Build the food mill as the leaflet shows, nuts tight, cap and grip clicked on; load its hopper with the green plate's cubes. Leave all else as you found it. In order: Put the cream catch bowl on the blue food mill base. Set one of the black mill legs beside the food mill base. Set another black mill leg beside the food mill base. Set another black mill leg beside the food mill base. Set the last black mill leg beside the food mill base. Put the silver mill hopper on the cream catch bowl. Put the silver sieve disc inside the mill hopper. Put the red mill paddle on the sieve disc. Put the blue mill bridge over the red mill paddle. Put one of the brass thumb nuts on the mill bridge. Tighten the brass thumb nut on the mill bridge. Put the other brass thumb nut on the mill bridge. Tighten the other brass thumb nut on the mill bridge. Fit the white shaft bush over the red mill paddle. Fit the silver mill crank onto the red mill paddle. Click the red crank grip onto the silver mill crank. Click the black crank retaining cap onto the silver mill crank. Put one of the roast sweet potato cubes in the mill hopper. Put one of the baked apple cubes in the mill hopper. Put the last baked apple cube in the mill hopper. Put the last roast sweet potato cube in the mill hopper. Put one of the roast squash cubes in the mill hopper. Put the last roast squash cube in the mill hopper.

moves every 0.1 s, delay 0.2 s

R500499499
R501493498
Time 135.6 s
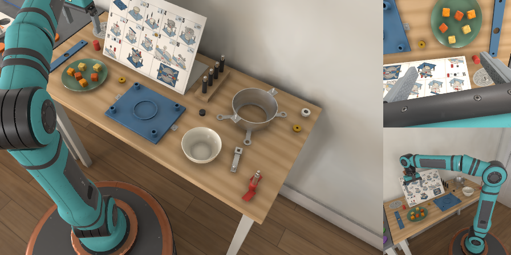C555 R407675479500600500411500545110

R502485497
R506480492
R512481487500499499460
R520489478500499499460
R529498470499499498460
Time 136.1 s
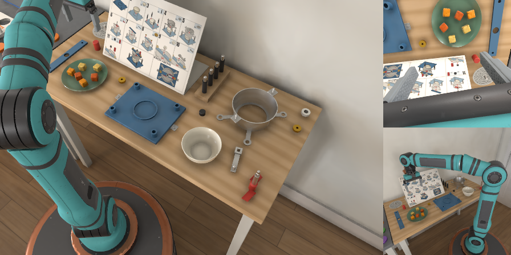C555 R407672479500600500411500545110

R538506461499498498460
R545512455499498497460
R550514450499498496500
R551515448499498496500
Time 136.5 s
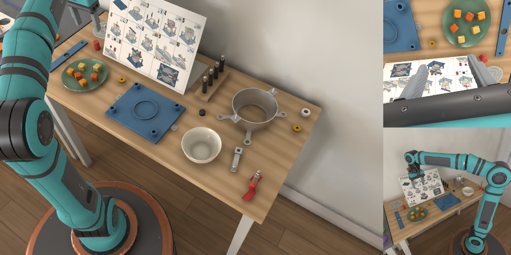C555 R415670471501600499410502544070

R552516447498497496500
R552516447498497496500
R552516446498497496500
R552516446499497496500
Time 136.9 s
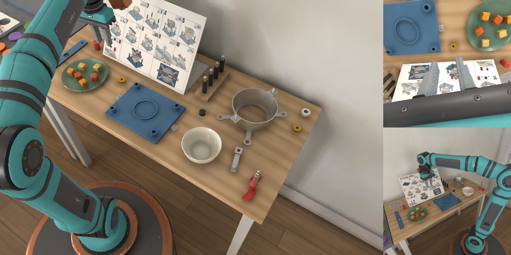C555 R430675456505600498409505541030

R552516446499498496500
R552516447499498496500
R552516447498498496500
R552516447498497496500
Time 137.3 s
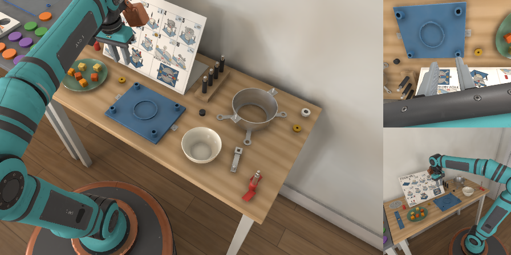C555 R447680440508600497408509538030

R552516447498497495500
R552516447498497495500
R552516447498497495500
R552516447
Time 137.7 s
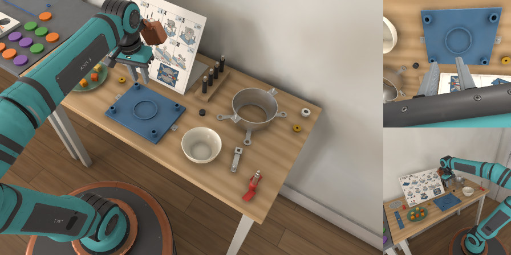C555 R463685423512599496408512536030

R552516447498498496500
R551516448498498496500
R547517452498498496500
R540518459499498496500
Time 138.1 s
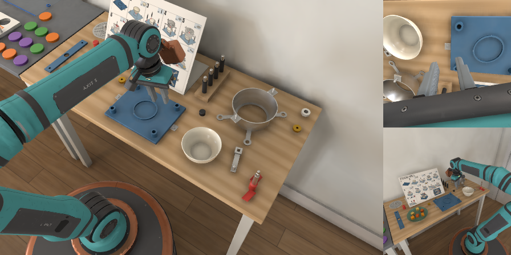C555 R479691407515599495407516533030

R531523469499498497500
R521530478
R512536487499499498500
R506540493
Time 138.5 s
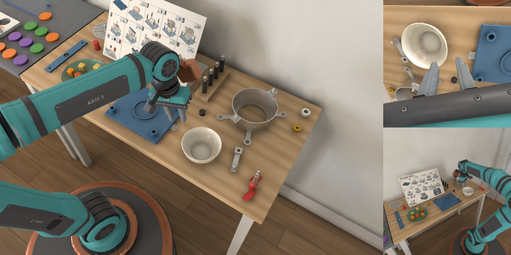C555 R492697394519598494407520531030

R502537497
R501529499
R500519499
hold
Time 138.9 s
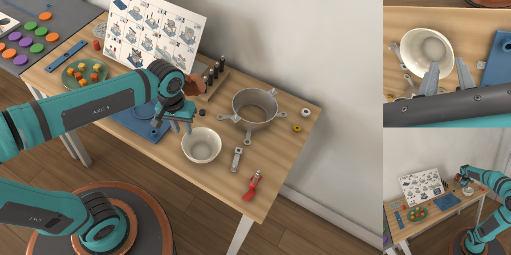C555 R495709391520598493407521530030

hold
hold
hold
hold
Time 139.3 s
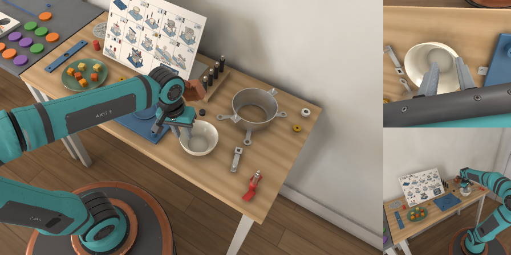C555 R495714391520598493407522530030

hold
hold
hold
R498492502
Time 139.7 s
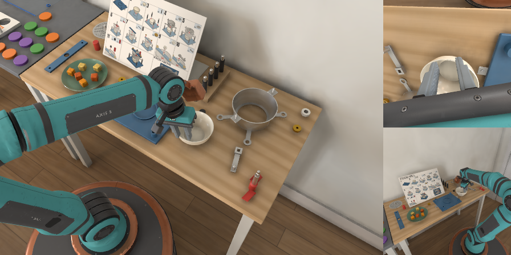C555 R495714391520598493407522530030

R497486507
R494484517
R491487527
R486491539
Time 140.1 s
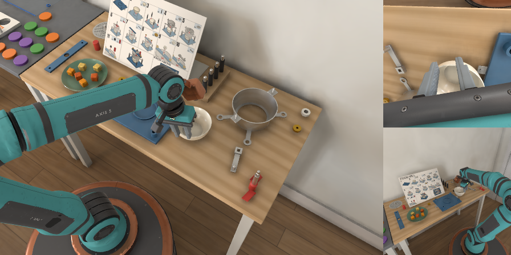C555 R495712391520598493407522530030

R484492547
R484494546
R486496540
R490503528
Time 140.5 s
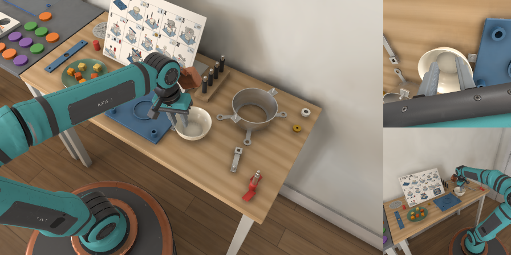C555 R492709402521598493407522530030

R493510517
R496516507
R498516502
R499512500
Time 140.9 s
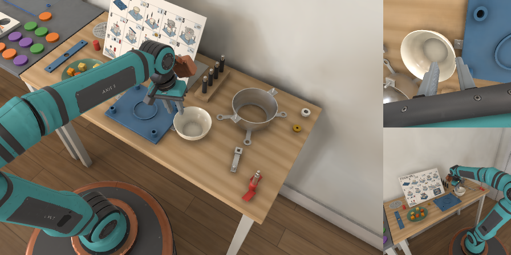C555 R488709412521598493407522530030

hold
hold
hold
hold
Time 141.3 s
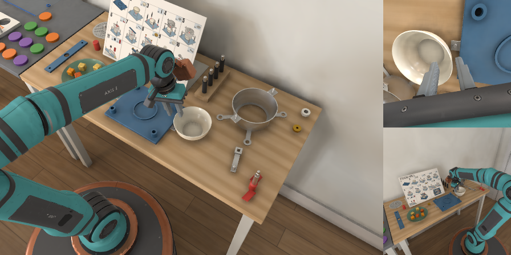C555 R488713413521598493407522530030

R500504500
R500510500
R500516500
R499519500501500500500
R499517500
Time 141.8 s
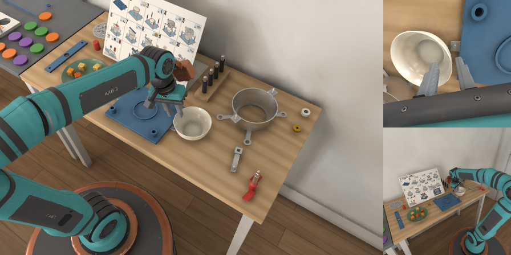C555 R488715413520598493407521530030

R499515499
hold
hold
hold
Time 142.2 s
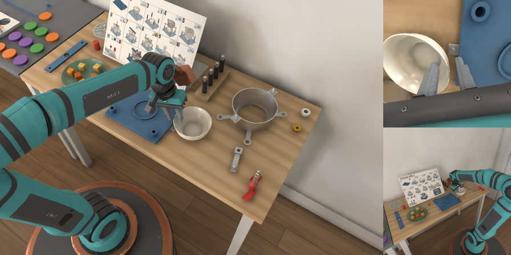C555 R488721413520598494407521530030

hold
R500499500500500500470
hold
hold
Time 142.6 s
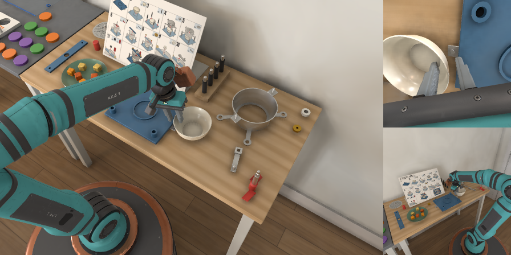C555 R488722413520598494407521530030

hold
R499500499
hold
hold
hold
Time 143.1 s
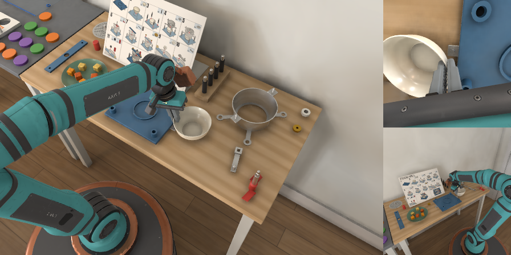C555 R488722413521598494407522531004

R499492499
R499483500
R498474500
R496469501
R489473504
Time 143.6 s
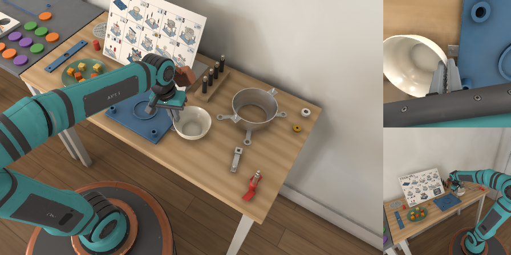C555 R488720413520598494407521530004

R480478508
R468483515
R457486520
R448486524
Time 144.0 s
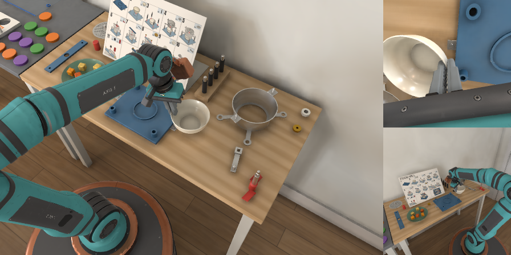C555 R485712415520598494407521531004

R441486527
R438485528
R437485529501500500500
R441486527
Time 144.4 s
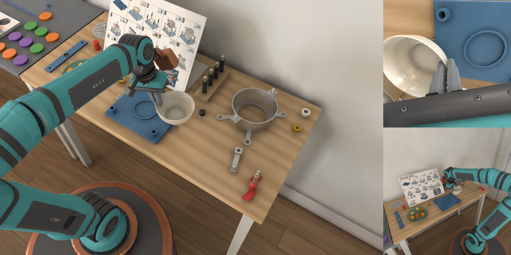C555 R471708422521598494407522530004

R446488524
R457493519
R468499514
R480509509
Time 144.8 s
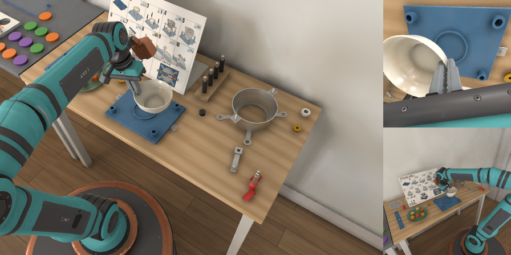C555 R453704430521598494407522530004

R489518505
R494521502
R498520500
R499516499
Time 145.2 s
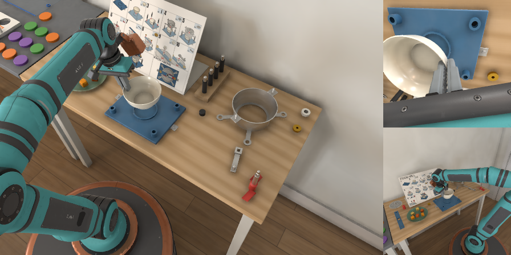C555 R445706434520598494407521531004

R500513499
R500508499
R500503499500500499500
hold
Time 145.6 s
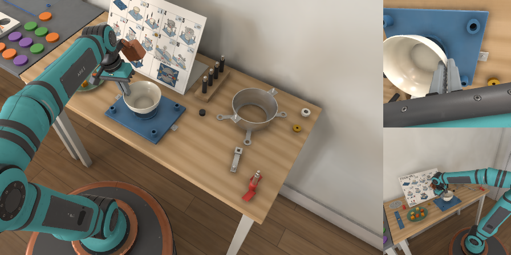C555 R444712435520598494407521530004

hold
hold
R500501499
R500504499500500499500
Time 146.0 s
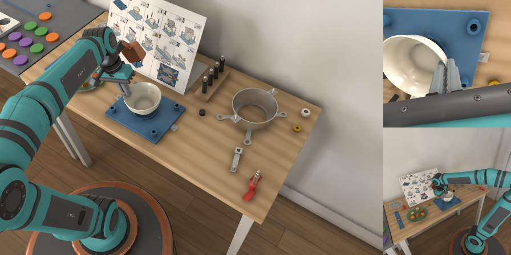C555 R444713434521598494407521531004

R500508498
R500510498
R500511498499500499500
R500510499
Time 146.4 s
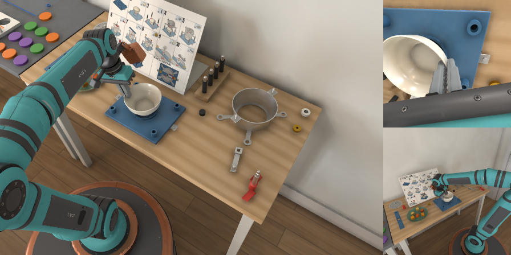C555 R444715434521598494407522531004

R500507499
R500504499500500499500
hold
hold
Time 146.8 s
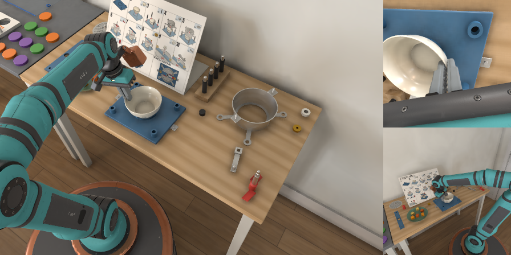C555 R444718434521597494407522530004

hold
R500499499500500500521
hold
hold
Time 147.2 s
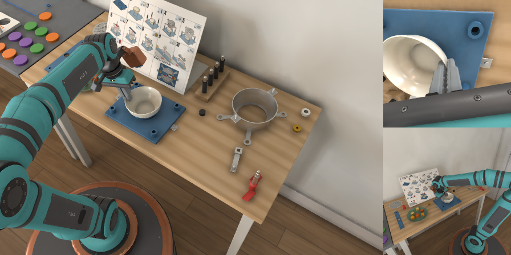C555 R444719434522597494408523530004

hold
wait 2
R499491500
R499481500
R500470500
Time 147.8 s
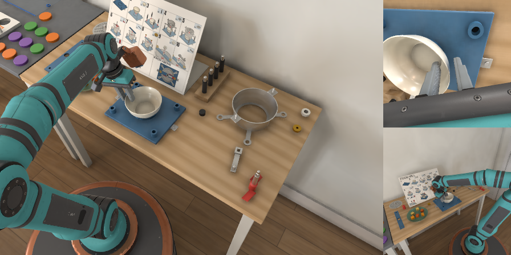C555 R444719434522597494407523530025

R501463500
R506464500501501501500
R513469502501503501517
R525476504501506502500
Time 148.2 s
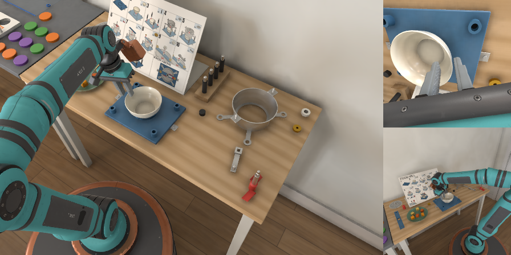C555 R444710434522597494407523530025

R537480508502508503500
R550481511502511504500
R559480513503513505500
R565480514503514505500
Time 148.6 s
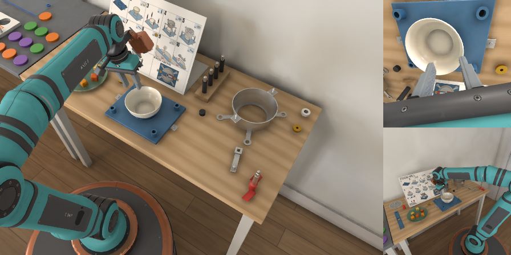C555 R452703436519598494409520536042

R568479514504514505500
R569479514504514505500
R570478514503515505500
R569478515503515505500
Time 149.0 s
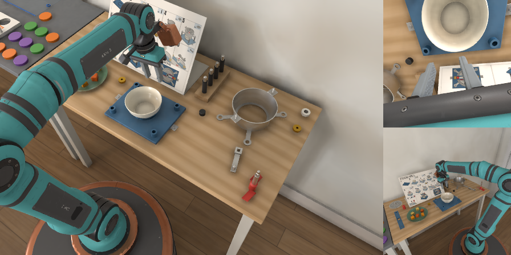C555 R472696441512599495414513550042

R569478515503515505500
R567479514503514504500
R563481513503513504500
R553488511503511503500
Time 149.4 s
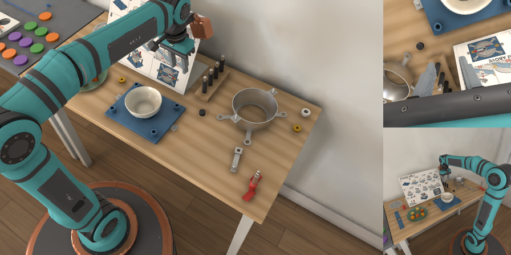C555 R493690445505600497423506563042

R542496509502509503500
R528509506502506502500
R518521504501504501500
R509531502
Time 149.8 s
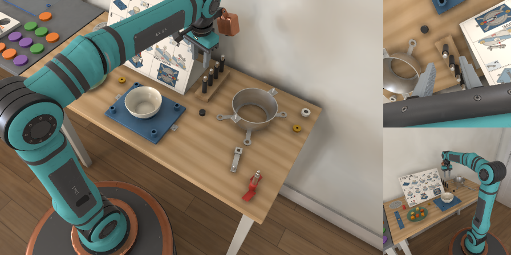C555 R510687449501600500431501572042

R504536500
R501533500
R499525499
R498515499
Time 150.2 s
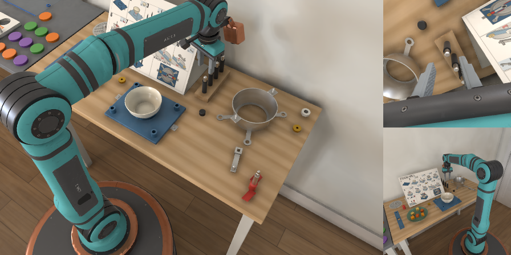C555 R514696450500600500433500574042

hold
hold
hold
hold
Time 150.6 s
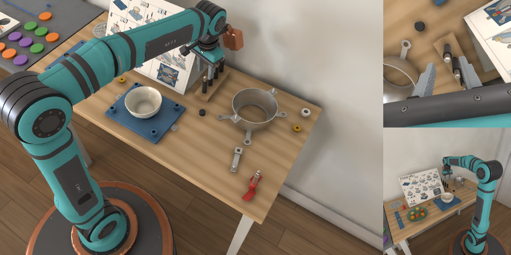C555 R514701450500600501433500574042

R500505500
R500512500
R500522500
R499529499
R499530499
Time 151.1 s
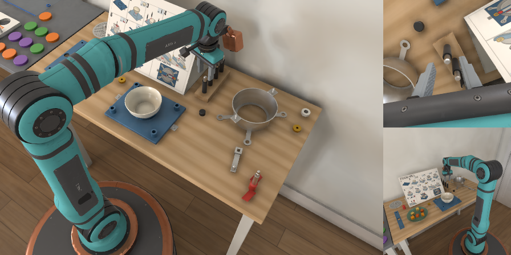C555 R514704450500600501433500574042

R499528499
R499523500
R499517500
R499510499
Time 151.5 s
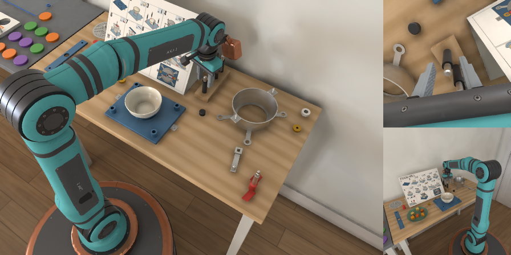C555 R514713450500600501433500574042

R499504499
hold
hold
R499499500500500500460
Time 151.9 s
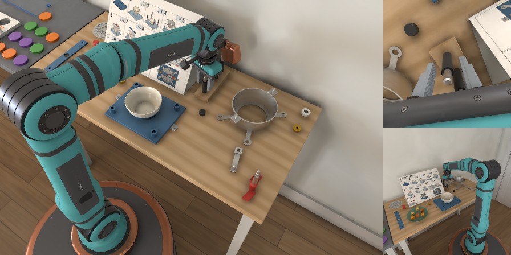C555 R514717450500600501433500574042

R499499500500500500460
R499499500500500500466
hold
hold
hold
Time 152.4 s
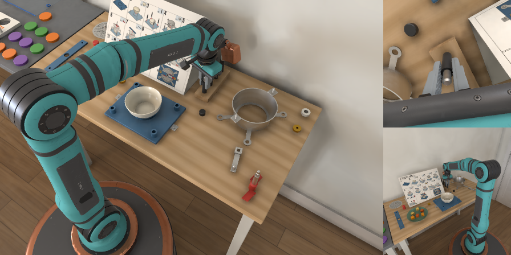C555 R514717450500600500433500574018

R499492499
R499484499
R499475499
R499469499
R499461499
R498456499
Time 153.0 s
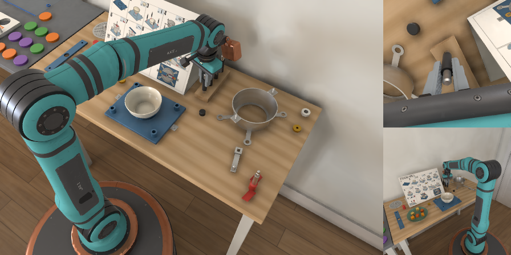C555 R513712450500600501433500574018

R493457498
R486463495
R475473492
R464481489
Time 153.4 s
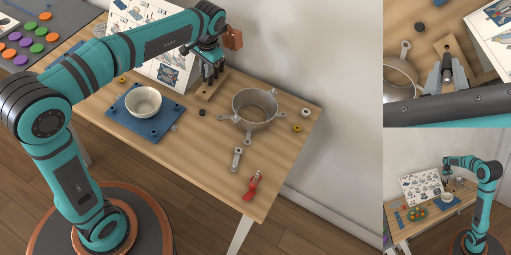C555 R513700450500600501433500574018

R451488485
R441491482
R434493480
R431494480
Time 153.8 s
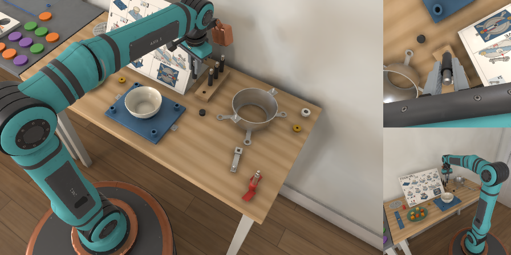C555 R502694446500600500433500574018

R431494484
R431494491
R433493504
R436493516
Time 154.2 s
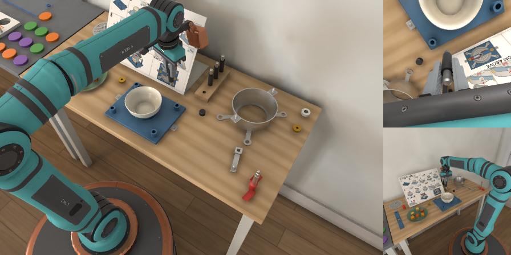C555 R481692441501600501433500574018

R440493529
R445493536
R454496537
R462501532
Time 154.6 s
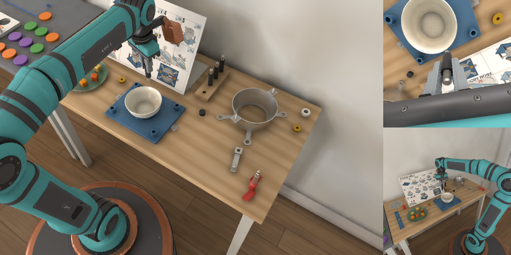C555 R461691446501600500433500574018

R473511524
R482520516
R490530509
R495535504
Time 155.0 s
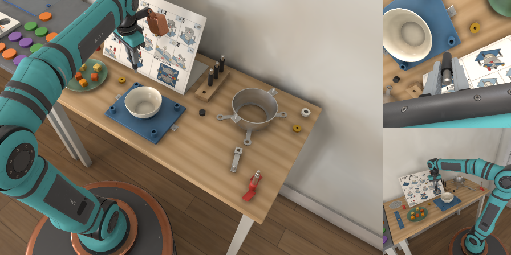C555 R450692456500600500433500574018

R498533501
R499527500
R500520499
R500514499
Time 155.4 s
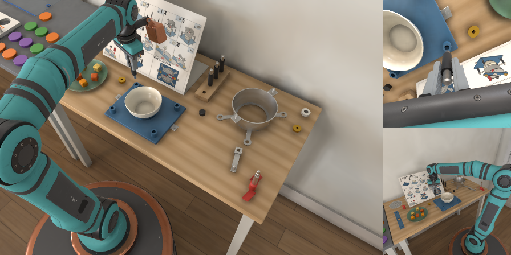C555 R448702458500600500433500574018

R500509499
hold
hold
hold
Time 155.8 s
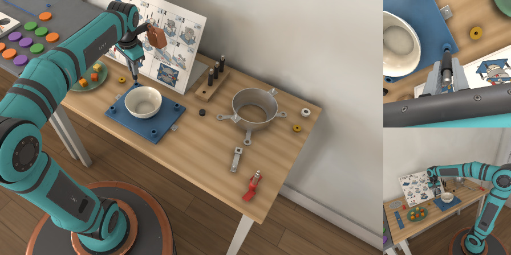C555 R448707458500600500433500574018

hold
R500502499
R500505499
R500509499
R500511499
R500512499
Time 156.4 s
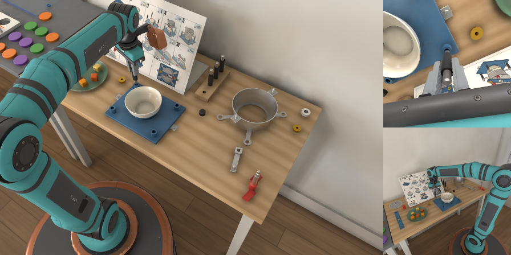C555 R448708457500600500433500574018

R499513499
R499513499
R499511499
R500507499
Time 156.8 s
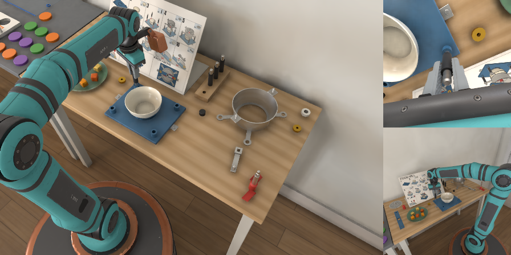C555 R448712458500600500433500574018

hold
R500501499
hold
hold
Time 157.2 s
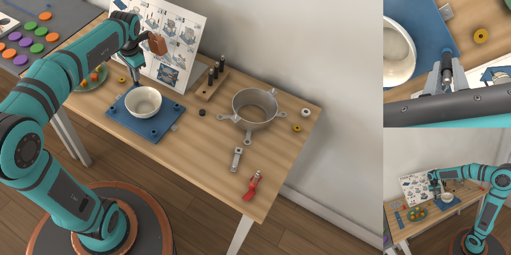C555 R448715457500600501433500574018

R500500499500500499517
hold
hold
R500499499500500500500
hold
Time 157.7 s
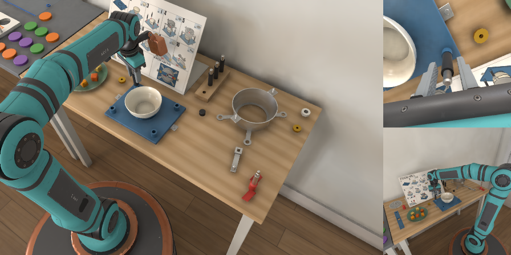C555 R448715458501600500433500574035

hold
R499490499
R499481499
R499469499
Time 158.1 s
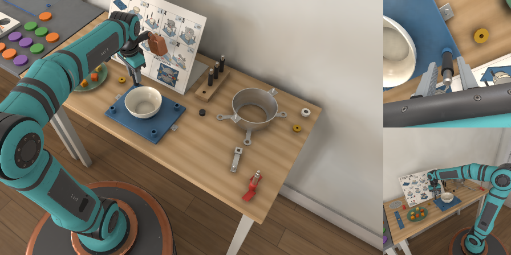C555 R448715457501600500433500574035

R500461500
R500454500
R501450499
R503449499
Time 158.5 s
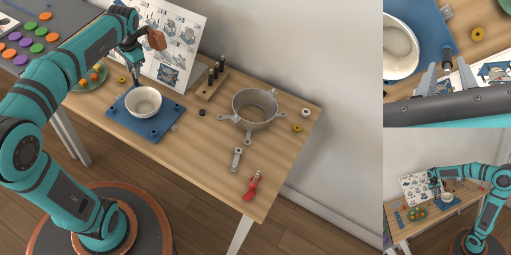C555 R448708457501600500433500574035

R507451498500499500507
R517459498500498500500
R528468497500497500500
R543477495500495500500
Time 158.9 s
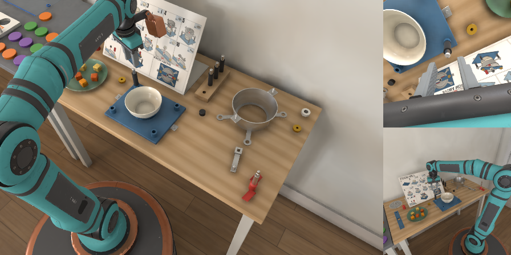C555 R449693458501600501433500574042

R557482494500494500500
R567484493500493500500
R572485493500492500500
R574485493500492500500
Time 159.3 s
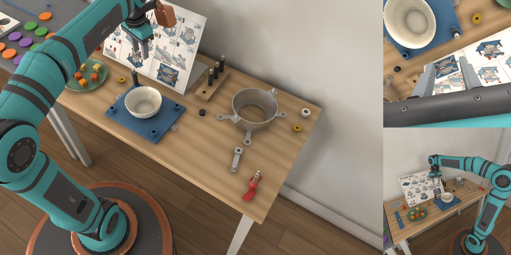C555 R460684457500600501429500571042

R575486493500491499500
R576485492500491499500
R575486493500491499500
R571490494500492499500
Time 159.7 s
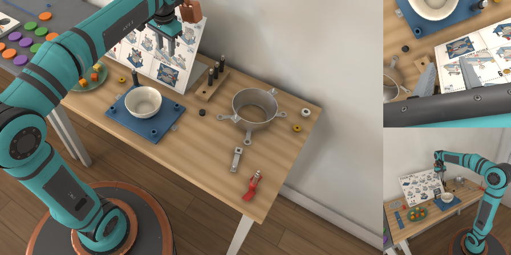C555 R482680455499600501424499565042

R564497497500493499500
R552509500499495499500
R541521504499496499500
R530537509
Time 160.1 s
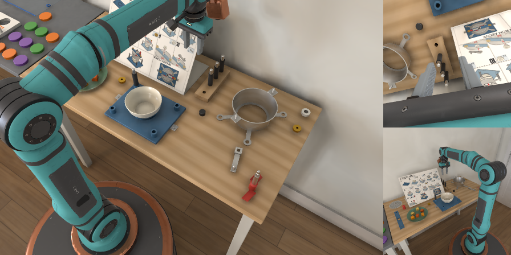C555 R505677453500600501418499557042

R522548514
R515551515
R510548513
R506537509
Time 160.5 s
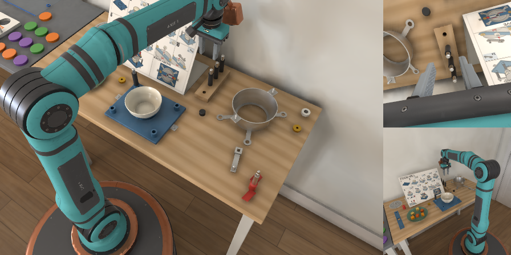C555 R516686455500600500416500555042

R502527505
R501515502
hold
hold
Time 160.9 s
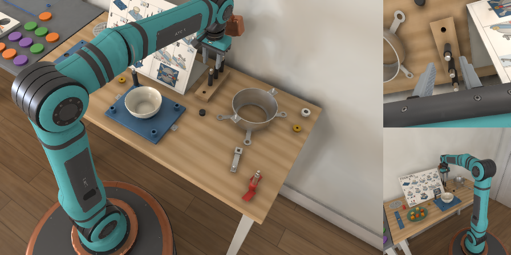C555 R519699459500600500416500555042

hold
hold
R499505499
R499512499
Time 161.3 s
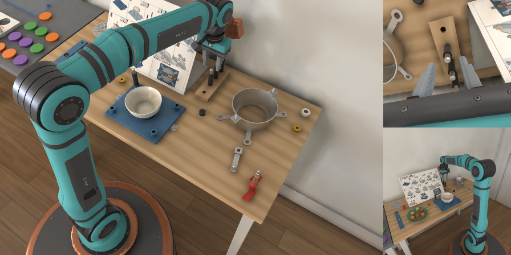C555 R520702459500600500416500555042

R498522499
R499528500
R499530500
R499528500
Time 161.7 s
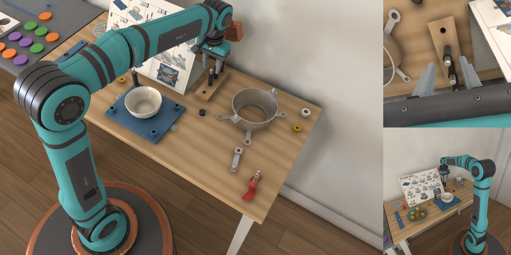C555 R519706459500600500416500555042

R499523499501500500500
R498517499
R499510499
hold
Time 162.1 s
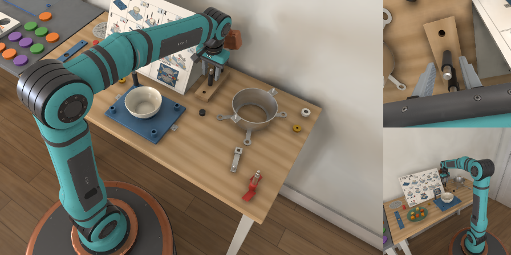C555 R519715459500600500416500555042

hold
hold
R499498500500500500460
R499498500500500500460
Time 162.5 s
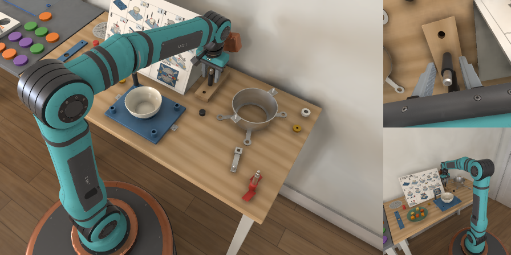C555 R519717459500600501416500555042

R499498500500500500473
hold
R499499499
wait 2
R499491499
R500483499
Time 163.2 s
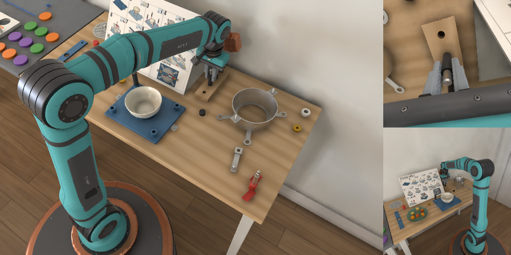C555 R519717459500600501416500555018

R500474499
R499470499
R498467498
R495468496
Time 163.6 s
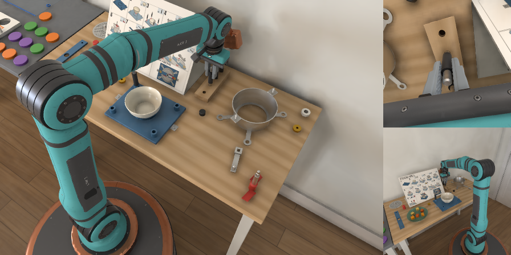C555 R519712459500600501416500555018

R488474490
R481480484
R470486474
R460488465
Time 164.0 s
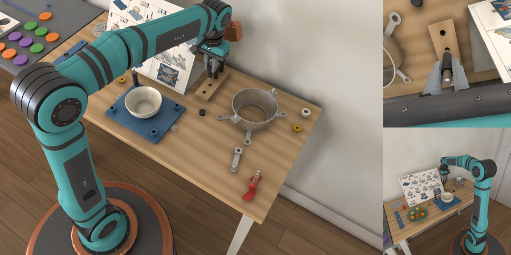C555 R518703458500600501416500555018

R452489458
R448489455
R449489455
R452490458
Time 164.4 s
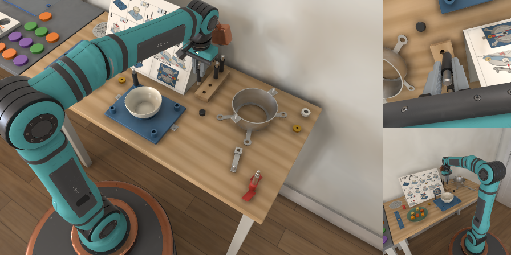C555 R506700447500600501416500554018

R461494465
R470500473
R480509483
R488518490
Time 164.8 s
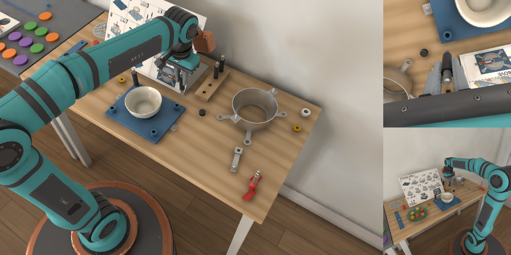C555 R492697435500600501416500555018

R494521495
R498520498
R499517499
R499514499
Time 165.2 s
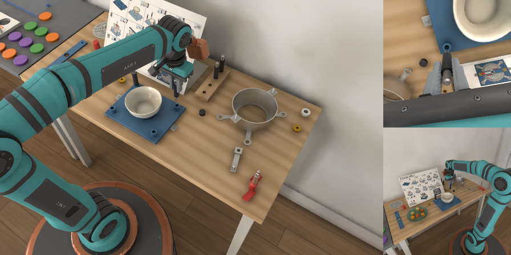C555 R488702432500600501416500555018

R499509499
hold
hold
hold
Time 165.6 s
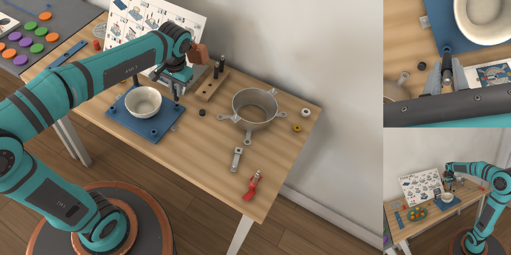C555 R488707432500600501416500555018

hold
R500502499
R500505499
R500509499
R499511499
R499512500
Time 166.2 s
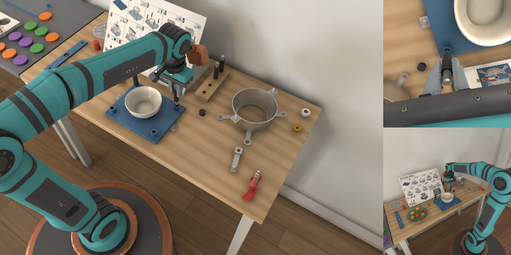C555 R488708432500600501416500555018

R499513500
R499513499
R499512499
R500508499
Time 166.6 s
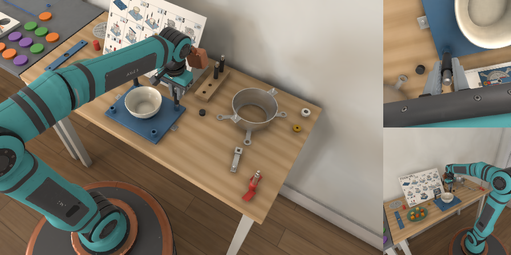C555 R488712432500600501416500555018

hold
hold
hold
R499500499500500499517
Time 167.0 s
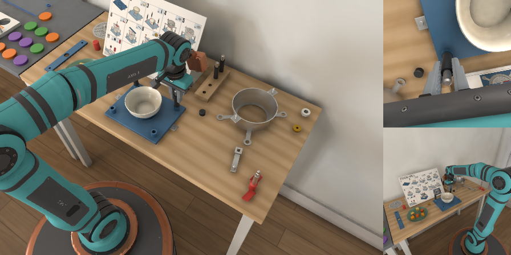C555 R488715432500600501416499555018

hold
hold
hold
hold
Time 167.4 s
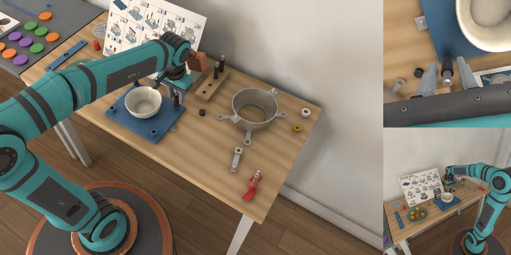C555 R488715432500600501416500555035

hold
hold
R500491500
R500483500
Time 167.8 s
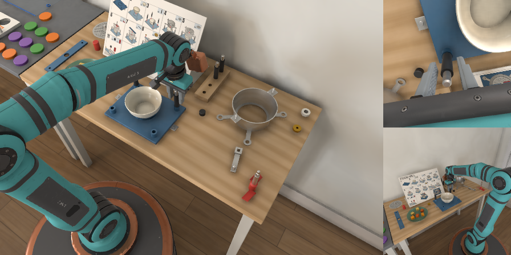C555 R488715432501600501416500555035

R500472499
R499464499
R499458499
R499455500
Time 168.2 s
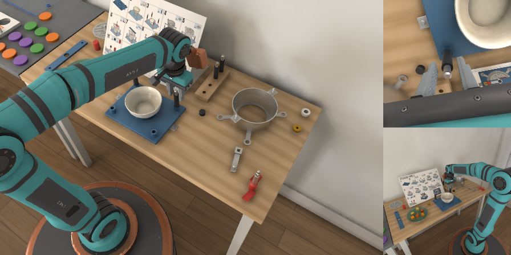C555 R488710432501600501416500555035

R500453500
R502453502501499500507
R507459507502498500500
R513467513504497499500
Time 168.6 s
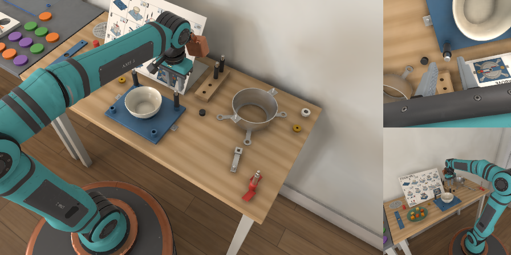C555 R488697432501600501416500554036

R523478522506496497500
R532486531508494496500
R540491540511492495500
R546494546512491494500
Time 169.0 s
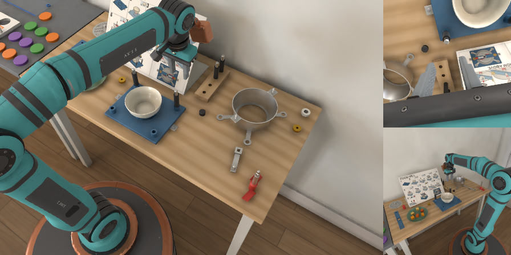C555 R492687436502600505414499552042

R550494550514490493500
R552494551514490493500
R550494549514490493500
R547495546513491493500
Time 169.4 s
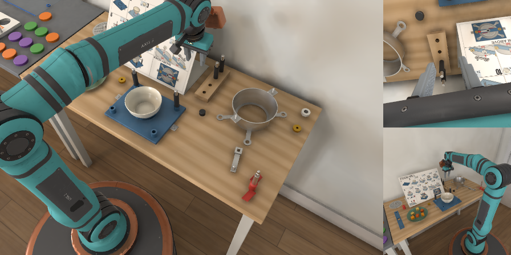C555 R507685451507598518410498543042

R539500539511492494500
R530507531509494495500
R520517520506496497500
R512527512504498498500
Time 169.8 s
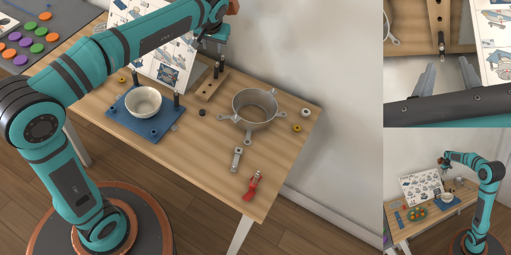C555 R521684465511594531406499534042

R506534506
R502535503
R500531501
R499523500
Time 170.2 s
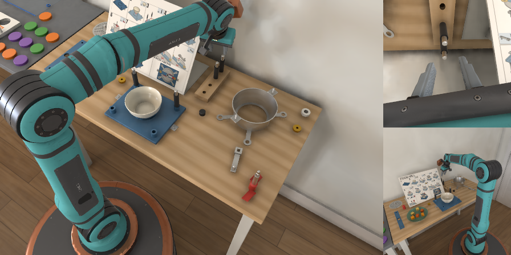C555 R525692469512593536405500531042

R499514499
hold
R499502499
hold
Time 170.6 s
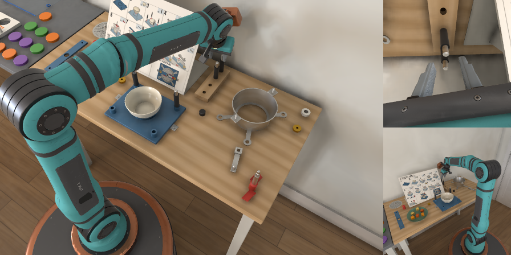C555 R525700469512593536405500531042

hold
hold
R499505499
R499512499
R499522499
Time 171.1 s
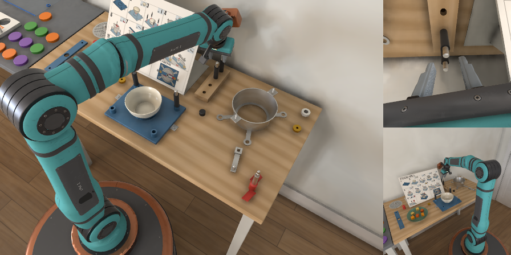C555 R525701469512593536405500531042

R499528500
R499530500
R499528500
R499522499501499500500
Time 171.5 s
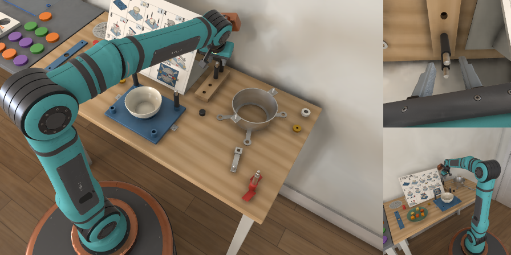C555 R525706469512593536405500531042

R499517499
R499510499
R499504500500500500500
hold
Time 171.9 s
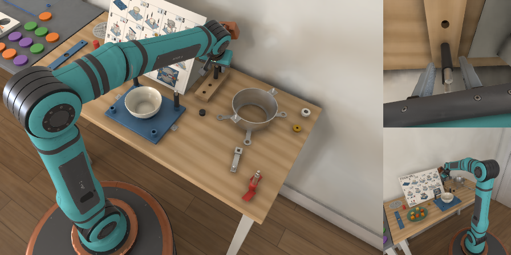C555 R525714469511592536405500531042

hold
R499499499
R499499499500500500460
R499499499500500500460
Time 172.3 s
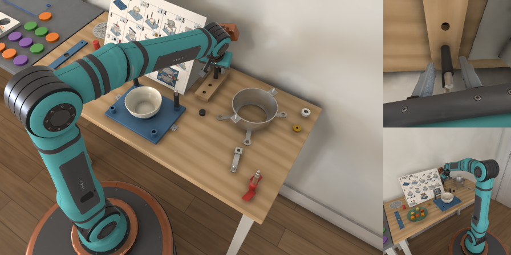C555 R525716469511592536405500531042

R499499499500500500469
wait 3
R499491500
R500483500
R500474500
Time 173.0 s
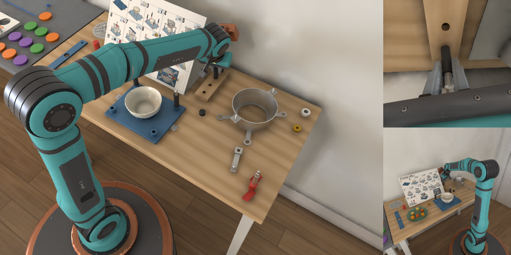C555 R525716469511592536405500531018

R500468499
R499458499
R499449499
R496443498
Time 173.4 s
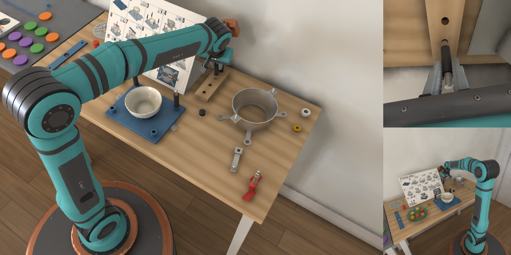C555 R525710469511593536405500531018

R493444496
R486452491500499500500
R478463486
R466475479500498500500
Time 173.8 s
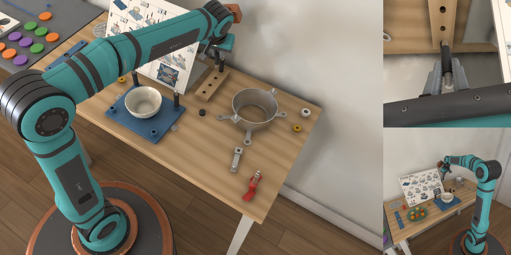C555 R525694469511593536405500531018

R456486472500497500500
R447493466500496500500
R441498462500496500500
R438500461500496500500
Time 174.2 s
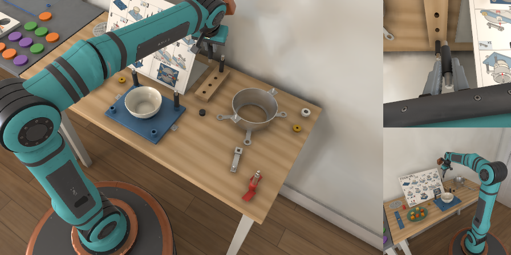C555 R516685464511593536404500529018

R437501460500496500500
R437501460500496500500
R437501460500496500500
R436501461500496500500
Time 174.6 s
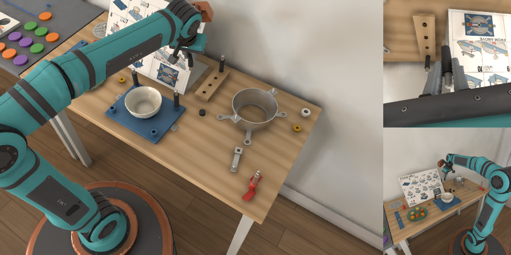C555 R498685452510592537403500525018

R435501463500496501500
R433502467500495501500
R432502471500494501500
R430503476500494501500
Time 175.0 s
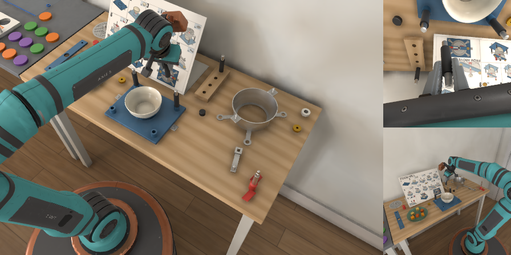C555 R478685440509592537402501521018

R428503480500493501500
R427503485500493501500
R429503489500492501500
R436505492500493501500
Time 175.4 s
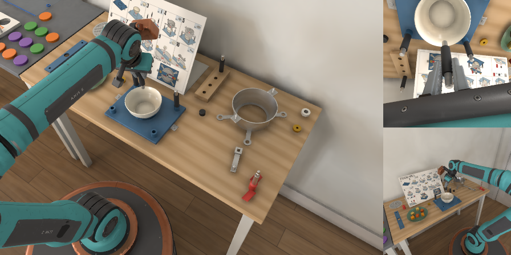C555 R457686432506592538401500515018

R446508494500494501500
R459515496
R472523498500497501500
R484532499
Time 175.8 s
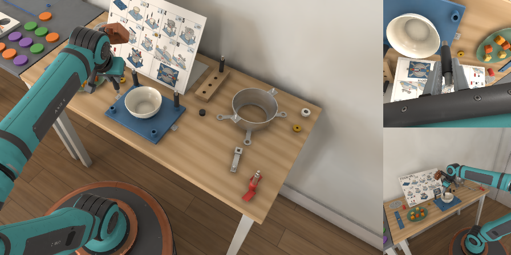C555 R436688429503592538400500507018

R492537500
R496535500
R498528500
R499521500
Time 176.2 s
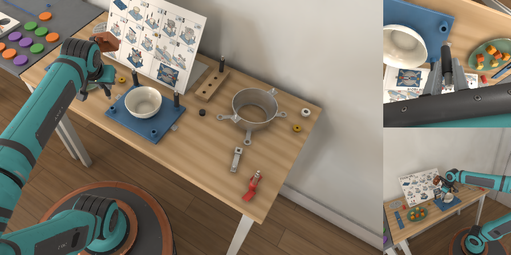C555 R429697428501593538400500505018

R500515500
R500510499
hold
hold
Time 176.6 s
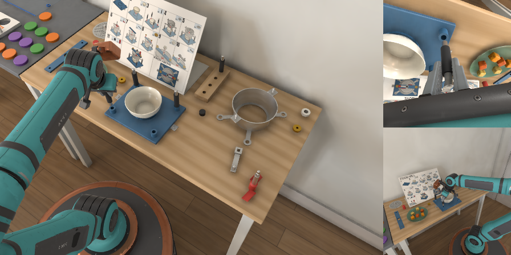C555 R429705429501593538400499505018

R500499500
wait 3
R499502500500500499500
R499505500
R499509500
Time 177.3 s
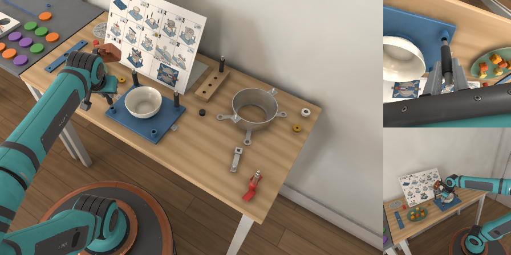C555 R429706428501593538400499505018

R500512500
R500513500
R500514500
R500513500
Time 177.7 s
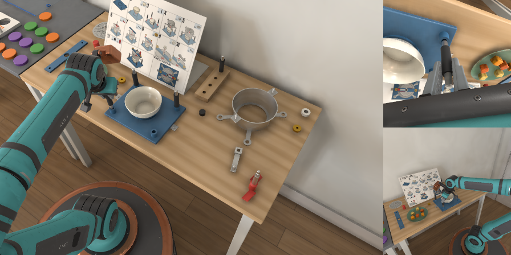C555 R429709429502593538400500505018

R500512500
R500508500
hold
hold
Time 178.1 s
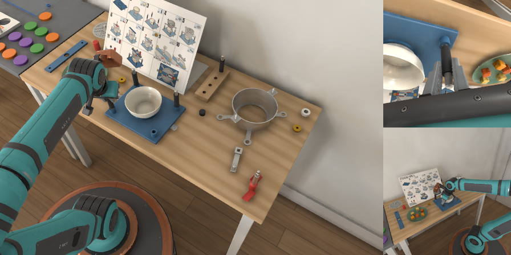C555 R429713429502593538400500505018

hold
R500501500500500500517
hold
hold
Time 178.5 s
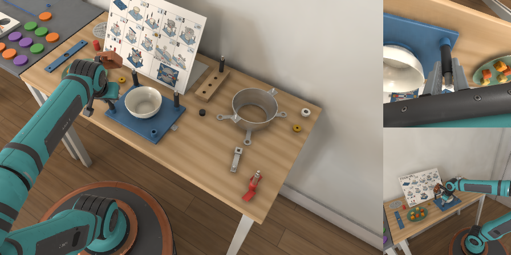C555 R429714429502592538400500505018

hold
R499499499
hold
hold
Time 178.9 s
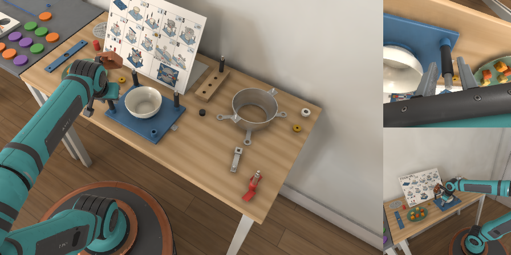C555 R429714429502593538400500505035

R500499500
hold
hold
hold
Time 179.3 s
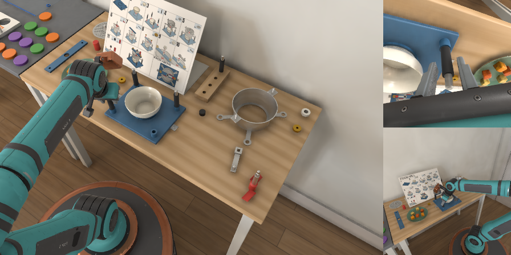C555 R429714428502592538400500505035

hold
hold
hold
R499491500
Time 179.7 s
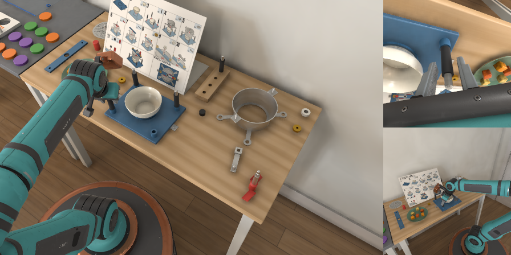C555 R429714429502592538400500505035

R499482500
R499470500
R499463499
R499457499
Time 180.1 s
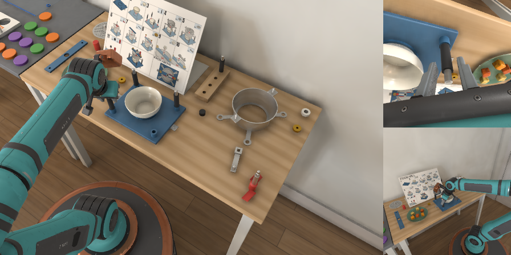C555 R429711429502593538400500505035

R500456500500501500500
R505461501500504501500
R511468501499508502508
R521477502498516503500
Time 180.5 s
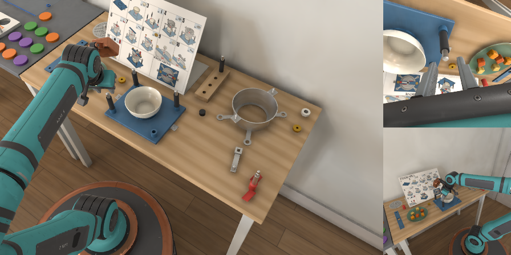C555 R429699429502592538400500505035

R530483503498523505500
R542486505497532506500
R551487506496538507500
R557486507495543508500
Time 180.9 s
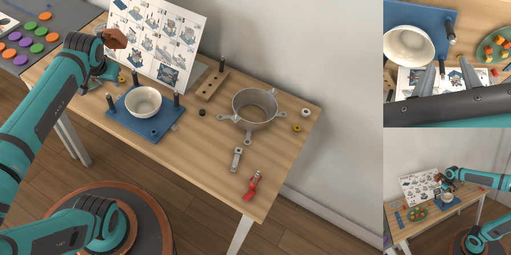C555 R435691429505593536403496522043

R560486509495545509500
R563485512495546509500
R566485516495546509500
R567485520495545508500
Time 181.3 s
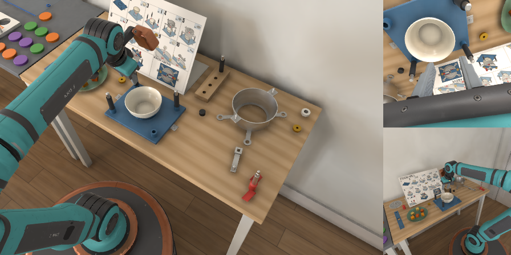C555 R452687432510595528423490562043

R568486525495543508500
R567487530496540507500
R566488533496537507500
R564489536496534506500
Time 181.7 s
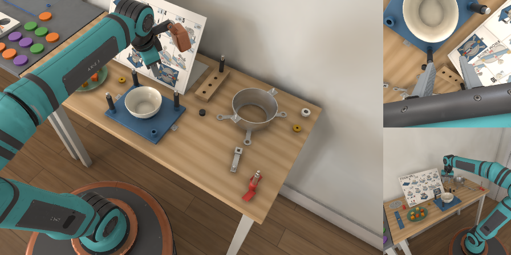C555 R473683438511598518461488591043

R563489537496532506500
R562490538496531506500
R562490539497531506500
R561490539497531506500
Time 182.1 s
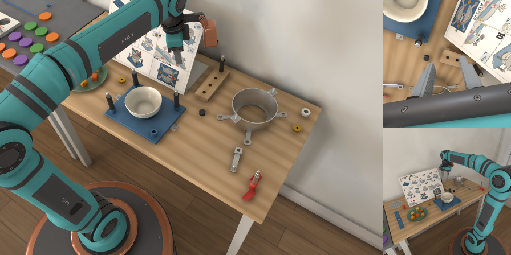C555 R493679449509599510498490600043

R560490539497531505500
R556494537497529505500
R551501535497526505500
R542512531498520504500
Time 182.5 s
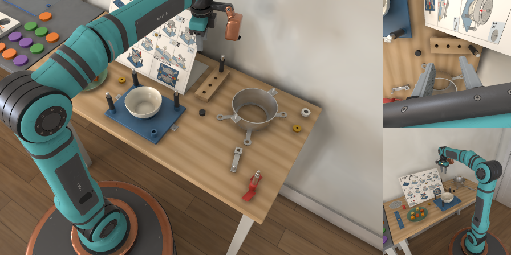C555 R512676462505600504532495595043

R534524527498515503500
R526538524
R519549521500505500500
R513551518
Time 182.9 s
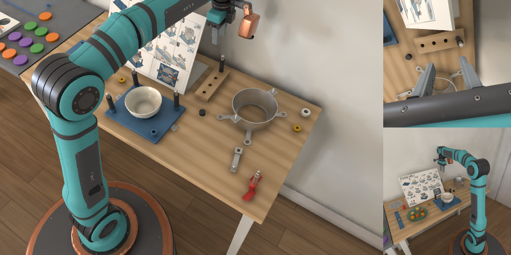C555 R526681471500600501552499586043

R509547514
R505536509
R502526505500500500500
R500515502
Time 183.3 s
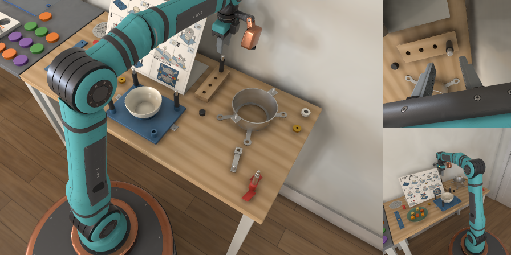C555 R530696477500600501554499584043

hold
hold
hold
hold
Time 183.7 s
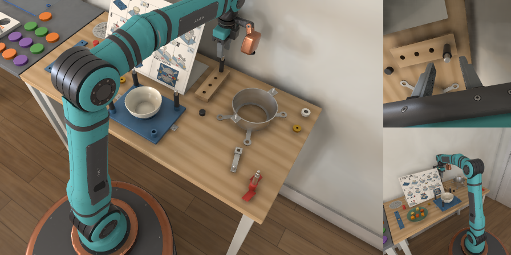C555 R531701478500600500554500584043

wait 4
R498504499
R498511499
R498522499
R499529500
R499531500
R499528500
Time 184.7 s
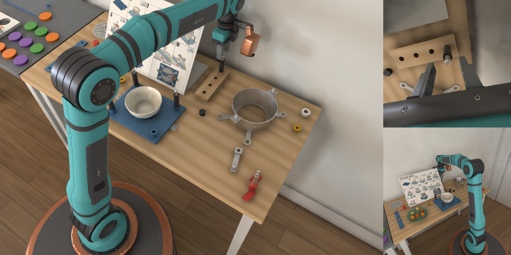C555 R531704478500600500554500584043

R499522499
R499516499
R499510499
hold
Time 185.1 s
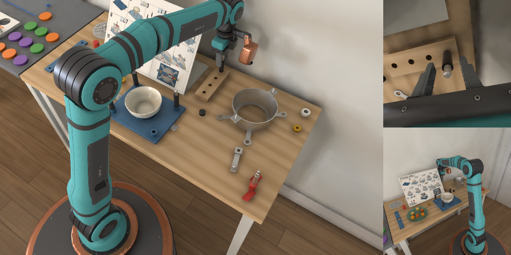C555 R531714478500600500554500584043

hold
hold
R499499500500500500460
R499499500500500500460
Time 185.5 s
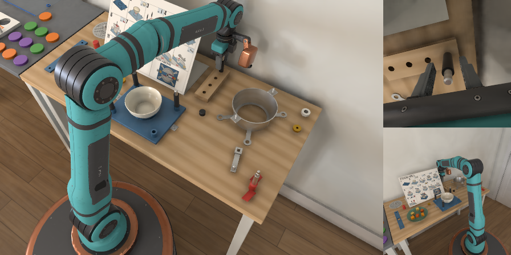C555 R531717478500600500554500584043

R499499500500500500464
hold
hold
hold
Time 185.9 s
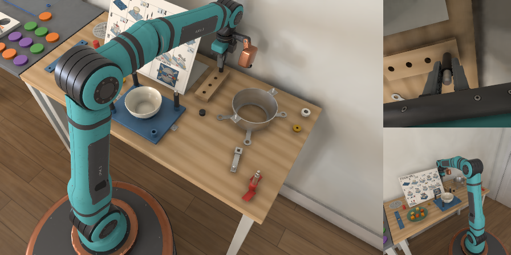C555 R531717478500600500554500584018

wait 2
R500491499
R500482499
R500472499
R499465499
R499456500
R499446499
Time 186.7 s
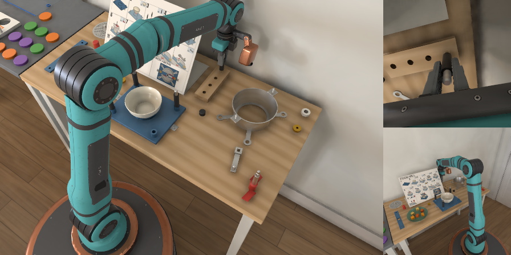C555 R531713478500600500554500584018

R497442496500499500500
R493443492
R487453484500497500500
R481464476500495500500
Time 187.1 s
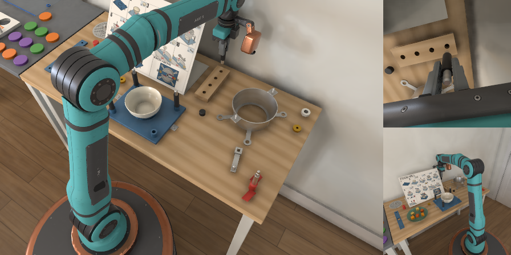C555 R531698478500600500554500584018

R473478464500492500500
R465488453500490500500
R459495445500489500500
R455499441500488500500
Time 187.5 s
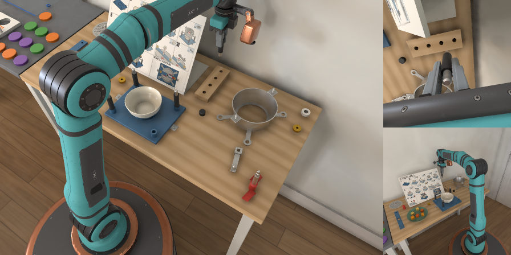C555 R526686472500600500550500586018

R454500439500487500500
R454501438500487500500
R454500438500487500500
R454500438499487500500
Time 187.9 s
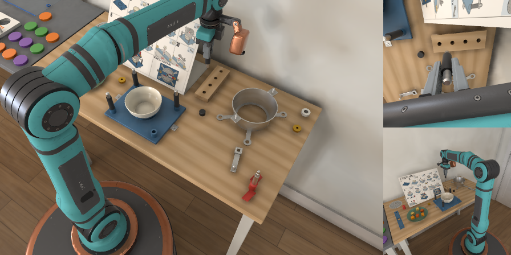C555 R513685454500600501539499592018

R454500438499487500500
R454501437499487500500
R453501437500487500500
R453501438500487500500
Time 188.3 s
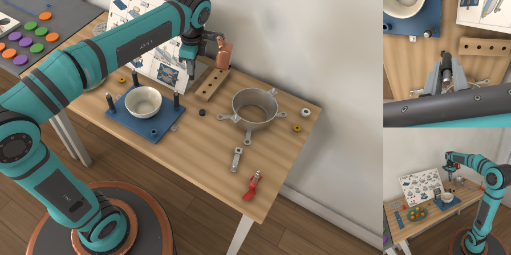C555 R499686435500600501526499597018

R455501443500484500500
R458502449499480500500
R462502459499474500500
R466503468499470500500
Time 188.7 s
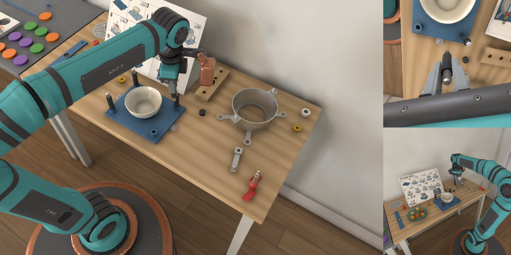C555 R485686416500600501511499599018

R471504478500467500500
R475507484500467500500
R481514490500472500500
R486522493500479500500
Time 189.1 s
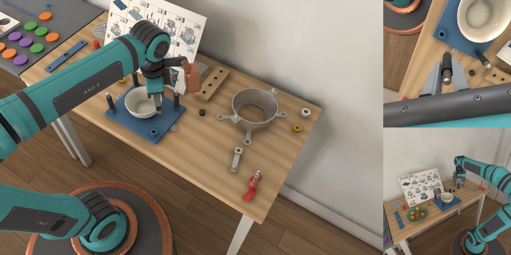C555 R474688405500600500481500598018

R492532495500487500500
R496539497
R498537499
R499531499
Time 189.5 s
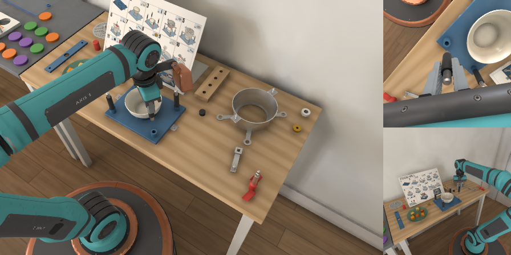C555 R469694402500600500456500590018

R500522499
R500516499
R500510500
hold
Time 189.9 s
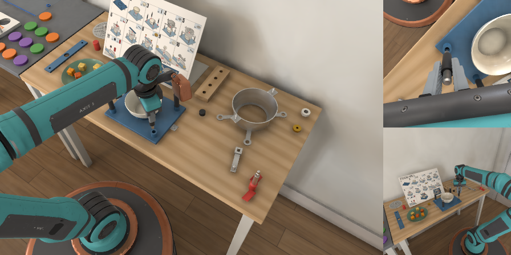C555 R468704402500600500454500589018

hold
hold
hold
hold
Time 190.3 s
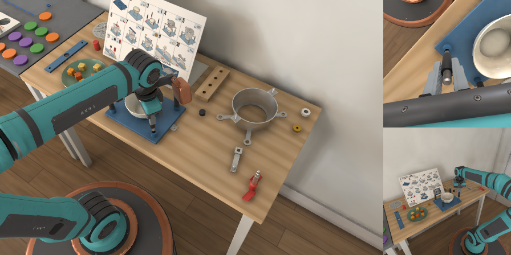C555 R468707402500600500454500589018

hold
R500500499
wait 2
R501502499
R501505499
R501509499
R500511500
R500513500
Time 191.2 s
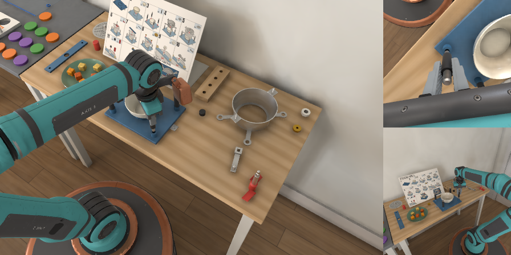C555 R469708402500600500454500589018

R499513500
R500513499
R500512499
R500508499
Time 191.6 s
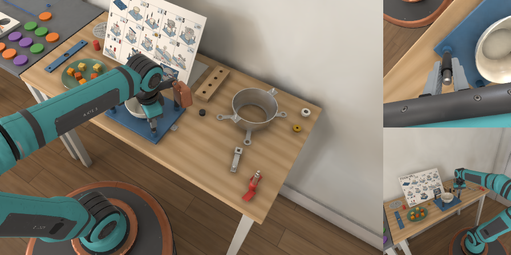C555 R469712402500600500454500589018

hold
hold
hold
R500501500501500501517
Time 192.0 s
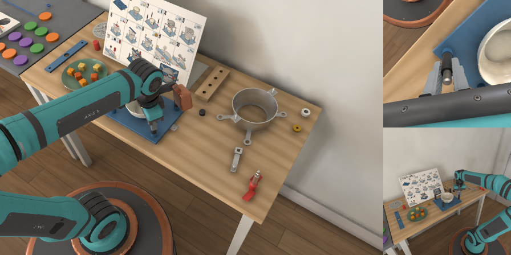C555 R469715402500600500454500589018

hold
hold
R499499499500500500500
hold
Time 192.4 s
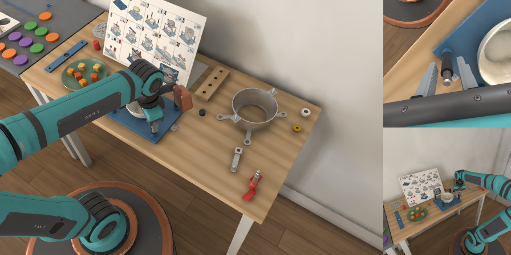C555 R469715402499600501454499589035

hold
hold
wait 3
R500491500
R500481499
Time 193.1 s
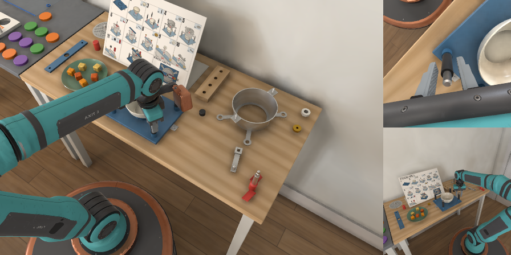C555 R469715402500600500454499589035

R500470499
R499463499
R499458499
R500457500
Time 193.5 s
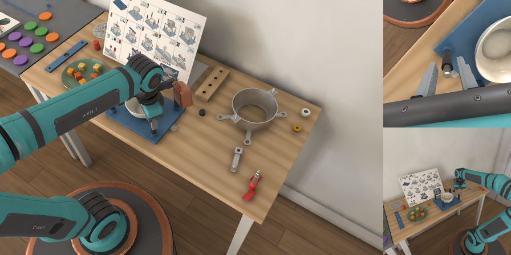C555 R469710402500600500454499589035

R504462501
R509471504499499499495
R519482509
R530490514498497499500
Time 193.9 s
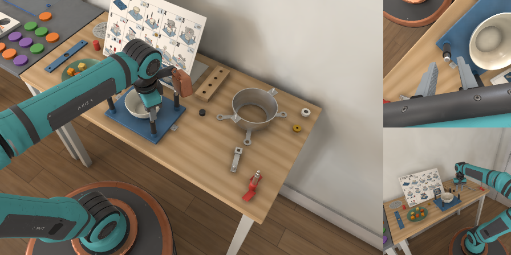C555 R469697402500600501454499589035

R543496521497496498500
R554498526496495497500
R562499530495495497500
R566500531495495497500
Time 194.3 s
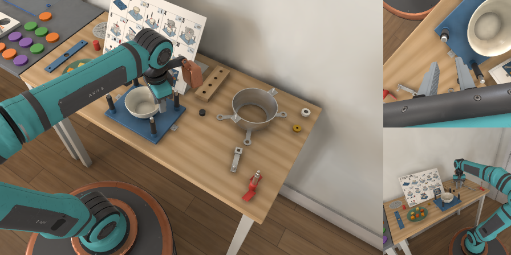C555 R478694407501600498452502588030

R567500532495495496500
R567500532496494496500
R567499532496494496500
R567499532496494496500
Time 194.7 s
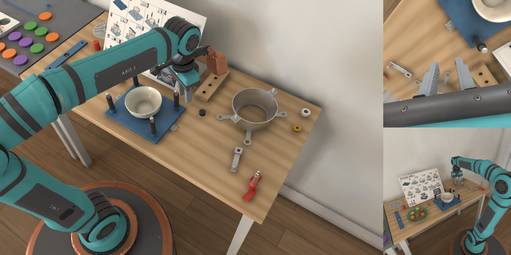C555 R499694417505600493447508585030

R567499532495494496500
R567499532495495496500
R566499531496495496500
R563500530496495497500
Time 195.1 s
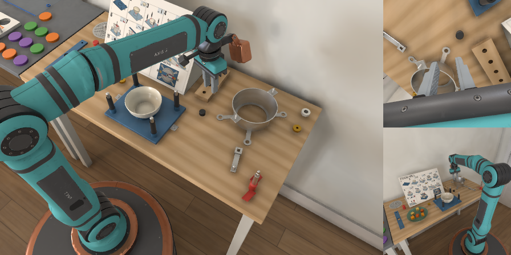C555 R520694427509599489442514580030

R554503526497495497500
R543508521497496497500
R530518515
R519527509
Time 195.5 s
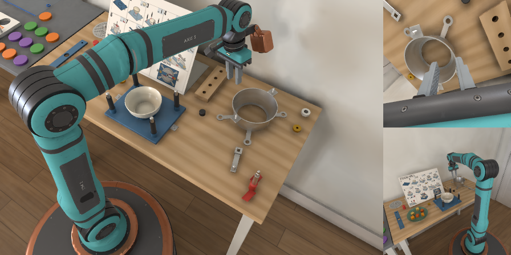C555 R539695436512598485439519576030

R510535505499499499500
R503537502
R500533500
R499525500
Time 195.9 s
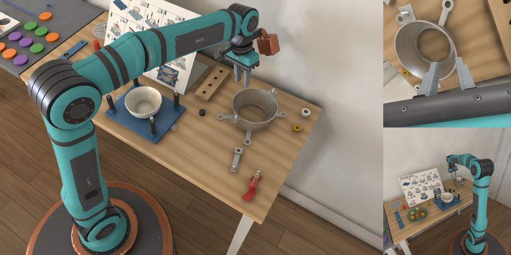C555 R546703439514598484438522575030

R498515499
hold
hold
hold
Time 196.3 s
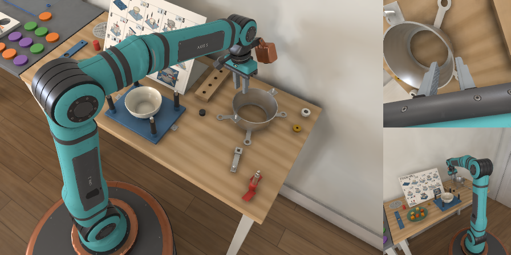C555 R546711440514598483437522575030

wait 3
R498498500
hold
hold
R499505500
R499513500
R499522500
R499526500
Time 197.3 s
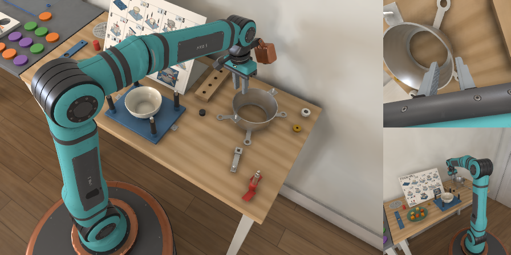C555 R546712440514598483437522575030

R499525500
R499520499
R499512499
hold
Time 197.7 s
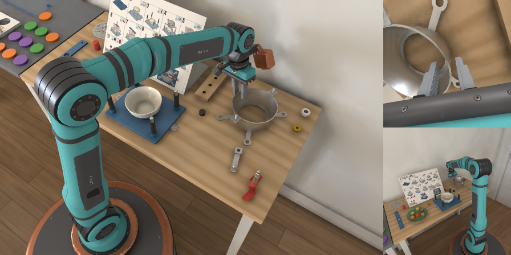C555 R546719440514598483437522575030

hold
hold
R499499500500500500470
hold
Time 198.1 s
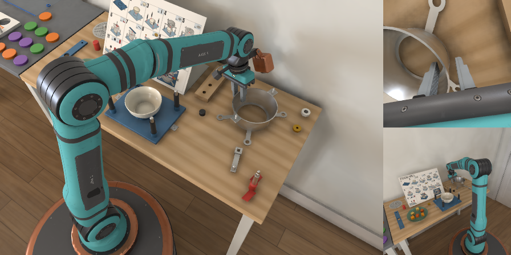C555 R546722440514598483437522575030

hold
hold
R498500500
hold
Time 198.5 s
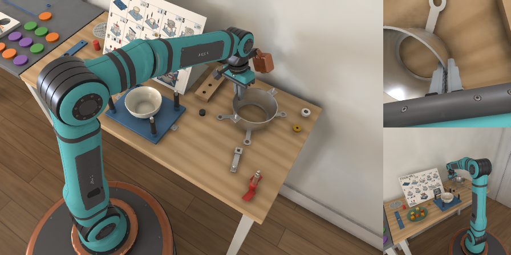C555 R546722440515597483437523575005

hold
hold
R499491500
R499482500
R499466500
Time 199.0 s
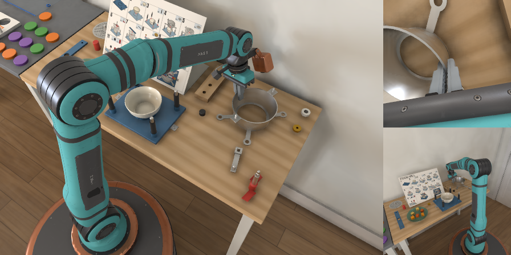C555 R546722440515597482437524574005

R499453499
R496441500500501499500
R492439500499503499500
R484442500499507499500
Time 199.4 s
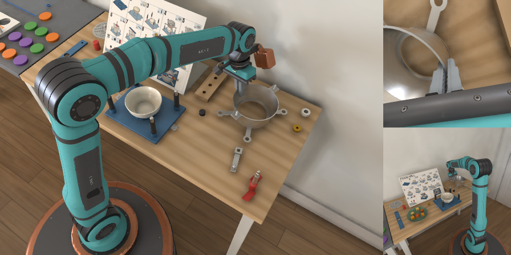C555 R546715440513598484437521575005

R474450500499512499500
R460460502499518499500
R448468502499523499500
R438473503499528500500
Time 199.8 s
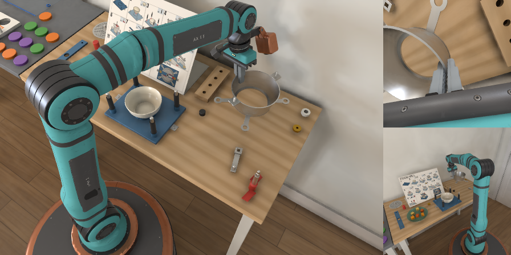C555 R542698440513598483442521579005

R432476503499530500500
R430477503499532500500
R428477504499532500500
R428477504498533500500
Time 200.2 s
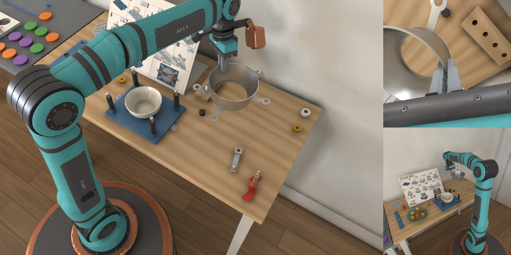C555 R525689441507598480466521592005

R428478504498533500500
R428478504498533500500
R428478504499532501500
R430478504499531501500
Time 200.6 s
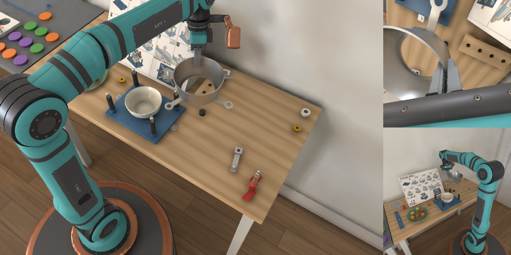C555 R503683442500598478501522598005

R433480504499529501500
R443486504498525501500
R454494503498521501500
R467506502499515501500
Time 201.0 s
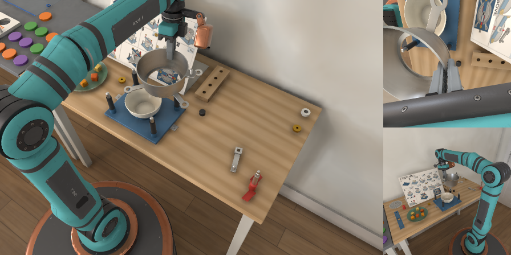C555 R482676444492598480534522591005

R478517501499510501500
R487527500
R494534499
R497531499
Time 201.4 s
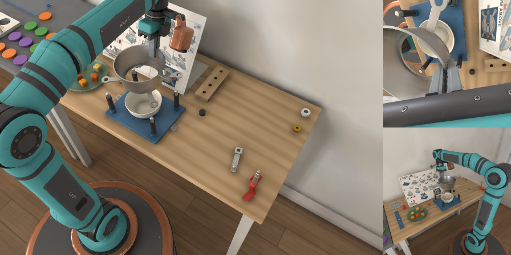C555 R469677445488597481551522583005

R499525499
R499518499
R500513499
hold
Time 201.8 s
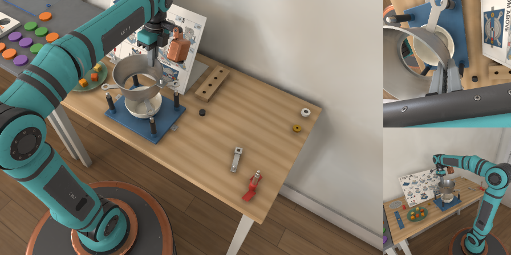C555 R468687445487597481552523582005

R499503499
hold
hold
R500498499
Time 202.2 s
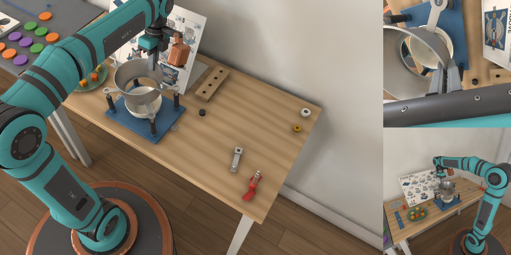C555 R468691445487597481552523582005

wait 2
R500498499499500501500
R499499499498500501500
R499502498
R499506498498500501500
R499509498498500501500
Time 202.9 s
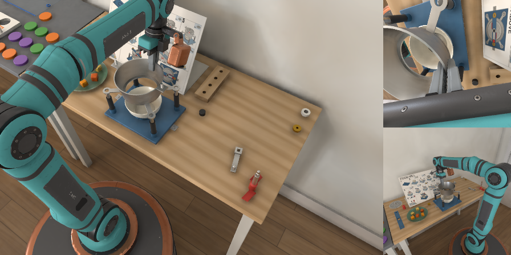C555 R468691445487597481552523582005

R499511499
R499512499
R499512499
R499512499
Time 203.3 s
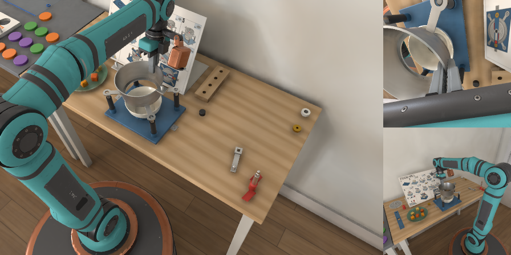C555 R468694445487597479552525582005

R500509499
hold
hold
hold
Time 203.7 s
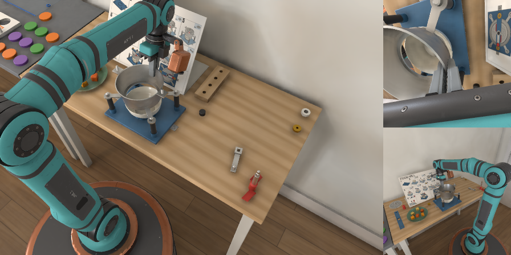C555 R468698445487597479552525582005

hold
R499499499500500500522
hold
hold
hold
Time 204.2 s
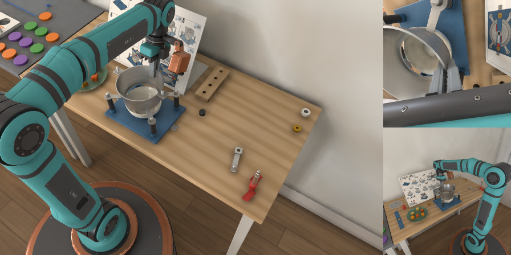C555 R468699445486597479552525582013

hold
hold
hold
hold
R500500499
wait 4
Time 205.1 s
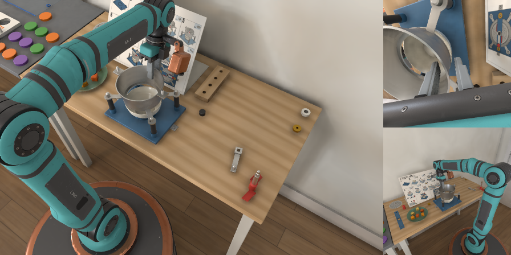C555 R468699445486597479552525582027

R500490499
R500481499
R499469499
R499461499
R498454500
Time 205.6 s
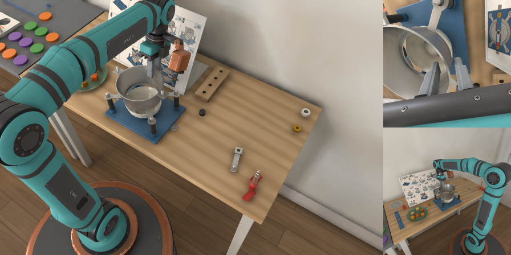C555 R468696445486597479552525582027

R498451501501499500510
R495456505501498500500
R490465510501496499500
R482478520501494499500
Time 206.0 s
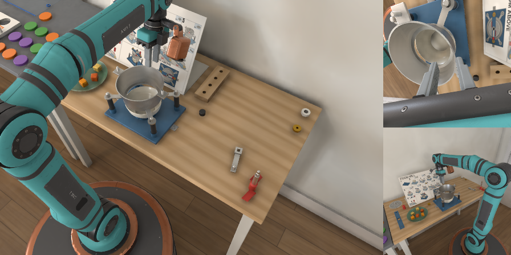C555 R468683445487597479552525582036

R474489529502491498500
R466497539503488498500
R460501547504485497500
R455503553504484497500
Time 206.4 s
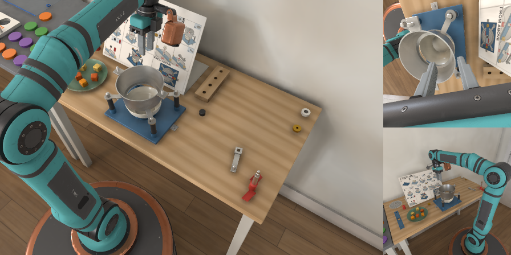C555 R462676452490597480546523586037

R453504556505483496500
R452504556505483496500
R452504556505482496500
R452504556505482497500
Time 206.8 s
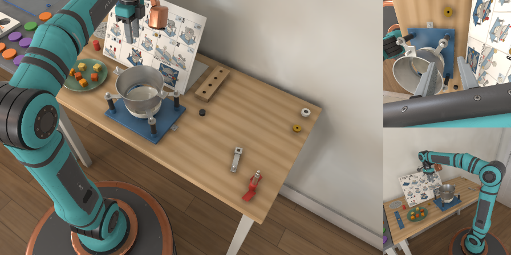C555 R449677468497598482532518593037

R452505557505482497500
R452504557505483497500
R452504557505483497500
R452504557505483497500
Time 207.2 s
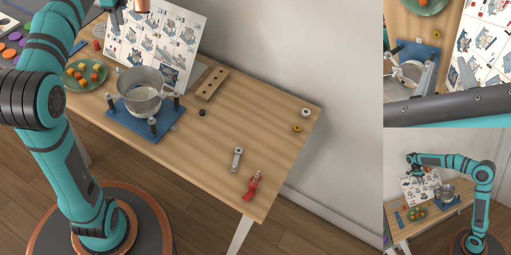C555 R434679486504599487514512598037

R452504557505483497500
R452504557505483496500
R452504556505483497500
R452504556505482497500
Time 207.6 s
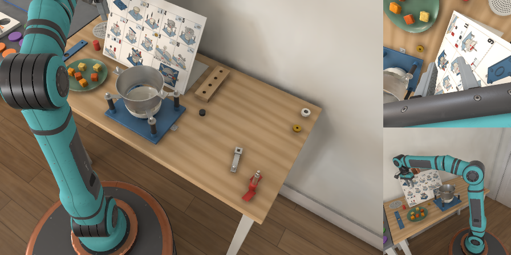C555 R419680504510599493496508600037

R453504557505482497500
R453504557504483496500
R454506556504483496500
R459510553504484497500
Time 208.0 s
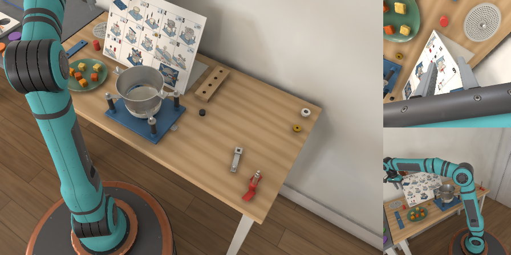C555 R404682522514599500477504597037

R467517548504486498500
R480525540504488498500
R492533532503491498500
R505543523503494499500
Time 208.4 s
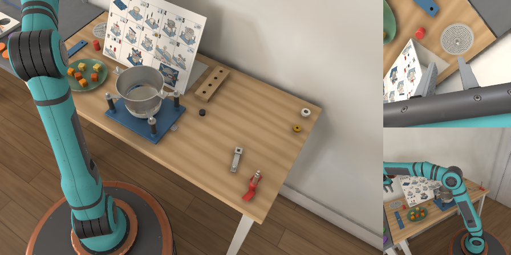C555 R392685539518598506461502592037

R515552517
R524558511501498500500
R528559508
R526553505
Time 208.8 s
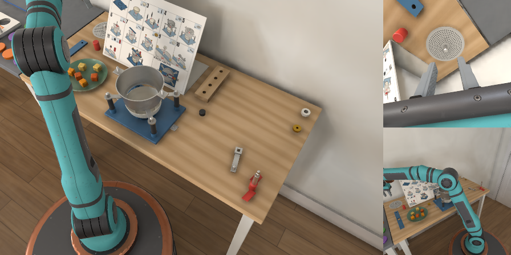C555 R393699547519598509455500589037

R522544503
R515533502
R508523500
R503513500
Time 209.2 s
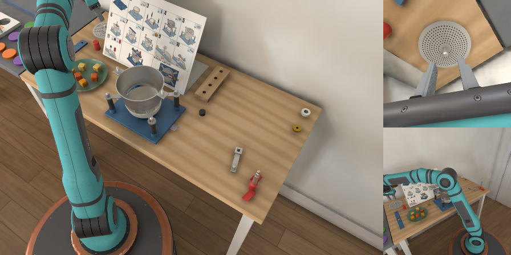C555 R401716549518598509454500589037

hold
hold
hold
hold
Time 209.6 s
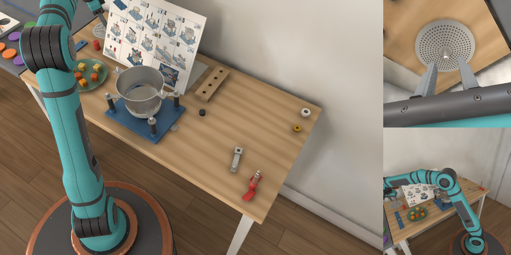C555 R402721549519598509454500589037

hold
hold
R501498498
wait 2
R501504499
R501510499
R501516499
R501518499
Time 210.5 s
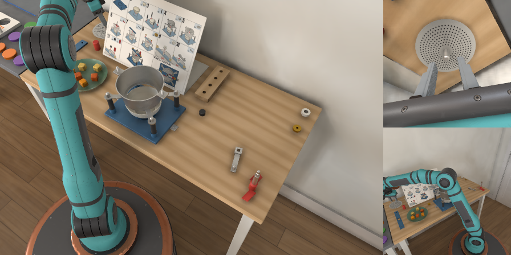C555 R402721549519598510454500589037

R501517498
R501515498
hold
R500504499
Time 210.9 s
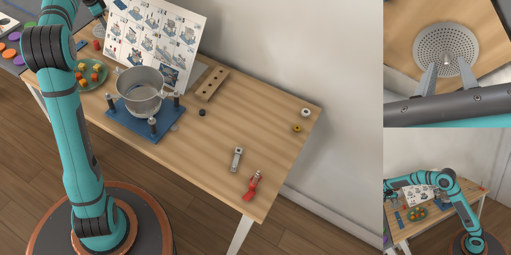C555 R402727549519598509454500589037

hold
hold
R500499499500500500464
hold
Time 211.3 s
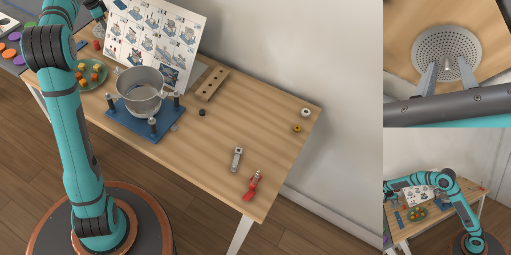C555 R402729549519598510454500589037

hold
hold
hold
hold
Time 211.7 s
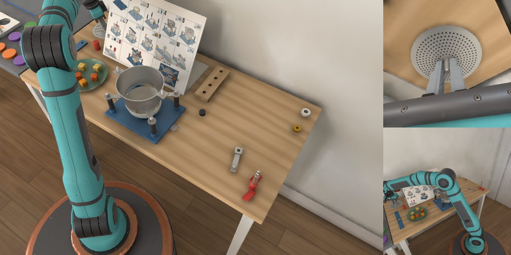C555 R402730549519598509454500589011

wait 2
R501489499
R501478499
R500461499
R500448499
R500436499
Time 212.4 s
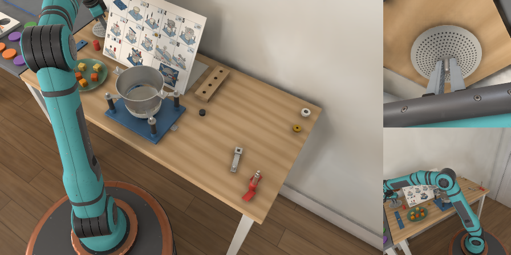C555 R402726549519598509454500589011

R500429499
R500426499
R501425498
R501425498
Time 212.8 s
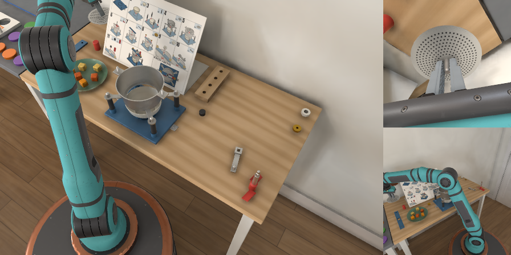C555 R402708549519598510454500589011

R501424497
R502425494
R503426488
R505430479500499500500
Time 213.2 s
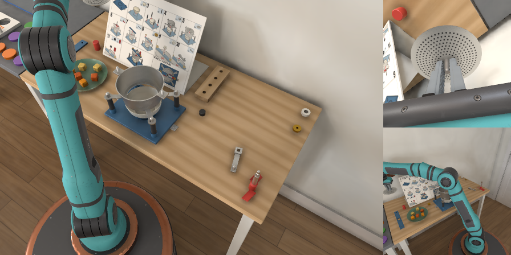C555 R402685549519598509454500589011

R507434470
R509443459500498500500
R511453450500497500500
R514467440500497500500
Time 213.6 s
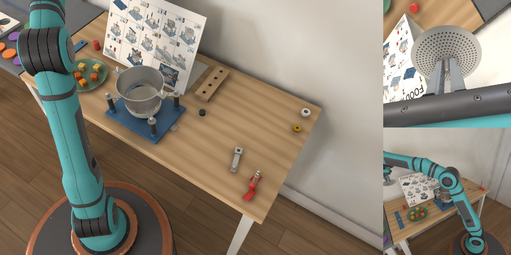C555 R404664543519598510454500589011

R515478434500497500500
R517489429500497500500
R517497428500497500500
R517504427500496500500
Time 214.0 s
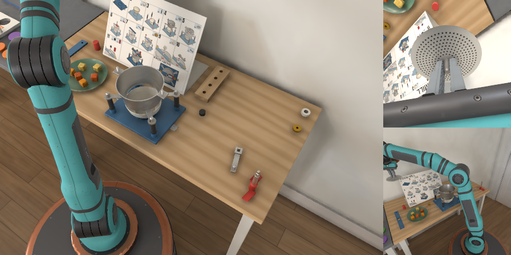C555 R408653525518598510451500587011

R516507427500496500500
R517509427500496500500
R519509428500497500500
R523509429500497500500
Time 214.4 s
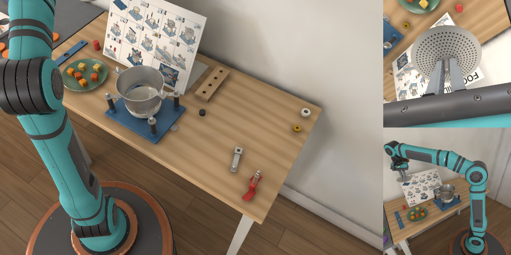C555 R413655503518598511447500585011

R526510430500496500500
R530510432500496500500
R533511434500496500500
R537511436500496500500
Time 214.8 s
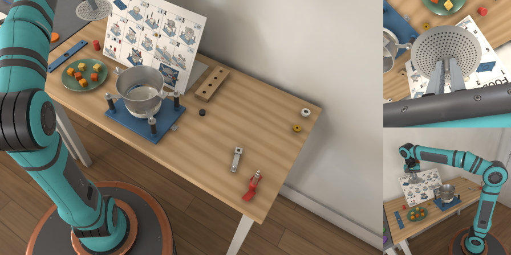C555 R420658481517598512444499583011

R539511438500496499500
R542511440500495499500
R544512442499495499500
R547512444499495500500
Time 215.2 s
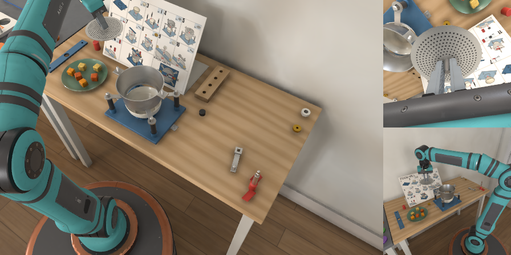C555 R431662462516598513440499580011

R548513446500496500500
R546514448500496499500
R542516452500496499500
R535522460
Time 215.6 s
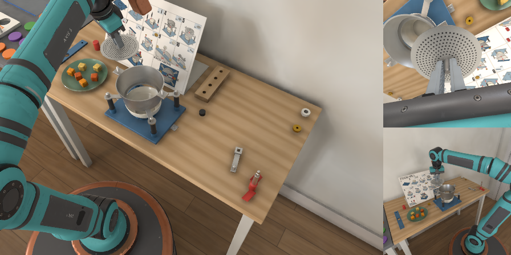C555 R446667444515598514436499577011

R528530469500497499500
R519542479
R511550487
R505553493
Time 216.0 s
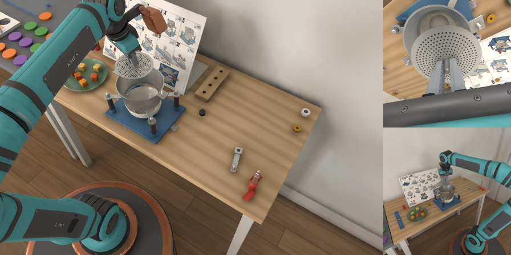C555 R457674432515598514434499575011

R502550497
R500540498
R499530499
R499520499
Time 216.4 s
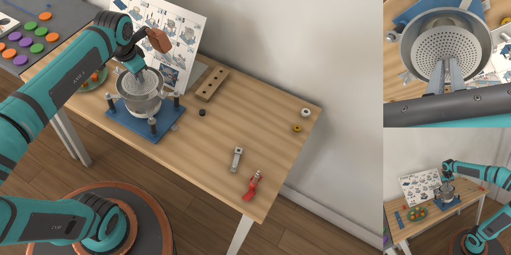C555 R459690430516598514433500574011

R499515499
hold
hold
hold
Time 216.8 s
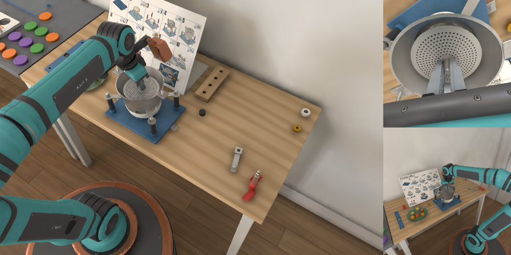C555 R459698430516598514433500574011

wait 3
R500499500
hold
R499500500
hold
hold
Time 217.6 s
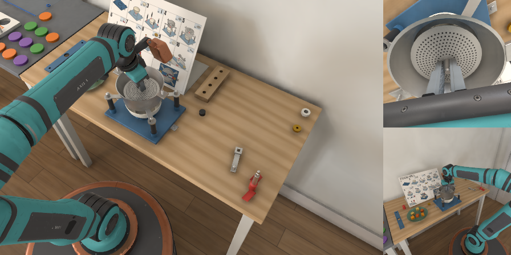C555 R459699430516598514433500574011

hold
R500501499
R500503499
R500506499
R499507499
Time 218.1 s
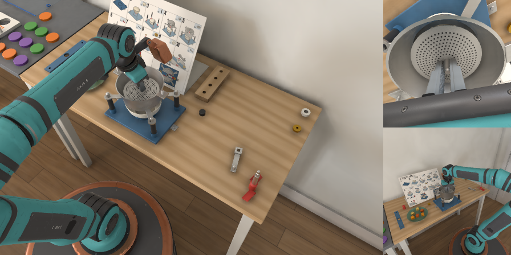C555 R459699430516598514433500574011

R499508499
R499509499
R499510499
R500510499
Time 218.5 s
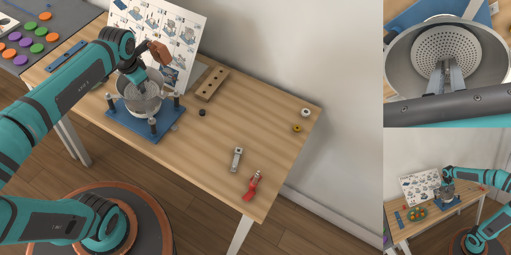C555 R459702430516598514433500574011

R500507499
R500504499
hold
hold
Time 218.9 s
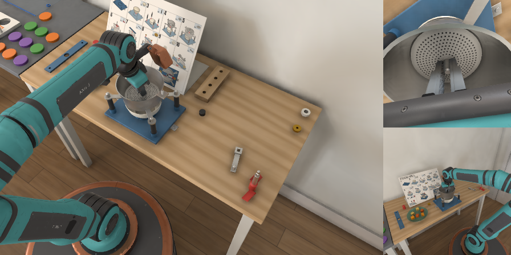C555 R459705430516598514433500574011

hold
R499499499500500500517
hold
hold
hold
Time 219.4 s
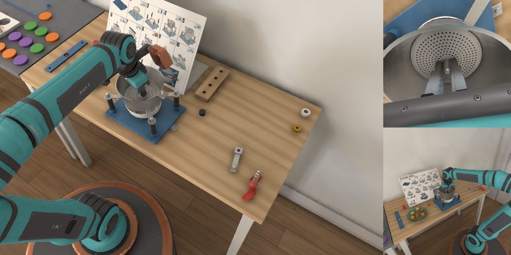C555 R459705430516598514433500574024

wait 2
R500491500
R500482500
R499469500
R499459499
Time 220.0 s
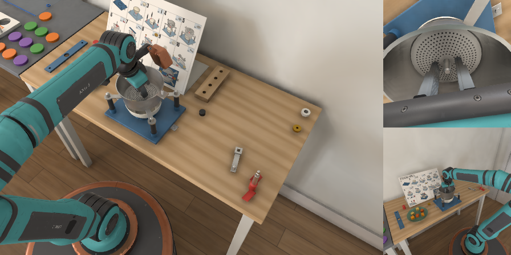C555 R458704430516598514433500574028

R501453498
R504452496500501500512
R510459491500502501500
R517469485500504501500
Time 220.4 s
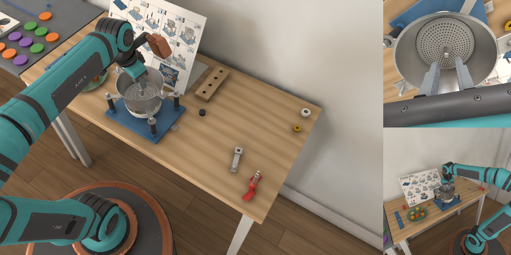C555 R459692430516598514433500574028

R528479475499507502500
R538486467499509502500
R547490460499511503500
R552492456499512503500
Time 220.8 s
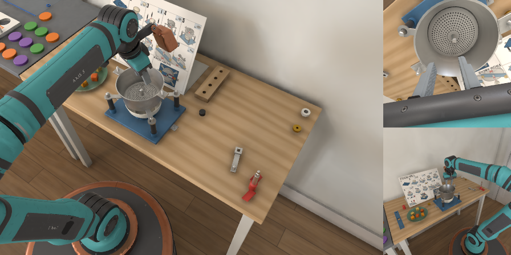C555 R464683425515598513437499577040

R556492453498513503500
R557493452498513503500
R558493451498513503500
R557493451498513503500
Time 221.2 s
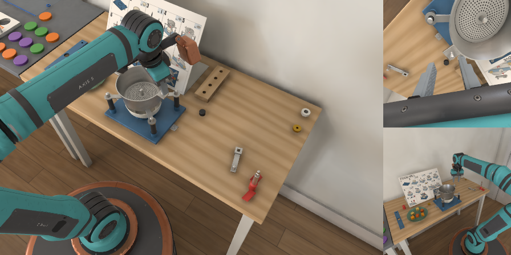C555 R480680412512599511447497585040

R558493451498513503500
R558493451498513503500
R558493451498513503500
R558493451497514503500
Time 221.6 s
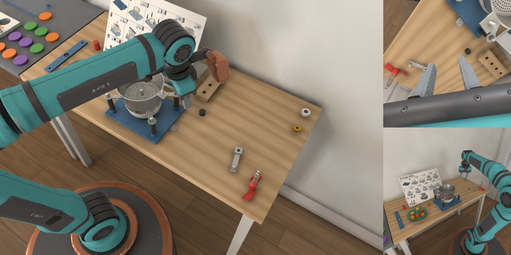C555 R498678398509599508459497591040

R558493451497514503500
R558493451497513503500
R558493451498513503500
R557493451498513503500
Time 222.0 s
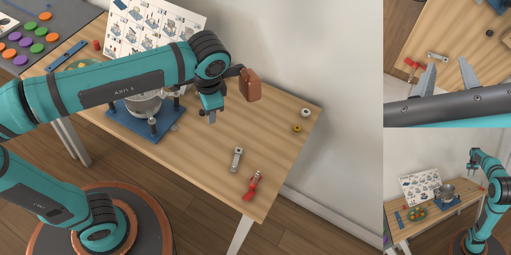C555 R516676383506600505473497596040

R557493451498513503500
R556494453498513503500
R551498457498512503500
R544504462498510502500
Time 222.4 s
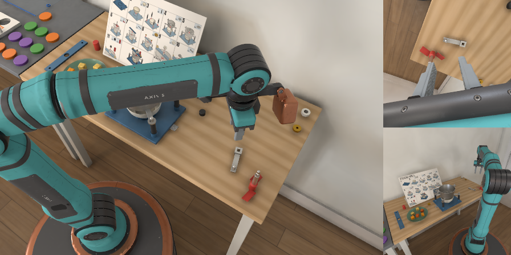C555 R534674368503600503487498599040

R534515470498508502500
R524525478499506501500
R515539487
R507549493
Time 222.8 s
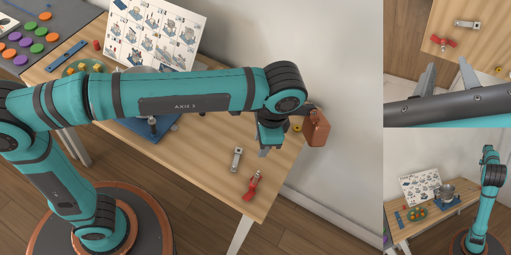C555 R547676357500600501498499600040

R503552496
R500547498
R499536499
R498526500
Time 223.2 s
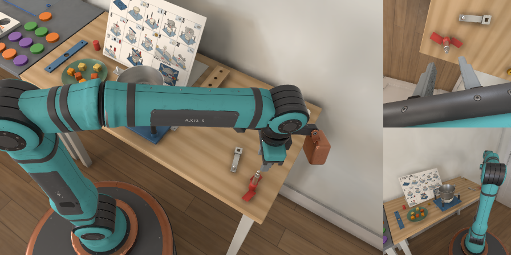C555 R550690354500600501500499600040

R498515500
hold
hold
hold
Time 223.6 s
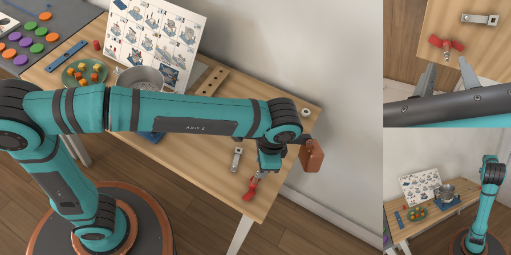C555 R550699354500600501500499600040

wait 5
R499506500
R499515500
R498526500
R498534500499500500500
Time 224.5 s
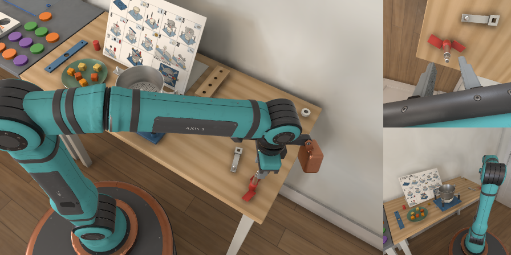C555 R550700354500600501500499600040

R498537500
R499536500
R499529500
R499522499
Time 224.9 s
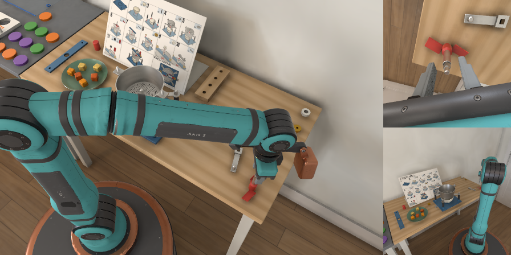C555 R550710355500600500500500600040

hold
R499506499
hold
hold
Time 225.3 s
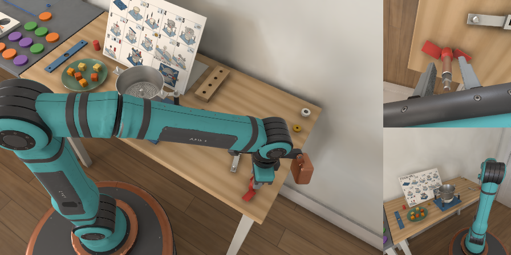C555 R550717354500600500500500600040

hold
R498498500500500500460
hold
hold
hold
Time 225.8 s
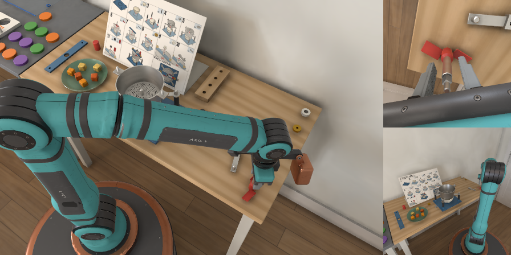C555 R550718354500600500500500600034

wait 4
R500490499
R500479499
R500462499
R499449500
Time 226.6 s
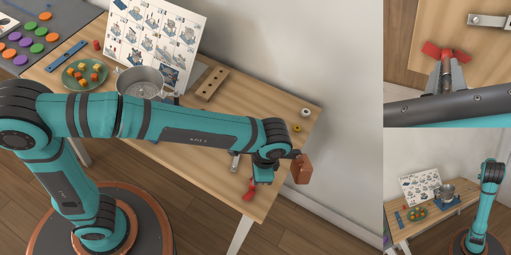C555 R550718355500600500500500600014

R495442501500498500500
R488442503500495500500
R477450507500491500500
R466458511500486500500
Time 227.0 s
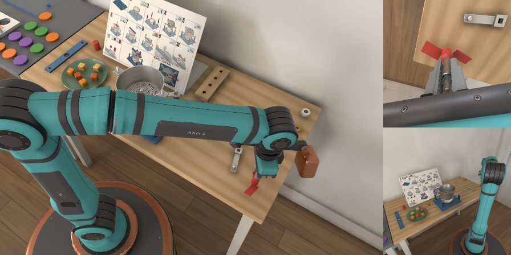C555 R550705355500600500500500600014

R453468516500480500500
R442475520501474500500
R434480523501471500500
R430481525501469500500
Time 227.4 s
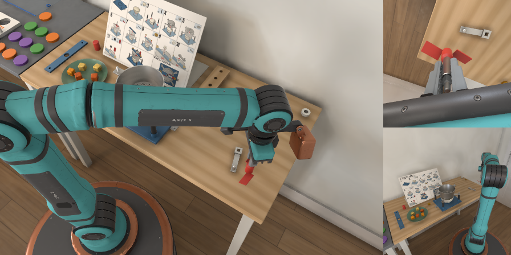C555 R542691357500600500487500599014

R430482527500469500500
R430482529500468501500
R432483532500468501500
R434483535501468501500
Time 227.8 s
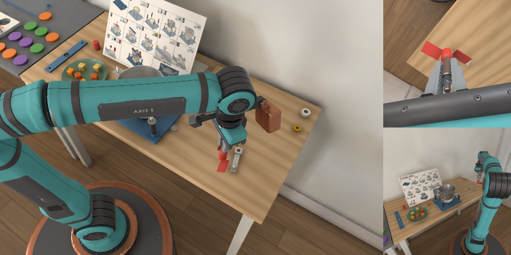C555 R521685365501600500456500590014

R437483539501468500500
R440482543501468500500
R443482548501468500500
R446483552500469501500
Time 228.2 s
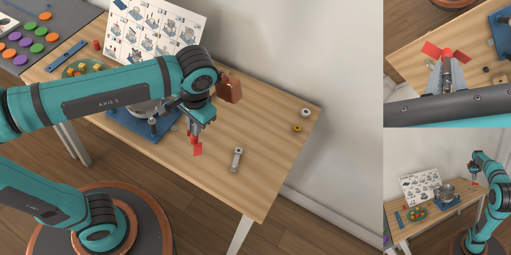C555 R501680376501600499428501570014

R450483556500469501500
R453483558501470501500
R456483561501470501500
R458483562501470501500
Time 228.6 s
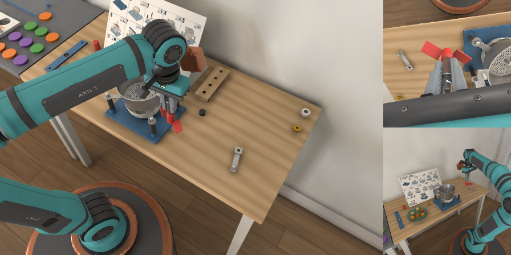C555 R484674391501600499409501542014

R459484562501471501500
R460484561501471501500
R464488555501474501500
R469493548500478501500
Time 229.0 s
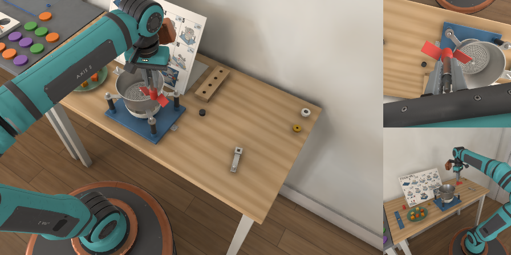C555 R471669410501600499401501510014

R477504536500484501500
R483514526500489501500
R490527515
R495535507501497500500
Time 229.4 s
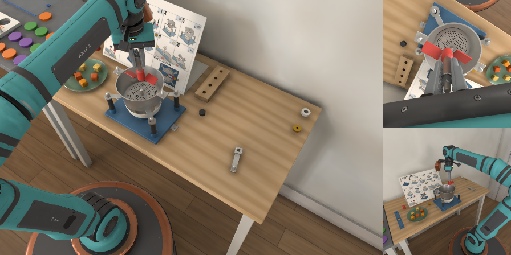C555 R461667426501600499401501485014

R498535502
R499529500
R500522500
R500516500
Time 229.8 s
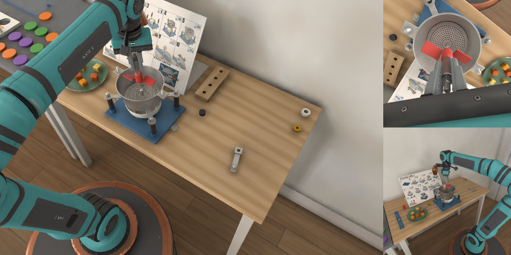C555 R458676430500600500402500479014

R500510499
hold
hold
hold
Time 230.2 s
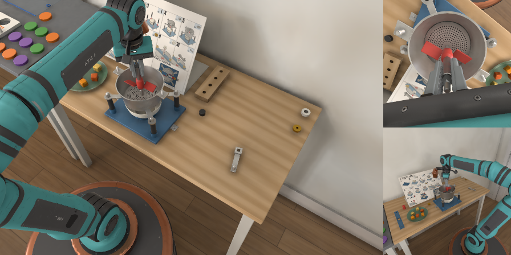C555 R458683430500600500402500479014

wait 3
R500499499
hold
hold
R500502499
R500505499500499501500
R499508500
R499510500
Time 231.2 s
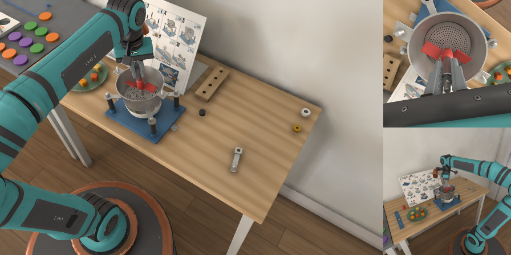C555 R458683430500600500402501479014

R499511499
R500512499
R500512499
R500513499
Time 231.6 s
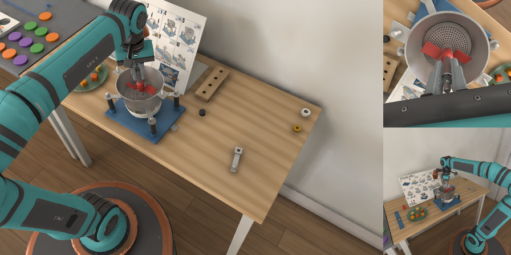C555 R458687430500600500402500479014

R499512499
R499511499
hold
hold
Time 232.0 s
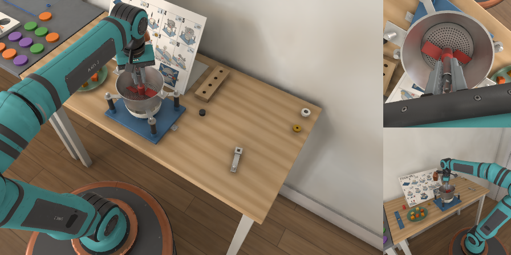C555 R458691430500600500402500479014

hold
hold
R500500499500500500517
hold
hold
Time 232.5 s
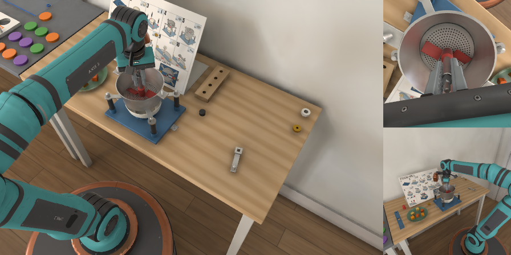C555 R458693430500600500402500479014

hold
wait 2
R499491499
R499482499
R500471499
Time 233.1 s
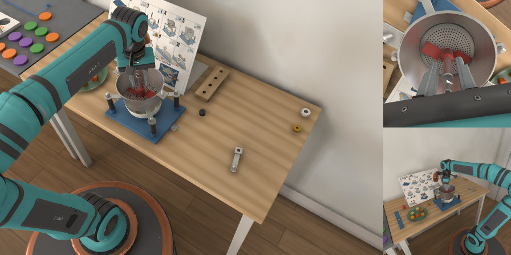C555 R458693430500600500402500479031

R500463499
R500458499
R499457499
R499459500
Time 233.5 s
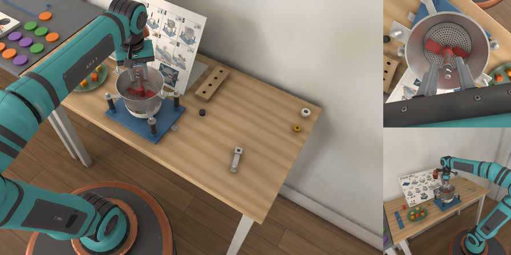C555 R458684430500600500402500479031

R497463501500501500525
R493473505500502500500
R487485509500503500500
R477499517500505500500
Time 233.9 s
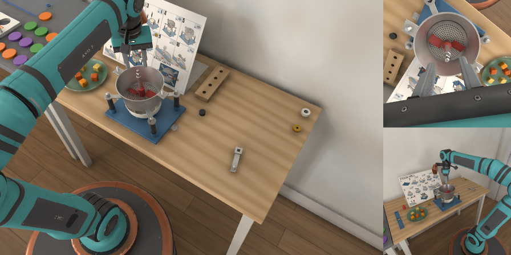C555 R458672430500600500402500479052

R468509525500508500500
R459516533500510500500
R452520538500512500500
R447522541500513500500
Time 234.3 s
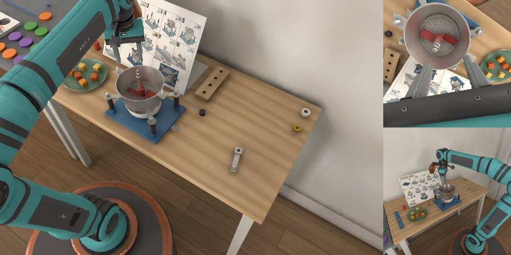C555 R451672436500600500401500485056

R445523543501513500500
R445524543501513500500
R445524544501513501500
R445524543500514501500
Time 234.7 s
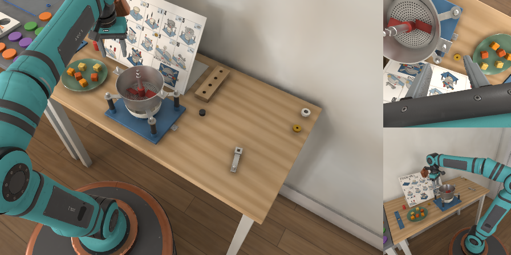C555 R436678449501600500400501498056

R444524544500514501500
R444524544500514501500
R445524544501513500500
R445524544501513500500
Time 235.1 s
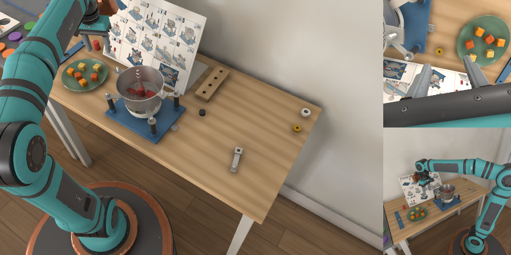C555 R419686463500600499401500513056

R445524544501514500500
R445524543501514501500
R445524543501514501500
R446524543501513501500
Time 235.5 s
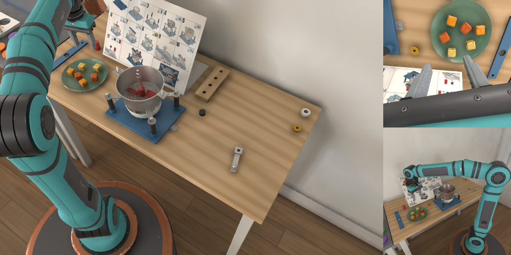C555 R402694477501600500404501527056

R446524543500513501500
R447523543500513501500
R448523542500513501500
R454523537501512500500
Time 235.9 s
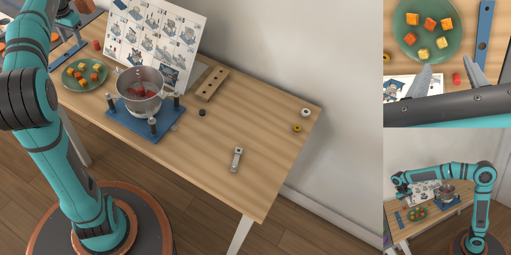C555 R385702490500600500409500541056

R461524531501510500500
R472530521
R482535513500504501500
R491540506
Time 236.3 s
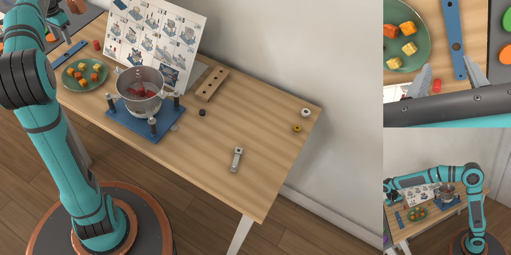C555 R371709502501600500415501552056

R496540502
R499533500
R500525499
R501514499
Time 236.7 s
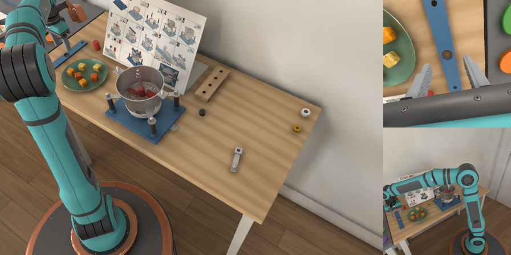C555 R367722505500600500416500554056

hold
hold
hold
hold
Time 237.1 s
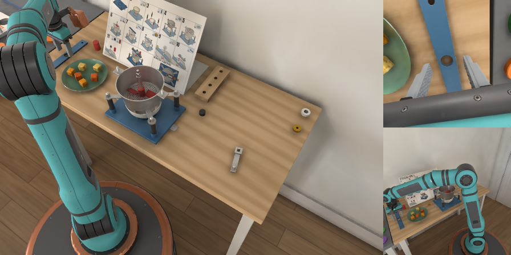C555 R367727505500600500416500554056

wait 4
R501503498
R501508498
R501512498
R500512499
R500508499
R500504499
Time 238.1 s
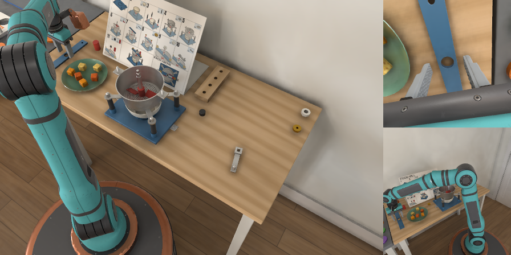C555 R367729505500600500416500554056

hold
hold
R500499499501500500460
R500499499501500500460
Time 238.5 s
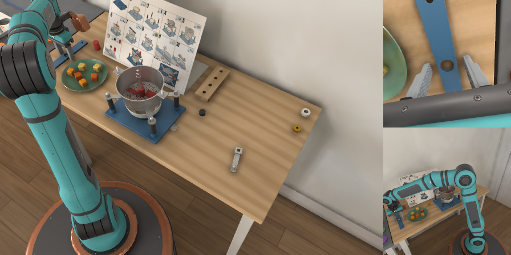C555 R367732505500600500416500554056

R500498499500500500460
R501498499500501500490
R501498499500501500490
R501498499500500500490
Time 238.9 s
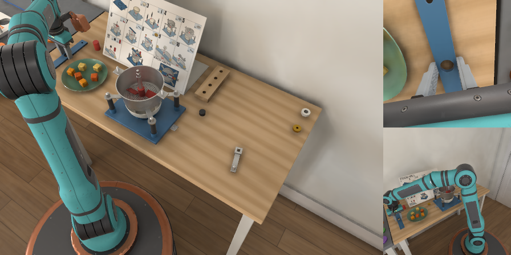C555 R367732505500600500416500554033

hold
R500498499
hold
hold
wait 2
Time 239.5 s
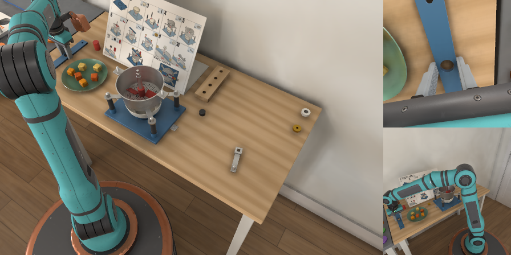C555 R367732505500600500416500554033

R500489499
R500477499
R500460499
R501447499
R505440496500498500500
R510440491500496500500
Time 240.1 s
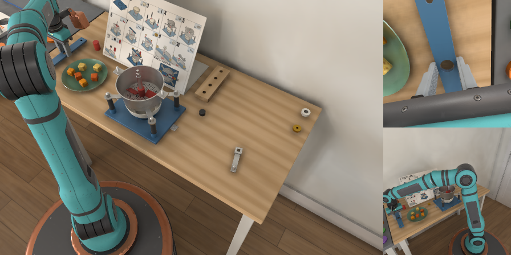C555 R367727505500600500416500554033

R519445483500491500500
R528453476500487500500
R538460467500481500500
R546466461500477500500
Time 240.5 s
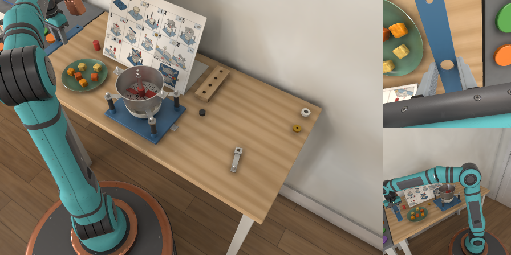C555 R370709503500600500414500551033

R552469457500475500500
R554471455500474500500
R555471454500474499500
R555471454500473499500
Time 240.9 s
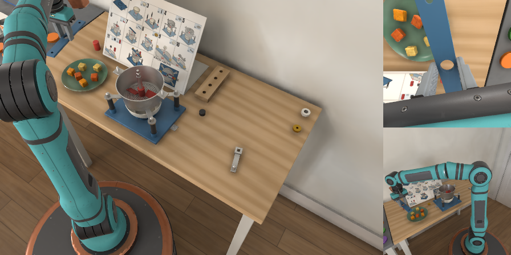C555 R382698492500600500405500531033

R554471454500473499500
R554471454500473500500
R554472454500473500500
R555472454500473500500
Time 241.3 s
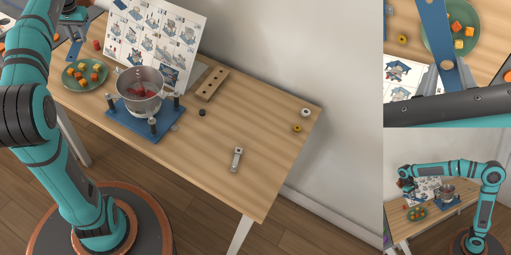C555 R399689479500600500400500502033

R555471454500473499500
R555471454500473499500
R555471454500473499500
R554471454500473499500
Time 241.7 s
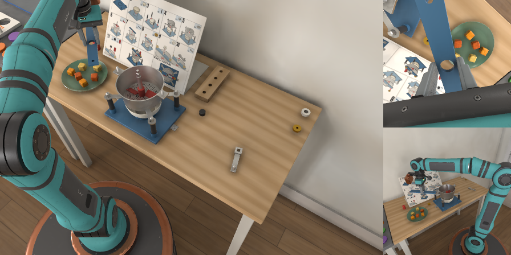C555 R416681465499600500404500473033

R554471454499474499500
R554471454499474499500
R554472455499474499500
R553473456500474500500
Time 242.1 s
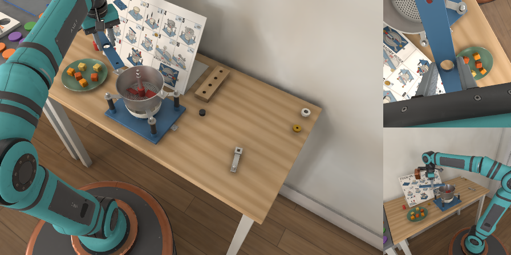C555 R433672451500600501416500446033

R547477461500477500500
R540483466500480499500
R530495475499485499500
R522508482499489499500
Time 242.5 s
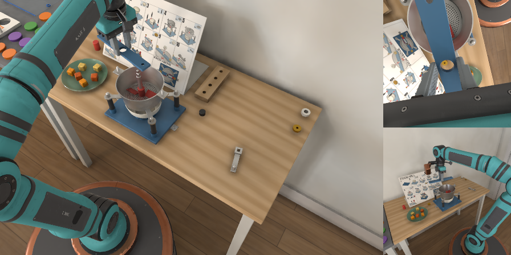C555 R450664437499600501434500425033

R513523489
R507534494
R502536497
R500534499
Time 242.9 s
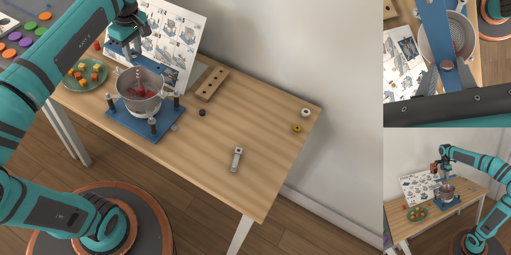C555 R458665430500600500445500417033

R500529499
R500526499
R500522499
R499518499
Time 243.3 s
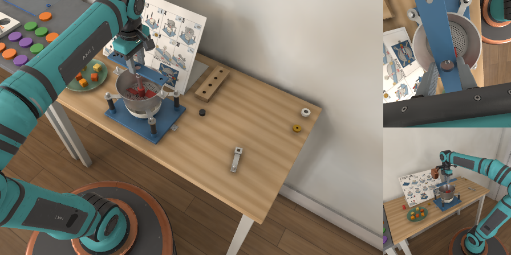C555 R458676430500600500446500416033

R499512499
hold
hold
hold
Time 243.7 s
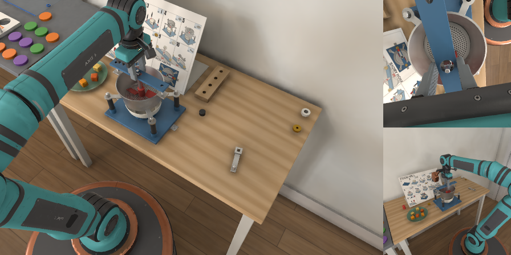C555 R458683430500600500445500416033

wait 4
R499499500
hold
hold
hold
R500502499501500500500
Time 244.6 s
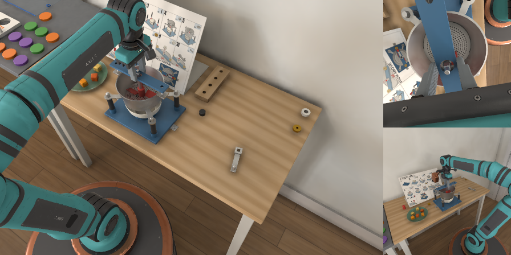C555 R458684430500600500445500416033

R500504499
R499508499
R499510499
R499511499
R500511499
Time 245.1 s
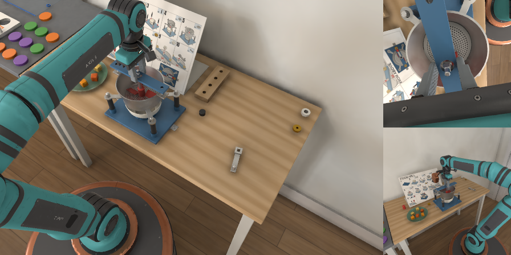C555 R458685430500600500445500416033

R500511499
R500511499
hold
hold
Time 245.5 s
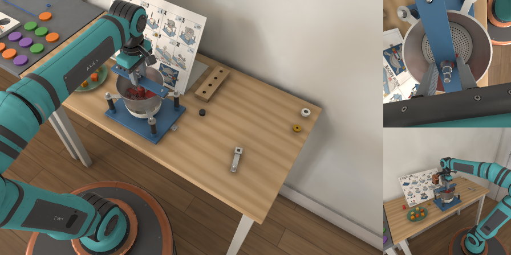C555 R458689430500600501445500416033

hold
R499501500500500500517
hold
hold
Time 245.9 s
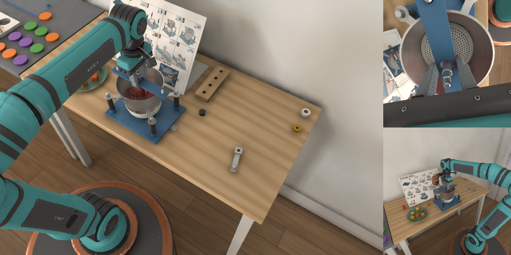C555 R458691430500600500445500416033

R500499499
hold
R500499499
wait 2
R499490499
R499480499
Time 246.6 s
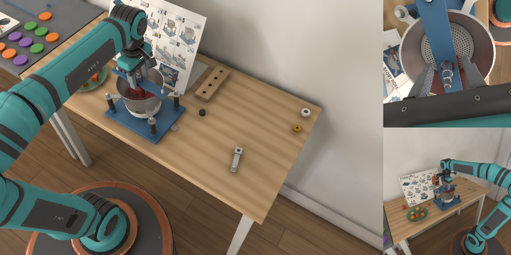C555 R458691430500600500445500416050

R499465499
R499456500501499500500
R496456504501496500500
R492462510500493500500
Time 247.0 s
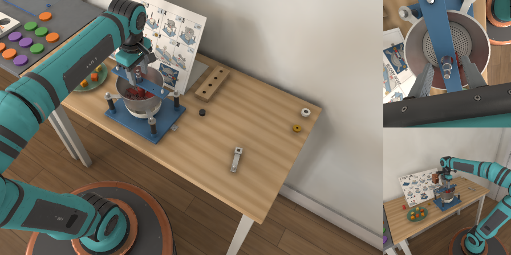C555 R458685430500600500445500416050

R485475520500488500500
R478486530500482500500
R469495542500475500500
R463500551500469500500
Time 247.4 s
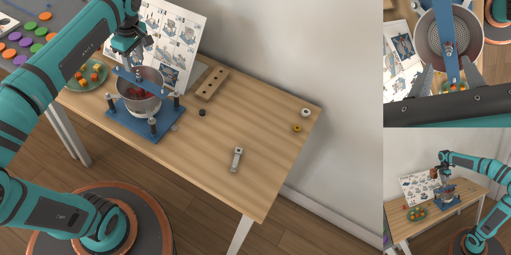C555 R456674434500600501453501412050

R458505557500466500500
R457510559500465500500
R460519554500468500500
R464529548500471500500
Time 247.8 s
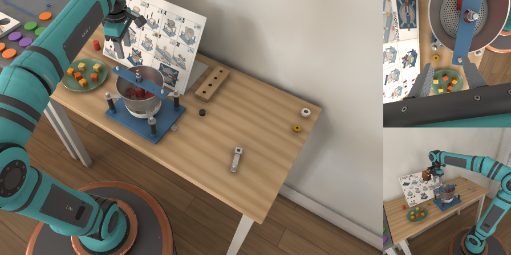C555 R445674450500600500483501401050

R472542538500477500500
R478552529500482501500
R486563518500489501500
R492569510
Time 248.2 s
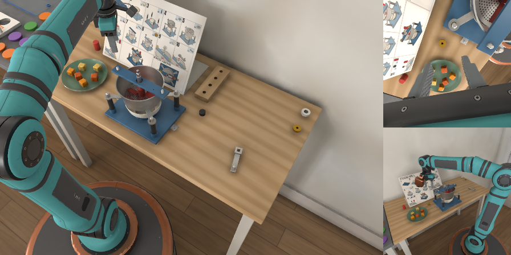C555 R434684465501600500513500401050

R497573503501497500500
R499572500
R500564499
R500554499
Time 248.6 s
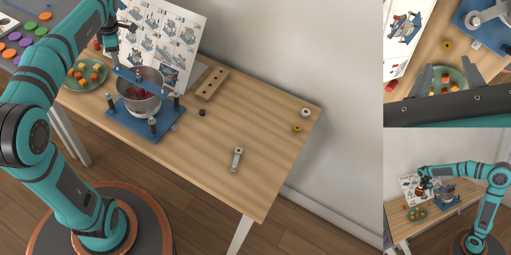C555 R431705469500600500521500402050

R500540499
R500528499
R500516499
hold
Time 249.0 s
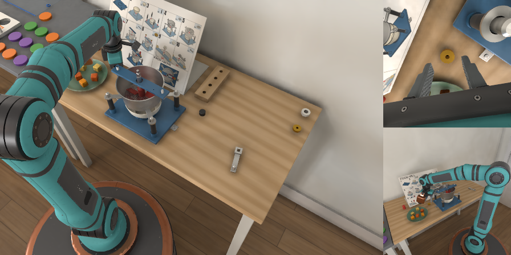C555 R431722469500600500521500402050

hold
hold
hold
R500505499
R500512499
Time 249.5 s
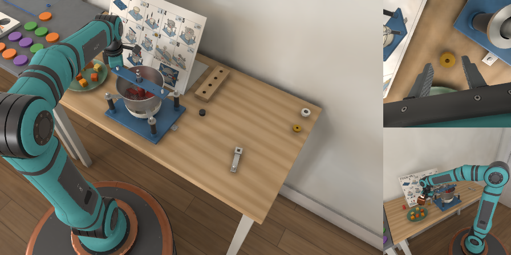C555 R431725468500600501521501402050

R500516499
R500515499
R500510499
hold
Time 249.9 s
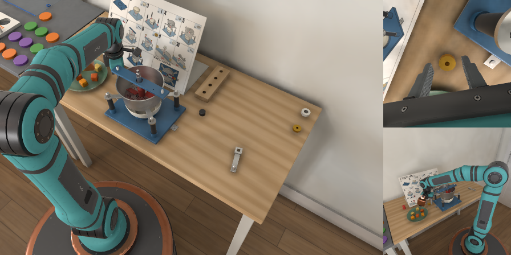C555 R431729468500600501521500402050

hold
hold
R500499499500500500460
R500499499500500500460
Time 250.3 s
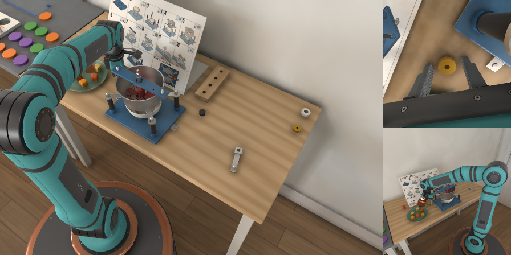C555 R431731468500600501521500402050

R500499499500500500460
R500499499500500500490
R500499499500500500490
R500499499500500500490
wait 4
R500490499
R500478499
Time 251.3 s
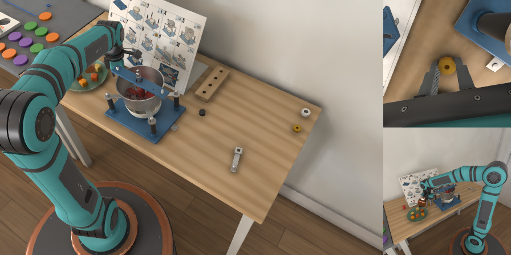C555 R431731468500600500521500402028

R500461499
R500447499
R500435499
R500428499
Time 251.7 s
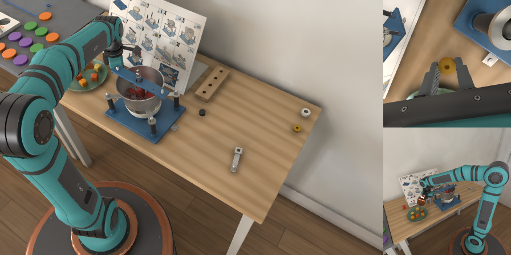C555 R431724468500600500521500402028

R500425498
R501425497500502500500
R502428491500507500500
R504434484500513500500
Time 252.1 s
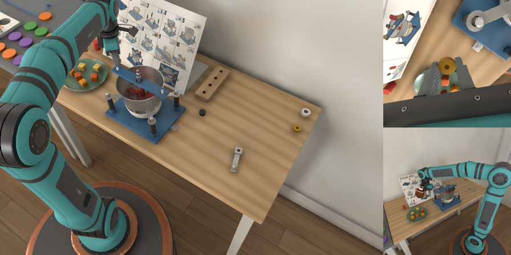C555 R431703468500600501521500402028

R506446475500521500500
R509459467500528500500
R511473459499535500500
R513482453500540500500
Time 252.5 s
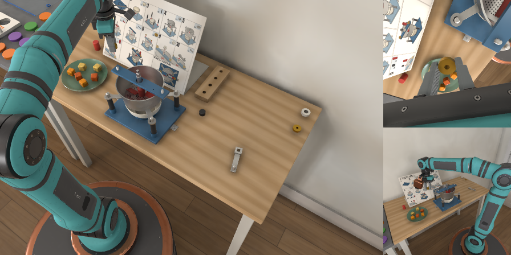C555 R433683464500600501506501400028

R513488453500540500500
R512492457500537500500
R509498467500528500500
R506504477499519499500
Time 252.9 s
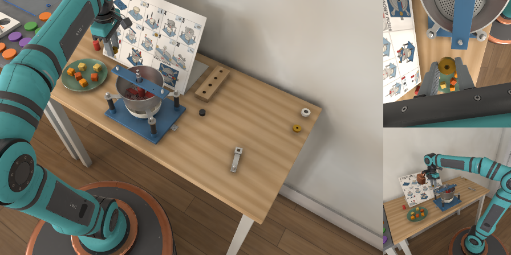C555 R437677450500600500466500406028

R503511487499511499500
R501515493
R500515497500502500500
R499514498
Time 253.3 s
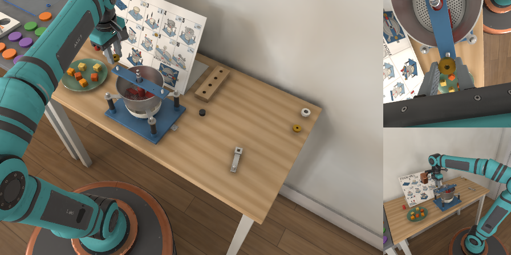C555 R439679443501600500446500416028

R499509499
hold
hold
hold
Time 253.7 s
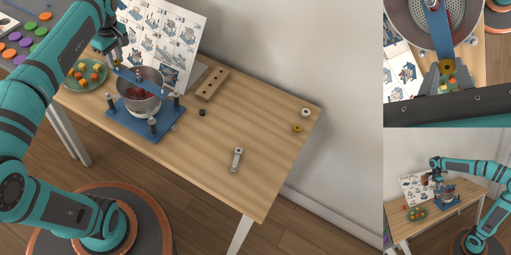C555 R438683443500600499446500416028

R500499499
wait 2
R500502499
R500506499
R499509499
R499509499
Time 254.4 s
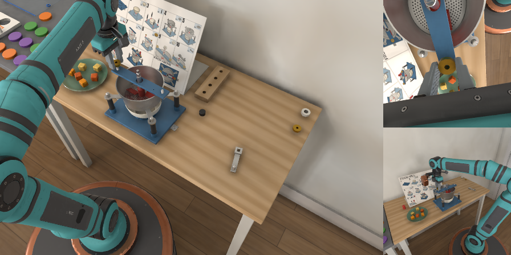C555 R439684443500600500446500416028

R499506499
R500503499
hold
hold
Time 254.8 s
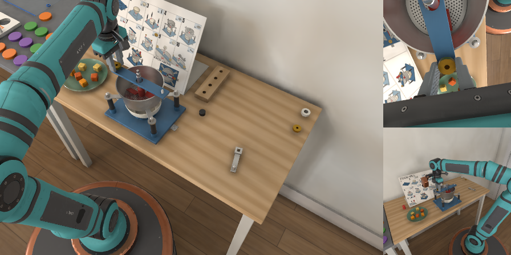C555 R438687443500600500446500416028

R500501499500507499500
R500501499500518499500
R500501499500537499500
R500501499501555500500
R500501499501568500500
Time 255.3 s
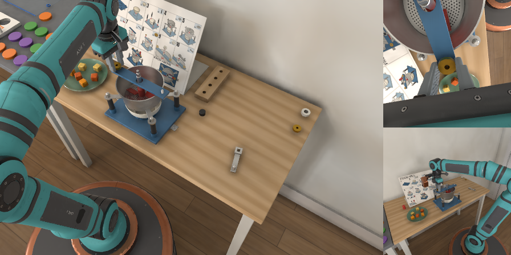C555 R438687443501600499438500422028

R500501499501574499500
R500501499501576499500
R500501499501577499500
R500501499501577499500
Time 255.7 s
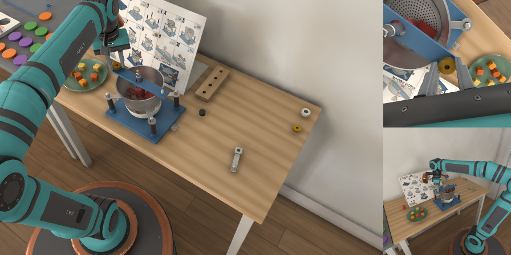C555 R438687443500600499402500480028

R500501499501578499500
R500501499500578499500
R499501499500578499500
R499501499500577499500
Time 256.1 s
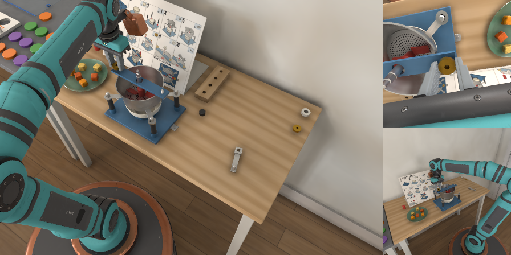C555 R439687443500600500419500558028

R499501499500577499500
R499501499500577499500
R499501499500578500500
R499501500500578500500
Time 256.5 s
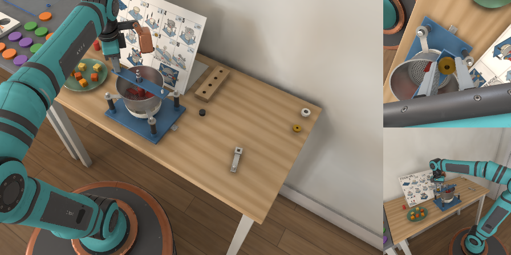C555 R439687443501600500488500599028

R499500500500577500500
R499500500501577500500
R500500499501575500500
R500500499501567500500
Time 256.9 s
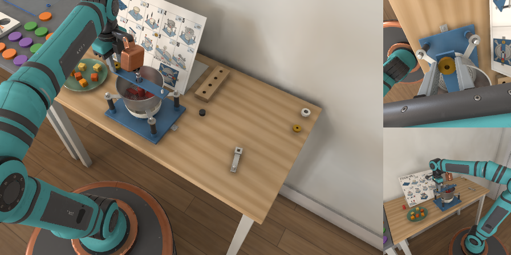C555 R439687443501600499565500576028

R500500499501555500500
R499500500500536500500
hold
hold
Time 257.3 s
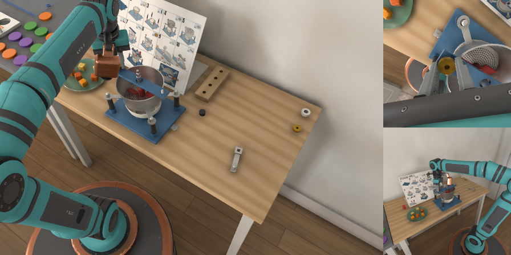C555 R439687443500600500599500516028

hold
hold
hold
R500500499501500499510
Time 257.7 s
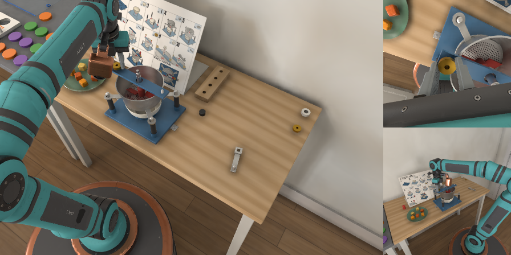C555 R438687443500600499600500505028

hold
hold
R500499499500500500500
R500499499500498500500
R500499499500492500500
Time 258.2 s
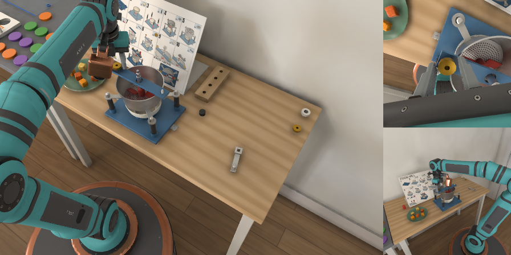C555 R439687443501600500600499505038

R499499499500482500500
R499499499500463500500
R499499499499445500500
R500499499499432500500
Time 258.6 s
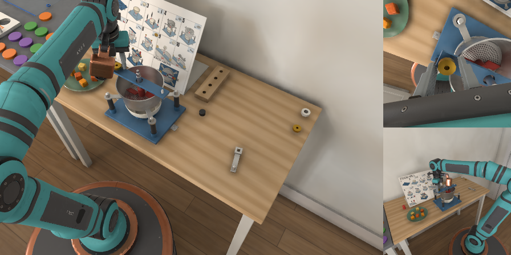C555 R439687443501600500599499511038

R500499499499426500500
R500499499499424500500
R500499499500424500500
R499499499500424500500
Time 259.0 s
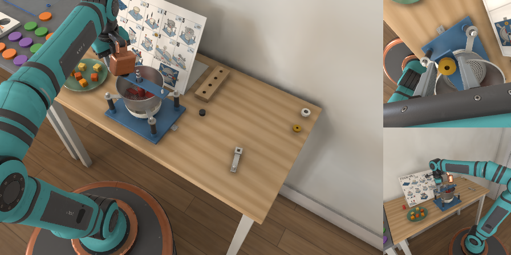C555 R439687443501600499573500568038

R499499499500423500500
R499499499499423500500
R500499499499423500500
R500499499499423501500
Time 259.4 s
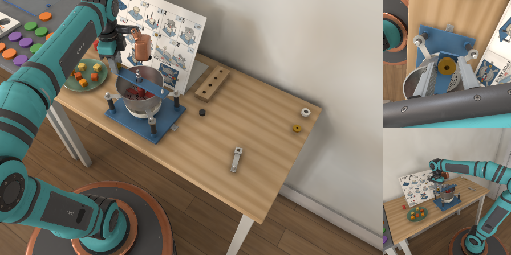C555 R438687443501600500499500600038

R500499499500423501500
R500499499500423501500
R500499499500423501500
R500499499500423500500
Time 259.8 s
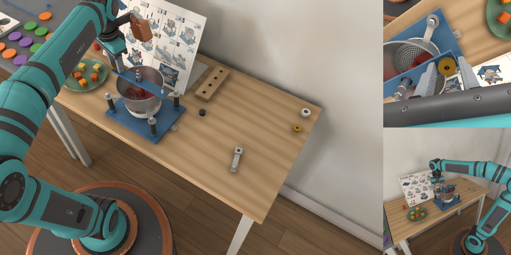C555 R438687443501600499426501567038

R500499499500424500500
R500499499500424500500
R500499499499423501500
R500499499499423501500
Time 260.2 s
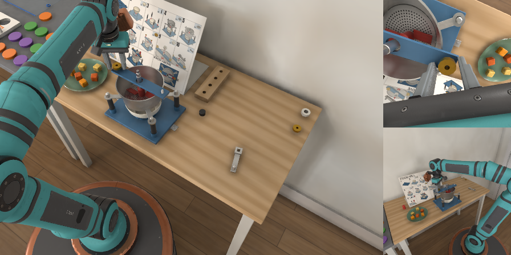C555 R439687443501600500400501490038

R500499500499423501500
R499499499499423500500
R499499499500423500500
R499499499499423500500
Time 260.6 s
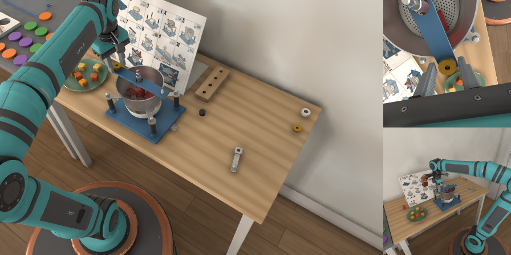C555 R439687443501600499440500420038

R500499499499423501500
R500499499499423501500
R500499499499425501500
R500499499499434500500
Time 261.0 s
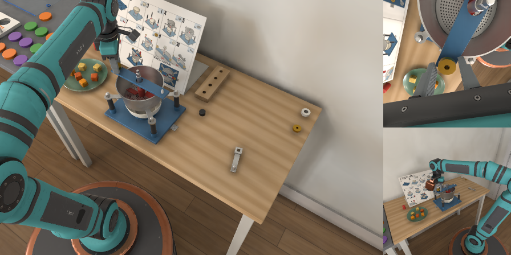C555 R438687443501600500519500402038

R500499499500446500500
R500499499500465500500
R500499499500481500500
hold
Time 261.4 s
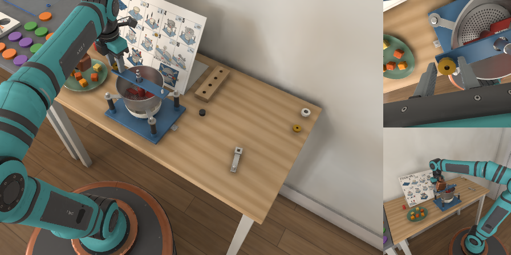C555 R439687443501600500580499440038

hold
hold
R500499499500500500462
hold
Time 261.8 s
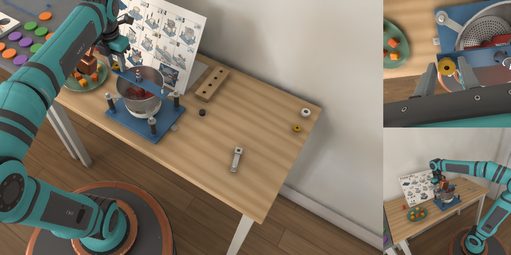C555 R439687443501600500589499454038

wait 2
R500500499500501500500
R500500499500508500500
R500500499500518500500
R500501499500537500500
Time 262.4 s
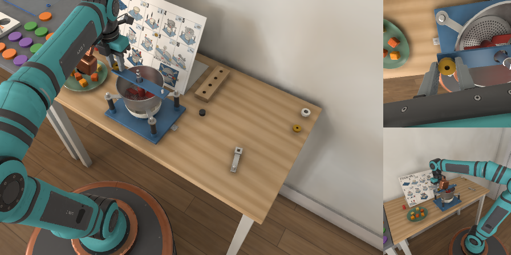C555 R439687443501600500589499454029

R500501499501555499500
R500501499501568499500
R500501499501574499500
R500500499501576500500
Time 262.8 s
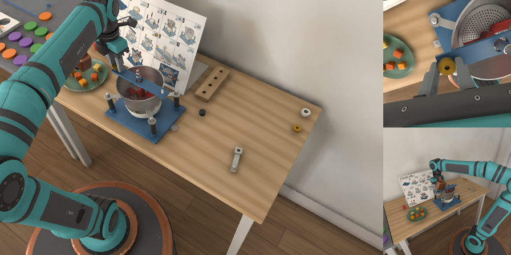C555 R439687443501600499571499429029

R500500499501577500500
R500500499501577499500
R500500499501578499500
R500500499501578499500
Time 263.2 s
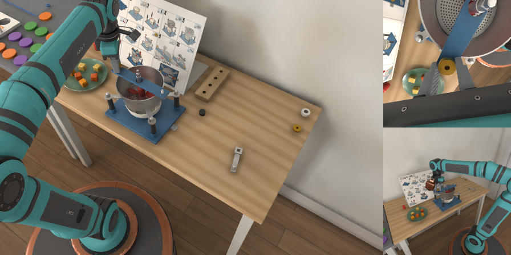C555 R439687443501600499499499400029

R500500499501578499500
R500500499501577499500
R500500499501577499500
R500500499501577498500
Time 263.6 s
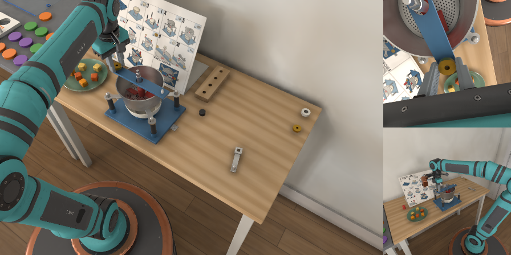C555 R439687443500600499425499434029

R500500499501578498500
R500500499501578498500
R500500499501578498500
R500500499500577498500
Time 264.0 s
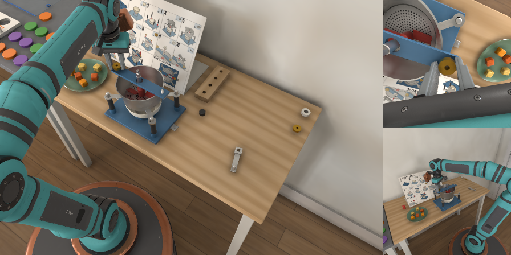C555 R439688443500600499401500510029

R500500499500577499500
R500500499500577499500
R500500499500577499500
R500500499500577499500
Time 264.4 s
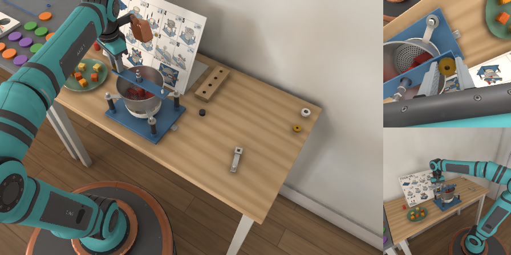C555 R439688443500600500441500581029

R500500499500577499500
R500500499500577499500
R500500499500577499500
R500500499500577500500
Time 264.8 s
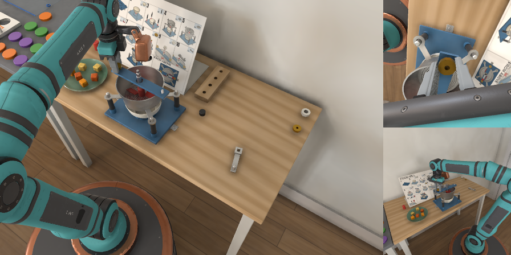C555 R439688443500600500520500598029

R500500499500575500500
R500500499500566500500
R500499499500554499500
R500499499500536499500
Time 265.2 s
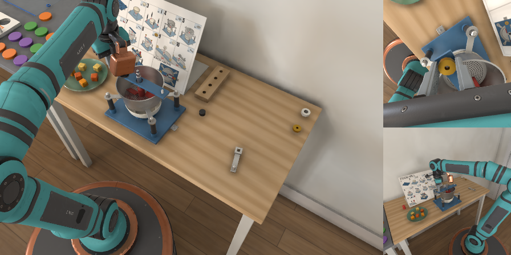C555 R439688443501600500586500552029

hold
hold
hold
hold
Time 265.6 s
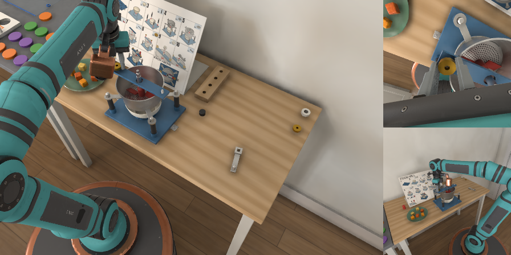C555 R438688443500600499600500507029

hold
R500499499500500499510
R500499499500500499509
hold
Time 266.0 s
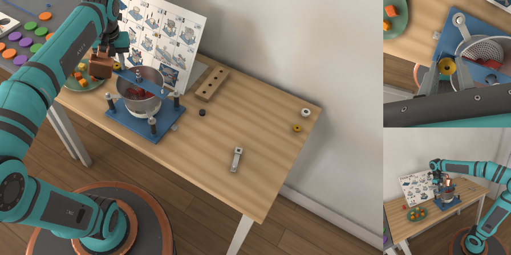C555 R439688443500600499600500505031

hold
R500499499500499500500
R500499499500492500500
R500499499500482500500
R500499499500463500500
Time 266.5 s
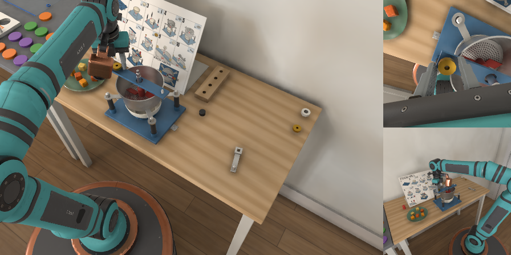C555 R439688443501600499600499505038

R500499499500446500500
R500499499500433501500
R500499499500426500500
R499499499499424500500
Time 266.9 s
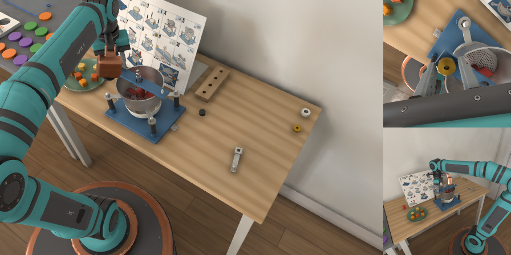C555 R439688443501600499594499535038

R499499499499423500500
R499499499499423500500
R500499499500423500500
R500499499500423500500
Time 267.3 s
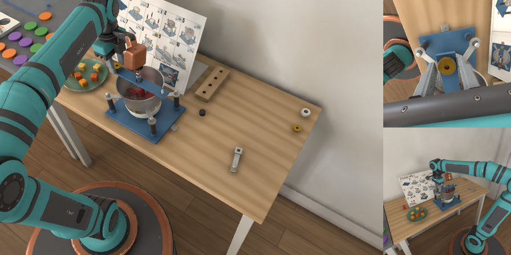C555 R439688443501600499540500592038

R500499499500423501500
R500499499500423501500
R500499499500423501500
R500499499500423500500
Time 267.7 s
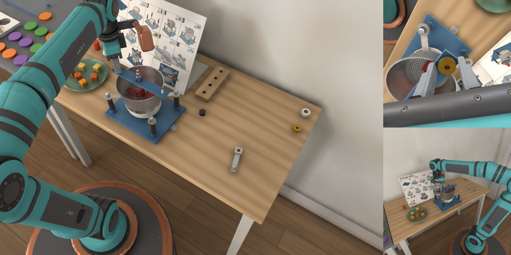C555 R439688443501600499459501591038

R499499499500423500500
R499499499500424500500
R500499499499424500500
R500499499499423500500
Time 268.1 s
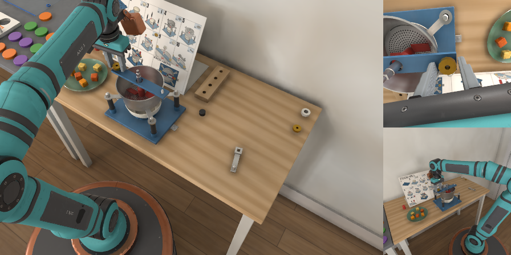C555 R439688443501600500405501531038

R500499499499423501500
R500499499499423501500
R500499499499423501500
R500499499500423501500
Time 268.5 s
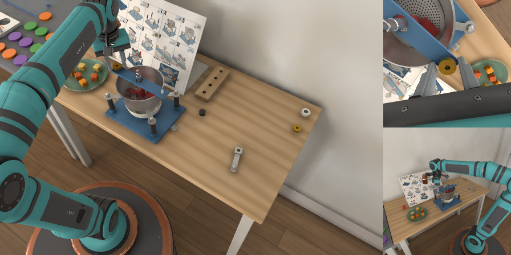C555 R439688443501600499413501451038

R500499499500423501500
R500499499500423500500
R499499499499423500500
R499500499499423500500
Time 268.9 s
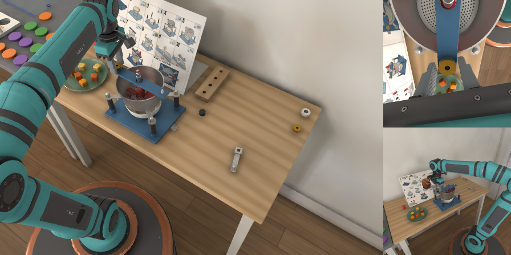C555 R439688443501600500477500403038

R499500499499425500500
R500499499499434500500
R500499499499446500500
R500499499499465500500
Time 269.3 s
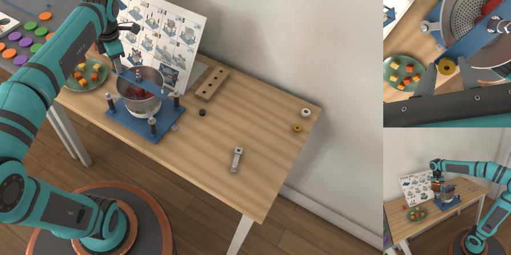C555 R439688443501600500556499417038

R500499500500481500500
hold
hold
hold
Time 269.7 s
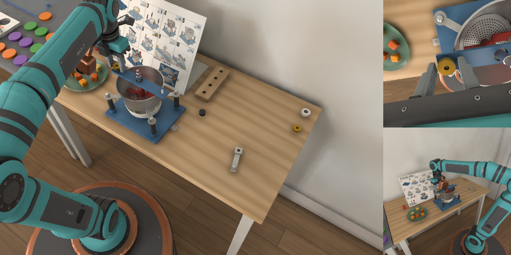C555 R439688443501600500588499452038

R499499499500500500462
hold
hold
hold
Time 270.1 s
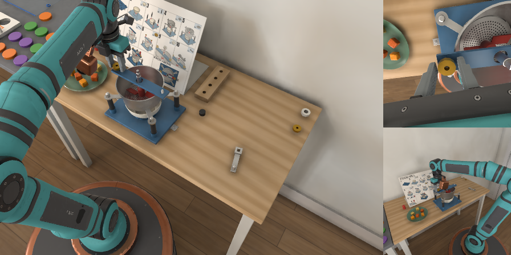C555 R439688443501600500589499454028

R500499499500501500500
R500500499500508500500
R500500499500518500500
R500500499500537500500
R500500499500555500500
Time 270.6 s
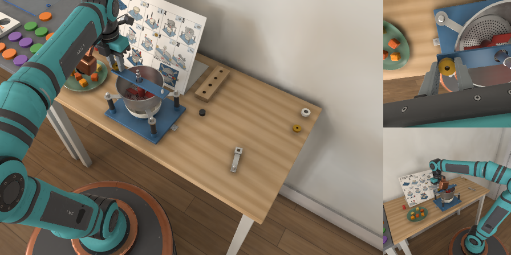C555 R439688443501600500587499451027

R500500499501568500500
R500500499501574500500
R500500499501576499500
R500500499501576499500
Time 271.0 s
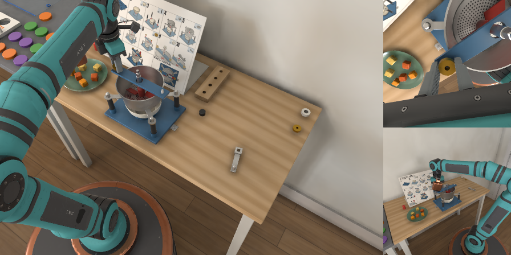C555 R439688443501600499547499412027

R499500499501577499500
R500500499501577499500
R500500499501577499500
R500500499501577499500
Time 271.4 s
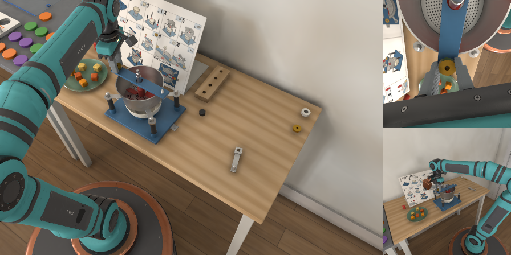C555 R439688443500600499467499406027

R500500499501577499500
R500500499501577499500
R500500500501577498500
R500500500501577498500
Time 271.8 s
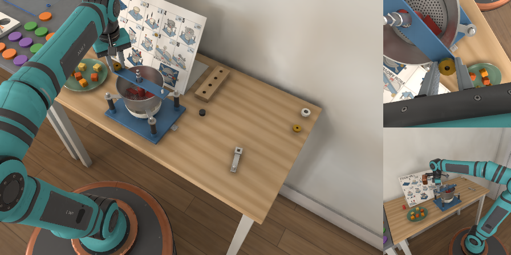C555 R439688443500600499408499460027

R500500500500577498500
R500500499500577498500
R500500499500577498500
R500500499500577498500
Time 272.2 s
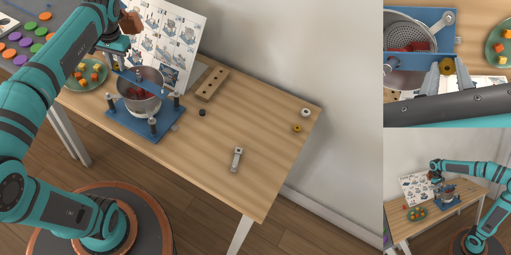C555 R439688443500600500409500541027

R500500499500577498500
R500500499500577499500
R500500499500577499500
R500500499500577499500
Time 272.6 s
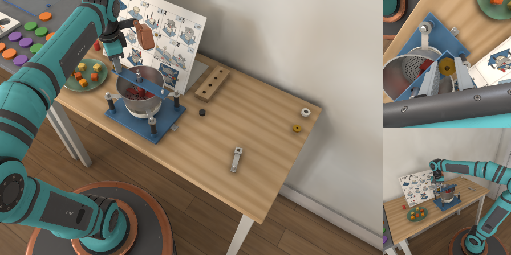C555 R439688443500600500469500595027

R500500499500577499500
R500500499500577499500
R500499499500577499500
R500499499500575499500
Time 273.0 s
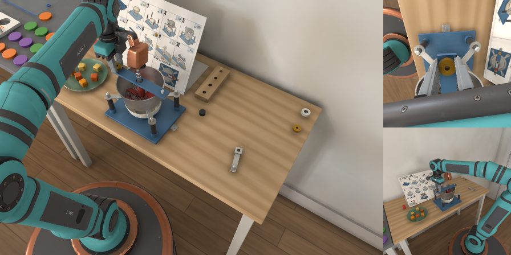C555 R439688443500600500549500587027

R500499499500566499500
R500499499500554499500
R500499499500535499500
R500499499500519499500
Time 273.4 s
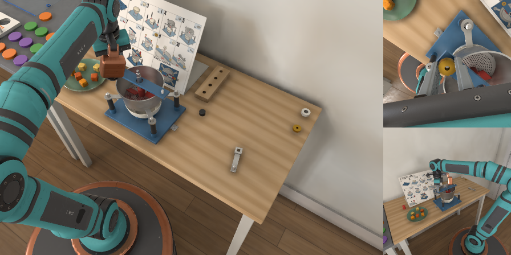C555 R439688443500600500596500528027

hold
hold
hold
hold
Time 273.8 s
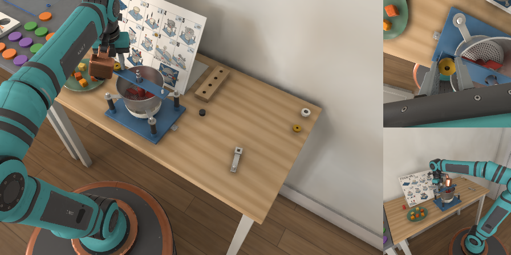C555 R439688443500600499600500505027

hold
R500499499500500499511
hold
hold
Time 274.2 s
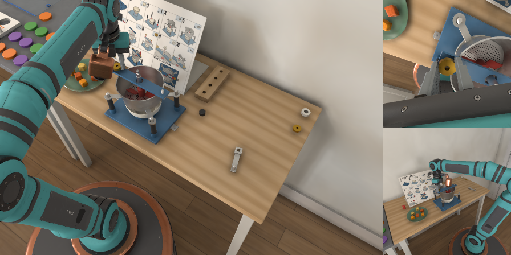C555 R439688443500600499600500505027

hold
R500499499500499500500
R500499499500493500500
R500499499500482500500
R499499499500463500500
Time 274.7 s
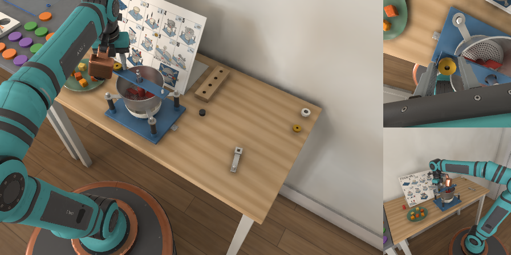C555 R439688443501600499600499505038

R499499499500445500500
R499499499500433500500
R500499499500427500500
R500499499499424500500
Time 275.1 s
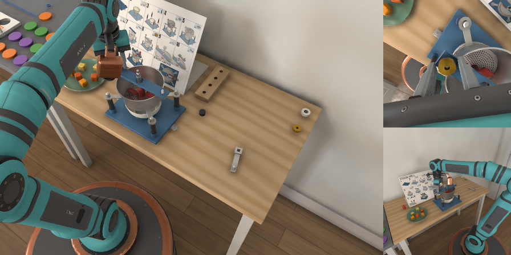C555 R439688443501600500594499535038

R500499499499423500500
R500499499499423500500
R500499499500423500500
R499499499500423500500
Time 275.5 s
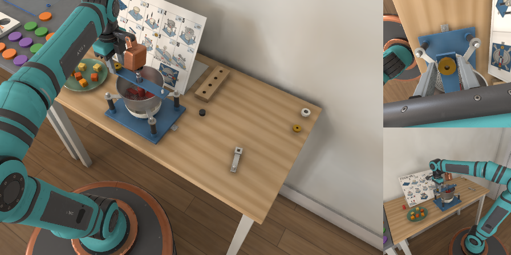C555 R439688443501600499540500592038

R499499499500423500500
R499499499500423500500
R500499499499423501500
R500499499499423501500
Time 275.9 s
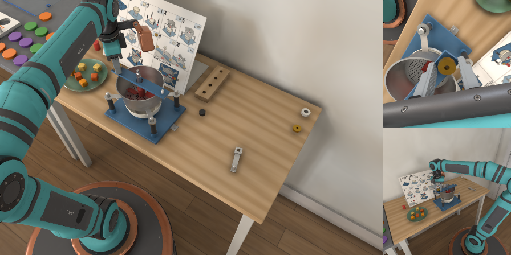C555 R439688443501600499459501591038

R500499499499423501500
R500499499500424501500
R500499499500424501500
R500499499500423500500
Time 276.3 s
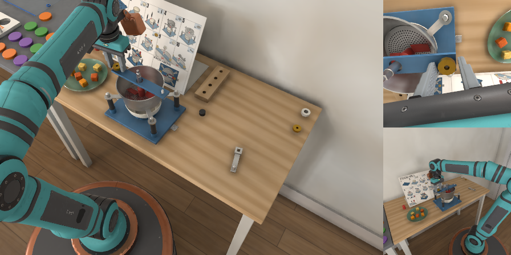C555 R439688443501600499405501531038

R500499499500423500500
R500499499500423500500
R500499499499423501500
R500499499499423501500
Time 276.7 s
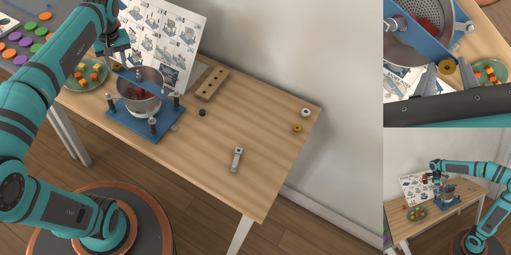C555 R439688443501600500413501451038

R499499499499423501500
R499499499499423500500
R499499499499423500500
R500499499499423500500
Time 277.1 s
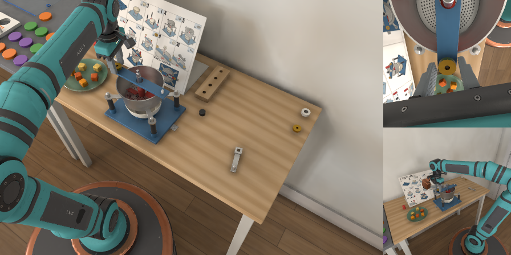C555 R439688443501600500477500403038

R500499499499425500500
R500499499499434500500
R500499499499446500500
R500499499500465500500
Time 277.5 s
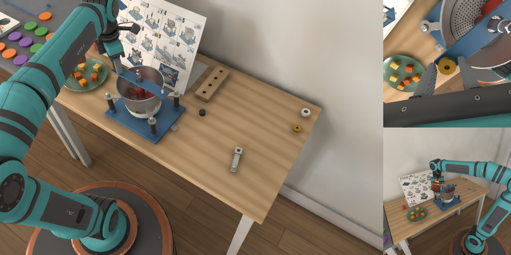C555 R439688443501600500556499417038

R500499499500481500500
hold
hold
hold
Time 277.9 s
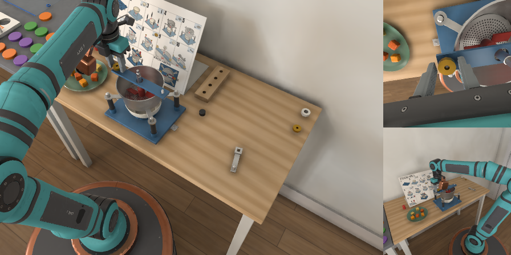C555 R439688443501600500588499452038

R499499499500500500462
hold
hold
hold
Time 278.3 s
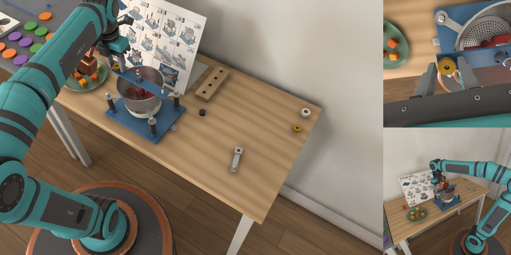C555 R439688443501600500589499454029

R500500499500501500500
R500500499500508500500
R500500499500518500500
R500501499500537500500
R500501499500555500500
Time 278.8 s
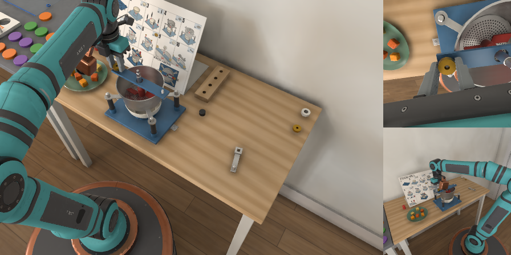C555 R439688443501600500587499451029

R500501499501568500500
R500500499501574500500
R500500499501576500500
R500500499501577499500
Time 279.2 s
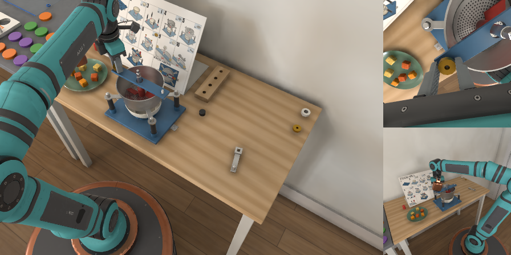C555 R439688443501600499547499412029

R500500499501577499500
R500500499501578499500
R500500499501578499500
R500500499501578499500
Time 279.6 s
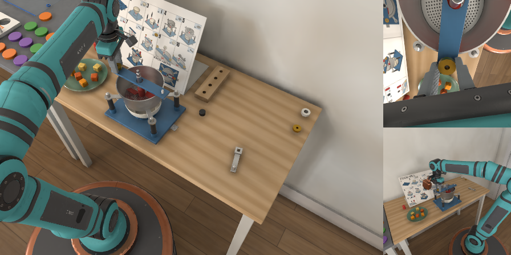C555 R439688443501600499468499405029

R500500499501577499500
R500500499502577499500
R500500499501577498500
R500500499501578498500
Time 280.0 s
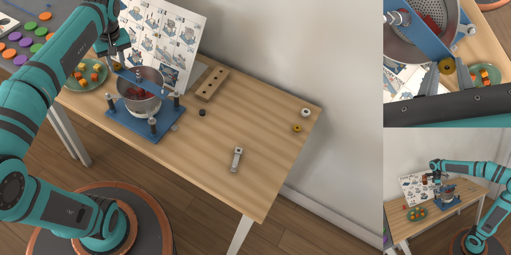C555 R439688443500600499408499460029

R500500499501577498500
R500500499501577498500
R500500499501577498500
R499500499500577499500
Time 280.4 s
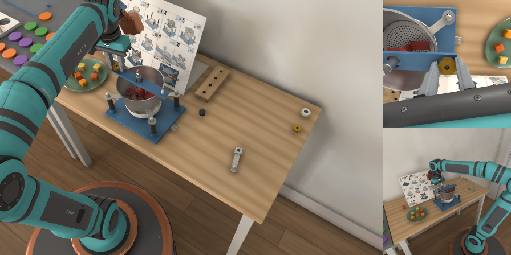C555 R439688443500600500409500541029

R499500499500577499500
R499500499500577499500
R499500499500577499500
R499500499500577500500
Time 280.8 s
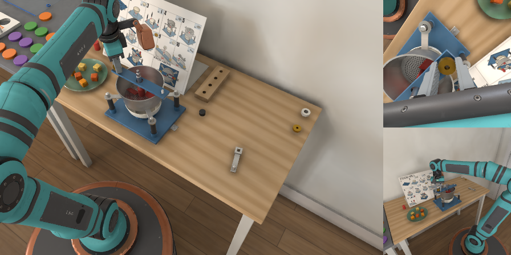C555 R439688443501600500469500595029

R500500499500577500500
R500500499500577500500
R500500499501577500500
R499500499501575500500
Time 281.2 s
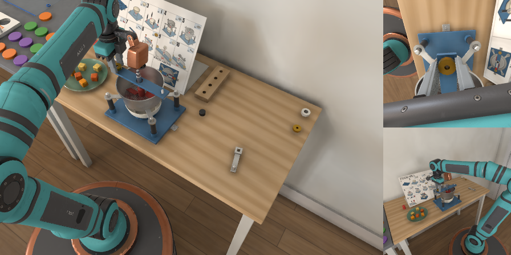C555 R439688443501600500549500587029

R499499499501567500500
R499499499501555499500
R500499500501536499500
hold
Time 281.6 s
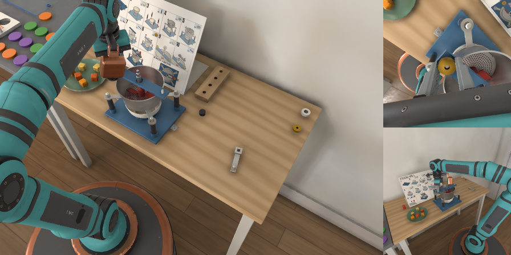C555 R439688443500600499596500527029

hold
hold
hold
hold
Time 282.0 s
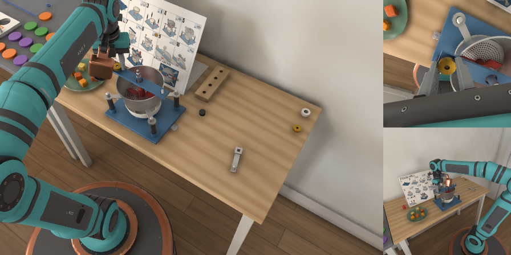C555 R439688443500600499600500504029

R500499499500500499510
hold
hold
hold
R499499499500499500500
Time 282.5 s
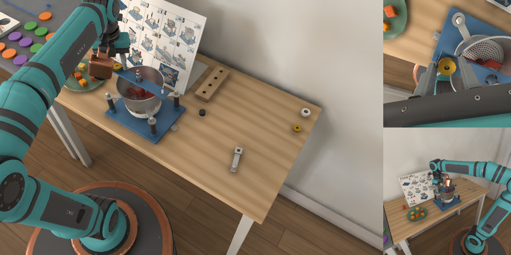C555 R439688443501600499600499504039

R499499499500492500500
R499499499500482500500
R500499499500463500500
R500499499500446500500
R500499499500433501500
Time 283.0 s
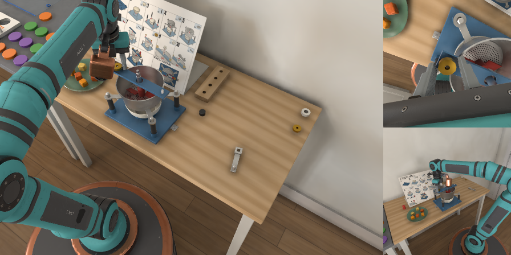C555 R439688443501600499599499511039

R500499499499427501500
R500499499499424500500
R499499499500423500500
R499499499500423500500
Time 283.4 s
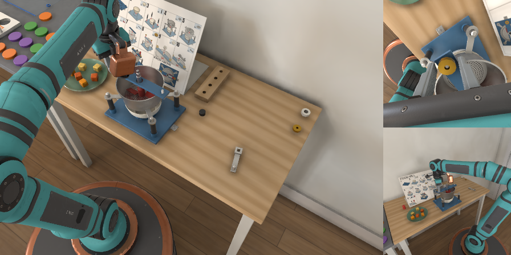C555 R439688443500600500574500567039

R499499499500423500500
R500499499500423500500
R500499499500423500500
R500499499500423500500
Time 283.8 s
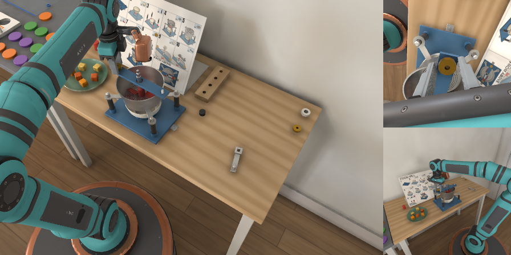C555 R439688443501600499500501600039

R500499499500423500500
R500499499499423500500
R500499499499423500500
R500499499499423501500
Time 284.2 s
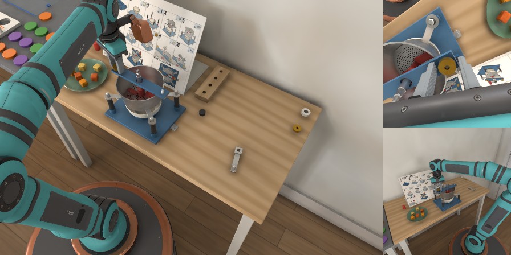C555 R439688443501600500426501568039

R500499499500423501500
R500499499500424501500
R499499499500424501500
R499499499499423500500
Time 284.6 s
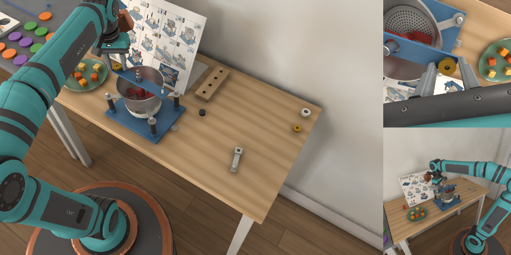C555 R439688443501600499400501491039

R499499499499423500500
R500499499499423500500
R500499499499423501500
R500499499499423501500
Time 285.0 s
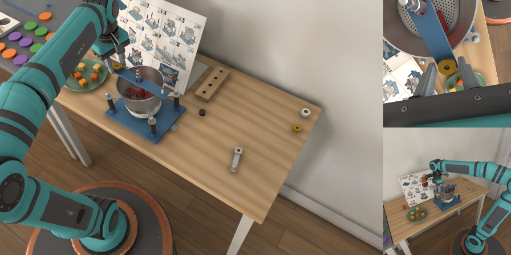C555 R439688443501600500439500421039

R500500499499423501500
R500499499499423500500
R500499499499425500500
R500499499500434500500
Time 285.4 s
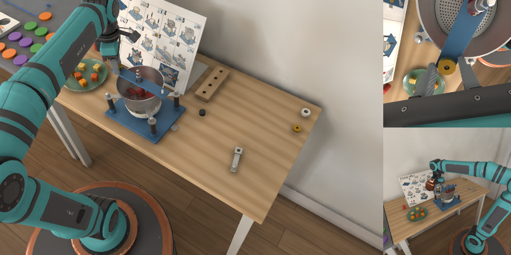C555 R439688443501600500518499402039

R499499499500446500500
R499499499500465500500
R499499499499481500500
hold
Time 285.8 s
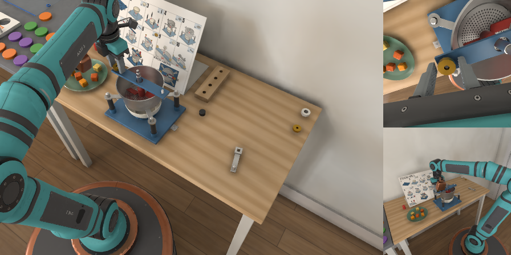C555 R439688443501600500580499439039

hold
hold
R500499499501500500462
hold
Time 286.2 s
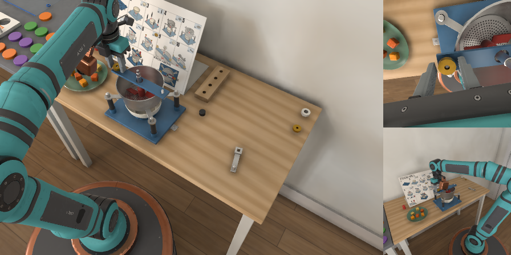C555 R439688443501600499589499454039

hold
R500499499500500500500
R500499499500501500500
R500499499500508500500
R500500499500518500500
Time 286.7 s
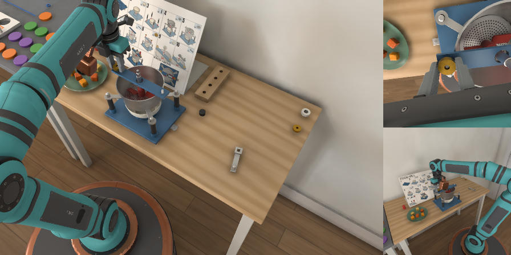C555 R439688443501600500589499454029

R500500499500536500500
R500500499501553500500
R500500499501566500500
R500500499501572500500
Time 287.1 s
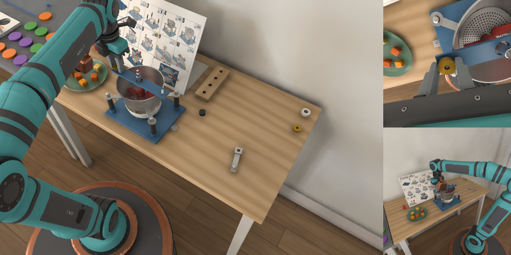C555 R439688443501600499576499435029

R500500499501573499500
R500500499501574499500
R500500499501574499500
R500500499501575499500
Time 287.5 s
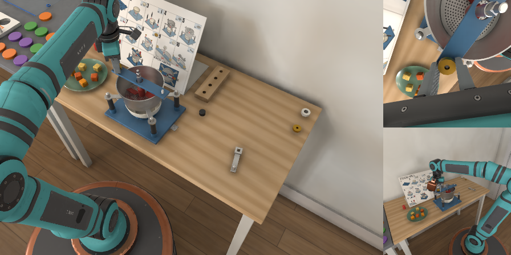C555 R439688443501600499510499401029

R500500499501574499500
R500500499501574499500
R500500499501574499500
R500499499501575499500
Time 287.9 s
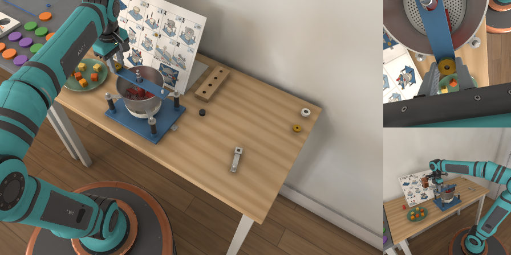C555 R439688443500600499436499423029

R500499499501575498500
R500499499501575498500
R500499499501574498500
R500499499501574498500
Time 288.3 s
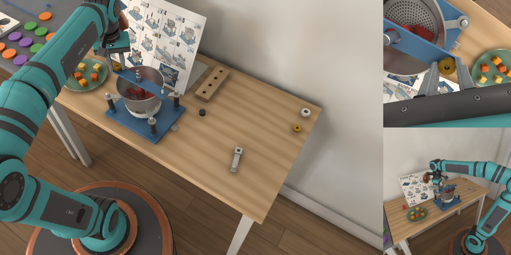C555 R439688443499600499400499493029

R500499499500574498500
R500499499500573499500
R500499499500565499500
R499499499500556499500
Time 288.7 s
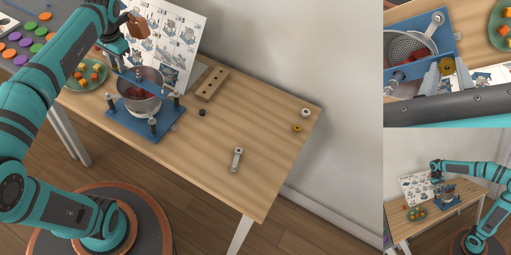C555 R439688443500600500426500567029

R499499499500548499500
R499499499500544499500
R500499499500543500500
R500499498500543500500
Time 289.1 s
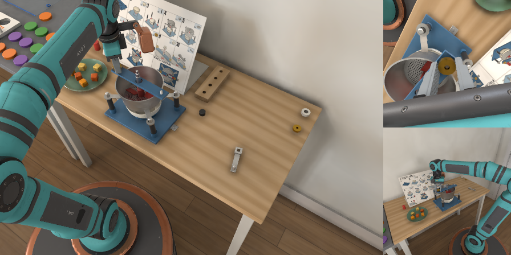C555 R439688443501600500477500597029

R500499498500543500500
R500499499500543500500
R500499499500543500500
R499499499500541500500
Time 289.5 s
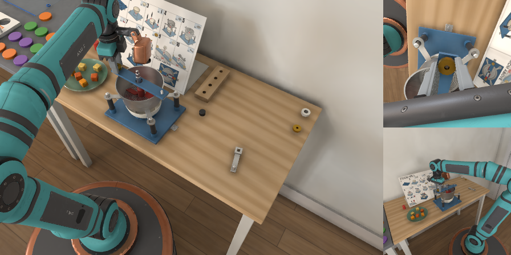C555 R439688443501600500522500597028

R499499499500531500500
R499499499500519500500
hold
hold
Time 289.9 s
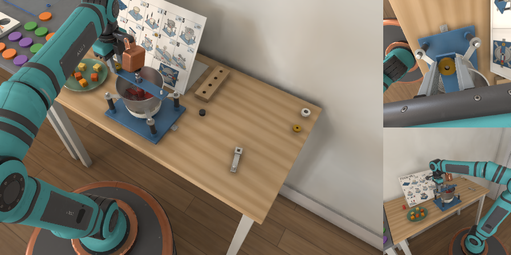C555 R439688443501600500557500582028

hold
hold
R500499498500510500500
R500499498500518500500
R500499498500523500500
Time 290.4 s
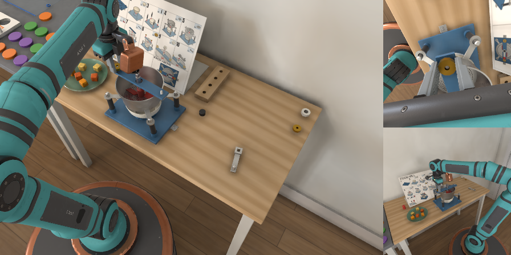C555 R439688443501600500560500580028

R499499499500524500500
R499499499500518500500
hold
hold
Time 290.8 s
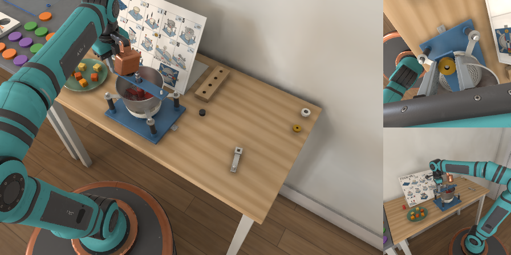C555 R439688443501600500574500568029

hold
R500499499
hold
R500499499500501500514
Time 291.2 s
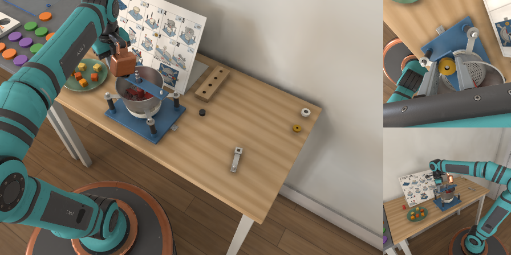C555 R439688443501600499579500561029

hold
hold
hold
hold
hold
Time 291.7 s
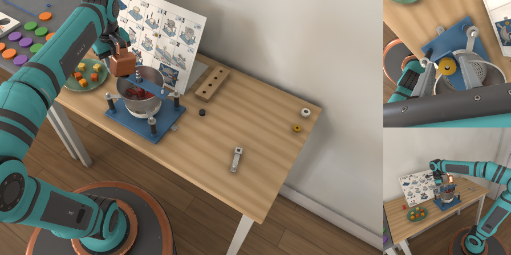C555 R439688443501600499580500560043

hold
hold
hold
hold
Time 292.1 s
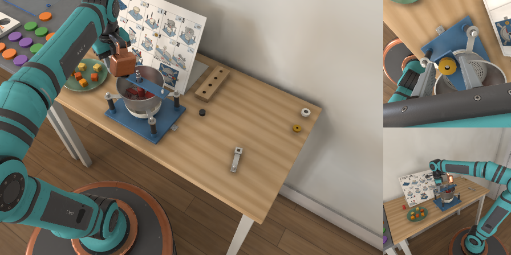C555 R439688443501600499580500560043

hold
R499490499
R498480499
R498463499
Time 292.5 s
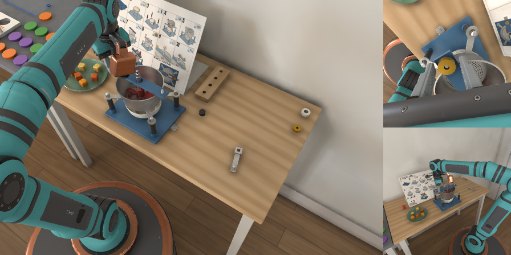C555 R439688443501600499580500560043

R499451499
R501443499500499500500
R505442498500498500507
R512451497500497500500
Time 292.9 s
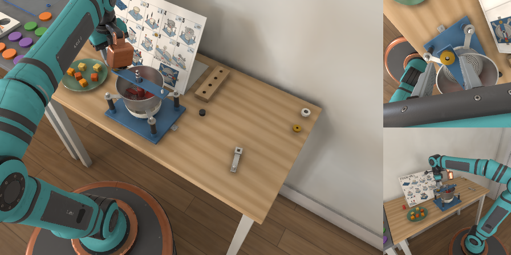C555 R438678443501600499580500560043

R520464495500495500500
R532482492500492500500
R544496490500489500500
R555508488500486500500
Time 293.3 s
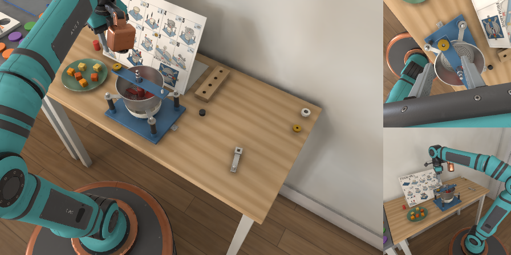C555 R442663442501600500578500563050

R564515486500484500500
R569519485500482500500
R572521484500482499500
R572522484500482499500
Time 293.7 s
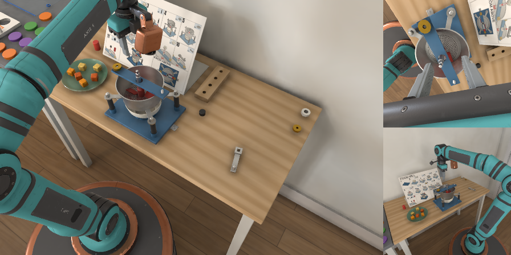C555 R459665439500600500567500574050

R572522484500482499500
R573522484500482499500
R573522484500482499500
R573522484500482499500
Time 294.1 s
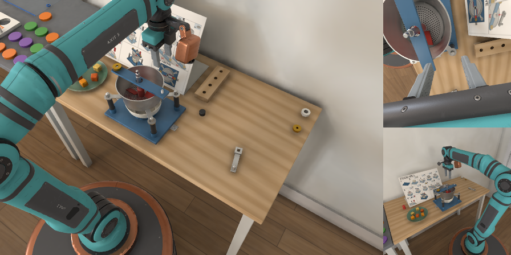C555 R481672434500600500552500586050

R573522484500481499500
R573522485500481499500
R573522484500481499500
R572523485500482499500
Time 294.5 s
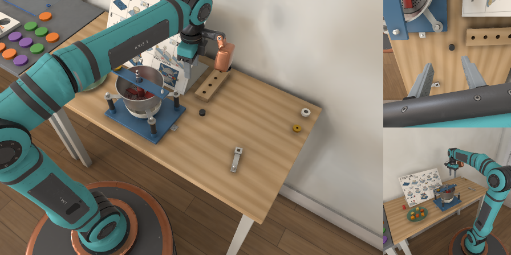C555 R504679430500600500534500594050

R572523484500482499500
R572522485500482499500
R572522484500482499500
R572522485500481499500
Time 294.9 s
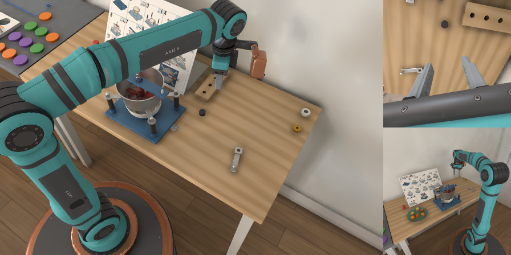C555 R526686425500600500514500599050

R572522485500481499500
R572523485500481500500
R572522485500482500500
R572522485500482500500
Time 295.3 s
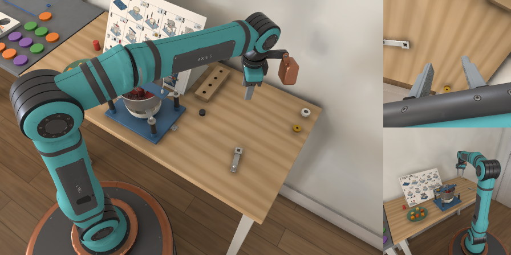C555 R549693420500600500494500600050

R571522485500482499500
R571521485500482499500
R569521485500482499500
R563521486500484499500
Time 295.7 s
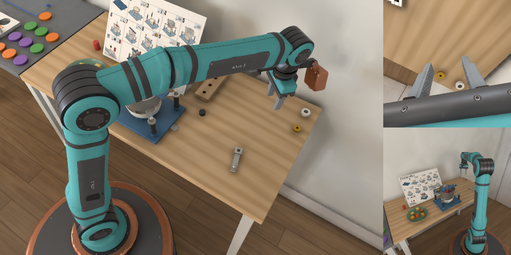C555 R571700416499600500475500597050

R553523488500486499500
R538528491500490499500
R525534494
R513539497500497500500
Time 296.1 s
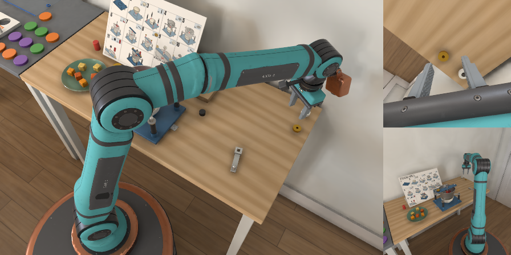C555 R591707412500600500458500591050

R506540498
R501535499
R499527500
R498515500
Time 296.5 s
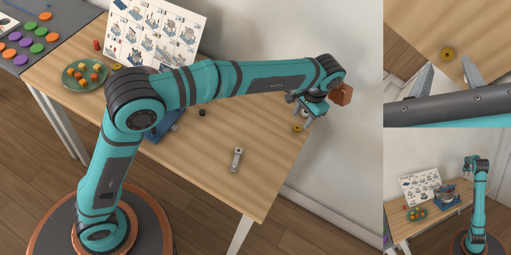C555 R596720411499600500455500589050

hold
hold
hold
hold
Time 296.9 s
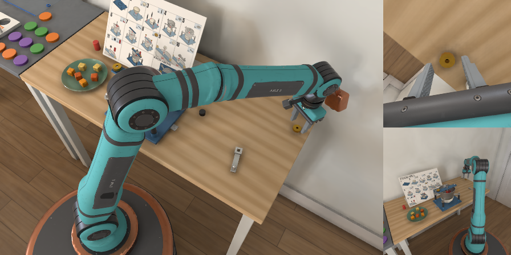C555 R596725411499600500455500589050

hold
hold
R499498500
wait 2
R499505500
R499511500
R499515500
R498515500
R498510499500500499500
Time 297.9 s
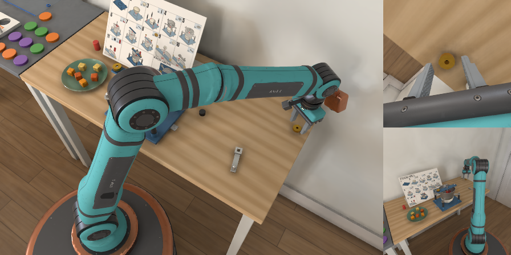C555 R596727411500600500455500589050

hold
hold
hold
hold
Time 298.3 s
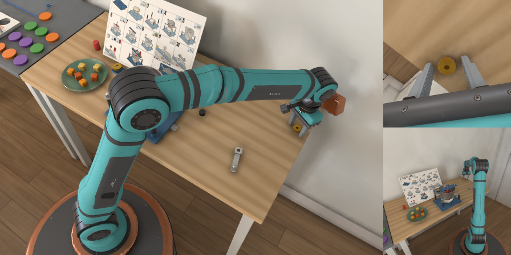C555 R596731411500600500455500589050

R499499500500500500460
R499499500500500500460
R499499500500500500460
R499498500500500500472
hold
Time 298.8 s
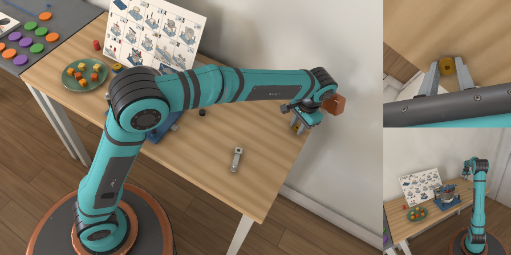C555 R596731411500600500455500589028

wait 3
R500489499
R500480499
R499466499500499500500
R496457499
R488455500500496500500
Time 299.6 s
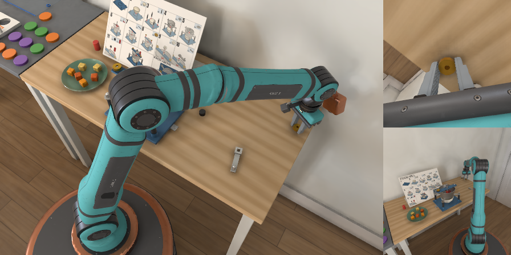C555 R596729411500600500455500589028

R479458500500493500500
R464466501500489500500
R451471502500485500500
R439473503500482500500
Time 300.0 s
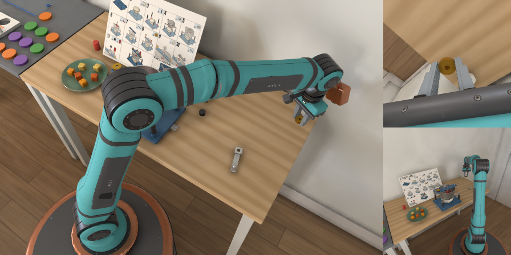C555 R594716411500600500452500588028

R432473503500479500500
R429473503500478500500
R428473503500478500500
R428473503500478501500
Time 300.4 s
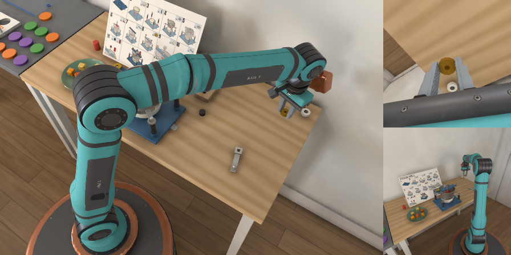C555 R577708412500600500437500578028

R428473503500478501500
R427473503500477501500
R427473503501477500500
R427473503501477500500
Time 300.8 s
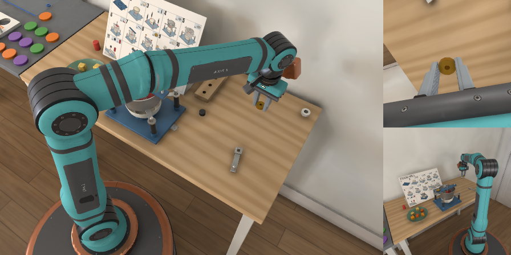C555 R555700413500600500420500560028

R427473503500478501500
R428473503500478501500
R428473503500478501500
R428473503500477500500
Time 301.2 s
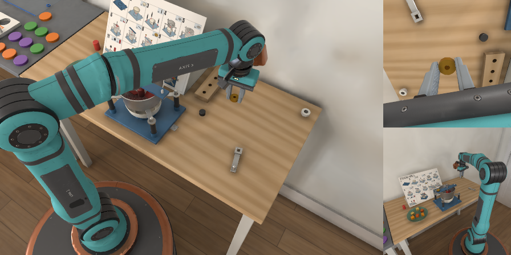C555 R533692414501600500408501539028

R427472503500477500500
R427472503500477500500
R428473503500478501500
R432474503501479501500
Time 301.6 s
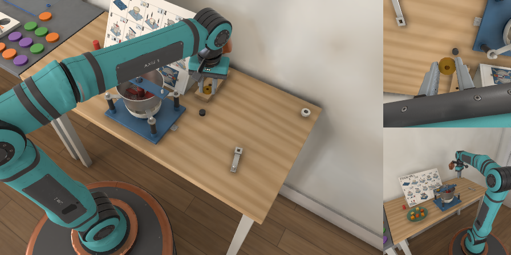C555 R511684415501600500401501515028

R437477503501480501500
R447482502500483501500
R459489501500487501500
R473502501500492501500
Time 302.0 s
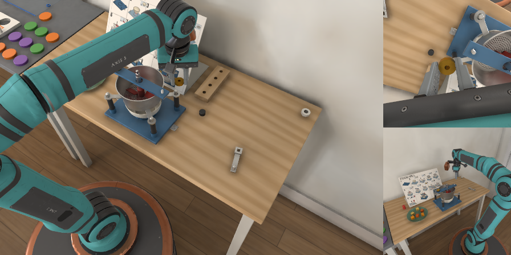C555 R489676416501600500400501492028

R484513501
R492519500
R496520499
R499518499
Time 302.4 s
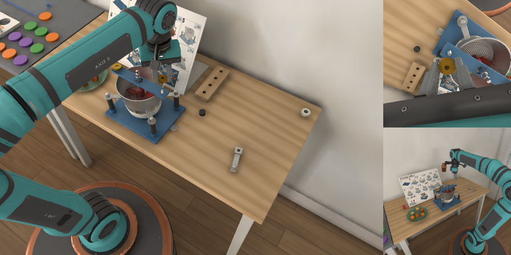C555 R479676417500600500402500480028

R499515499
R500510499
hold
hold
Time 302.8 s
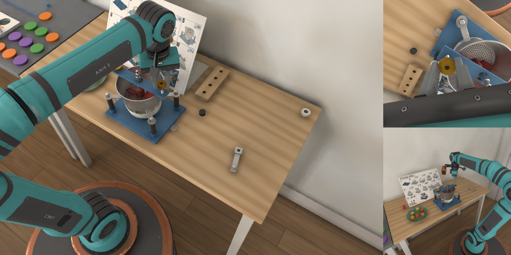C555 R478682417500600500402500480028

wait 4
R500500499
hold
hold
hold
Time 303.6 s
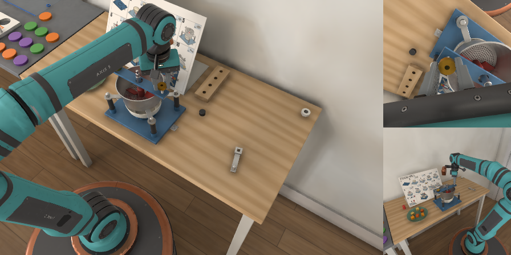C555 R478683417500600500402500480028

R499502499
R499505499
R499508499
R499509499
R499507499
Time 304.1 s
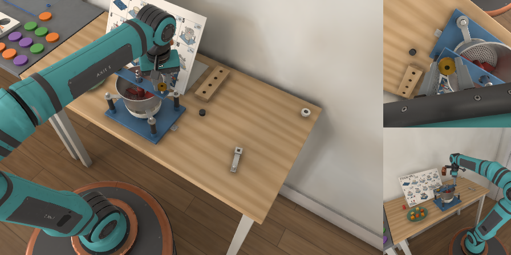C555 R478684417500600500402500480028

hold
hold
R500500499500499500500
hold
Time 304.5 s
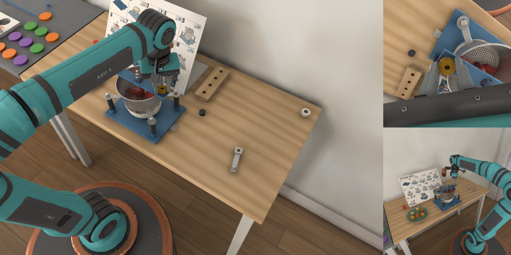C555 R478687417500600500402500480027

hold
R499501499500507500500
R499501499500517500500
R499501499500535500500
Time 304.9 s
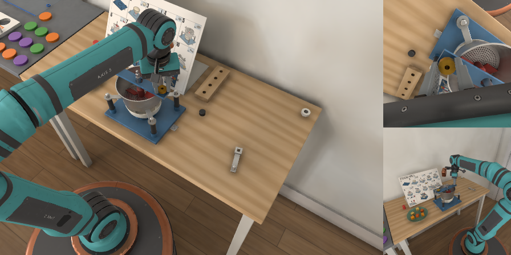C555 R478687417500600500402500480027

R500501499500551500500
R500501499500563500500
R500501499500568500500
R499501499500570500500
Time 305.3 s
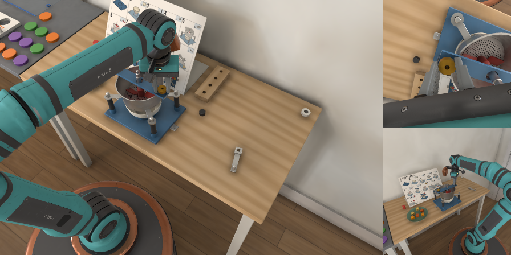C555 R478687417500600500400500509027

R499501499500571499500
R499501499500571499500
R500501499500572500500
R500501499500572500500
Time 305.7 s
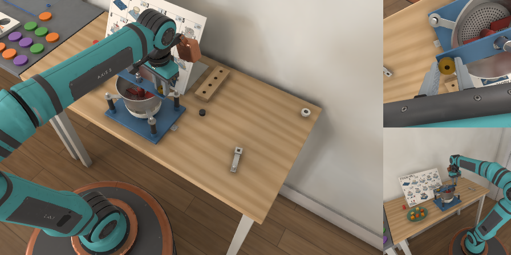C555 R478687417500600500432500573027

R500501499500572500500
R499500499500571500500
R500500499500571500500
R500500499500571500500
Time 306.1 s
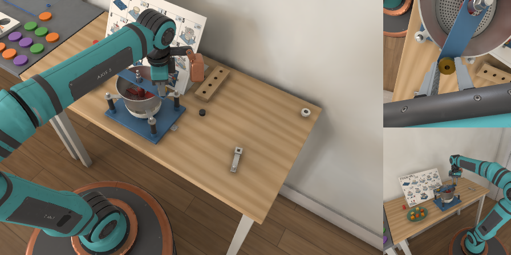C555 R478687417500600500502500600027

R500500499500571500500
R499500499500571500500
R499500499500571500500
R500500499500571500500
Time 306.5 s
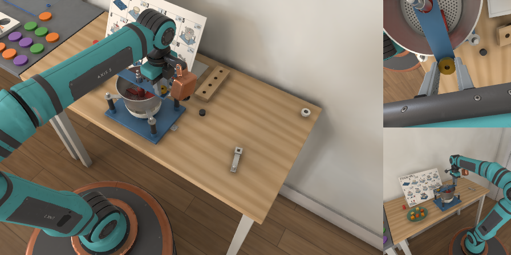C555 R478687417500600500570500571027

R500500499500570500500
R500500499500562500500
R500500499500551500500
R500500499500533500500
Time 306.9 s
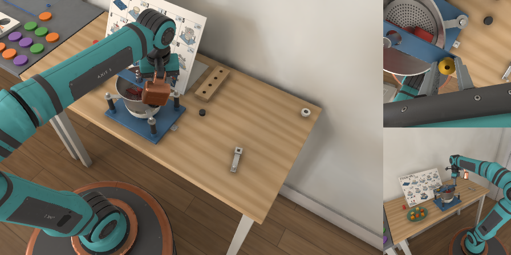C555 R478687417500600500600500504027

R500500499500518500500
hold
R499500499
hold
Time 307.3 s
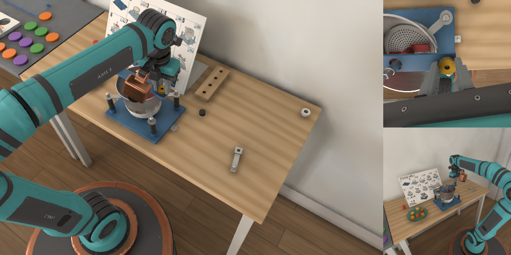C555 R478687417500600500592500460027

hold
R499500499500500500511
hold
hold
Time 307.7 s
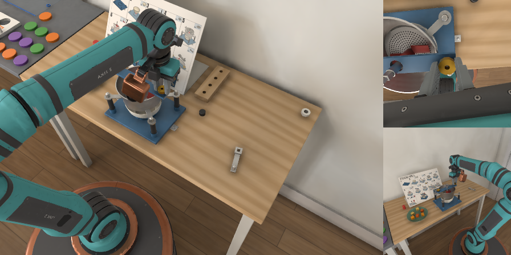C555 R478687417500600500591500458027

hold
R500499499500499500500
R500499499500492500500
R500499499500482500500
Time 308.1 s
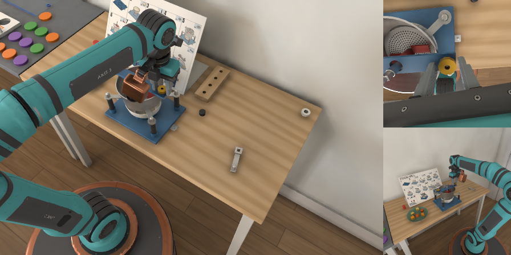C555 R478687417500600500591500458038

R500499499500463500500
R499499499500445500500
R499499499500432500500
R499499499500426500500
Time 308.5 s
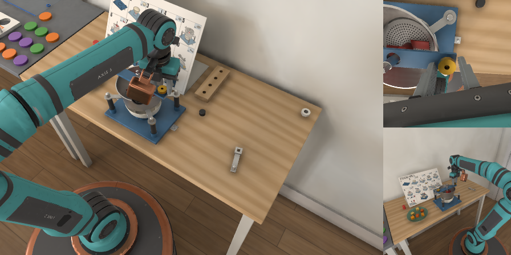C555 R478687417500600500598500480038

R500499499500424500500
R500499499500424500500
R500499499500423500500
R499499499500423500500
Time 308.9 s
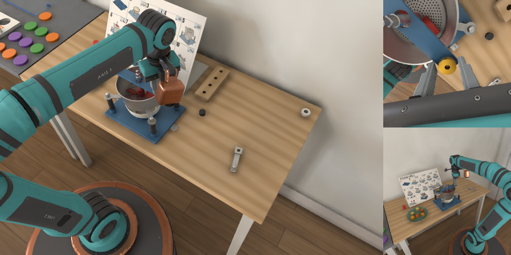C555 R478687417500600500583500555038

R499499499500423500500
R499499499500423500500
R500499499500423500500
R500499499501423500500
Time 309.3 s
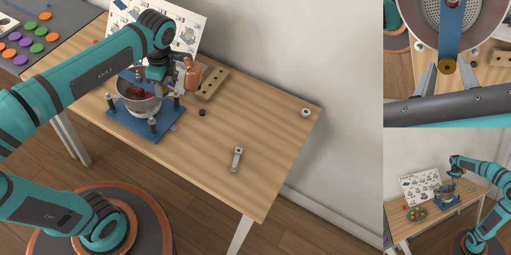C555 R478687417500600499516501599038

R500499499501424500500
R499499499500424500500
R499499499500423500500
R499499500500423500500
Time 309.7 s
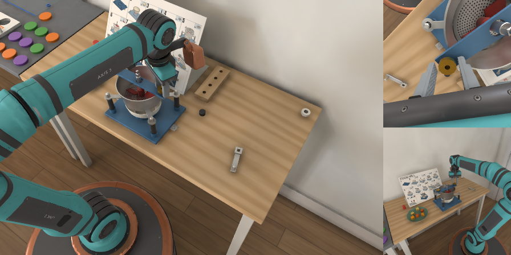C555 R478687417500600500438500578038

R500499499500423501500
R500499499500423501500
R500499499500423500500
R500499499500423500500
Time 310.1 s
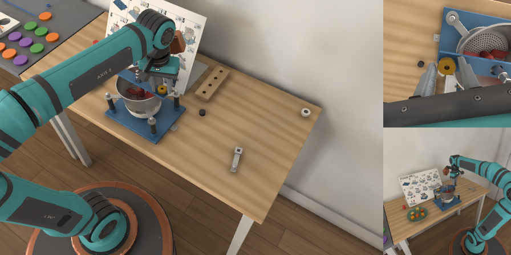C555 R478687417500600500400501507038

R499499499500423500500
R499499499500423500500
R499499500499423501500
R500499499499424501500
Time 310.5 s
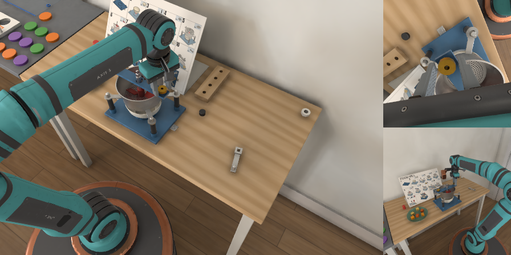C555 R478687417501600500428500431038

R500500500499424500500
R500500499500425500500
R499499499500433500500
R499499499500445500500
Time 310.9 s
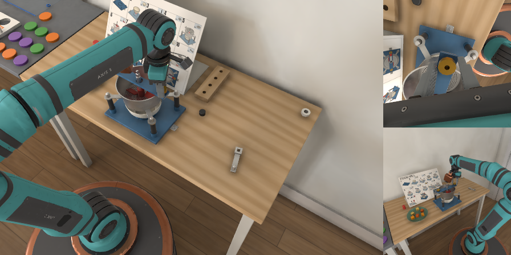C555 R478687417500600500501500400038

R500499500500465500500
R500499500500481500500
hold
hold
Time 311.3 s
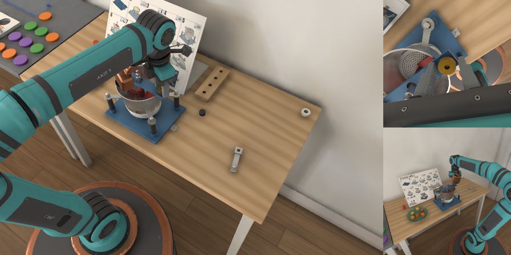C555 R478687417500600500555500416038

hold
R499499499500500500462
hold
hold
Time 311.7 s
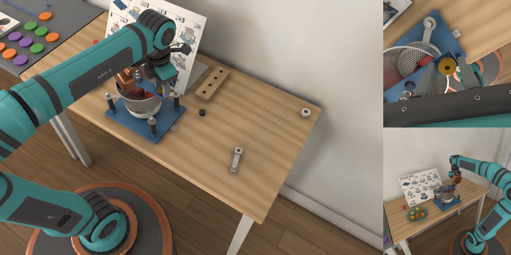C555 R478687417500600500558500419038

hold
R499499499500502500500
R499500499500508500500
R500500499500518500500
R500500499500537500500
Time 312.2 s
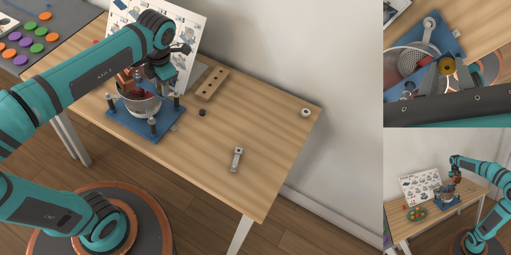C555 R478687417500600500557500418029

R500500499500555500500
R499500499500568500500
R499500499500574500500
R499500499500576500500
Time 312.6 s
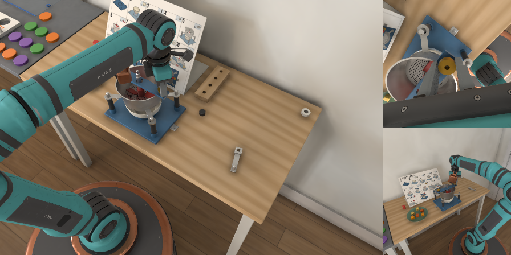C555 R478687417500600500521500402029

R499500499500576500500
R499500499500577500500
R499500499500577500500
R499500499500577500500
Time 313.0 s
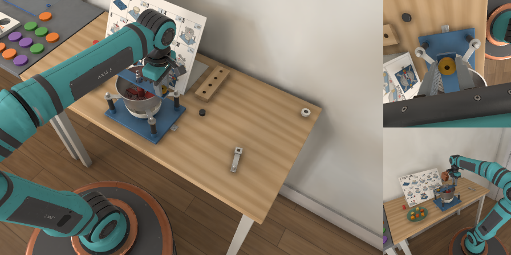C555 R478687417500600500443500418029

R499500499500577499500
R499500499500577499500
R499500499500577499500
R500500499500577499500
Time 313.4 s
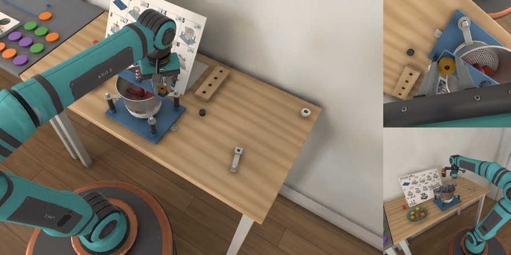C555 R478687417500600500401500486029

R500500499500577499500
R500500499500577499500
R499500499500577499500
R499500499500577499500
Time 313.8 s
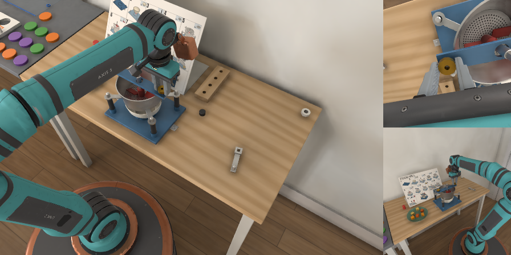C555 R478687417500600500423500564029

R499499499500577499500
R500499499500577499500
R500499499500577499500
R500499499500577500500
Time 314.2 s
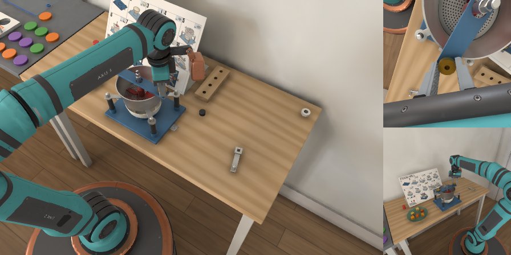C555 R478687417500600500495500600029

R500499499500577500500
R500499499500577500500
R499499499500577500500
R499499499500577500500
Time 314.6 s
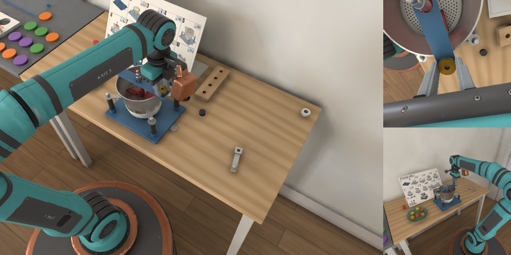C555 R478687417500600500570500571029

R499499499500575500500
R500499499500566500500
R500499500500554500500
R500499500500536500500
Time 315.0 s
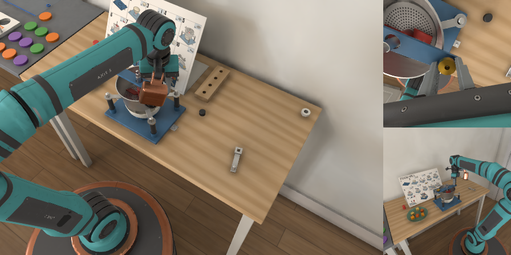C555 R478687417500600500600500497029

hold
hold
hold
hold
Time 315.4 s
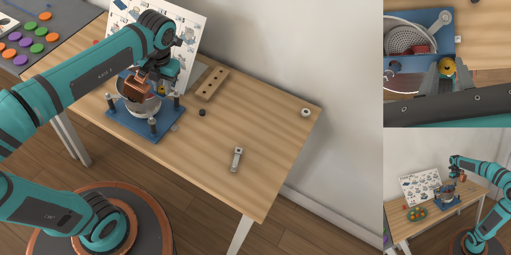C555 R478687417500600500591500459029

hold
R499499499500500500510
R499499499500500500509
hold
hold
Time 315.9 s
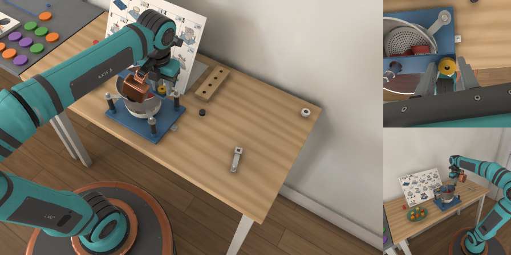C555 R478687417500600500591500458038

R500499499500499500500
R500499499500492500500
R500499499500482500500
R499499499500463500500
R499499499500446500500
R499499499500433500500
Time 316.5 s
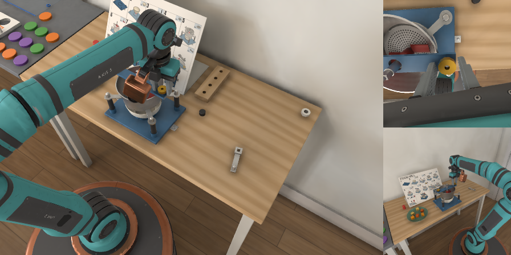C555 R478687417500600500593500464038

R500499499500427500500
R500499499500424500500
R500499499500423500500
R499499499500423500500
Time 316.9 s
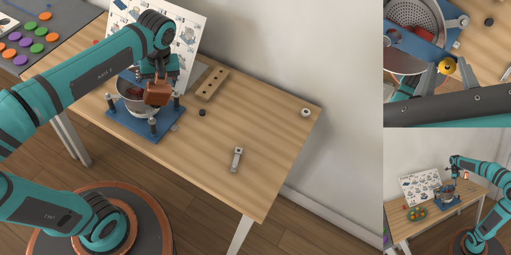C555 R478687417500600500597500526038

R499499499500423500500
R499499499500423500500
R500499499500423500500
R500499499500423500500
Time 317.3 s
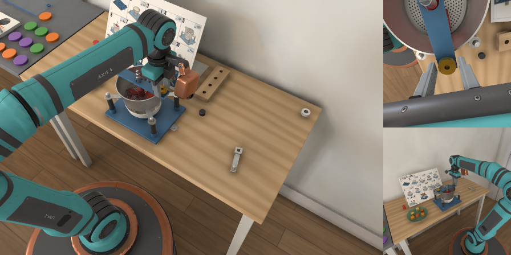C555 R478687417500600499546501589038

R500499499500423500500
R499499499501423500500
R499499499501423500500
R499499499500423500500
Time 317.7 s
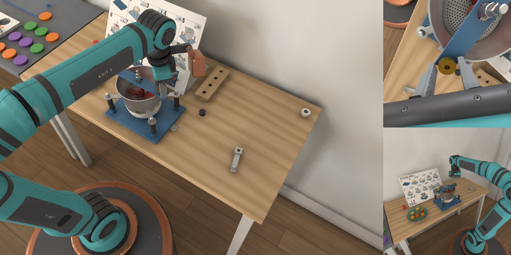C555 R478687417500600499465501594038

R500499499500423500500
R500499500500423500500
R500499499500424501500
R499499499500424501500
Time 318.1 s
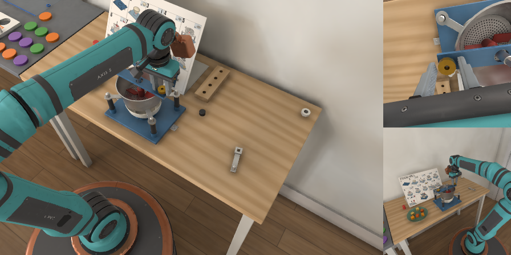C555 R478687417501600500407501538038

R499499499500424501500
R500499499500423500500
R500499499500423500500
R500499499500423500500
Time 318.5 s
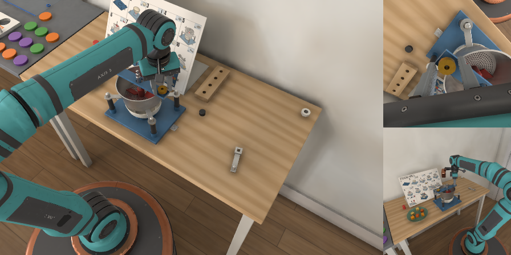C555 R478687417500600500409500458038

R499499500499423500500
R499499500499423500500
R500499500499425500500
R500499499500433500500
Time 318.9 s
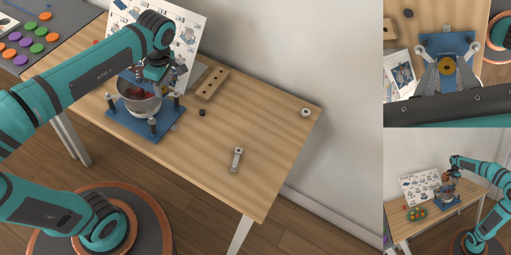C555 R478687417501600500470500405038

R500500499500446501500
R499500499500465500500
R499499499500481500500
hold
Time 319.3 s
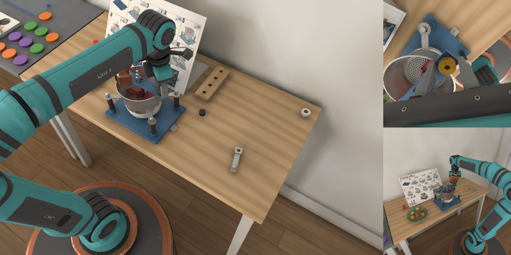C555 R478687417500600500543500410038

hold
R500499499
R500499499500500500462
hold
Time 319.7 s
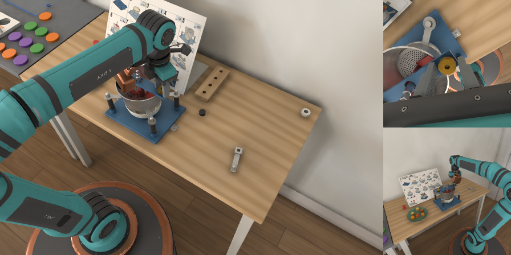C555 R478687417500600500558500418038

hold
hold
R499499499500501500500
R499500499500508500500
R500500499500518500500
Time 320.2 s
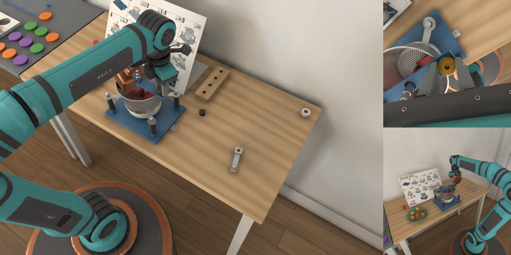C555 R478687417500600500558500418029

R500500499500537500500
R500500499500555500500
R499500499500568500500
R499500499500574500500
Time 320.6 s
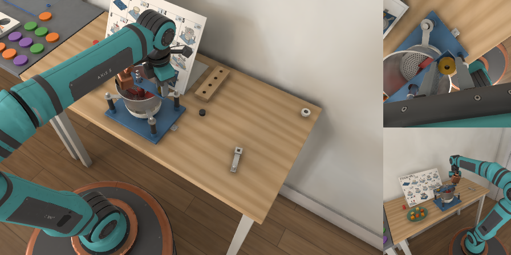C555 R478687417500600500544500410029

R500500499500576500500
R500500499500576500500
R500500499500577500500
R499500499500577500500
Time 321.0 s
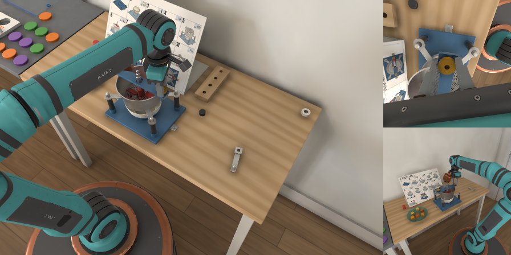C555 R478687417500600500471500404029

R499500499500577500500
R499500499500577499500
R499500499500577499500
R499500499500577499500
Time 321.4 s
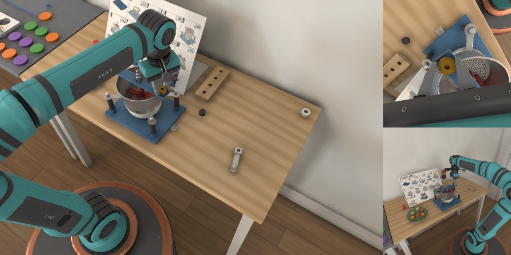C555 R478687417500600500410500457029

R500500499500577499500
R499500499500577499500
R499500499500577499500
R499500499500577499500
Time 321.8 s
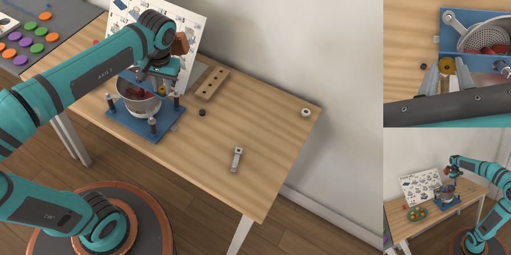C555 R478688417500600500407500538029

R499500499500577499500
R499500499500577499500
R499500499500577499500
R499500499500577500500
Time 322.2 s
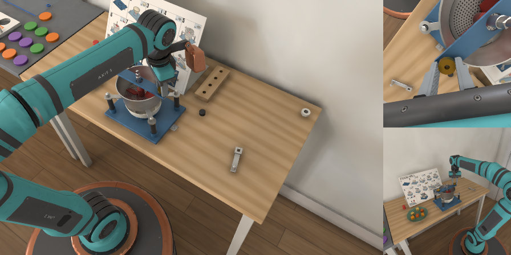C555 R478688417500600500465500594029

R499500499500577500500
R499500499500577500500
R499500499500577500500
R499500499500576500500
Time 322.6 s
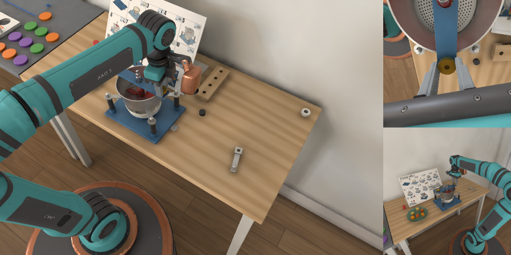C555 R478688417500600500546500589029

R500500500500577500500
R500500500500575500500
R500499500500567500500
R499499499500554500500
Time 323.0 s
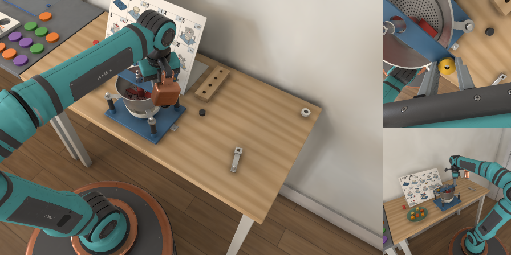C555 R478688417500600500596500527029

R499499499500535499500
R499499499500519499500
hold
hold
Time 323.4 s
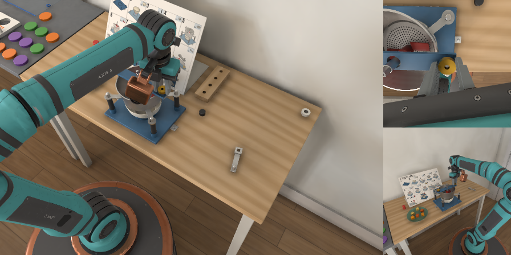C555 R478688417500600500593500464029

hold
hold
R500499499500500500510
hold
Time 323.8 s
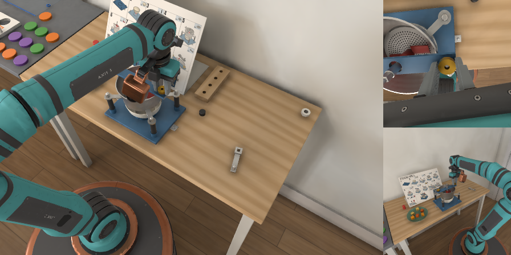C555 R478688417500600500591500458029

hold
hold
R499499499500499499500
R499499499500492499500
R499499499500482500500
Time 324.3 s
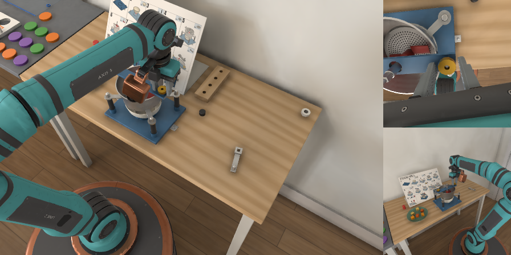C555 R478688417500600500591500458039

R500499499500463500500
R500499499500446500500
R500499499500433500500
R499499499500427500500
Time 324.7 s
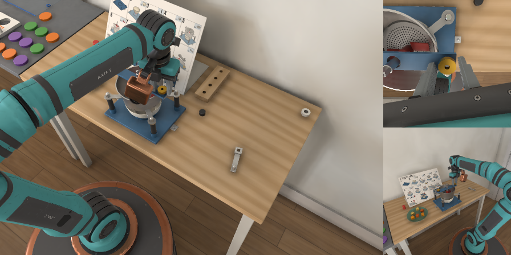C555 R478688417500600500596500473039

R499500499500424500500
R499500500500423500500
R500499499500423500500
R500499499500423500500
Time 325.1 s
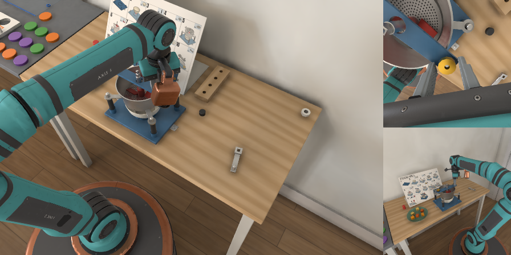C555 R478688417500600500589500545039

R500499499500423500500
R499499499500423500500
R499499499500423500500
R499499499500423500500
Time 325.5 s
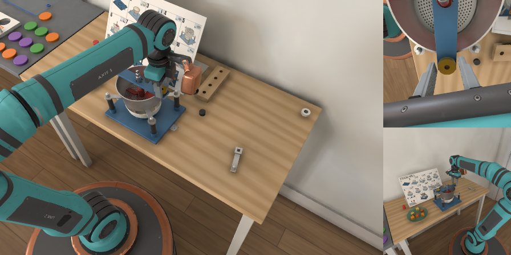C555 R478688417500600500527500596039

R499499499500423500500
R500499499500423500500
R500499499500423500500
R500499499500423500500
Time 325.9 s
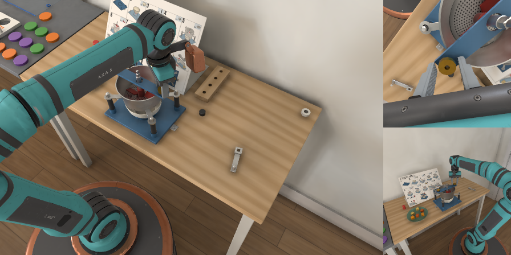C555 R478688417500600499447501585039

R499499499500423501500
R499499499500424501500
R500499499500424501500
R500499500500423501500
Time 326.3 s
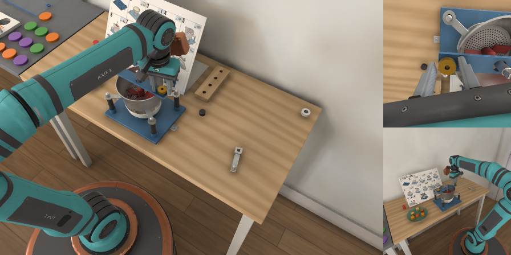C555 R478688417501600499402501518039

R500499500500423500500
R500499500500423500500
R499499499500423500500
R499499499500423501500
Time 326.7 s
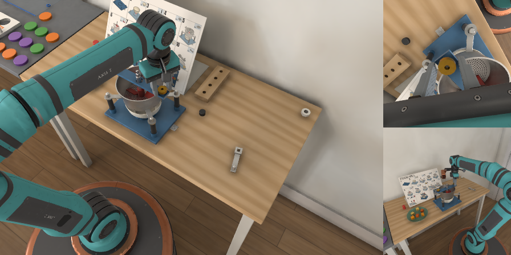C555 R478688417500600500420500440039

R499499499500423501500
R500499499499425500500
R500499499499434500500
R500499499499446500500
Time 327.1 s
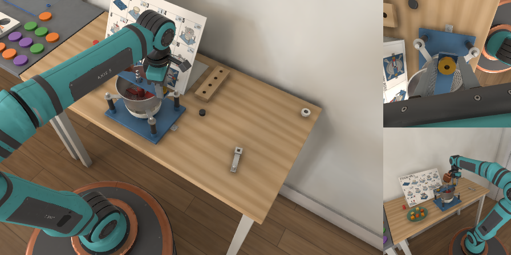C555 R478688417500600500491500400039

R500499499500465500500
R500499499500481500500
R499499499
hold
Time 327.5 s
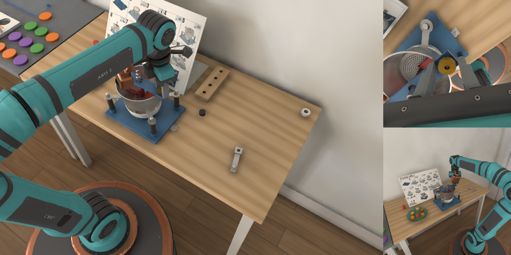C555 R478688417500600500552500414039

hold
R500499499500500500462
hold
hold
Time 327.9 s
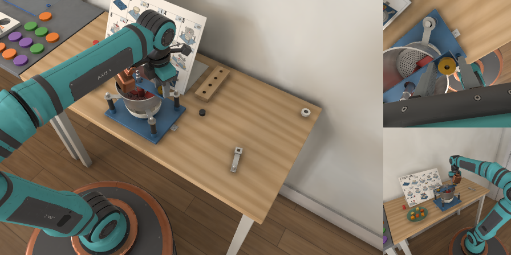C555 R478688417500600500557500418039

hold
R499499499500501500500
R499500499500508500500
R499500499500518500500
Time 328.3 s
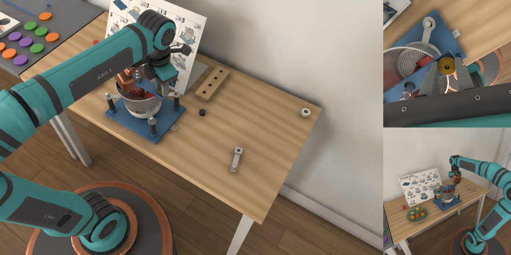C555 R478688417500600500557500418027

R500500499500537500500
R500500499500554500500
R500500499500568500500
R499500499500574500500
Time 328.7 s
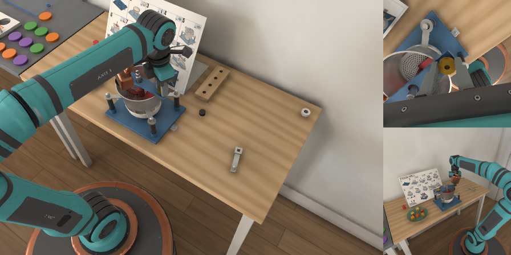C555 R478688417500600500544500410027

R499500499500576500500
R499500499500576499500
R500500499500577499500
R500500499500577499500
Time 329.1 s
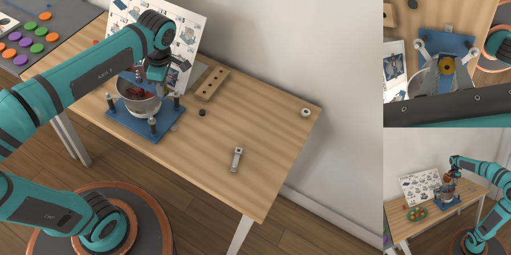C555 R478688417500600500471500404027

R500500499500577499500
R499500499500577499500
R499500499500577499500
R499500499500577499500
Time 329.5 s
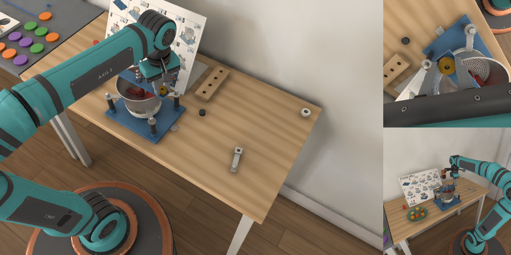C555 R478688417500600500410500457027

R499500499500577499500
R500500499500577499500
R500500499500577499500
R499500499500577499500
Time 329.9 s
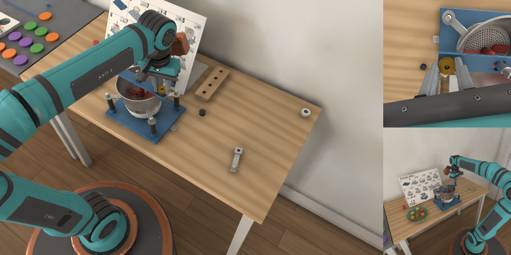C555 R478688417500600500407500538027

R499500499500577499500
R499500499500577499500
R499500499500577499500
R499500499499577499500
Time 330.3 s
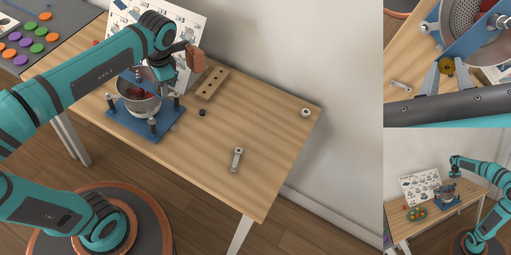C555 R478688417500600500465500594027

R499500499499577500500
R499500499500577500500
R500500499500577500500
R499500499500577500500
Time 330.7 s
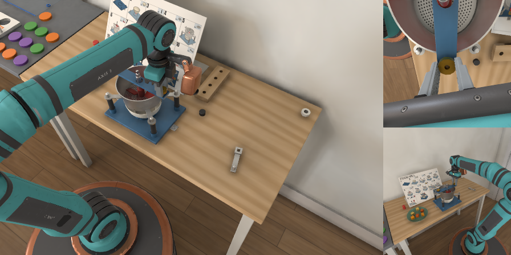C555 R478688417500600500546500589027

R499499500500577500500
R499499499500575500500
R500499500500566500500
R500499499500554500500
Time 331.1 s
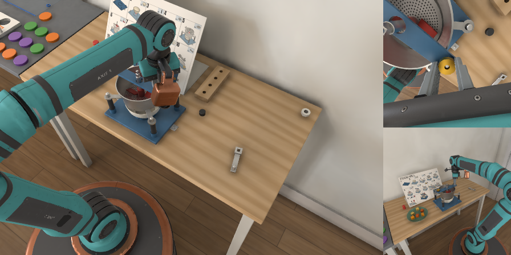C555 R478688417500600500597500526027

R500499499500535500500
R499499499500519500500
hold
hold
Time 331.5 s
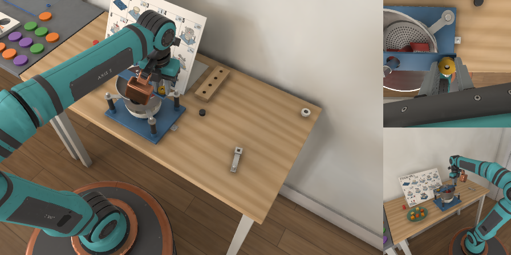C555 R478688417500600500593499464027

hold
hold
R500499499500500500511
hold
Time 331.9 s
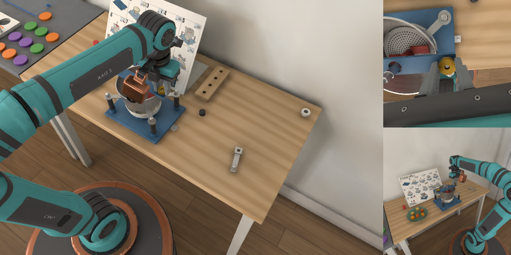C555 R478688417500600500591499458027

hold
R499499499
R499499499500499500500
R499499499500493500500
R499499499500482500500
R500499499500463500500
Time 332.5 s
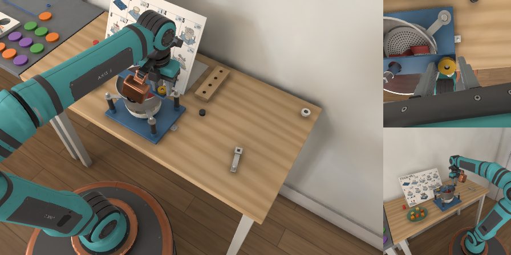C555 R478688417500600500591500458038

R500499499500445500500
R500499500500433500500
R499499500500427500500
R499499499500424500500
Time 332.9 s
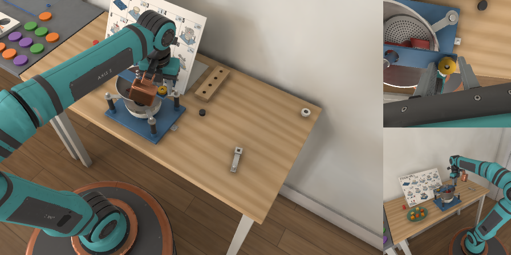C555 R478688417500600500599500488038

R499499499500423500500
R500499499500423500500
R500499499500423500500
R500499499500423500500
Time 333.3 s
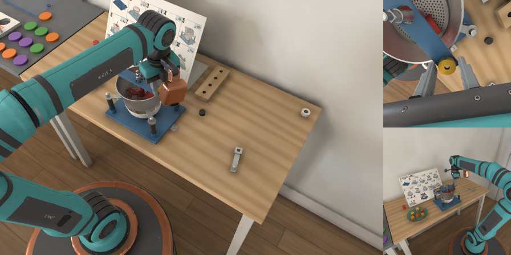C555 R478688417500600500578500563038

R499499499500423500500
R499499499500423500500
R499499499500423500500
R499499499500423500500
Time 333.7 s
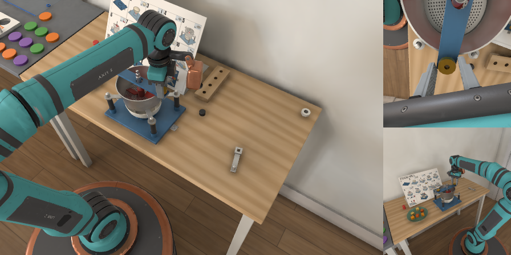C555 R478688417500600500506500600038

R500499499500423500500
R500499499500423500500
R500500499500424500500
R499500499500424501500
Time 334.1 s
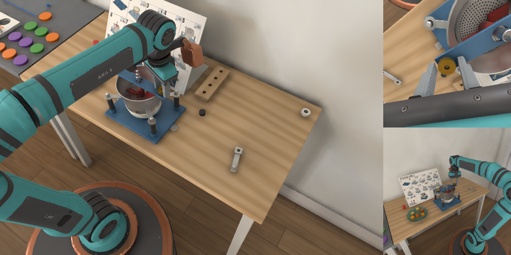C555 R478688417500600499430501572038

R499499499500424501500
R500499499500423501500
R500499499500423501500
R500499499500423500500
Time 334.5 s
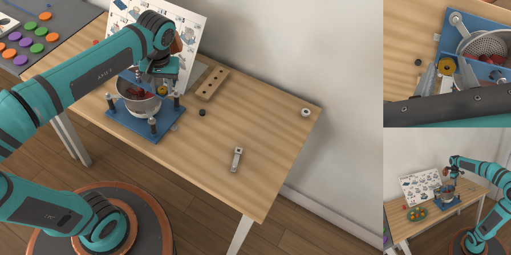C555 R478688417500600499400500498038

R499499499500423500500
R499499500500423500500
R500499500500423501500
R500499500500423501500
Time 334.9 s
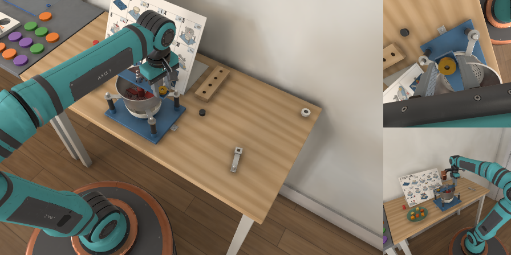C555 R478688417501600500434500425038

R500499499499425501500
R499499499500434500500
R499499499500446500500
R499499499500464500500
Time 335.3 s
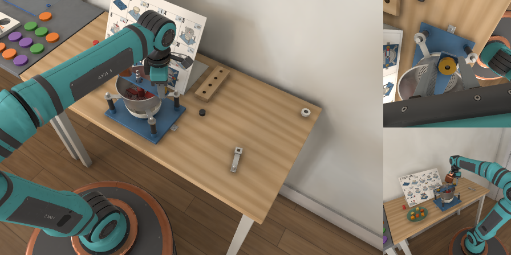C555 R478688417500600500511500401038

R500499499
hold
hold
hold
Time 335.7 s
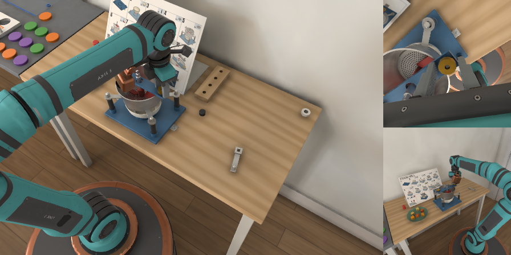C555 R478688417500600500556500417038

R499499499500500500462
hold
hold
hold
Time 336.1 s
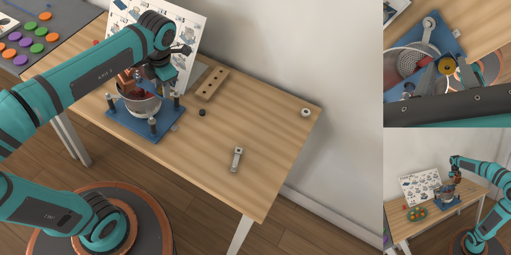C555 R478688417500600500557500418034

R499499499500502500500
R499500499500508500500
R500500499500518500500
R500500499500535500500
R500500499500552500500
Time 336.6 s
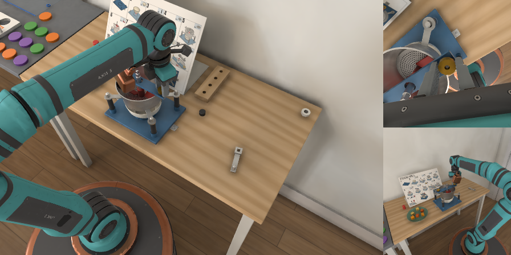C555 R478688417500600500556500417029

R499500499500564500500
R499500499500570500500
R499500499500572499500
R499500499500573499500
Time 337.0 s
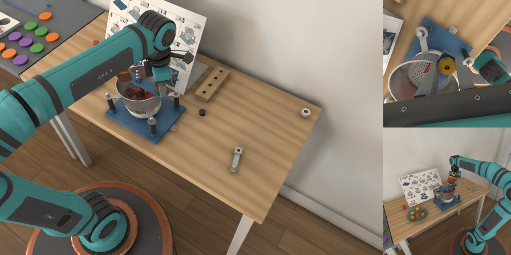C555 R478688417500600500513500401029

R499500499500573499500
R500500499500573500500
R500500499500573500500
R499500499501573500500
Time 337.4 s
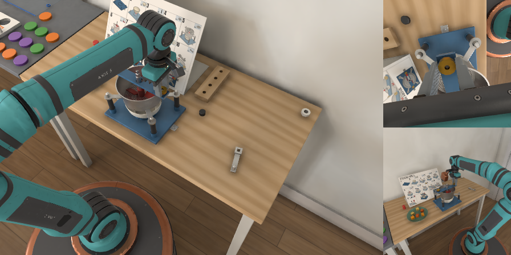C555 R478688417500600500439500420029

R499500499501572499500
R499500499500572499500
R499500499500573499500
R500500499500573499500
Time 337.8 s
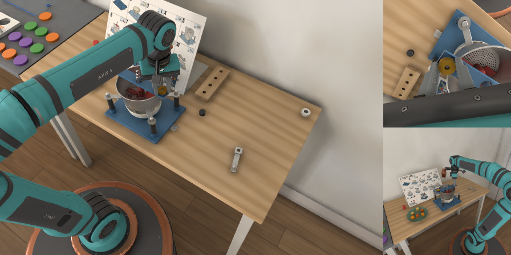C555 R478688417500600500401500487029

R500500499500573499500
R500500499500573499500
R500499499500573499500
R500499499500573499500
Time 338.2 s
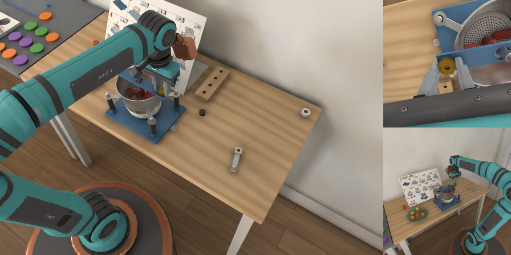C555 R478688417500600500420500560029

R500499499500573499500
R500499499500571499500
R499499499500563499500
R499499499500554500500
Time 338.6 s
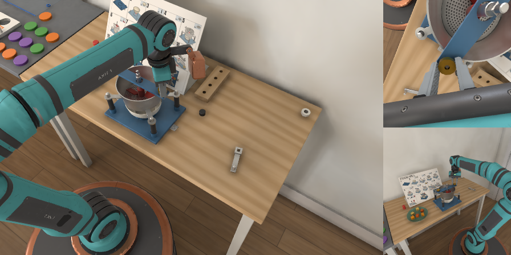C555 R478688417500600500487500599029

R500499499500547500500
R500499499500544500500
R500499499500543500500
R499499500500543500500
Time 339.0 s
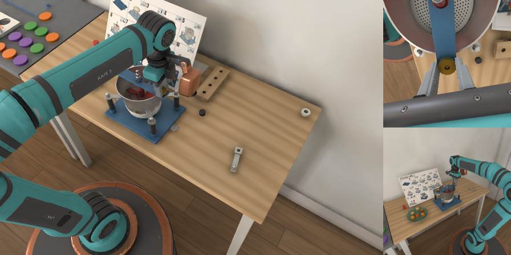C555 R478688417500600500548500588029

R499499500500542500500
R499499500500543500500
R500499500500543500500
R500499499500542500500
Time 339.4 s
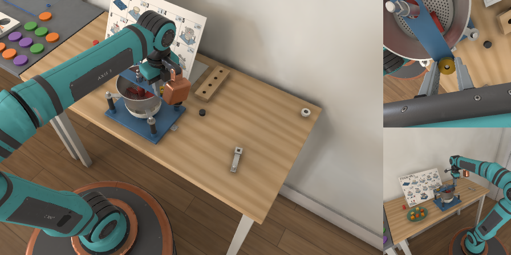C555 R478688417500600500582500558027

R500499500500531500500
R500499500500520500500
hold
R500500499
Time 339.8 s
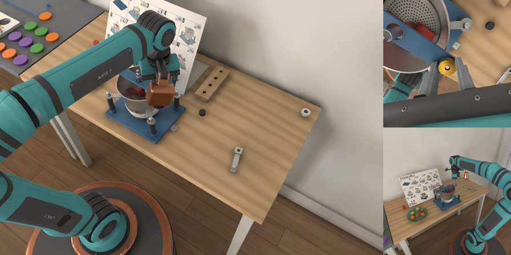C555 R478688417500600500598500520029

hold
hold
R500500499500509500500
R500500499500516500500
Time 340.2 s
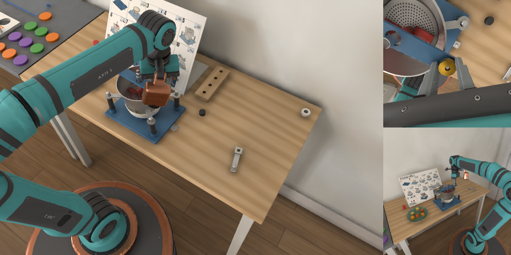C555 R478688417500600499599500513029

R500500499500522499500
R500499499501523499500
R500499499501518500500
hold
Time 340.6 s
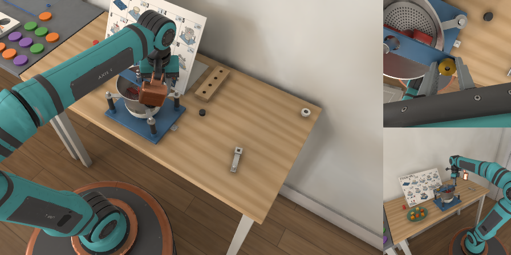C555 R478688417500600499600500501029

R500499499500505500500
hold
hold
hold
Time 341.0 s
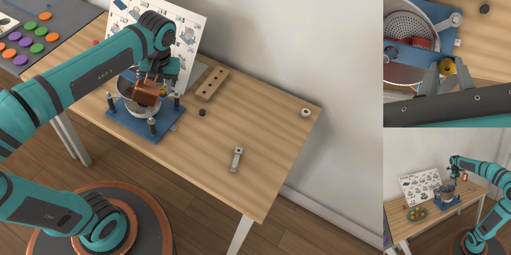C555 R478688417500600500599500486029

R499499499500500500514
hold
hold
hold
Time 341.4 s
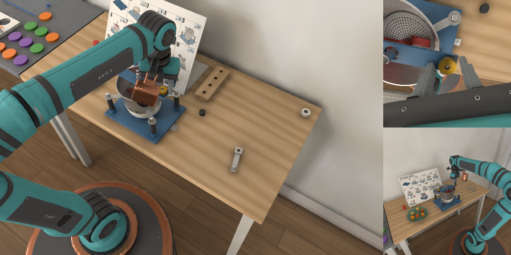C555 R478688417500600500599500486043

hold
hold
hold
R499491499
R499482499
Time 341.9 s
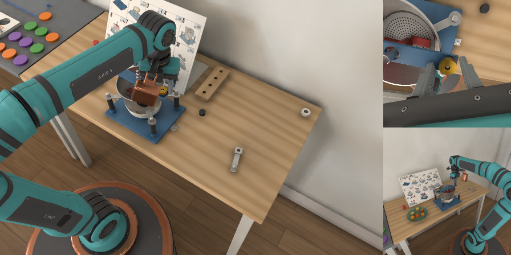C555 R478688417500600500599500486043

R499472500
R501468500500500500511
R507473500500498500500
R515482500500495500500
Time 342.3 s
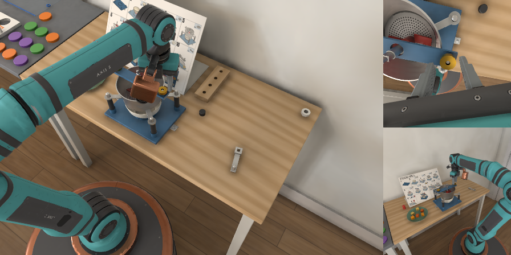C555 R478683417500600500599500486043

R527494501500491500500
R539503503500488500500
R551510504500484499500
R561514505500482499500
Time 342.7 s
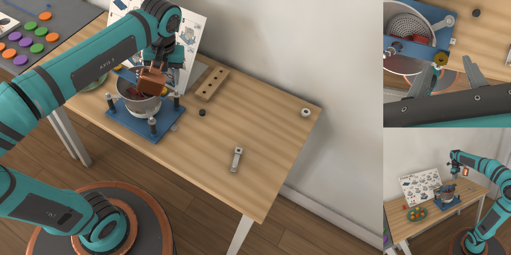C555 R483678418500600500600500492054

R567515505500479499500
R570515505500478500500
R571516505500478500500
R571516505500478499500
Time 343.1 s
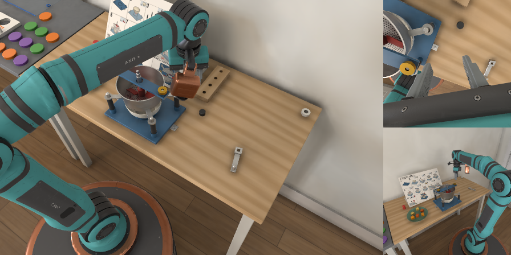C555 R501682419500600500599500512054

R571516505500478499500
R571516505500478499500
R572516506500478499500
R572516506500478499500
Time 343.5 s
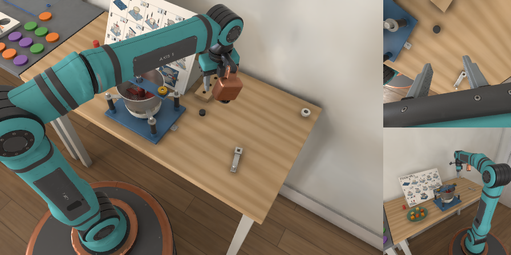C555 R524687421500600500594500535054

R571516506500478499500
R571516506500478499500
R571516506501478499500
R571516506501478499500
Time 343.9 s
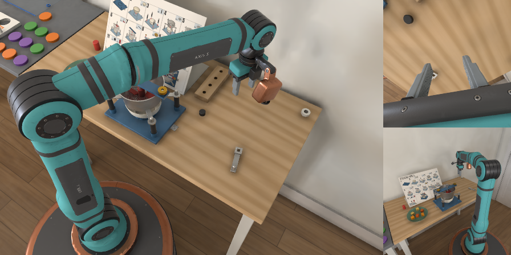C555 R546692423500600500583500556054

R570515506500478499500
R570515506500478499500
R570515506500478499500
R570516506500478500500
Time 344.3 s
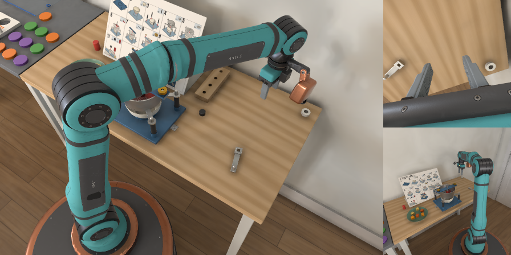C555 R568698425500600500567500574054

R569515506500478500500
R566516506500479500500
R558517505500482499500
R547519504500485499500
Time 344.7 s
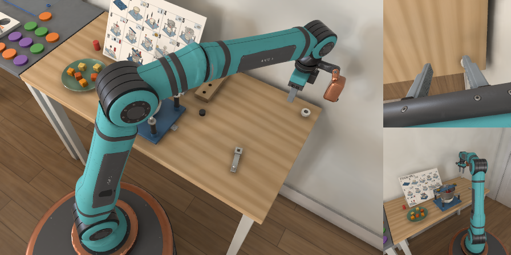C555 R591703427499600500547500588054

R533525502500490499500
R521532501501494499500
R510538500
R504538500
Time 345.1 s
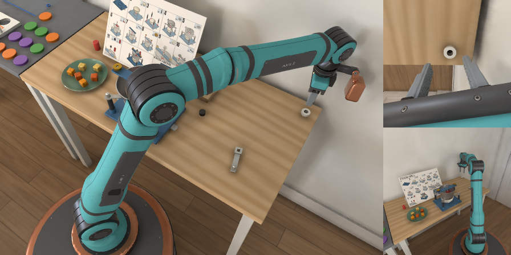C555 R605710428500600500533500594054

R500532500500499500500
R499524500
R499514500
R499506500
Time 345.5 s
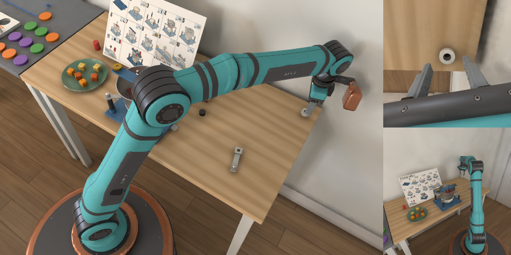C555 R607721428500600500531500595054

hold
hold
hold
hold
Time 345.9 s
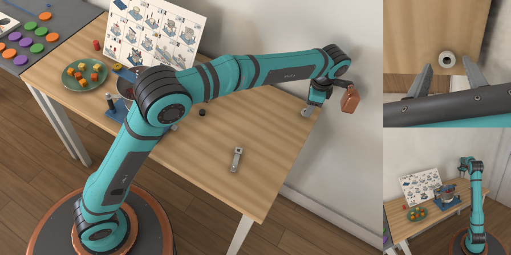C555 R607724429500600500531500595054

hold
R498498500
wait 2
R498504499
R498510499
R498514499
R499514500
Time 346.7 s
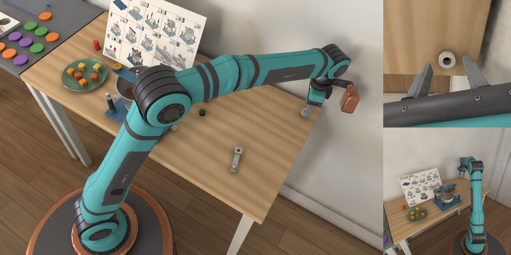C555 R607724429500600500531500595054

R499509500
hold
hold
hold
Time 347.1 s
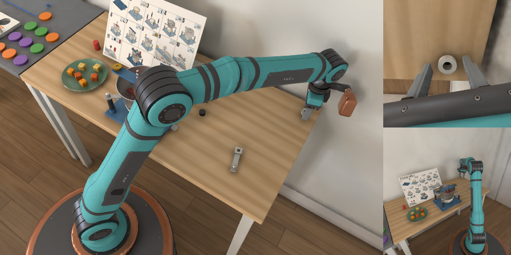C555 R607729429500600500531500595054

R499498500500500499460
R499498500500500499460
R499498500500500500460
R499499499500500500468
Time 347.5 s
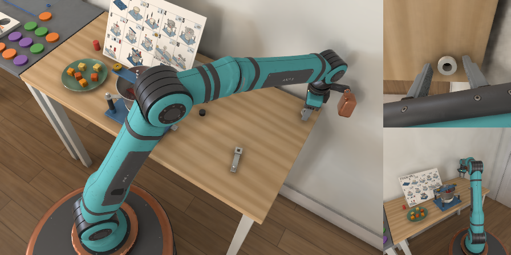C555 R607730429500600500531500595043

R499499499
hold
hold
hold
hold
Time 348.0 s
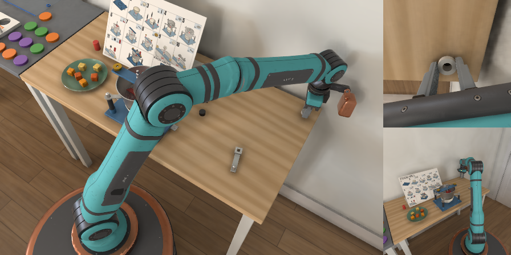C555 R607730429500600500531500595030

R500490499
R500481499
R499467499
R497458500
R490456500500498500500
R481460500500496500500
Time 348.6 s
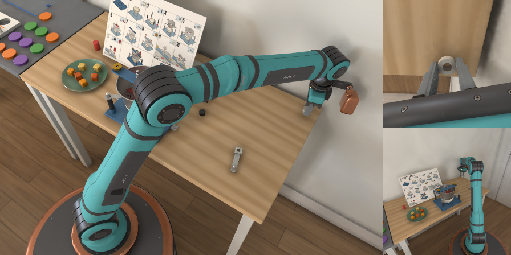C555 R607724428500600500531500595030

R467466500500493500500
R453471500500491500500
R441473499500489500500
R434474499500487500500
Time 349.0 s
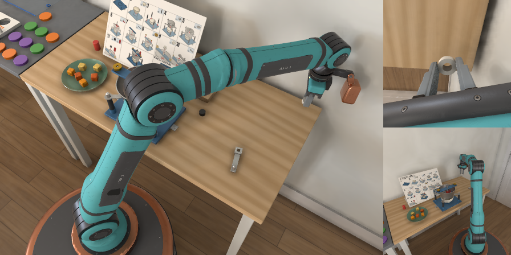C555 R601712429500600500526500596030

R430474500500486500500
R429474500500486500500
R428474500500486501500
R428474500500486501500
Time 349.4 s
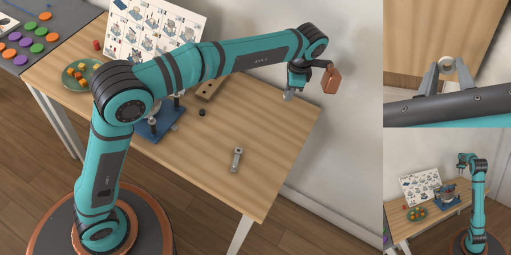C555 R581705429501600500513500599030

R428474499500486501500
R428474500500486500500
R428474499500486500500
R427474500500486500500
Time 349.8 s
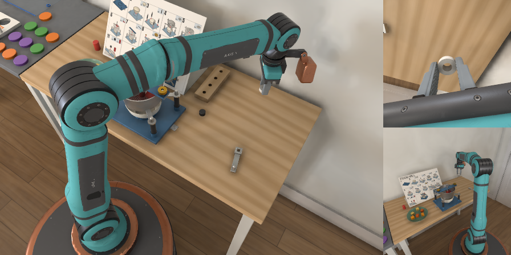C555 R560697429500600500498500600030

R427474500500486500500
R428474500501485501500
R428474500501485501500
R428474499500486501500
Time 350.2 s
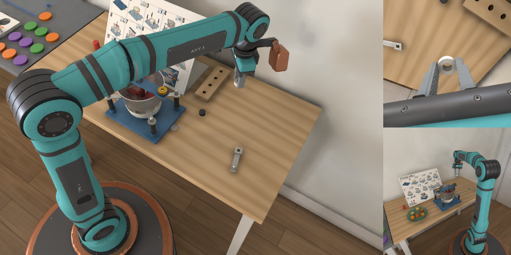C555 R537689429501600500482500598030

R428474499500486500500
R428474500500486500500
R428474500500486500500
R428474500500486501500
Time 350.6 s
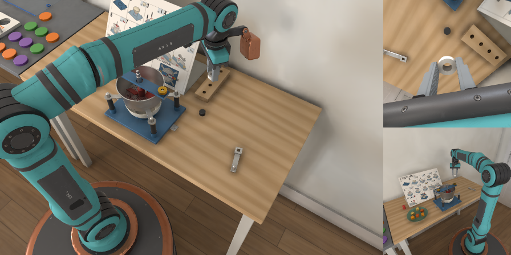C555 R515681429501600500467500594030

R428474499500486501500
R428475499500485501500
R428475500501485501500
R429475500501486501500
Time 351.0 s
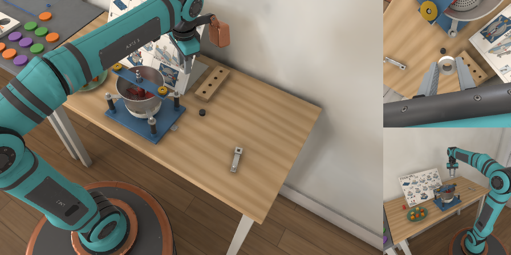C555 R493674429501600500453501588030

R432475500501487501500
R437477499500488501500
R448483500500490501500
R460491499500492501500
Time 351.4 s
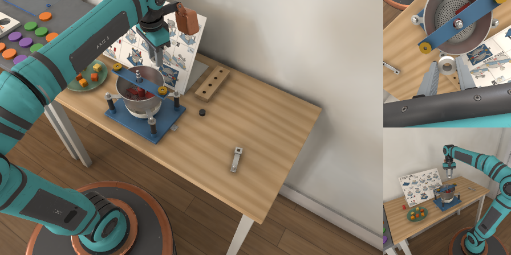C555 R471666429501600500440500580030

R474503500
R485514500500497500500
R493520500
R497521499
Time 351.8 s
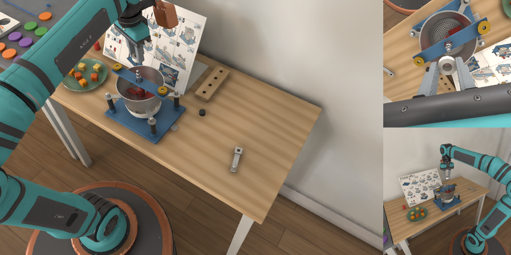C555 R459664430500600500434500575030

R499518499
R499514499
R499509499
hold
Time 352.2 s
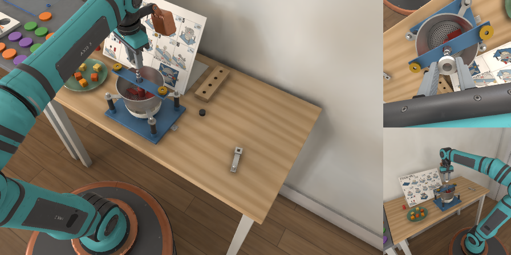C555 R458671430500600500433500574030

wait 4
R500499499
R501500499
hold
hold
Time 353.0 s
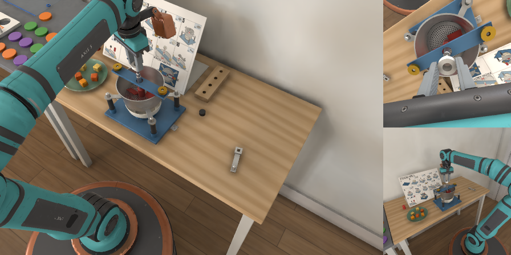C555 R458673430500600500433500574030

R500499499
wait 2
R499503499
R499508498
R499514498
R499517499
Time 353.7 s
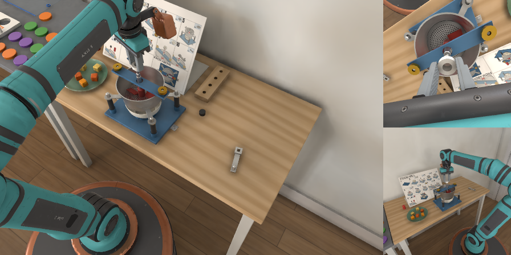C555 R458673430500600500433500574030

R500519499
R500519500
R500518500
R500516500
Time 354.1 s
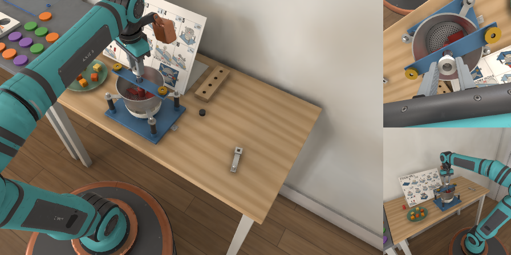C555 R458678429500600500433500574030

R500514500
R500512499
R500511499
R499509499
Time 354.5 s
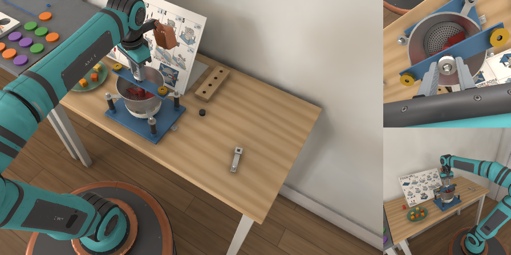C555 R458684430500600500433500574030

R499506499
hold
hold
hold
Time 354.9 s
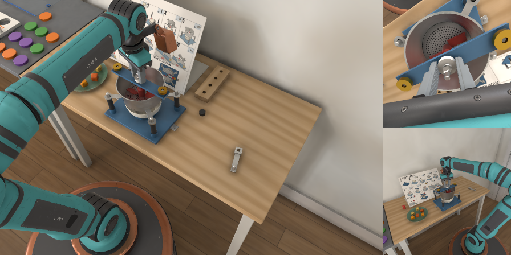C555 R458687430500600500433500574030

hold
R500502499
R500504499
hold
R500502500500500500518
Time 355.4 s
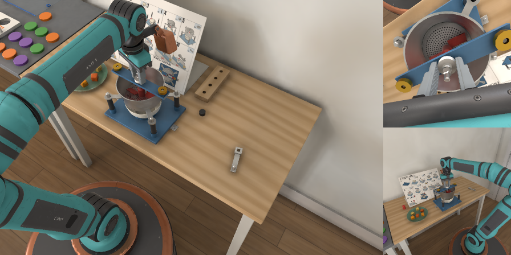C555 R458688430500600500433500574030

hold
hold
R499499499
hold
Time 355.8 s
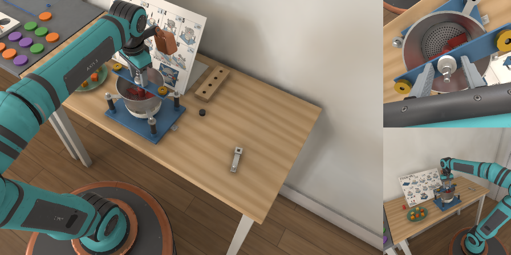C555 R458689430500600500433500574048

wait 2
R500490499
R500481499
R499469499
R499462499
R499457499
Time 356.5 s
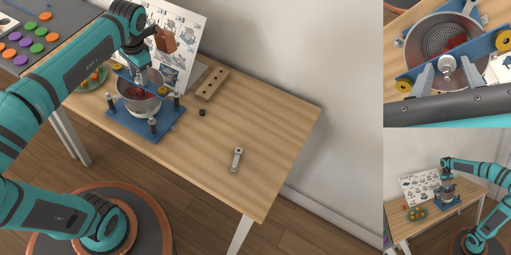C555 R458687430500600500433500574048

R500458499
R504466497
R510477494500498500497
R521491488500496500500
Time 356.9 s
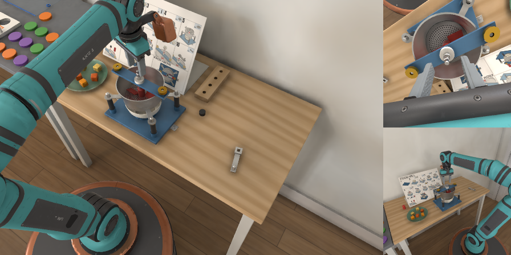C555 R458675430500600500433500574048

R532502483500494500500
R545510476500492500500
R554515471500490500500
R561517468500489500500
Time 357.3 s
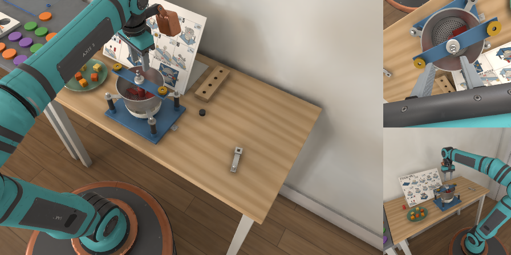C555 R463670427500600500431500572045

R564519466500488499500
R565519465500488499500
R566520465500488499500
R566520464499488499500
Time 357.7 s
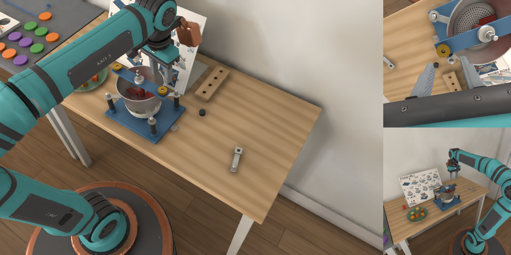C555 R481675418499600501423499564045

R567520465499487499500
R566519464499487499500
R566519465500487499500
R566519465500488499500
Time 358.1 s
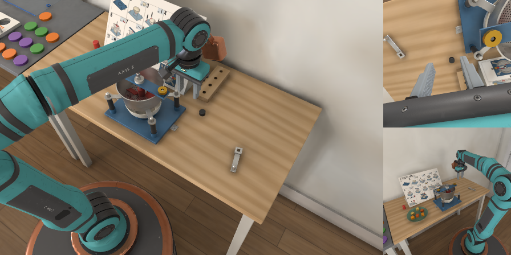C555 R501681408499600500415499553045

R566520465500488499500
R563522467499489499500
R558524469499489499500
R548530475499491499500
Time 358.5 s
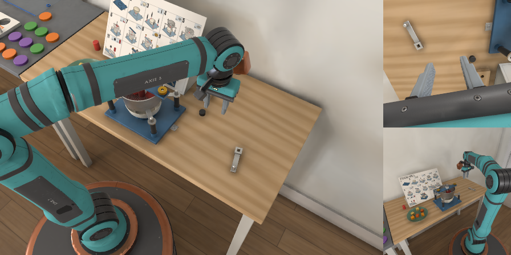C555 R522687397499600501409499541045

R537537480500493499500
R523548487
R512556493500497499500
R504557497
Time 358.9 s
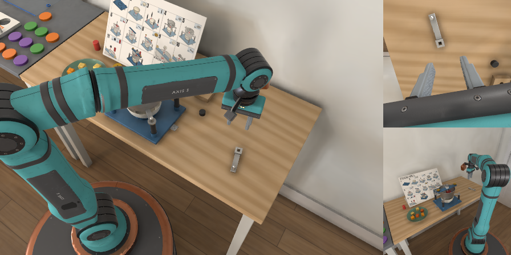C555 R538696389500600500405499532045

R501551498
R499539499
R499527499
R499516500
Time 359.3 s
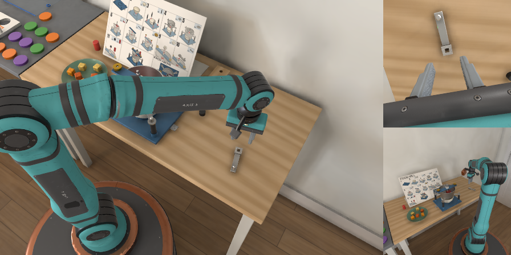C555 R542714387500600500404500529045

hold
hold
hold
hold
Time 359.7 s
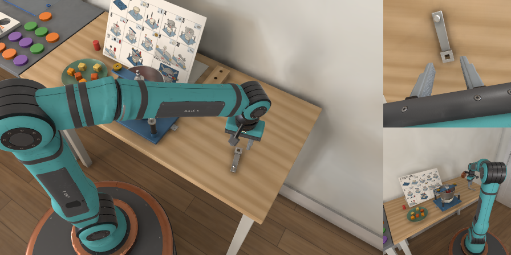C555 R542721387500600500404500529045

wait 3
R498498500
hold
hold
R499505500
R499513500
R499521499
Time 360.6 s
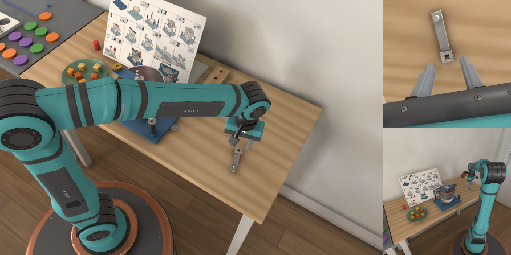C555 R542721387500600500404500529045

R498524499
R499521499
R498517500
R499510500
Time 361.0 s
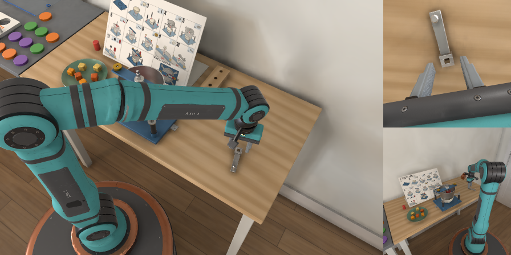C555 R542727387500600500404500529045

hold
hold
hold
R499499499500500500460
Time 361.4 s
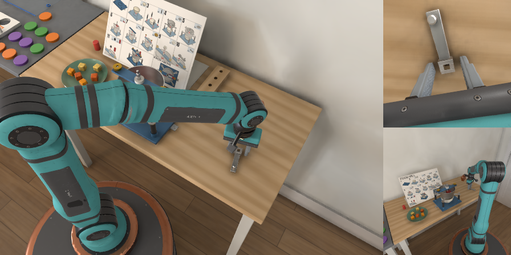C555 R542731387500600500404500529045

R499499499500500500460
R499499499500500500460
R499499500
hold
R499499500500500500460
R499499500500500500476
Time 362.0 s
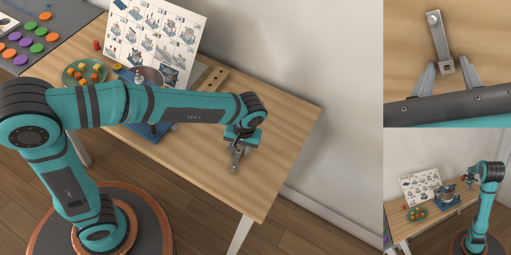C555 R542731387500600500404500529033

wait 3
R499489499
R500479499
R498464500
R496454501500499500500
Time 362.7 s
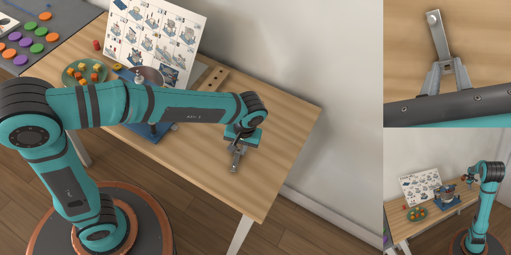C555 R542730387500600500404500529024

R488451505500495500500
R479453510500491500500
R465457516500486500500
R454458522500481500500
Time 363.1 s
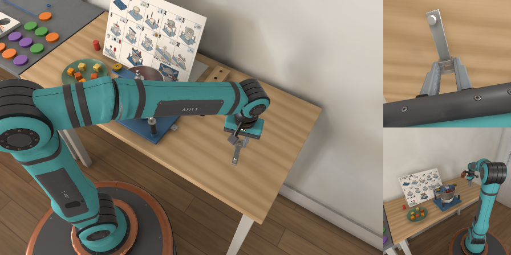C555 R540717388500600500404500527024

R446459526500478500500
R443458528500476500500
R442458528500475501500
R441458528500475501500
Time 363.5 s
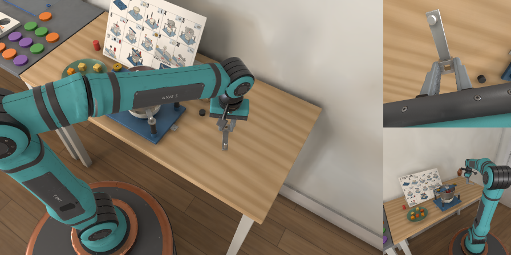C555 R527705395501600500400501507024

R440459528501475501500
R440459529501475501500
R440458529501475501500
R441458529500475501500
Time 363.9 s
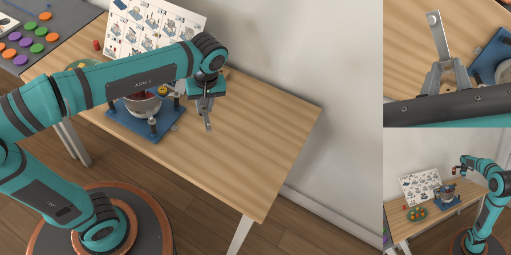C555 R509692404500600500402500481024

R441458529500474500500
R441458529500474500500
R441458529501474501500
R441459528501475501500
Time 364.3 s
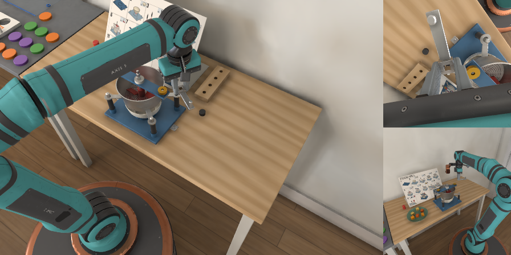C555 R491679413501600500411501455024

R442459528500475501500
R444461527500476501500
R450467524500479501500
R458476520500483501500
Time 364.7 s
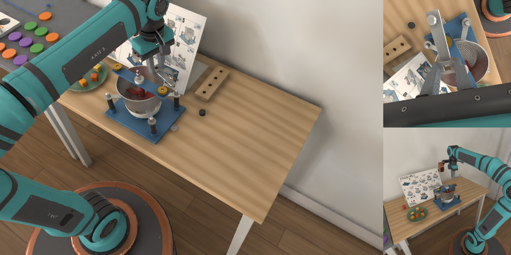C555 R473667422501600500426501432024

R469491515500487501500
R478505511501491501500
R487522506
R493533502
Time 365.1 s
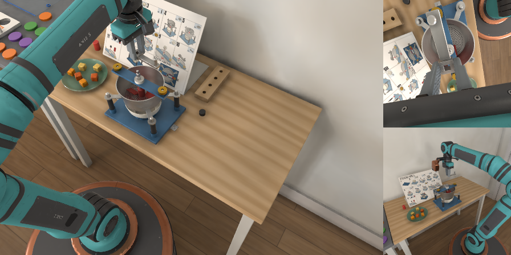C555 R460660428500600500440500420024

R497533500500499500500
R499529499
R500522500
R500516500
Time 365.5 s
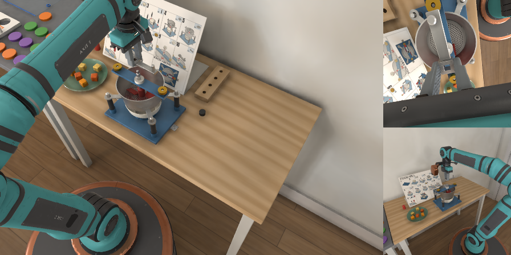C555 R458669429500600500443500418024

R500510499
hold
hold
hold
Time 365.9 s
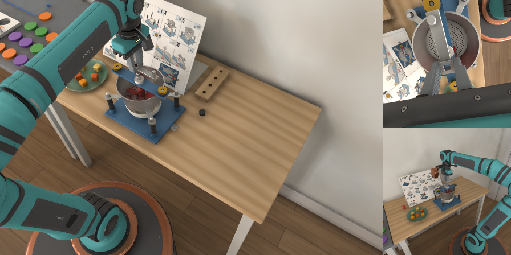C555 R458675430500600500443500418024

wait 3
R500499499
hold
hold
R500503499
R500506498
R500510498500501500500
R500511499
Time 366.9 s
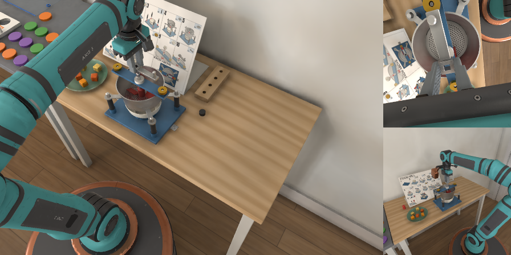C555 R458675429500600500443500418024

R500512499
R500512499
R500512499
R500511499
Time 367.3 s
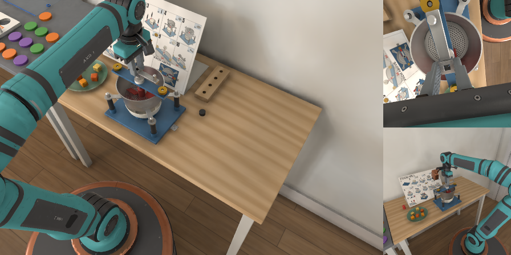C555 R458679429500600500442500418024

R500508499
hold
R499501499
hold
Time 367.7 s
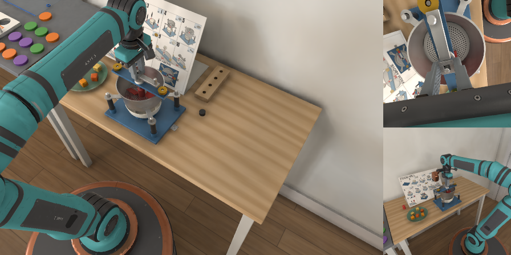C555 R458683429500600500442500418024

hold
hold
R500500499500500500516
hold
hold
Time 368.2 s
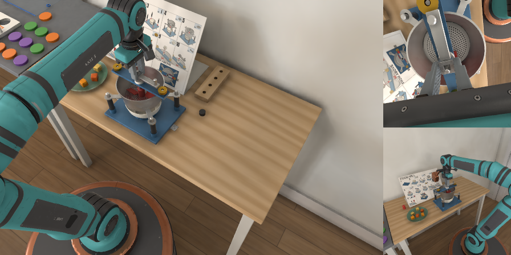C555 R458683429500600500442500418024

hold
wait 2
R499490499
R499480499
R499468499
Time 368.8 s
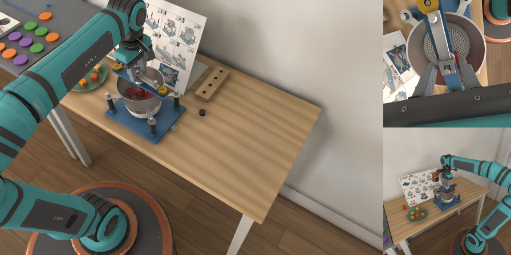C555 R458683429500600500442500418040

R499461499
R498463501
R496469504500500500508
R491482512
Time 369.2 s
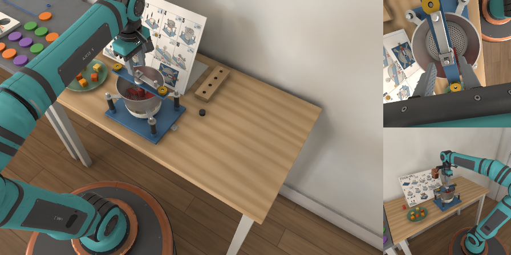C555 R458674429500600500442500418040

R485494520
R477506532500499500500
R469514542
R464519551
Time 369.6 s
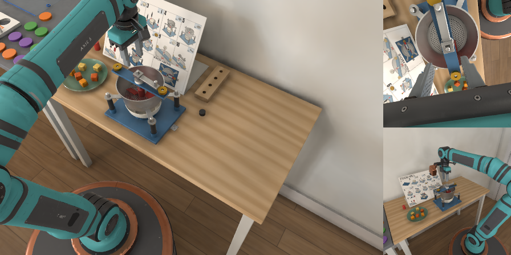C555 R455669433500600500442500418048

R460522556
R458522558
R457523559501499500500
R457523560
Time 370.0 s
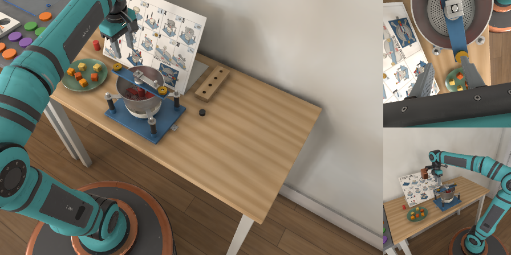C555 R445675449500600499443500418048

R457523560
R457523560
R457523560501499501500
R457523560
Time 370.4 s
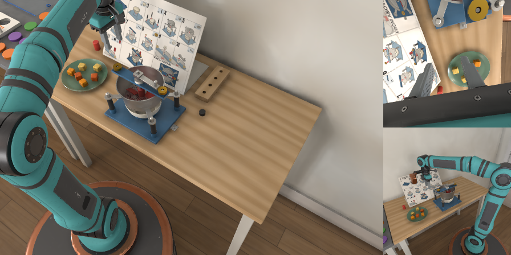C555 R432682468501600500444500417048

R458523560
R458523560
R458523560500499500500
R458523559
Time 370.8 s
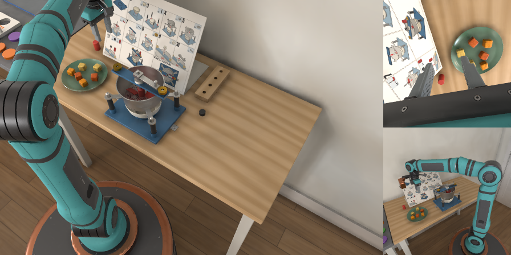C555 R419689487500600500444500417048

R459523558
R463523552501499501500
R469524544
R477529532
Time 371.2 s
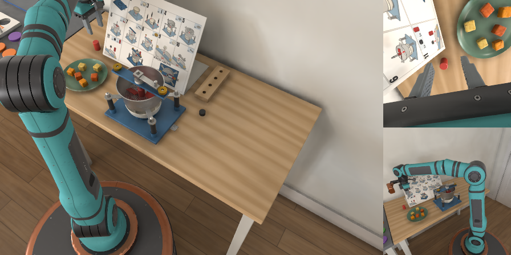C555 R406697505501600499445500417048

R485534521
R492540511
R496541505
R499535501
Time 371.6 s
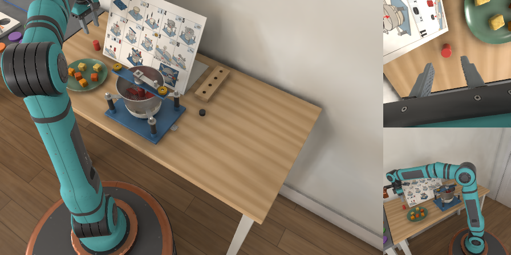C555 R399706516500600500445500416048

R500527499
R501515499
hold
hold
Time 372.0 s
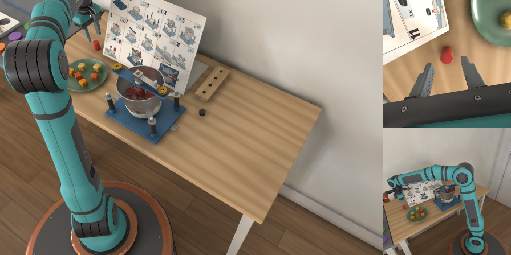C555 R398718517500600500445500416048

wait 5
R501498498
hold
hold
R500505499
R500512499
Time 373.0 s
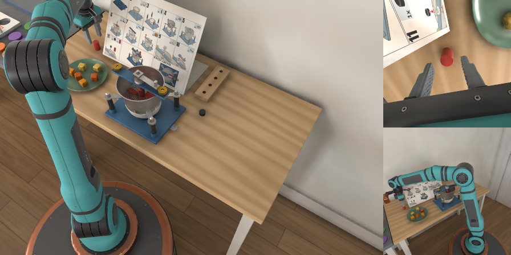C555 R398719517500600500445500416048

R500520499
R501523499
R501522499
R501517499
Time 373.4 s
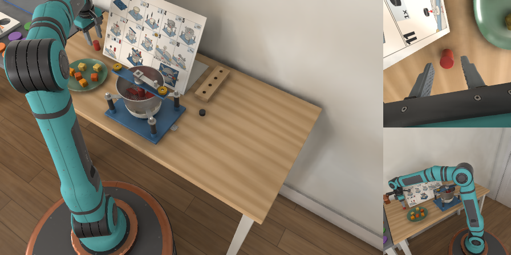C555 R398722517500600500445500416048

R500511499
hold
hold
hold
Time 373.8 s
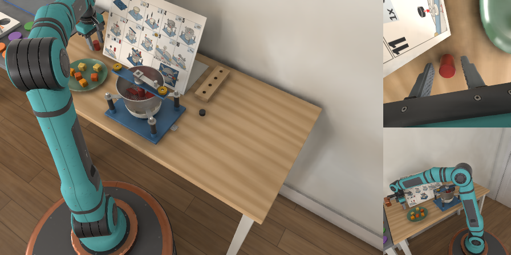C555 R398728517500600500445500416048

R500498498500500499460
R500498498500500499460
R500498499500500500460
R501499499500500500475
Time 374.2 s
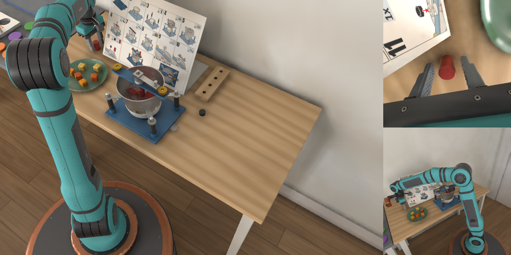C555 R398729517500600500445500416046

hold
hold
hold
R500489499
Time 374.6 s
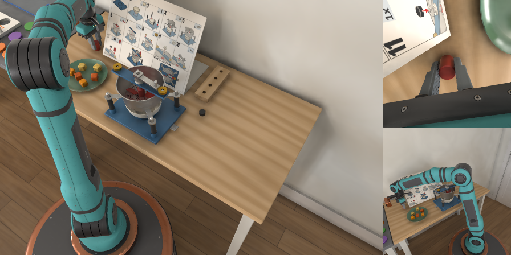C555 R398729517500600500445500416025

R500477500
R500459500
R501445499
R502434497
R504429494500501500500
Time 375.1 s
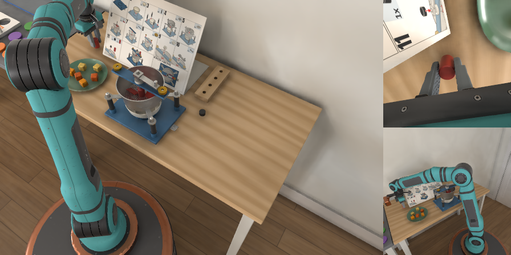C555 R398724517500600500445500416025

R508432487500502501500
R514439480500504501500
R523449468500507501500
R531458459501509501500
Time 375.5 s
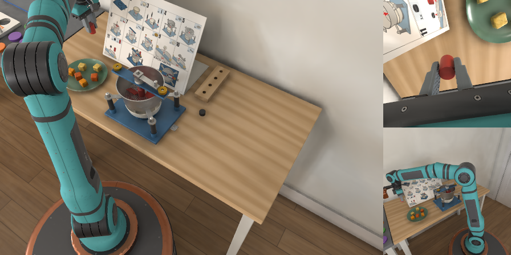C555 R399703516500600500445500417025

R538467449501511501500
R543474444501512501500
R545478441500513501500
R545480440500514501500
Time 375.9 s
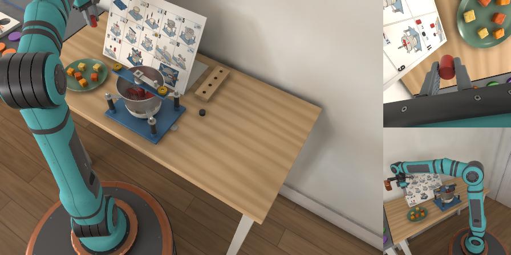C555 R407689505499600501438500421025

R545480440500514501500
R545481440500514501500
R545480440500513501500
R545480440501513501500
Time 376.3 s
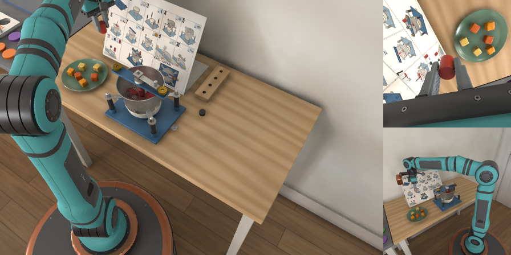C555 R421683487497600502427499431025

R545480440501513501500
R546480439501513501500
R546481439500514501500
R546481440500514501500
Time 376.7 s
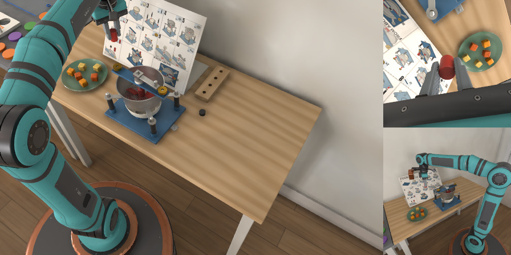C555 R435677469496600503418498442025

R545481440500514501500
R545480440500513501500
R545480440500513501500
R545481440500513501500
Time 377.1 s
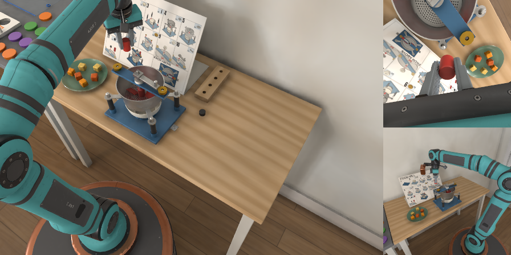C555 R449672450494600505411497455025

R544481443500513501500
R541483446500512500500
R534487455500510500500
R527493464499508500500
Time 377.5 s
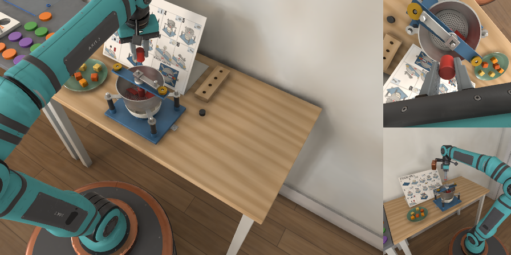C555 R463666432493600506405495468025

R518504476
R511514486499503500500
R505520493
R502521496
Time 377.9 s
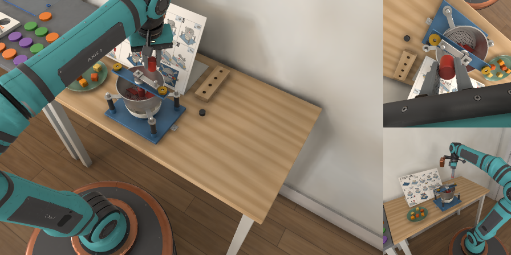C555 R473663420493600507403495478025

R500519498
R499515499
R499510499
hold
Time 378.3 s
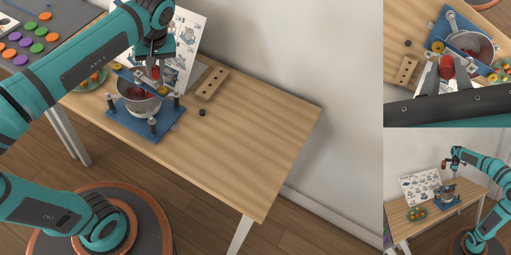C555 R474670418493600506402495479025

hold
hold
hold
hold
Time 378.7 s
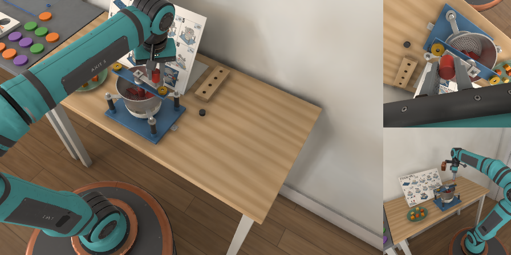C555 R474673418493600506402495479025

hold
R499499499
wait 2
R499503500501500500500
R498506501
R498510501
R498513501
R499514500
R499514500
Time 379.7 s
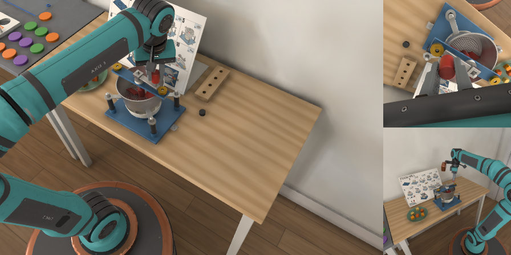C555 R474674418493600507402495479025

R499513500
R498512500
R499511500
R499511499
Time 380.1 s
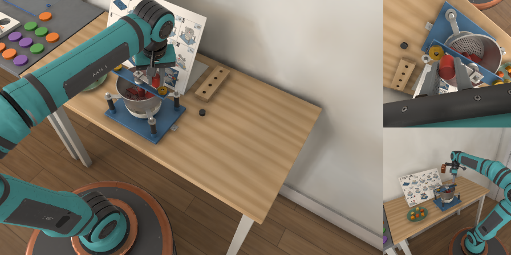C555 R473679419493600507402495479025

R499514500
R499517500
hold
hold
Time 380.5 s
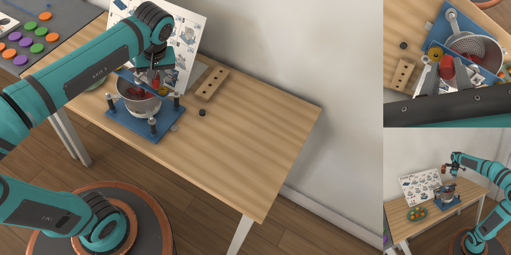C555 R473680419493599508402495479025

R499512500
R499508500
R500504500
R500500500
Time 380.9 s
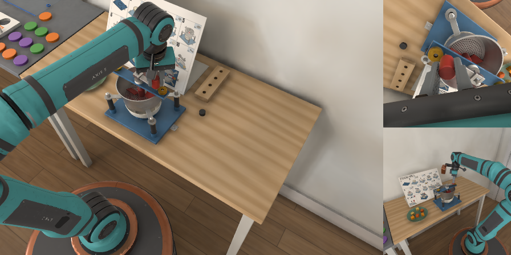C555 R473680419494599508402495479025

R500496500
R500493499
hold
hold
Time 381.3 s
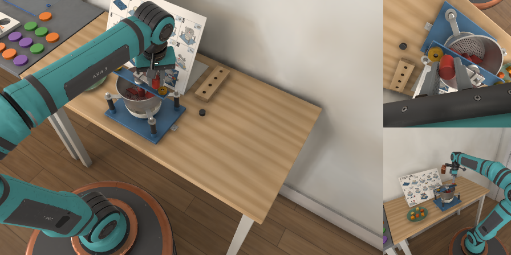C555 R473680419493599507402495479025

hold
hold
hold
R499501499
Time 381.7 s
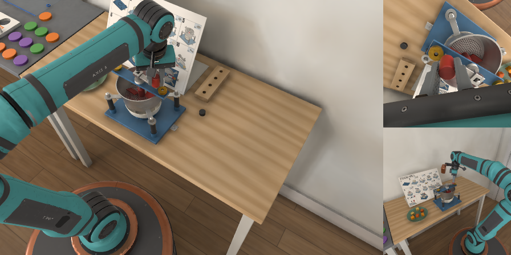C555 R473679419493600507402495479025

R499503499
R500504499
R500502499501500500517
hold
hold
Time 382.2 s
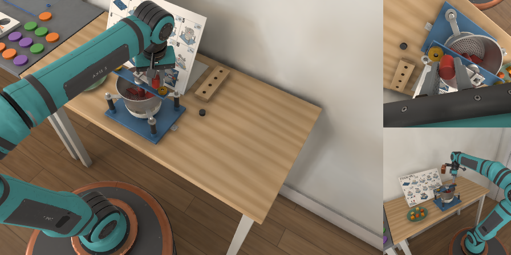C555 R473680419493600507402495479025

hold
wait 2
R499490499
R499480499
R499468499
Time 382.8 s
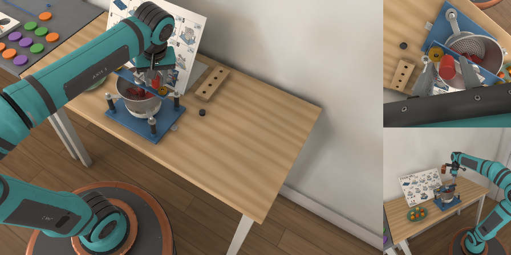C555 R473680419493599508402495479042

R499462499
R502463500499501500500
R506470501499503500504
R515482503499506499500
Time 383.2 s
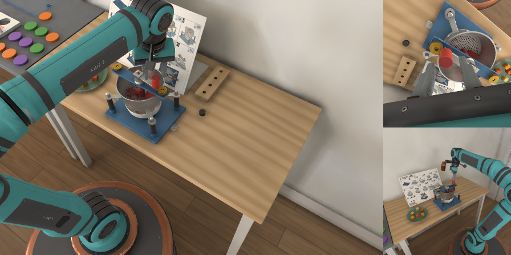C555 R473671419493599508402495479042

R525494506498510499500
R539505509497516499500
R551512513497521498500
R561518515496524498500
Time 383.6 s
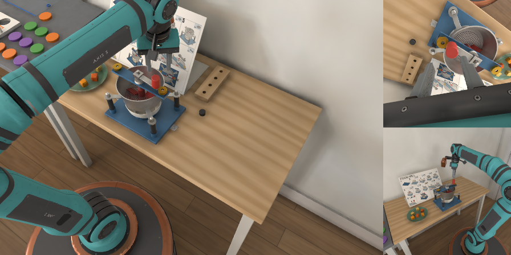C555 R478666420495600507401496486046

R565524516496525497500
R561532515496524498500
R554540513496521498500
R542551509497517498500
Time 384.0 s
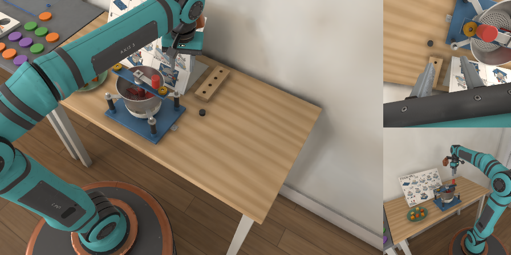C555 R496671425497600504401497511046

R530560507498512498500
R518568503499507498500
R508572501
R502574500
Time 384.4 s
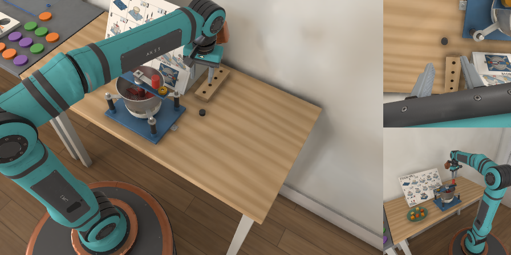C555 R510687428499600501404499529046

R500572500
R499565500
R499554499
R499540499
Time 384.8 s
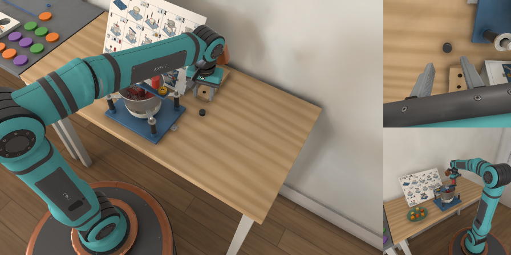C555 R511710428500600500405500531046

R499528499
R499516500
hold
hold
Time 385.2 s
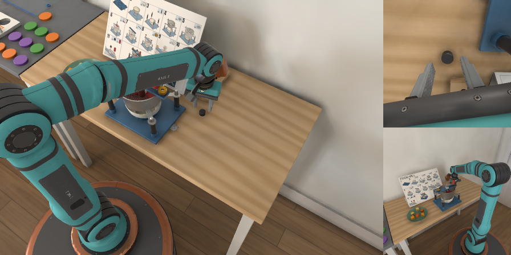C555 R511723428500600500405500531046

hold
R499499499
hold
R499500499
R499507499
R499514500
R499518500
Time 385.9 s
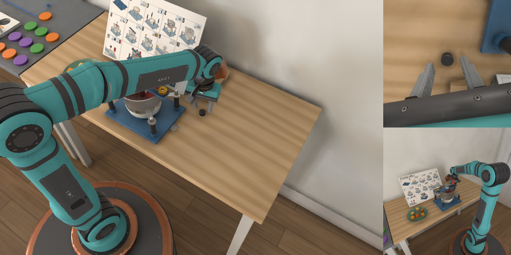C555 R511725428500600500405500531046

R499518499
R499512499
hold
hold
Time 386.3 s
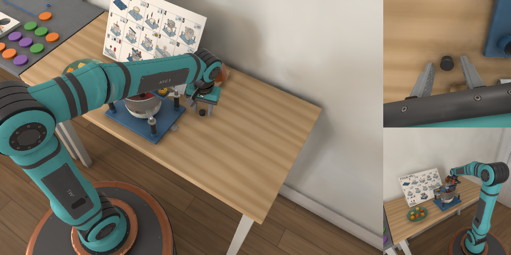C555 R511730428500600500405500531046

hold
R500499500500500500460
R500499500500500500460
R500499500500500500469
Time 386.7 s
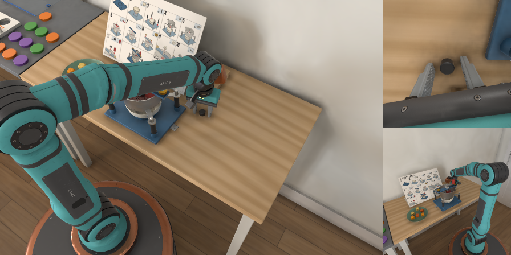C555 R511732428500600500405500531046

R499499499
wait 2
R499490500
R500479500
R500463500
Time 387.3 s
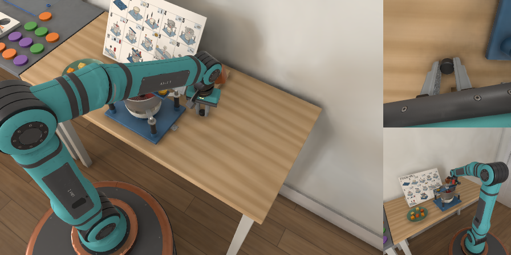C555 R511732428500600500405500531023

R499451499
R495440499
R490435500
R480435500
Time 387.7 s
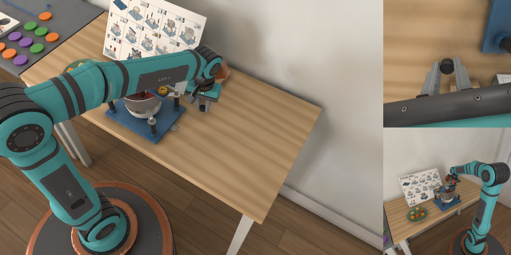C555 R511723428500600500405500530023

R469437500
R459442500
R452445500
R448449500
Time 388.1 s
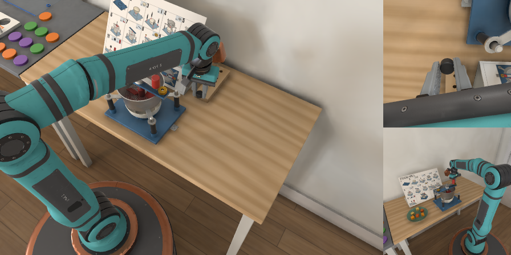C555 R507704429500600500405500530023

R447450500
R446451500
R446451500
R446450499500500501500
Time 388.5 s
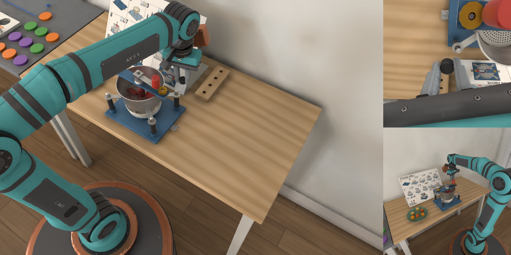C555 R492687429501600500405500530023

R447451499
R450453499
R454458500
R461467500
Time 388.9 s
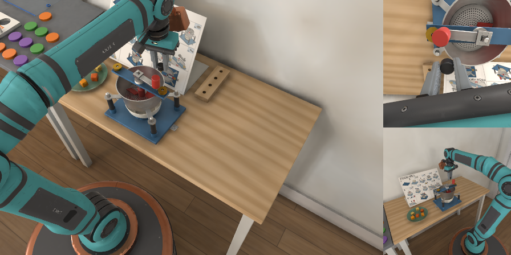C555 R475672429500600500405500530023

R468479500
R477496500
R485511500
R492525499
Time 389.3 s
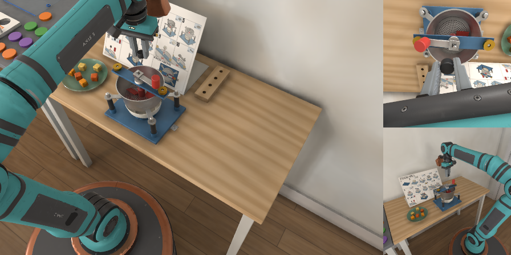C555 R462661429500600500405500530023

R496532499
R498531499
R499525499
R499519499
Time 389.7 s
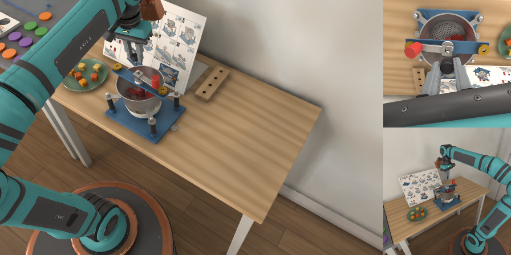C555 R459666429500600500405500530023

R500514499
R500509499
hold
hold
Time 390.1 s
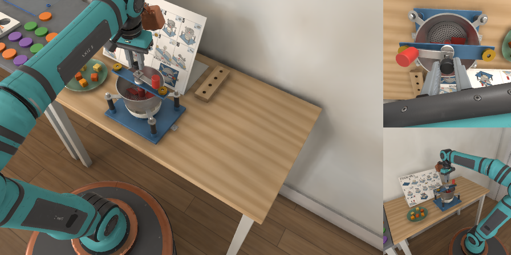C555 R458674429500600500405500530023

hold
hold
R499503499
R499506499
R499510499
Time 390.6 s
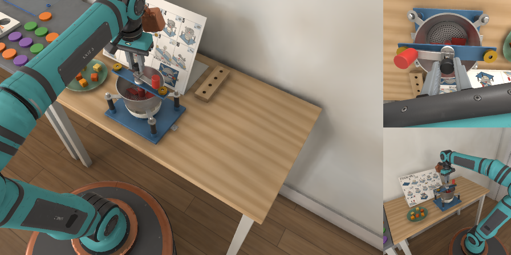C555 R458675429500600500405500530023

R499511499
R500511499
R500511499
R500510499
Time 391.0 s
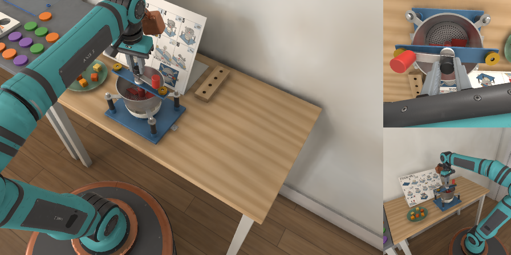C555 R458678429500600500405500530023

R499510499
R500513499
R500515499
R500515499
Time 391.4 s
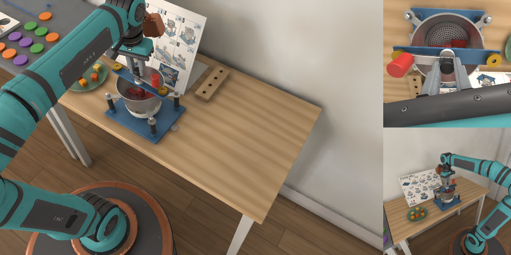C555 R458680429500600501405499530023

hold
R500510499
R500505499
R500501499
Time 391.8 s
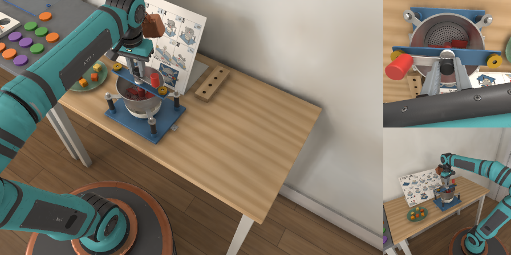C555 R458680429500600501405500530023

R500497499
R500494499
R500491499500500500500
hold
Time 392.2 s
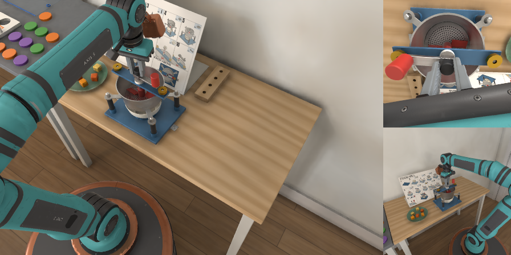C555 R458680429499600500405499530023

hold
hold
hold
hold
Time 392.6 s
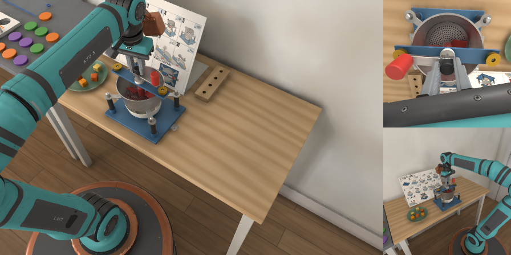C555 R458678429499600500405499530023

R499502499
R499505499
hold
R500503499500500500517
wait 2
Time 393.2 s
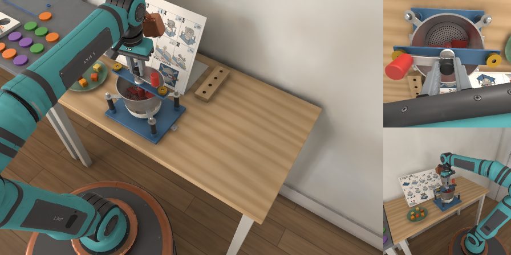C555 R458680429499600500405499530023

hold
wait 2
R499490499
R499480499
R499470499
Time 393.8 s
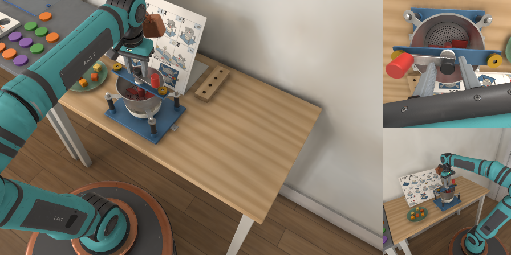C555 R458680429499600500405499530040

R499465500500499500500
R495470502500495500500
R490480506499490499496
R482495512499482499500
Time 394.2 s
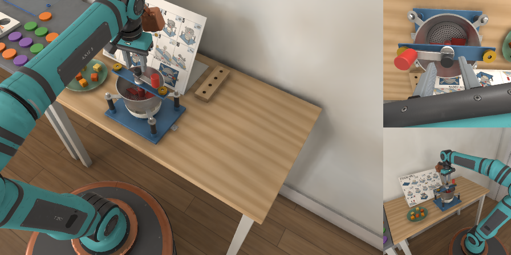C555 R458673429499600500405499530040

R474505518499474499500
R465514524498466499500
R459518529498459498500
R455521532498455498500
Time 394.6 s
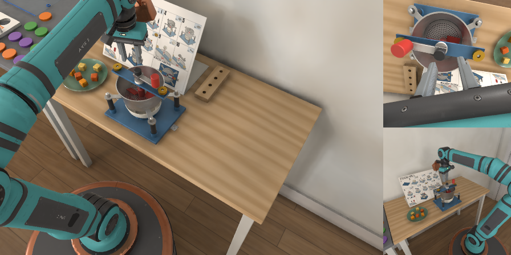C555 R454669432500600499401501515036

R453522534498453498500
R451523535498453499500
R451523535498452499500
R452523535497452499500
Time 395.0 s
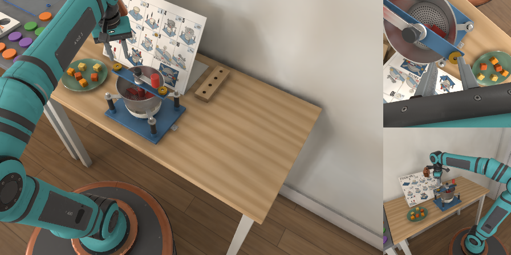C555 R441675442504600498405503470036

R452523535497452498500
R452523535498452498500
R452523535498453498500
R454524533498455499500
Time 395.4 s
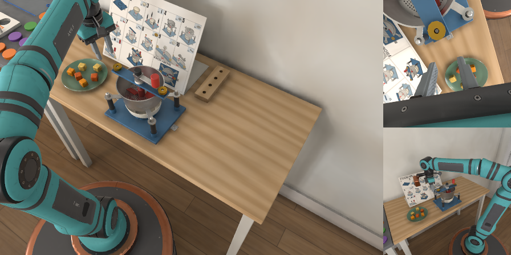C555 R426683453507600497432503427036

R457526531498458499500
R464532526498464499500
R472539521499472499500
R481550514499481500500
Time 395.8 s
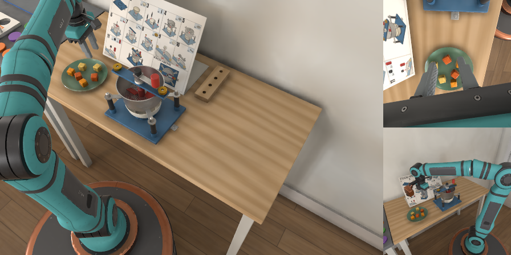C555 R412690464511599499475501403036

R489558507
R495558502500495501500
R499552500
R500539499
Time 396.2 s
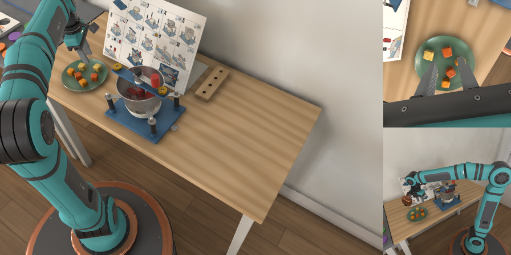C555 R405705470512599500501500400036

R500527499
R500516499
R500507499
hold
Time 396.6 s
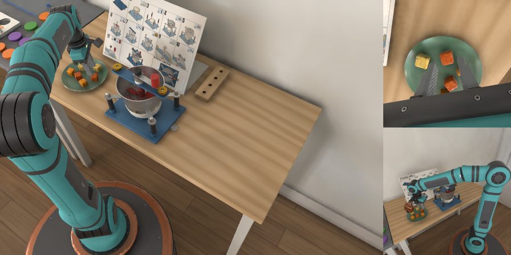C555 R404719470511599500502500400036

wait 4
R501499499
hold
hold
R501504499
R501509499
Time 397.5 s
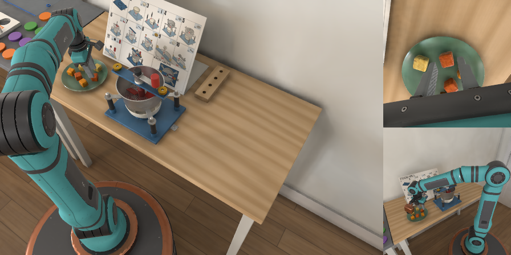C555 R404721470511599500502500400036

R500515499
R500517500
R500516499
R500513499
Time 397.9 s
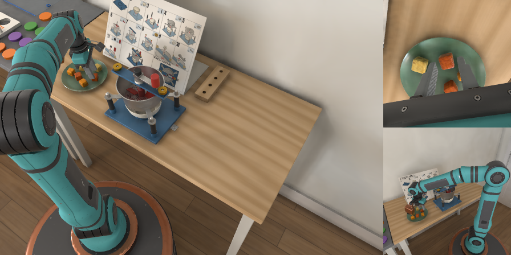C555 R404724470511599500502500400036

R500508499
hold
hold
hold
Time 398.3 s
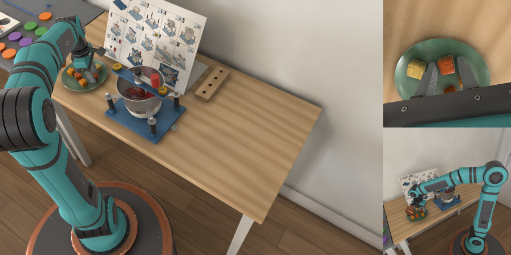C555 R404729470511599500502500400036

R501499499500500500497
hold
R501499499500500500497
hold
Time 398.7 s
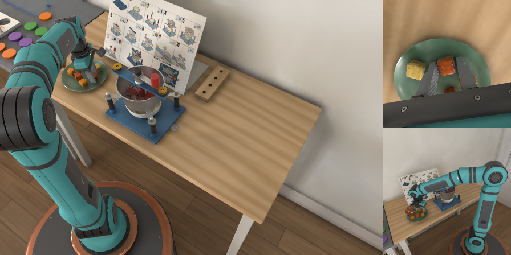C555 R404729470511599500502500400033

R500498499500500500497
hold
R500498499500500500497
hold
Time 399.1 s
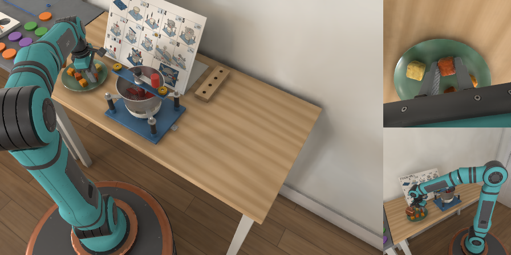C555 R404729470511599500502500400027

hold
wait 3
R500491499
R500482499
R500470499
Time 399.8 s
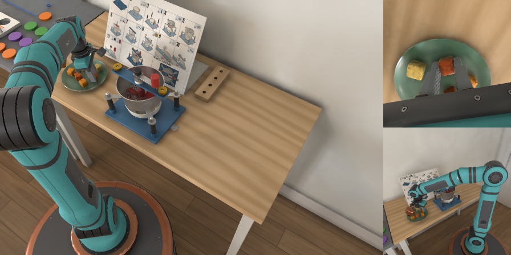C555 R404729470511599500502500400025

R500460499
R500448499
R501439499
R503433497500499500500
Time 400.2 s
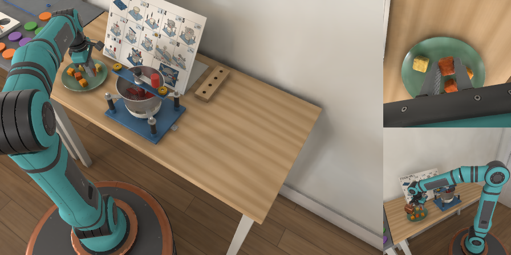C555 R404720470511599500502500400025

R506432493500497500500
R511436487500494500500
R518443479500490500500
R527453470500485499500
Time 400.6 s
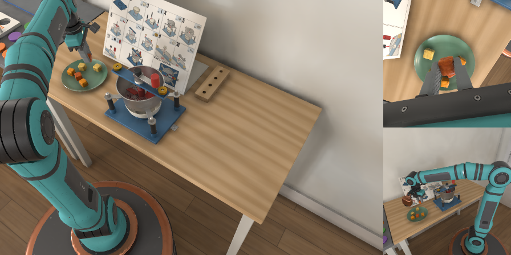C555 R405700470511599500504500400025

R535461462500481499500
R541469455500478499500
R545474451500476500500
R547477449500475500500
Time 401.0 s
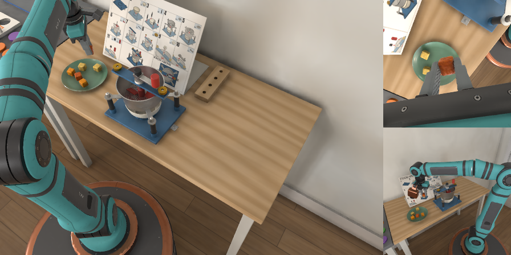C555 R413686461511599502520500402025

R547478449500474500500
R547479449500474499500
R546480449500474499500
R545480451500476499500
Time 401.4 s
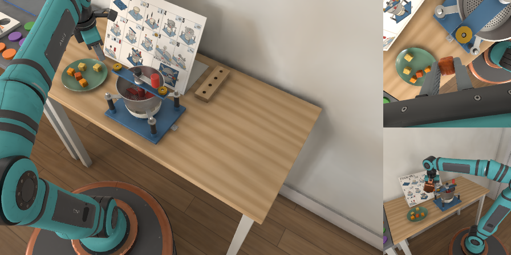C555 R428678445509599506546501411025

R542482454500477499500
R535489461499481499500
R528497469499485499500
R520510478499490499500
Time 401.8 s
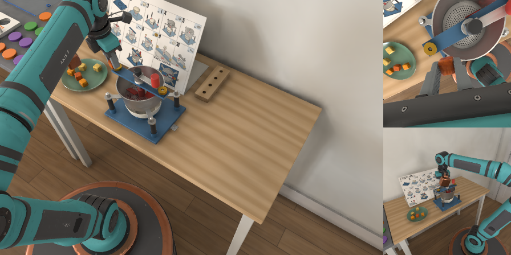C555 R442672431508599508567501426025

R513522486500493499500
R507534492
R503541496
R501543499
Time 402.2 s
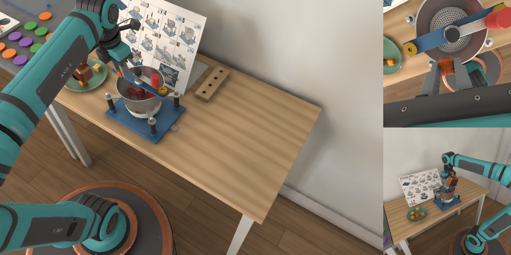C555 R448676424507599509576500435025

R501542501
R501540502
R502538502
R502535502
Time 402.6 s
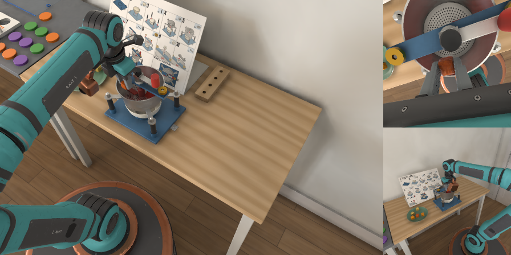C555 R449689424508599509576500435025

R501531502
R501525501
R500519501
R500512500
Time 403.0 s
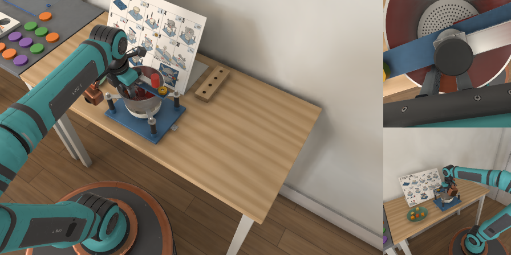C555 R449700425508599509576500435025

hold
hold
hold
hold
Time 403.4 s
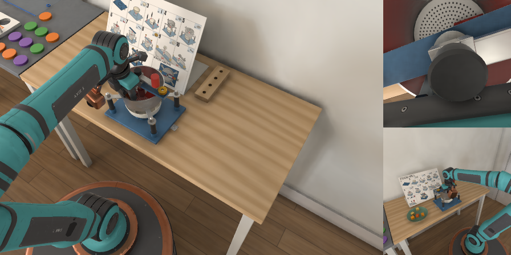C555 R449704425508599509576500435025

R500499499500500500507
hold
hold
hold
R499491499
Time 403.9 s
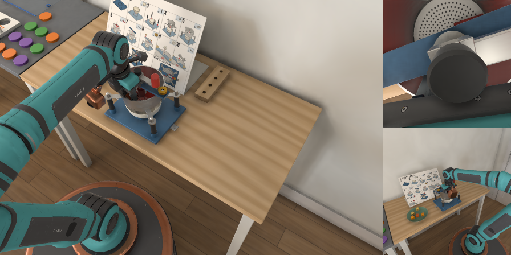C555 R449704425507599509576500435032

R499482498
R498471497
R498463497
R498459496
R498456496
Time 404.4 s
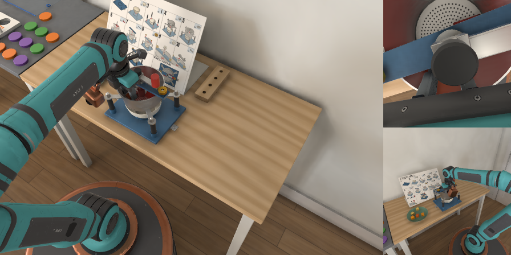C555 R449700424508599509576500435032

R498454496
R498451498
R497454501
R494460505500499500504
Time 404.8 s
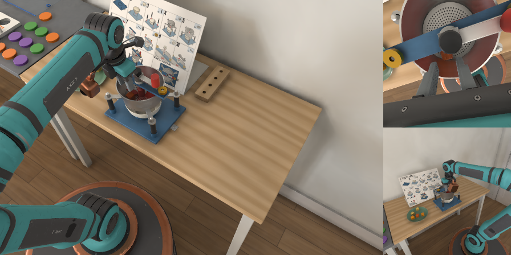C555 R449687423507599509576500435032

R489473511500498500500
R482485518500496500500
R473498528500494500500
R464507536500492500500
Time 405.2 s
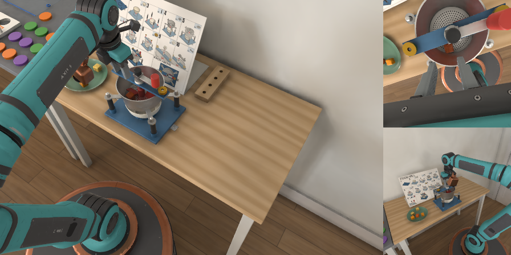C555 R447675425507599509577500436036

R457513544500491500500
R452516547500490500500
R450518550501490500500
R449519551501489500500
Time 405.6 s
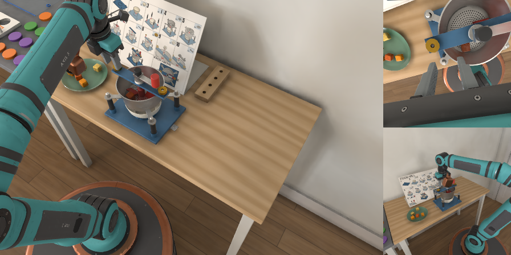C555 R438675435507599509581500441036

R449519551501489501500
R448519551501489501500
R448518551501490501500
R448518551501489501500
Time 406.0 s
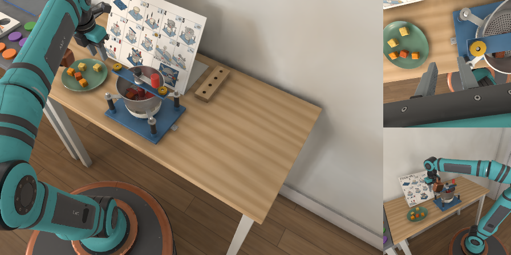C555 R423681450507599510587499451036

R449519551501489500500
R450519550501489500500
R453521547501490500500
R457524542501491501500
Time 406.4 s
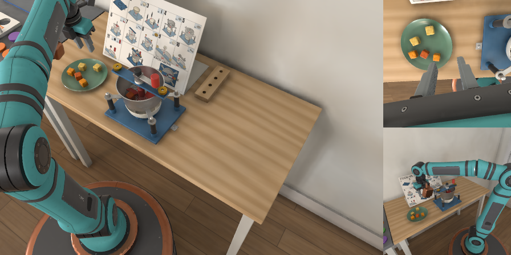C555 R407687467505599511592499461036

R466531534501493501500
R475538525501495501500
R484548515
R491555508
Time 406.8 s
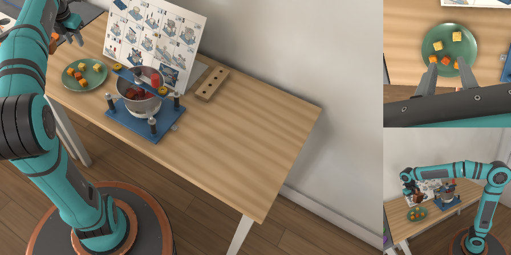C555 R393694481504599512595499470036

R496554503500499500500
R499548500
R500536499
R501525498
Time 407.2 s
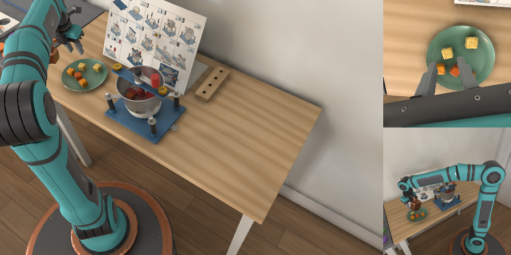C555 R389710485504599513596500473036

R501515498
hold
hold
hold
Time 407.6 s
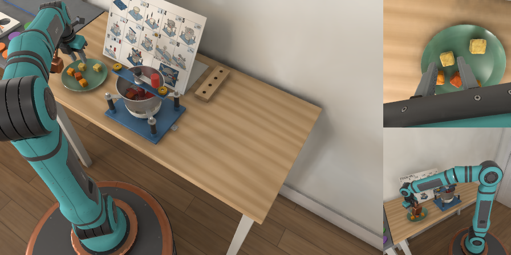C555 R389720485504599513596500473036

hold
R500504499
R500510499
R500515499
R500517499
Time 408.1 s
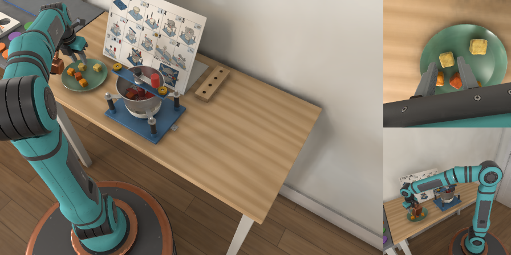C555 R389721485504599513596500473036

R501515499
R501513499
R501508499
hold
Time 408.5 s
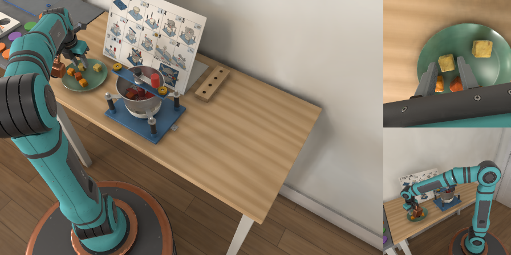C555 R389727485504599512596499473036

hold
hold
R500499499500500501497
R500499499500500500496
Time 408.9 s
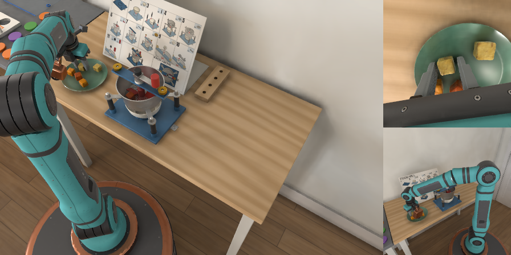C555 R389729485504599513596500473036

hold
R500498499500500500497
hold
R501498499500500500497
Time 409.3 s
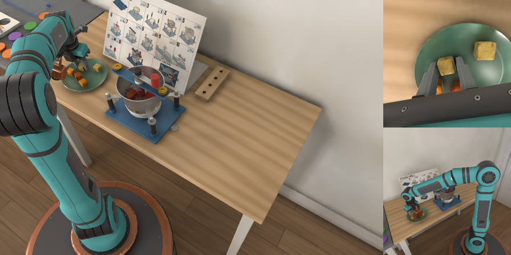C555 R389729485504599512596500473029

hold
R501499499501500500497
R500499499
hold
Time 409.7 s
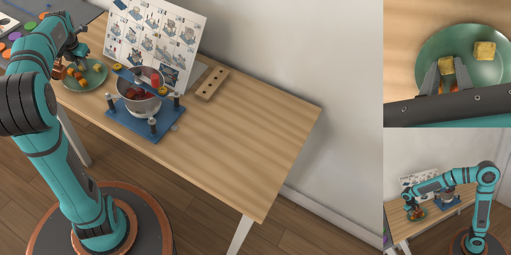C555 R389729485504599512596500473025

hold
hold
R500491499
R500481499
R500468499
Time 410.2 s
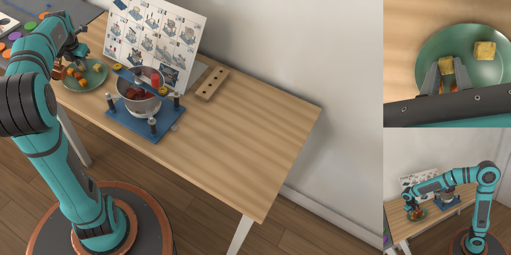C555 R389729485504599513596500473024

R501459498
R502454496
R504453492500501500500
R508458483500502500500
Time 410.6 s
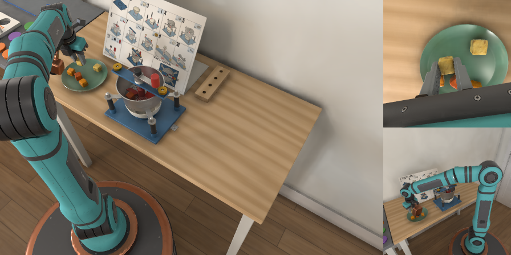C555 R389720485504599513596500473024

R513464473500503500500
R519470459500505500500
R524473449500506500500
R528474441500508500500
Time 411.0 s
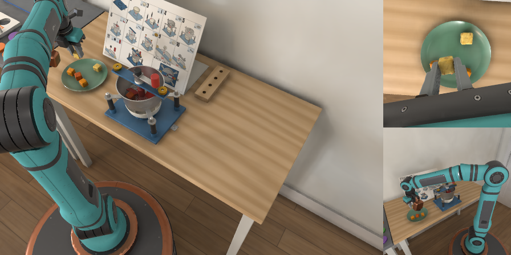C555 R391707480504599513596500471024

R529474437500508500500
R531474436499508500500
R533474436499508500500
R536474439499508500500
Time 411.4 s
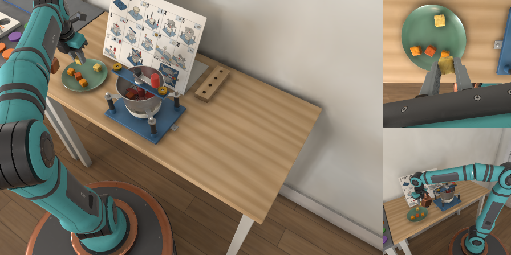C555 R400699462505599513593500464024

R540473442500509500500
R545472447500509500500
R550471451500509500500
R554470457500509499500
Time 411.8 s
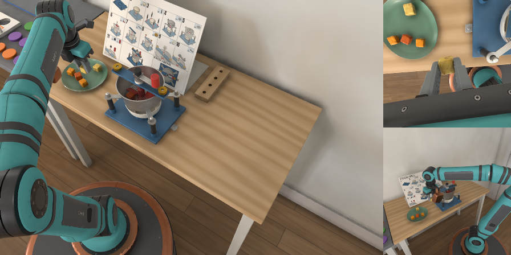C555 R411691444505599512590501456024

R558470462499509499500
R561470467499510499500
R563471472499510499500
R563472475500509499500
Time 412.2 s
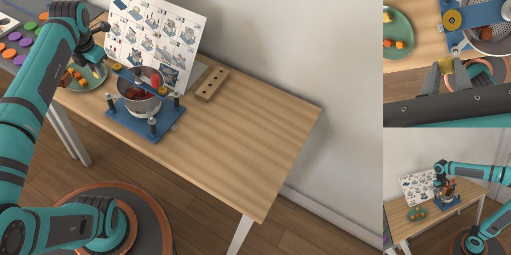C555 R428682430506599512585501447024

R561474477500508499500
R553480481500507499500
R544488484500506499500
R532502489499505499500
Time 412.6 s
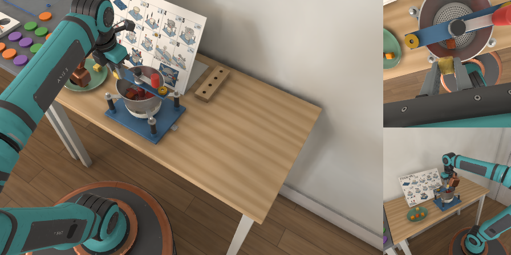C555 R447674422507599511580501440024

R522515493
R512530497
R506540499500501499500
R503544500
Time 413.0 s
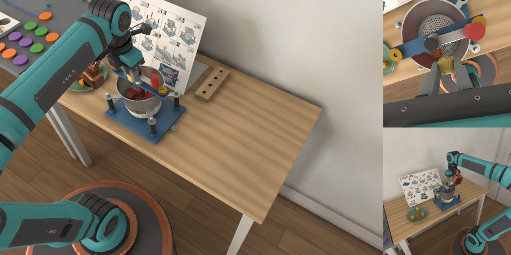C555 R457675419508599510577501436024

R502543501
R501541502
R501539502
R501537502
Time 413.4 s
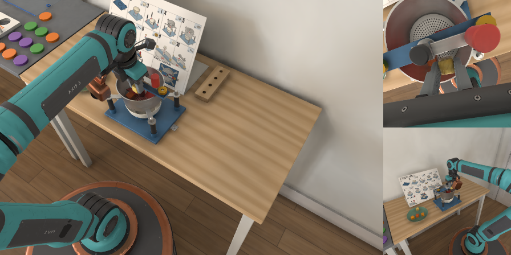C555 R458688419508599510576500435024

R501533502
R501527501
R501520501
R501512500
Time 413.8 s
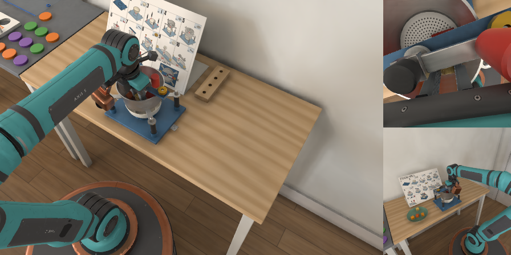C555 R458700420509599510576500435024

hold
hold
hold
hold
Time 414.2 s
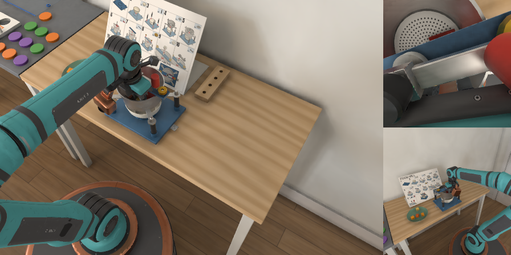C555 R459704420508599510576500435024

R499499499500500500507
hold
hold
hold
hold
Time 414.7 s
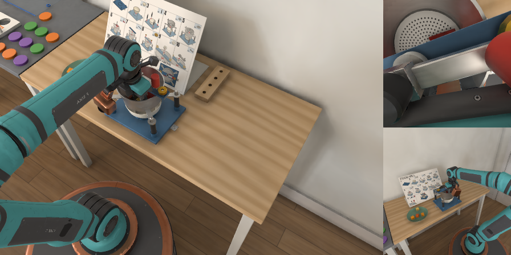C555 R459704420508599510576500435031

hold
R500491499
R499482498
R499471497
R498464496
R498459496
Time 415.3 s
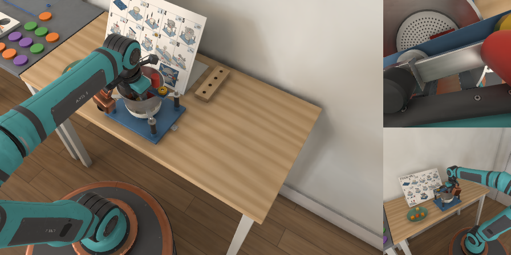C555 R459702420508599510576500435031

R498458496
R498458497
R497460499
R493468502
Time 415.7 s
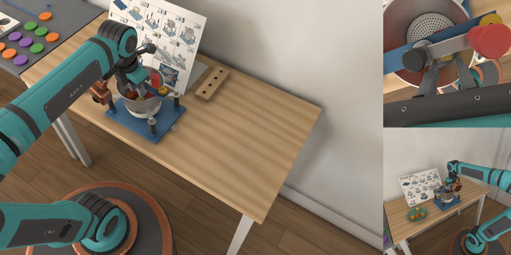C555 R458689419508599510576500435031

R487478505500499500505
R477490509500498500500
R466500513500497500500
R454506518500496500500
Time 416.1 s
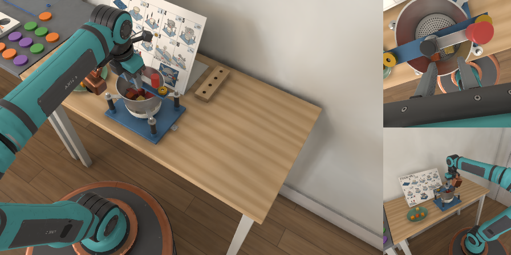C555 R456680420508599510576500436036

R444510523500495500500
R439512528500495501500
R437513533500495501500
R440513539500495501500
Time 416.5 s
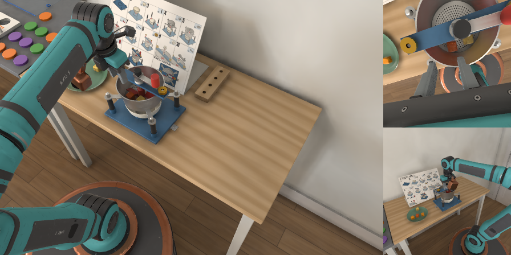C555 R442682425509599510579499439036

R444513546500494501500
R451513553500494501500
R458513559500495501500
R466512564500495501500
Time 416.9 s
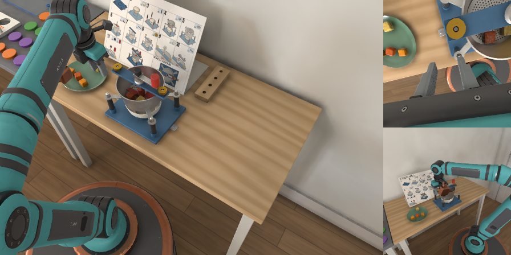C555 R424686438508599510582499443036

R472511567500495501500
R475511569500495501500
R477511568500496501500
R479514562500496501500
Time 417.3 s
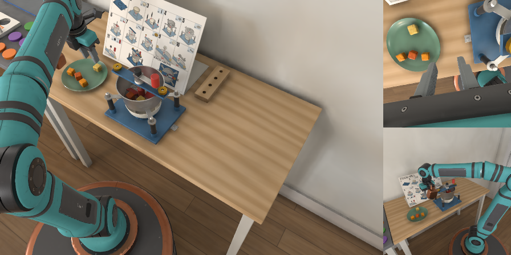C555 R413690458507599510585499447036

R482518554
R486525542501497501500
R489534531
R494544519
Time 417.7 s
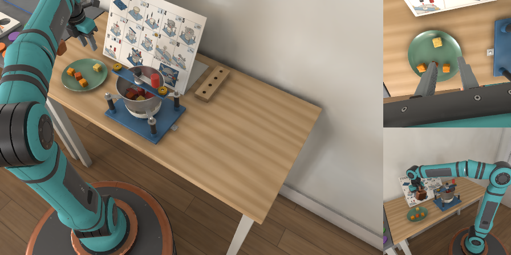C555 R407694477506599509587500451036

R497552510500499500500
R499553503
R500547500
R500536499
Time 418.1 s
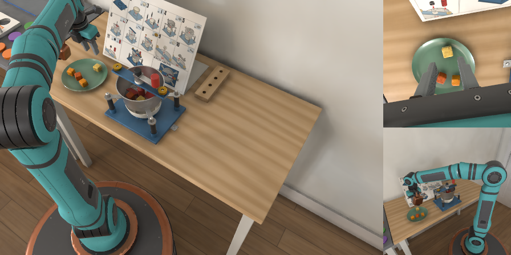C555 R405708484505599510588500452036

R501525498
R501514499
hold
hold
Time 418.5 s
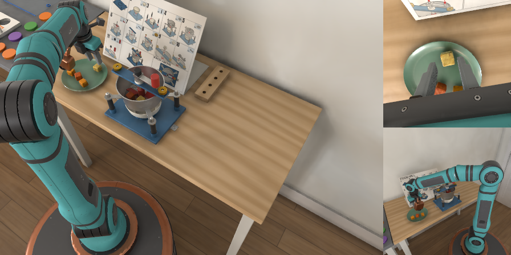C555 R405720484506599510588500452036

R500499499
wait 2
R500504499501499500500
R500510498501498500500
R500515498500497500500
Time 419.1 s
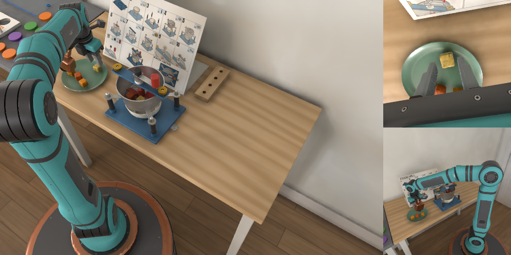C555 R405721484505599510588500452036

R500517498500497500500
R500516499
R500513499
R500508499
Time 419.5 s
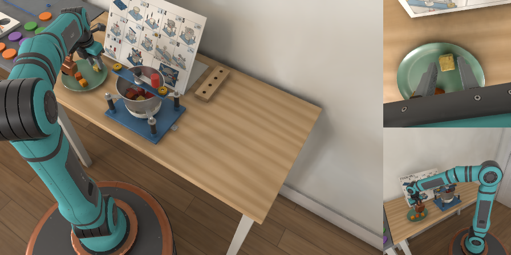C555 R405726484505599510589500455036

hold
hold
hold
R500499498500500500497
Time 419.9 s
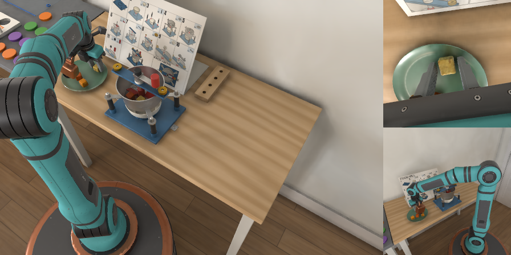C555 R405729484505599510589500455036

R500499498500500500496
hold
R501499499500500500497
hold
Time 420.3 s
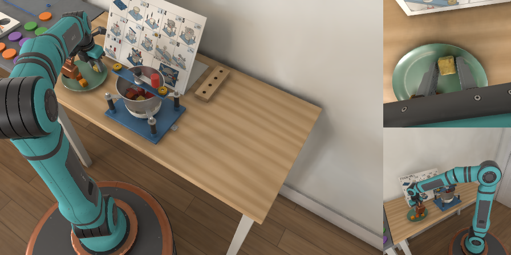C555 R405729484505599510589500455032

R501499499500500500497
hold
R500498499500500500497
hold
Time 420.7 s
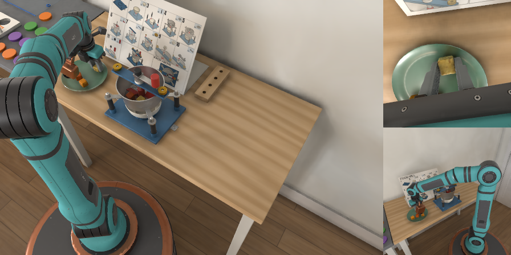C555 R405729484505599510589500455027

hold
hold
hold
R500491499
R501481499
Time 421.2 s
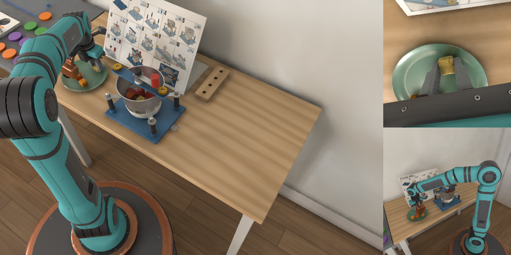C555 R405729484505599510589500455025

R501467499
R501456499
R500444499
R500435498
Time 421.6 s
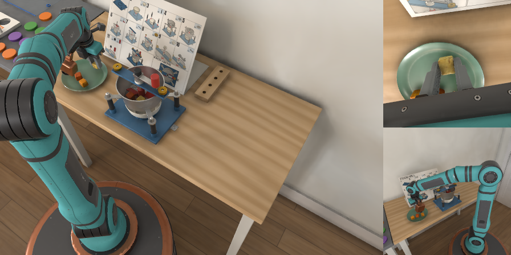C555 R405723484505599510589500455025

R503430495
R506430490500501500500
R513436482500502500500
R519445473500503500500
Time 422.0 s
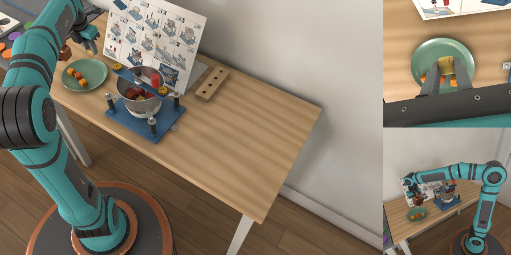C555 R405704483505599510589500455025

R528456461500505500500
R535466452500506500500
R540472445500506500500
R542476441500506500500
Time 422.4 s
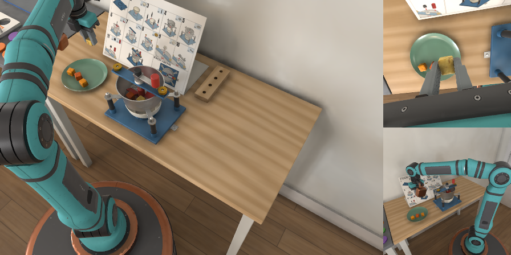C555 R411687475505599510588500452025

R543479440500507500500
R544480439500507500500
R544481439500507499500
R544481439500507499500
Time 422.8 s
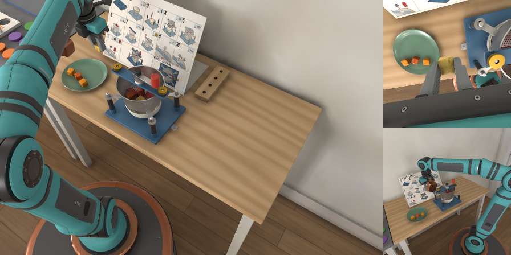C555 R424680457505599510584501446025

R543481440500507499500
R542482442500507499500
R537486449499506499500
R531493458499505499500
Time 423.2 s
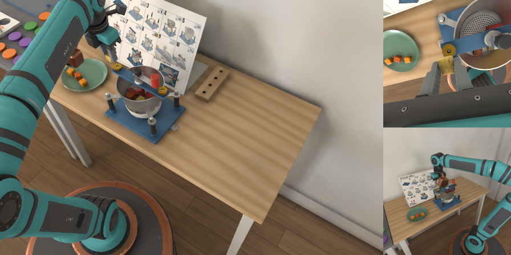C555 R438674439506599510580501440025

R522504469499504499500
R515517479
R508531487
R504541494500501500500
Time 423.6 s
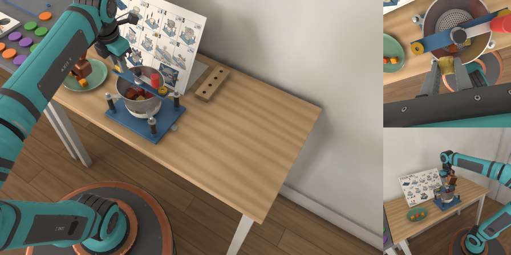C555 R447673426507599509577501436025

R502545498
R502543501
R502539501
R501534502
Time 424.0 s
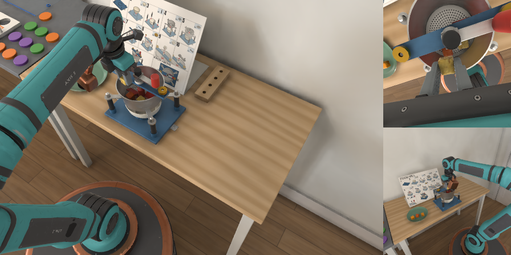C555 R449685424507599509576500435025

R501527501
R500521501
R500513500
hold
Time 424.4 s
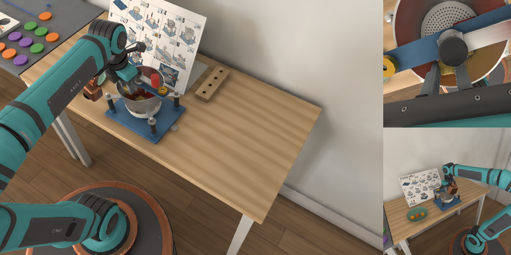C555 R449696425507599509576500435025

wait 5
R500499500
hold
hold
R499499500500500500507
hold
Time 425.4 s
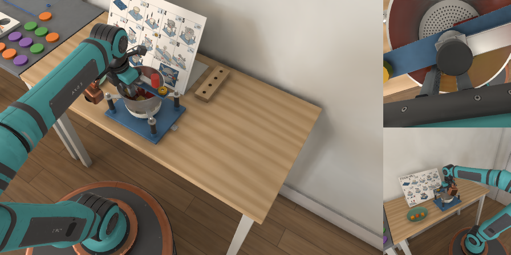C555 R449698425507599509576500435025

hold
hold
hold
hold
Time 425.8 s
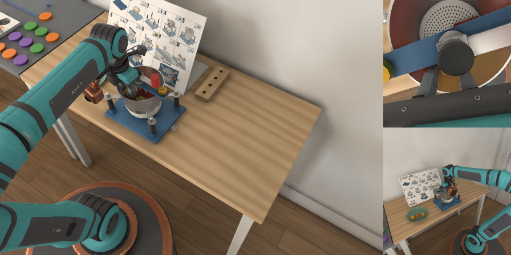C555 R449698425507599509576500435032

R500491498
R499482498
R498470497
R498463496
R498456497
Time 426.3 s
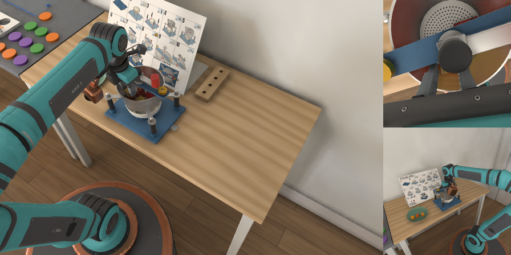C555 R449696425507599509576500435032

R498452498
R497453500500502500500
R495459503500505500505
R490473507500511500500
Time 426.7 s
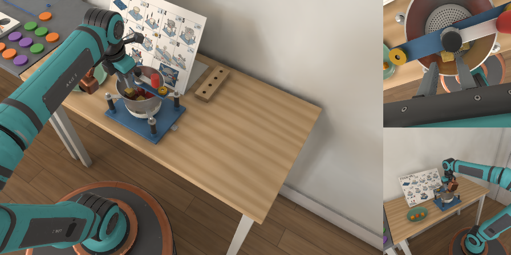C555 R449684424507599509576500435032

R483486512500517500500
R474501519500525500500
R467512526500532501500
R460519531500539501500
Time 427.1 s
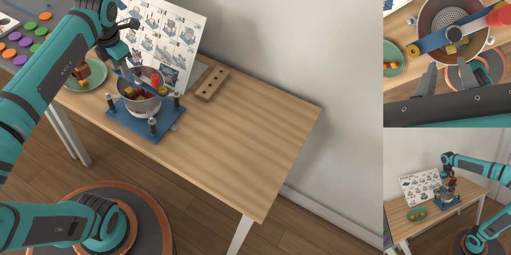C555 R446674426508599508570500429037

R456523534501543502500
R453524535501545501500
R452525536501546502500
R452525536501547502500
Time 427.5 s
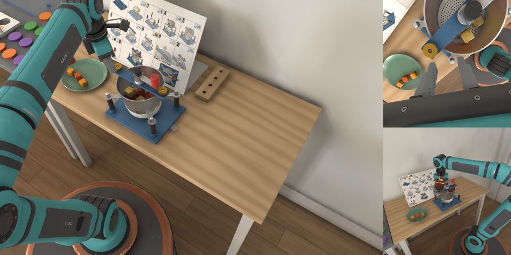C555 R435679435510599504538500408037

R452525536501547502500
R451525536501547502500
R451525536501547502500
R451526536501547502500
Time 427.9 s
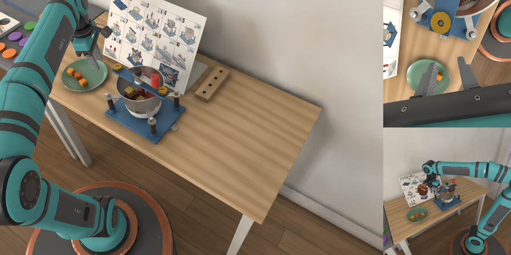C555 R421686446510600500489501401037

R451526536501546502500
R451525535501546502500
R453524534501545502500
R458524531500540502500
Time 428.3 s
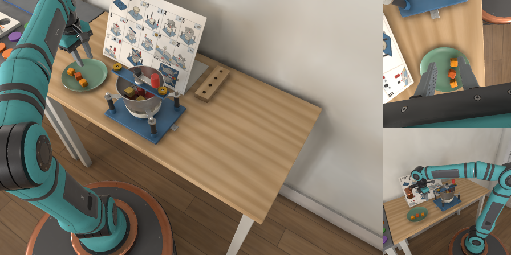C555 R406694458508600496442501418037

R465525526500534501500
R475531519500525501500
R483537512501517501500
R491541506
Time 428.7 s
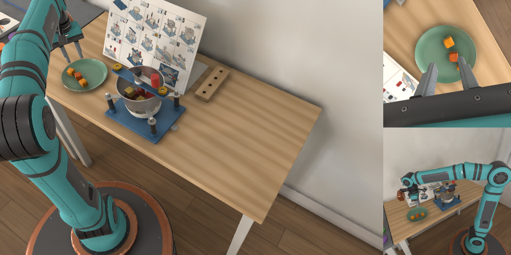C555 R392702468504600494413501451037

R496541502
R499534500
R500526499
R500515498
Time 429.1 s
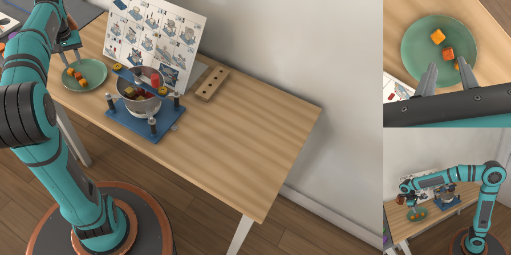C555 R388714471503600494406500465037

R500507498500500500500
hold
hold
hold
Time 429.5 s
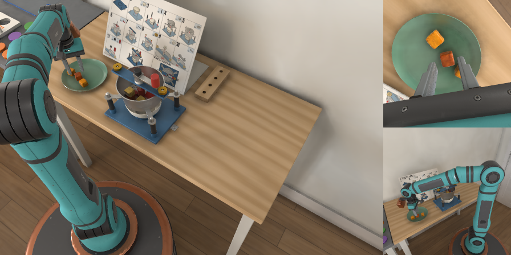C555 R388721471502600494406500465037

hold
hold
R501498499
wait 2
R501504499
R501509499
R501515499
R500517498
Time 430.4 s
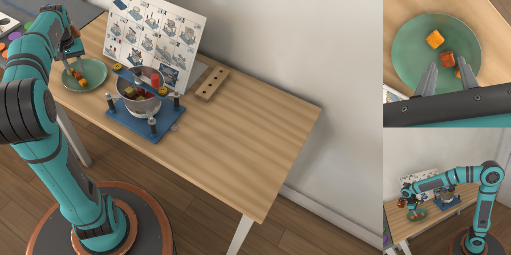C555 R388722471502600494406500465037

R500516498
R500513499
R500508499
hold
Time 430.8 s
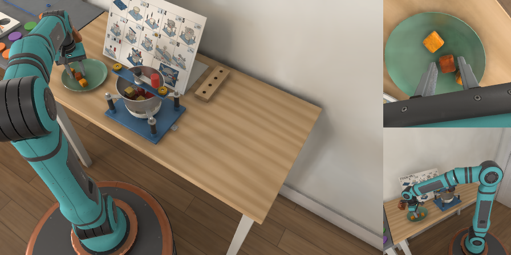C555 R388727471503600494406500465037

hold
hold
R501499499500500500497
R501499499500500500496
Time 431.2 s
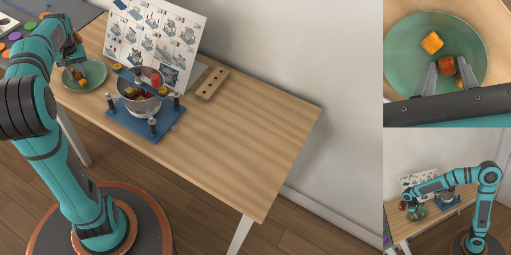C555 R388729471503600494406500465037

hold
R500499499500500500497
hold
R500498499500500500497
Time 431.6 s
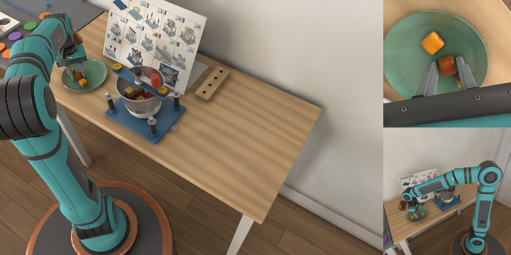C555 R388729471503600493406500465030

hold
R500498499500500500497
hold
hold
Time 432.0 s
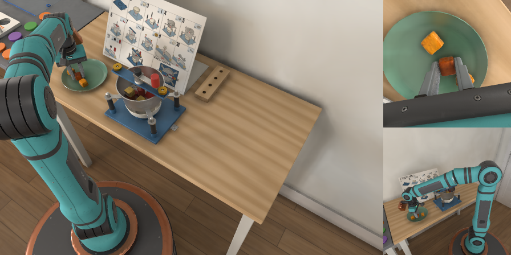C555 R388729471503600493406500465026

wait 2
R501491499
R501481499
R501469499
R500458499
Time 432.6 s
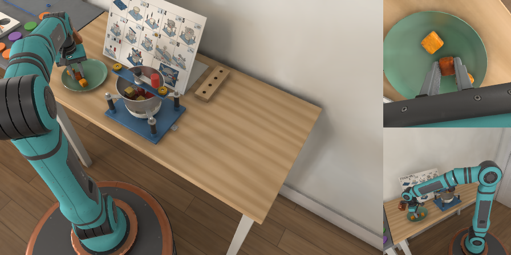C555 R388728471503600493406500465025

R501447499
R502438498500501500500
R509437495500503500500
R517441491500506500500
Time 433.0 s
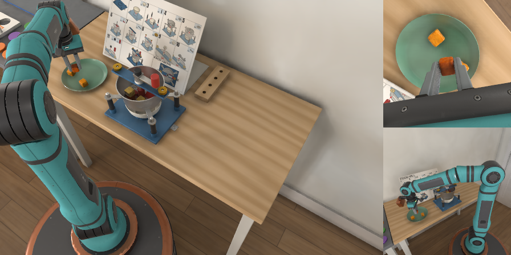C555 R388716472503600493406500465025

R529450486500510500500
R540457481500513500500
R550463476500517500500
R557466474500519500500
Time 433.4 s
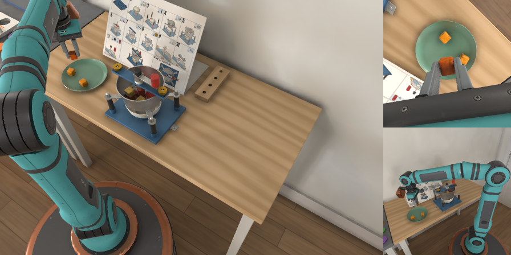C555 R393698469502600493404500472025

R561467472500520500500
R562468472500520500500
R563469471500521499500
R563469471500521499500
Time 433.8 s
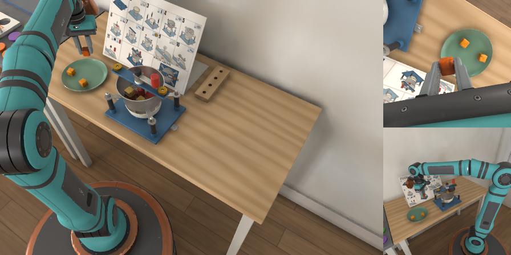C555 R411687461500600493400499491025

R563470471500521499500
R563470472500521499500
R562469472500521499500
R563469472500521499500
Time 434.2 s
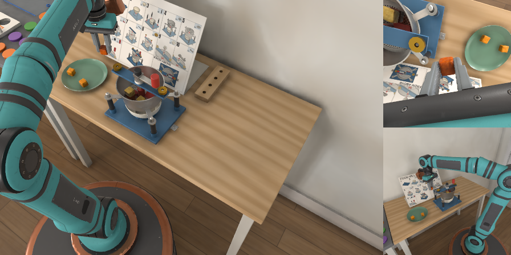C555 R430678453498600493401499514025

R562469472500521499500
R561471472499520499500
R556476474499518499500
R550484478499516499500
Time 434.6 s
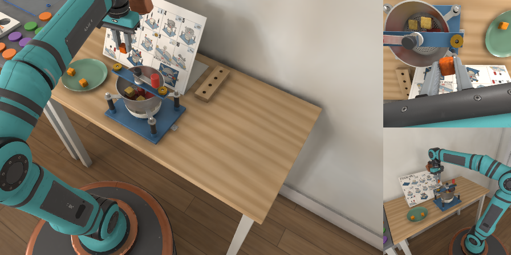C555 R449669444497600494407499536025

R540496482500513499500
R530510486500510499500
R519528491
R511542494500504500500
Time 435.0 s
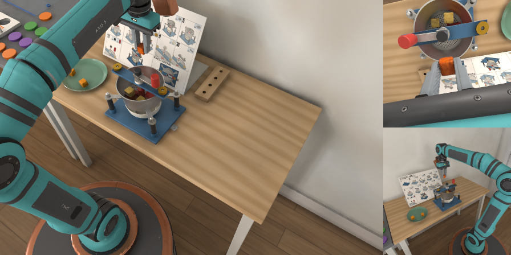C555 R464664438496600494414499551025

R505551497
R502554498500501500500
R500551498
R499546497
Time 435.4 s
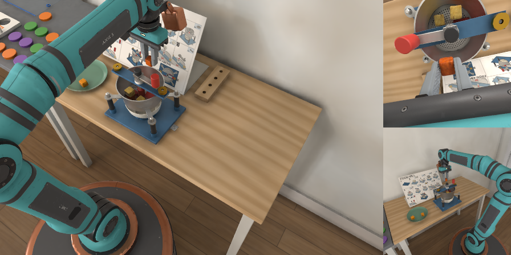C555 R468677436495600495417499555025

R498542497
R498540496
R497537496
R498533496
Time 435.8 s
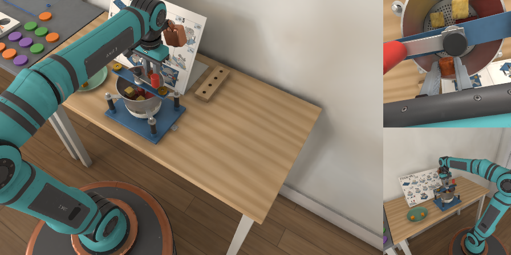C555 R468692436496600494417500555025

R498526497
R498520498
hold
R499506499
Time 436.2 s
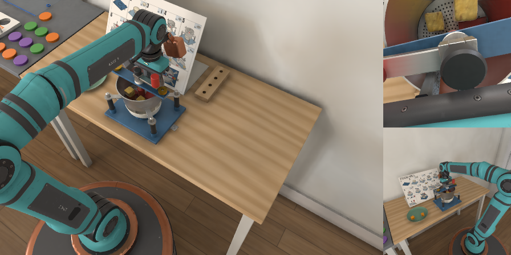C555 R468702435496600494417500555025

hold
hold
hold
hold
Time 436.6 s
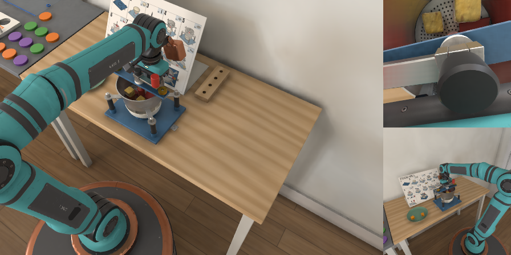C555 R467705435496600495417500555025

hold
hold
hold
R499499499
hold
hold
R499499500500500500507
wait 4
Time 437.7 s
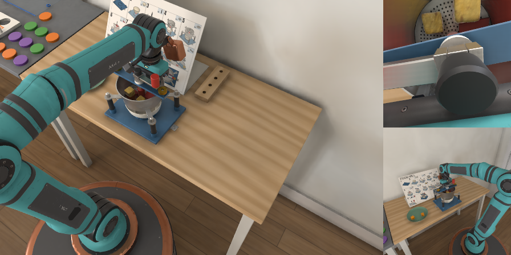C555 R467705435496600494417500555032

hold
R500491499
R501481500
R501470501
R502463502
R502459502
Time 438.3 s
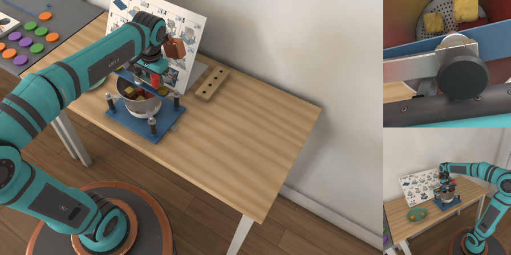C555 R467702435496600494417500555032

R502456502
R501451501
R500446500
R498442500
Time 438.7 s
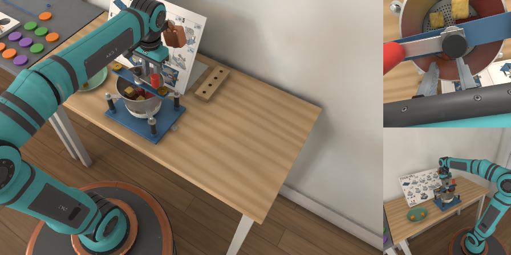C555 R468689436496600495417500555032

R496442501500500500504
R491451502
R484464505499501500500
R474480508
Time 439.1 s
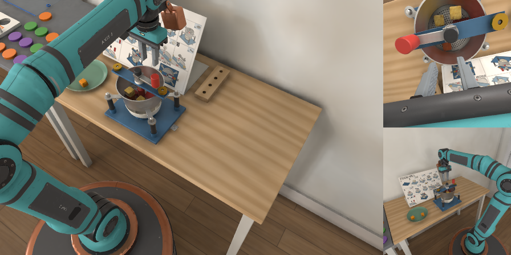C555 R468672436496600495417500555036

R464495512499502500500
R453508515500503500500
R445518518500503501500
R439524520500504501500
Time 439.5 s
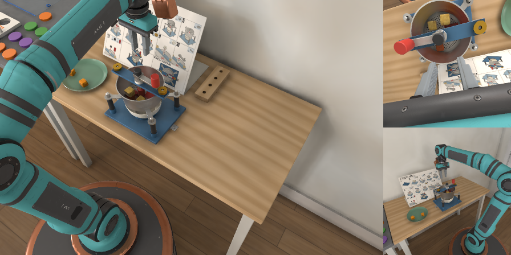C555 R460666439496600494417500556036

R436527522
R434528523500504501500
R434528522500504501500
R434528522500504501500
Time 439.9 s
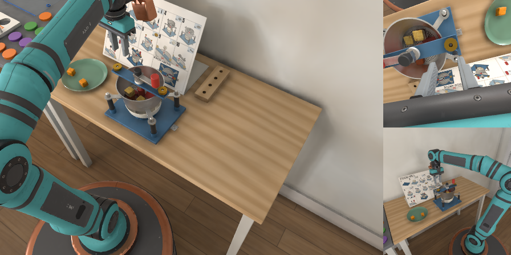C555 R441673446496600494419500559036

R434528522500504501500
R434528522500504501500
R434529523500504501500
R437530522
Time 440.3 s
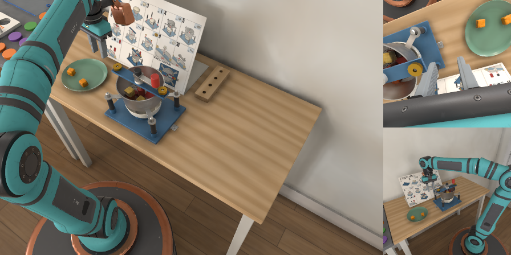C555 R421682453495600493422501562036

R442533520500503501500
R452538516500503502500
R463544512
R476552507
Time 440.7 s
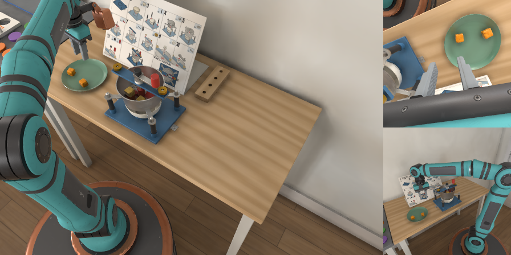C555 R402692460495600493424501565036

R487558503
R495556501
R499550500
R500538499
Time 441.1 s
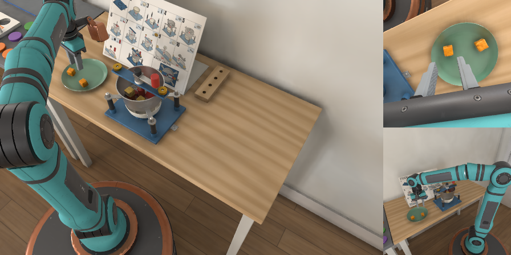C555 R394708463494600493425500566036

R500527499
R500515499
hold
hold
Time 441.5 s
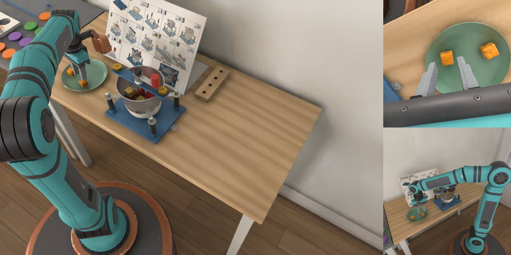C555 R394720463493600493425500566036

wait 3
R501504498500501500500
R500510498500502500500
R500515499500503500500
R500518499500503500500
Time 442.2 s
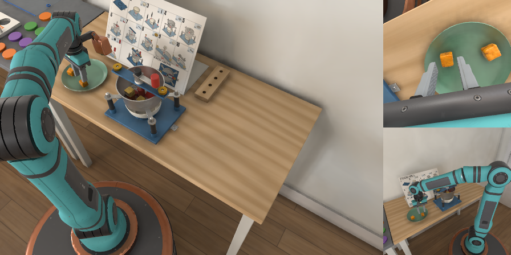C555 R394721463493600493425500566036

R500516499
R501513499
R501508499
hold
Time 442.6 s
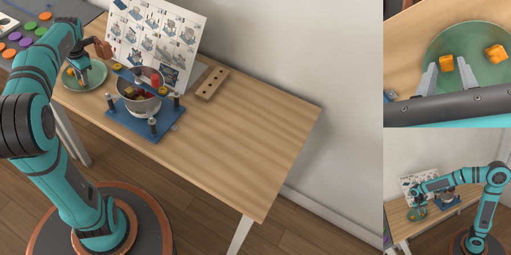C555 R394727463493600493427500569036

R500501499
hold
R500499499500500500497
R500499499500500500496
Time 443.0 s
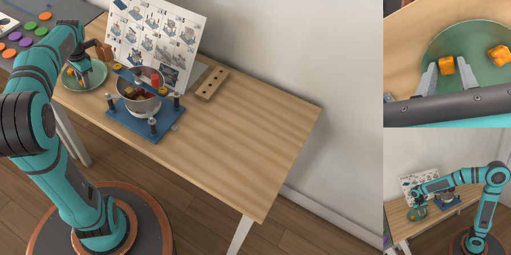C555 R394729463493600493427500569036

hold
R500499499500500500497
hold
R500499499500500500497
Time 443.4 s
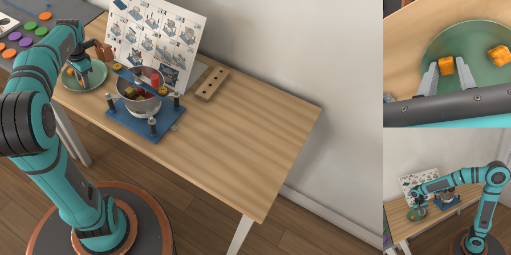C555 R394729463493600493427500569032

hold
R501499499500500500497
hold
hold
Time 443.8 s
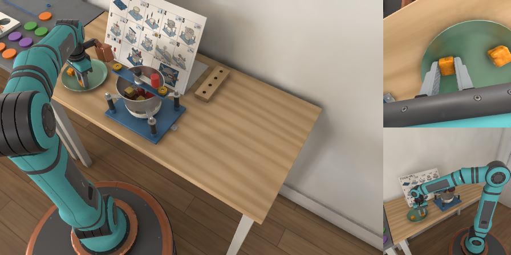C555 R394729463493600493427500569026

hold
R500498499
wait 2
R500499499
R500498499
R500491499
R500482499
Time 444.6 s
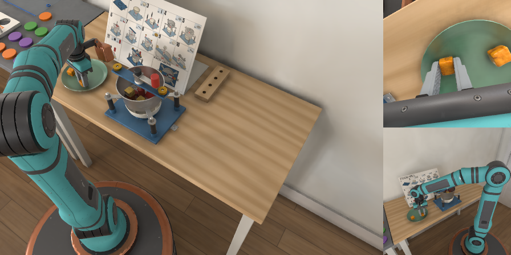C555 R394729463493600493427500569024

R500470499
R500459499
R500446499
R501437498
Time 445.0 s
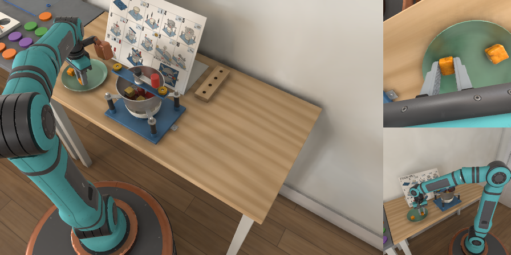C555 R394725463493600493427500569024

R504431498
R508431496
R517436493500499500500
R527443490500498500500
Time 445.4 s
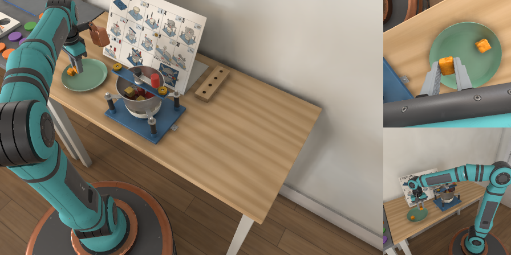C555 R394708463493600493427500569024

R540454485500497500500
R551463482500496500500
R559471478500495500500
R564475477500494500500
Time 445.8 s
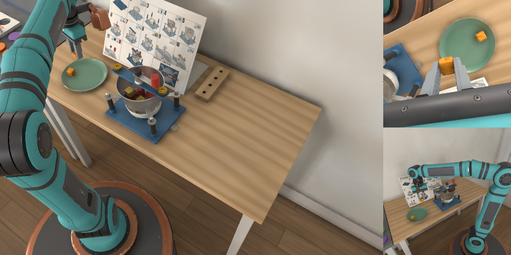C555 R401689461493600493426500568024

R566478476500494499500
R567479476500495499500
R567479476500495499500
R568480476500495499500
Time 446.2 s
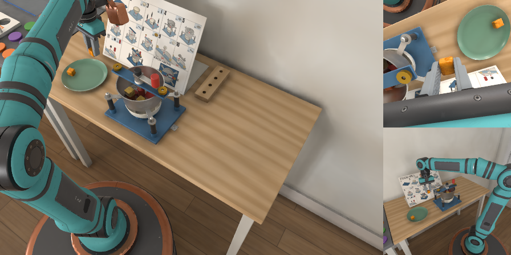C555 R420681454493599493423499563024

R566481477500494499500
R563482478500495499500
R554487481500495499500
R544495484
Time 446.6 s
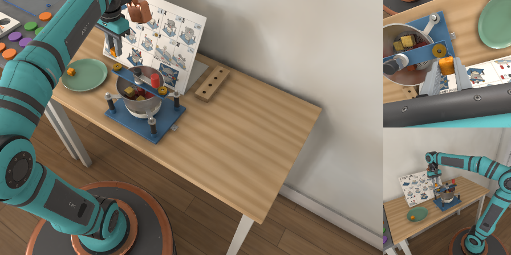C555 R441675447494600493419499559024

R530508488
R520520492499498499500
R511533495
R505541497
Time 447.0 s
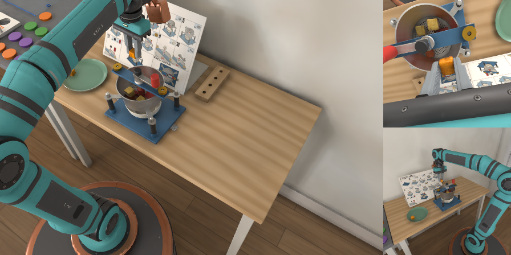C555 R456672442494600493417499556024

R501544498
R499542497
R498540496501500500500
R498539496
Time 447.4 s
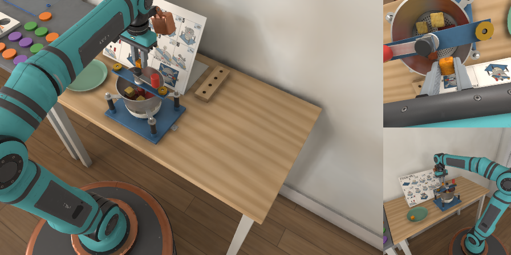C555 R459684441495599492416500555024

R498536496
R498532497
R498526497
R498520498
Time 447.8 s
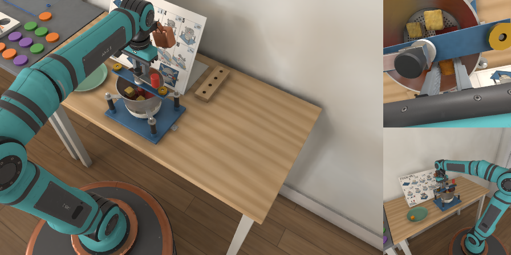C555 R458697440495600492416500555024

hold
R499506499
hold
hold
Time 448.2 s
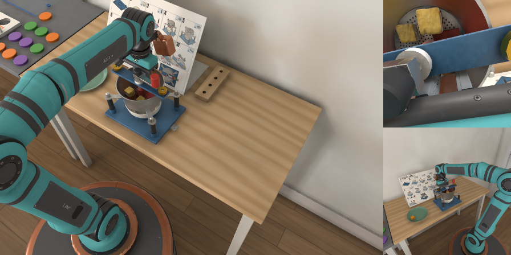C555 R458704439495600492416500555024

hold
hold
R500498499500500500507
hold
hold
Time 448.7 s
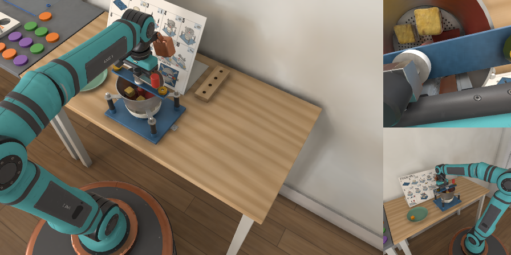C555 R458705439495600492416500555024

hold
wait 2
R500491500
R500482500
R501470501
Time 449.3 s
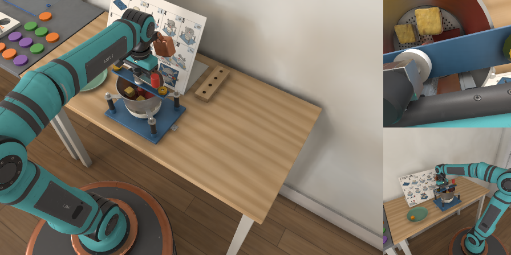C555 R458704439495600492416500555031

R501463501
R502458502
R502456502
R502453501
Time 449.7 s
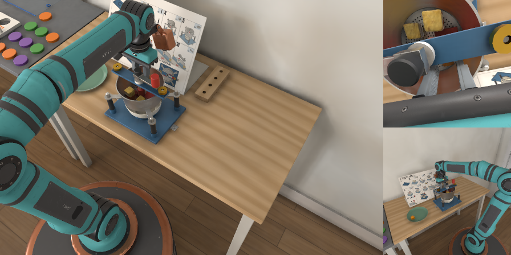C555 R458696440495600492416500555031

R500450501
R496453501500502500500
R491460503500504500505
R483474507500508500500
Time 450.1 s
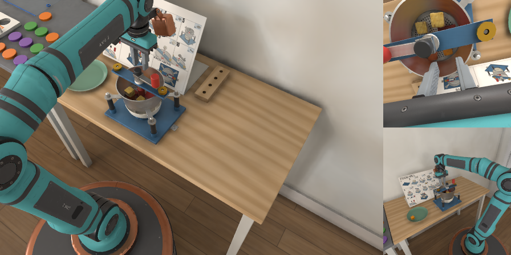C555 R459681441495600492416500555031

R474487511500512500500
R462499517500518500500
R451508521500524500500
R442513525500528500500
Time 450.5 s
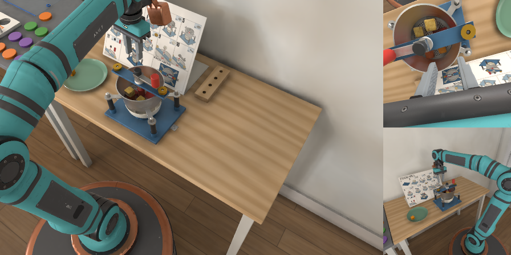C555 R454674443494600493422500562036

R437516527500531500500
R434517529500532500500
R433518530501533500500
R432518530501533500500
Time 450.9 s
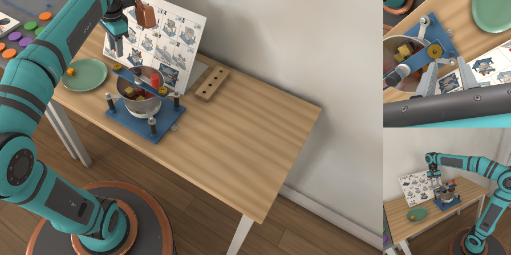C555 R436678451493600494443501582036

R432519529501533500500
R432518529501532500500
R433518529501532500500
R433518530501532500500
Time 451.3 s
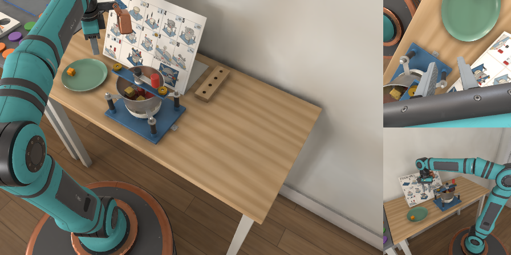C555 R416683461493600498475501597036

R434519530501533500500
R437521528500531500500
R443524525500528501500
R454530520500522501500
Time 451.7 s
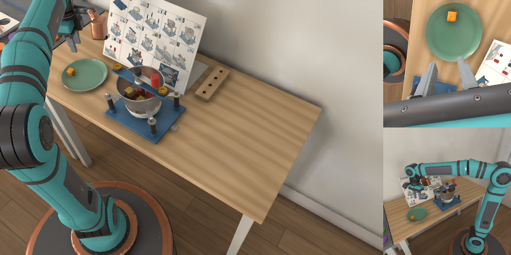C555 R395689470494600501510500600036

R466537515501517501500
R479548509501511501500
R488555504
R495555501
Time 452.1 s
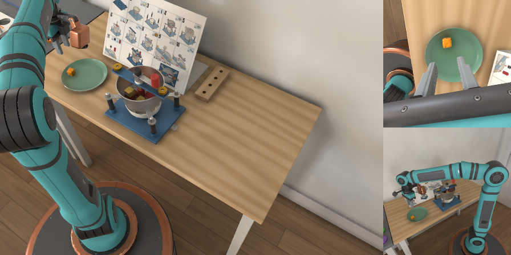C555 R381699477494600502533500594036

R498549500500501500500
R500537499
R500526499
R501515498
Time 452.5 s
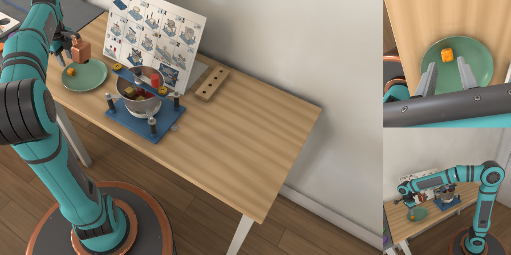C555 R379716478493600503537500593036

hold
hold
hold
R500499499
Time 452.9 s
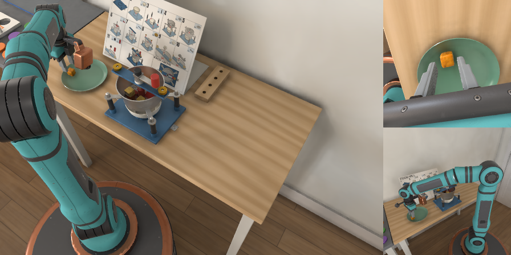C555 R379721478494600503537500593036

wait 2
R500504499500501500500
R500509499500502500500
R501515499500503500500
R501517499
R501516499
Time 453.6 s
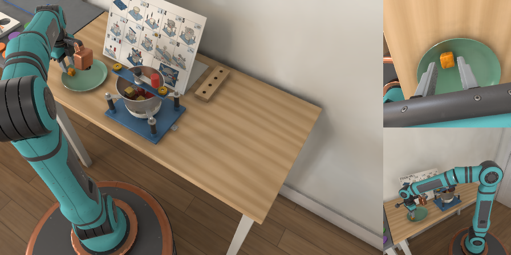C555 R379723478494600503538500593036

R500513498500501500500
hold
R500503499
hold
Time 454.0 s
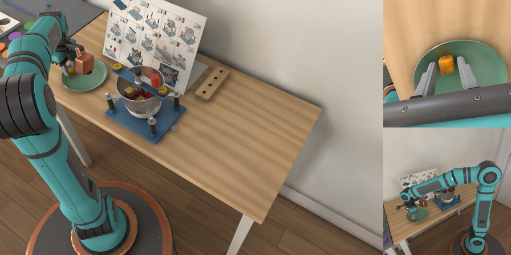C555 R379728478494600503540500592036

hold
R501499499500500500497
R500498499500500500496
hold
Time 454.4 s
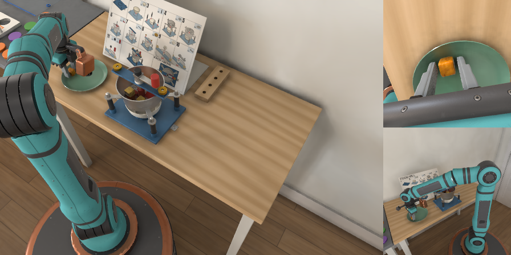C555 R379729478494600503540500592036

R500498499500500500497
hold
R501499499501500500497
hold
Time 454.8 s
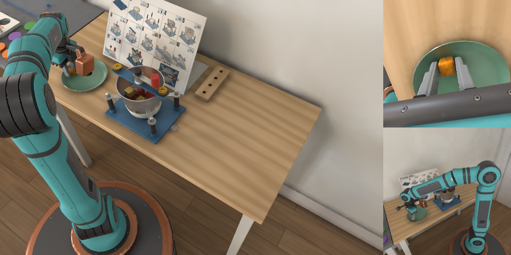C555 R379729478494600503540500592029

R501499498500500500497
hold
R500499499
hold
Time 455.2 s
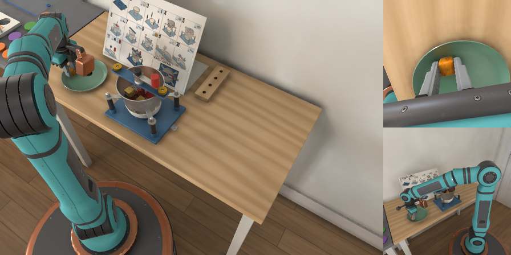C555 R379729478494600503540500592025

hold
R500491499
R500482499
R500469499
R500460499
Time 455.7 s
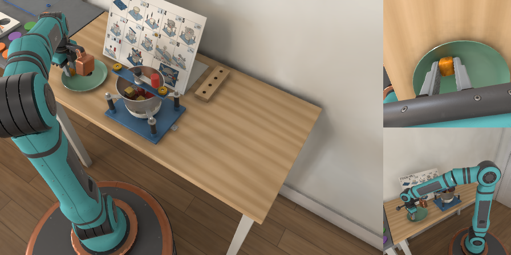C555 R379729478494600502540500592024

R503454498500499500500
R507452496500497500500
R515455492500493500500
R525460487501489501500
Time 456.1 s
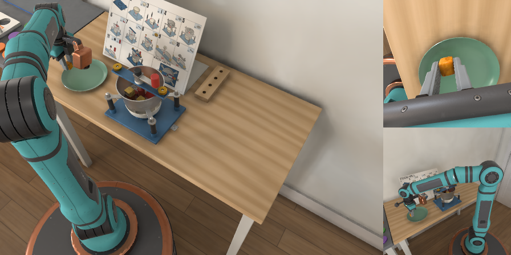C555 R379719478494600503540500592024

R537464481501484501500
R547467477500479500500
R554467473500476500500
R558467472500474499500
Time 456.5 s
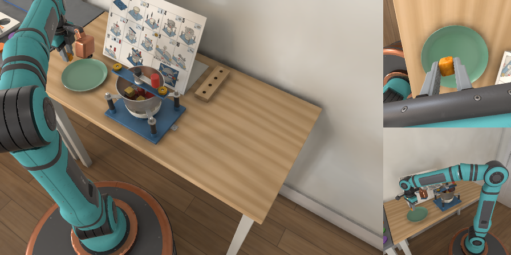C555 R385706475493600502531500595024

R559466471500473500500
R560466471500473499500
R560467471500473499500
R560467470500473499500
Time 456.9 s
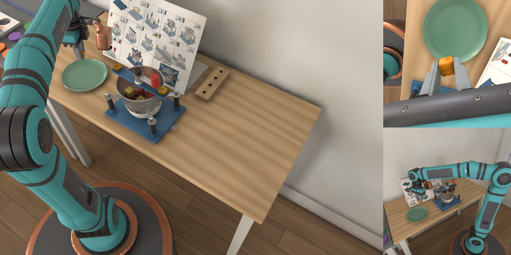C555 R402696467492600501504500600024

R560466470500473499500
R560466471500473499500
R560466471500473499500
R560467471500473499500
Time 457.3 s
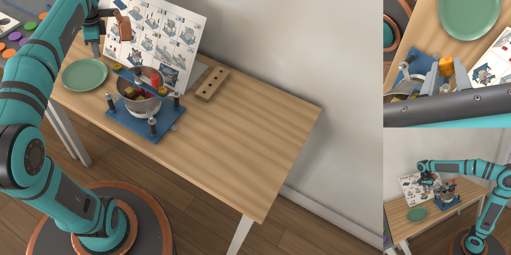C555 R421686458493600499475500597024

R560466471500473499500
R560466470500473499500
R560467471499473499500
R558469472499474499500
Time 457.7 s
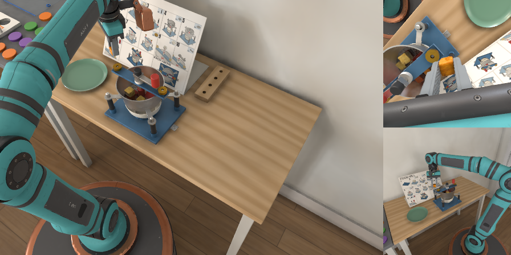C555 R439675449494600497448499586024

R552476475499477499500
R545485478500480500500
R535498483500484500500
R526512488500488499500
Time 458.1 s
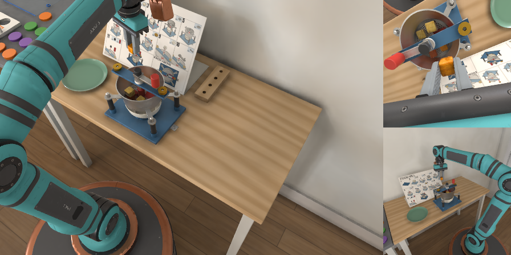C555 R457666441495600495427500568024

R517530492500492499500
R509543495
R504551497
R501553498
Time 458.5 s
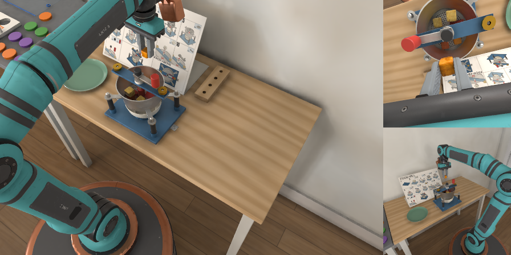C555 R467668436496600495417499556024

R500549498
R499544497
R498537497
R498532496
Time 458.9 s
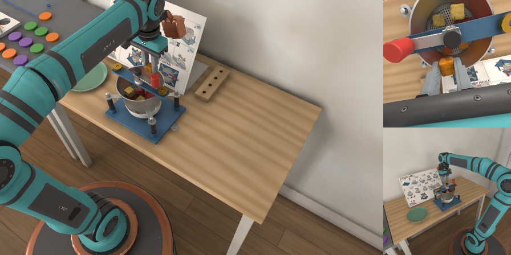C555 R468684436496600494416500555024

R498525497
R498519497
R499512498
hold
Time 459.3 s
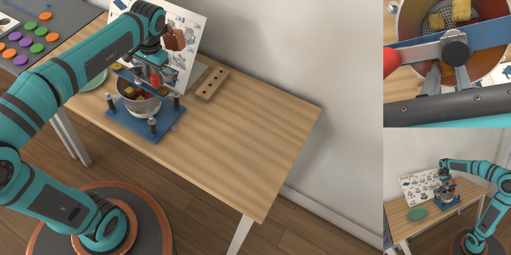C555 R467695435496600494416500555024

hold
hold
hold
R499499500500500500507
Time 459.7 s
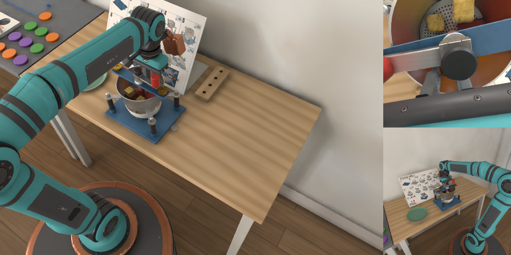C555 R467698435496600494416500555024

hold
hold
hold
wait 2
R500490500
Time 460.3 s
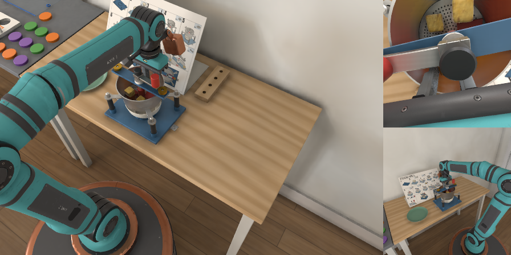C555 R467698435496600494416500555031

R501481500
R502470501
R502462501
R501454502
R500447500
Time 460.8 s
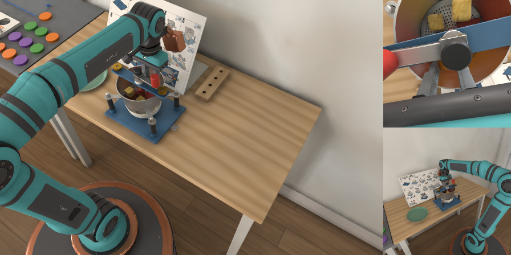C555 R467694435496600494416500555031

R498440497
R495434491
R489433483
R483436475500500500540
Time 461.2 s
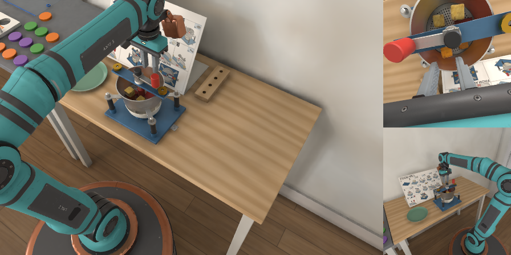C555 R468679436496600495416500555031

R480443471500500500540
R481451471500500500540
R485463477499500500532
R489473483
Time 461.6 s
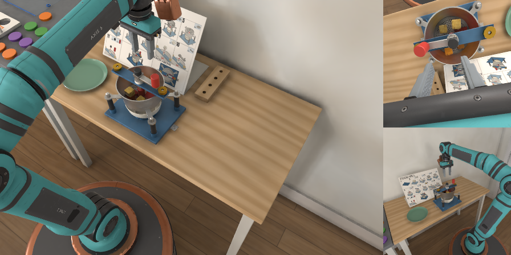C555 R464659430496600495416500555059

hold
R496492494
hold
R499498498
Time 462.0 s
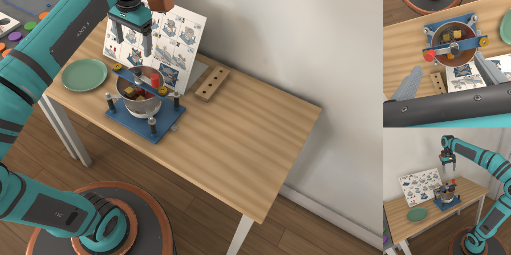C555 R460649424497600494416500555091

hold
hold
hold
hold
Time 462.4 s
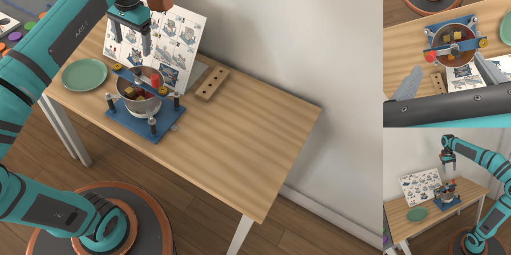C555 R460649423496600494416500555091

hold
hold
hold
hold
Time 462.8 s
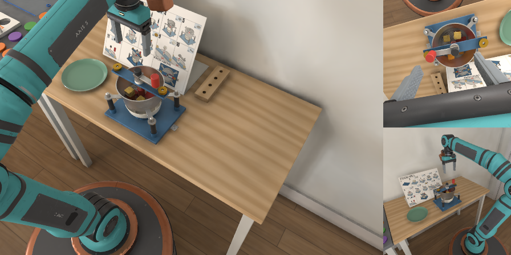C555 R460649423496600494416500555091

hold
hold
hold
hold
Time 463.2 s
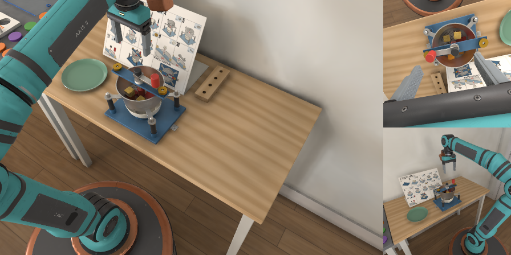C555 R460649423496600494416500555091

done
